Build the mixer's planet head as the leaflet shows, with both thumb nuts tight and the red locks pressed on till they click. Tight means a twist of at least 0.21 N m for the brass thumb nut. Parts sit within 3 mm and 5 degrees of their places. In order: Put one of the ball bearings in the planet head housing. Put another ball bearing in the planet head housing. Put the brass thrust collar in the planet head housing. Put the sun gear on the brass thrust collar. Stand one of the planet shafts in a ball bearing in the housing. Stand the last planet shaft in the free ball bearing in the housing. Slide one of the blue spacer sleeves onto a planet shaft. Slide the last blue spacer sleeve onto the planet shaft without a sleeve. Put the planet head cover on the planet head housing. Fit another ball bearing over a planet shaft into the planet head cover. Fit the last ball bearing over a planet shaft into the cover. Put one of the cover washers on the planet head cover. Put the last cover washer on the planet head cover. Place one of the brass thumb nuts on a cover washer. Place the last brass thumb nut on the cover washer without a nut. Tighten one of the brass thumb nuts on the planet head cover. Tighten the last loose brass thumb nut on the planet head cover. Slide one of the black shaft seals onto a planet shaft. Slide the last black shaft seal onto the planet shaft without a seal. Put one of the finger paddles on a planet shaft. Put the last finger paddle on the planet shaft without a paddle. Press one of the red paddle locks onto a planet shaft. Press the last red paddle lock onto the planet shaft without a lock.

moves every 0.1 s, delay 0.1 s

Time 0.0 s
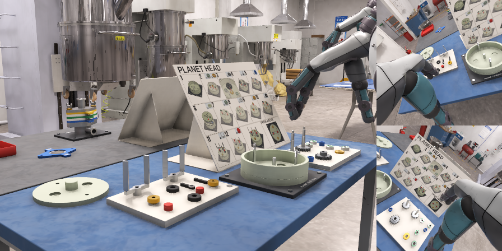C510 R639497581500600500410500544119t521486652i530630654m506630655e726525617 L577523447500600500591500458119t521514652i530370654m506370654e587541348

hold
B501502500
B503506500
B507511500
B510516500
B513522500
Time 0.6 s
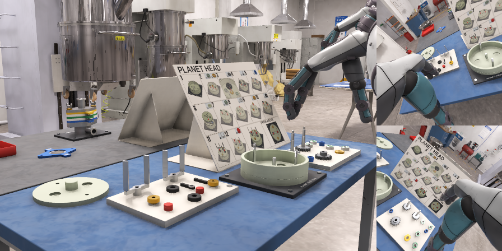C510 R636497580500600500410500544119t521486652i530630654m506630655e724525615 L575523445499600500591501458119t521514652i530370654m506370654e585541346

B516526500
B518530499
B520533499
B521535500
B522536500
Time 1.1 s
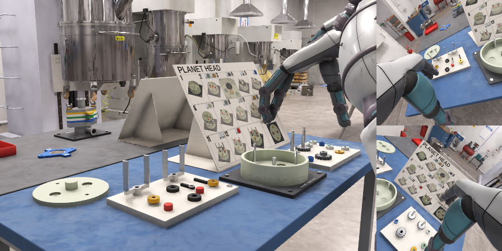C510 R621497569500600500410500544119t521486652i530630654m506630655e710525606 L559523435500600500590501457119t521514652i530370654m506370654e570541337

B522536500
B521535499
B520534499
B519532500
B517529500
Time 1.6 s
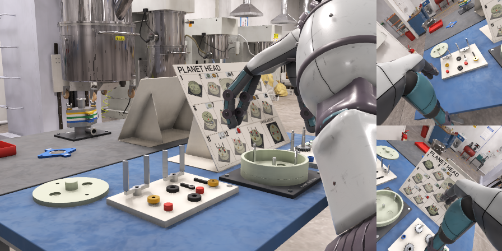C510 R602497557500600500410500544119t521486652i530630654m506630655e691525593 L540524423500600500590500457119t521514652i530370654m506370654e551541325

B515524500
B512520500
B509515500
B506509499
B503504500
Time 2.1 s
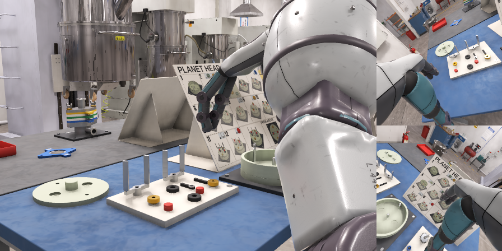C510 R591497550501600500410501544119t521486652i530630654m506630655e679525585 L529524416500600501590500457119t521514652i530370654m506370654e539541317

hold
hold
hold
hold
hold
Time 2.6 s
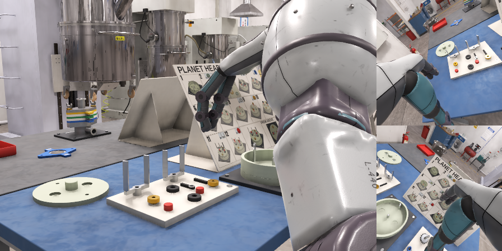C510 R591497550500600500410500544119t521486652i530630654m506630655e678525585 L529523416500600500590501457119t521514652i530370654m506370654e538541316

Re503497500
Re512489500
Re517485500
Re519485500
Re518486500
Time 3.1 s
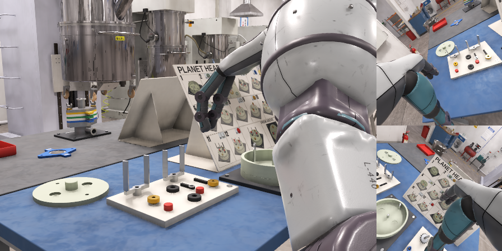C510 R591497550501600500410501544119t521486652i530630654m506630655e682521585 L529524415500600500590500457119t521514652i530370654m506370654e538541316

Re518486499 Le500500500
Re517486498
Re517486498
Re515488498
Re513489498
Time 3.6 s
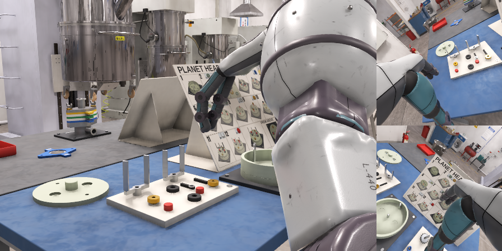C510 R591497550501600500410501544119t521486652i530630654m506630655e691514584 L529523415500600500590500457119t521514652i530370654m506370654e538542316

Re513490498
Re514487497
Re513488497
Re512489497
R500500499e510490497
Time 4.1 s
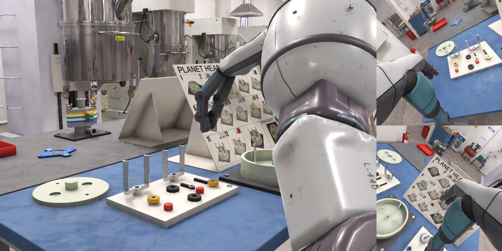C510 R591497550501600500410500544119t521486652i530630654m506630655e698507583 L529523415500600500590500457119t521514652i530370654m506370654e538541316

Re511490497
Re510488496
Re510489496
Re509492497
Re509492497
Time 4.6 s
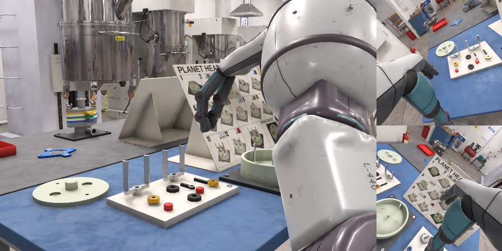C510 R591497549501600500410501544119t521486652i530630654m506630655e703501581 L529524415500600500590500457119t521514652i530370654m506370654e538541316

Re508490496
hold
hold
hold
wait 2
Ri498500500m500485500
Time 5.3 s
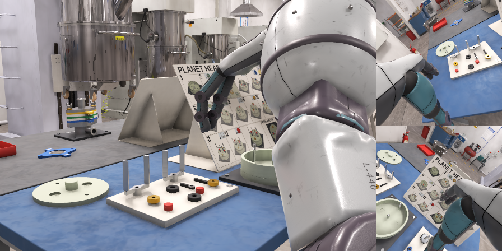C510 R591497550500600500410500544119t521486652i530630654m506630655e706498580 L529523416500600500590500457119t521514652i530370654m506370654e538541316

Ri495500500m500452488
Ri493500499m502431459
Ri494500499m503444442
Rm503473453
hold
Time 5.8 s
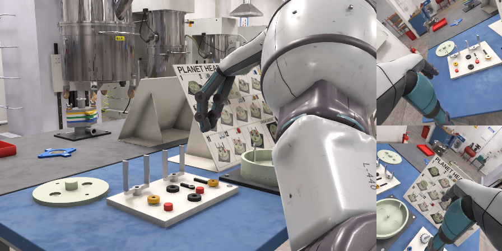C510 R591497550500600500410500544088t521486652i523629653m507561617e706498580 L529523415500600500590500457119t521514652i530370654m506370654e538541316

Rm500499493
hold
hold
R501495503t500502500i499491502
R503491507499501500500t500505501i499488502
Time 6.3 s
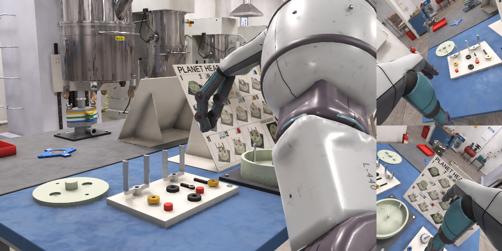C510 R591497550500600500410500544085t521486652i522629653m508555593e706498580 L529523415500600500590500457119t521514652i530370654m506370654e538541316

R509493518497503501500t500508501i500486501e504513503
R515498530496505503500t500509501i500488500e510524504
R521501542494507504500t500510500i500489500e517532504
R525500549493509504500t500511500i500490498e521531502
R526501551493509504500t500511500i501490493e522528500
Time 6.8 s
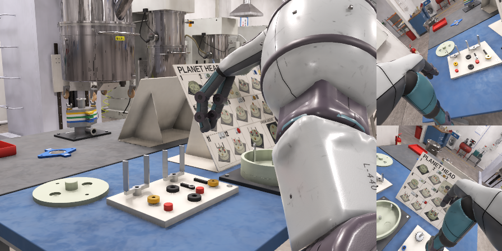C510 R598495564495600492414500552062t522499653i521608654m508555593e710507581 L529523415500600500590500457119t521514652i530370654m506370654e538541316

R525501550494509504500t500511500i502490487
R524504548494509504500t500510497i503491484
R523509545495508505500t501511490i502491488
R520518538496507504500t502511483i502491494
R516526529497506503500t502509483i501490498
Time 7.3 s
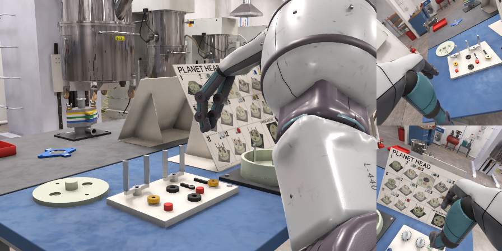C510 R610498590485597482424500565035t523517647i525591636m508555593e724518580 L529523415500600501590501457119t521514652i530370654m506370654e538541316

R510531519498504502500t501508489i501494499
R505534512499502502500t500508496i500495500
R502533506500501501500t500509499i500498500
R501532502t500506500i500500501
R501532500t501501499i501495499m500500499
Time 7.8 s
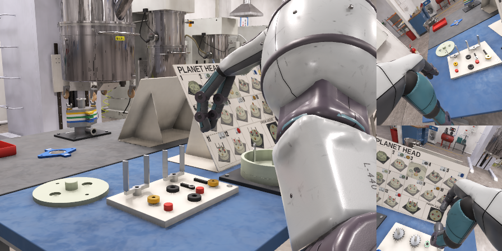C510 R614515598481596480427500568017t524531633i526583635m508555593e738525575 L529523415500600500590500457119t521514652i530370654m506370654e538541316

R500532500t500498500i500499500m500499500
R500531500t500501500e513507494
R500532500t500502499i500499499e512507495
R500532500t500507497i501494497m500500497e512506494
R500531500t500502500i500501500m500501500
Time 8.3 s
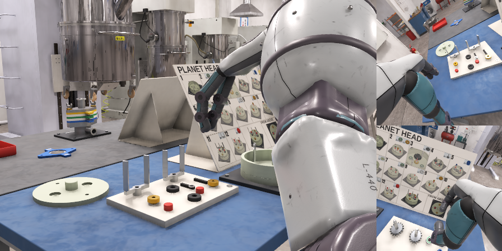C510 R614532598482596480427500568013t524533633i526580635m508554593e746528572 L529523416500600500590500457119t521514652i530370654m506370654e538542316

R501532500
R500532499m500500502
R500532500
R500532500
R500531500
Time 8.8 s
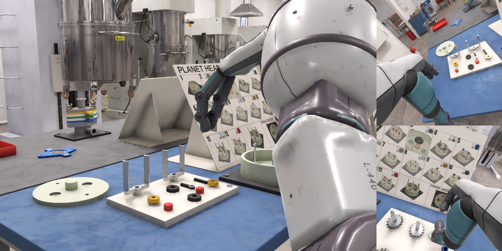C510 R614550598482596480427500568013t524535633i526582635m508554593e752529568 L529523415500600500590500457119t521514652i530370654m506370654e538541316

R500532500e507504496
R500531500e505505497
R500530500
R500524500
R500517500
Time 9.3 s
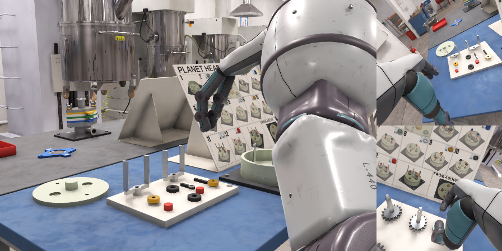C510 R614567598482596480427500568013t524535633i526582635m508554593e755531566 L529523416500600500590500457119t521514652i530370654m506370654e538541316

R500512500
R500511500
R500510500
R500508500
R500505500
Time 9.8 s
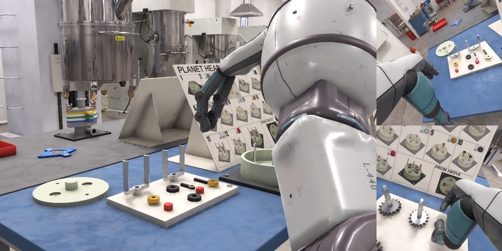C510 R614573598482596480427500568013t524535633i526582635m508554593e756530566 L529523415500600500590500457119t521514652i530370654m506370654e538541316

hold
hold
hold
R502502501
R504505502499500500500
R503508501
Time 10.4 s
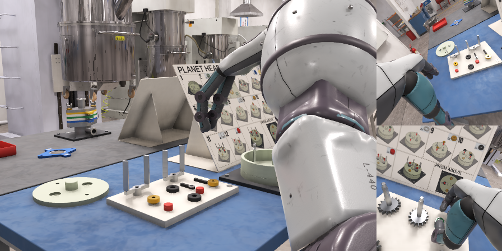C510 R615574598481596480427500568013t524535633i526582635m508554593e756530565 L529524415500600500590500457119t521514652i530370654m506370654e538541316

R501509500
R500509500
R500508500
hold
hold
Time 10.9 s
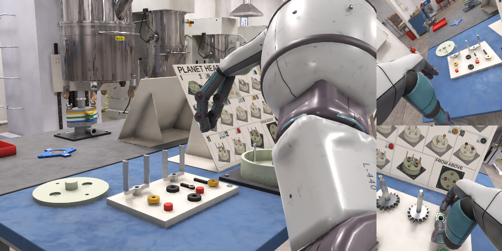C510 R615579598482596479427501568013t524535633i526582635m508554593e757530565 L529524415500600500590500457119t521514652i530370654m506370654e538541316

hold
R500500500
Rt500502500i500499500
Rt500505500i501495500
hold
Ri501495500
Rt500499499i500499499
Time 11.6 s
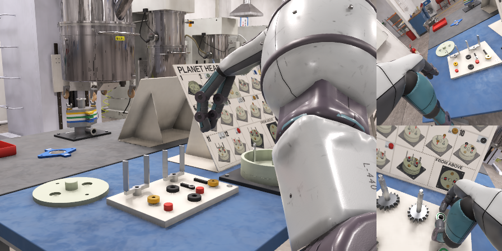C510 R615579598481596479427501568009t524537634i527579636m508554593e757530565 L529523415500600500590500457119t521514652i530370654m506370654e538541316

Rt500501498i500497498m500500498
Rt500503498i500496498m500499496
Rt500505498
R500499500t501506498i501495498m500500496
R500496500m500500496
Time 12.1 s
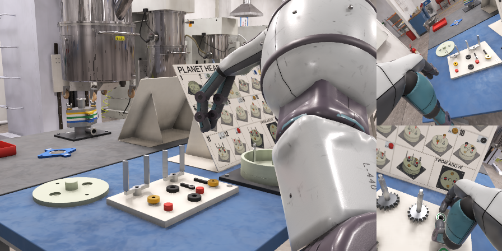C510 R615579598481596479427501568009t524537633i526578635m508553589e757530565 L529523415500600500590500457119t521514652i530370654m506370654e538541316

R500493500m500500496
R500487500m500500496e499503501
R500480500m500500496e499504501
R500469500
R499460498m500500496
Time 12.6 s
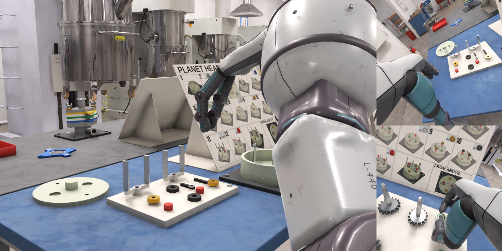C510 R615572598481596479427500568009t524537633i526578635m509554583e757531565 L529523416500600500590500457119t521514652i530370654m506370654e538541316

R494457490
R487461480
R479475469500499500500m500502498
R472488459
R469497455500498500500
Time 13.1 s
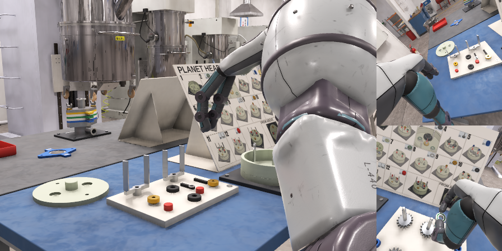C510 R609553588481596479427500568009t524537633i526578635m509555579e751529569 L529523415500600500590500457119t521514652i530370654m506370654e538541316

R469500454
R469500454500498500500
R469500453
R469500453499498500500
R469500454
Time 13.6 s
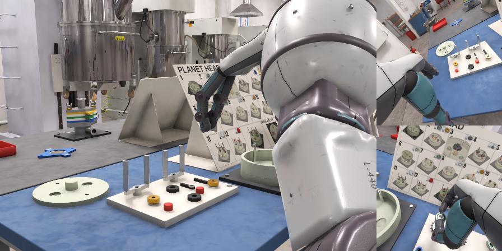C510 R592553562482596479425500566010t524537633i526578635m509556578e735527576 L529523415500600500590500457119t521514652i530370654m506370654e538541316

R469501454500499500500e455491514 Le500500500
R469500454500498500500
R468498452
R469501452
R469501454500499500500e445490507
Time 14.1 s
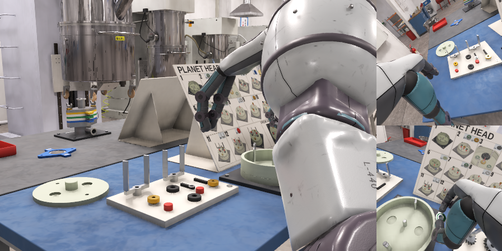C510 R575553537482596479423500564010t524537633i526578635m509556578e710523583 L529523415500600500590500457119t521514652i530370654m506370654e538541316

R470501455500498500500
R471503455500498500500
R473507459
R479518468500499500500e459501497
R486528479e475504498
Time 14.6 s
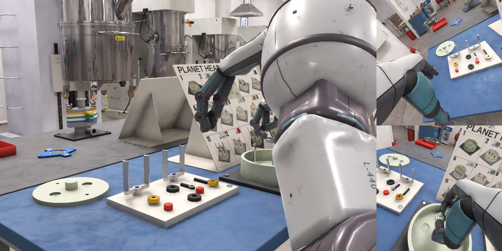C510 R560555513483596479422500563010t524537633i526578635m509556578e679519584 L529524415500600500590500457119t521514652i530370654m506370654e538541316

R493531489
R498531496
R500527499
R500520500
R500511500
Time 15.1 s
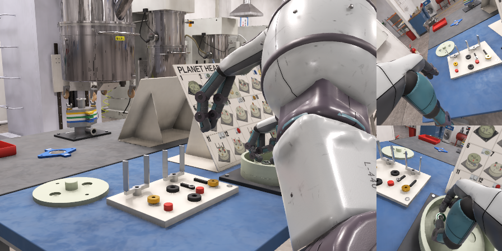C510 R557571509483596478422500562010t524537633i526578635m509556578e672524584 L529523416500600500590500457119t521514652i530370654m506370654e538541316

hold
hold
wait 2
R499502501
R499504501
R500505501
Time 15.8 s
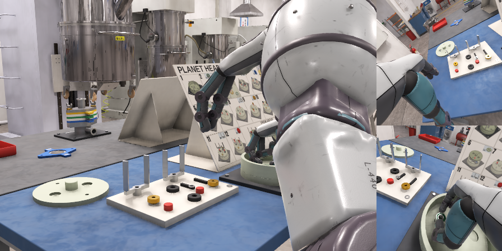C510 R557573509483596478422500562010t524537633i526578635m509556578e672525584 L529523415500600500590500457119t521514652i530370654m506370654e538541316

R500506501
R500506500
R500506500
hold
hold
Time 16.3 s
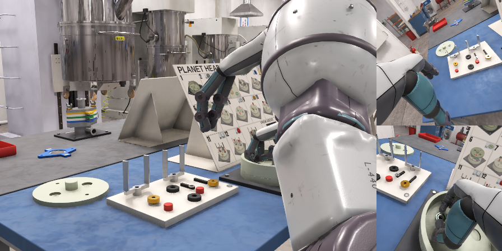C510 R557576509483596478422500562010t524537633i526578635m509556578e672527584 L529523415500600500590500457119t521514652i530370654m506370654e538541316

hold
Rt500503499i500497499
Rt500500499i500499500
Rt500499500i500501500
hold
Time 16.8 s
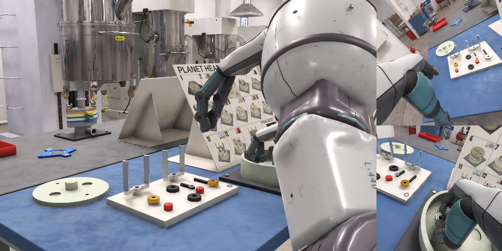C510 R557576509483596478422500562010t524537633i526578635m509556578e672527584 L529523415500600500590500457119t521514652i530370654m506370654e538541316

Rt500498501i500502500
Rt500498500i500503500m500499505
Rm500500507
Ri499502500m500500507
R500496500m500500508
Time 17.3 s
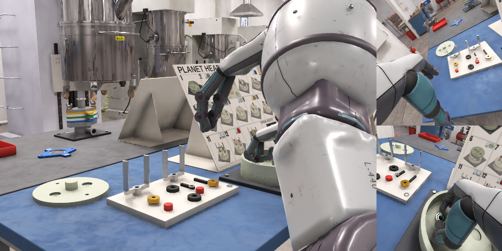C510 R557576509483596478422500562013t524534633i526581635m509555583e672527584 L529523415500600500590500457119t521514652i530370654m506370654e538541316

R500489500m500500507
R502478501m500499506
R505467504e505483499
R512463510502501498500e512480501
R521467518503503497500e520484501
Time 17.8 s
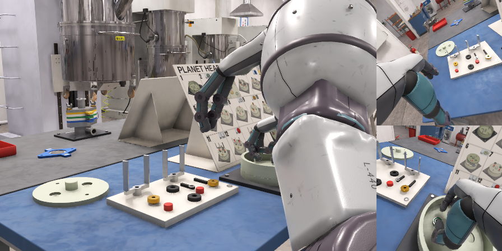C510 R558567510483596479422500562013t524534633i526582635m509554592e673523584 L529524416500600500590500457119t521514652i530370654m506370654e538541316

R529477525504503496500e529490501
R535488530505504495500e537494502
R538496532506504495500
R539500533506504494500
R538500534506505494500
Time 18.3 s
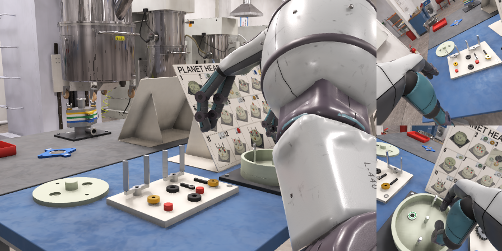C510 R574557524488598487426500567013t524534633i526582635m509554593e690518585 L529523416500600501590501457119t521514652i530370654m506370654e538541316

R538500534506505494500
R538501534505504494500
R539501533505504493500
R539500533506505493500
R538500533506505494500
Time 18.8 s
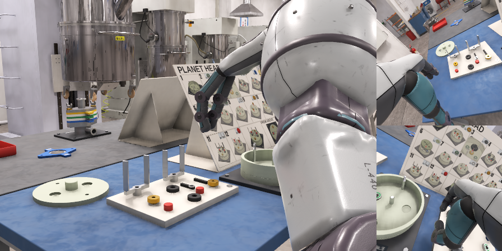C510 R595557543498600497432500573013t524534633i526582635m509554593e713522583 L529523415500600501590500457119t521514652i530370654m506370654e538541316

R538501534505504494500
R538501534505504493500
R538500534505505493500
R537500534505505493500
R537500534505504493500e531508487
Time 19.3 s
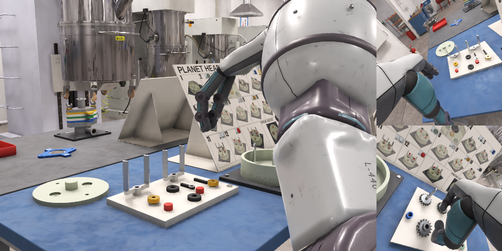C510 R616557562509599506438500579013t524534633i526582635m509554593e734526577 L529523415500600501590500457119t521514652i530370654m506370654e538541316

R538500533505504493500e530510486
R537502532505505494500e529509486
R535506531505504494500e527508485
R530512527504503495500e524507485
R524521522503503496500e521506487
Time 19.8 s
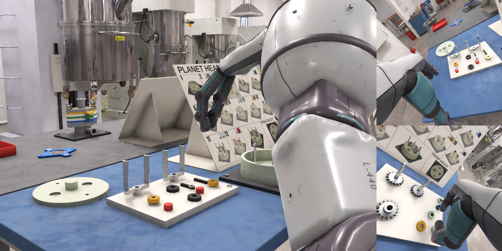C510 R637558580521597514445500583013t524534633i526582635m509554593e751531568 L529523415500600501590501457119t521514652i530370654m506370654e538541316

R516527515502502497500
R509530508502501498500
R504528504501501499500
R502523501
R500514500
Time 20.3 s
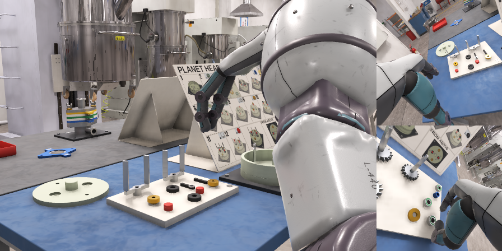C510 R645572588526595516448500585013t524534633i526582635m509554593e760532563 L529523415500600500590500457119t521514652i530370654m506370654e538541316

R500506499
R500501500
hold
hold
R500503500
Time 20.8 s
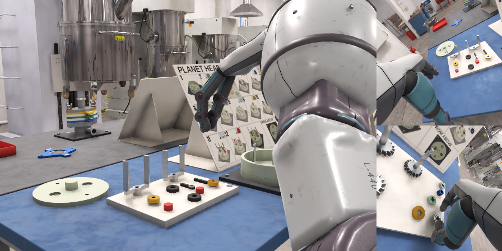C510 R645575588526595516448500585013t524534633i526582635m509554593e760532563 L529523415500600500590500457119t521514652i530370654m506370654e538541316

R500506500
R500508500
R500507500e500503500
R500504500
hold
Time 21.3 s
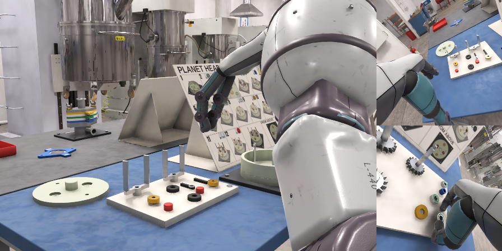C510 R645579588526595516448500585013t524534633i526582635m509554593e760532562 L529524415500600500590500457119t521514652i530370654m506370654e538541316

hold
Rt500501500i500498500
Rt500504500i501495500
hold
Rt500504500i501495500
Rt500498500i500499500
Rt500500499i500498498m500500499
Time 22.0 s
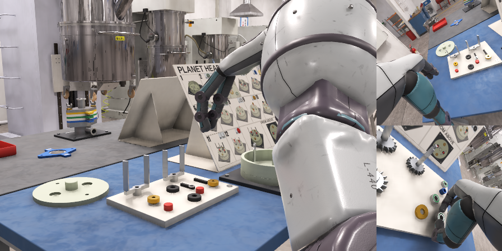C510 R645578588526595516448500585009t524537633i526579636m509554593e761533562 L529523415500600500590500457119t521514652i530370654m506370654e538541316

Rt500503498i500496497m500500496
Rt501505498i501495498
Ri501496499m500500496
R500497500i501495498m500500496
R500493501t500505498m500500496
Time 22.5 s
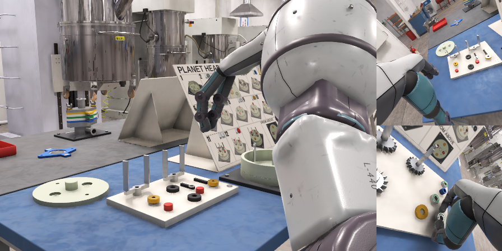C510 R645579588526595516448500585009t524536633i527578635m509554589e761533562 L529523415500600500590500457119t521514652i530370654m506370654e538541316

R500487500i501494498m500500496
R499482499
R495473495500499499500m500500496
R488467490500498499500
R477472482500497500500m500500496
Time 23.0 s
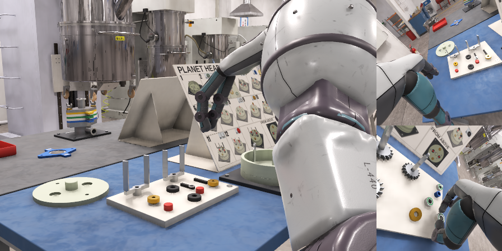C510 R645570587526595516447500585009t524536633i527577635m509554583e759532564 L529523416500600500590500457119t521514652i530370654m506370654e538541316

R468482475500496500500
R462491470500495499500t501506498m500501498
R460497468500494499500
R460500467500494500500
R460501467500495500500
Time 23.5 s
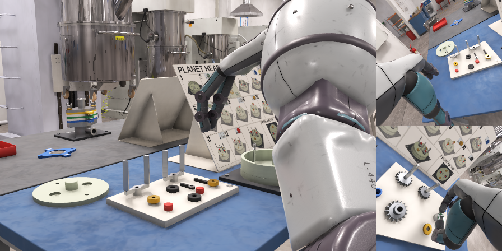C510 R628561574525595518440500580010t524536633i527577635m509555579e739528575 L529524415500600500590500457119t521514652i530370654m506370654e538541316

R460500468499495500500e447489518 Le500500501
R460500468499494500500e447487514
R460499468500494500500e446488512
R461501467500494500500e444490509
R461500467500495500500
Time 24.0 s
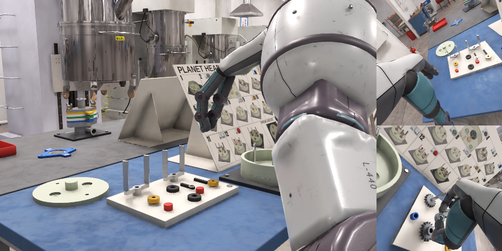C510 R606561556523595521432500574010t524536633i527577635m509555579e710522583 L529523415500600500590500457119t521514652i530370654m506370654e538541316

R460500468499495501500
R460500468499494501500
R461501468500494500500e445491497
R463504469500495500500
R466509472500495501500
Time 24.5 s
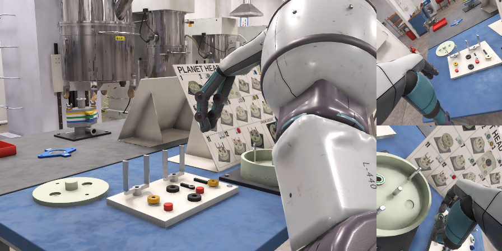C510 R584561538521595523425500566010t524536633i527577635m509555579e679518584 L529523416500600500590500457119t521514652i530370654m506370654e538541316

R475518480500496501500
R485525488
R494525495499499501500
R499519499
R501510501
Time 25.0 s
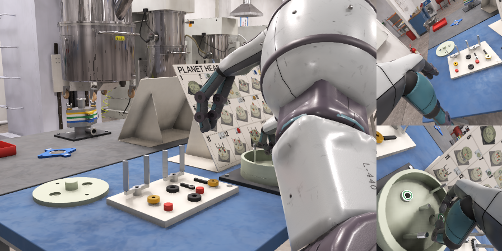C510 R572571528519595524422500562010t524536633i527577635m509555579e663520582 L529524415500600500590500457119t521514652i530370654m506370654e538541316

hold
hold
R500501500
R500503500
R500504500
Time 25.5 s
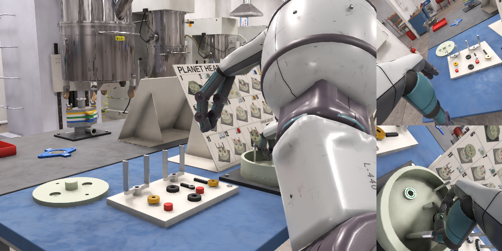C510 R572574528519595524422500562010t524536633i527577635m509555579e664522582 L529523415500600500590500457119t521514652i530370654m506370654e538541316

R500504500
R500504500
R500504500
R500503500
R500502500
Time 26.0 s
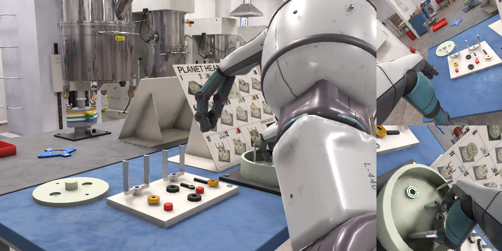C510 R572576528519595524422500562010t525536633i527577635m509555579e664523582 L529523415500600500590500457119t521514652i530370654m506370654e538541316

R500501500
hold
R500501500500500499500t500504498i500496498
Rt500502500i500499500
Rt500499500i500501500
hold
Rt500499500i500502500
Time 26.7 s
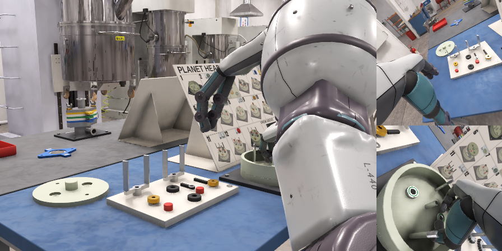C510 R572576528519595524422500562010t524535634i527577635m509555579e663523582 L529523415500600500590500457119t521514652i530370654m506370654e538541316

Rt500498500
Rt500496500i499504501
Rt500496500i499506501
Rt500498500i499507501
hold
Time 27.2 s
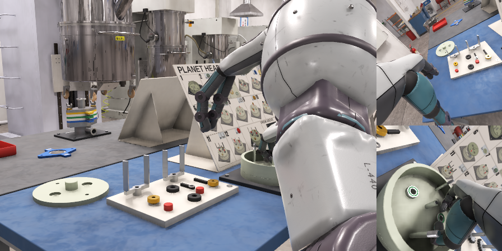C510 R573576528519595524422500562016t524531633i526581635m509555579e663523582 L529523415500600500590500457119t521514652i530370654m506370654e538541316

R500499501
R500492501i500502501
R501484501m500500502e502490500
R509474506500500501500i500499500m500499507e516486503
R518470513498499502500t500501500m500498509
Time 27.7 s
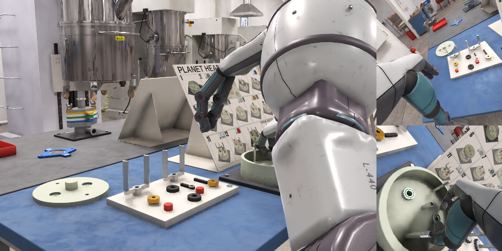C510 R573571529519595524421500562018t524531633i526585636m509555580e664521582 L529524416500600500590500457119t521514652i530370654m506370654e538541316

R530479523497499503500m500499509
R539491530496499503500m500500507
R543498533495498503500m500501505
R544500534495498503500
R545500534495499504500
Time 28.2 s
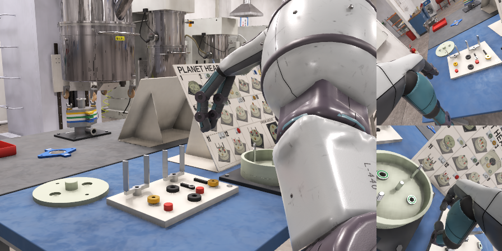C510 R591564543513598518420500560016t524532633i526584636m509554592e694521585 L529523416500600501590500457119t521514652i530370654m506370654e538541316

R545499534495499504500
R545499534495498504500
R544500534494498504500
R544500534494499504500e572513466
R544500534495499503500e564515464
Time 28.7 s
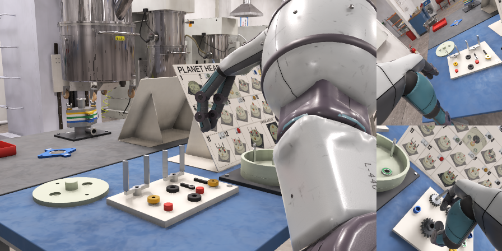C510 R615564561506599508418500557016t524532633i526584636m509554592e740527574 L529523415500600501590501457119t521514652i530370654m506370654e538541316

R542503533495498503500e557515463
R539507530495498503500e548512464
R530517523496499503500e536509470
R519526515e524506479
R508527507
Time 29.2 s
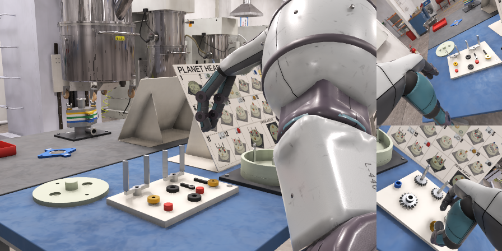C510 R635569576500600500416500555016t524532633i526584636m509554592e769534556 L529523415500600501590501457119t521514652i530370654m506370654e538542316

R502520502
R500511500
hold
hold
hold
R500503500
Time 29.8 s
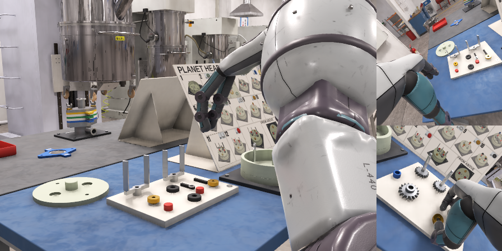C510 R636577577500600500416500555016t524532633i526584636m509554592e772534553 L529523415500600500590500457119t521514652i530370654m506370654e538541316

R500506500
R500508500499500500500
R500507500
R500504500
hold
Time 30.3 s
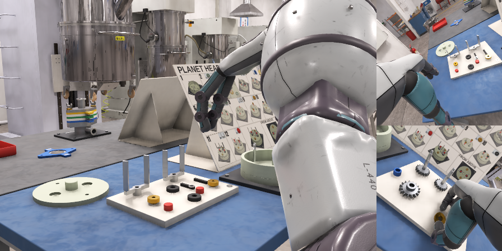C510 R636579577500600499416501555016t524532633i526584636m509554592e772534553 L529523415500600500590500457119t521514652i530370654m506370654e538541316

hold
Rt499503500i500496500
Rt500504500i501495500
Rt500504500i501495500
Rt500503500i500495500
Rt500499499i500498499
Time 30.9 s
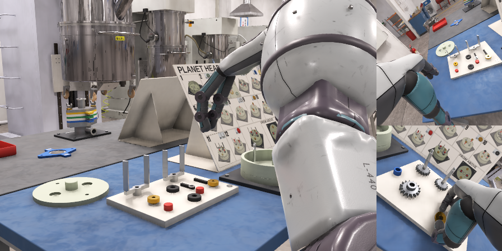C510 R636580577500600500416501555012t524535634i526581636m509554592e772534553 L529523415500600500590500457119t521514652i530370654m506370654e538541316

R500501500t500501498i500496497m500500498
Rt501504498i501495497m500499496
Rt501505498
R500498500t500506498i501494498m500500496
R500495500m500500496
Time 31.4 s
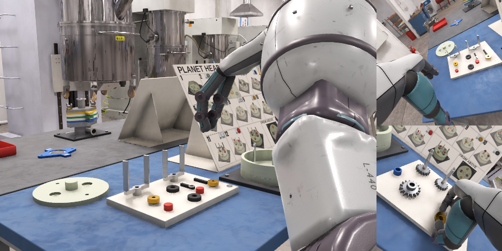C510 R636580577500600499416501555012t524534633i526580635m509554589e772534553 L529523415500600500590500457119t521514652i530370654m506370654e538541316

R500490500m500500496
R500485500m500500496e497503502
R496478497500499500500e493503506
R489469492500497500500m500500496e488500511
R479471484500495500500e479496519
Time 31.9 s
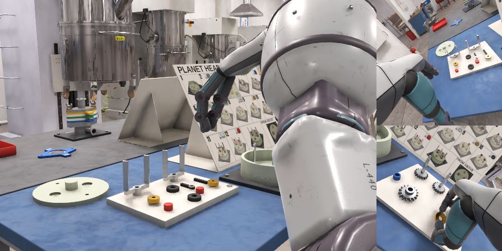C510 R635573577500600499416500554012t524534633i526580636m509554583e771535554 L529523416500600500590500457119t521514652i530370654m506370654e538541316

R469481475500492500500e472495524
R462490469500489500500m500501498e466493527
R460497467500488500500
R460500468500489500500
R460500467500489500500
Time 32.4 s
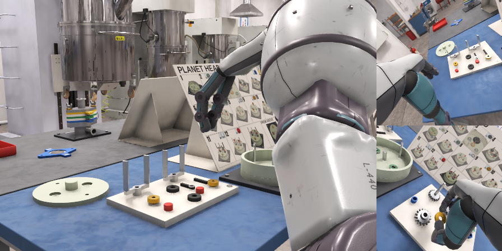C510 R619564563500600500408500540012t524534633i526580636m509555579e755531566 L529524415500600500590500457119t521514652i530370654m506370654e538541316

R459500467499489500500
R459500467499488500500
R459501467500488501500
R459500467500489501500
R460499467500489501500e448491516
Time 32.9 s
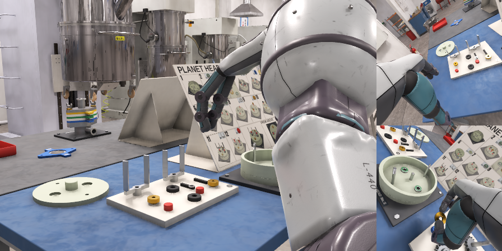C510 R597564545501600500402501520012t524534633i526580636m509555579e730527579 L529524416500600500590500457119t521514652i530370654m506370654e538541316

R460499467500488501500e448491512
R460500467500488501500e446491509
R460501467499489500500e445494507
R463500471499490500500e450493504
R469500475499491501500
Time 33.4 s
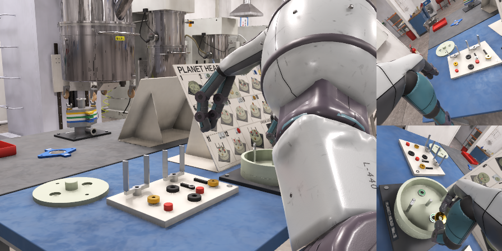C510 R575564527501600500400501498012t524534633i526580636m509555579e700522585 L529523415500600500590500457119t521514652i530370654m506370654e538541316

R479502482500494501500
R490507491500497501500
R496507497
hold
hold
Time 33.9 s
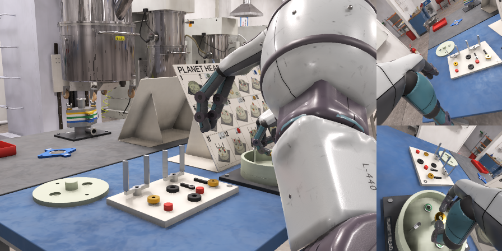C510 R565566519501600500401501488012t524534633i526580636m509555579e686521585 L529524415500600500590500457119t521514652i530370654m506370654e538541316

hold
R501502500
R501505500
R500507500
R500509500
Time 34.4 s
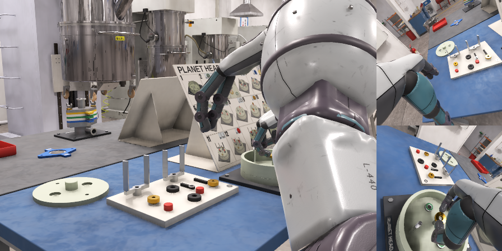C510 R565568518500600500401500488012t524534633i526580636m509555579e687522585 L529523415500600500590500457119t521514652i530370654m506370654e538541316

R500511500
R500512500
R500512500
R500512500
R500510500
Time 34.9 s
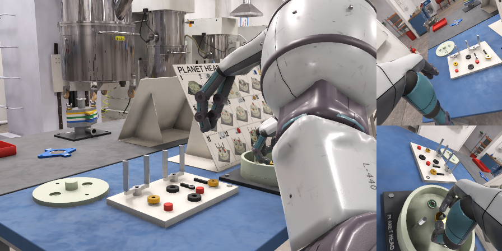C510 R565574518500600500401500488012t524534633i526580636m509555579e687524585 L529523415500600500590500457119t521514652i530370654m506370654e538541316

R500507500
hold
R500501500
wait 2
Rt500503499i500497499
Rt500499500i500499500
Ri500501500
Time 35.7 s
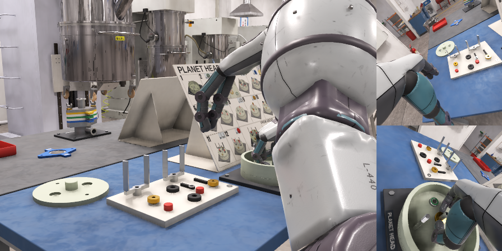C510 R565576518500600500401500488013t524534633i526580636m509555579e687526585 L529523415500600500590500457119t521514652i530370654m506370654e538541316

hold
Rt500499500i500502500
Ri500503500m500499506
R500496500m500498509
R500489500m500500510e501492500
R504480503500501500500m500501507
R510472508500502500500m500501505
R519476515500505500500
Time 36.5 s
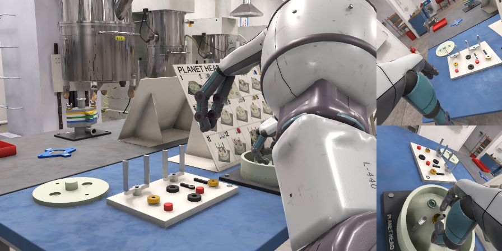C510 R565572519500600500401500489015t524533633i526583636m509554590e688523585 L529523416500600500590500457119t521514652i530370654m506370654e538541316

R528486522500507500500
R536496528500508500500m500500501
R539499531500509499500
R540500531500510499500
R539500531500510499500
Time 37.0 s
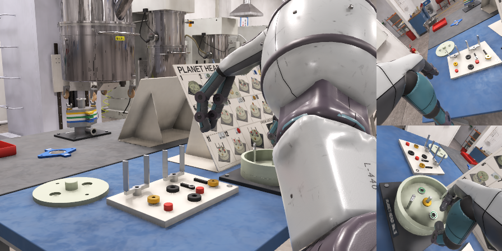C510 R581565532500600500400500502015t524533633i526583636m509554593e709524584 L529523416500600501590500457119t521514652i530370654m506370654e538541316

R539500531500510500500
R539500531500510500500
R539500530500510499500
R538500530500510499500e544508481
R534504527500508499500e539510481
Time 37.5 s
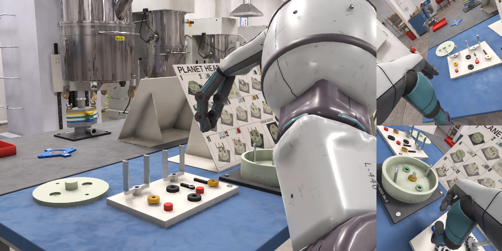C510 R602565549499600499402499521015t524533633i526583636m509554593e738527575 L529523415500600501590500457119t521514652i530370654m506370654e538541316

R528511522500507499500e533509484
R518516515501505499500
R508517507
R502514502
R499506500500500500500
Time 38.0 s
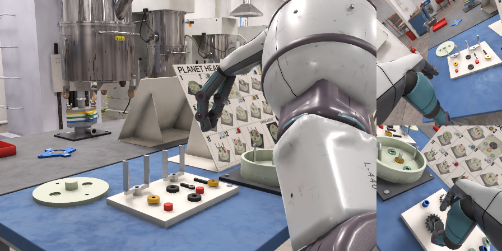C510 R615571559500600500405500532015t524533633i526583636m509554593e753531568 L529523415500600500590501457119t521514652i530370654m506370654e538541316

hold
hold
R501500500
hold
R500502500t500501500i500499500
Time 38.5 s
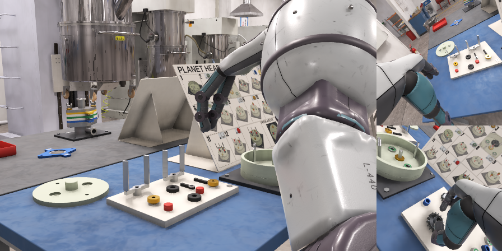C510 R615572559500600500405500532015t524533633i526583636m509554593e753531567 L529523415500600500590500457119t521514652i530370654m506370654e538541316

R500506500t500503499i500497499m500500499
R500509500t500501500i500498500m500501500
R500509500i500499500m500501500
R500506500t500502499i500497499m500500499
R500503500t500501500i500499500m500499500
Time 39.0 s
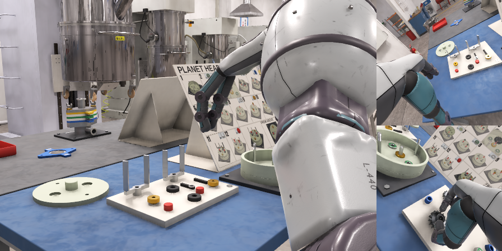C510 R615576559500600500405500531013t524534633i526581635m509555593e754531567 L529523415500600500590500457119t521514652i530370654m506370654e538541316

Ri500498499
Ri500501501m500500501
Ri500501500
Rt500502500i500497500
Rt500505500i500495500
hold
Ri501495500
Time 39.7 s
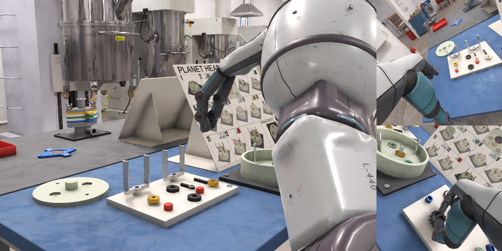C510 R615576559500600500405500532007t524538633i526577635m509554593e754530567 L529523415500600500590500457119t521514652i530370654m506370654e538541316

Rt500499499i500499499
Rt501501498i501497498m500500498
R500498500m500500496
R500495500t501503499i501496499
R500491500t500504499m500500496
R500486500i500496499m500500496
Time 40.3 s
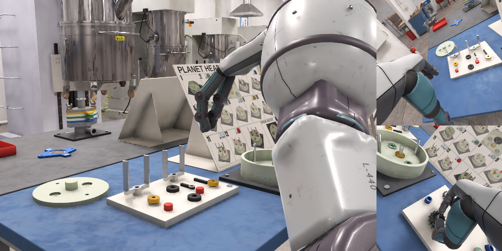C510 R615575559500600500405500532005t525539632i527574635m509554589e754530567 L529524416500600500590500457119t521514652i530370654m506370654e538541316

R497479497500499500500t500504499i500497499m500500496
R491470493500498500500t500503500i500497499m500500496
R482471486500496500500t500500502i500499502m500500507
R473480479500494499500t499502502i500498502
R479491484t499503501i500497501
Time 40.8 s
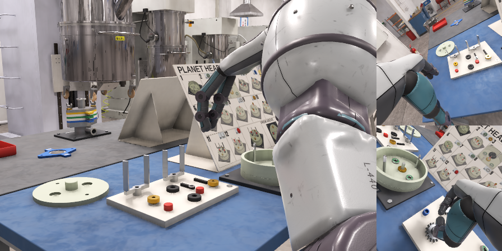C510 R610562554500600500404500527000t525543632i527570635m509554588e748529571 L529523415500600500590501457119t521514652i530370654m506370654e538541316

Rt500505500i501495500
Rt500505500
Rt500504500i500498500
Rt500504500
Rt500501499i500498499
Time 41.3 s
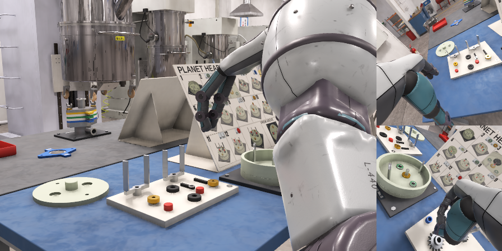C510 R606560552500600500403500525000t524548633i528566636m509554593e741528574 L529523416500600500590501457119t521514652i530370654m506370654e538541316

R500499500m500500499
R501494501t500496499i500503499
R504492503500501500500t500491500i498511500m499500500
R510495508500502500500t500488502i498515500m500500501
R516501513500503500500t500490500
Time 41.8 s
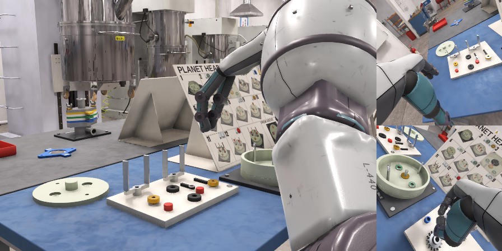C510 R607558552500600500403500526000t524543633i527572635m508554592e741528574 L529523415500600500590500457119t521514652i530370654m506370654e538541316

R519511515500504500500t500495500
R517520513500504500500
R510526508
R503526503
R500522501
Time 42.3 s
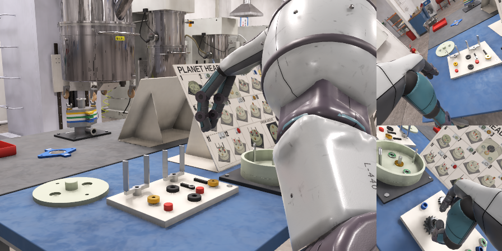C510 R615567559500600500405501531011t524536633i526581635m509554593e752529568 L529523415500600500590501457119t521514652i530370654m506370654e538542316

R500515500
hold
R501501500
hold
hold
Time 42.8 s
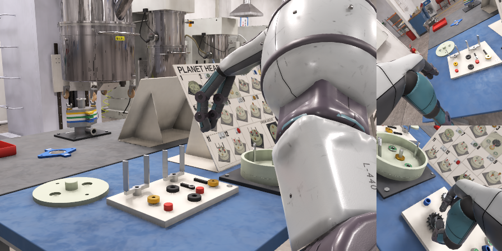C510 R615573559501600500405501531011t524536633i526581635m509554593e753529567 L529523415500600500590500457119t521514652i530370654m506370654e538541316

R500503500
R500506500500500501500
R500508500
R501508500e502503499
R500505500e500504500
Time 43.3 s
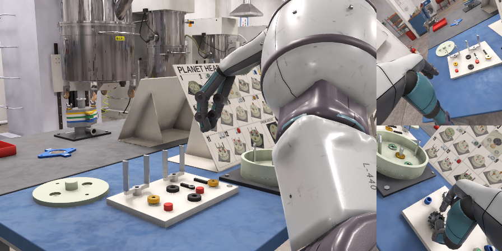C510 R615575559500600500405500531011t524536633i526581635m509554593e754529567 L529523415500600500590500457119t521514652i530370654m506370654e538541316

hold
R500500500
hold
Rt500502500i500498500
Rt500505500i500495500
hold
Rt500499500i500495500
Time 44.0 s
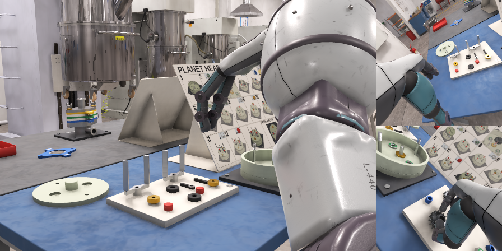C510 R615576559500600500405500531008t524538633i526579635m509554593e754530567 L529523415500600500590500457119t521514652i530370654m506370654e538542316

Ri500499500
Rt501501499i501497499m500500499
Ri501498498m500500496
R500497500t501504499i501496499
R500493500t500504499i500496499m500500496
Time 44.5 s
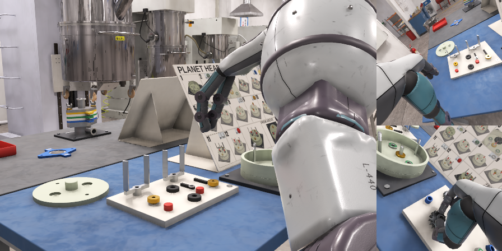C510 R615576559500600500405500531006t524538633i527575635m509554592e754530567 L529524415500600500590500457119t521514652i530370654m506370654e538542316

R500488500t500505498i500496498m500500496
R499483499t500506498i500494498m500500496
R494474495500499500500i501494497m500500496
R487468490500498500500t501507497i501493497m500500496
R477473482500495500500t501508497
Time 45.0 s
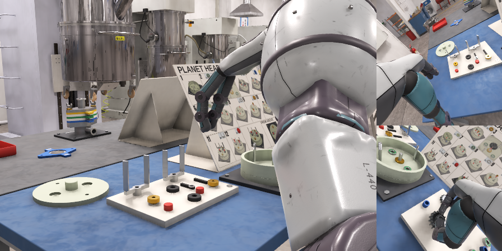C510 R614568558499600500405500531006t524538634i526575636m509555585e752529568 L529523416500600500590500457119t521514652i530370654m506370654e538542316

R468484475500493499500t501509496i501492496m500501497
R462493471500492499500
R460498469500492500500i502491496m500501497
R461500469500492500500
R462499469500492501500e449493515
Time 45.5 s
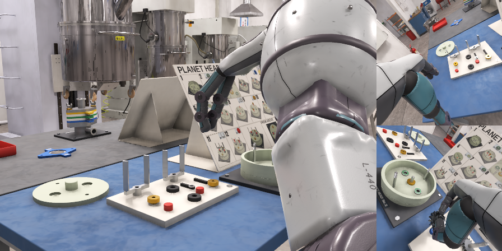C510 R597560545500600500402500519006t524538634i526575636m509556581e729526579 L529524416500600500590500457119t521514652i530370654m506370654e538541316

R461499469500492501500e451491513
R461499469500492501500
R461500469500492500500
R462500470500492500500
R468499475500493501500
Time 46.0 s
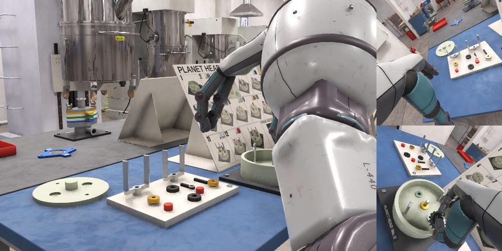C510 R576560527501600500400501504006t524538634i527575636m509556579e700523585 L529523415500600500590500457119t521514652i530370654m506370654e538541316

R476500481500495501500e470497501
R486504489500497501500e483499500
R494507495e494500500
R499505499
hold
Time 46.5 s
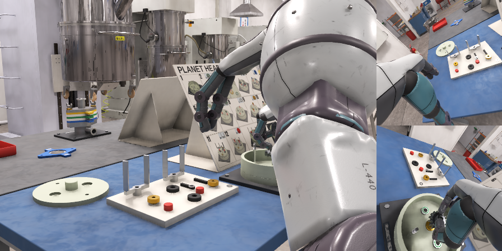C510 R564562518500600500400500496006t524538634i527575636m509556579e684522585 L529523415500600500590500457119t521514652i530370654m506370654e538541316

R500499500
hold
hold
R499501500500500502500
R499502500500500503500
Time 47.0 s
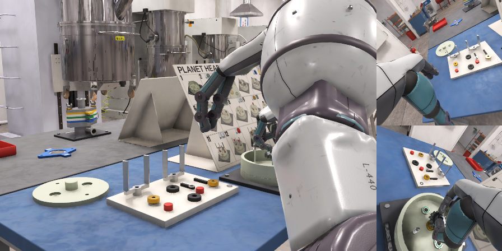C510 R564563518500600500400500496006t524538634i527575636m509556579e685522585 L529524415500600500590500457119t521514652i530370654m506370654e538542316

R500504500500501502500
R500507500
R500511500
R500515500
R500513500
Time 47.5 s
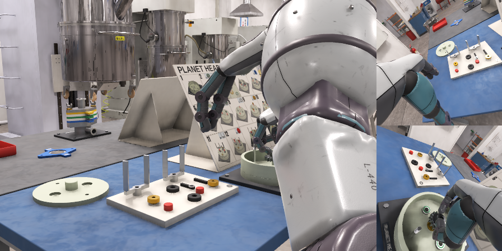C510 R564566518497600500400497497006t523539633i527575637m509556579e686524585 L529524415500600500590500457119t521514652i530370654m506370654e538542316

R499510500
R499510500
R499509501
R499504501
R499501500
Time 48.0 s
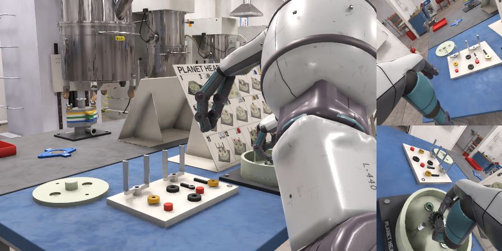C510 R564570518497600500400497496007t524537634i527574636m509556579e686526585 L529523416500600500590500457119t521514652i530370654m506370654e538542316

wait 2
Rt501508497i500495497
Rt500503499i500498499
Rt500499500i500501500
hold
Rt500499500i500502500
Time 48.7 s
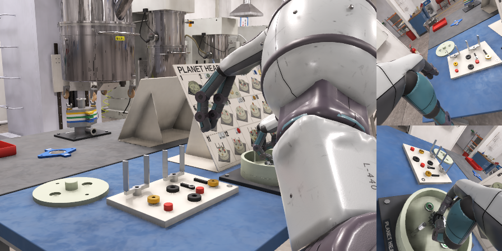C510 R564570518497600500400497496008t524537634i527574636m509556579e686526585 L529523415500600500590500457119t521514652i530370654m506370654e538542316

Rt500498500
Rt500496500i500503500
R500501500t500496500i500503500
Rt500499500i499504500m500499504
Rt500502500m500500507
R500499500t500504500m500500507
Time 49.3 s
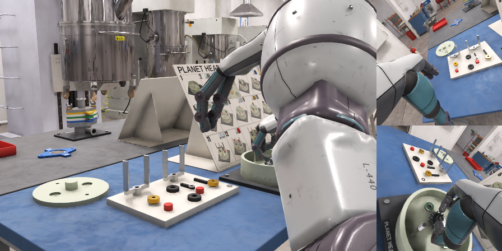C510 R564571518497600500400497496014t524533634i526579636m509555581e686526585 L529523415500600500590500457119t521514652i530370654m506370654e538542316

R500492500m500500507
R500482501m500499506
R504470507499502500500m500499505
R508464515499506500500m500500503e511487499
R515470527498512500500e524488499
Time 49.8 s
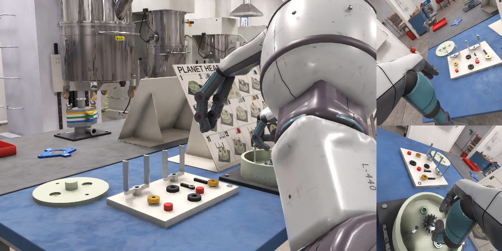C510 R565561520497600500400497499010t524536634i526580636m509554591e687524585 L529524415500600500590500457119t521514652i530370654m506370654e538542316

R522482539497517499500m500500501
R526493546496520499500
R526498548496520500500
R526500549497520500500
R526500549497521500500
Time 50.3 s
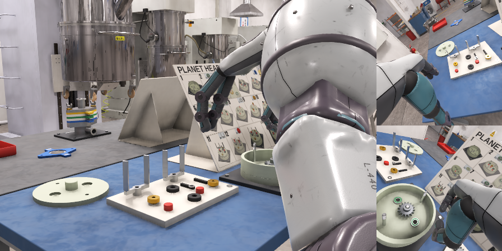C510 R577554543496600494405498532010t524536634i526580636m509554593e706523584 L529523416500600501590500457119t521514652i530370654m506370654e538541316

R526500548497521501500
R526501547497521501500
R524501542498518501500
R519501534498515501500
R511505521499509500500
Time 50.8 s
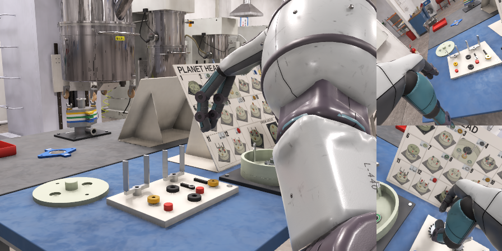C510 R590554567491599490423499564010t524536634i526580636m509554593e725526580 L529523416500600501590501457119t521514652i530370654m506370654e538541316

R504508510500504500500
R501507503
hold
hold
hold
R500505500
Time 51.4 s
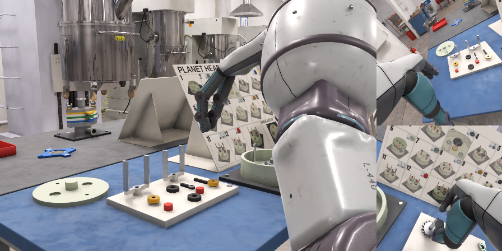C510 R592557571490599490427500568010t524536634i526580636m509554593e729526579 L529523415500600500590500457119t521514652i530370654m506370654e538541316

R500512500
R500517500
R500520500
R500522500500500499500
R500522500
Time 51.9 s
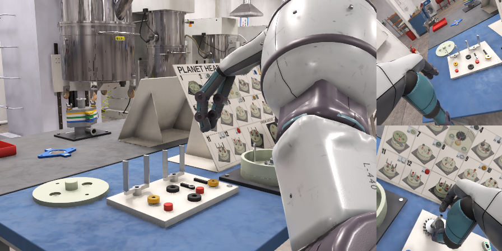C510 R592563571490599490427500568010t524536634i526580636m509554593e731527578 L529523415500600500590500457119t521514652i530370654m506370654e538541316

R500519500
R500514500
R501507500
hold
hold
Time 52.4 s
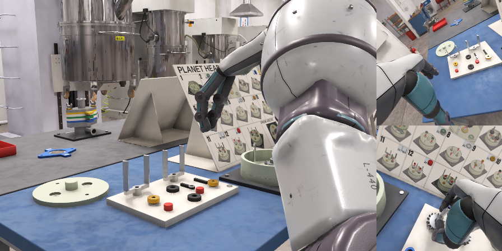C510 R593572571491599490427500568010t524536634i526580636m509554593e731528578 L529523416500600500590500457119t521514652i530370654m506370654e538541316

hold
Rt500503500i500496500
Rt500505500i501494500
hold
Ri501494500
Rt500502500i500494500
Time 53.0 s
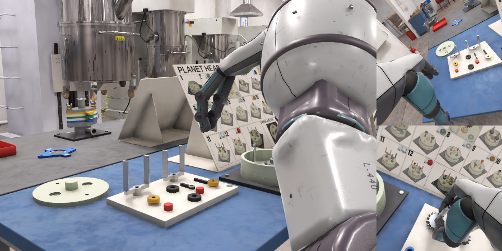C510 R593572571491599490427500568004t524540634i527575636m509554593e731528578 L529523415500600500590500457119t521514652i530370654m506370654e538541316

Rt500503500i500494500
Rt500500499i500500499
Rt501502498i501497498m500500499
Rt501506496i502493495m500500496
Rt501509496i502490495
R500498500m500500496
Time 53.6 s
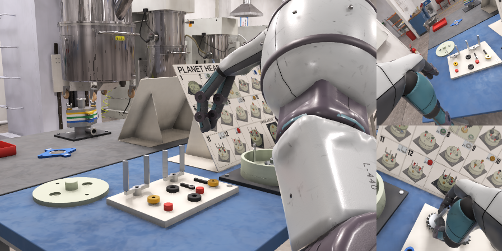C510 R593572571491599490427500568000t524542633i528570635m509554591e731528578 L529524416500600500590500457119t521514652i530370654m506370654e538541316

R500494499t501509497i501491496m500500496
R500489499t501509496m500500496
R500485500m500500496
R499477498m500500496
R497467494
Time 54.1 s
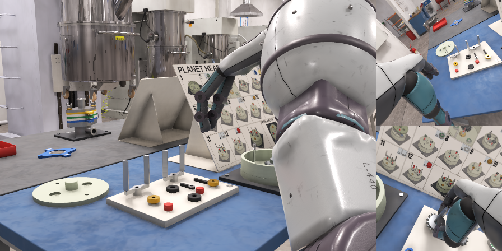C510 R593568571491599490427500568000t524543633i527570636m509555585e731528578 L529523416500600500590500457119t521514652i530370654m506370654e538541316

R491464485500499500500m500500496
R484470474500497500500e474491508 Le500500499
R479480465500496499500
R475487458500495500500m500501498
R474496455500495500500
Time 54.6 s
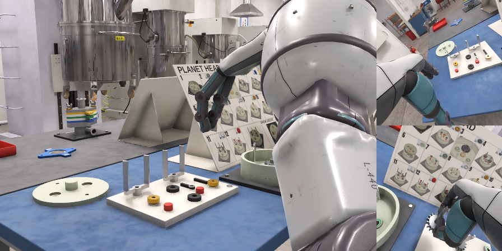C510 R587553561491599490425500566000t524543633i527570636m509555580e721525581 L529523416500600500590500457119t521514652i530370654m506370654e538541316

R474500457500495499500
R474499456500495500500e455492506
R474500456499495500500e456490504
R474499456499495500500e454490502
R474500456500495500500
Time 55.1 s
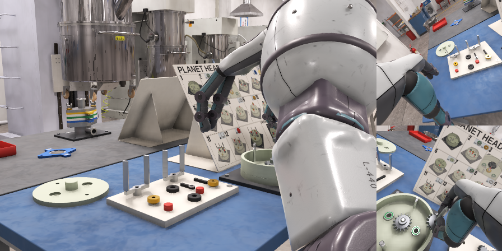C510 R573552537492599489419500559000t524543633i527570636m509556578e697521585 L529523416500600500590500457119t521514652i530370654m506370654e538541316

R475500457500495501500
R476501459499495501500
R479507465499496500500
R484517473500497500500e470501496
R491522483e484503498
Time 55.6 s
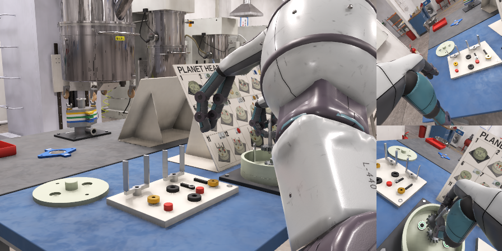C510 R560554514493599488414500551000t524543633i527570636m509556578e672518583 L529523415500600500590500457119t521514652i530370654m506370654e538541316

R497519493
R500513499
hold
hold
hold
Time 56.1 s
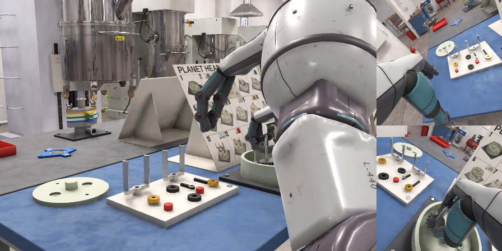C510 R557562510493599488414500550000t524543633i527570636m509556578e668521583 L529523416500600500590500457119t521514652i530370654m506370654e538541316

hold
R501501500502500502500
R501502500503501504500
R501501500502501504500
hold
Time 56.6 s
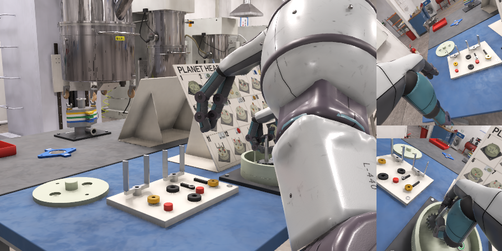C510 R557563510490599490414496551000t524543633i527570636m509556578e668521583 L529524416500600500590500457119t521514652i530370654m506370654e538541316

hold
R499501500
R499503501
R500504501
R501504500
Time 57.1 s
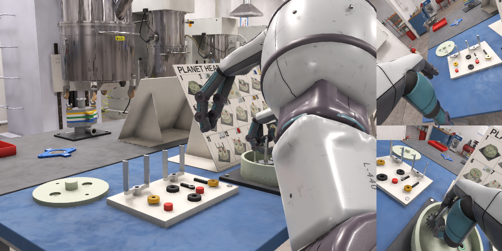C510 R557564510488599491414494551000t524543633i527570636m509556578e668522583 L529524415500600500590500457119t521514652i530370654m506370654e538541316

hold
Rt502508497i502490495
hold
hold
R500501500
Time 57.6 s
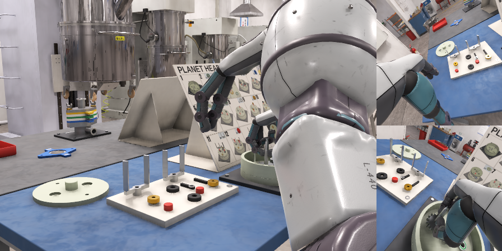C510 R557565510488599491414494551000t524543633i527569636m509556578e669522583 L529524415500600500590500457119t521514652i530370654m506370654e538541316

R500504500
R500505500
R500503500
R500501500
hold
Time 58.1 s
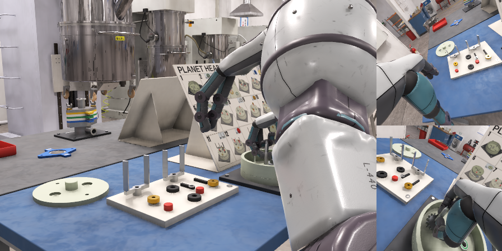C510 R557567510488599491414495551000t524543633i527569636m509556578e669523583 L529524416500600500590500457119t521514652i530370654m506370654e538541316

hold
R500501500t501504498i501495497
Rt500500501i500499500
Rt500499500i500501500
hold
Rt500499500i500501500
Rt500499500i500501500
Rt500495500i499505499m500500501
Rt500491502i498511499m500499507
Rt500494500i499509499m500498509
Rt500498500i499504500m500498509
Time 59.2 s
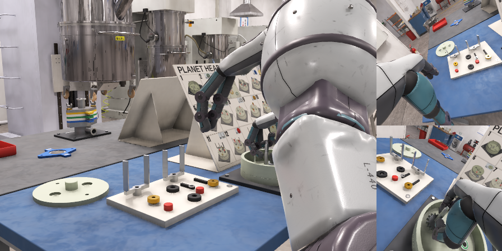C510 R557567510488599491414495551008t524537634i526576635m509555580e669524583 L529523415500600500590500457119t521514652i530370654m506370654e538541316

R500496500t500502499m500500507
R500488500t500503499i500499500m500501505
R503479504t500502500m500501504
R507470511500501499500
R514472521500502499500e523488502
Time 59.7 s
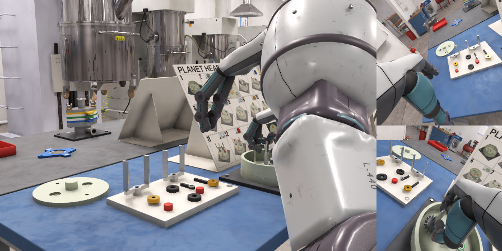C510 R557562511488599491414494551010t524536633i526580635m509554592e669522583 L529524415500600500590500457119t521514652i530370654m506370654e538541316

R521483532500503499500e538495504
R526494540500503499500e548504504
R528499543499503499500e552507502
R528500543499504500500e555506500
R528500543500504500500e552506497
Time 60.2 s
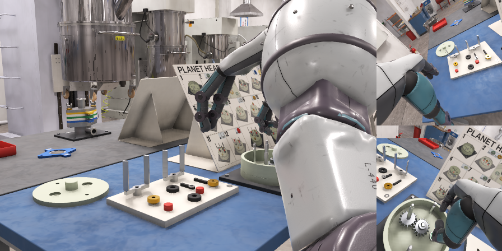C510 R569554528489599491417496555010t524537633i526580635m509554593e690521585 L529523416500600501590501457119t521514652i530370654m506370654e538541316

R529499543500504499500e549506495
R529500544499504499500e548507492
R528500544499503499500
R528500544500503499500
R529500543500504499500
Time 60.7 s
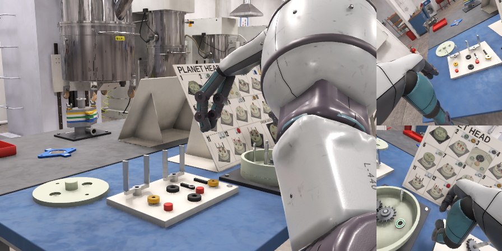C510 R584554552490599490421498561010t524537633i526580635m509554593e717524582 L529523415500600501590501457119t521514652i530370654m506370654e538541316

R529500543500504499500
R528500543500504499500
R528500544499504499500
R526500540499504499500
R522500534500503500500
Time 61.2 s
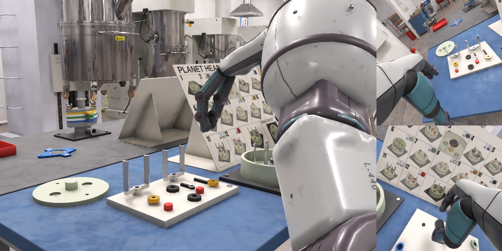C510 R600554576491599490425500566010t524537633i526580635m509554593e737527576 L529523415500600501590501457119t521514652i530370654m506370654e538541316

R515503523
R508507512
R503508504500501499500
R500505501
hold
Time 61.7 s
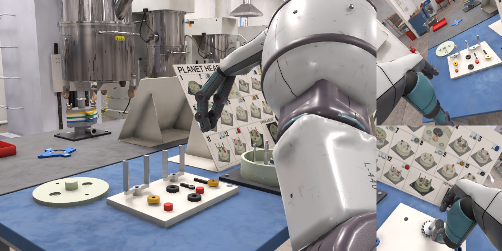C510 R607556587491599490427500569010t524537633i526580635m509554593e744527572 L529523415500600500590500457119t521514652i530370654m506370654e538541316

hold
hold
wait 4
Re502496499
Le500500500
Re502494499 Le499502501
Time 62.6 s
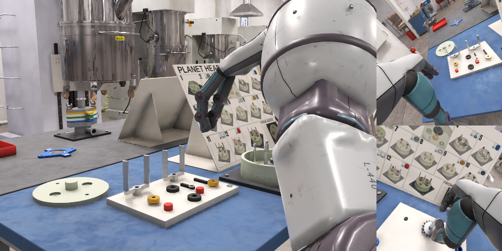C510 R607557587491599490427500569010t524537633i526580635m509554593e744527572 L529523416500600500590500457119t521514652i530370654m506370654e538541316

hold
hold
Re503493498
Re503493498
Re502491498 Le500500501
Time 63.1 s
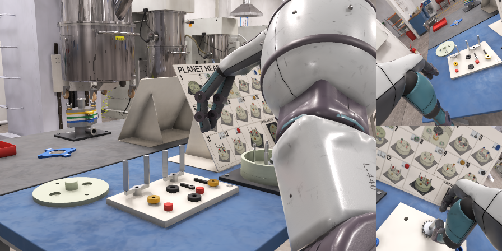C510 R607557587491599490427500569010t524537633i526580635m509554593e745525572 L529523415500600500590500457119t521514652i530370654m506370654e538541316

hold
Re502490498
hold
Re503492498
hold
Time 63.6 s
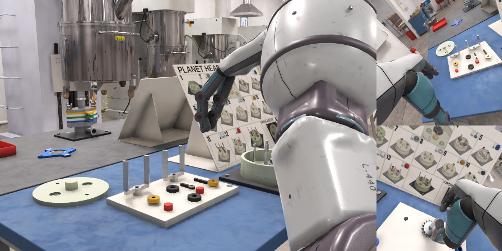C510 R607557587491599490427501569010t524537633i526580635m509554593e745522572 L529524415500600500590500457119t521514652i530370654m506370654e538542316

Re502493499
hold
Re502490498
hold
Re503487497
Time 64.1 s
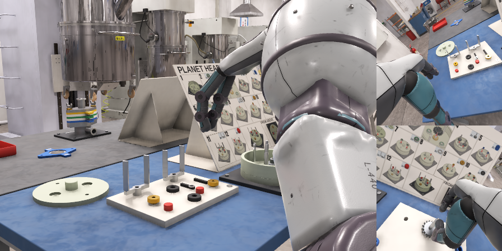C510 R607557587491599490427500569010t524537633i526580635m509554593e746517571 L529524415500600500590500457119t521514652i530370654m506370654e538542316

hold
Re502486497
Re502485497
Re503482496
R500500500e502483496
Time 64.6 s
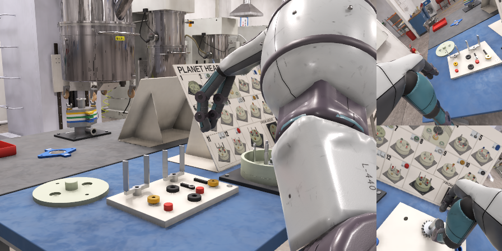C510 R607557587491599490427500569010t524537633i526580635m509554593e746511570 L529523416500600500590500457119t521514652i530370654m506370654e538542316

Re502481495
Re501481495
Re500481495
hold
hold
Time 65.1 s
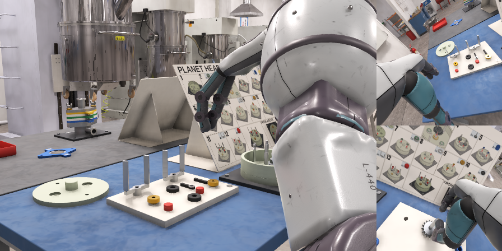C510 R607557587491599490427500569010t524537633i526580635m509554593e747501567 L529523415500600500590500457119t521514652i530370654m506370654e538542316

hold
R500506500
R500512500
R500518500
R500521500
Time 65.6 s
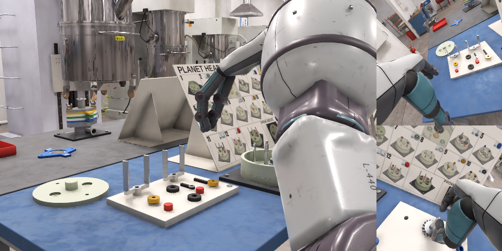C510 R607559587491599490427500569010t524537633i526580635m509554593e747501567 L529523415500600500590500457119t521514652i530370654m506370654e538542316

R500522501500500501500
R500521501
R500518500
R500514500
R500508500
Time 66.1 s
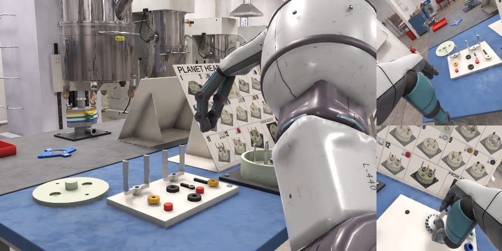C510 R607570587490599490427500569010t524537633i526580635m509554593e746501568 L529523415500600500590500457119t521514652i530370654m506370654e538542316

hold
hold
hold
Rt500502500i500497500
Rt500503500i500495500
hold
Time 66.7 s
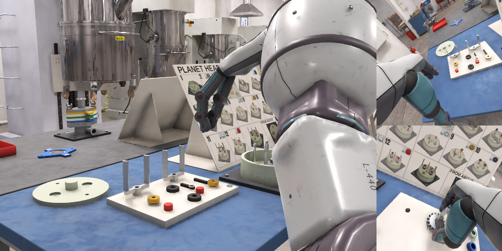C510 R607572587490599490427500569009t524537634i526579635m509554593e746502568 L529523415500600500590500457119t521514652i530370654m506370654e538542316

Rt500503499i501495500
Rt500503500i501495500
Rt500503500i501495500
Rt500503500i500495500
Rt500500499i499500500
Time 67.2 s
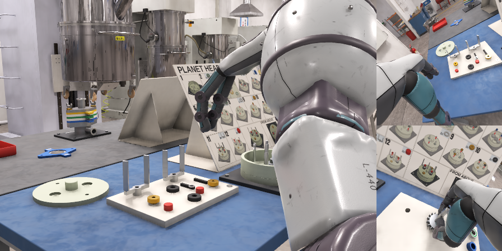C510 R607572587490599490427500569001t524542634i527571636m509554593e746502568 L529523415500600500590500457119t521514652i530370654m506370654e538542316

Rt500502498i500497498m500500499
Rt501506497i501494496m500500496
Rt501509496i502491495
Rm500500496
R500498500t501509497i502491496m500500496
R500495500t501507498i501493497m500500496
R500489500t500504499i500495498m500500496
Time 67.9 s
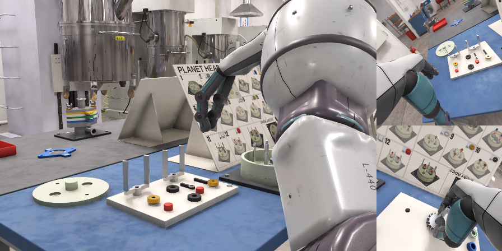C510 R607572587490599490427500569000t524543632i528570635m509554587e746502568 L529523416500600500590500457119t521514652i530370654m506370654e538542316

R501483500m500500496
R499473496t501505498m500500496
R495463491500499500500t501506497i501494496m500500496
R489463481500498500500t501507497i501493496
R481472469500496500500t501508497i501492496m500501498e481532517
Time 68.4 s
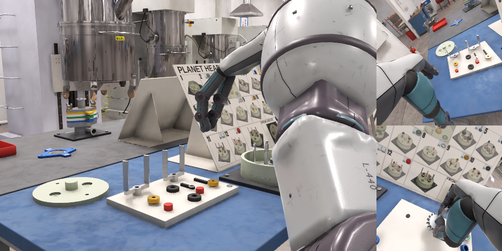C510 R606560586490599490427499568000t524543633i527570635m509555581e746500567 L529523416500600500590500457119t521514652i530370654m506370654e538542316

R479484467500496499500t502509496i502491495e477545522
R484495475499497499500m500501499e475551520
R489499481499497500500i502490495e473562518
R490499482t501509496e469569515
R490500482500498500500e467564512
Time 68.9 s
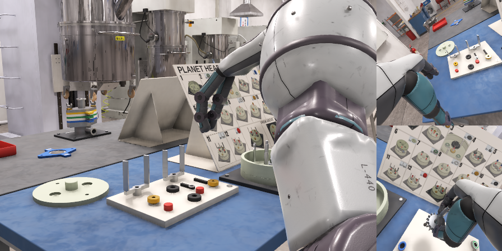C510 R597552571491599489423500564000t524543633i528570635m509556579e735523576 L529524416500600500590500457119t521514652i530370654m506370654e538542316

R487500478500497499500e461554510
R480501468500496499500e449551509
R475499459501495500500e440545507
R472499454501495500500
R471499452500494499500
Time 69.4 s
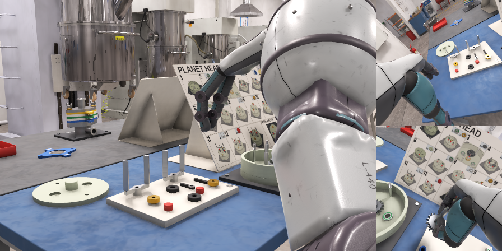C510 R589553556491599489419500559000t524543633i527570635m509556579e712552581 L529523416500600500590500457119t521514652i530370654m506370654e538542316

R472499453500494499500
R474503456500495500500
R479512464500496500500
R485520474499497500500
R493522486499498500500
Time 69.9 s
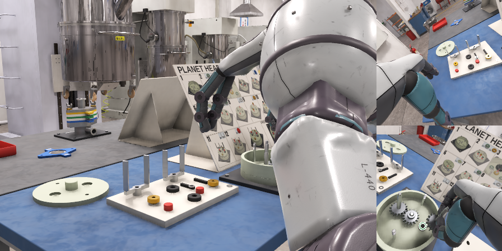C510 R575555532493599489414500552000t524543633i527570635m509556579e681564580 L529524415500600500590500457119t521514652i530370654m506370654e538542316

R498518496
R501499500
hold
hold
hold
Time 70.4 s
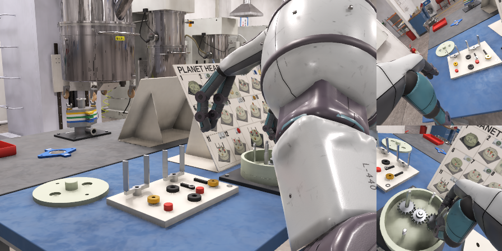C510 R573560529493599488413500550000t524543633i527570635m509556579e680566579 L529523415500600500590500457119t521514652i530370654m506370654e538542316

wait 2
Re504492503
Re508481506
R500499500e511475507
R500499500500500500500e512474507
Re512474506
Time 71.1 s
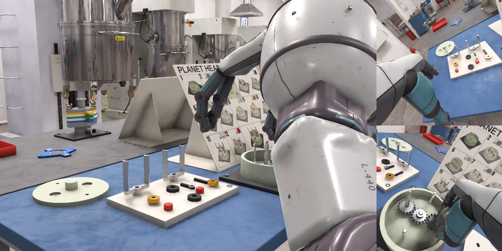C510 R573560529493599488413500550000t524543633i527570635m509556579e683560581 L529524416500600500590500457119t521514652i530370654m506370654e538542316

Re513475506
Re512476505
Re510478504
Re509479503
Re507480502
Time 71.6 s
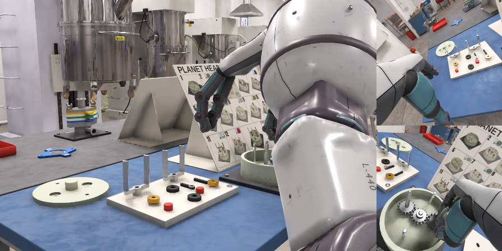C510 R573560529493599488413500550000t524543633i527570635m509556579e688547584 L529524416500600500590500457119t521514652i530370654m506370654e538542316

Re508481502
Re506481501
Re507481501
Re507482501
Re507484501
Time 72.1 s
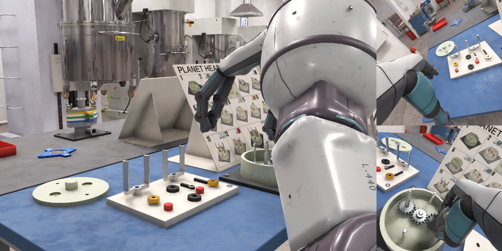C510 R573560529493599488414500550000t524543633i527570635m509556579e692537585 L529524416500600500590500457119t521514652i530370654m506370654e538542316

Re505484500
Re504485500
Re505484500
Re503485499
Re503486499
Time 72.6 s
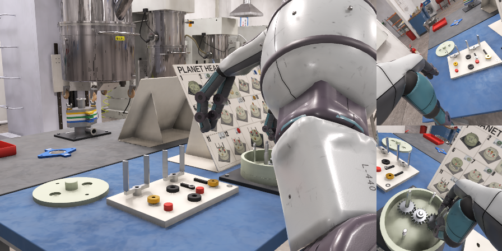C510 R573560529493599488414500550000t524543633i527570635m509556579e695528585 L529524416500600500590500457119t521514652i530370654m506370654e538542316

Re504484499
Re504484499
Rt502509497i502489494e502485498
Re501491500
hold
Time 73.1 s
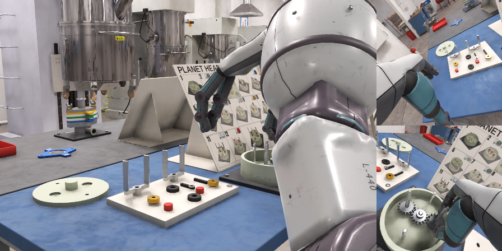C510 R573560529493599488414500550000t524543633i527570635m509556579e697521585 L529524415500600500590500457119t521514652i530370654m506370654e538542316

hold
R501500500
hold
hold
R500501500
R499504500501500501500
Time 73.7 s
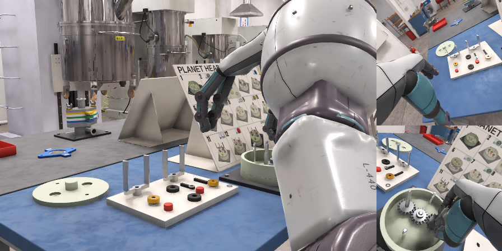C510 R573560529493599488414500550000t524543633i527569636m509556579e697519585 L529524416500600500590500457119t521514652i530370654m506370654e538542316

R499505500501501502500
R500505500501501502500
R500505500501500502500
R500505500501500501500
R499503500501500501500
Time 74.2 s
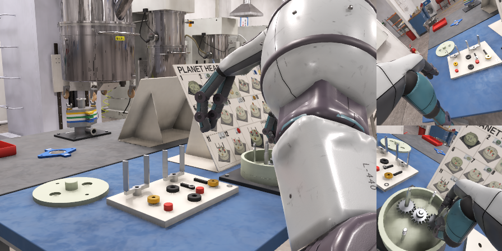C510 R573563529490599490414497551000t524543633i527569636m509556579e698521585 L529523415500600500590500457119t521514652i530370654m506370654e538542316

hold
hold
hold
R501500500
R501502500
R500503500
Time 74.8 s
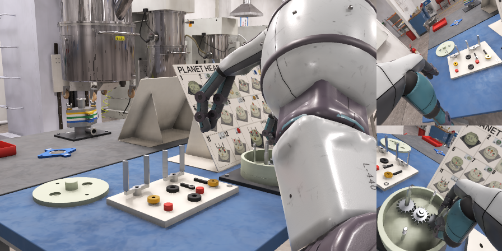C510 R572564529489599490414496551000t524543633i527569636m509556579e698521585 L529523415500600500590500457119t521514652i530370654m506370654e538542316

R500503500
hold
hold
hold
R500502500
R500504500
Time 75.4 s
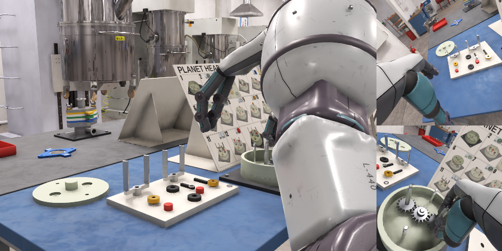C510 R572565529489599490414496551000t524543633i527569636m509556579e698522585 L529523415500600500590500457119t521514652i530370654m506370654e538542316

R500504500
R500503500
R500502500
hold
hold
Rt501507497i502492495
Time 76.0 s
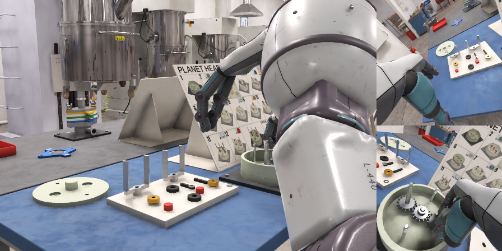C510 R572567529489599490414496551000t524543633i527569635m509556579e698522585 L529523415500600500590500457119t521514652i530370654m506370654e538542316

Rt500502499i500497498
Rt500499500i500501500
R500501500
Rt500499500i500501500
Rt500499500i500501500
Rt500497500i499503500
Rt501494501i499508500m500499504
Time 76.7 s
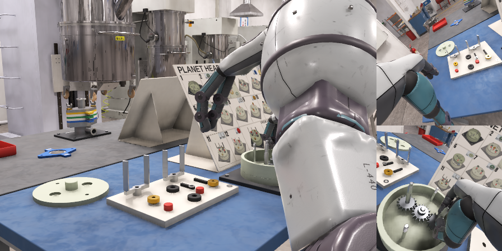C510 R572567529489599490414496551002t524541633i527571636m509556579e698523585 L529524415500600500590500457119t521514652i530370654m506370654e538542316

Rt500495500m500500507
Rt500498500i499504500m500500507
R500499500t500501500i500501500m500500508
R500494500t500502500m499499506
R501488501m499499506
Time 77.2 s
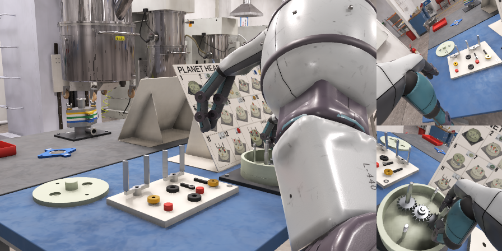C510 R572567529489599490414496551010t524536634i526579636m509555587e698523585 L529523415500600500590500457119t521514652i530370654m506370654e538542316

R505488504499500500500
R512492508498500500500m500500502
R522496516496499501500
R532498524495498502500
R538500529494498502500
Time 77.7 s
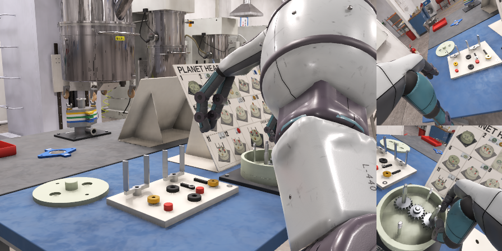C510 R577562533489599488414497550008t524538633i526579636m508554593e707523584 L528524415500600501590500457119t521514652i530370654m506370654e538542316

R540501530493499502500
R538504529493499502500
R534509526494499502500e553510478
R525518519495499501500e538509483
R515525512497499500500e523507489
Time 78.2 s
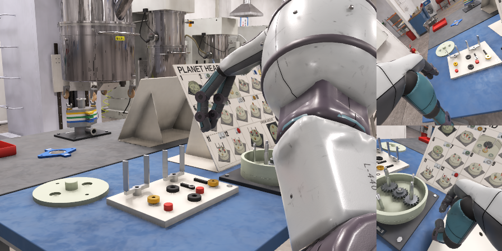C510 R598564548486596476412499548008t524538633i526579636m508554593e740528574 L529523415500600501590501457119t521514652i530370654m506370654e538542316

R506524505e511503495
R502518502499500500500e505501498
R500509500e502500500
Re500500501
hold
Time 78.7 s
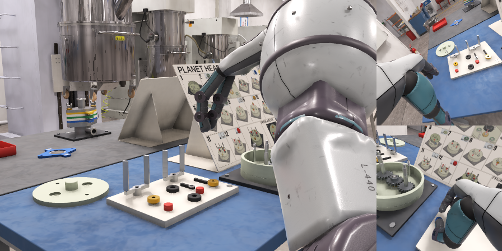C510 R602574551486595473412500547008t524538633i526579636m508554593e747530571 L529523415500600500590500457119t521514652i530370654m506370654e538542317

hold
R500504499
R500508499
R500509500
R500507500
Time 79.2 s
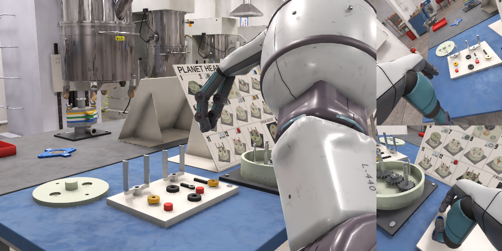C510 R602576551486595473412500548008t524538633i526579636m508554593e747530571 L529524415500600500590500457119t521514652i530370654m506370654e538542316

R500504499
R500502499
hold
hold
Rt500501500i500498500
Rt500505500i501495500
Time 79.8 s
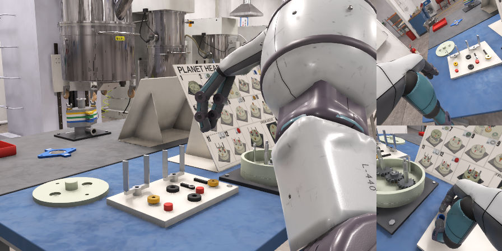C510 R602578550486595473412500548008t524538633i526579636m508554593e747530571 L529523415500600500590500457119t521514652i530370654m506370654e538542316

Ri501495500
Ri501494500
Rt500499499i500499499
Rt500501498i500497498m500500499
Rt500503497i500496497m500499496
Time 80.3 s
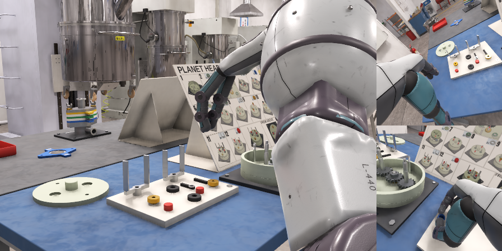C510 R602578550486595473412500548003t524540634i527574636m508554593e747530571 L529523415500600500590500457119t521514652i530370654m506370654e538542316

Rt501505498i501495498
R500499500m500500496
R500496500t501506498i501494498m500500496
R500493500m500500496
R500487500m500500496
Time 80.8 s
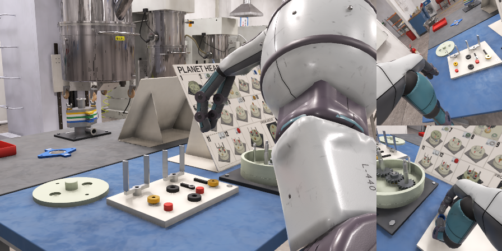C510 R602577550486595473412500548003t524540633i527574636m508554587e747530571 L529523415500600500590500457119t521514652i530370654m506370654e538542316

R500480500i501494497m500500496
R499469500
R498460498m501500496
R493456494501500500500
R487458488
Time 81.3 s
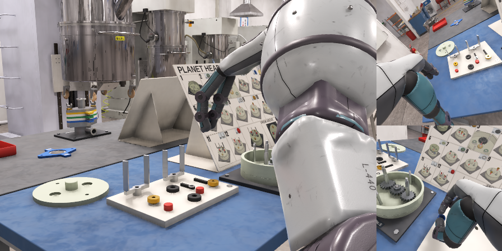C510 R601561550485595473412500548003t524540633i527574636m509554581e745529572 L529523416500600500590500457119t521514652i530370654m506370654e538542316

R477465479500501500500m500502498
R468475472499502500500
R462487467500502499500e446484519 Le500501500
R460495464500502499500
R458498461500502500500
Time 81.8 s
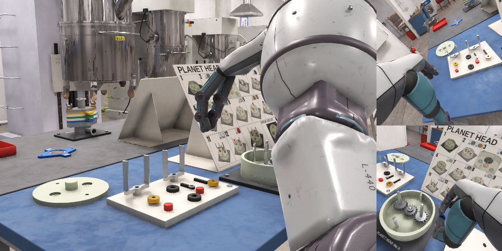C510 R586547536485595473413500550004t524540633i527574636m509556578e725524580 L529524416500600500590500457119t521514652i530370654m506370654e538542317

R458501461500502500500
R459500463500502501500
R460500464500502501500e438486502
R465500467500502501500e444485498
R471500473501502501500e454489497
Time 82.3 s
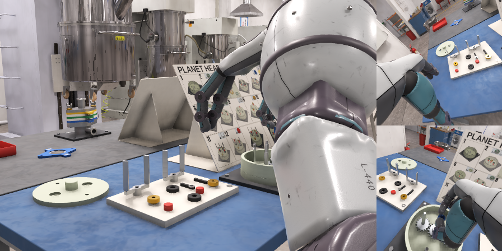C510 R564547516484595474415501553004t524540633i527574636m509556578e690516585 L529523416500600500590500457119t521514652i530370654m506370654e538542317

R483505484e473497498
R492509493e488501499
R498506498
hold
hold
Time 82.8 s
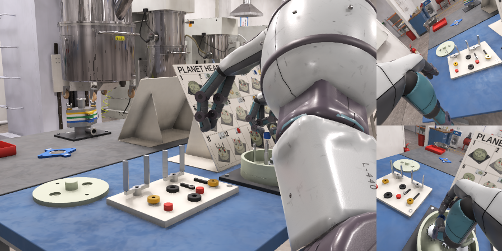C510 R557549509483595475416500555004t524540633i527574636m509556578e676513583 L529523416500600500590500457119t521514652i530370654m506370654e538542316

R500500500
R500501500
R500502499
R500503499
R500505499
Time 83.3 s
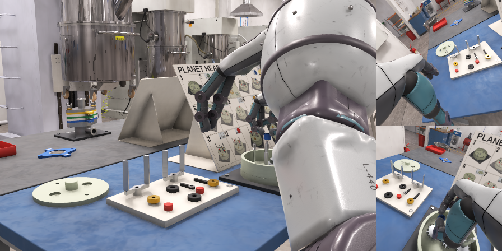C510 R557550509483595475416499555004t524540633i527574636m509556578e676513583 L529523415500600500590500457119t521514652i530370654m506370654e538542316

R500507499
R500512500
R500516500
R500519500
R500520500
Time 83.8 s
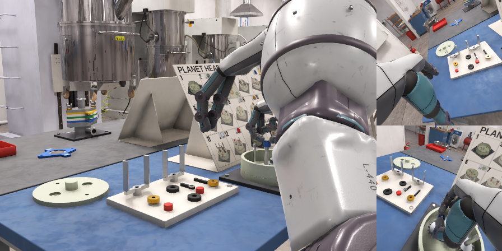C510 R557556509483595475416499555004t524540633i527574636m509556578e676516584 L529523415500600500590500457119t521514652i530370654m506370654e538542316

R500521500
R499520500
R500519500e500504500
R500517500
R500512500
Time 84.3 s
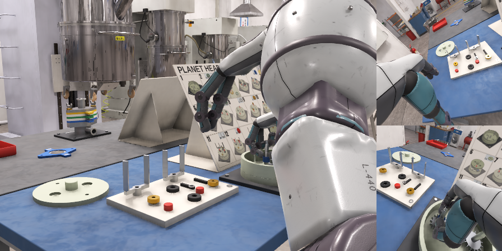C510 R557567509483595475416499555004t524540633i527574636m509556578e676520584 L529524416500600500590500457119t521514652i530370654m506370654e538542316

R500508500
hold
hold
R500501500t501504499i501495498
Rt500501499i500498499
Rt500499500i500501500
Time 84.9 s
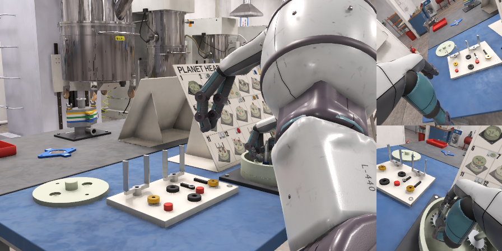C510 R557570509483595475416499555004t524540633i527574636m509556578e676522584 L529523415500600500590500457119t521514652i530370654m506370654e538542317

hold
Rt500499500i500502500
Rt500498500i500502500
Rt500497500i500503500
Rt500498500i499503500m500499506
Rt500500501m500499507
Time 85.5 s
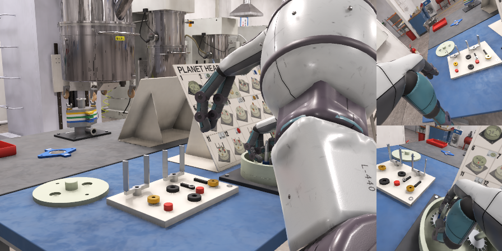C510 R557570509483595475416499555008t524538633i527577636m509556578e676522584 L529523415500600500590500457119t521514652i530370654m506370654e538542317

Rt500501500m500500507
R500499500m499500508
R500492500m499500507
R501482501499501500500
R503469504500502500500
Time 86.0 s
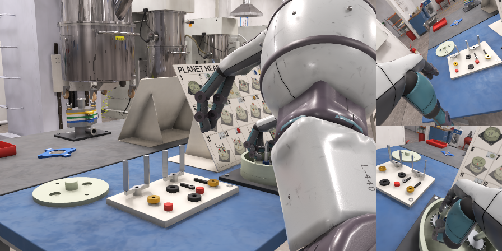C510 R557568509483595475416499555008t524538633i526578636m508555591e676521584 L529524416500600500590500457119t521514652i530370654m506370654e538542317

R508462509500504500500m500500501
R516465519500508499500m500500501e520485500 Le500501500
R524473530500513499500e530490501
R530485537500516500500e538499501
R533495541500517500500e542505500
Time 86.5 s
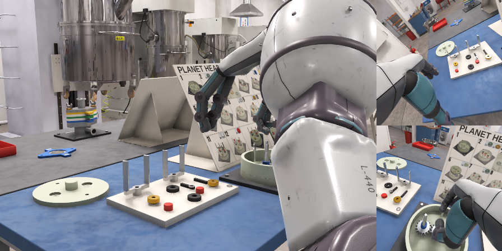C510 R565551519479595477426500567008t524538633i526579636m508555592e685515584 L529524415500600501590500457119t521514652i530370654m506370654e538542317

R534499543500518499500e542507499
R534501542501519499500e539508498
R533501542501519499500e536507496
R533500542501518499500e537507495
R534500543500518499500
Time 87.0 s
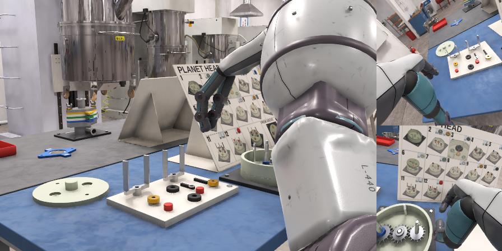C510 R582550542472595485453500588008t524538633i526579636m508555592e707519584 L529523415500600501590500457119t521514652i530370654m506370654e538542317

R534501543500519499500
R534501543501519499500
R533501542501519499500
R533501542501519499500
R533501543501519499500
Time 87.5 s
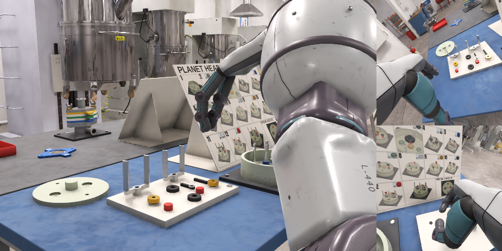C510 R601550566469595495485500599008t524538633i526579636m508555592e726524580 L529523415500600501590500457119t521514652i530370654m506370654e538542317

R534501543500519499500
R533501543500519499500
R532502542501518500500
R531505540501517499500
R529512537501516499500e514507493
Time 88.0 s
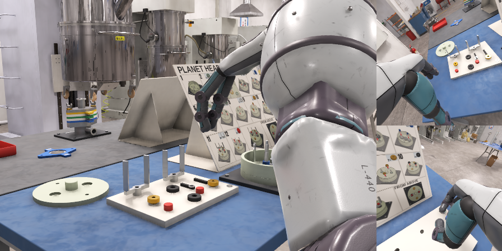C510 R619551589469595505519501598008t524538633i526579636m508555592e739528575 L529523415500600501590500457119t521514652i530370654m506370654e538542317

R524519532501514499500e512508494 Le500499500
R518527524501511500500
R511530516501507500500
R507534509500504499500
R503532504500502500500
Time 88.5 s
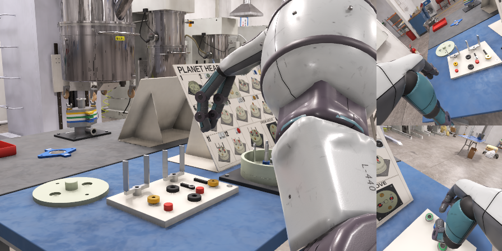C510 R629563603472595511538500592008t524538633i526579636m508555592e747531571 L529523415500600500590500457119t521514652i530370654m506370654e538542317

R501527501
R500520500
R500511500
hold
hold
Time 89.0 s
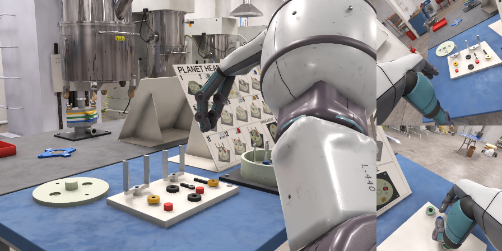C510 R629574604472595512539500592008t524538633i526579636m508555592e749531570 L529523415500600500590500457119t521514652i530370654m506370654e538542317

hold
R501503500
R501507500
R501508500
R500507500
R500505500
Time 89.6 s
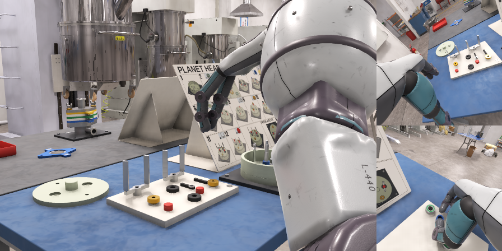C510 R630577604472595512539500592008t524538633i526579636m508555592e749531570 L529523415500600500590500457119t521514652i530370654m506370654e538542317

hold
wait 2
Rt500503500i501496499
Rt500505500i501494499
Ri501495500
Ri500495500
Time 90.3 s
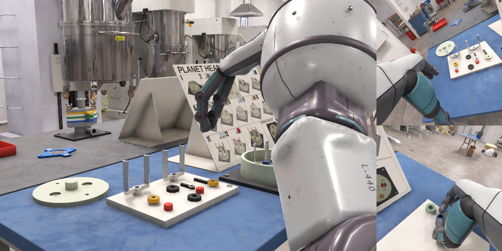C510 R630578604472595512539500592004t524540633i527575635m508555592e749531570 L529523415500600500590500457119t521514652i530370654m506370654e538542317

Rt500499499i500499499
R500500500t500501498i500497497m500500498
Rt501504497i501496497m500499496
hold
R500498500t501506498i501495498m500500496
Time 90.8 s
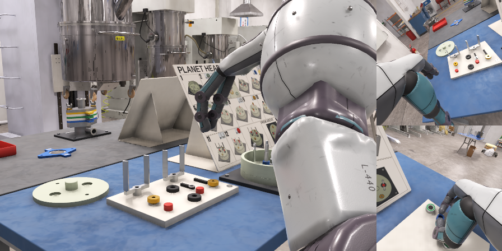C510 R630578604472595512539500592003t524540633i527574635m508555591e749531570 L529523415500600500590500457119t521514652i530370654m506370654e538542317

R500495500m500500496
R500490500m500500496
R500484500m500500496
R500475500e496501503
R499465499m501500496e494501503
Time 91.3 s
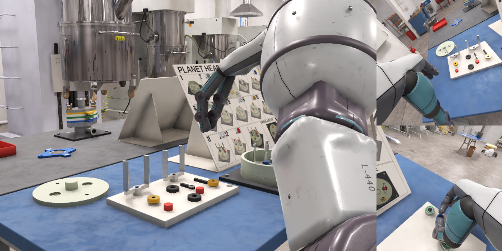C510 R630573604471595512539500592003t524540633i527574635m508554584e749531570 L529523416500600500590500457119t521514652i530370654m506370654e538542317

R496458496500498500500e492498505
R492456490500495500500m500501497e490496506
R486461482500491499500e487495507
R479470473500486499500e486495508
R472481466500482500500e485495507
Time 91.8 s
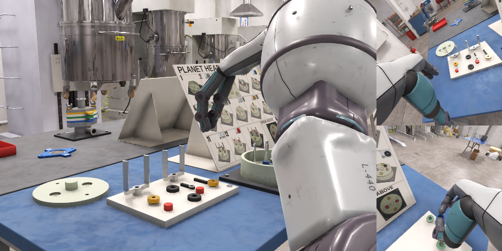C510 R626552599471595510532500595003t524540633i527574635m509555580e744530572 L529523415500600500590500457119t521514652i530370654m506370654e538542317

R469491461500480500500
R468497459500479500500
R467500458500478500500
R466500458499478501500
R466500458499478501500
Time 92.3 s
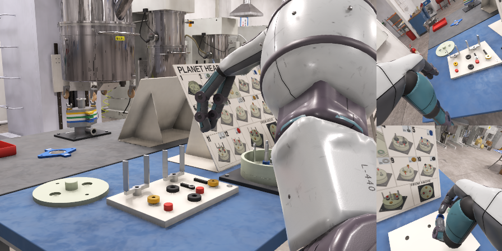C510 R610547578470595500496499600004t524540633i527574635m509555580e735526576 L529523415500600500590500457119t521514652i530370654m506370654e538542317

R466501458499478501500
R466501457499478501500e477493506
R466500458499478501500e475490506
R466500458499478501500e473490507
R466501458499478500500e470490507
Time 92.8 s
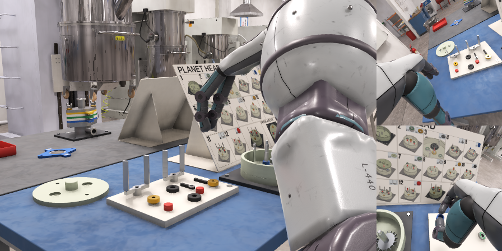C510 R592547554473595487456499590004t524540633i527574635m509555580e722522581 L529523415500600500590500457119t521514652i530370654m506370654e538542317

R466501458499478501500
R468500461499479501500
R473500466499482501500
R480503476499487501500
R489508488499493501500
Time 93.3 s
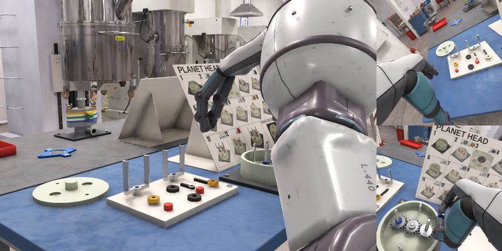C510 R575547532480596478426500567004t524540633i527574635m509555580e704518584 L529524415500600500590500457119t521514652i530370654m506370654e538542317

R496508495
hold
R500502500
hold
hold
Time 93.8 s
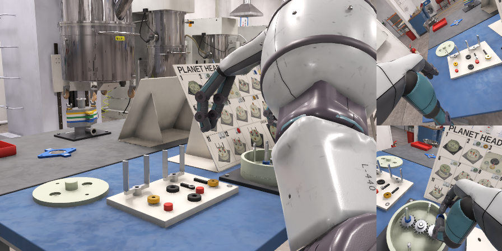C510 R572549528481595476422500562004t524540633i527574635m509555580e702518584 L529523416500600500590500457119t521514652i530370654m506370654e538542317

hold
R500501501
R500503501
R500506501
R500508500
R500512500
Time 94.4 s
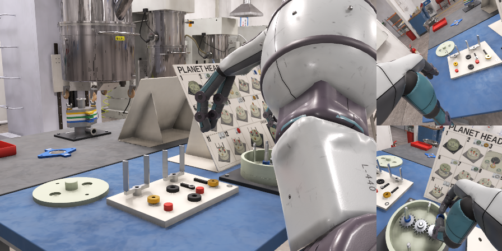C510 R572551529481595476422500562004t524540633i527574635m509555580e702519584 L529523415500600500590500457119t521514652i530370654m506370654e538542317

R500517500
R500520500
R500520500
R500519500
R500519500e502502500
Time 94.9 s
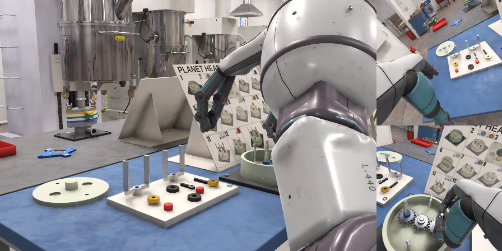C510 R572560529481595476422500562004t524540633i527574635m509555580e703522584 L529523415500600500590500457119t521514652i530370654m506370654e538542317

R500518500
R500516500
R500512500
R500508500
hold
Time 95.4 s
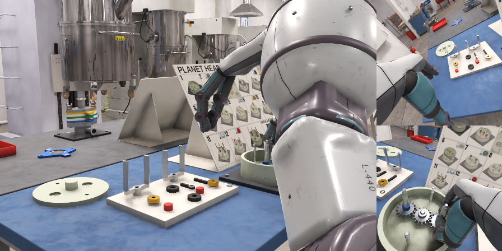C510 R572569529481595476422500562004t524540633i527574635m509555580e703524584 L529523415500600500590500457119t521514652i530370654m506370654e538542317

hold
hold
Le502494495
Le506483486
Le508479481
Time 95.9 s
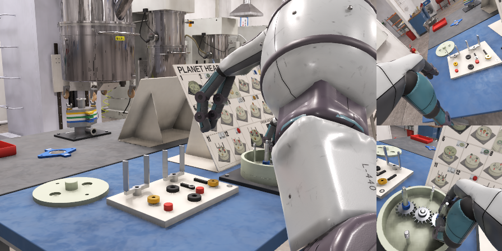C510 R572570529481595476422500562004t524540633i527574635m509555580e704524584 L529524416500600500590500457119t521514652i530370654m506370654e538541316

Le509478481
Le509480482
Le510479482
Le510479484
Le509482486
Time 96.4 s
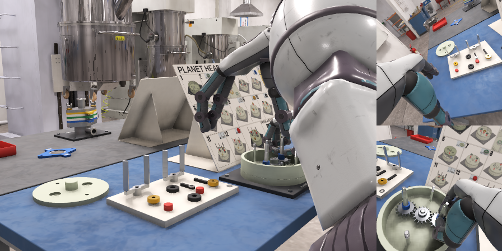C510 R572570529481595476422500562004t524540633i527574635m509555580e704524584 L529524416500600500590500457119t521514652i530370654m506370654e543529307

Le509483487
Le510480488
Le509482489
Le508484490
Le508483491
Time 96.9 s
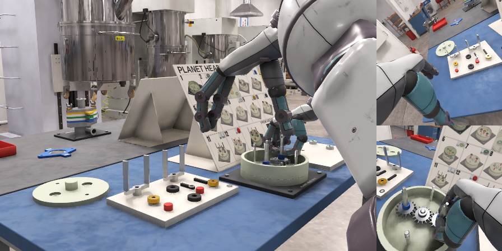C510 R572570528481595476422500562004t524540633i527574635m509555580e703524584 L529523416500600500590500457119t521514652i530370654m506370654e547519300

Le510482490
Le510482491
Le510482492
Le508486494
Le507488495
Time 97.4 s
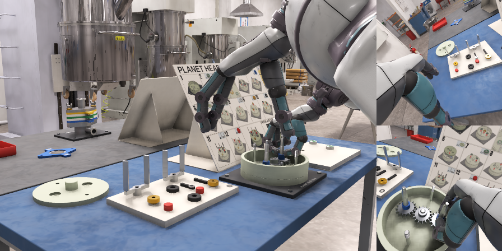C510 R572570528481595476422500562004t524540633i527574635m509555580e704524584 L529524416500600500590500457119t521514652i530370654m506370654e552510296

hold
hold
hold
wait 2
Li502500500m501500500
Li503500500m502500500
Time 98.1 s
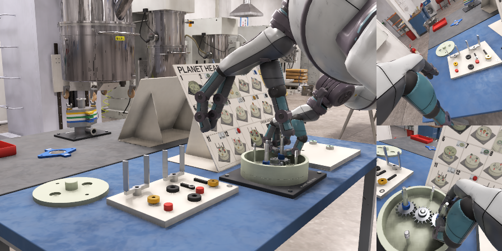C510 R572570529481595476422500562004t524540633i527574635m509555580e703524584 L529523416500600500590500457119t521514652i530370654m506370654e554507295

Li503500500m503500500
hold
hold
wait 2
Rt500505498i500496499m500501499 L498495501t500499500i500504501m500501500
R500499500t500502499i500499499m500500499 L495491504t500496501i500508501m500505500
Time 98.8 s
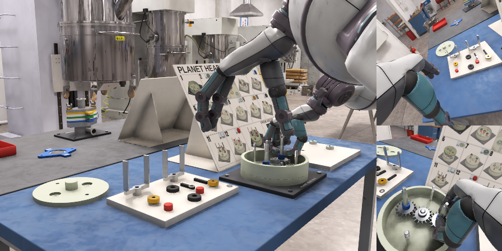C510 R572570529481595476422500562004t524540633i527574635m509555580e703524584 L529523416500600500590500457119t521514652i533371654m509370654e554507295

R500493501t500499500i500501500m500499500 L485493511500502500500t500493501i500510501m500508500
R500484501m500499501 L474498519500503500500t500490501i501510500m500510500e489495517
R501472501t500498500i500501500 L464501526500503500500t500489501i501510500m500511500e485495523
R502463501500499499500i500503500m500500505 L459501530500504500500t500489500i500510500m500511500e482497528
R507459504t500499500m500500507 L456501532500504500500t500489500i500510500m500511500e482497529
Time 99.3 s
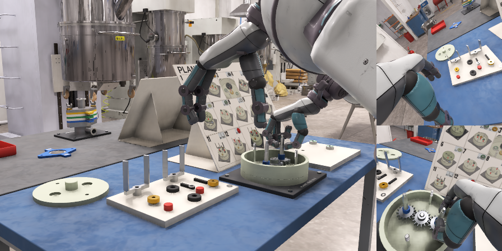C510 R572563529481595476422500562005t524540633i527575635m509555580e704522584 L518521423500600500589500454099t522503653i534385655m509381654e549505302

R512458506501499499500m500500507 L455500532501504501500t500489500i500511500m500511500
R519460510502498498500m500500507 L456500532501504501500t500489500i500511500m500511500
R526464514503497497500m500500506 L457501532500504501500t500490500i500511500m500511500
R532469518504496497500t500501500m500500505 L456501533500504502500t500490500i500511500m500511500e485498534
R537474520504496497500 L456500533501504502500t500490500i500511500m500511500e487496534
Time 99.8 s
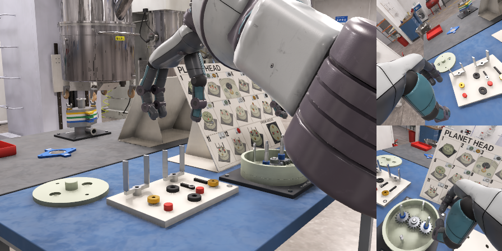C510 R581541533484596478420500560007t524539633i527577635m509554590e710518583 L494521440501600499585498447065t522486653i534402655m509399654e538504320

R540477521504496497500 L456499532501504501500t500491500i500506500m500511500e487497537
R541479521505496496500 L456499532501505501500t500491500i500506500m500505500e488500537
R541480522505496496500 L455500533501505502500t500492500m500505500e489501539
R541481522505496496500 L455501533501504502500t500497500m500503500e489501544
R541480523505496496500 L456501533501504501500t500500499m500501500e491499546
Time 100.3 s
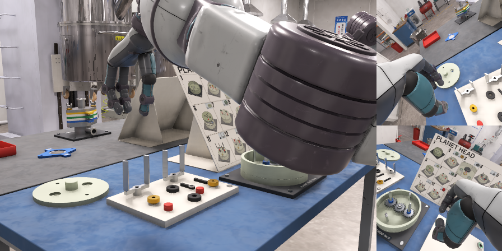C510 R602528545490599486416499554006t524539633i527577635m509554593e728521579 L470521457501600500580499440039t522473654i534414655m509412655e531503341

R542480523505496496500 L456500533501504501500t500496499i500503499m500502499e494499547
R542479522505496496500 L455500532500504502500t500499500i500500499m500501500e496498552
R541480522505496496500 L456500532500504502500t500498500i500501500
R539481522504496497500 L458502531501504502500t500495499i500502499m500503499
R536483520504496497500 L460506530501503502500t501490498i499505499m500505498
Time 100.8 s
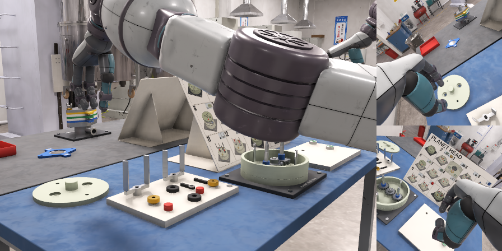C510 R625517557496600495412499547006t524539633i527577635m509554593e742527573 L446521474502600499575498434034t522470653i534416654m509414654e528502370

R528487515504497497500 L464513526500503502500t500501500i500498500m501500500
R519491510 L469520523500503502500m500498501
R509496505501499498500 L476528517
R502498502e504495498 L484532511500501501500e503506517
L490534505e500515508
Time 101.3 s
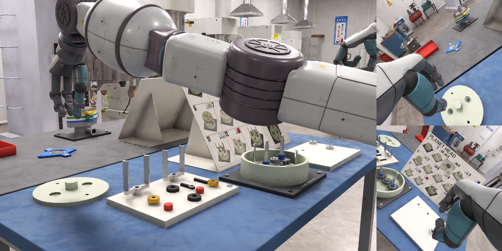C510 R639511565500600500410500543006t524539633i527577635m509554593e748530570 L428529487501600500571499429033t522469653i534415654m509415654e532505402

Re502497499 L494532501500500501500e495521498
L498533502e492521487
L499529500
L501534499
L500531500
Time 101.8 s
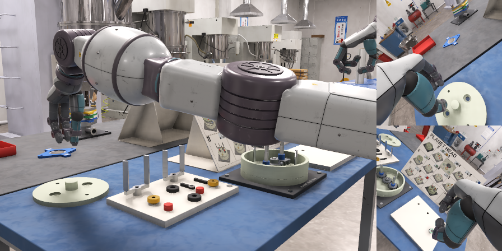C510 R638511565500600500409500543006t524539633i527577635m509554593e749528570 L425547488500600500571500429034t522469653i534415654m509415654e530514400

L499531500
L500531500
L501526501
L500521500
L500511499
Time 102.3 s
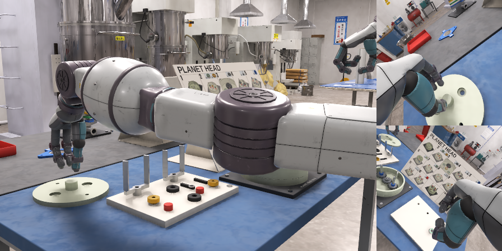C510 R638511565500600500409500543006t524539633i527577635m509554593e749528570 L425564489500600500570500429034t522469653i534415654m509415654e528523396

L500504499
L500500500
hold
L500501500
L500504499
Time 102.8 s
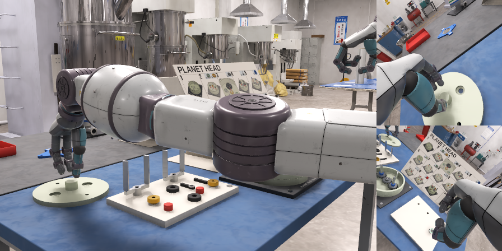C510 R638511565500600500410500543006t524539633i527577635m509554593e749528570 L425566488500600500570500429034t522469653i534415654m509415654e527525395

L500508498
L500513498e498502497
L500517499e499505497
L500515500
L500512501
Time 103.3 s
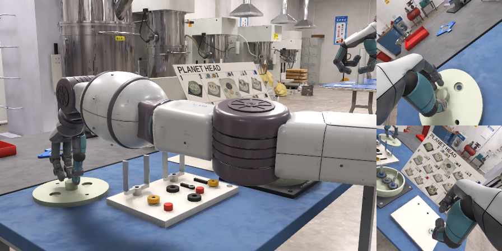C510 R638511565500600500409500543006t524539633i527577635m509554593e749528570 L425572488500600500570500429034t522469653i534415654m509415654e527527394

L500506500
hold
L500500500
hold
Lt500499500m500501500
Lt500496500i500504500m500504500
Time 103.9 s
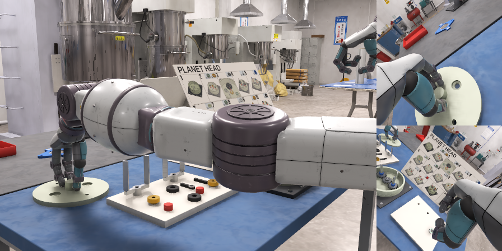C510 R638511565500600500410500543006t524539633i527577635m509554593e749528570 L425575488500600500570500429034t522469653i534415654m509415654e527529393

hold
Li500504500m500504500
Lt500502500i500504500m500504500
Li500504500m500504500
Li500504500m500504500
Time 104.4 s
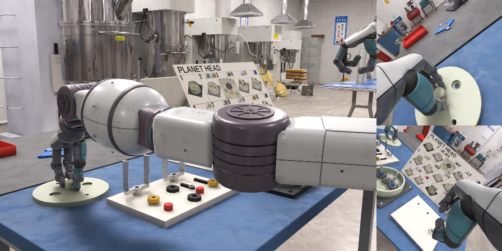C510 R638511565500600500410500543006t524539633i527577635m509554593e749528570 L425575488500600500570500429027t522468653i534420654m509421654e527529393

Li500504500m500499500
Li500504500
Lt500492499i499503499m500504499
Lt501485497i499505498m500508498
Li499505498
Lt501484496i499507498m500508497
L500497499t502482495i498509497m500509496
L500493499t502480495m499510496
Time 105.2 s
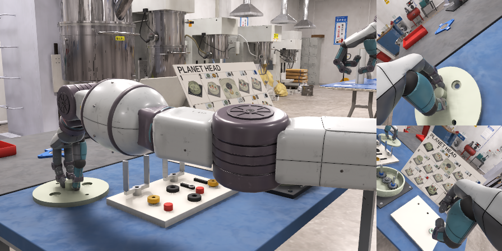C510 R638511565500600500410500543006t524539633i527577635m509554593e749528570 L425575488500600500570500429023t521466653i534423654m509423654e527529393

L500488500t502479494i498510496m499511495
L500482500t502476493i498511496m499512495
L501470500t502474492i498513496m500514494
L502457500t502472490i498514495
L502449501m499514493
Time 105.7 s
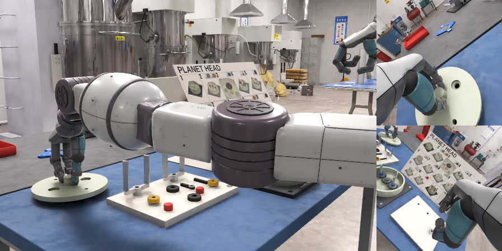C510 R638511565500600500409500543006t524539633i527577635m509554593e749528570 L425570488500600500570500429022t522465653i533424654m509423654e527526394

L504449501
L510451502e503472501
L518453503
L531460505
L542471507
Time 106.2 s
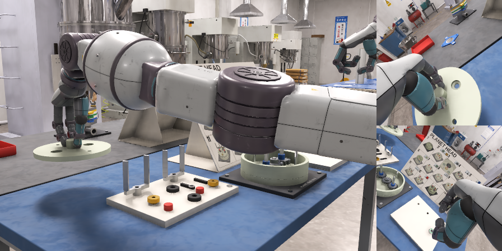C510 R638511565500600500409500543006t524539633i527577635m509554593e749528570 L429545489500600500570500429021t522465652i533424654m508423654e528513394

L549483509
L553491510e497494470
Re500500501 L555496511500501499500e498495474
L556496511e499495481
L556496511e500494486
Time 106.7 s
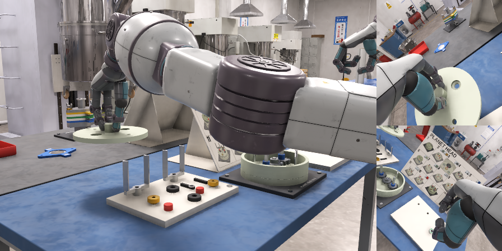C510 R638511565500600500409500543006t524539633i527577635m509554593e749528570 L455537494499600500570501429021t522465652i533424654m508423654e527510377

L555497510e500495490
L555496511e501495492
L555497511e501495496
L555496511e501493500
L555497511e501494504
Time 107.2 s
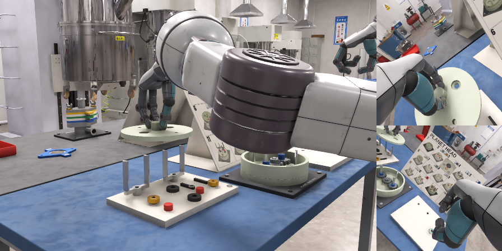C510 R638511565500600500409500543006t524539633i527577635m509554593e749528570 L485537501500600500570501429021t522465652i533424654m508423654e527507371

L555496511e502491506
L556496511e502491509
L555496511e502493511
L555497511e503490513
L555497511e503491515
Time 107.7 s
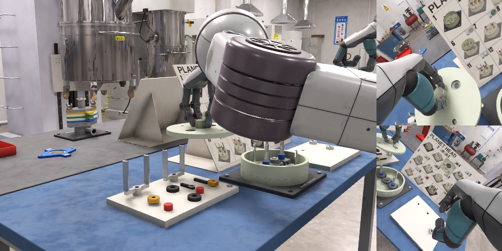C510 R638511565500600500410500543006t524539633i527577635m509554593e749528570 L514537507500600501570501429021t522465652i533424654m508423654e527504374

L555496511499501500500e504489518
L554496511e505488521
L555497511e505489521
L554497510e506490524
L551496510e507488524
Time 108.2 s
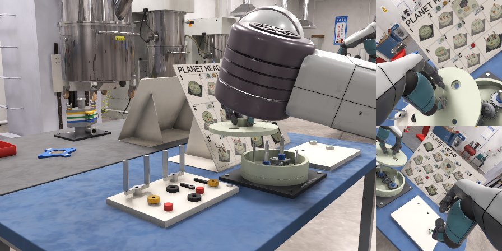C510 R638511565500600500410500543006t524539633i527577635m509554593e749528570 L544538513500600500569500428021t522465652i533424654m508423654e530499384

L542496508t501473491i498513495e507490522
L532497506e505493516
L519502503e503498511
L509504502e501501506
L502504500e500502502
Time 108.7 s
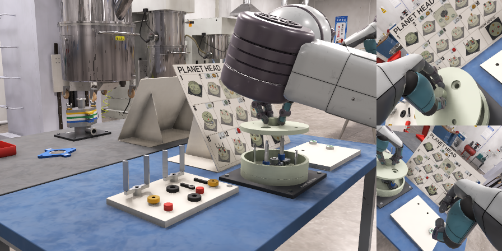C510 R638511565500600500410500543006t524539633i527577635m509554593e749528570 L564538518500600500569500428021t521465652i534424654m508423654e532495394

Le500499499
hold
hold
hold
L501501500501501500500
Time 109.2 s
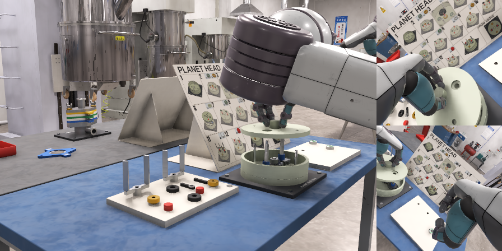C510 R638511565500600500410500543006t524539633i527577635m509554593e749528570 L565540518500600500569500428021t521465652i534424654m508423654e532495395

L502505500502501501500
L502507499502501501500
L502507499502501501500
L501509500
L501509500
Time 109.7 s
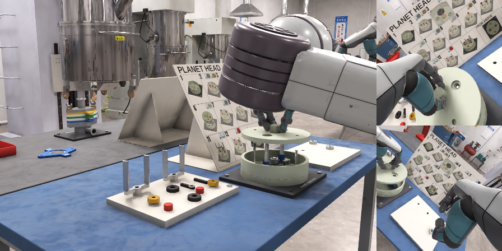C510 R638511565500600500409500543006t524539633i527577635m509554593e749528570 L565544518499600503568503427021t521465652i534424654m508423654e531498394

L500508500e499505501
L500507499e499503499
Le500501500
L501498499
L501496500
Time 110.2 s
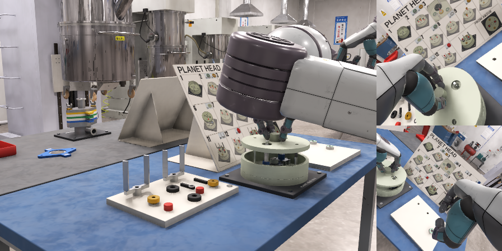C510 R638511565500600500410500543006t524539633i527577635m509554593e749528570 L565549518499600503568503427021t521465652i534424654m508423654e530501394

hold
hold
L500501500
L500506500e499502499
L501509499e499502499
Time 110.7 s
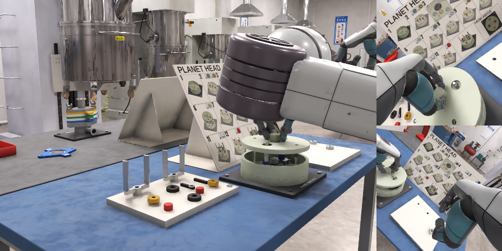C510 R638511565500600500409500543006t524539633i527577635m509554593e749528570 L565550518499600503568503427021t521465652i534424654m508423654e530502394

L501508499e499504500
L501503499e500502501
L501500500500501500500e500502501
Le500499499
Lt501473491i498512496m500515493
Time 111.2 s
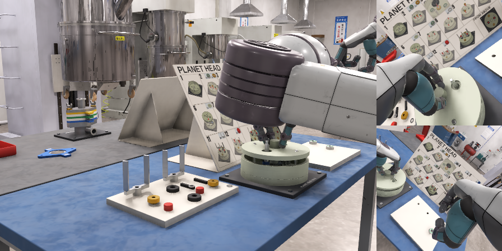C510 R638511565500600500409500543006t524539633i527577635m509554593e749528570 L565554518499600503568503426021t521465652i534424654m508423654e530504394

L500496499
hold
hold
hold
L501496499
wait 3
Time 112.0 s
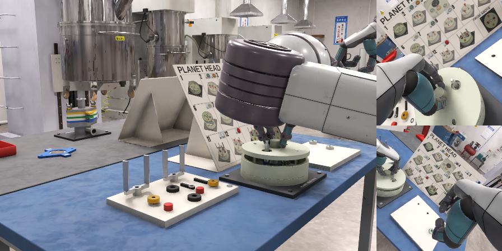C510 R638511565500600500409500543006t524539633i527577635m509554593e749528570 L565554518499600503567503426021t521465652i534424654m508423654e530504394

L500497500500499500500
L499497500
hold
L500497499501500500500
hold
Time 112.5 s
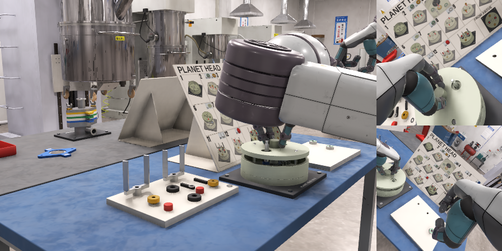C510 R638511565500600500410500543006t524539633i527577635m509554593e749528570 L565554518499600503568503427021t521465652i534424654m508423654e530504394

hold
L500499500
L500503500
L501505500
L501506500
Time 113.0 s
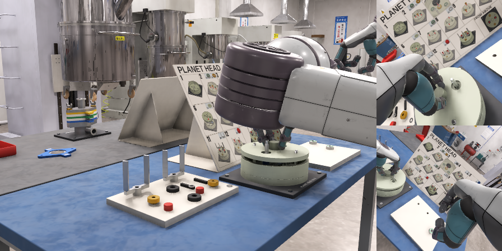C510 R638511565500600500410500543006t524539633i527577635m509554593e749528570 L565556518499600504568503427021t521465652i534424654m508423654e530505393

L501505499e500501500
L500503499e500501500
Le500500500
hold
L500499500500500499500
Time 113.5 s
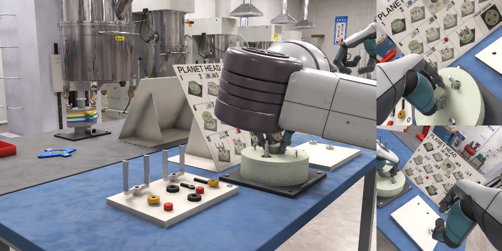C510 R638511565500600500410500543006t524539633i527577635m509554593e749528570 L565558518499600504568504427021t521465652i534424654m508423654e529507394

hold
R500499500t500498500i499502500 L500502499t501479494i498509498m500512495
R500495502500501501500t500495500i499505500 Lt500493498i499503499m500504498
R499492506498502501500 L500500500t500501500i500500499m499500500
R496494518494504503500 L500494500i500500499m500499500
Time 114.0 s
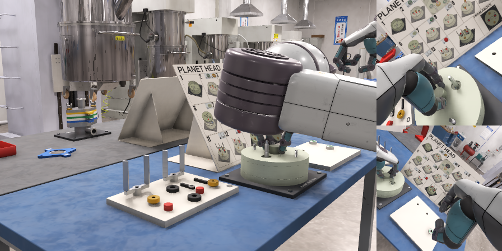C510 R638509565499600500410500543010t524537633i526581635m509554593e748528570 L565558518499600504568503427022t521465652i534423654m508422654e529507393

R494498531491507505500 L500485499t500501500i500499500e502488498
R493503542489510507500 L499472496500499500500m500499500
R493507547488511508500 L497463490500498500500t500502500i500498500m500498500
R493518540489510508500 L492464480499497500500t500501500i500496500m500496500
R494528530492508507500 L487467470499496500500m501496500e500482471
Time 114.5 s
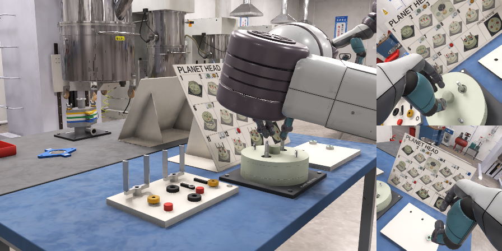C510 R634510584488597481418501557013t524535633i526582635m509555593e750528569 L564546515499600504570503428027t521468653i534421654m508420654e530501391

R497533518496505504500 L484473462499495500500i500497501e499485463
R499533509498503503500 L483478457499494500500e499488458
R499532503e516508489 L482482455499494500500t500500501e500492458
R500532502e514508490 L482482455499494500500e501494456
R500531501 L482483456499494499500e502496455
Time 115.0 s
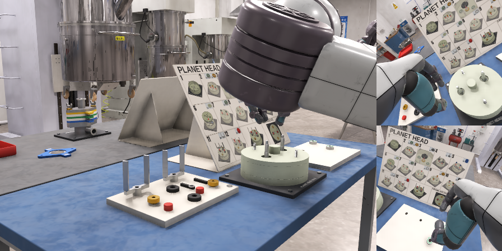C510 R632528591481595476421500562013t524535633i526582635m509555593e759532563 L555533493499600503576503436031t521468653i534417655m509417655e530494371

R500531500 L481483455498494499500t500499500e504497458
R500530499 L481482455498494500500e506495456
R500531500 L482482455498494500500
R500531500 L482482455498494499500
R500531500e510503492 L482482456499494499500
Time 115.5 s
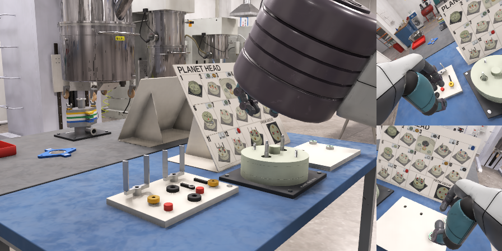C510 R632545591481595476421500562013t524535633i526582635m509555593e766534558 L546523468499600502583502444030t521467653i534417655m509417655e533492347

R500531500e508504493 L481482456499494500500
R500530500e508502493 L481482456498494500500
R500530500e507501494 L482483457498494499500
R501531500e507503494 L484484460499495499500
R500531500 L487488470499496500500
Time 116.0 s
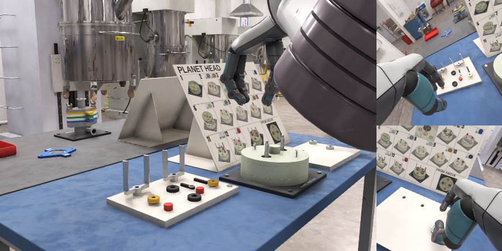C510 R632562591481595476421500562013t524535633i526582635m509555593e770535555 L536514444500600501589500454030t521467653i534417655m509417655e539494325

R500530500 L492492481499497500500
R500526501 L496496492
R500520501
R500510500 L500500500
hold
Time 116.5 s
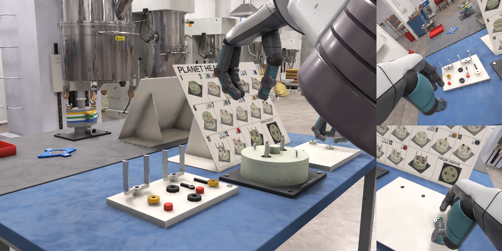C510 R632575591481595476421500562013t524535633i526582635m509555593e772535553 L533510437501600500590500457030t521467653i534417655m509417655e542495318

hold
hold
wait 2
L500501501
R500500500
hold
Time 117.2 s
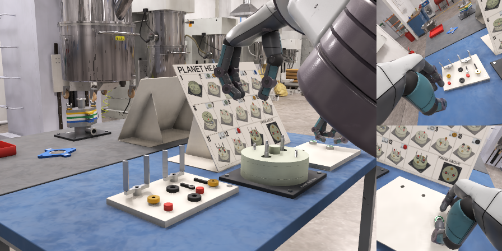C510 R632575591481595476421500562013t524535633i526582635m509555593e772535553 L534511437501600500590500457030t521467653i534417655m509417655e542495318

hold
R500504500
R500507500e500505500
R500508500e501504499 L499500501
R500507500
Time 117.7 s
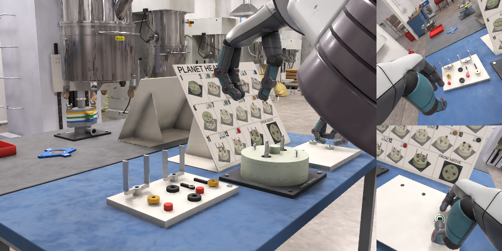C510 R632577591481595476421500562013t524535633i526582635m509555593e772535553 L533511437500600500590500457030t521467653i534417655m509417655e542495318

L500500500
R500501500
hold
hold
Rt500501500i500498500
Rt500505500i501495500
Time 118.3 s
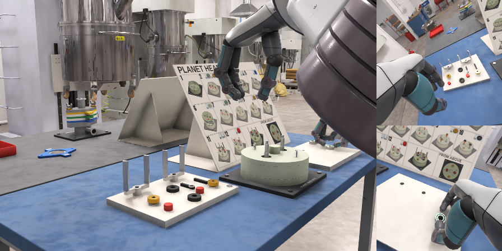C510 R632579591481595476421500562013t524535633i526582635m509555593e772535552 L533511437500600500590500457030t521467653i534417655m509417655e542495318

hold
Ri501495500
Rt500498500i500499500
Rt500500499i500497498m500500498
Rt500503498i500496497m500499496
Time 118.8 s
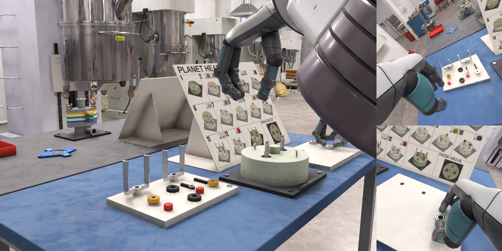C510 R632579591481595476421500562009t524537633i526579636m509555593e772535553 L533511437501600500590500457030t521467653i534417655m509417655e542495318

Ri501495498
Rt501506498m500500496
R500497500m500500496
R500493500i501495498m500500496
R500488500i500494498m500500496
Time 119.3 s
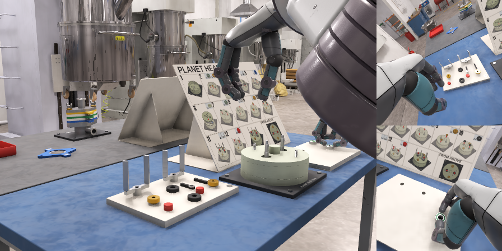C510 R632578591481595476421500562009t524536633i527578635m509554586e772535553 L533511437501600500590500457030t521467653i534417655m509417655e542495318

R500482500
R500471499m500500496e496500503
R499462498e495502505 Le502496499
R495458495m500500497e491500508
R490459490500498500500m500501498e486496512
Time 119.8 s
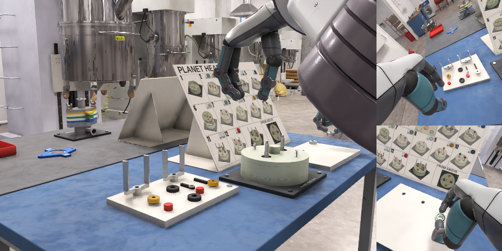C510 R632563590481595476422499562009t524536633i526578636m509554581e771535554 L533511437500600500590500457030t521467653i534417655m509417655e542494318

R482465481499497500500e482497516
R475472474500496500500
R469483468500495500500
R466492465499494499500
R464497463499494500500
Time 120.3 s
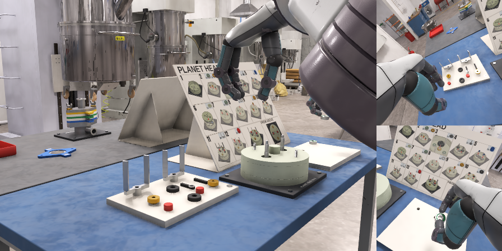C510 R620548577482595475418500557010t524536633i526578636m509555579e761533562 L533511437500600500590500457030t521467653i534417655m509417655e543494318

R464500462500494500500
R465500462500494500500
R464500462500494501500
R464500462500494501500
R464500463500494500500
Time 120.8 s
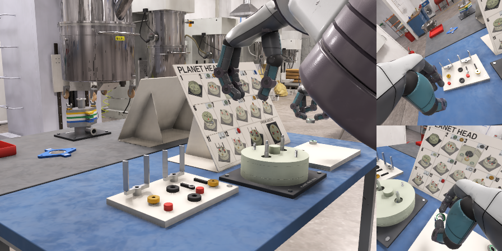C510 R600548556486595473412500547010t524536633i526578636m509555579e744528572 L533511437500600500590500457030t521467653i534417655m509417655e543494318

R464500462499494500500
R465500462499494500500e456491515 Le500501500
R465500462500494501500
R464499461500494501500
R464501461500494500500
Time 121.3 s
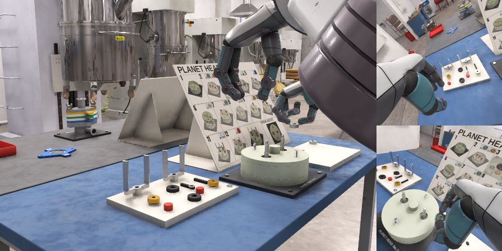C510 R581548535489595472407500536010t524536633i526578636m509555579e720523581 L533511437500600500590500457030t521467653i534417655m509417655e542494318

R464500462500494500500
R464500463500494501500
R465500464499494501500e450490503
R470499468499495501500
R477500475500497501500
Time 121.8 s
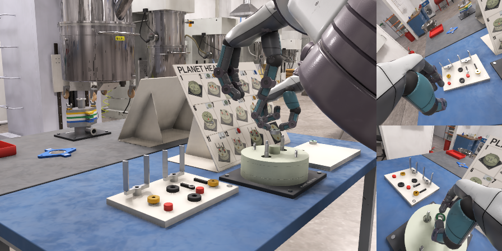C510 R562548515493595470403501526010t524536633i526578636m509555579e691519585 L533511437500600500590500457030t521467653i534417655m509417655e543494318

R486505485500498501500
R494508494
R499506499
hold
hold
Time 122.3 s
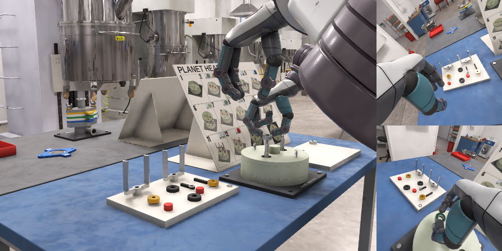C510 R557550509493595470403500523010t524536633i526578636m509555579e681518584 L533511438500600500590500457030t521467653i534417655m509417655e543494318

hold
R500502500
R500505501
R500508501
R500511500
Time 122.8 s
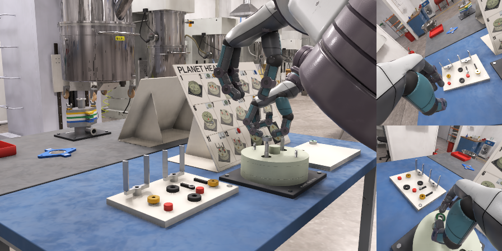C510 R557552509493595470403500523010t524536633i526578636m509555579e681519584 L533511437501600500590500457030t521467653i534417655m509417655e543494317

R500515500
R499518500
R499519500e500505500
R500518500e501504500
R500513500e501503500
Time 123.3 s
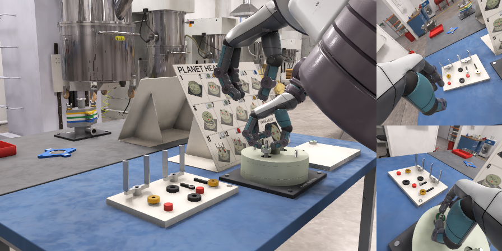C510 R557561509493595470403500523010t524536633i526578636m509555579e681522585 L533511437501600500590499457030t521467653i534417655m509417655e543494318

R500509499t499506498i501494497m500501499
R500506499
R500505500
R500503500
hold
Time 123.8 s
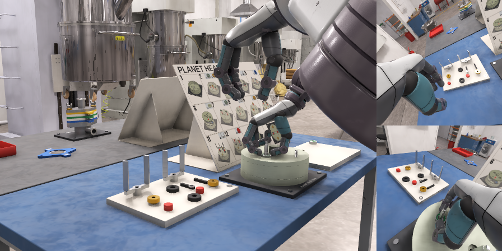C510 R557565509493595470403500523010t523536634i526578635m509556579e682523585 L533511437501600500590500457030t521467653i534417655m509417655e543494318

hold
Rt501503499i501497499
Rt501500500i500499500
Rt500499500i500501500
hold
Rt500498500i500502500
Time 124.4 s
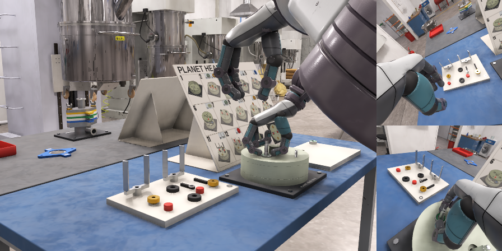C510 R557565509493595470403500523010t524536634i526578636m509556579e682523585 L533511437501600500590500457030t521467653i534417655m509417655e543494318

Rt500497500i499504500m500499505
Rm500499506
Rt501500500m500500507
R500496500m500500507
R500488500m500500507
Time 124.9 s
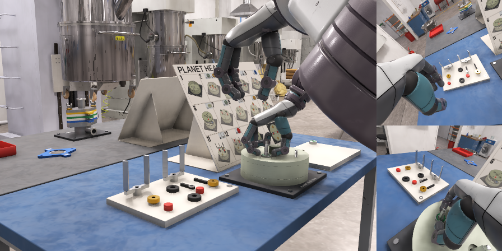C510 R557565509493595470403500523014t524534634i526582636m509555585e682523585 L533511437501600500590500457030t521467653i534417655m509417655e543494318

R503477504m500499506
R507467511500502500500
R515468523500504500500
R523480534500505500500m500500501e538496500
R528492542500506500500e546501498
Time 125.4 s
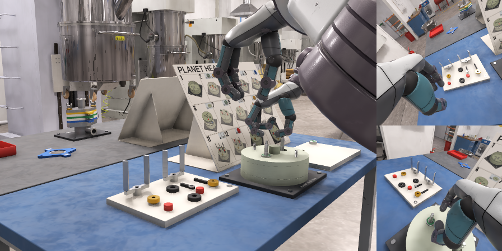C510 R561551516491595470404499527013t524534633i526582636m509554592e687520585 L533511437501600500590499457030t521467653i534417655m509417655e543494317

R530498545500506499500e548505497
R531500546500506499500e549507495
R530500545500507500500
R530500545500507500500
R530500545500507499500
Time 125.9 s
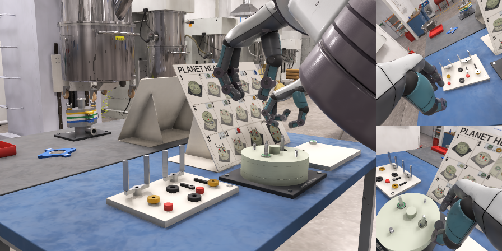C510 R577550541487595471408500539013t524534633i526582636m509554593e713523583 L533511437501600500590500457030t521467653i534417655m509417655e543494317

R530500545501507499500
R530500545501506500500
R531500545500506500500
R531500546500507499500
R530500545500507499500
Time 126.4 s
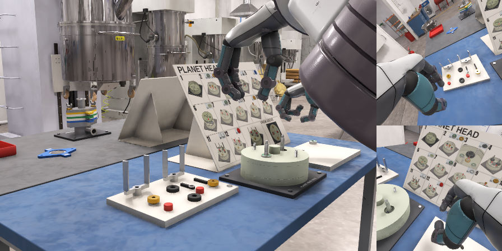C510 R594550566484595473413500550013t524534633i526582636m509554593e735527576 L533511437501600500590500457030t521467653i534417655m509417655e543494317

R530500545500507500500e526506488
R530500545501507500500e525507488
R530500545501507500500e521507489
R530501545500507500500
R529504544500507499500
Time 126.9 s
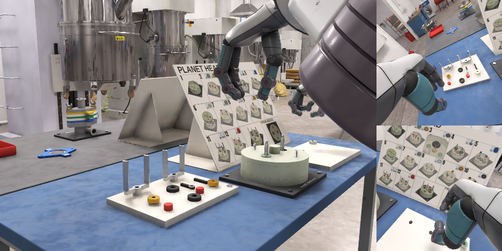C510 R610550591481595475420500561013t524534633i526582636m509554593e750530570 L533511437500600500590500457030t521467653i534417655m509417655e543494317

R526509539501506499500
R522517534501505500500
R518525526500504500500e512504492
R512531518500503500500e509505494
R507533511501502500500e507503495
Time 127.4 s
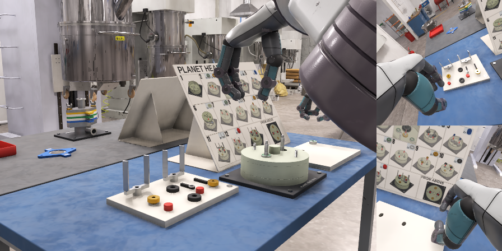C510 R622559609479595476426501568013t524534633i526582636m509554593e758531564 L533511437501600500590500457030t521467653i534417655m509417655e543494318

R504533506e505500496
R502529502e504500497
R500523500e503501498
R500516500
hold
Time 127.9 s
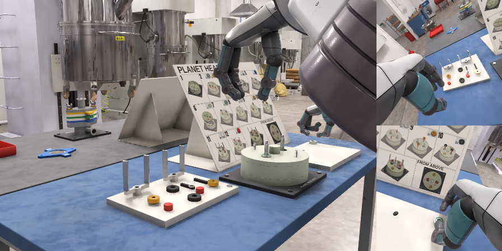C510 R623575611479595477427500568013t524534633i526582636m509554593e760532563 L533511437501600500590500457030t521467653i534417655m509417655e543494318

R500501500
hold
hold
R500504500
R500507500
R500508500
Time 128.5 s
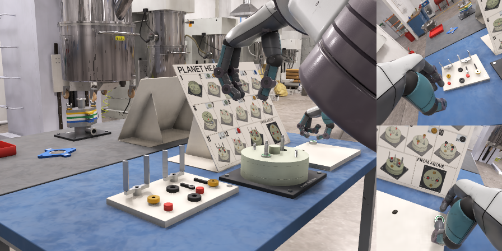C510 R623576611479595478427500569013t524534633i526582636m509554593e760532562 L533511437501600500590500457030t521467653i534417655m509417655e543494318

R500507500
R500505499
hold
R500500500
hold
Rt500501500i500498500
Rt500505500i501495500
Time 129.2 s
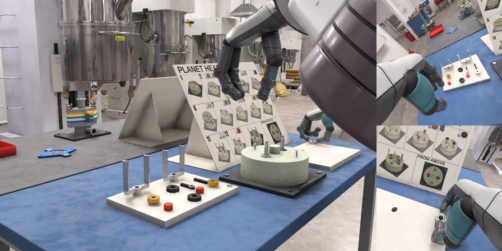C510 R623579611479595478427500569013t524534633i526582636m509554593e761532562 L533511437501600500590500457030t521467653i534417655m509417655e543494318

Ri501495500
Ri501495500
Rt500498499i500499499
Rt500500498i500497498m500500499
Rt501503497i501495497m500499496
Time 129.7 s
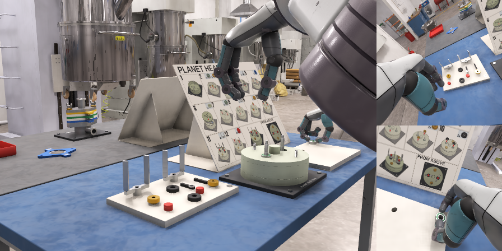C510 R623579611479595478427500569009t524537634i526578636m509554593e761532562 L533511437500600500590500457030t521467653i534417655m509417655e543494318

Rt501505498
R500499500t501506498i501495498m500500496
R500496500t500506498i501494498m500500496
R500493500m500500496
R500488500m500500496
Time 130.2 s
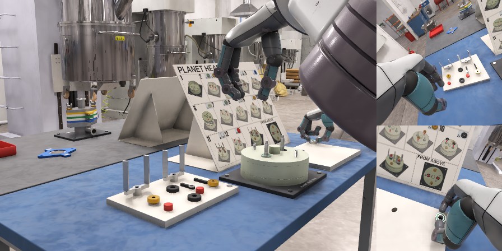C510 R623578611479595478427500569009t525536633i527578635m509554588e761532562 L533511437501600500590500457030t521467653i534417655m509417655e543494318

R500483500
R500472500m500500496
R499462499e495502504
R496458494m500500497e493502505
R493459489m500501498e491499506
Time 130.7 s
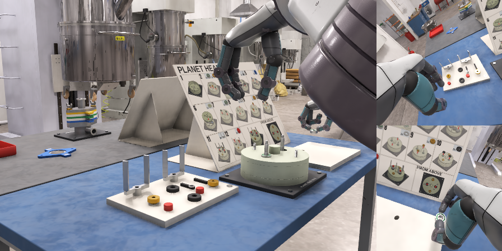C510 R623566611479595478427500569009t524536633i527578636m509554582e760532563 L533511437501600500590500457030t521467653i534417655m509417655e543494318

R487465480e489498508
R482471471500499500500m500502498
R477481463500498500500
R474491459
R473498458499498499500
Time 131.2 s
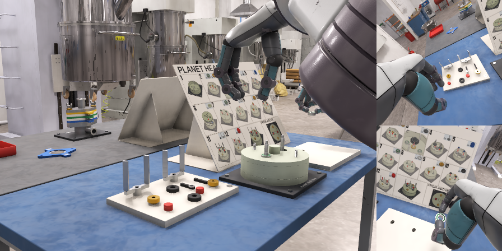C510 R616548599479595478427499568010t524536633i527578636m509556579e754530567 L533511437501600500590499457030t521467653i534417655m509417655e543494318

R473499457
R473500457500498500500
R473500456
R472500456499498500500
R472500457
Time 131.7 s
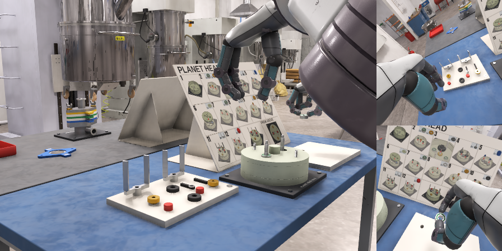C510 R601548575480595477425500566010t524536633i527578636m509556578e743528573 L533511437501600500590499457030t521467653i534417655m509417655e543494318

R473501457
R473500456500498501500
R473500456e463493513 Le500501500
R473500457500498500500
R472499457
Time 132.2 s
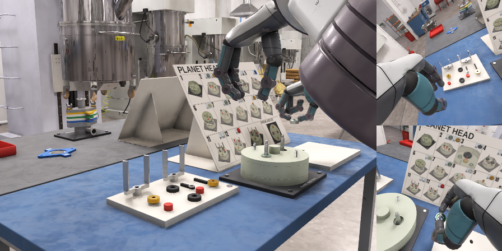C510 R586548551480595476423500564010t524536633i527578636m509556578e725525580 L533511437500600500590500457030t521467653i534417655m509417655e542494318

R473501457499498500500
R477500464
R483500473500499500500e467492505
R490505483e480495502
R496508492e492499501
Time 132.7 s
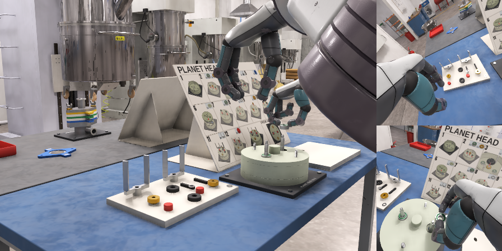C510 R573548531481595476422500562010t524536633i527578636m509556578e703521584 L533511437501600500590499457030t521467653i534417655m509417655e542494318

R499507498
hold
R500500500
hold
hold
R500502500
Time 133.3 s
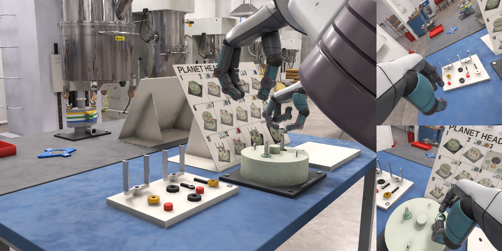C510 R572550528481595476422500562010t524536633i527577636m509556578e701521584 L533511437500600500590500457030t521467653i534417655m509417655e542494318

R501505500
R501507500
R500509500
R500514500
R500519500
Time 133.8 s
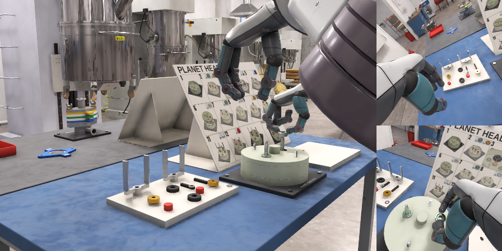C510 R572553528481595476421500562010t524536633i527578636m509556578e702522584 L533511437501600500590500457030t521467653i534417655m509417655e542494318

R500521499
R500519499
R500514500
R500509500
R500506500
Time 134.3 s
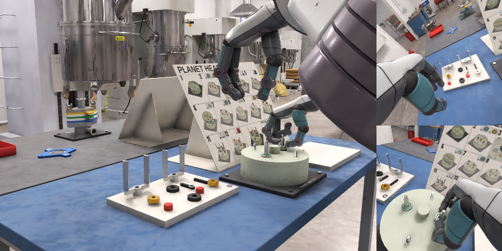C510 R572563528481595476421500562010t524536633i527578636m509556578e703525585 L533511437501600500590500457030t521467653i534417655m509417655e542494318

R500505500
R500503500
hold
hold
Lt500501500i499497500m500501500
Lt500511502i498486503m499510493
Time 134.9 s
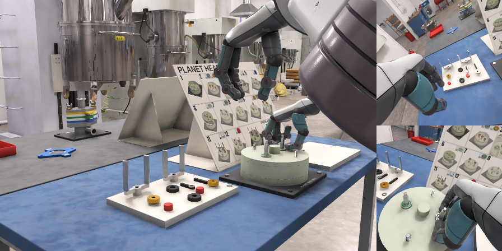C510 R572565528481595476421500562010t524536633i527578636m509556578e703526585 L533511437501600500590500457030t521467653i534417655m509417655e542494318

Lt500527502i495471502m498523473
Lt501537500i492462499m499525454
Lt501535497i493471497m501518454
Lt500523496i492482495m501507470
Lm501501485
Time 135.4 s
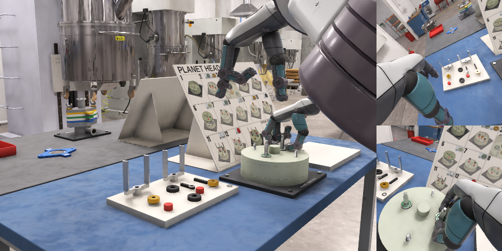C510 R572565528481595476422500562010t524536633i527578636m509556578e703526585 L533511437500600500590500457076t522507654i526376655m508446604e542494318

Lm500500492
Lt500501500
Lm500500498
hold
Rt501504499i500496498 L500499501t500497501i500509502
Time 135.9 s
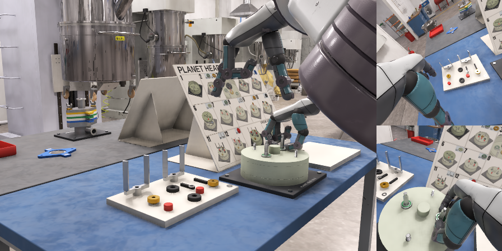C510 R572565528481595476422500562010t524536633i527578636m509556578e703526585 L533511437500600500590500457085t521514652i521370653m508446593e542494318

Rt500501500i500499500 L499494502500502500500t500494501i500513502
R500498500t500499500i500501500 L496492507500506500500t500491501i500515501
R500491500 L490494517500515500500t500490500i500512500
R501480501t500498500i500502500e501491500 L484498526500523500500t500490500i500510500
R503467502i500503500m500499504 L479501533501529500500t500490500i500510498
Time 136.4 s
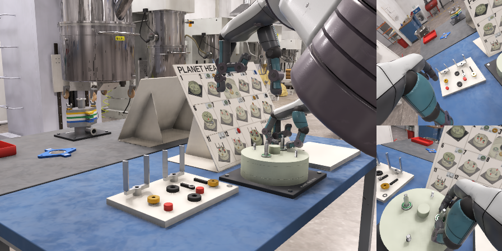C510 R572562528481595476422500562011t524535633i527578636m509556578e703525585 L531508442500600499582499443065t522503653i521389654m508446593e541495320

R507459504501499499500t500499500m500500507 L478501536501532500500t500490500i501511492e488513519
R515458508502498498500t500501500m500500507 L478501537501533500500t500489500i502511487e487512525
R523460513503498498500m500500508 L479500538501534500500t500490495i502509483e485515531
R531465517503497497500i499500500m500499506 L478501538501534500500t501489488i502509488e485514537
R537470520504496496500m500499506 L478502538501533500500t502490484i502509494
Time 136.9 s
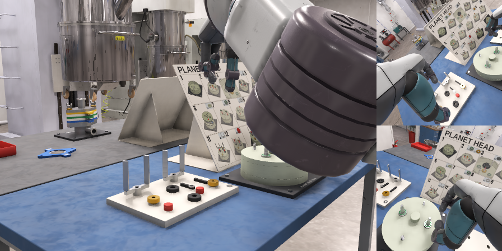C510 R580541533483596479420499560013t524535633i527581636m509555588e707520584 L519508462500600499535499406040t522486651i524407638m508446593e534501333

R541475522505496496500 L478505538501533499500t502492485i501510499
R543477524505496496500 L479510536501532499500t501492491i501510500
R543479524505495496500m500500501 L481519532501528500500t500491496i500505500
R543479523505495496500 L485526526501523501500t500490499i500505500e494515537
R544479523505496496500 L489531518500516501500i500504500e497515522
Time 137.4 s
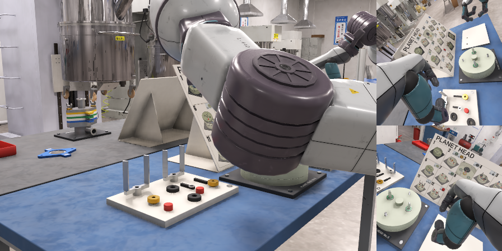C510 R603528545490599486415499553012t524535633i526581636m509554593e726522579 L507514481501600500478500402019t524472634i526419635m508446593e527510358

R544478523505496496500 L494532510500509501500t500493499e497515513
R544478523505495496500 L497532505500504500500t500493500i500502500e498517502
R543478523505495496500 L499531502500502500500t501500499i501503499m500500499
R542480523505496496500 L500532500t500503500i500501500m500499500
R538481521505497497500 L500530500t500501500m500499500
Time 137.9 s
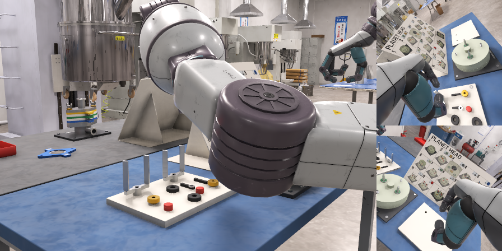C510 R627516558497600495411499546012t524535633i526581636m509554593e743526573 L505532485500600500465500406008t524464633i527424635m508446593e525518365

R529486516504497497500 L500531499t500497500i500499500m500500501
R518492510503498497500 L500530500t500496500i500499500e500514492
R507497505 L499531500t500497499i500503499m500501499e500512493
R501499502 L499531500t500499500i500499500m500500499e500514494
L500532500t500499500i500501500e500515495
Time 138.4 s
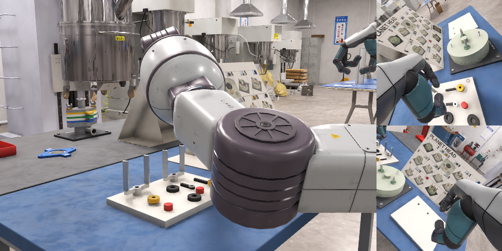C510 R638511565500600500410500543012t524535633i526581636m509554593e749529570 L505548485500600500465500406006t524462633i527425635m509446593e525527361

L500531500i500498501m500500501
L501530500t500499500
L501531500
L500531500
L499529499e501512496
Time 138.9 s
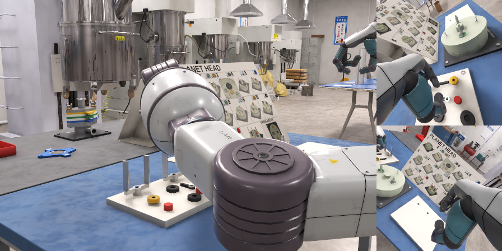C510 R638511565500600500410500543012t524535633i526581636m509554593e749528570 L505565485500600500465500406006t524461633i527423636m509446593e525536359

L500525500e501509496
L501517500
L500509500
hold
hold
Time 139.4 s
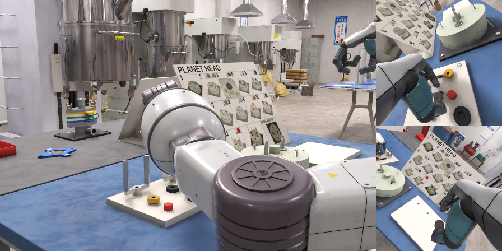C510 R638511565500600500410500543012t524535633i526581636m509554593e748529570 L504575485500600500465500406006t524461633i527423636m509446593e526541357

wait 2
L500503500
L500506500
L500507500
L500506500
L500504500
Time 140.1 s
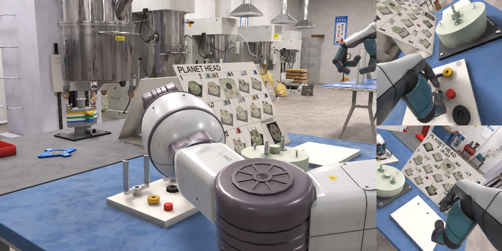C510 R638511565500600500410500543012t524535633i526581636m509554593e748529570 L504577485500600500465500406006t524461633i527423636m509446593e526542357

hold
hold
Lt500498500i500502500
Lt500495500i500505500
Li500505500
Lt500496500i501505500
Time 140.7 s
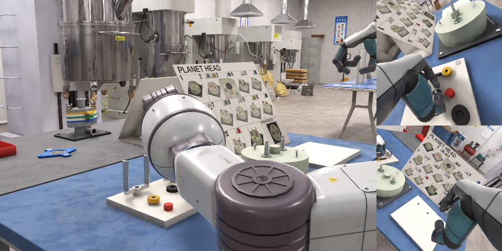C510 R638511565500600500410500543012t524535633i526581636m509554593e748529570 L504578485500600500465500406001t524458633i527426636m509446593e526542357

Lt500502500i500501500
Lt500500499i500502498m500500499
L500500500t500497498i500504498m500501496
L500495500
L500490500m500500496
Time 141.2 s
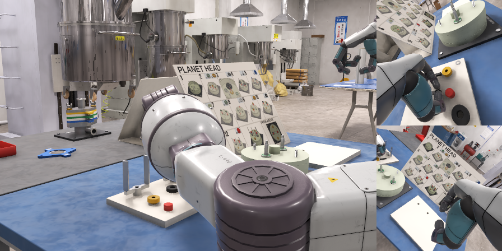C510 R638511565500600500410500543012t524535633i526581636m509554593e748529570 L504578485500600500465500406000t524457633i527429635m509446591e526542357

L500485500m500500496
L501480500m500500496
L505470501500499500500m500500496e499483501
L512462501500498500500e499478499
L525463501500496500500m500500497e499479496
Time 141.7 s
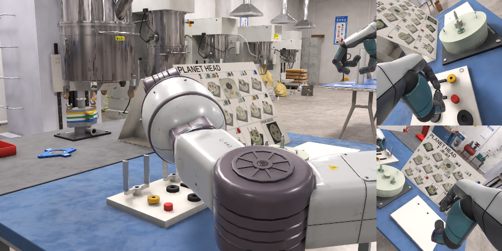C510 R638511565500600500410500543012t524535633i526581636m509554593e749528570 L506566485500600500466500406000t524457633i527429635m509446585e526538358

L537472501500494500500
L546483501500493500500m500499497
L551492502500493500500
L553498502500492499500e501492492
L554499503500492499500e501489495
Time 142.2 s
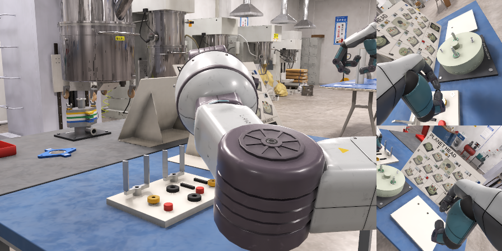C510 R638511565500600500410500543012t524535633i526581636m509554593e748529570 L529555486499600500478499403000t524457633i527429635m509445581e526530354

L554500505500492499500
L554500509500492499500
L552501513500491500500
L550500518501491500500e498488524
L547500526501491500500e499486537
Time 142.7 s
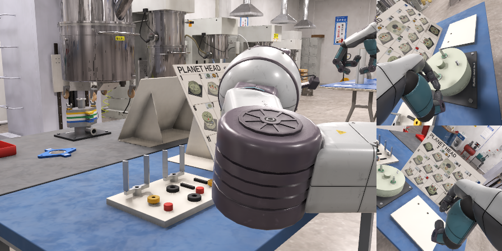C510 R638511565500600500410500543012t524535633i526581636m509554593e749528570 L558555491499600499494499400000t524457633i527429635m509445581e525525357

L542500532500492500500e500487546
L535500531500493499500e502489545
L527501526500494499500e502492535
L515504516501497500500e502498522
L507508507
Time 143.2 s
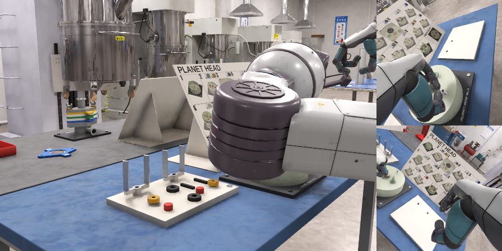C510 R638511565500600500410500543012t524535633i526581636m509554593e748528570 L577556507500600499507499400000t524457633i527429635m509445581e525518378

L502506502501499500500
hold
L500500500
hold
hold
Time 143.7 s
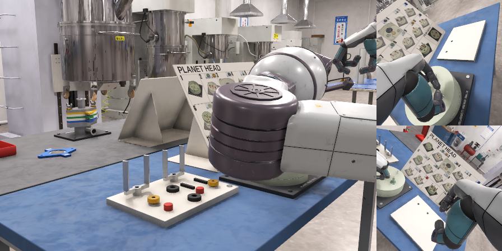C510 R638511565500600500410500543012t524535633i526581636m509554593e748528570 L577558508500600500509500400000t524457633i527429635m509445581e526519381

L500502500
L500504500
L500506500
L500507500
L500510500
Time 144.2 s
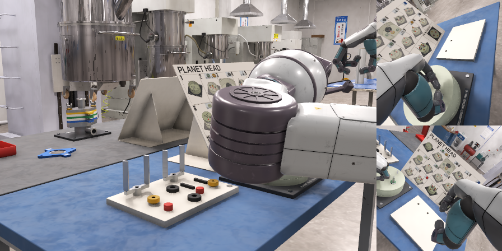C510 R638511565500600500410500543012t524535633i526581636m509554593e748528570 L577559508500600500508500400000t524457633i527429635m509445581e525521381

L500511500
L499510500
L499508500
hold
hold
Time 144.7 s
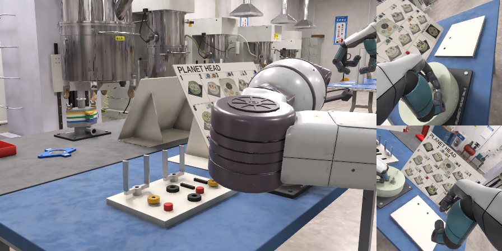C510 R638511565500600500410500543012t524535633i526581636m509554593e748528570 L577564508500600500508500400000t524457633i527429635m509445581e525524380

hold
Lt501497499
Lt500499500i500501500
Lt500501500i500499500
hold
Lt500502500i500498500
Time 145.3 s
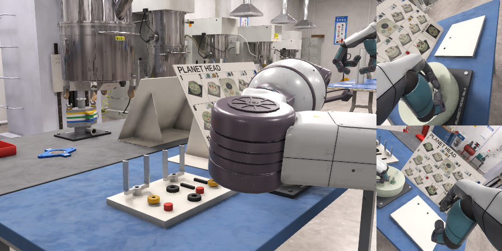C510 R638511565500600500410500543012t524535633i526581636m509554593e748528570 L577564508500600500508500400000t524457633i527429635m509445581e525524380

hold
Lt500504500i499496500
Lt500502500i499496500
Lt500501500i499496500
hold
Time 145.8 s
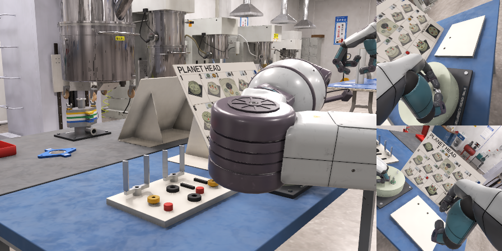C510 R638511565500600500410500543012t524535633i526581636m509554593e748528570 L577564508500600500508500400005t524461633i527426635m509445581e525524380

L500499500i499498501
L500493500i500499501
L499485500i500499500m500500502
L494474498m500501507e501484497
L487467495500499500500m500500508e501479491
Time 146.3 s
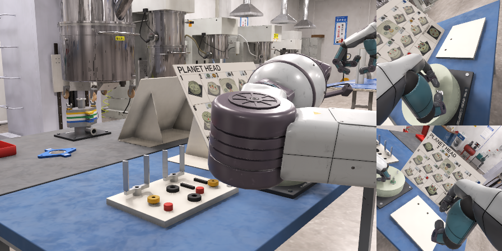C510 R638511565500600500410500543012t524535633i526581636m509554593e748528570 L577560508500600500509500400006t524461633i526423635m509445582e525522380

L474472491500497500500m500500508
L462484487500496500500i500501500m500500505
L454494485500496500500m500500504
L452499484500495500500
L452501484499495500500e500503473
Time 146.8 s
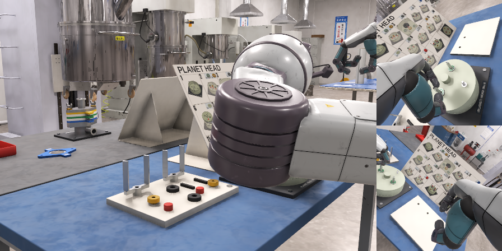C510 R638511565500600500410500543012t524535633i526581636m509554593e749528570 L559550501500600500515500401005t524461633i526423635m509446592e525518370

L454502485499495500500e501501476
L457507486500495500500e501505477
L461514487500496500500
L469521489500497501500
L476526492500497501500
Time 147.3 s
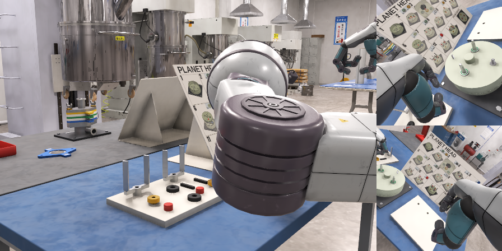C510 R638511565500600500410500543012t524535633i526581636m509554593e749528570 L536554493501600500523500403005t524461633i526423635m509446593e526521357

L485530495
L491531497
L496530499e500513495
L499529500e500511497
L500523500e501510498
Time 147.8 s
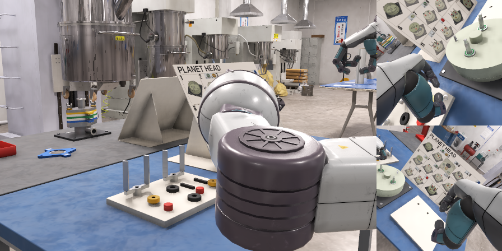C510 R638511565500600500410500543012t524535633i526581636m509554593e749529570 L529570491500600500525500403005t524461633i526423635m509446593e526530353

L500518500e501508498
L501510500
L501504500500499500500
hold
hold
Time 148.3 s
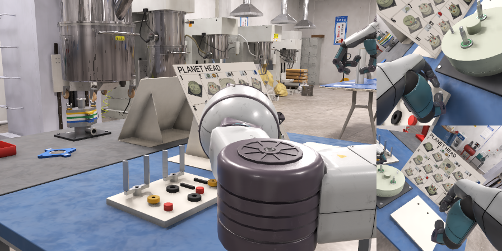C510 R638511565500600500410500543012t524535633i526581636m509554593e749528570 L530577491500600500526500403005t524461633i526423635m509446593e526533352

L500503500
L500506500
L500509500
L500508500
L500505499
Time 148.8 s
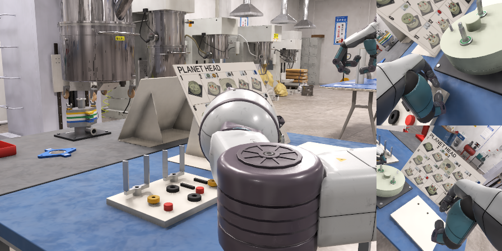C510 R638511565500600500410500543012t524535633i526581636m509554593e749528570 L530579491500600500526500403005t524461633i526423635m509446593e526535352

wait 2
Li500499501
Lt500498500i500501501
Lt500495500i500504500
hold
Lt500496500i500505500
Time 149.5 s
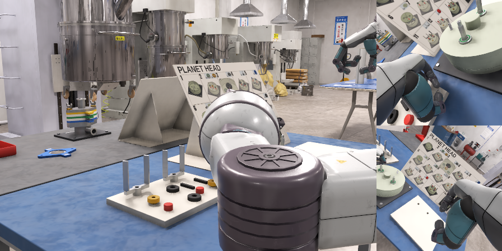C510 R638511565500600500410500543012t524535633i526581636m509554593e749528570 L530580491500600500526500403001t524458633i527426635m509446593e526535352

Lt501502500i500499500
Lt501500499i500501500m500500499
L500501500t501498498i501502499m500501496
L500496500t500496498i500503499
L500491500t500497499m500500496
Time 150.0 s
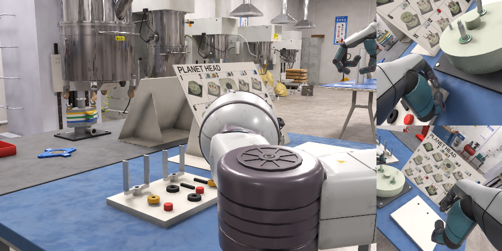C510 R638511565500600500410500543012t524535633i526581636m509554593e749528570 L530580491500600500526500403000t525457633i527427635m509446590e526535352

L500486500i500503499m500500496
L500482501m500500496
L501472502t500499500i500502500m500500496
L502464504m500499498e499480506
L506460510e498477512
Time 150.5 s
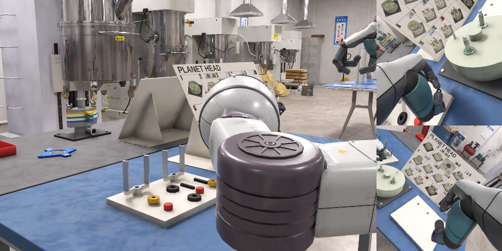C510 R638511565500600500410500543012t524535633i526581636m509554593e749528570 L530569491500600500526500403000t524457633i527428635m509446584e526532352

L511462518t500497499m500499501e498478522
L516471527e498483530
L521479535e499485537
L524490540e500490542
L525495543e502491545
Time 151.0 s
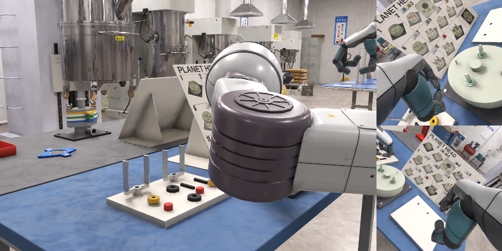C510 R638511565500600500410500543012t524535633i526581636m509554593e748528570 L538553505500600500526500403000t524457633i527427636m509445585e525521366

L526500542e504493546
L526500541e505495542
L522503534e505500535
L516506526i501503498e505500527
L509511515i501504498m500500499
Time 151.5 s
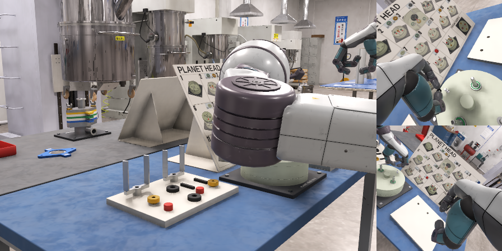C510 R638511565500600500410500543012t524535633i526581636m509554593e748528570 L550553526500600499526499403000t524457633i527427636m509445585e527518390

L504513506i501503498
L501510501
Lm500500501
hold
hold
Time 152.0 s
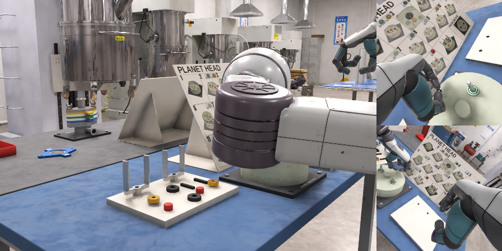C510 R638511565500600500410500543012t524535633i526581636m509554593e749528570 L552557529500600500526500403000t524457633i527428635m509445585e528519394

L499502499
L497504499
hold
hold
hold
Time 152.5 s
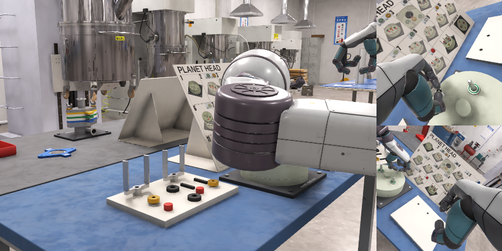C510 R638511565500600500410500543012t524535633i526581636m509554593e749528570 L551558528500600500526500403000t524457633i527428635m509445585e527520393

L500503499
L500506499
L500509500
L500511500
L500510500
L500507500
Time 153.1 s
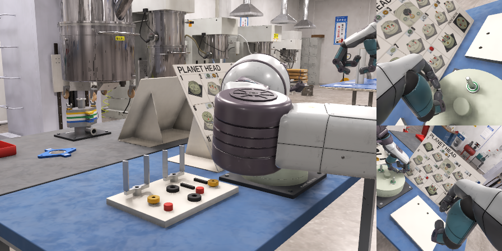C510 R638511565500600500410500543012t524535633i526581636m509554593e749528570 L551562528500600500526500403000t524457633i527428635m509445585e527522393

hold
hold
L500501500
hold
hold
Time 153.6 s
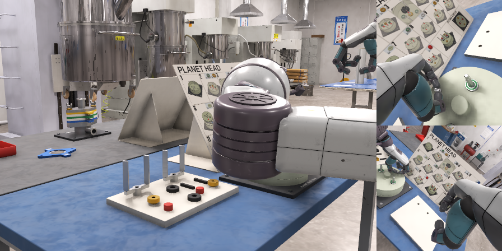C510 R638511565500600500410500543012t524535633i526581636m509554593e749528570 L551564528500600500526500403000t524457633i527428635m509445585e527524393

hold
Lt501499500i500501500
Lt501500500i500501500
Lt500501500i500499500
hold
Lt500502500i500498500
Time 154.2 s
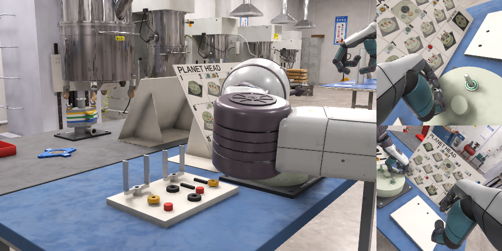C510 R638511565500600500410500543012t524535633i526581636m509554593e749528570 L551564528500600500526500403001t525457634i527428635m509445585e527524393

Lt500504500i499495500m500500503
Lt500508500i499492500m500501505
Lt500508501i499491500m500501506
Lt500505500i499494500
Lm500500503
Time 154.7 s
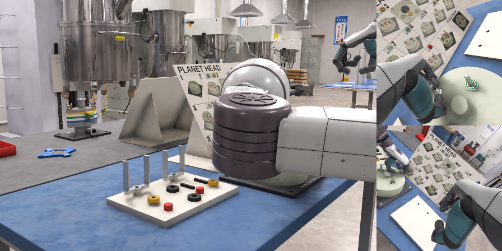C510 R638511565500600500410500543012t524535633i526581636m509554593e749528570 L551564528500600500526500403011t524465634i526420635m509446590e527524393

hold
hold
L500496500
L500489500
L497479496e500486497
L491471490e499483490
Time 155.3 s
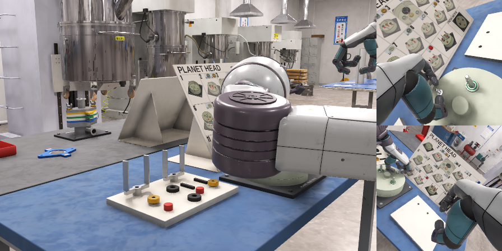C510 R638511565500600500410500543012t524535633i526581636m509554593e749528570 L551562528500600500526500403015t524466633i526417635m509446593e527523393

L483473481500499500500e497488479
L475485472500498500500e496494471
L469496465500497500500e495502463
L466499463e496504460
L466501462500498499500e497506458
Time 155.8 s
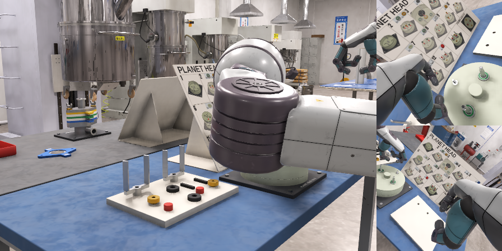C510 R638511565500600500410500543012t524535633i526581636m509554593e749528570 L541552516499600500528500404015t524466633i526417635m509446593e526518380

L466501463500497500500e499504462
L468507466499497500500e500506464
L472512469
L478521474499498500500
L483527482
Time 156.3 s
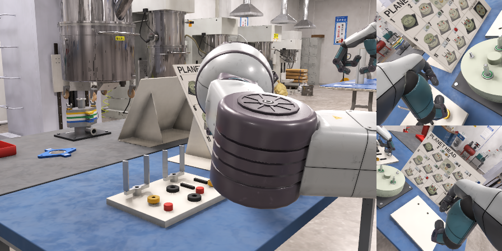C510 R638511565500600500410500543012t524535633i526581636m509554593e749528570 L524555497500600500532500405015t524466633i526417635m509446593e525522359

L489530489
L494531494500500500500
L498527497e501511494
L500522499e500508497
L500513500e500505499
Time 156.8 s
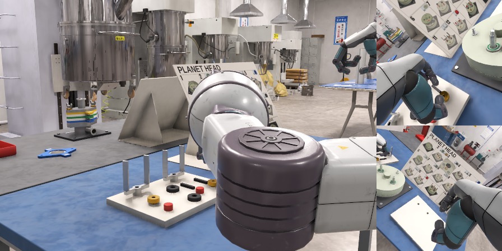C510 R638511565500600500410500543012t524535633i526581636m509554593e749528570 L518570491500600500533500406015t524466633i526417635m509446593e526530352

L500507500
hold
hold
hold
L500503501
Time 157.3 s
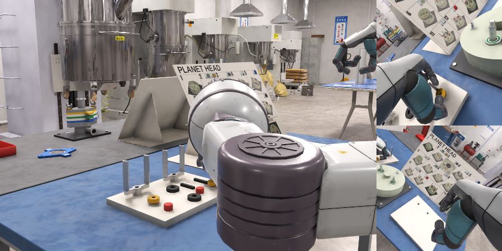C510 R638511565500600500410500543012t524535633i526581636m509554593e749528570 L518574491500600500533500406015t524466633i526417635m509446593e526532352

L500506501
L501508500
L501507500
L500504500
hold
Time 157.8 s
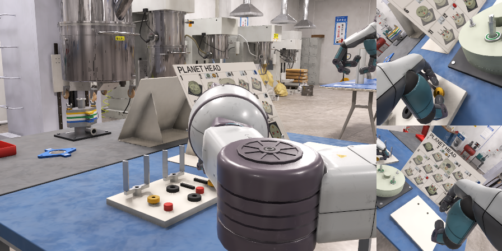C510 R638511565500600500410500543012t524535633i526581636m509554593e749528570 L519577491500600500533500406015t524466633i526417635m509446593e526533352

hold
Lt500498500i500502500
Lt500495500i501505500
hold
Lt500501500i501505500
Li500501500
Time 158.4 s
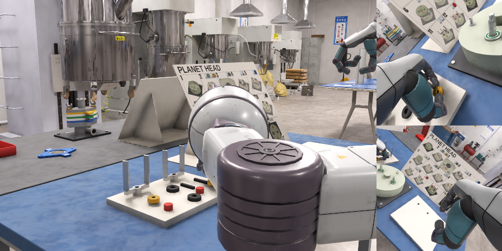C510 R638511565500600500410500543012t524535633i526581636m509554593e749528570 L519577491500600500533500406010t524463634i526420635m509446593e526534352

L500501500t500499498i500503498m500500499
Lt500495498i500504498m500501496
Lt501493497i501507497
L500499500m500500496
L500497500m500500496
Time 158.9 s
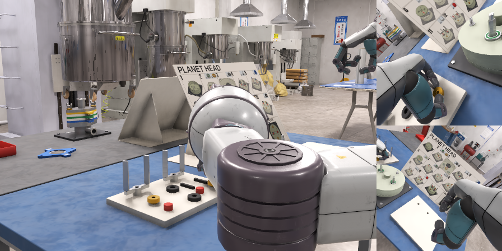C510 R638511565500600500410500543012t524535633i526581636m509554593e749528570 L519577491500600500533500406010t524465633i526422635m509447590e526534352

L500493500m500500496
L500486500m500500496
L500479500m500500496
L501468500500498500500e500482501
L504460501500496500500m500500496e500475503
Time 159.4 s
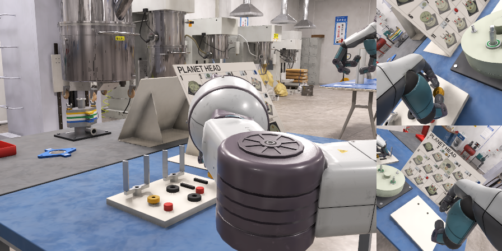C510 R638511565500600500410500543012t524535633i526581636m509554593e749528570 L519570491500600500534500406010t525465633i526422635m509446583e526531352

L512456504500491500500
L521460506499484500500
L531468509499476500500t500493497m500498499
L538478510500469500500e501469531
L542489511500466501500e502470540
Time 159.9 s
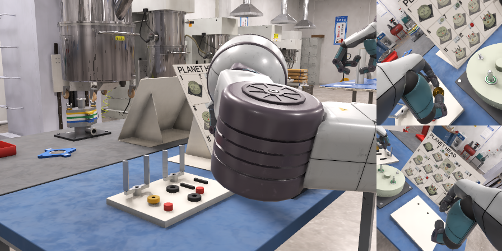C510 R638511565500600500410500543012t524535633i526581636m509554593e749528570 L529550494501600500560500420010t525465633i526422635m509445579e526518359

L542495512499466501500e504472549
L542499512499466500500
L543499512499466501500e513466560
L543501512498466501500e522448560
R501500500 L543499512498466501500e531438559
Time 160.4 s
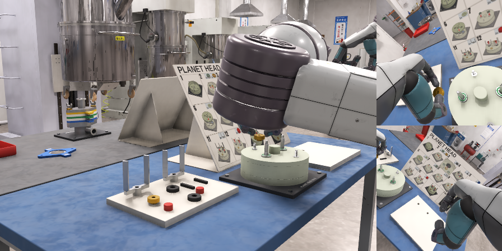C510 R638511565501600500410500543012t524535633i526581636m509554593e749528570 L552548500501600501596500471011t524465633i526422635m509444579e528503384

L543499511498465500500e536445559
L542500511499466500500e540452557
L538506511499469501500e535471553
L533512509499473501500e531482546
L520518505499483500500e523486529
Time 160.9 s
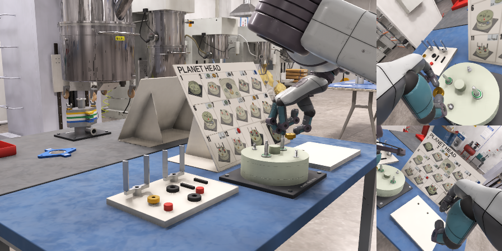C510 R639511565500600500410500543012t524535633i526581636m509554593e749528570 L574549506499600501595500531011t524465633i526422635m509444579e546477413

L508517502499493499500e511494514
L502511500e502501505
hold
hold
L500500500
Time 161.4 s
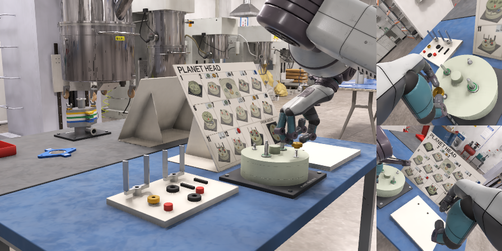C510 R638511564500600500410500543012t524535633i526581636m509554593e749528570 L577555507500600500591500542011t524465633i526422635m509444579e552474422

hold
L500502500
L499505501501500500500
L499507501
L500509500
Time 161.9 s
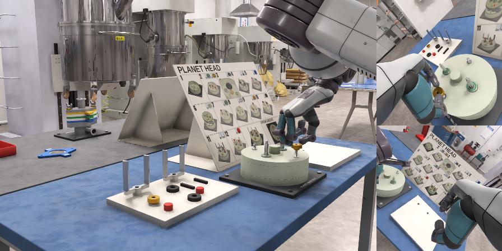C510 R638511565500600500410500543012t524535633i526581636m509554593e749528570 L577557507500600501591499542011t524465633i526422635m509444579e551475422

L501509500
L500507500
L500504500
hold
hold
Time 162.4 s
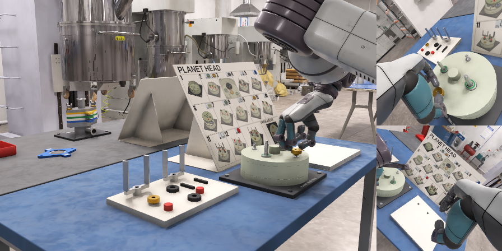C510 R638511565500600500410500543012t524535633i526581636m509554593e749528570 L577560507500600501591499542010t524464633i526422635m509444579e550477422

L500501500500506500500
L500501500500513500500
L500501500500522500500e493498485
L500501500500530500500
L500501501500539500500e484501468
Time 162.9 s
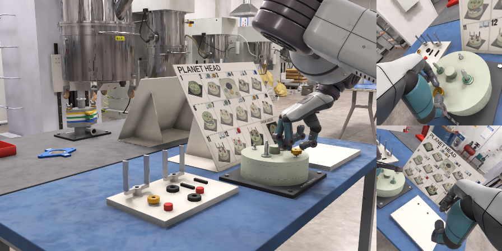C510 R638511565500600500410500543012t524535633i526581636m509554593e749528570 L577560508500600501598500518011t524464633i526422635m509444579e549476419

L499501501500546499500e479505458
L499501501501549499500
L500501500501550499500e475518449
L500502500501550499500
L500502501501549499500e479525452
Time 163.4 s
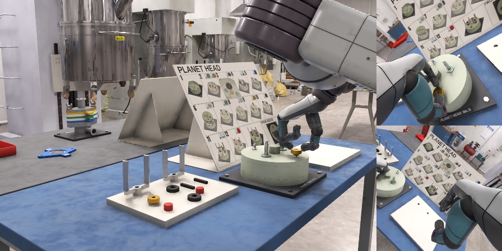C510 R638511564500600500410500543012t524535633i526581636m509554593e749528570 L577560508500600499577499437011t524464633i526422635m509444579e539480398

L500501500501545498500e485519458
L500502500501540498500e490516469
L500502501501537499500
L500502501501536499500e490524484
L500502501501535498500
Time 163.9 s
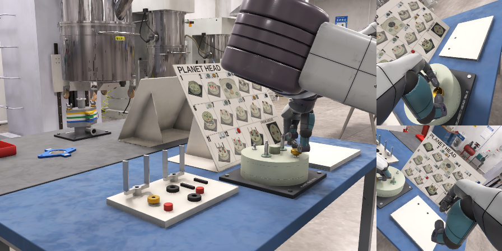C510 R638511564500600500410500543012t524535633i526581636m509554593e749529570 L578560508499600499510499401011t524464633i526422635m509444579e532490379

L500502501500534498500
L500502501500532498500
L500502501500524499500e495525505
L500501501500512499500
hold
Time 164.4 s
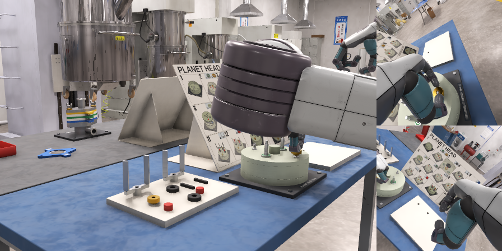C510 R638511564500600500410500543012t524535633i526581636m509554593e749528570 L578560508500600500458500409011t525464633i526422635m509444579e528505378

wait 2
L500502501t500496499i501504499
Lt500500501i500501500
Lt500501500i500499500
Lt500501500
Lt500501499i500498500
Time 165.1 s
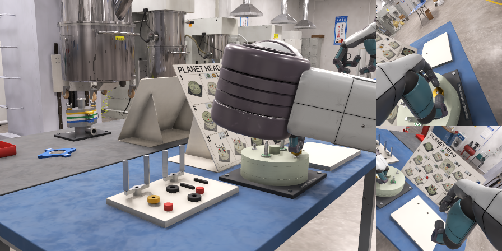C510 R638511565500600500410500543012t524535633i526581636m509554593e749529570 L578560508501600499457500410012t525465633i526422635m509444579e527506379

Lt500502500i500498500
Lt500503500i499497500
Lt500501500i499497500m500501504
L500496500m500500507
L500488500i500498500m500500507
L496480498500499500500t499499500i500499500m500500508
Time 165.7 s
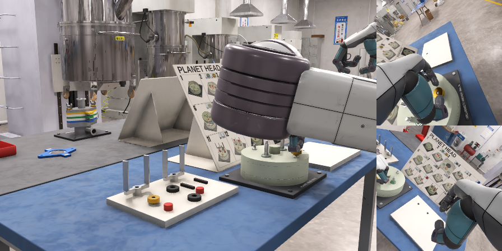C510 R638511565500600500410500543012t524535633i526581636m509554593e749529570 L578559508501600499457500410016t525467633i526418635m509445584e527506379

L488476494500498500500m500501506e502487489
L476480489500496500500m500501505
L465490484500494500500
L458498480500492500500
L454500478500492500500e499505466
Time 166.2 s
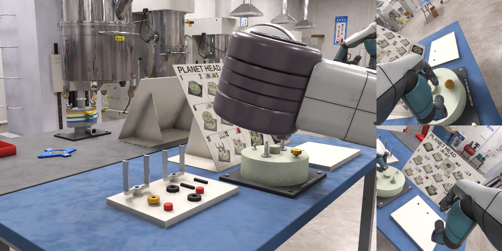C510 R639511565500600500410500543012t524535633i526581636m509554593e749529570 L566550502501600500464500407015t524467633i526417635m509446592e528502371

L453500477500492500500e501502468
L453500478500491500500e502502469
Re500501500 L453501478499491501500
L452499478499491501500m500500501
L452499478500491501500
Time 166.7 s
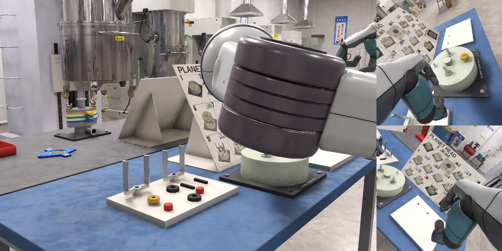C510 R638511565500600500410500543012t524535633i526581636m509554593e749529570 L540550490501600500480500402015t524467633i526417635m509446592e528505354

L452501478500491500500
L452500478500492500500e503504481
L453500478500492501500e503503482
L453500478500491501500e503503485
L453500478500491501500e503501487
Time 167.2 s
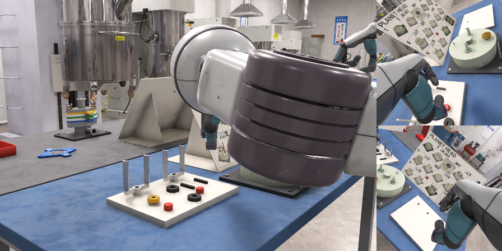C510 R638511565500600500410500543012t524535633i526581636m509554593e749528570 L514550477501600500496500400015t524467633i526417635m509446593e530508342

L454502478499491501500e503502487
L454502479500492501500e502504490
L458508481500492501500e501506492
L463517483499493500500e501508493
L471523486500495501500e500511494
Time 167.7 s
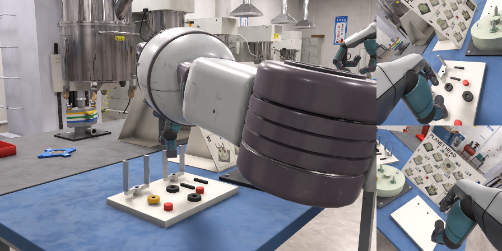C510 R638511565500600500410500543012t524535633i526581636m509554593e749528570 L490553466501600500512500401015t524467633i526417635m509446593e531510336

L480529490500496501500e500513494
L488531494e500513495
L494531498e499511499
L497529499500499501500
L499523500
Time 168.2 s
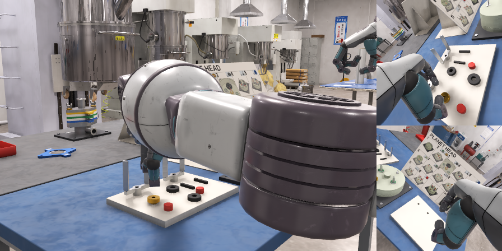C510 R638511565500600500410500543012t524535633i526581636m509554593e749528570 L482569462501600500516500401015t524467633i526417635m509446593e531517334

L501514500
L501506500
hold
hold
L500503500
L500506500
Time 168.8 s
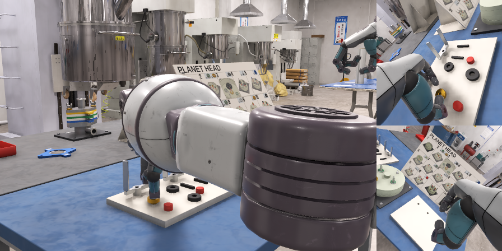C510 R638511565500600500410500543012t524535633i526581636m509554593e749528570 L482574462500600500517500401015t524467633i526417635m509446593e531520333

L500508500
L500506500
L500504500
hold
hold
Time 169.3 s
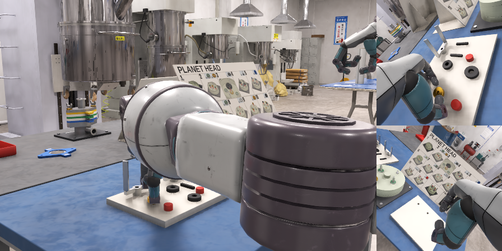C510 R638511565500600500410500543012t524535633i526581636m509554593e749528570 L482577462500600500517500401015t524467633i526417635m509446593e531521333

hold
Lt500497500i500503500
Lt500495500i500505500
hold
Li500505500
Lt500502500i500501500
Lt501499499i501503498m500500498
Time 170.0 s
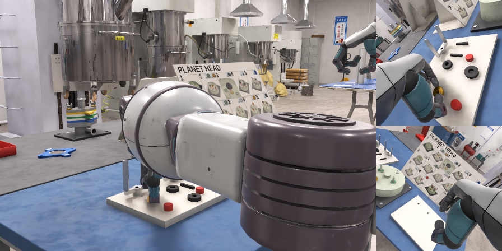C510 R638511565500600500410500543012t524535633i526581636m509554593e749528570 L482577462500600500517500401010t524463633i526421636m509446593e531521333

Lt501496498i501505497m500501496
Lt501495498i501506497
L500498500t501493498i501507498m500500496
L500495500m500500496
L500490500m500500496
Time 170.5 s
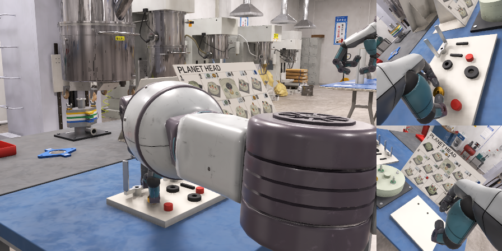C510 R638511565500600500410500543012t524535633i526581636m509554593e749528570 L482577461500600500517500401010t524464633i526422635m509447589e531521333

L500485500m500500496e500491502
L502476501500499500500e501485501
L504465503500498500500t500492497m500500496e501483502
L510461509500493500500e501480504
L517463517500487500500m500499497e502474507
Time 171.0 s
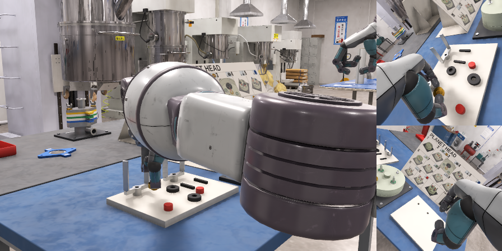C510 R638511565500600500410500543012t524535633i526581636m509554593e749528570 L483566462500600500518500402010t524464634i526422636m509446583e531516333

L526471524499481500500e502471510
L533482530499476500500e501471517
L536490534500473500500m500499498e501469523
L538497535500472501500
L539499536500472501500
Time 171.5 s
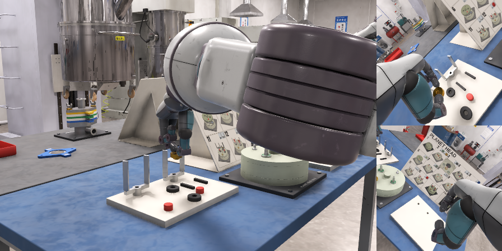C510 R638511565500600500410500543012t524535633i526581636m509554593e749528570 L497553476501600500553499415010t524464634i526422636m509445580e532501341

L539501536500472501500e500475549
L538500537500471501500e502475556
L539500537499471501500e505476564
L539500537499471500500e509477568
L539500537499471500500e513480571
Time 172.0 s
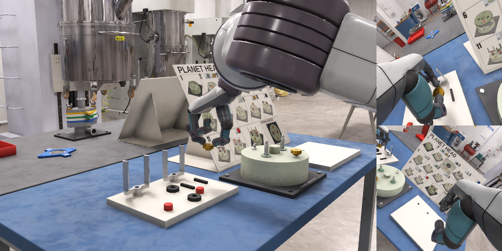C510 R638511565500600500410500543012t524535633i526581636m509554593e749528570 L517553495500600501589500455010t523464634i526422636m509445579e532488367

L539500536499471501500e517484573
L540501536499472501500e521488573
L540500537499472500500e525492573
L540500537499471500500e528497571
L537500534499473500500e529501565
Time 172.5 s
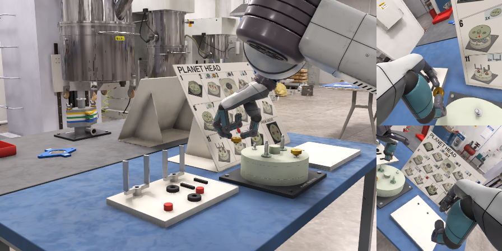C510 R638511565500600500410500543012t524535633i526581636m509554593e749528570 L538552515500600501600500507010t523464634i526422636m509445579e541480405

L531501528498478500500e524508553
L522504519499485500500e514515537
L511508510499492500500e503520520
L503508504e498516508
L501505501500499499500e499507504
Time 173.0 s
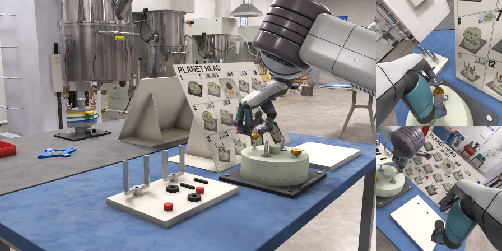C510 R639511565500600500410500543012t524535633i526581636m509554593e749528570 L552554528499600500591500541010t523464634i526422636m509445579e550485429

hold
hold
hold
L499502499502500500500
L499504499503500500500
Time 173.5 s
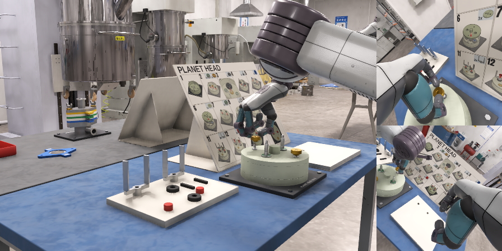C510 R638511565500600500410500543012t524535633i526581636m509554593e749528570 L552555528500600500591500542010t523464634i526422636m509445579e550487430

L499507499
L500509499501500500500
L500509500
L500506500
L500503500t502492496
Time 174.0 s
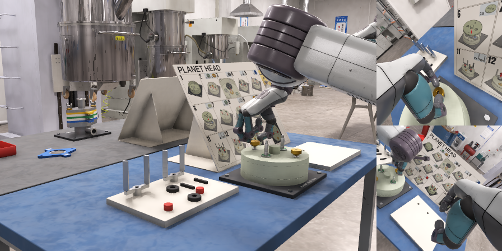C510 R638511565500600500410500543012t524535633i526581636m509554593e749528570 L552559528500600503591499542010t523464634i526422636m509445579e548489429

hold
hold
L500501500500506500500
L500501500500514499500
L500500501500522499500e491495481
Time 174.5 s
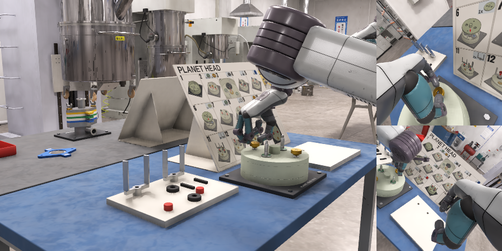C510 R638511565500600500410500543012t524535633i526581636m509554593e749528570 L552560528500600503592499539010t524464633i526422636m509445579e548489428

L499500501501530499500
L499501501501539500500e482500465
L499501501501546500500
L499501501500549499500e478510456
L500501501500549498500
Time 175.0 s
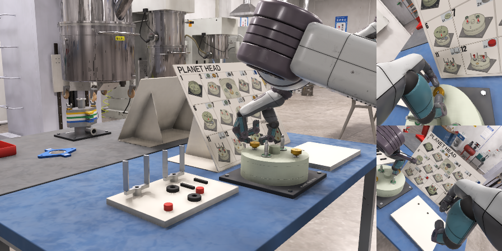C510 R638511564500600500410500543012t524535633i526581636m509554593e749528570 L552560528502600502597499478010t524464633i526422636m509445579e540489413

L500501501501548498500e480520459
L500501501502547498500e485516465
L500501501501543499500e489514473
L500501501501539499500
L501501501501536498500
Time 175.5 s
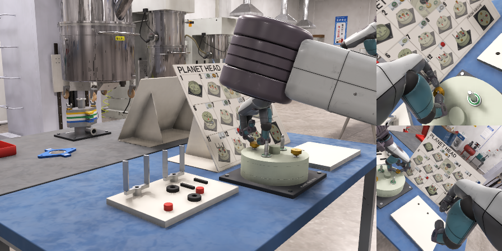C510 R638511564500600500410500543012t524535633i526581636m509554593e749528570 L552560529502600499545498411010t525464633i526422635m509445579e532497394

L501501501500536498500
L501501501500536498500e495530505
L501501501500535499500
L501501501500533499500
L501500501500525499500
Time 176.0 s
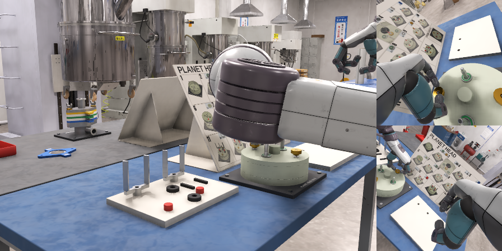C510 R638511565500600500410500543012t524535633i526581636m509554593e749528570 L552560529502600498479498402010t525464633i526422636m509445579e528512393

L501500501500512499500
hold
hold
hold
Lt500496499i501503499
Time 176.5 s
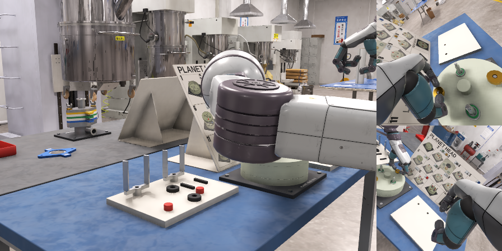C510 R638511564500600500410500543012t524535633i526581636m509554593e749528570 L552560529502600498457499410010t525464633i526422636m509445579e528519397

L501501501499500500500t501500500i500501500
Lt500501500i500499500
Lt500501500
Lt500501500i500498500
Lt500502500i500498500
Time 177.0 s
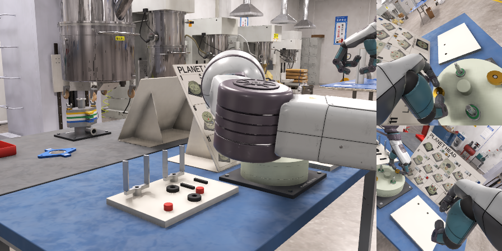C510 R638511565500600500410500543012t524535633i526581636m509554593e749528570 L552560529502600497457499410012t525466634i526422636m509445579e528519397

Li500498500
Li500498500m500500502
L500496499t499499500i499498500m500501507
L500490499t499498500m500500507e501490501
L500481500m500500507
L500472500m500500507
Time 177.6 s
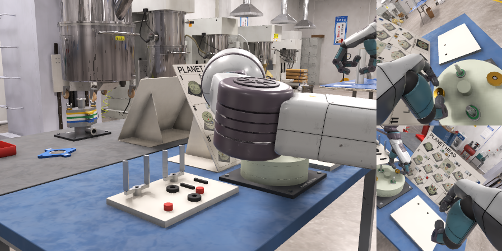C510 R638511565500600500410500543012t524535633i526581636m509554593e749528570 L552558529502600497457498410014t525467634i526418636m509446584e528517397

L500471500m500500506
L500477500m500500505
L500487500
hold
hold
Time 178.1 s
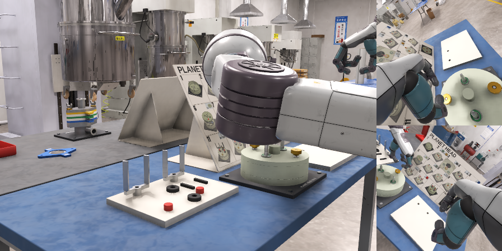C510 R638511565500600500410500543012t524535633i526581636m509554593e749528570 L552546529502600497457498410013t524466633i526418636m509445593e529511398

hold
Lt500501501i500499502m500500501
Lt500508510i500489512m499499514
Lt500524519i502471519m498488538
Lt499537518i503459515m499454556
Lt498538508i506466505m501429545
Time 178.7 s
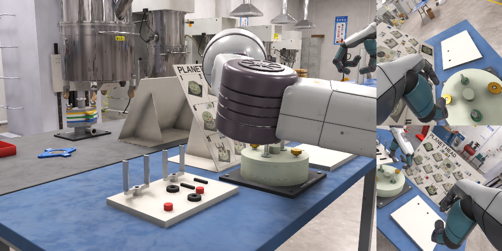C510 R638511565500600500410500543012t524535633i526581636m509554593e749528570 L552546529502600497457498410029t525475644i525405649m508445610e529511398

L500499500t498525500i507483499m502437522
Lt498512498i505495499m502469503
Lm501488499
hold
Lm500497500
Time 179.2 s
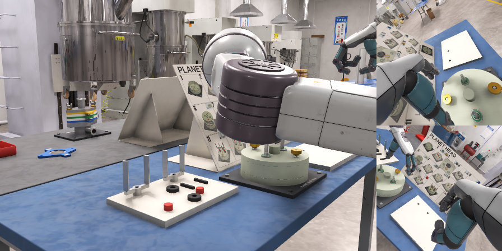C510 R638511565500600500410500543012t524535633i526581636m509554593e749528570 L552545529502600497457498410119t522513652i533371654m509373654e529511398

L500500500500498500500t500497501i500503500m500506500
L499500501500494500500t500494501i500507500m500510500e500493495
L499500501500489500500t500491501i501509500m500512500
L499500502500483501500t500490500i501507499m500511500
L498500503501476501500t500490500i500507499m500511500e502477488
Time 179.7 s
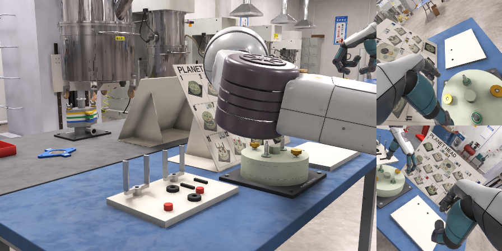C510 R638511565500600500410500543012t524535633i526581636m509554593e749528570 L552546529502600497465498406107t522507653i533381656m509379654e530509397

L498500503501471501500t500489500i500508500m500511500
L498500503501469501500t500489500i500510500m500505500
L498500504501469502500t500495500i500505500m500505500
L498500504501470502500t500495500i500504500e511468504
L498500503501473502500t500498500i500500499e511472506
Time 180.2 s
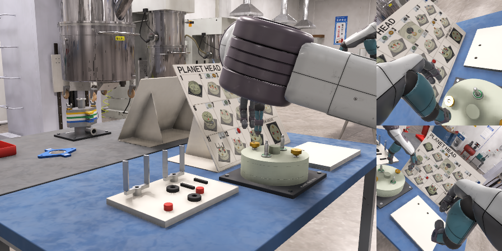C510 R638511565500600500410500543012t524535633i526581636m509554593e749528570 L550546531502600499517499401079t522492653i534393655m509392654e532495393

L498499502501479502500t500493500i500502500m500503500
L499500502500486501500t500499500m500501500
L499504501500492501500
L499511500m500499500e502497503
L500516500
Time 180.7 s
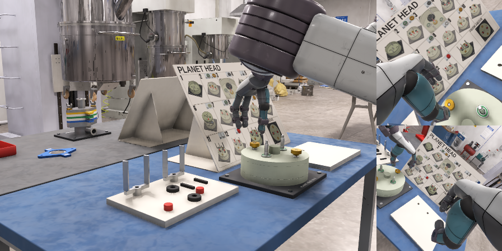C510 R638511565500600500410500543012t524535633i526581636m509554593e749528570 L550546532501600500549500413073t522488653i534395655m509395654e536486396

L500519500
L500521500
L500521500
L501517500
L500511500
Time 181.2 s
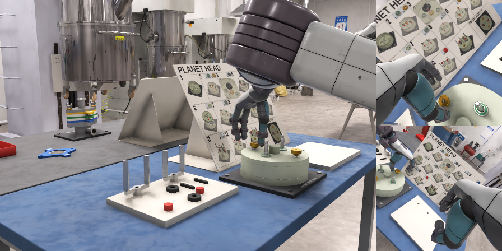C510 R638511565500600500410500543012t524535633i526581636m509554593e749528570 L550556532500600500550500413074t522489653i534395655m509395654e535490397

L500506500
hold
hold
hold
L495499503e502496502
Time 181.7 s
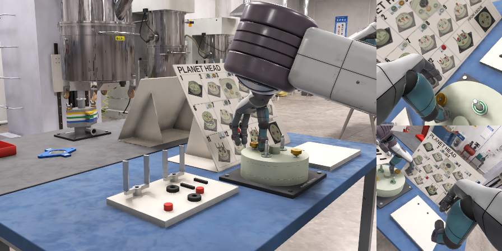C510 R638511565500600500410500543012t524535633i526581636m509554593e749528570 L550559532500600500550500413074t522489653i534395655m509395654e534492398

L491498506e502498505
L487498506500500500500e500502503
L484499505e499503500
L483500509t499495500
L486500516t499492500
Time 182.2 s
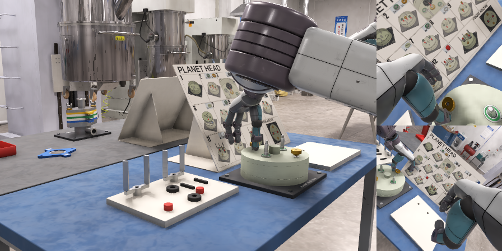C510 R638511564500600500410500543012t524535633i526581636m509554593e749528570 L544558535500600500550500413080t521495653i534395655m509395654e534491399

L497500522
L508500523t503492501
L519500516t505494501
L525500505t507498501e506492510
L523499492t507503501
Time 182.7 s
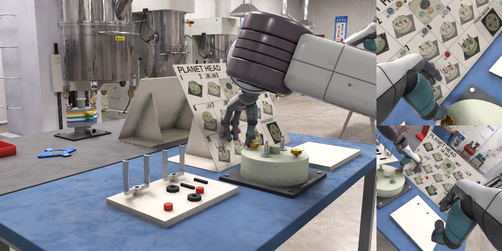C510 R638511565500600500410500543012t524535633i526581636m509554593e749528570 L545559544501600500549499413066t518481653i534395655m509395654e536494407

L515499482t505507500
L503500478t502508500
L492501479t498509500
L483501485t495507500
L478500494t493504499e497500489
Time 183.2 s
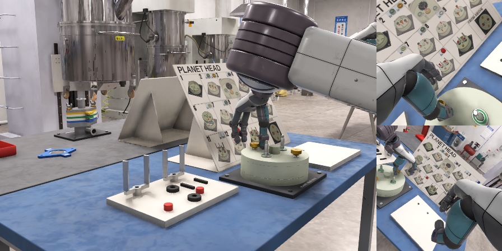C510 R639511565500600500410500543012t524535633i526581636m509554593e749528570 L549559535500600500550500413075t529491654i534395655m509395654e535491401

L478500505t492499499
L483500514t493494499
L493500521t495491500
L504499523t499491500
L516499518t503492501
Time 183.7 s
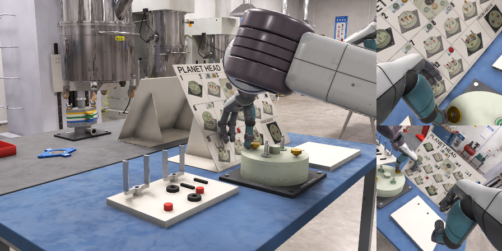C510 R638511564500600500410500543012t524535633i526581636m509554593e749528570 L541559540501600500549500413077t515493652i534395655m509395654e535493402

L524500508t506495501e506494511
L524500495t507500501e503491500
L519500484t508506501e499492489
L507500477t505510501e496494482
L495501477t501512501
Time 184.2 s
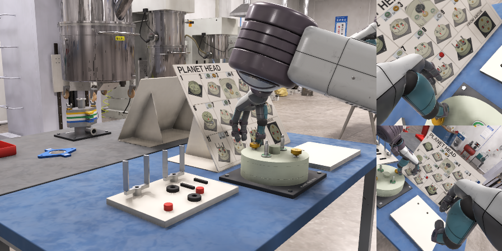C510 R639511565500600500410500543012t524535633i526581636m509554593e749528570 L551558540500600500549500413065t525481653i534395655m509395654e537491406

L484501483t498511500
L478501492t494507500
L478501503t493501499
L482501512t493496500
L491500520t495492500
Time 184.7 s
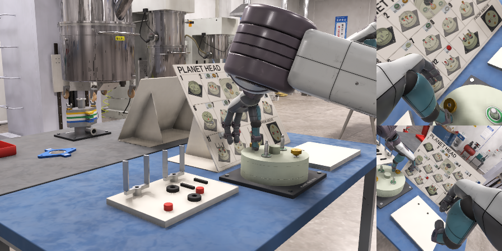C510 R638511564500600500410500543012t524535633i526581636m509554593e749528570 L543559535500600500550500413083t522499653i534395655m509395654e534492399

L501499523t499490500e507498520
L514499519t503490500
L523499511t506493501
L525500498t508498501
L520500486t508505501
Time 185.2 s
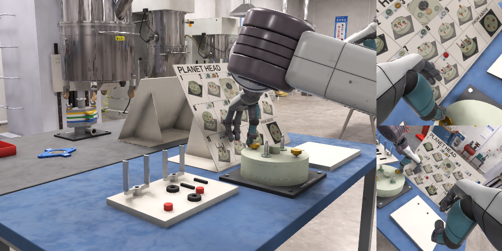C510 R638511565500600500410500543012t524535633i526581636m509554593e749528570 L547559544500600500549500413066t517481653i534395655m509395654e537492407

L509500478t506509501
L498500477t502511500e495495479
L487501481t498510500
L480501488t494508499
L477501500
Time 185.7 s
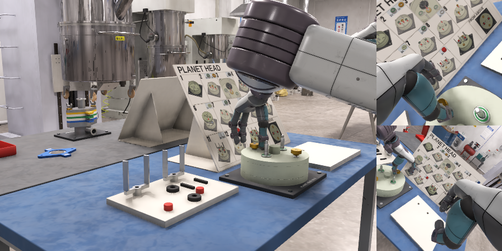C510 R639511564500600500410500543012t524535633i526581636m509554593e749528570 L548559535500600500550500413078t528493653i534395655m509395654e535491400

L479500511t493498500
L488500520t494494500e504502516
L499500524t497493500
L512499521t501492501
L522500514t505494501
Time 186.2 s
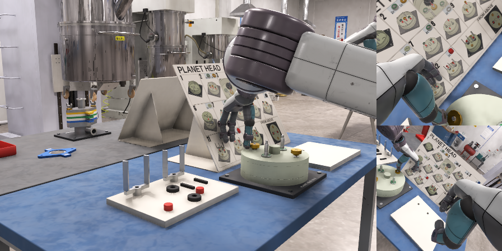C510 R638511565500600500410500543012t524535633i526581636m509554593e749528570 L541559542501600500549499413076t514491652i534395655m509395654e535493404

L526500501
L524500488t509502501e501491494
L513500479t507507501e498490484
L500499475t503509500
L488500479t499509500
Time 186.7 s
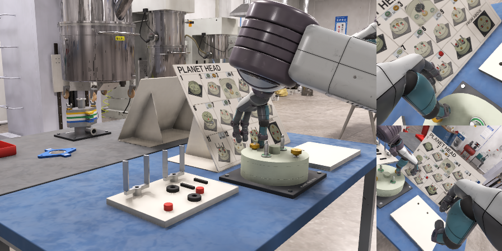C510 R639511565500600500410500543012t524535633i526581636m509554593e749528570 L551559539500600500549500413069t526484654i534395655m509395654e537490405

L479500487t496507499
L477501498t494503499
L478501508t494498500
L486501518t496494500e503503514
L496500524t498493500
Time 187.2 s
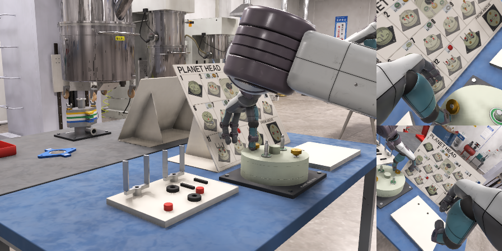C510 R638511564500600500410500543012t524535633i526581636m509554593e749528570 L541559536500600500550500413081t520496653i534395655m509395654e534493399

L510499522t501493500
L520499516t503495501
L525499504t508497501
L526499492e502491497
L517500480t508507501e499489486
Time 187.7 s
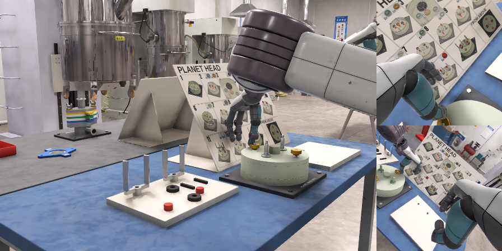C510 R638511565500600500410500543012t524535633i526581636m509554593e749528570 L548559544500600500549500413064t518480653i534395655m509395654e537493408

L505500474t504509501
L496500475t501509500
L493500480t498506500
L496501489t497502499
Lt497499500
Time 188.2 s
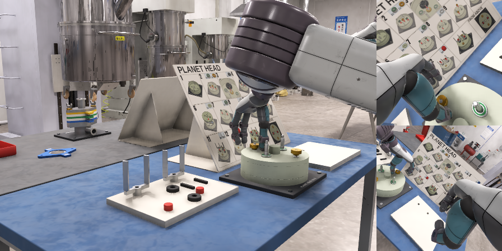C510 R638511564500600500410500543012t524535633i526581636m509554593e749528570 L549559532500600501550500413076t525491654i534395655m509395654e535490398

Lt497498500
hold
Lt499498500i500501500m500502500
L500500499t500496500i500505500m500505500
L501500498
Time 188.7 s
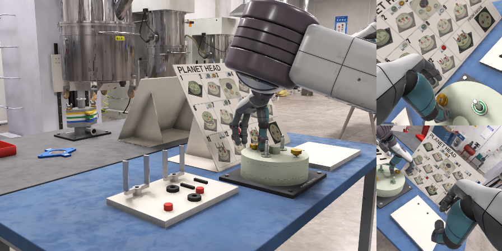C510 R638511565500600500410500543012t524535633i526581636m509554593e749528570 L550559532500600500549500413073t521489653i534395655m509396654e535490398

L501500497t500496500i500505500m500505500
L501500497t500496500i500505500m500505500
L501500497t500496500i500505500m500505500
L501500497t500496500i500505500m500505500
L501500497t500496500i500505500m500505500
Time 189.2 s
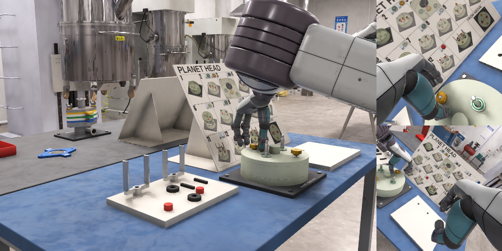C510 R638511565500600500410500543012t524535633i526581636m509554593e749528570 L550559531500600500549500413059t522483654i534404655m509404654e534490396

L502500498t499496500i500505500m500505500
L502500498t499496500i500506500m500505500
L501500497t500496500i500506500m500505500
L500500497t500495500i500506500m500505500
L501500498t500495500i500506500m500505500
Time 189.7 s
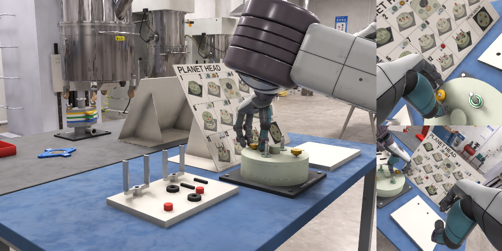C510 R638511565500600500410500543012t524535633i526581636m509554593e749528570 L551559529500600500550500413045t521477654i534412655m509412654e534490395

L501500498t500495500i500502500m500505500
L502500497t500495500i500501500m500505500
Lt500495500m500505500
L500500500500501500500t500494500m500505500
Lt500494500m500505500
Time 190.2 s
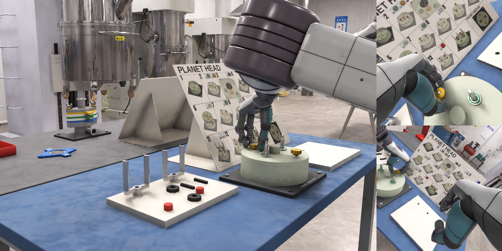C510 R638511565500600500410500543012t524535633i526581636m509554593e749528570 L552559528500600500549500413033t522470654i534415655m509419654e534490394

L500501500500501500500t500494500m500505500
L500501500500502500500t500495500m500505500e501497500
L500501500500502500500t500500499m500505500e501498501
L500501500500504500500m500505500
L500501501500507500500t500492498i500505499m500502499
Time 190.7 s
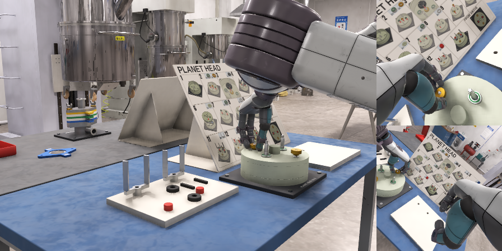C510 R638511564500600500410500543012t524535633i526581636m509554593e749528570 L552559528500600500546500411025t522466653i534415655m509426655e534489394

L500500500500511500500t501479495i499510498m500507496
L500500500500515500500t503468490i498515496m499511494
L500500501500517499500t503467489i498513496m499513493
L500500502500518499500t502469489m499514493e495513495
L500500503501518499500t500470489
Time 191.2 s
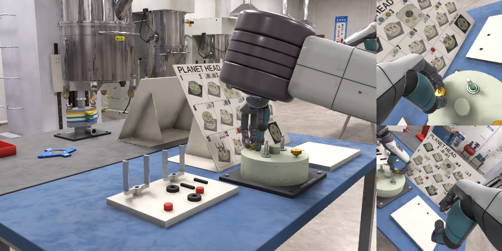C510 R638511564500600500410500543012t524535633i526581636m509554593e749528570 L551559528500600500523500403017t524462653i533421654m508427654e532495391

L500500503501518500500
L501500502500519500500t497470489m500512495
L501500503500519499500e496518502
L502500503500518499500t494470489
L502500502501518500500
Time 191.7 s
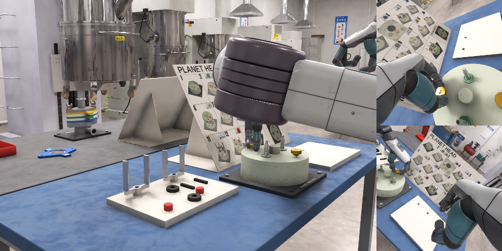C510 R638511564500600500410500543012t524535633i526581636m509554593e749528570 L551559528500600499490500401017t528462653i533421654m509429654e529503391

L502500502501519500500
L502500503500518499500t493470488i499512496
L503500502500516499500e500513511
L503500502500514500500
hold
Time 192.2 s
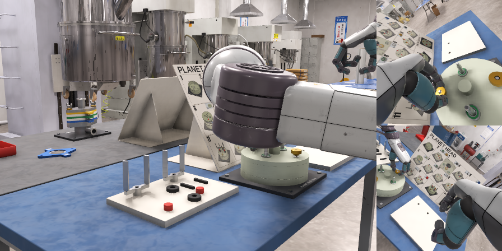C510 R638511564500600500410500543012t524535633i526581636m509554593e749528570 L551559528500600500460500408016t527462653i534421654m509428654e528512394

Lt492470488m499511494
L502500501500501499500
hold
L502499502500501500500
Lt496478493i499508498m500509496
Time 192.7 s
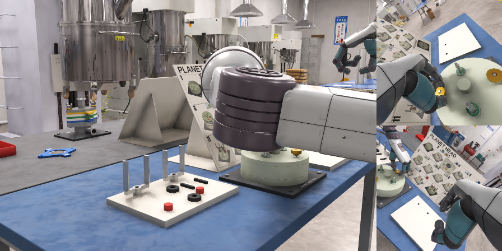C510 R638511564500600500410500543012t524535633i526581636m509554593e749528570 L551559528500600500456500410016t525462653i534421654m508428654e528514395

Lt498492498i500503499m500503499
Lt500501500i500499500m500499500
hold
Li500498500m500499500
Lt499499499m500499500
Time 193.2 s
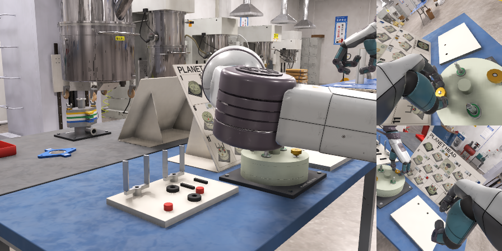C510 R638511565500600500410500543012t524535633i526581636m509554593e749528570 L551559529500600500456500410021t526465653i534421654m508427654e528514395

Lt499501499i500497500m500496500
Lt498504499i500493500m500489500
Lt496505500i500493501m501485500
L500500500t495505500m501490501
Lt497502501i500499501m501496501
Lt499500500m501501500
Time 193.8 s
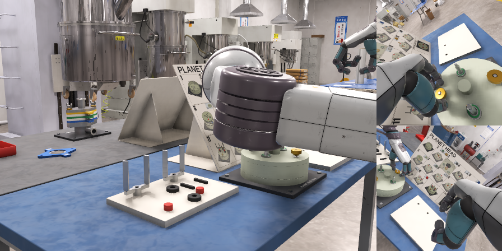C510 R638511565500600500410500543012t524535633i526581636m509554593e749528570 L552559529500600500456500410037t522471653i534412654m508413654e528514396

Li500502500
Lm500501500
hold
L500499500t500502500i500498500m500497500
L500491500t500506500i500494500m500494500
L500482500t500509500i500491500m500491500
L500479500t500511500i500489500m500490500
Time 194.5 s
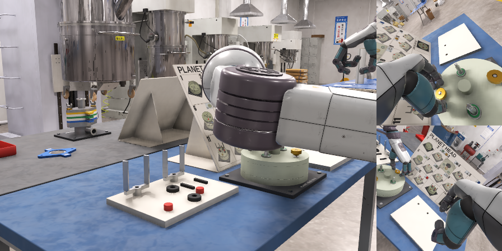C510 R638511565500600500410500543012t524535633i526581636m509554593e749528570 L552557529500600500456500410041t521473653i534412655m509411654e529513395

L501481500t500511500i500489500m500489500e502489501
L507480496t500510500i499490500m500490500e502485498
L515478490t500507500
L525485483
L532493479500499500500i500499500e499489483
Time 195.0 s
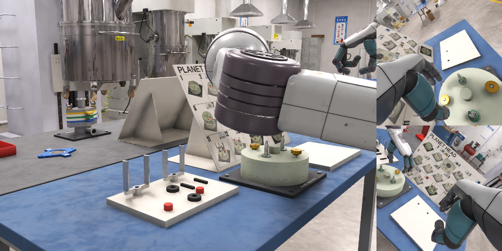C510 R638511565500600500410500543012t524535633i526581636m509554593e749528570 L555546527500600500456500410071t521488653i533396655m509396654e529507394

L538499476e499488481
L539500475e499489480
L535506477
L528511482499499499500
L518516489
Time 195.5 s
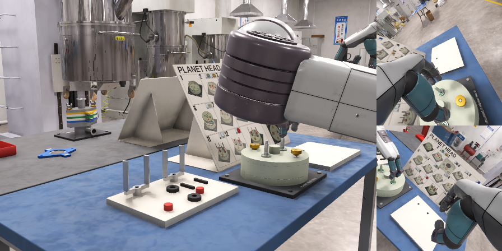C510 R638511565500600500410500543012t524535633i526581636m509554593e749528570 L574545515499600500457500410074t521489653i533395655m509395654e529501385

L508518495500500499500
L502518498e498508498
L500517499e499504499
L500515500e498506499
L500514500e499507501
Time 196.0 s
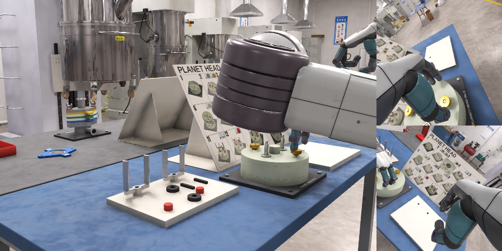C510 R638511565500600500410500543012t524535633i526581636m509554593e749528570 L579554512500600500457500410074t521489653i533395655m509395654e528504383

L500512500
L500507500
L500503500
hold
hold
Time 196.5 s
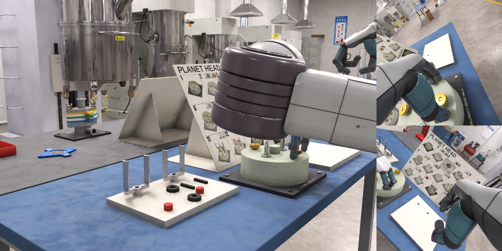C510 R638511565500600500410500543012t524535633i526581636m509554593e749528570 L579559512500600500457500410074t521489653i533395655m509395654e528507383

hold
L500499506m500499500
L500498511
L497498514
L495499516
L499499519t499496500
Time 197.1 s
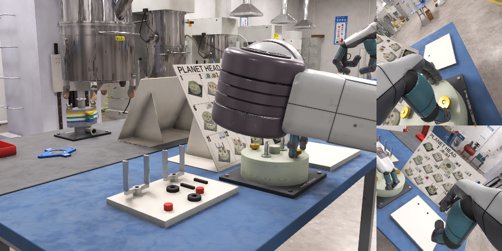C510 R638511565500600500410500543012t524535633i526581636m509554593e749528570 L579559515500600500457500410077t522493653i533395655m509394654e528507386

L506499520t500494500e505495521
L516500516t501493501
L523500507t503493501
L524499494t505494501
L518499483t507498501
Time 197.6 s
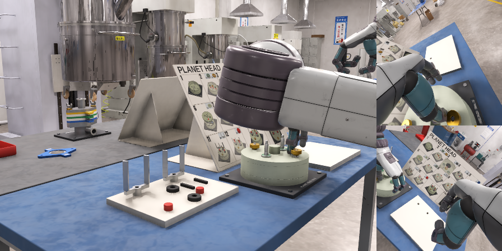C510 R638511565500600500410500543012t524535633i526581636m509554593e749528570 L583559524500600500457500410072t516487653i533395655m509394654e530506395

L505500477t507503500
L493501477t505506500e496500478
L484501484t502509500e496502479
L478501494t498510500e497504487
L478501505t495508500
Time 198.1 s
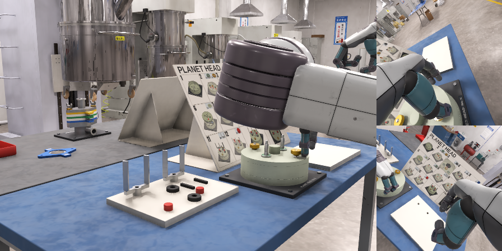C510 R639511564500600500410500543012t524535633i526581636m509554593e749528570 L585558514500600500457500410069t528484654i533395655m509394654e529504387

L483500514t491505499
L492500520t491499499
L502500522t492495500
L514500518t496492500
L522500510t499492500e505492516
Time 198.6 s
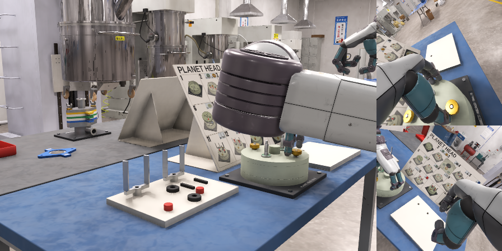C510 R638511565500600500410500543012t524535633i526581636m509554593e749528570 L578559521500600500457500410081t519496652i533395655m509394654e529507391

L523499497t503494500e503490504
L519499485t506496501e500493493
L509500477t508500501e497496482
L497501475t508506501e496498477
L485502482t506510501e495504478
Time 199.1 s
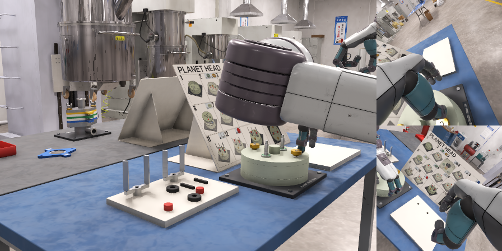C510 R639511565500600500410500543012t524535633i526581636m509554593e749528570 L588558519500600500457500410064t519479653i533395655m509394654e530504392

L478501491t501513501
L477501503t496511500
L481500512t492507500
L490501519t491501499
L500500522t493497500e504498520
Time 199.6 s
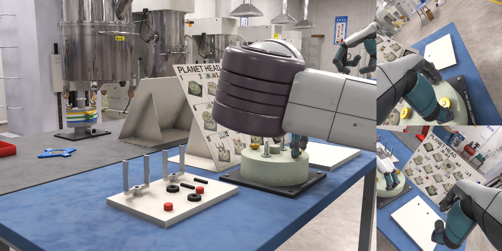C510 R638511564500600500410500543012t524535633i526581636m509554593e749528570 L579559516500600500458500409081t526496653i533395655m509394654e528507387

L512500519t496495500
L520499512t499493500
L523499499t502494500
L520499487t506495500
L512500479t510499501e498493484
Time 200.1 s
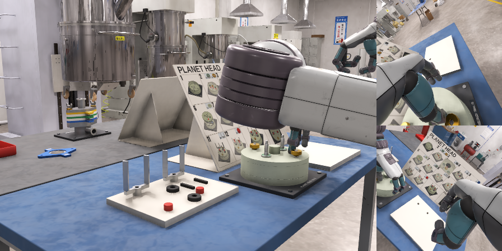C510 R638511565500600500410500543012t524535633i526581636m509554593e749528570 L584559523500600500457500410073t512489652i533395655m509394654e530505395

L501500475t511505501
L488501479t507510501
L478501487t502512501
L476501500t498511500
L479501510t495507500
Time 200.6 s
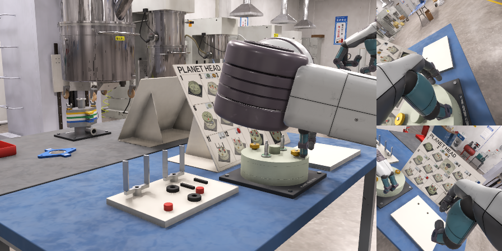C510 R639511564500600500410500543012t524535633i526581636m509554593e749528570 L584558514500600500457500410072t529487654i533395655m509394654e528505386

L488501518t493502500e502502514
L498500523t494498500e504496519
L510499521t496496500e505495521
L519499514t498494500
L524499502t501493500
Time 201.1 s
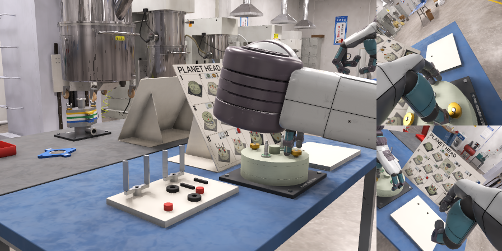C510 R638511565500600500410500543012t524535633i526581636m509554593e749528570 L579559522500600500457500410081t518496653i533395655m509394654e529506393

L524499490t505493500
L516500479t509497500
L503500473t509502501e496497477
L489501477t506506501e495499474
L479501485t502508501
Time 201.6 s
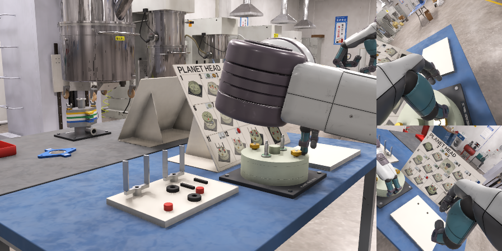C510 R639511565500600500410500543012t524535633i526581636m509554593e749528570 L588559517500600500457500410067t523482653i533395655m509394654e529504391

L476501497t498508500
L478501508t495506500
L486500518t493502499
L495500523t493498500
L507500522t495495500e505497523
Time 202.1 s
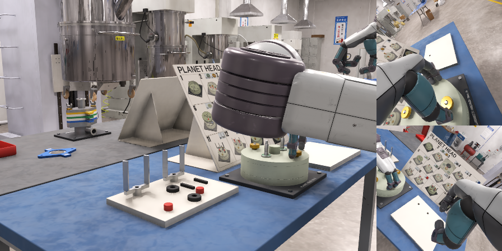C510 R638511564500600500410500543012t524535633i526581636m509554593e749528570 L578559517500600500457500410081t524496653i533395655m509394654e528507387

L517500517t498494500e506492521
L523499505t501493500e504491511
L524499492t504495500e502491500
L517499481
L506500475t506502501
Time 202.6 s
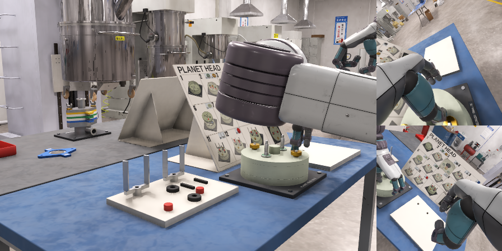C510 R638511565500600500410500543012t524535633i526581636m509554593e749528570 L586559523500600500457500410070t516486652i533395655m509394654e530504395

L492500476t505506501
L482501481t503510501
L478501488t500510500
L478501492t495512500e497503486
L487500496t495507499
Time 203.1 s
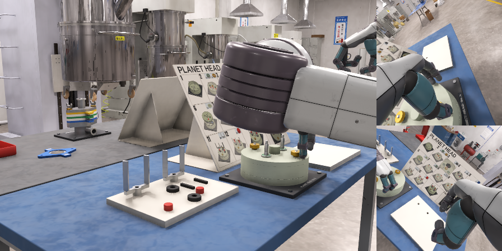C510 R639511564500600500410500543012t524535633i526581636m509554593e749528570 L583559513500600500457500409072t527488654i533395655m509394654e528505385

L496500499t497500500
Lt498497500
Lt499496500
Li500501500m500502500
L499500499t500496500i500505500m500505500
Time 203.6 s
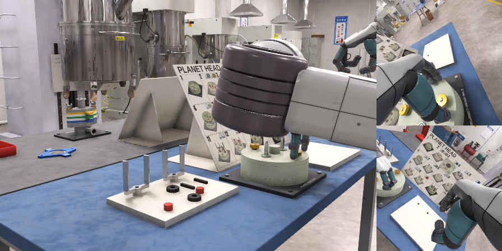C510 R638511565500600500410500543012t524535633i526581636m509554593e749528570 L579559512500600500457500410075t521491653i533395655m509394654e528506383

L499500498t500495500
L499500497t500495500i500505500m500505500
L499500497t500496500i500505500m500505500
L498500497t500496500i500505500m500505500
L498500498t500496500i500505500m500505500
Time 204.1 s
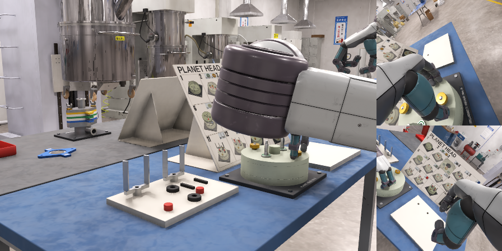C510 R638511565500600500410500543012t524535633i526581636m509554593e749528570 L579559511500600500457500410063t522485653i533401655m509401654e528506382

L499500498t500496500i500505500m500505500
L499500498t500496500i500505500m500505500
L498500497t500496500i500505500m500505500
L498500497t500496500i500505500m500504500
L499500498t500496500i500505500m500504500
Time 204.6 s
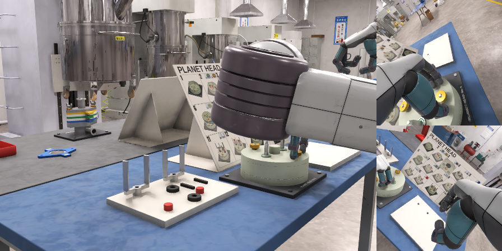C510 R638511565500600500410500543012t524535633i526581636m509554593e749528570 L578559509500600500457500410050t522479653i533409655m509409654e527506380

L499500498t500496500i500505500m500504500
L498500498t500495500i500505500m500504500
L498500498t500495500i500505500m500504500
L499500498t500495500i500506500m500504500
L500500499500501500500t499495500i500506500m500504500
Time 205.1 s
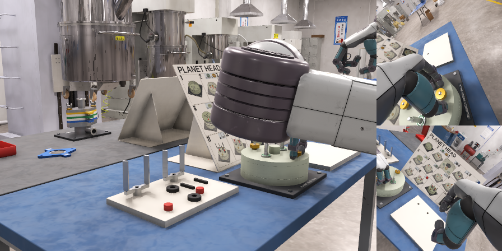C510 R638511565500600500410500543012t524535633i526581636m509554593e749528570 L577559508500600500457500410036t522473653i533417655m509415654e527507379

Lt499495500i500506500m500504500
L500500501500501500500t500495500i500501500m500504500
L500500500500502500500t500495500m500504500
L500500499500502500500t500498500m500504500
L500500500500504500500t500500499m500504500
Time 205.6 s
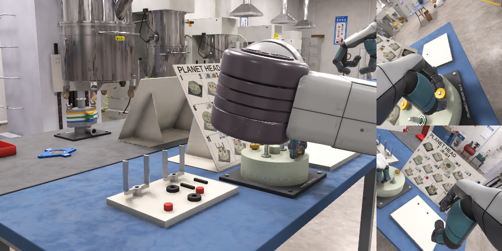C510 R638511565500600500410500543012t524535633i526581636m509554593e749528570 L577559508500600500455500411025t521466653i533421655m509421654e527507379

L500500501500507500500m500504500
L500500500500511500500t500501500m500504500
L500500500500515500500m500505500e499511508
L500500500499517500500t501495499i500504499m500502499
L501500500499518500500t501484496i499509497m500506497
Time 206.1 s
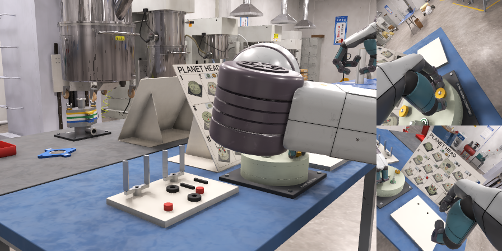C510 R638511565500600500410500543012t524535633i526581636m509554593e749528570 L577559508500600500441500419023t521467653i533421655m509426655e526512381

L501501500500518500500t502474492i498514495m499510494
L501500500500518499500t502469490i498515495m499512494e501511514
L501500499499518500500
L502500500499518500500i498516495m500511495
L502499500500518500500
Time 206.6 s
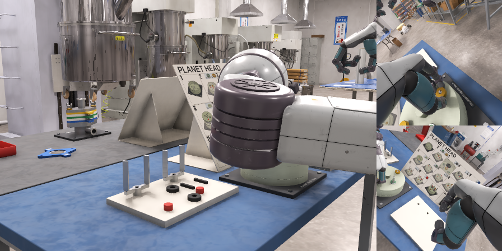C510 R638511565500600500410500543012t524535633i526581636m509554593e749528570 L577559508500600500418500443017t523463653i534422654m508429653e527518389

L502499499500518500500
L503499498499518500500e504503518
L503499497499518500500i497518494
L502499497499516501500
L502499497499513501500
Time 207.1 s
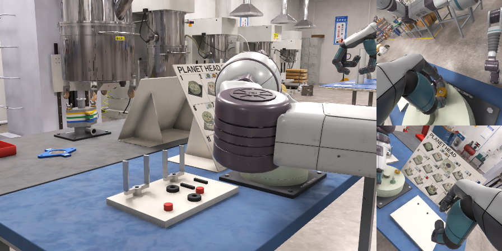C510 R638511565500600500410500543012t524535633i526581636m509554593e749528570 L577559509501600501404501473015t521462652i534422655m509431652e528523398

L502499497500508501500m500507497
L502499496500503500500
L501499496
hold
L501499496499501501500
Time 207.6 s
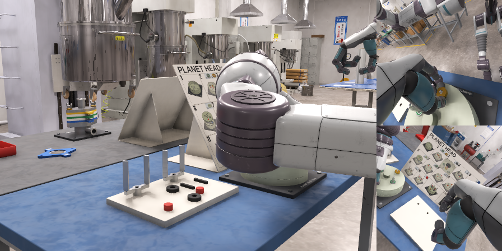C510 R638511565500600500410500543012t524535633i526581636m509554593e749528570 L577559509500600501401500485015t521462653i534422655m509432653e529524402

L501499496499504501500
L501499497500508500500e502498507
L501499497500513500500
L501499496500516500500
L501499496499516501500
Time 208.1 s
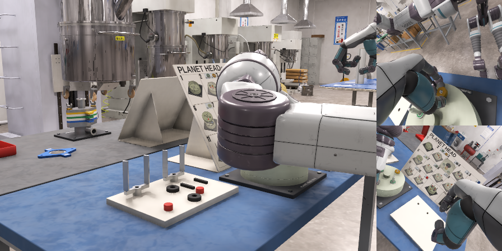C510 R638511565500600500410500543012t524535633i526581636m509554593e749528570 L577559509500600501400500495015t522462653i534422655m509432653e530524405

L501499496499514501500m499505497
L501499496499509501500
Le501496502
hold
Lt500472490i497519493m501503498
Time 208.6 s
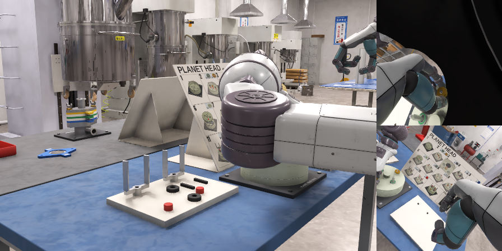C510 R638511565500600500410500543012t524535633i526581636m509554593e749528570 L578559509500600500401500514015t523463653i534422655m508433652e532524411

L500499496500501500500
L500499496500504500500
L500499496500509500500
L501499496500513500500
L500499496500516501500e505497512
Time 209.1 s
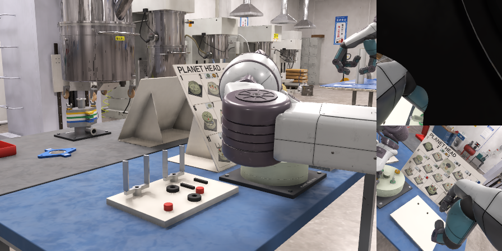C510 R638511565500600500410500543012t524535633i526581636m509554593e749528570 L578559509500600500402500520015t523463653i534422655m508432652e533525412

L500499496499517501500e506494513
L500499496499514501500e505489510
L499499496499508501500t498472490i497520493m500502499e503490505
L499499495500504501500e501495502
Le500497500
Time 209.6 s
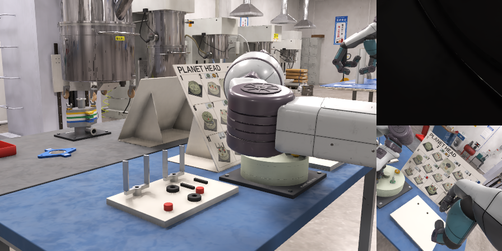C510 R638511565500600500410500543012t524535633i526581636m509554593e749528570 L578559509500600500409500541015t524463653i533421655m509433652e535522418

hold
Lt497478493i499516495m500501500
Lt499493498i500506499
Lt500501500i500499500m500499500
hold
Li500499500m500498500
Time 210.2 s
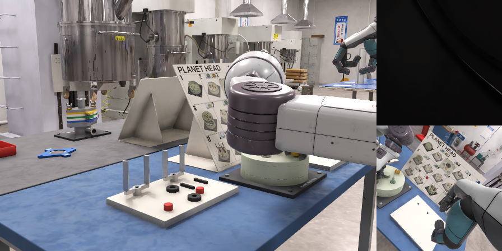C510 R638511565500600500410500543012t524535633i526581636m509554593e749528570 L578559509500600500409500542018t525464653i533420655m508433653e535521418

Lt500499500i500499500
Lt501501499i500497499m500498499
Lt500505500i500494500m501490500
Lt498508500i500494500m501483501
Lt498505500i501497500m501482501
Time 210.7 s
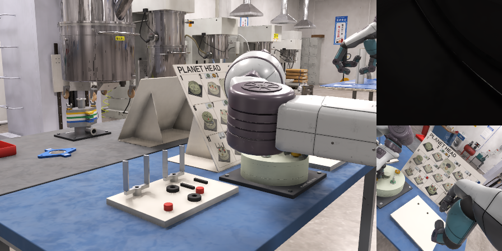C510 R638511565500600500410500543012t524535633i526581636m509554593e749528570 L578559508500600500410500543025t524467653i533417655m508427653e535521418

Lt498501500m500491501
Lt499498500m500499501
hold
hold
Lm500501500
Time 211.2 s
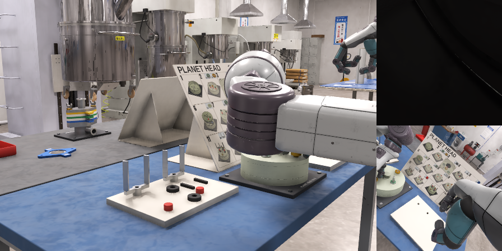C510 R638511565500600500410500543012t524535633i526581636m509554593e749528570 L578559508500600500410500543037t522471653i534414655m509413655e535521418

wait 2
L500500500500493500500
L500499500500484500500
L499499500500472500500e489499473
L499499500500462500500
L498499500501458500500e486495457
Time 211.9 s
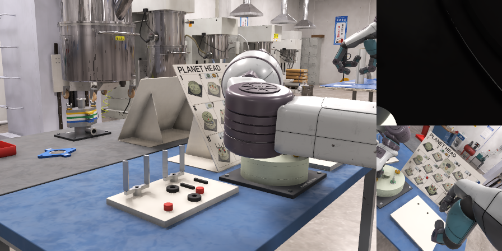C510 R638511565500600500410500543012t524535633i526581636m509554593e749528570 L578559508499600500402499521036t522471653i534414655m509414655e533521412

L499499500501457499500e488490456
L499500499501457499500
L499500499501457500500e492483455
L499500500502457500500e496474459
L499499500502459500500
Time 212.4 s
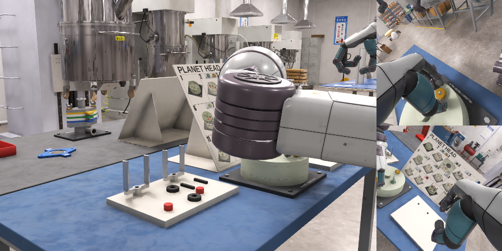C510 R638511565500600500410500543012t524535633i526581636m509554593e749528570 L577559508499600498417498445036t522471653i534414655m509414655e527514390

L500499499502466499500e502470472
L500499499502475499500
L500500500502487500500
hold
L499501500
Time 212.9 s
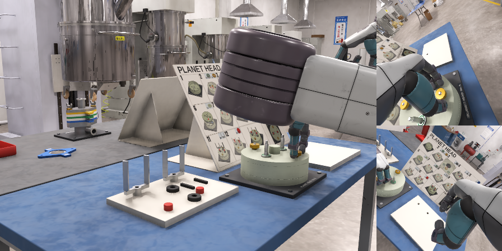C510 R639511564500600500410500543012t524535633i526581636m509554593e749528570 L577558508500600500457500410036t522471653i534414655m509414655e528501379

L499500500500500500500
Lt499499500i500502500m500502500
L501500500t499495500i500505500m500505500
L501501500i500505500m500505500
L500501500500501500500t500496500i500505500m500505500
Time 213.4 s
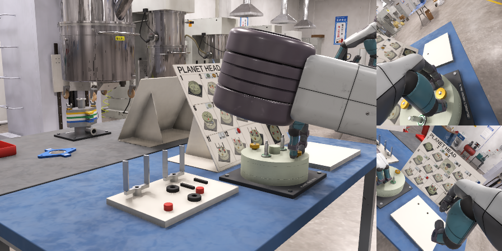C510 R638511565500600500410500543012t524535633i526581636m509554593e749528570 L577558508500600500457500410033t521469653i534416655m509416655e528501378

Lt500499500i500505500m500505500
L500500500500502500500t500501500i500505500m500505500
L500500500500503500500i500505500m500505500
L500501500500504500500i500501500m500505500
L500500500500506500500m500505500
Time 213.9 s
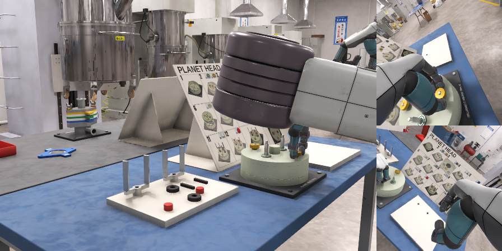C510 R638511565500600500410500543012t524535633i526581636m509554593e749528570 L577559508500600500454500411024t521467653i534423655m509423655e528502379

L500500500500511500500t501494499i499504499m500502499e498510506
L500500500500515500500t501484496i499509497m500506496
L500500500500517500500t502480495i499511497m499508496
L500500500500518500500t501478494i498512496m499509496
L501500500499518500500t500476493i498514496m499510496e500512515
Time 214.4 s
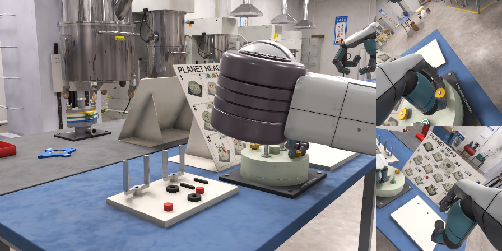C510 R638511565500600500410500543012t524535633i526581636m509554593e749528570 L577559508500600500436500423020t523465653i534424655m509426654e527509382

L501500500499517500500t499474492i497516495m500511495
L502499500499517500500t499471490i497518494
L502500499500518500500m500510495
L502500498500516500500i497518493e502507515
L502499498499513500500m500508496
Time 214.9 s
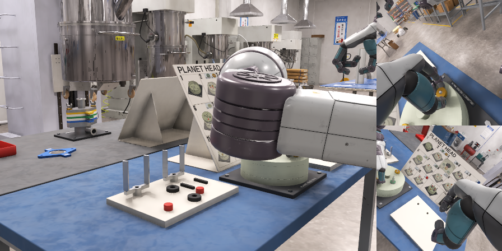C510 R638511565500600500410500543012t524535633i526581636m509554593e749528570 L577559509500600501415500447016t522463653i533423655m508430653e527516390

L502500498499508500500
hold
hold
L502499497499504500500
L502499497500507500500
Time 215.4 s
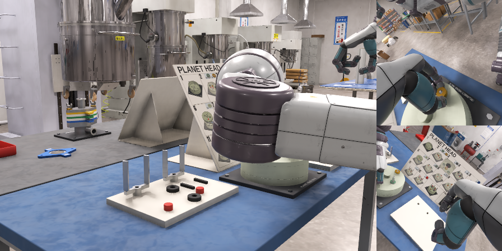C510 R638511565500600500410500543012t524535633i526581636m509554593e749528570 L577559509500600500409500458016t523463653i533422655m509430653e528517393

L502500498500511501500t499472490i498520493m500507496
L502499497500514501500e503501513
L502499497499514500500t497472490m500505497
L502500497499511500500
L501500498499507500500
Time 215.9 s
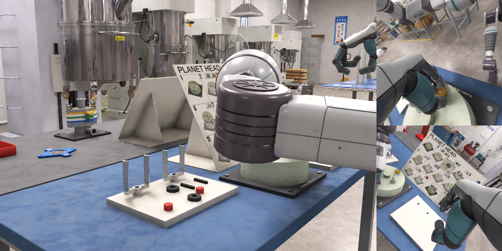C510 R638511565500600500410500543012t524535633i526581636m509554593e749528570 L577559509500600500403500475017t524463653i534422655m509431652e529519399

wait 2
Lt495472490m500505498
Lt496479493i498515495m500504499
Lt498493498i499505498m500501499
Lt500501500i500499500m500500499
Lm500499500
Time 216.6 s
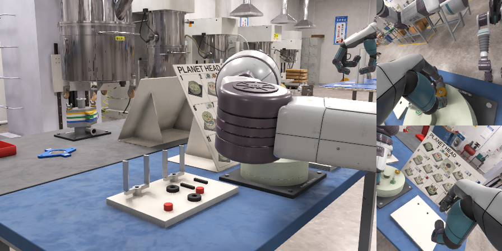C510 R638511565500600500410500543012t524535633i526581636m509554593e749528570 L577559509500600500402500481017t525464653i535422655m508430652e529520400

Lt499500500i500499500m500499500
L501500498t499500500m500498500
Lt499502500i500497500m500496500
Lt498506500i499494500m501489501
Lt497508500i499493500m501484502
Lt497505500m501485502
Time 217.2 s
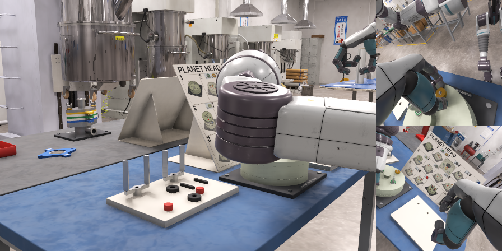C510 R638511565500600500410500543012t524535633i526581636m509554593e749528570 L578559508500600500402500482026t524468653i534418655m508425653e529520401

Lt498500500i500498500m500494501
Lt499497500m500501500
hold
hold
hold
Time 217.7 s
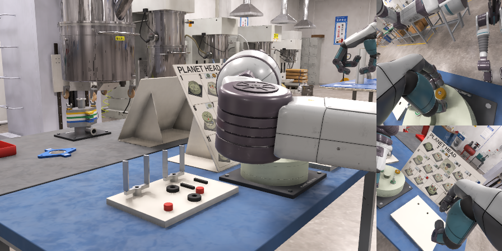C510 R638511565500600500410500543012t524535633i526581636m509554593e749528570 L578559508500600499402500481036t521470653i534413655m509414654e529520400

L500491500
L500483500
L500479500e502485502
L500481501
L500488501
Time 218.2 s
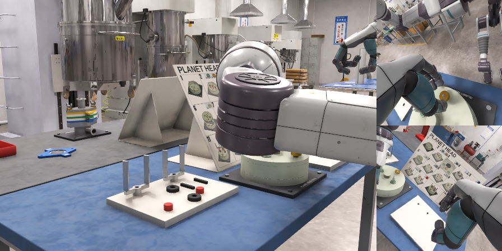C510 R638511565500600500410500543012t524535633i526581636m509554593e749528570 L578552508500600499402500481036t521470653i534413655m509414654e529517401

hold
hold
hold
hold
Lt500505501i499494501m499504498
Lt500518502i496480502m498520484
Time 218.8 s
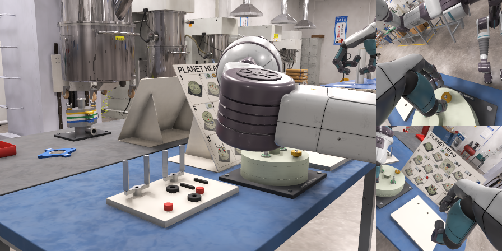C510 R638511565500600500410500543012t524535633i526581636m509554593e749528570 L578550508500600499402500481036t521470653i534413655m509414654e530515401

Lt500531501i492466500m498528464
Lt501533499i491467498m500525451
Lt501525497i493479496m501510461
Lt500515497i495490497m501501477
Lm501501489
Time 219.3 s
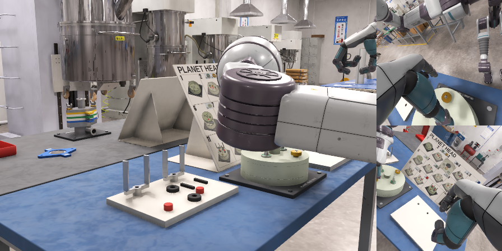C510 R638511565500600500410500543012t524535633i526581636m509554593e749528570 L578550508500600499402500481078t522508653i524375654m508445601e530515401

hold
hold
L498495498500498500500t500499500i500502500m500500499
L494491496500496500500t500496501i500506501
L484493491500488500500t500493501i500508501
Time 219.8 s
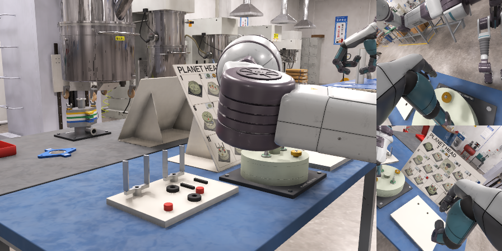C510 R638511565500600500410500543012t524535633i526581636m509554593e749528570 L577549508500600499402500479081t522512652i522375654m509446593e530515401

L473498485499480500500t500490501i500507500e492495463
L463500480498473499500t500489500i500505498e492492452
L457500477498468499500t500489500e493494444
L455499475498466499500t499489500i499504499e496491443
L456501475498467498500t499490500i499507500e499492445
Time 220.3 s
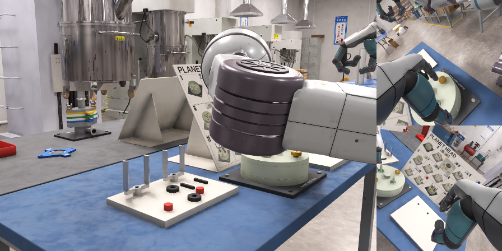C510 R638511565500600500410500543012t524535633i526581636m509554593e749528570 L560548498502600497421499438060t522497653i522388654m509446593e527511380

Re499501500 L456499476499467498500t500490497i499510497e502492446
L456500476500467499500t501490490i501511491e504492448
L455502475499467499500t502490484i502510485e506493451
L455498475499467498500t502491483i503509484e509487454
L456501475500467498500t502493489i503509489
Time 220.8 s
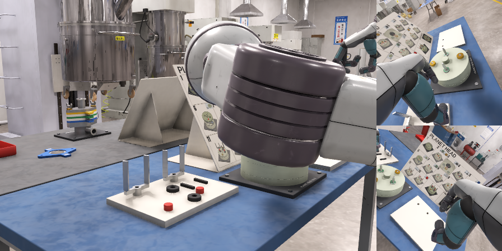C510 R638511565500600500410500543012t524535633i526581636m509554593e749528570 L536548484508600497473500404034t523480641i523404643m509446593e528506353

L456501475500467499500t501492495i502509495
L457506476500467499500t500495498i500503499
L459511477500469499500t500498499i500503500e510493471
L465519480500474499500e508495478
L473527485500480500500t500499500i500502500
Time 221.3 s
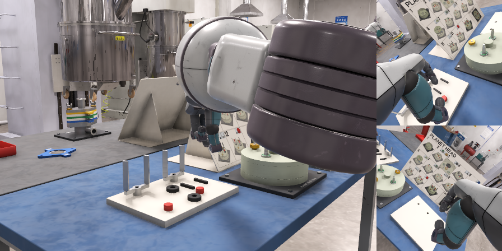C510 R638511565500600500410500543012t524535633i526581636m509554593e749528570 L513551471513599504532500405022t524472633i525413635m509446593e534502333

L483532490500487500500t500499500
L490535494500492500500t501495499i501505498m500500498
L495534498500496501500t500498500i500501500m500500501e499509497
L498533499500498501500t500498500i500502500m500500499
L500526500t500500501i500498501m500500501
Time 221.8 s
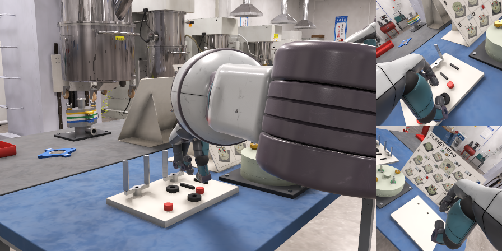C510 R638511565500600500410500543012t524535633i526581636m509554593e749528570 L506568467513599507549500413017t524469633i526417634m509446593e534506328

L501520500
L500511499
hold
L500500500
hold
hold
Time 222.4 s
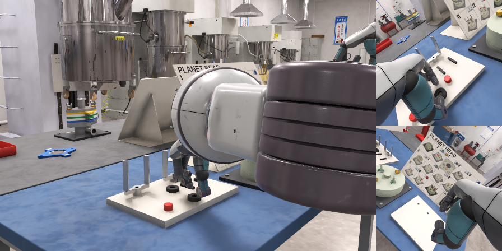C510 R638511565500600500410500543012t524535633i526581636m509554593e749528570 L506575467512599507550500413018t524469633i526415635m509446593e534510328

L500503501
L500507501
L500509501
L500508500
L500505500
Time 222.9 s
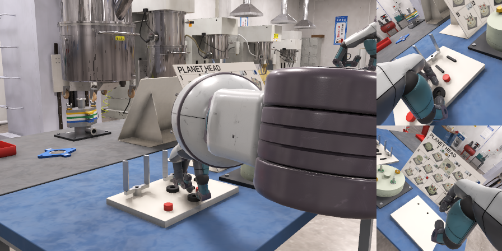C510 R638511565500600500410500543012t524535633i526581636m509554593e749528570 L506578467512599507550500413018t524469633i526415635m509446593e533511329

hold
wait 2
Lt500496500i500503500
Lt500495500i500505500
hold
Lt500501500i500500501
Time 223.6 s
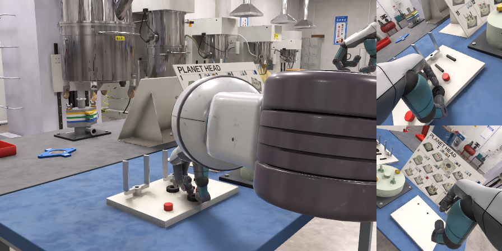C510 R638511565500600500410500543012t524535633i526581636m509554593e749528570 L506578467512599507550500413014t524466634i526418635m509446593e533512329

Lt500499499i500502499m500500499
Lt500497498i500504498m500500496
Lt500498499i500503499
Lt501496499i501504499m500500496
L500498500t501495499m500500496e501495500
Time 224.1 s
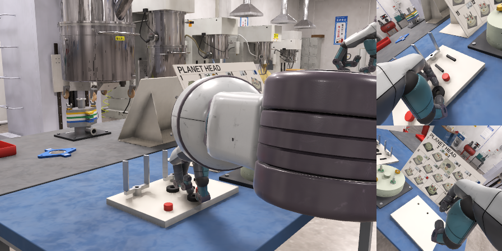C510 R638511565500600500410500543012t524535633i526581636m509554593e749528570 L506578467512599507550500413014t524467633i526419635m509446589e533512329

L500495500t501494498i501505498m500500496
L500490500m500500496
L500486500t500496498i500504498m500500496
L500476500t500497499i500503499m500500496
L500465501m500500498e503485500
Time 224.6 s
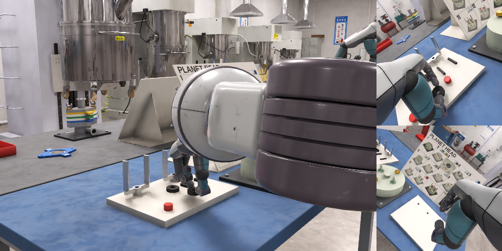C510 R638511565500600500410500543012t524535633i526581636m509554593e749528570 L506573467512599507550500413014t524466634i526419635m509445583e534510329

L503459503m500500501e503481503
L508457507e502481507
L516461514e501481511
L524467521500499500500e500479517
L531479527e499479523
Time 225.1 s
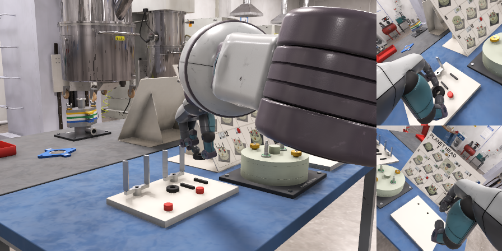C510 R638511564500600500410500543012t524535633i526581636m509554593e749528570 L511552472512599507550500413014t524466634i526419635m509445583e535500331

L535488532499499500500
L538495534499498500500t500496498
L540499535e497486533
L539500535501499500500m500500499e498486534
L539499535501499500500i501504499m500499498e499486535
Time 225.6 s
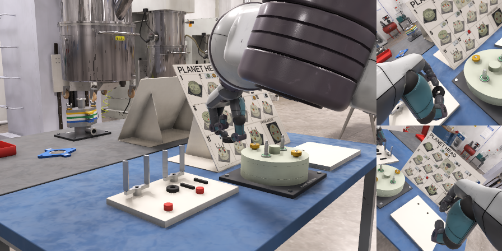C510 R638511565500600500410500543012t524535633i526581636m509554593e749528570 L530547490512599506552499415014t524466633i526418635m509445583e533491346

L540499534501498500500t501495498i501505498m500499497e501485539
L540500534m500499497e503485541
L540501535500499500500t501494498i501506498
L540501535500499500500
L539500535500498500500m500500499e507488544
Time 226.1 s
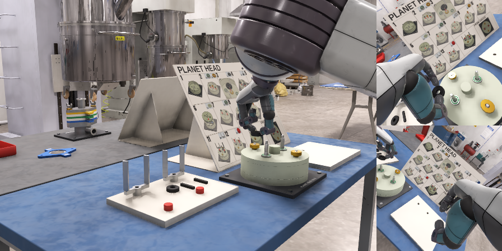C510 R638511565500600500410500543012t524535633i526581636m509554593e749528570 L552547509512599507555499416014t524466633i526418636m509444580e534483368

L539500534e505498545
L536499531501499501500t501495499e502508541
L530500527501499500500t501494498
L521503519
L512507509
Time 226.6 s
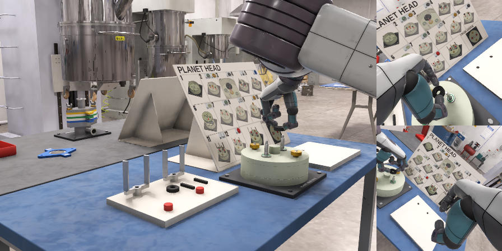C510 R638511565500600500410500543012t524535633i526581636m509554593e749528570 L570547526512599508557499418014t524466634i526419636m509444579e536483391

L504508503t500496498i500504498
Lt500497499i500503499m500500501
Lm500501503
Lm500501504
L501500500
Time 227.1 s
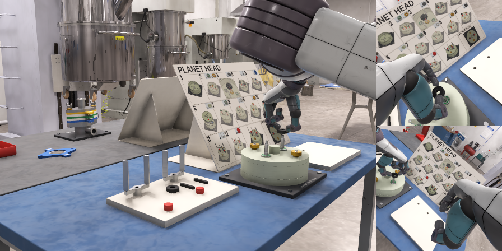C510 R638511565500600500410500543012t524535633i526581636m509554593e749528570 L572550527512599508557500418014t524466634i526419636m509445581e536484394

hold
hold
L500502499500500501500
L500504499501500502500
L500506499
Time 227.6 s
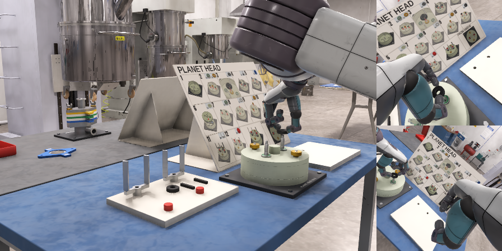C510 R638511565500600500410500543012t524535633i526581636m509554593e749528570 L572550527511599508557500417014t524466634i526419636m509445583e536484394

L500508500
L500512500e500502503
L500517500
L500518500
L500517500
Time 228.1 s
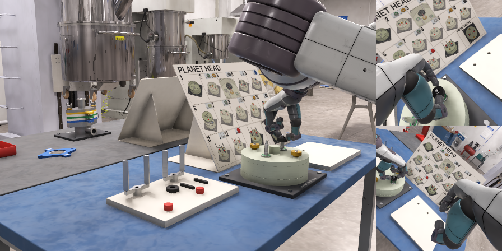C510 R638511565500600500410500543012t524535633i526581636m509554593e749528570 L572557527510599509557501418014t524466634i526419636m509445583e536485395

L500512500
L500508500
hold
hold
Lt501497499m500500501
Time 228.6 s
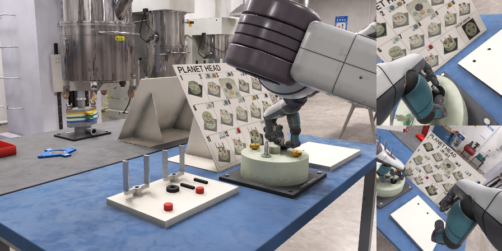C510 R638511565500600500410500543012t524535633i526581636m509554593e749528570 L572561527510599509556501418014t524466634i526419636m509445583e535489396

hold
Lt500498499i500502499
Lt500499500i500501500
Lt499500500i500499500m500500499
Lt500501500
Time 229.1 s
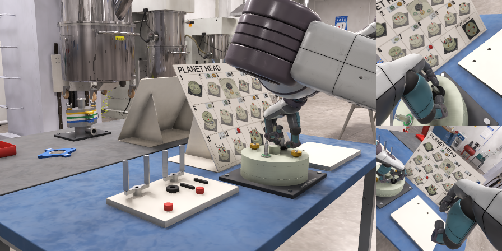C510 R638511565500600500410500543012t524535633i526581636m509554593e749528570 L572561527510599509557501418014t524467634i526419636m509445584e535489396

Lt500502500i500498500
Li500498500m500500501
Lt500502500i499497500m500501505
Lm500500507
L500499500m500500507
L500492500m500500505
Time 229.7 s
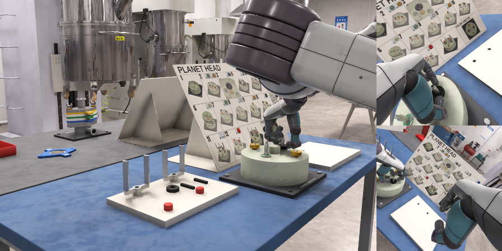C510 R638511565500600500410500543012t524535633i526581636m509554593e749528570 L572562527510599509557501418018t524469634i525415636m509446587e535489396

L498483499500501500500e504489497
L490474495500508500500m500500502
L481470490500517500500
L473480486500524500500
L468493484500528499500
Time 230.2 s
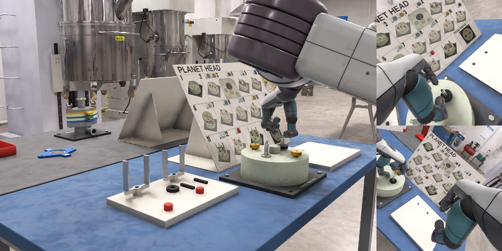C510 R639511565500600500410500543012t524535633i526581636m509554593e749528570 L569551525511599507546502411019t524469634i525415636m509446593e534487389

L467500484500529498500
L467500484500528499500e485549482
L468500484500529499500e486564494
L465501482499532499500e490561500
L462503480499534499500e496541507
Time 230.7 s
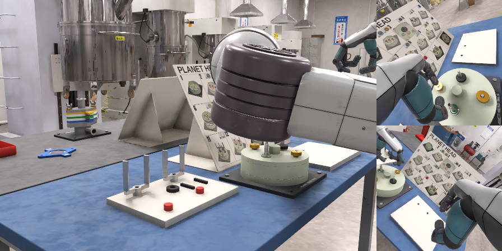C510 R638511565500600500410500543012t524535633i526581636m509554593e749528570 L552549516512599501495502400019t524469634i525415636m509446593e526510378

Re500500500 L462502480499534499500
L463500481499535499500
L463502481498535500500e503510526
L463500481498535500500e505497529
L464501481498534500500e506491532
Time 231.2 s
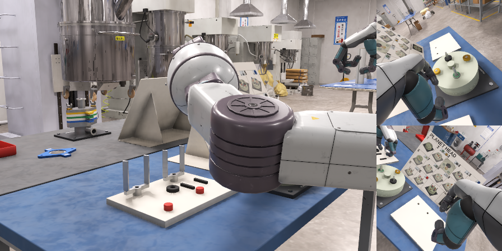C510 R638511565500600500410500543012t524535633i526581636m509554593e749528570 L531549504511599493436502423019t524469634i525415636m509446593e526524384

L463501481498534500500e508491535
L463500480498535501500e509489539
L466501482498533501500e511484535
L474502486498526501500e510478527
L481502489497519502500e509471521
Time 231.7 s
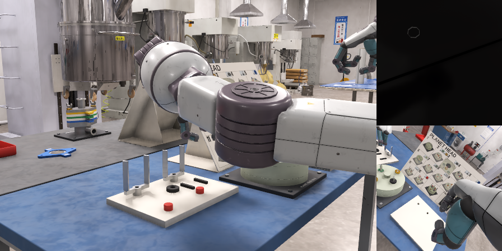C510 R638511565500600500410500543012t524535633i526581636m509554593e749528570 L512550493505599489403502475019t524469634i525415636m509446593e529520401

L483503490498517502500e511461516
Re500500499 L483504491498516501500e514456518
L482507490499516501500e516459522
L481512490499517501500e519467524
L480516489499518501500e520475526
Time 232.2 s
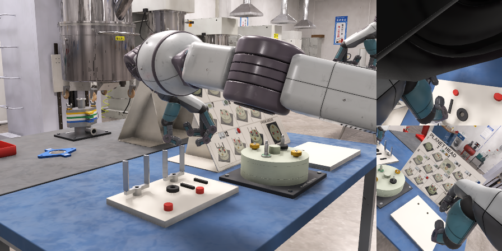C510 R638511565500600500410500543012t524535633i526581636m509554593e749528570 L502552487500599487400501508019t524469634i525415636m509446593e536501411

L482522490500516502500e511489520
L486529492500513502500e501507509
L491533495499509501500e495521501
L495534498e492526497
Re502499500 L498529500e491524495
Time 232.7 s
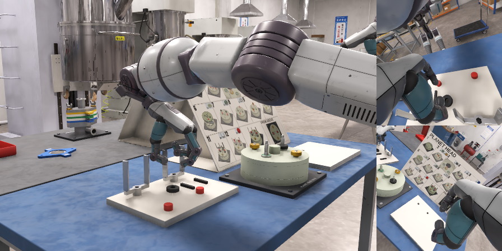C510 R638511565500600500410500543012t524535633i526581636m509554593e749528570 L493565482496599487406500534019t524469634i525415636m509446593e539500418

L500523500e493522495
Re499502501 L501512500e496512496
L501504500
L500500500500501500500
hold
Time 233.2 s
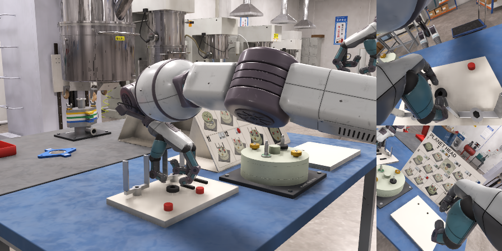C510 R638511565500600500410500543012t524535633i526581636m509554593e749528570 L493575482495599487406500534019t524469634i525415636m509446593e536509417

hold
L500504500
L500508499
L501509499
L500508500
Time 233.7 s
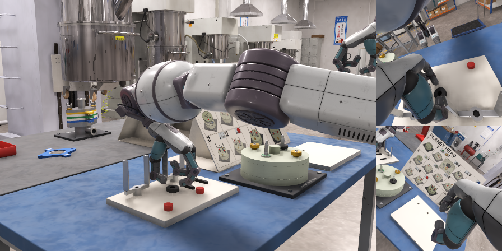C510 R638511565500600500410500543012t524535633i526581636m509554593e749528570 L493576482495599487406500535019t524469634i525415636m509446593e536509417

L500504500
hold
hold
hold
Lt500498500i500503500
Lt500495500i501506500
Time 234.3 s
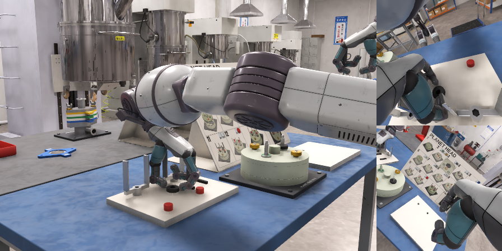C510 R638511565500600500410500543012t524535633i526581636m509554593e749528570 L493578482495599487406500535019t524469634i525415636m509446593e536510416

hold
Lt500496500i501506500
Lt500501499i500502499
L500501500t500499498i500504498m500500498
Lt501496497i501505497m500501496
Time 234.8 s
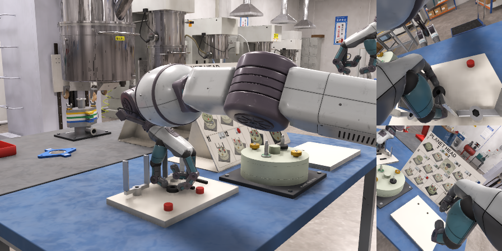C510 R638511565500600500410500543012t524535633i526581636m509554593e749528570 L493578482495599487406500535014t524467634i526420636m509446593e536510416

Lt501494498
L500500500t501494498i501506498m500500496
L500497500m500500496
L500493500m500500496
L500487500m500500496
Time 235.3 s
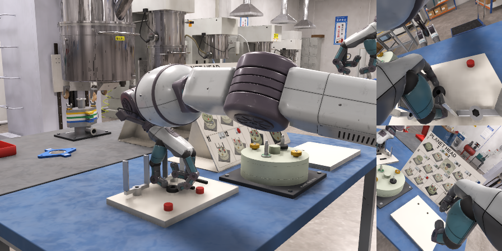C510 R638511565500600500410500543012t524535633i526581636m509554593e749528570 L493578482495599487406500535013t524467634i526420636m509446587e536510416

L500482500e503488501
Re499500500 L500472500500499500500m500500496e507475504
L502462501500498500500e512466507
L506457503500494501500m500500497e512464505
L512459505500488500500m500499498e508471497
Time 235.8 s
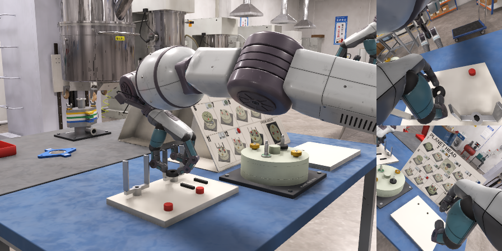C510 R638511565500600500410500543012t524535633i526581636m509554593e749528570 L493565482495599487406500534013t525467634i526420636m509446581e539500418

L519465508500480500500e499482482
L525473510500473500500m500498498e490491469
L529483511500469499500e484502459
L530490512501468499500e482507455
L531496512501467499500e481513453
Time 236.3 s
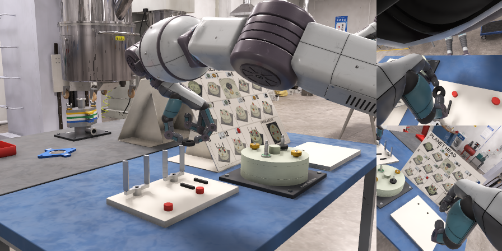C510 R638511565500600500410500543012t524535633i526581636m509554593e749528570 L505548487499599485400498495014t525467634i526420636m509444578e537491407

L531498512501467499500e483517451
L531500511502467499500e484520452
L531500512502467499500e487521454
L531500512502467499500
L531499512502467499500
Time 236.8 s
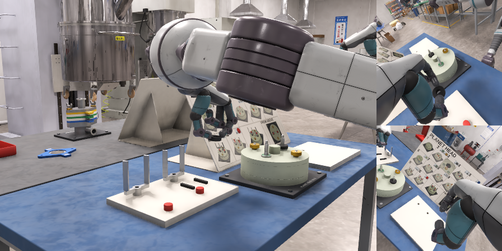C510 R638511565500600500410500543012t524535633i526581636m509554593e749529570 L522548494507599487421498438014t525467634i526420636m509444578e530498384

L532498511502467500500e503481465
L533500511502468500500e506476470
L532500511502468500500e510469476
L532501512502467500500e516459483
L531500512502468500500e524446492
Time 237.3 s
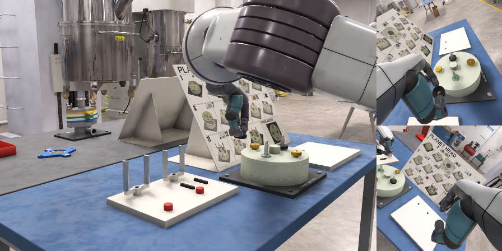C510 R638511564500600500410500543012t524535633i526581636m509554593e749528570 L539547501513599494470498405014t525467634i526420636m509444578e532487369

L531499511502469501500e532438503
L529499510501472501500e534442510
L526500509501475501500e532452514
L518504507501482501500e523468512
L510508504501490501500e511486509
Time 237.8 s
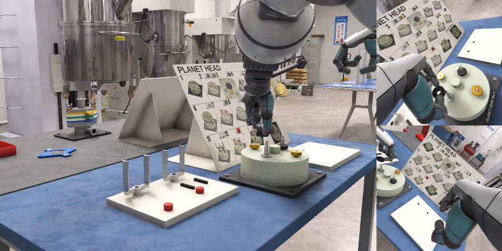C510 R639511565500600500410500543012t524535633i526581636m509554593e749528570 L554547507514599502525499403014t525467634i526420636m509444578e548459372

L503508501501495500500
hold
hold
L501499500500501501500
hold
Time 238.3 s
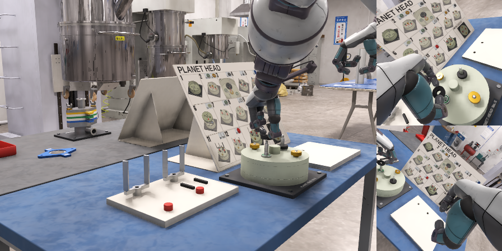C510 R638511565500600500410500543012t524535633i526581636m509554593e749528570 L557550508514599505534500406014t525467634i526420636m509444578e551455374

hold
L500502501500500499500e496505499
L500504501501500498500e491511497
L499506500e490513496
L499507499e491512498
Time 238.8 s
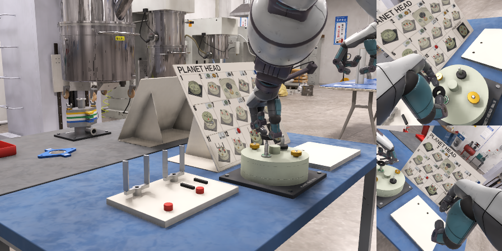C510 R638511565500600500410500543012t524535633i526581636m509554593e749528570 L557550509514599505534500406014t525467634i526420636m509444578e549457374

L500511500e490514499
L500515500e487519500
L500519500e485523499
L500517500e485525499
L500514500e487523498
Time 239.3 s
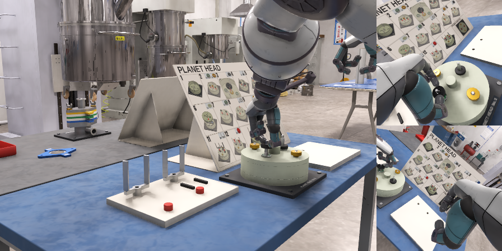C510 R638511565500600500410500543012t524535633i526581636m509554593e749528570 L557557509515599505533500406014t525467634i526420636m509444578e543466373

L500508500e491516498
L500504500e495509499
Le498503499
hold
hold
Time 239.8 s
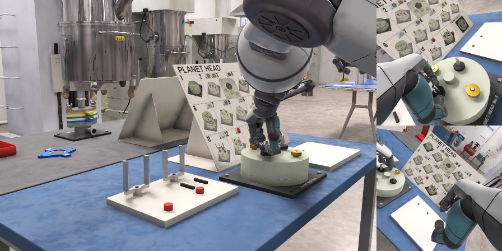C510 R638511565500600500410500543012t524535633i526581636m509554593e749528570 L557561509515599505534500406014t525467634i526420636m509444578e538474373

Lt499495498
Lt500498499i501503499
Lt500501500i500499500
hold
hold
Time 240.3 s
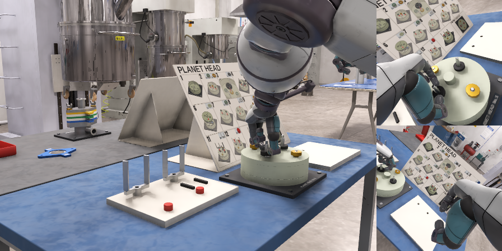C510 R638511565500600500410500543012t524535633i526581636m509554593e749528570 L557561509515599505534500406014t524467634i526419636m509444578e538474373

Lt500502500i499498500m500500501
Lt500505500i499494500m500501506
Lt500508501i499491499m500501507
Lt500506500m500500507
Lt500502499m500500507
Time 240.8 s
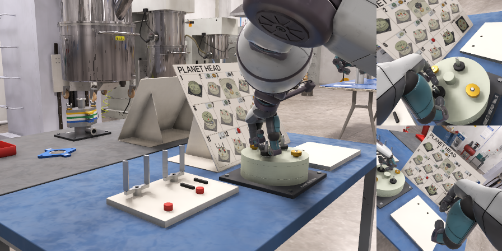C510 R638511565500600500410500543012t524535633i526581636m509554593e749528570 L557561509515599505534500406022t524472634i525413636m509445583e538474373

Lt500500499m500500507
L500495500m500501506e497506497
L500487500e494511493
L496477500500502500500e490520490
L490467499500505501500e488526488
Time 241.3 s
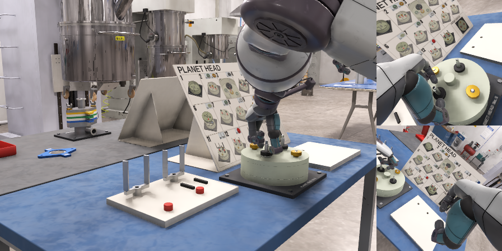C510 R638511565500600500410500543012t524535633i526581636m509554593e749528570 L557559509515599505534500406027t524475633i525409635m509446593e537476371

L477470498500510501500e485536488
L463478497499516502500e486536492
L454490496499521502500e488534496
L451497496500523503500
L450501495500524503500
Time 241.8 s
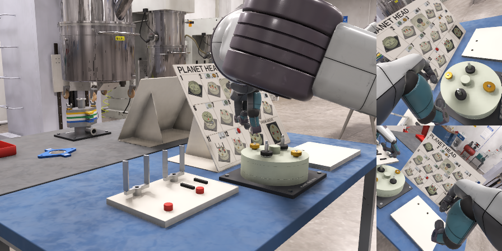C510 R638511565500600500410500543012t524535633i526581636m509554593e749528570 L542546507512599502511500401027t524475633i525409635m509446593e530493366

L450501495500524503500
L450501496500523503500e495523519
L449501496500523504500e498517522
L450500496501523504500e499514528
L451500495501523504500e500512534
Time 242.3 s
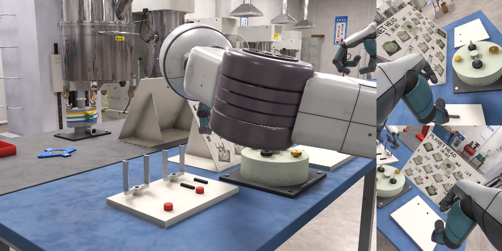C510 R638511565500600500410500543012t524535633i526581636m509554593e749528570 L514546504506600499467501406027t524475633i525409635m509446593e527508374

L457500496501521504500e502508535
L465501497500517503500e504503533
L477503498499511502500
L489508499499505502500
L496507500
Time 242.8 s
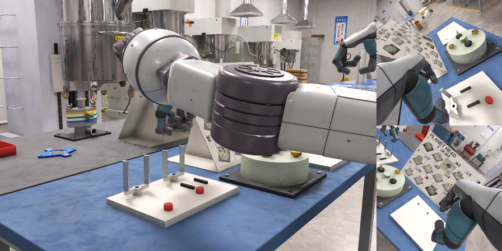C510 R638511565500600500410500543012t524535633i526581636m509554593e749528570 L493546501501600500437501422027t524475633i525409635m509446593e527513389

L499503501
hold
hold
L500500500
Lt500501502i500498504m500500502
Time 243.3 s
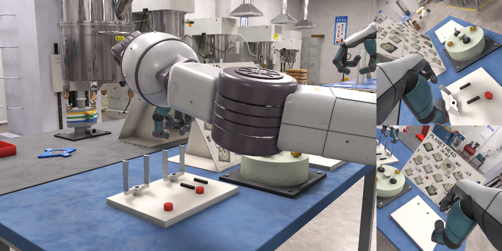C510 R638511565500600500410500543012t524535633i526581636m509554593e749528570 L492548501500600500436500423027t524475633i525409635m509446593e527514390

Lt500508512i501488514m499497519
Lt501522519i502473519m498479544
Lt499532516i504471514m499440556
Lt498530507i506479505m501430540
Lt497518500i507492500m502452516
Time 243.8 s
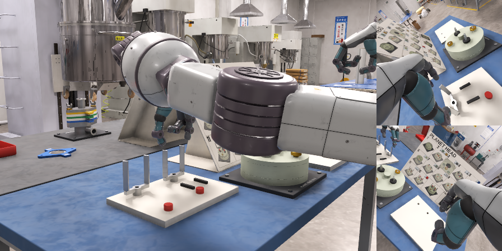C510 R638511565500600500410500543012t524535633i526581636m509554593e749528570 L492548501500600500437500423071t525495652i526383654m507425638e527514390

Li505494499m502476501
Lm501491500
hold
Lt500501500m500497500
Lt500492501i500505501m500505500
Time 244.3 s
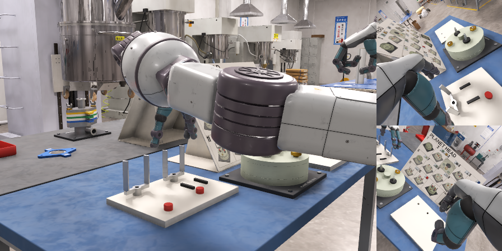C510 R638511565500600500410500543012t524535633i526581636m509554593e749528570 L492548501500600500437500423119t522513652i533370654m509371655e527514390

Lt500488502i500509501m500509500
Lt500486501i500511500m500512500
Lt500488500i500510500m500511500
Lt500496500i500510500m500511500
Lt499497500i500505500m500505500
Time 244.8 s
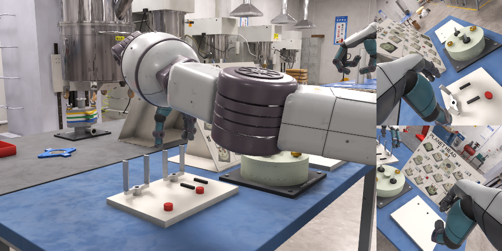C510 R638511565500600500410500543012t524535633i526581636m509554593e749528570 L492548501500600500437500423092t522497653i533384655m509384655e527514390

Lt499498500i500504500m500504500
Lt500494500i500499500m500499500
Lt500500499i500501500m500501500
Lt501500500m500501500
Lt500497500i500503500m500504500
Lt500500501i500501500m500501500
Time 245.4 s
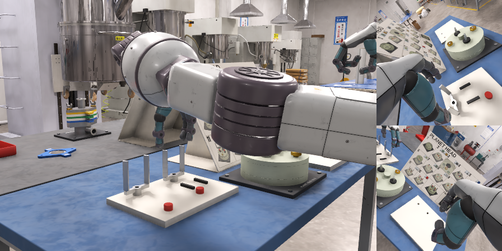C510 R638511565500600500410500543012t524535633i526581636m509554593e749528570 L492548501500600500437500423085t522495653i533389655m509389655e527514390

Lt500501500
Lt500502500
hold
L500504500
L500512500
L500518500
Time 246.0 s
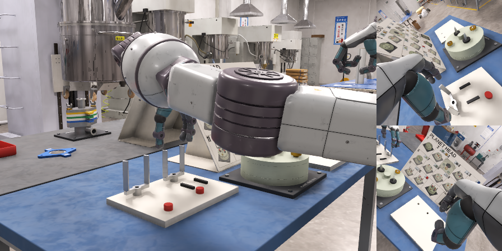C510 R638511565500600500410500543012t524535633i526581636m509554593e749528570 L492550501500600500437500423084t521494653i533390655m509390655e527514390

L500519500
L500513500e499504498
L500506500
hold
hold
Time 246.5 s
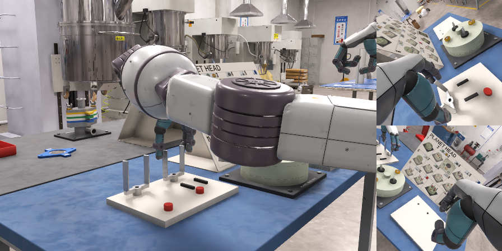C510 R638511565500600500410500543012t524535633i526581636m509554593e749528570 L492556501500600500437500423084t521494653i533390655m509390655e527518389

hold
Lt500497500i500503500m500503500
Lt500494500i500506500m500507500
Lt500491500i501509500m500510500
Lt500489500i501511500m500511500
Lt500501500i500505500m500501500
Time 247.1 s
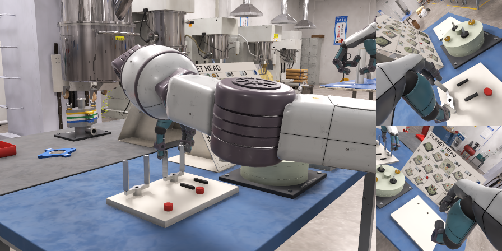C510 R638511565500600500410500543012t524535633i526581636m509554593e749528570 L492556501500600500437500423070t522488653i534397655m509398655e527518389

Lt500497500i499501500m500502500
Lt500491500i499501500m500504499
Lt501486499i499504500m500507499
L500499500t500488499
L500495500t500486498i500507499m500510498
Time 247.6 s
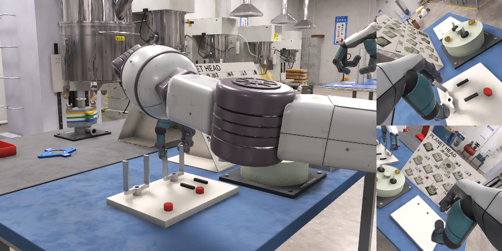C510 R638511565500600500410500543012t524535633i526581636m509554593e749528570 L492556501500600500437500423064t522485654i533402655m509399655e527518389

L500489500i500507499m500511498
L501483500t500486499m500512498
L501474500i499502500m500513498
L501462500e504480505
L505455502500498500500e505475503
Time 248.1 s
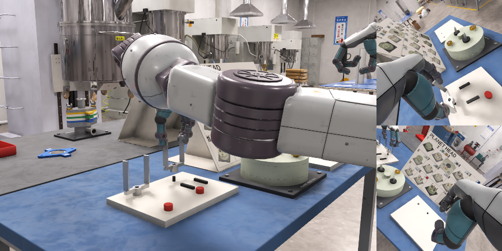C510 R638511565500600500410500543012t524535633i526581636m509554593e749528570 L492547501500600500437500423060t522483653i533408654m508399655e527515390

L513454504500495500500e504475499
L523460507500490500500t499486498e503476489
L534468510500485500500
L544480513500481500500
L550490515500478500500
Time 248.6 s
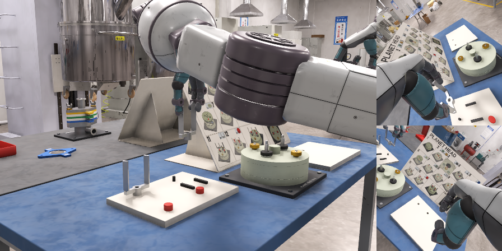C510 R638511565500600500410500543012t524535633i526581636m509554593e749528570 L504527505500600499451499413060t522483653i533408654m508399655e529502387

L553497516500477500500e504478476
L553499516501476500500e507471482
L554500516501476500500e509470490
L554501516501477500500e513465496
L553500517501477500500e513469504
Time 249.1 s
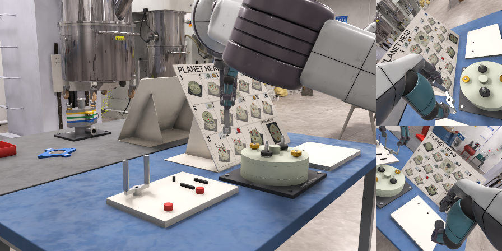C510 R638511565500600500410500543012t524535633i526581636m509554593e749528570 L533525514500600498493498400060t522483653i533408654m508399655e532488377

L553500516501477500500t498486499m501513497e508484513
L554501516501477500500e507490521
L553500517501477500500e507494529
L550500516500478500500e506500534
L543499514500481501500e509495532
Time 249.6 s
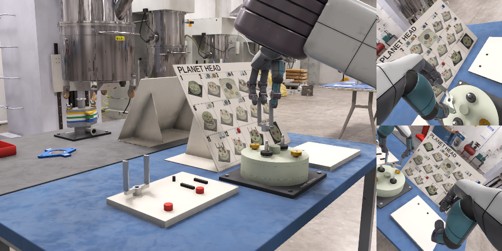C510 R638511565500600500410500543012t524535633i526581636m509554593e749528570 L561525523501600500536499407060t521483653i533408654m509399655e537478386

L530502510500487501500
L517506505500493500500
L506507501500497500500
L501504500
L500501500
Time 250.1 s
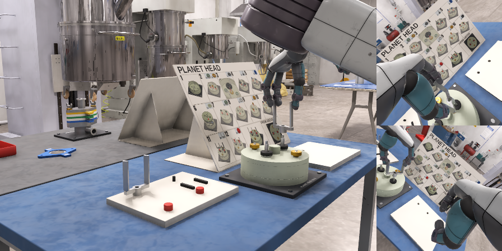C510 R638511565500600500410500543012t524535633i526581636m509554593e749528570 L572528527500600500552500415060t521483653i533408654m509399655e541476398

hold
hold
hold
L501501499500499502500e499502501
L503503499501499503500e498505502
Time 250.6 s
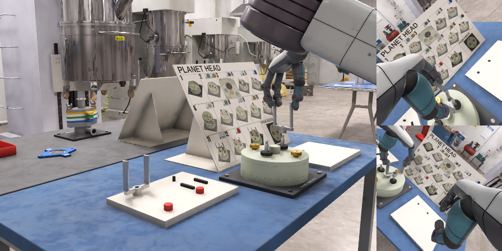C510 R638511565500600500410500543012t524535633i526581636m509554593e749528570 L572528527500600500552500415060t521483653i533408654m509399655e541476398

L504504500501499503500e497508504
L503505500e497509504
L501506500500500501500e497508503
L500508500500500501500
L500507500
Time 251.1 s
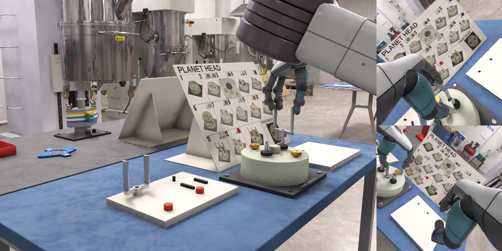C510 R638511565500600500410500543012t524535633i526581636m509554593e749528570 L573531527496600501553503415060t521483653i533408654m509399655e539480399

L501506499
L500503500
hold
hold
hold
L501502500500501500500
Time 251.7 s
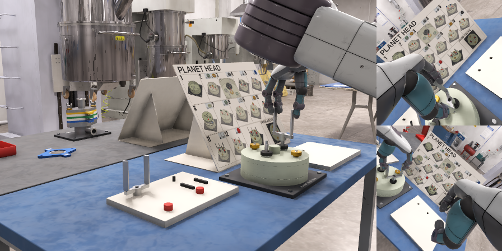C510 R638511565500600500410500543012t524535633i526581636m509554593e749528570 L573533527496600501553503415060t521483653i533408654m509399655e539481400

L501505500500502500500
L500507500500502500500
L499507500500502500500
L500506499
L500504499
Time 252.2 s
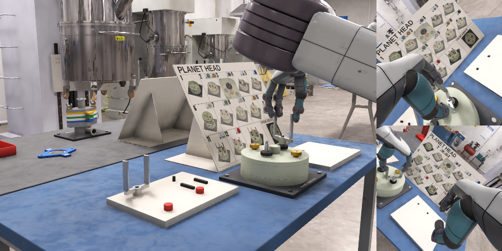C510 R638511565500600500410500543012t524535633i526581636m509554593e749528570 L573536527496600501550503414060t521483653i533408654m509399655e538484400

Lt500486498i500499500m500512497
hold
hold
L500500500t500493500m500507499
Lt500501500i500501500m500501500
Li499500500m501500500
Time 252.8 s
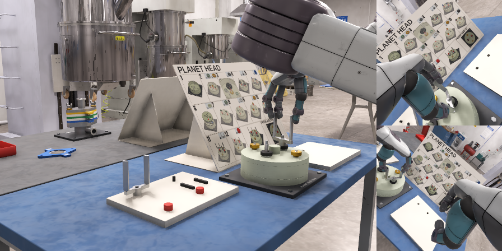C510 R638511565500600500410500543012t524535633i526581636m509554593e749528570 L574537527495600501550503414060t521483653i533407654m509398655e537484399

Lt500501500i500499500m500499500
Lt500501500i500498500
Lt500501500i500497500m500499500
Lt500505500i500493500m500496500
Lt500507500i500484500m501492500
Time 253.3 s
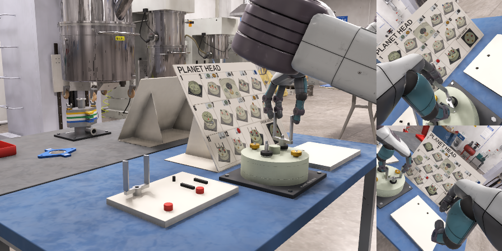C510 R638511565500600500410500543012t524535633i526581636m509554593e749528570 L574537527495600501550503414065t521486653i533406654m508396655e537484399

Lt500509500i500482500m501490499
Lt500505500i500489500m500494499
Li500497500m500499500
Li500501500m500503500
L500496500
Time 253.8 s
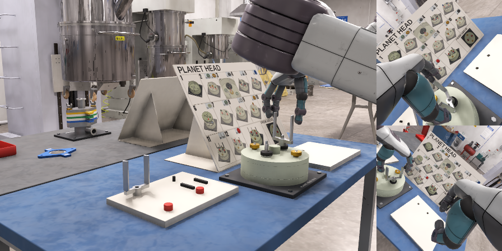C510 R638511565500600500410500543012t524535633i526581636m509554593e749528570 L574537527495600501550503414086t521494653i533389654m509387655e537484399

L500489500
L495484498500497500500m500501500e503490496
L487484493500493500500e503488492
L475488488500487499500e501490487
L464495483500481499500e500492485
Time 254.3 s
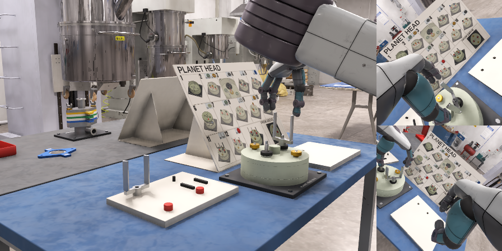C510 R638511565500600500410500543012t524535633i526581636m509554593e749528570 L570531525496600501556503418084t521494653i533389654m509390655e538481398

L457499479500477500500e500493485
L453500477500475500500e499495484
L452501477499475500500e500494486
L452500477499475500500
L452500477500474500500
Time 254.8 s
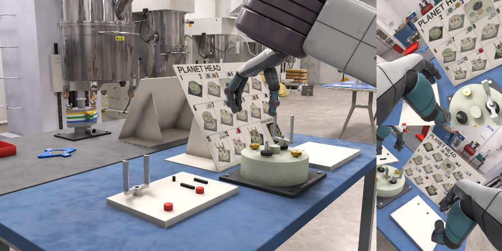C510 R638511565500600500410500543012t524535633i526581636m509554593e749528570 L546530513498600499586502450084t521494653i533389654m509390655e538478389

L452500477500474500500e500497492
L452500477499474501500e501496495
L452500477499474501500e501497497
L452501477499474500500e500500498
L452500477500474500500e499502500
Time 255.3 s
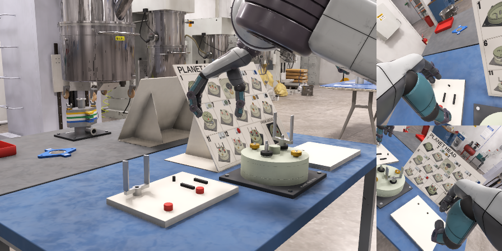C510 R638511565500600500410500543012t524535633i526581636m509554593e749528570 L520530500499600499600500496084t521494653i533389654m509390655e538477384

L452500477500475501500e499502501
L452501477499475501500e499503504
L452501477499474501500e499505506
L452501477500474501500e499505508
L453503478500475501500e499506510
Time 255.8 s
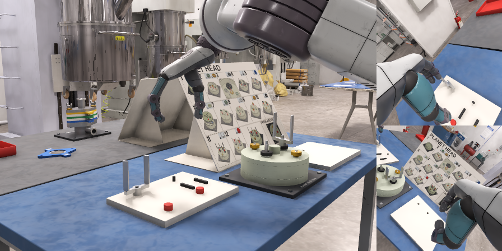C510 R638511565500600500410500543012t524535633i526581636m509554593e749528570 L494530487501600500590500543084t521494653i533389654m509390655e537479385

L455505479500476501500e498509512
L460511481500479501500e497511512
L467520484499483501500
L477528489499488501500
L487531494500493501500
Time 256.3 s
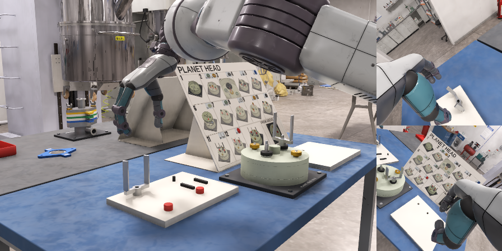C510 R638511565500600500410500543012t524535633i526581636m509554593e749528570 L473536476501600500567499574084t521494653i533389654m509390655e535484390

L494529497500496501500
L498523499
L500515500e498505501
Le500500500
L500501501
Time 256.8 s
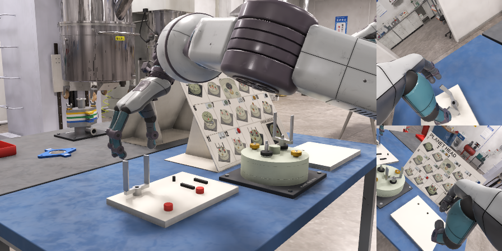C510 R638511565500600500410500543012t524535633i526581636m509554593e749528570 L471548475500600500563500577084t521494653i533389654m509390655e533492390

hold
L500500500
L500504500
L500511500
L500517500
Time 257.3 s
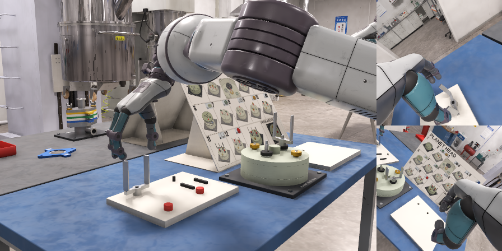C510 R638511565500600500410500543012t524535633i526581636m509554593e749528570 L471549475500600500563500577084t521494653i533389654m509390655e532492390

L500519500
L500515500
hold
hold
hold
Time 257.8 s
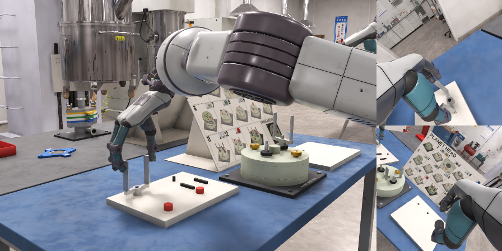C510 R638511565500600500410500543012t524535633i526581636m509554593e749528570 L471556475500600500563500577084t521494653i533389654m509390655e531496390

hold
Lt500499500i500503500m500502500
Lt500495500i500506500m500505500
Lt500492500i500509500m500508500
Lt500490500i500510500m500510500
Lt500489500i500511500m500511500
Lt500499500i500501500m500501500
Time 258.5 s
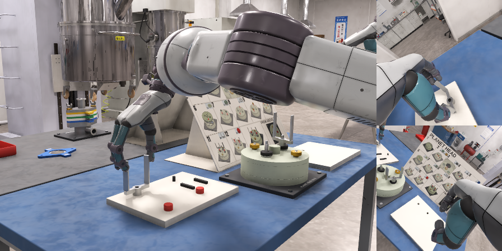C510 R638511565500600500410500543012t524535633i526581636m509554593e749528570 L471556475500600500563500577069t521488653i533398654m509397655e531496390

Lt500494500i499500500m500502499
L500501500t500488499i500501500m500504499
L500500500t500487499i500504500m500506499
L500497499t500486499i500507500m500509499e501496500
L500493499t500486498i499507499m500511498e502493500
L500486500t500486499m500512498e503491501
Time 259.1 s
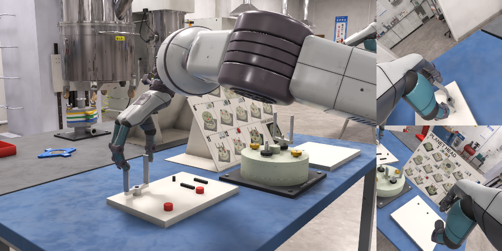C510 R638511565500600500410500543012t524535633i526581636m509554593e749528570 L471556475500600500563500577063t522484653i534403655m509398655e531495390

L500479500t500485499m500513498
L501468500i500500501
L503460501
L508456503e509478504
L515457506e510477507
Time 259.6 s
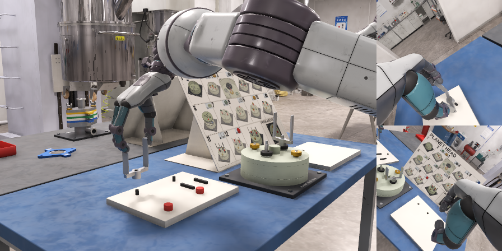C510 R638511565500600500410500543012t524535633i526581636m509554593e749528570 L471542475500600501563500577060t522483654i534407655m509397655e533489390

L527464510499498500500e511479507
L537473514e514474510
L544484517500497499500e514476510
L549492518500497499500e515477512
L550498518500497499500e516477514
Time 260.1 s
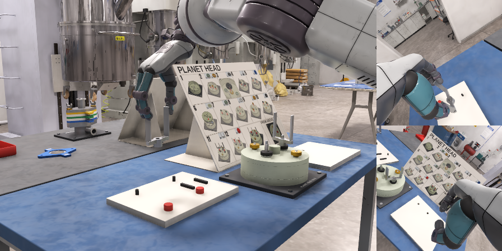C510 R638511565500600500410500543012t524535633i526581636m509554593e749528570 L487526481500600501561500579060t522483654i534407655m509397655e540476394

L551499519499497500500e513485515
L551500519499497499500e511490517
L551501519500497499500e513488518
L551500519500496499500e516486519
L552500519500496499500e517487522
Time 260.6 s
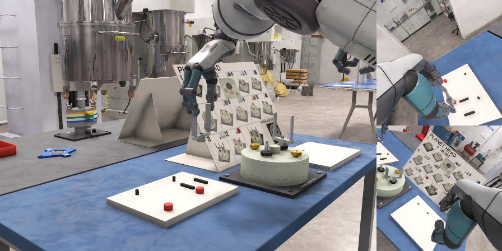C510 R638511565500600500410500543012t524535633i526581636m509554593e749528570 L514525491499600500557500582060t522483654i534407655m509397655e547467402

L551500519500497499500e518487522
L551500519500497499500e519487522
L551500519500497499500e520489524
L550499519500497499500e520491524
L544500517500497499500e518493522
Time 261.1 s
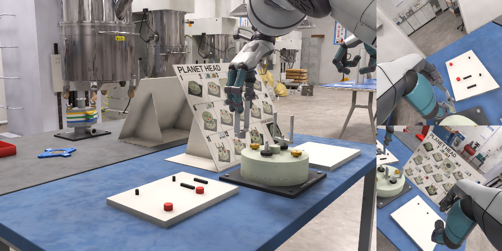C510 R638511565500600500410500543012t524535633i526581636m509554593e749528570 L541525502499600501551500586060t522483654i534407655m509397655e557460414

L535501513500498499500e514495518
L521505508e507500511
L510508503500499499500e501503505
L503507501t499486498i500501499e499503503
L500503500500500499500e499501500
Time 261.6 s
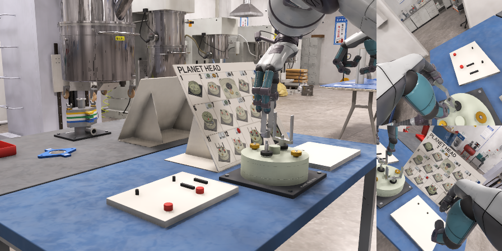C510 R638511565500600500410500543012t524535633i526581636m509554593e749528570 L557527508499600500548500588060t522483654i534407655m509397655e563458422

L500500500
hold
hold
hold
L500500503498501499500
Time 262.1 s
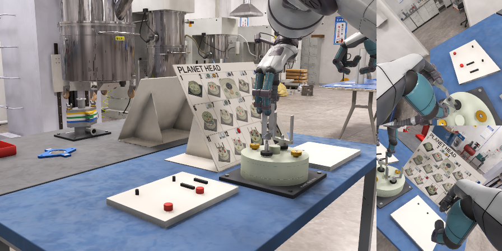C510 R638511565500600500410500543012t524535633i526581636m509554593e749528570 L557528508500600500548500588059t522483653i534408654m509397655e563459422

L500501505496502499500e507500510
Le507498507
hold
L500499500
hold
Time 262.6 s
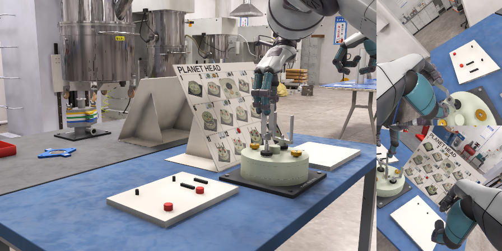C510 R638511565500600500410500543012t524535633i526581636m509554593e749528570 L557528510501600497550502587059t522483653i534408654m509397655e565459425

L500500500
L500503500
L500505500500501501500
L500506500e495506500
L500506500e493508501
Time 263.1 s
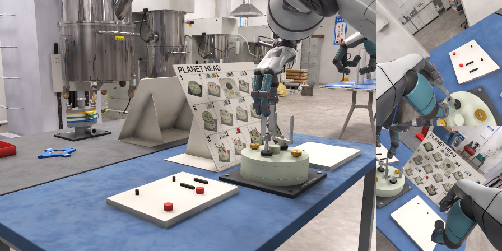C510 R638511565500600500410500543012t524535633i526581636m509554593e749528570 L557530510501600497550502586059t522483653i534408654m509397655e564459425

L500507500
L500506500
L500504500
hold
hold
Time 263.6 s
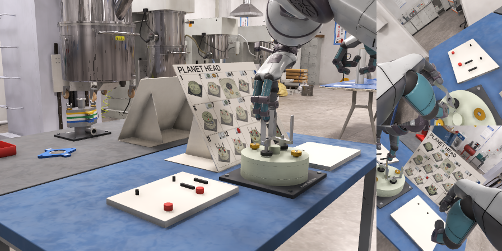C510 R638511565500600500410500543012t524535633i526581636m509554593e749528570 L557533510500600497550503586059t522483653i534408654m509397655e562462425

hold
L500502500
L500505500500501500500e495507500
L500507500e493509499
L500507499500501500500e494507499
L501506499500501500500
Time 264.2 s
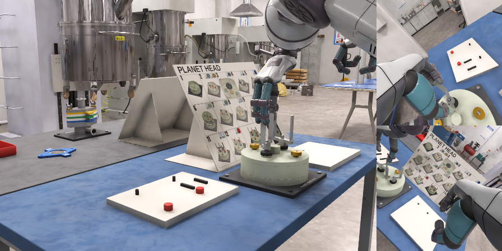C510 R638511565500600500410500543012t524535633i526581636m509554593e749528570 L557535510500600497551503586059t522483653i534408654m509397655e561464425

L501504500
hold
L500500500
hold
hold
L500500500t499490499i499499500m501510498
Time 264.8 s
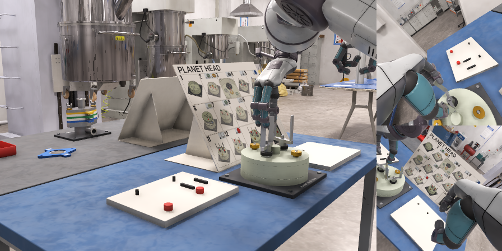C510 R638511565500600500410500543012t524535633i526581636m509554593e749528570 L557537509500600497552503585060t522483653i533408654m509397655e560465425

Lt500497500i500499500m500504500
Lt500501500m500499500
hold
Lt500501500i500499500m500499500
Li500498500
Lt500503500i500496500m500497500
Lt500507499i500489500m500494499
Lt500508500i500482500m500490499
Li500487500m500495499
Li500495500m500499499
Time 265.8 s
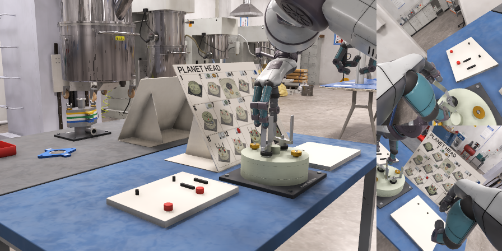C510 R638511565500600500410500543012t524535633i526581636m509554593e749528570 L557537509500600497552503585077t522490653i534397654m509389655e560465425

Lm500503500
L500499500
L500492500m500503501
L500484500m500502500e508488498
L500480500e512483497
L501481500e512484498
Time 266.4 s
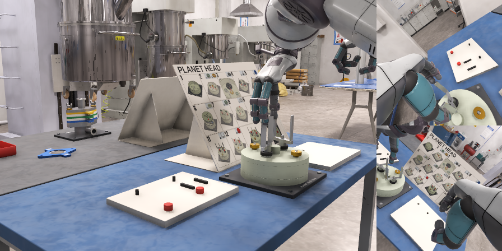C510 R638511565500600500410500543012t524535633i526581636m509554593e749528570 L557534509500600497552503585082t522493653i534391654m509391655e561463425

L500488500
hold
hold
hold
hold
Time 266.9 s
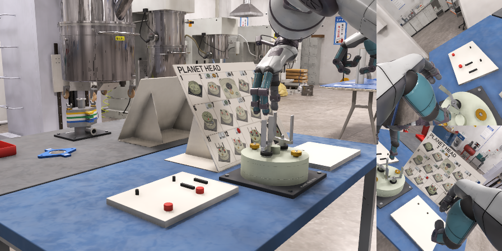C510 R638511565500600500410500543012t524535633i526581636m509554593e749528570 L557528509500600497552503585082t522493653i534391654m509391654e564459424

Lt499502500i498497501m500506499
Lt500508500i495490501m498526488
Lt500515499i492485500m498545467
Lt500517498i491488499m500545451
Lt500513499i492489498m503527453
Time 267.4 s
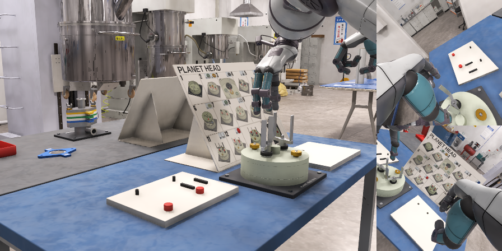C510 R638511565500600500410500543012t524535633i526581636m509554593e749528570 L557528509500600497552503585080t521501653i529381655m505419641e564459424

Lt500507499m502510472
Lm500502489
Li500499500m500500496
Lm500500498
hold
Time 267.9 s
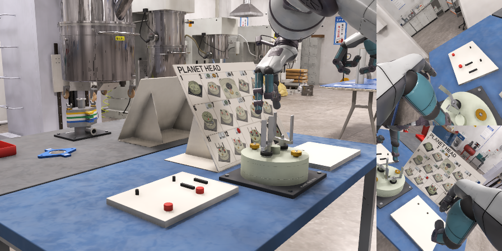C510 R638511565500600500410500543012t524535633i526581636m509554593e749528570 L557528509500600497552503585085t521514652i521370653m509446594e564459424

Lt500494502i500501501
L498496499500501500500t500491501i500504501
L496491497500503500500t500488501i500507502
L486492491501509500500t500488500i500509501e495493483
L474497483501517500500t500489500i500511501e487494470
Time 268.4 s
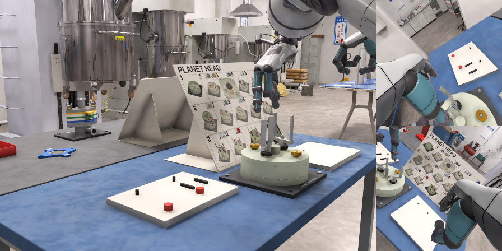C510 R638511565500600500410500543012t524535633i526581636m509554593e749528570 L556527509500600497554503584074t521504653i522374654m509446593e564458423

L464500476501524500500t500489500i500511500e479496457
L457500472501528500500t500490499i499510500e475498445
L454499470501530499500t500490494i499510500e474502439
L454500470501531499500t502489487i500510495
L455501471502531500500t502490482i501511489e467523434
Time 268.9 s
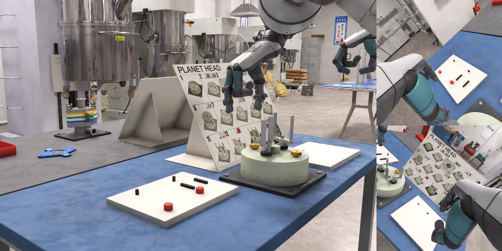C510 R638511565500600500410500543012t524535633i526581636m509554593e749528570 L537526496500600498585501553048t522487652i521392655m509446593e553457399

L457504472502530500500i503510485e464537435
L460512474502526500500t501494492i503509485e467545442
L465520477501523500500t500492497i502509491e473546450
L474526483501518500500t500490499i501509496e478545463
L482531489501512499500t500492500i501510500
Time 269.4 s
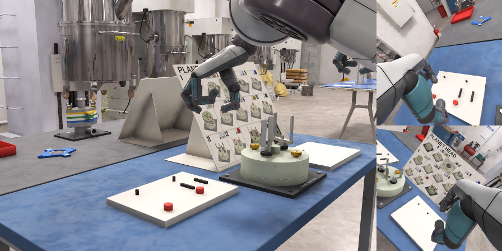C510 R638511564500600500410500543012t524535633i526581636m509554593e749528570 L515530482500600499600500504026t524474634i525409636m509446593e537475368

L490534494501507500500i501505500
L495533497501503500500t501499500i501505500
L498532499t500501500i500503500
L500532500500500500500t500499500i500503500e495514500
L500532500t500497500e496512502
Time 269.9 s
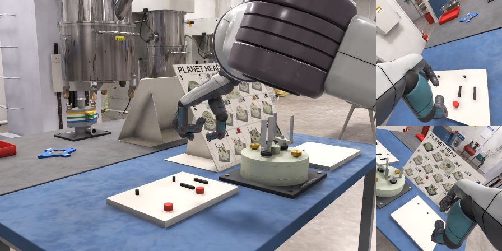C510 R638511565500600500410500543012t524535633i526581636m509554593e749528570 L510547478500600500600500491014t524467634i526419635m509446593e532490360

L500531500t500500499e496512501
L501531500t500498499i500503499m500500499e496513502
L500530500t500499500i500501500m500500501e496513501
L500526500t500499500i500502499m500500499
L500518500t500499500i500499500m500500501
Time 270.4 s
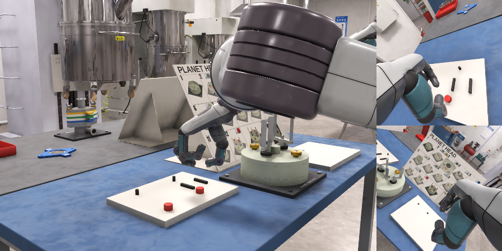C510 R638511565500600500410500543012t524535633i526581636m509554593e749528570 L510565478500600500600500491010t524464633i526422635m509446592e529497361

L500513500t500499500
L500511500t500499500
L500509500
L500509500
L500506499
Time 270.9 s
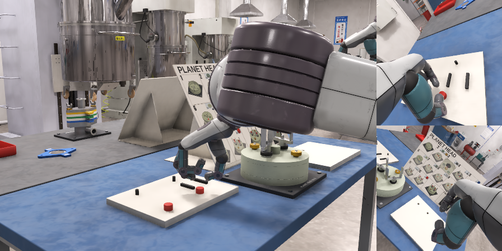C510 R638511565500600500410500543012t524535633i526581636m509554593e749528570 L510572478500600500600500491009t524463633i526421635m509446593e528501362

hold
L500500500
hold
hold
L500503500
L500506500
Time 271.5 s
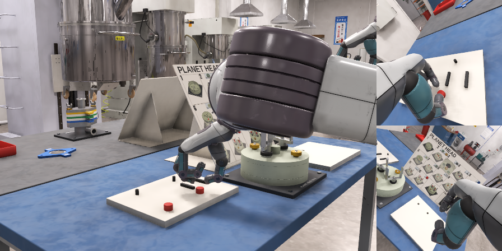C510 R638511565500600500410500543012t524535633i526581636m509554593e749528570 L510574478500600500600500491009t524463633i526421635m509446593e528502362

L500508500e500500502
L500508501
L500505501
hold
hold
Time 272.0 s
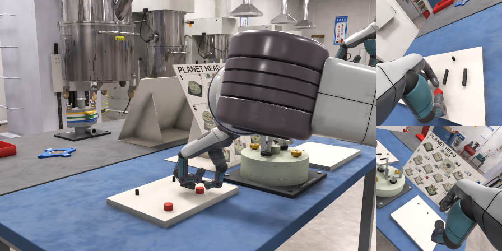C510 R638511565500600500410500543012t524535633i526581636m509554593e749528570 L510577478500600500600500491009t524463633i526421635m509446593e528503362

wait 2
Lt500497500i500502500
Lt500495500i501505500
hold
Lt500497500i501505500
Lt500501500i500501500m500500499
L500501500t500499498i500502498m500500498
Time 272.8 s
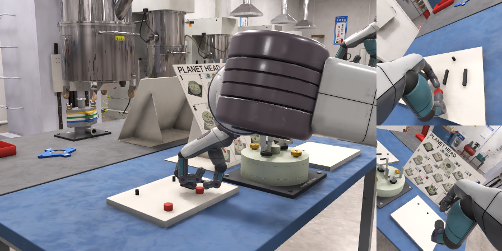C510 R638511565500600500410500543012t524535633i526581636m509554593e749528570 L510577478500600500600500491004t524460634i527425636m509446593e528503362

Lt500496497i500504497m500501496
Lm500501496
L500499500t501494498i501505498m500500496
L500496500m500500496
L500491500m500500496
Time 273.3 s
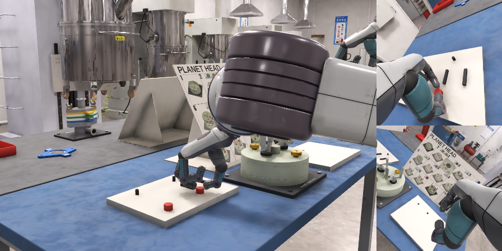C510 R638511565500600500410500543012t524535633i526581636m509554593e749528570 L510577478500600500600500491004t524461633i527425635m509446589e528503362

L500485500m500500496
L500478500
L500467500m500500496e504484497
L500459500e506478497
L500455500m500500497e507477497
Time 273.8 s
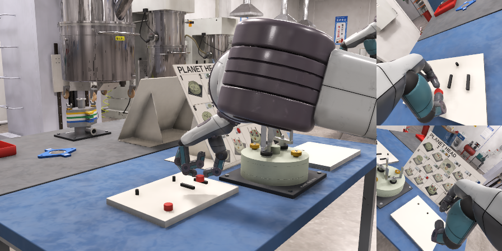C510 R638511565500600500410500543012t524535633i526581636m509554593e749528570 L510567478500600500600500491004t525460633i527425635m509446583e529499361

L500456500m500499498e507479499
L501455502e507479501
L505455504e507479503
L511457508m500499499e507480508
L519462515e507481516
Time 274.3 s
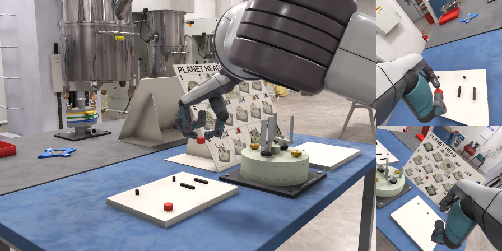C510 R638511565500600500410500543012t524535633i526581636m509554593e749528570 L510543479500600500600500491005t525460633i527425635m509445580e533487361

L528472522e507482525
L536481528e508481530
L540491531e508485536
L542497533e508489539
L543500533e509490540
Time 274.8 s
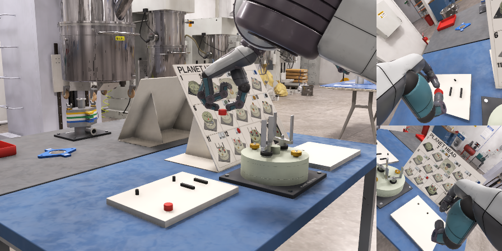C510 R638511565500600500410500543012t524535633i526581636m509554593e749528570 L526529491500600500600500491005t525460633i527425635m509444579e537477375

L543500533e510491540
L543500532e512492541
L543500532e514493541
L543500533e515494541
L542502532e516496541
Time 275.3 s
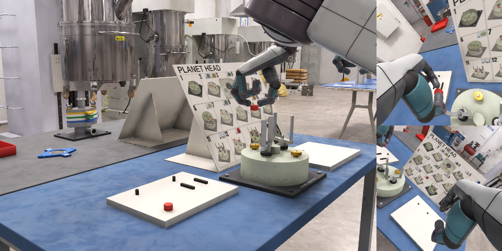C510 R638511565500600500410500543012t524535633i526581636m509554593e749528570 L550529510500600500600500491005t525460633i527425635m509444579e543472397

L539506530e516498539
L535513526e514502535
L527521520e510506528
L519528514e505511522
L511531508e500514515
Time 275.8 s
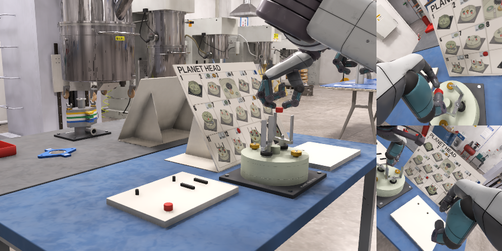C510 R639511565500600500410500543012t524535633i526581636m509554593e749528570 L569534525500600500600500491005t525460633i527425635m509444579e550472417

L505530504e498512509
L502525501e496511504
L501517500
L500508500
hold
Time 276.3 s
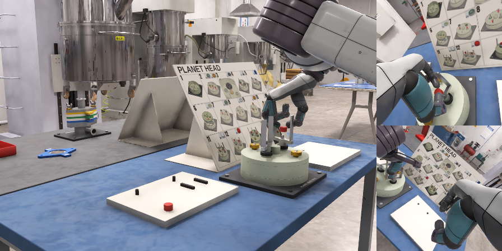C510 R638511565500600500410500543012t524535633i526581636m509554593e749528570 L573548527500600500600500491005t525460633i527425635m509444579e550479423

hold
L500501500
L499504499499500501500
L499506499
L500507500
L500507500
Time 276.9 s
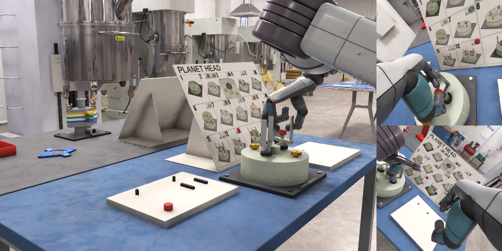C510 R638511565500600500410500543012t524535633i526581636m509554593e749528570 L572550527500600499600500491005t525460633i527425635m509444579e549479423

L500506500
L500505500
L500505500
L500504500499500500500
hold
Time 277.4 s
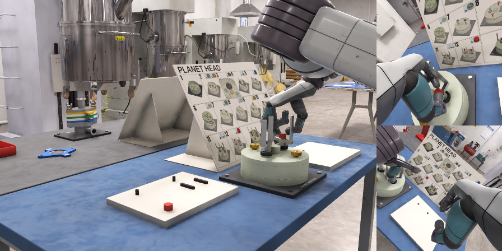C510 R638511565500600500410500543012t524535633i526581636m509554593e749528570 L572553527500600499600500491005t525460633i527425635m509444579e549481424

hold
L500501500
L500500500
L500498500
L500497500
L500497500
hold
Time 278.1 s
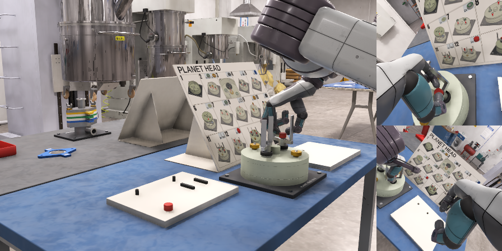C510 R638511565500600500410500543012t524535633i526581636m509554593e749528570 L572553527500600498600500491005t525460633i527425635m509444579e549481424

L500498500
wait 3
Lt500495498
Lt500498499i500502499
Lt500501500i500499500
hold
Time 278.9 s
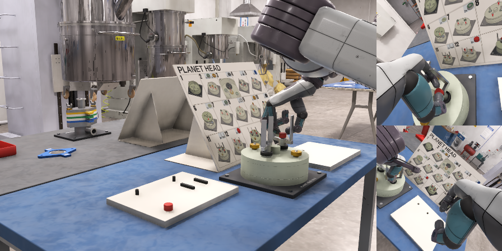C510 R638511565500600500410500543012t524535633i526581636m509554593e749528570 L572552527500600498600500491005t525460633i527425635m509444579e549481424

hold
Lt500503500i500497500m500501503
Lt500502500m500501508
Li499497500m500502509
L500500500m500501509
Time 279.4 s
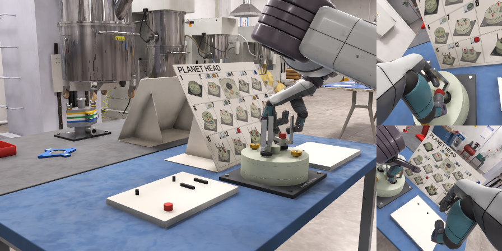C510 R638511565500600500410500543012t524535633i526581636m509554593e749528570 L572552527500600498600500491008t525463633i527422635m509446584e549480424

L500493500m500500506
L500484500m500499504e503490496
L498471499500501500500e504484492
L495462496e503482487
L485463487500503500500m500500501e495485475
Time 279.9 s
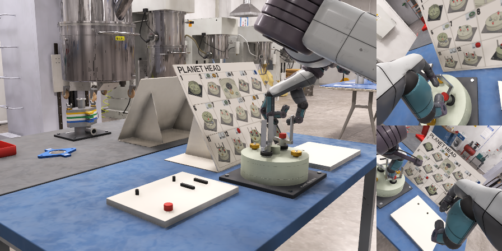C510 R638511565500600500410500543012t524535633i526581636m509554593e749528570 L572543527499600498600500490009t525463633i526421635m509446592e550477422

L474472477500506500500e486491461
L465483468501509500500e479499451
L460494464500510499500e476506445
L459500463500510499500e477510444
L459501463500510499500e480512443
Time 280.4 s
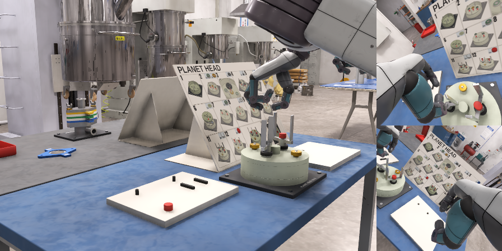C510 R638511564500600500410500543012t524535633i526581636m509554593e749528570 L555532512499600499597500476009t525463633i526421635m509446593e543473401

L459500463500510500500e483513442
L459500463500509500500e485516443
L459500463501509499500e489516444
L459500463501510499500
L459500462500510500500
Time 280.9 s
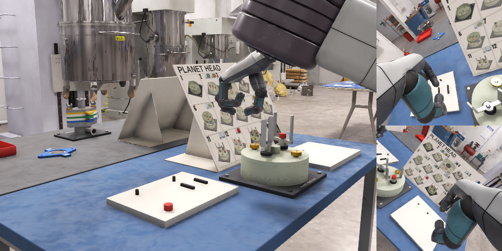C510 R638511565500600500410500543012t524535633i526581636m509554593e749528570 L533533491500600500591500459009t525463633i526421635m509446593e535481370

L459500463500510500500e498518449
L459500463500510500500e501516451
L459500463500510500500e502519454
L459500463501509499500e503521457
L459501463501509499500e505519460
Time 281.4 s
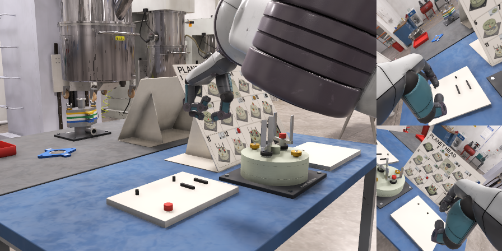C510 R638511565500600500410500543012t524535633i526581636m509554593e749528570 L512533471500600499581500442009t525463633i526421635m509446593e534491343

L460503465500509500500e506516465
L463507467500509500500
L472517474500507500500
L481527483500505500500
L490533491
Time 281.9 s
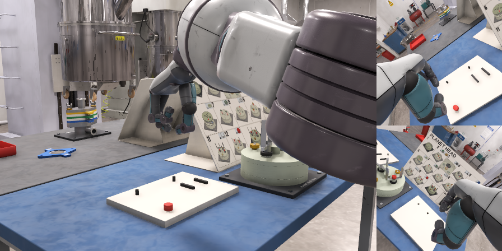C510 R638511564500600500410500543012t524535633i526581636m509554593e749528570 L493538454500600500571500430009t525463633i526421635m509446593e537502325

L496533497e500513493
L499532499500500500500e500510495
L500531500e499510498
L501532500e499513496
L501532500e499513496
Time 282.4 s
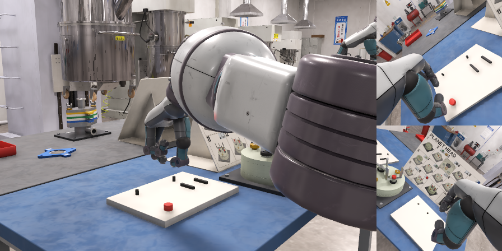C510 R638511565500600500410500543012t524535633i526581636m509554593e749528570 L491556452500600499570499429009t525463633i526421635m509446593e537509322

L500532500e499513498
L500531500e499513498
L500527500e499510499
L500521500e500506498
L500513500e500505498
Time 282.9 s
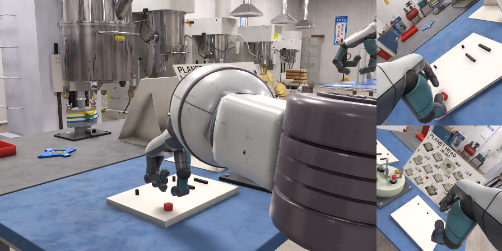C510 R638511565500600500410500543012t524535633i526581636m509554593e749528570 L491571452500600500570500429009t525463633i526421635m509446593e536516321

L500505500
hold
hold
L500503500
L500507500
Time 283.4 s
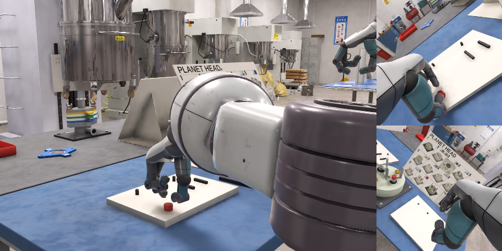C510 R638511565500600500410500543012t524535633i526581636m509554593e749528570 L491574452500600500570500429009t525463633i526421635m509446593e536517321

L500509500
L500508500
hold
hold
hold
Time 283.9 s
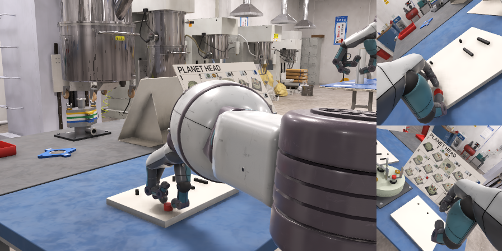C510 R638511565500600500410500543012t524535633i526581636m509554593e749528570 L491577452500600500570500429009t525463633i526421635m509446593e536519321

hold
Lt499499500i500502500
Lt500495500i501505500
hold
Li501505500
Lt500502500i500501500
Lt500500498i500503498m500500499
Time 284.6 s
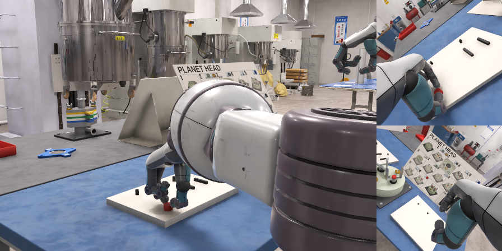C510 R638511565500600500410500543012t524535633i526581636m509554593e749528570 L491577452500600500570500429004t524460634i527424636m509446593e536519321

Lt500497497i500504497m500501496
Lt500494498i501506498
Lm500500496
L500497500m500500496
L500493500t501494498i501506497m500500496
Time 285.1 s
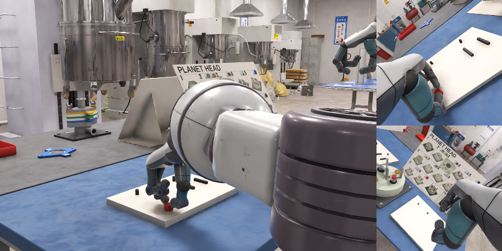C510 R638511565500600500410500543012t524535633i526581636m509554593e749528570 L491577452500600500570500429004t524461633i527426636m509446588e536519321

L499487500m500500496
L500481500
Re499500500 L500470500m500500496e502486500
L500460500e501483501
L500455500m500500497e502482502
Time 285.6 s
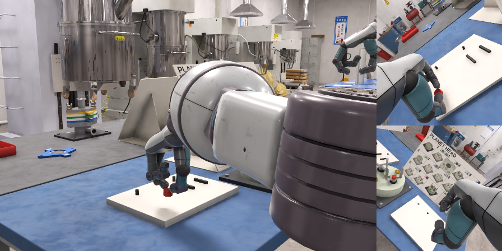C510 R638511565500600500410500543012t524535633i526581636m509554593e749528570 L491566452500600500570500429004t524461634i527426636m509446582e536515321

L500455500m500499498e502481503
L499455501e502480504
L500455501
L504456504m500499499
L509458508
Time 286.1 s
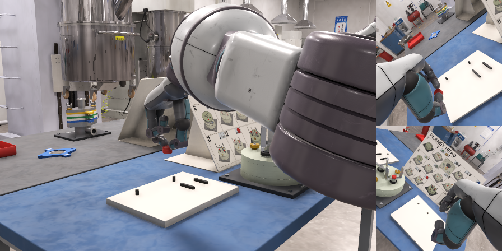C510 R638511565500600500410500543012t524535633i526581636m509554593e749528570 L491541452500600500570500429005t524461634i527426636m509445580e537505323

L521467517e499481515
L531478526e498480519
L538490533e496484524
L541497535e495487527
L541501535e495488529
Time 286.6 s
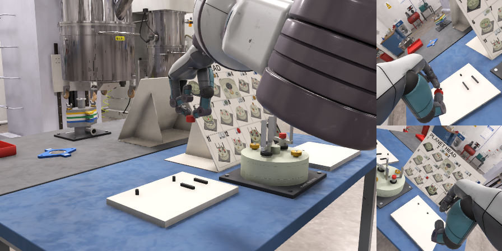C510 R638511565500600500410500543012t524535633i526581636m509554593e749528570 L506529465500600500570500429005t524461634i527426636m509444579e536496332

L541500534e496487530
L542500534e497486533
L542500535e497488535
L542500535e499486537
L541500535e500487538
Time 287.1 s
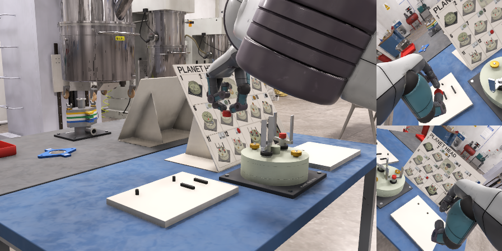C510 R638511565500600500410500543012t524535633i526581636m509554593e749528570 L529529484500600500570500429005t524461634i527426636m509444579e534489349

L541499535e501488541
L541501535e502489541
L539504533e504489540
L536510530e504492536
L528519522
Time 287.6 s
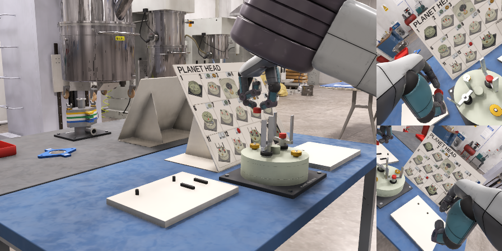C510 R638511565500600500410500543012t524535633i526581636m509554593e749528570 L550530503500600500570500429005t524461634i527426636m509444579e534482371

L518527514
L508532507
L503531502e495513504
L500526500e496510501
L500519500501500500500e497508500
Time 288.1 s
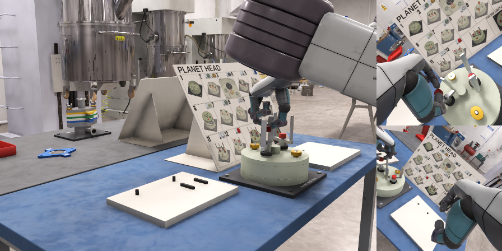C510 R638511565500600500410500543012t524535633i526581636m509554593e749528570 L557545509500600499570499429005t524461634i527426636m509444579e533486382

L501511500
L500504500
hold
hold
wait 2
L500503500
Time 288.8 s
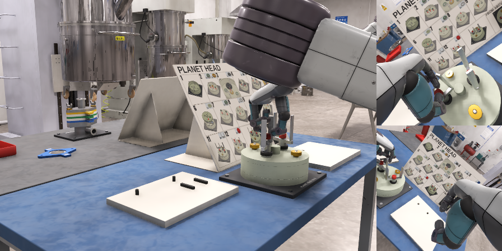C510 R638511565500600500410500543012t524535633i526581636m509554593e749528570 L557549509500600500570500429005t524461634i527426636m509444579e533488382

L499506500
L499508500
L500508500
L500507500
L500505500
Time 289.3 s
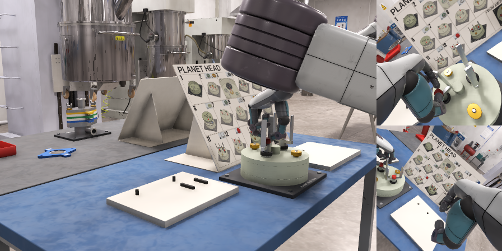C510 R638511565500600500410500543012t524535633i526581636m509554593e749528570 L557552509501600500570500429005t524461634i527426636m509444579e532490382

L500504499
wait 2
L500502500
L500500500
L500498500
L500496500
hold
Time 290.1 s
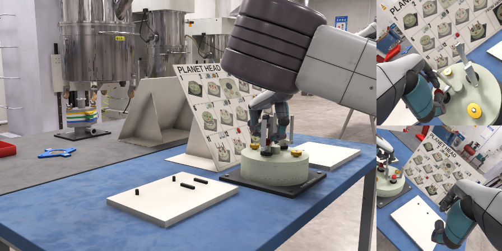C510 R638511565500600500410500543012t524535633i526581636m509554593e749528570 L557552509501600500570500429005t524461634i527426636m509444579e532490382

hold
hold
Lt501497499i500503499
Lt500501500i500501500
Li500499500
hold
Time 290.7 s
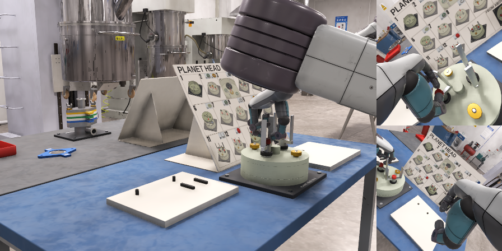C510 R638511565500600500410500543012t524535633i526581636m509554593e749528570 L557552509500600500570500429005t524461634i527426636m509444579e532490382

Lt500502500i500495500m500501505
Lt500501500m500502509
Lm500502509
Lm500500508
L500496500m500499505
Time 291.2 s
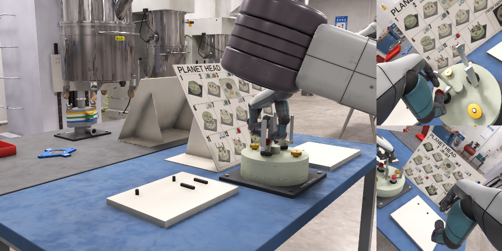C510 R638511565500600500410500543012t524535633i526581636m509554593e749528570 L557551509500600500570500429008t524462634i527422636m509447587e532490382

L500489500m500499504
L500478499e504488497
L499467497e507480494
L496461490500498500500
L493462479500497500500
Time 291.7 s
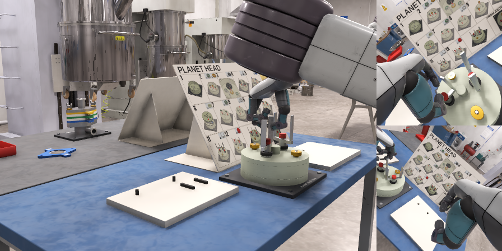C510 R638511565500600500410500543012t524535633i526581636m509554593e749528570 L557543508500600500570500429008t524462634i527421636m509446593e534485380

L490469468500496500500
L486478460499495500500e496507465
L484483455499494500500e495513461
L483486454499493500500e500505458
L484485454499493500500e504500456
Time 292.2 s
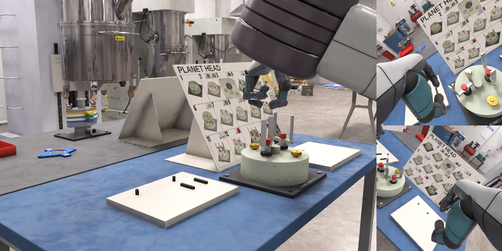C510 R638511565500600500410500543012t524535633i526581636m509554593e749528570 L551527490500600501576500435008t524462634i527421636m509446593e534484363

L485485453499493500500e502509459
L484486453499493500500e500517461
L483487454499493499500e504512461
L483487454499494499500e509506459
L484485453499494500500e512503459
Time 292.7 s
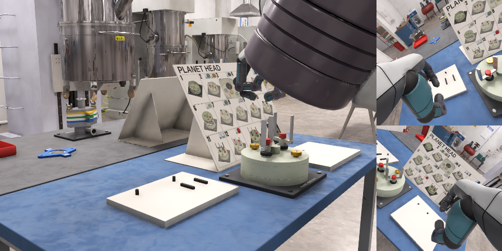C510 R638511565500600500410500543012t524535633i526581636m509554593e749528570 L543519465500600501584500446008t524462634i527421636m509446593e536489340

L485485454499493500500e513502462
L485486456499493500500
L487489463499495500500
L490493474499496500500
L494496486
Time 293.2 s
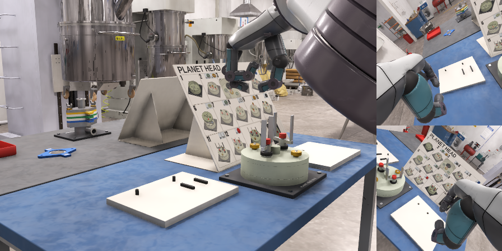C510 R638511564500600500410500543012t524535633i526581636m509554593e749528570 L535512441500600501589500455008t524462634i527421636m509446593e543492319

hold
hold
hold
L500500500
hold
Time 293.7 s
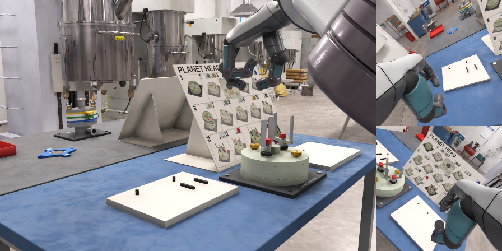C510 R638511565500600500410500543012t524535633i526581636m509554593e749528570 L533511437500600500590500457008t524462634i527421636m509446593e544492317

hold
hold
hold
hold
hold
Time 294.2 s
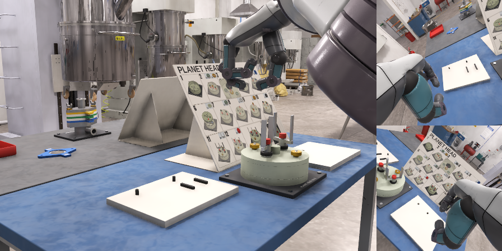C510 R638511565500600500410500543012t524535633i526581636m509554593e749528570 L533511437500600500590500457008t524462634i527421636m509446593e544492317

hold
hold
hold
hold
hold
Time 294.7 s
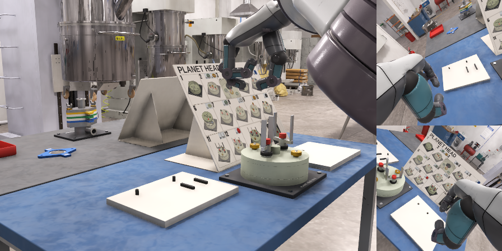C510 R638511565500600500410500543012t524535633i526581636m509554593e749528570 L533511437500600500590500457008t524462634i527421636m509446593e544492317

done
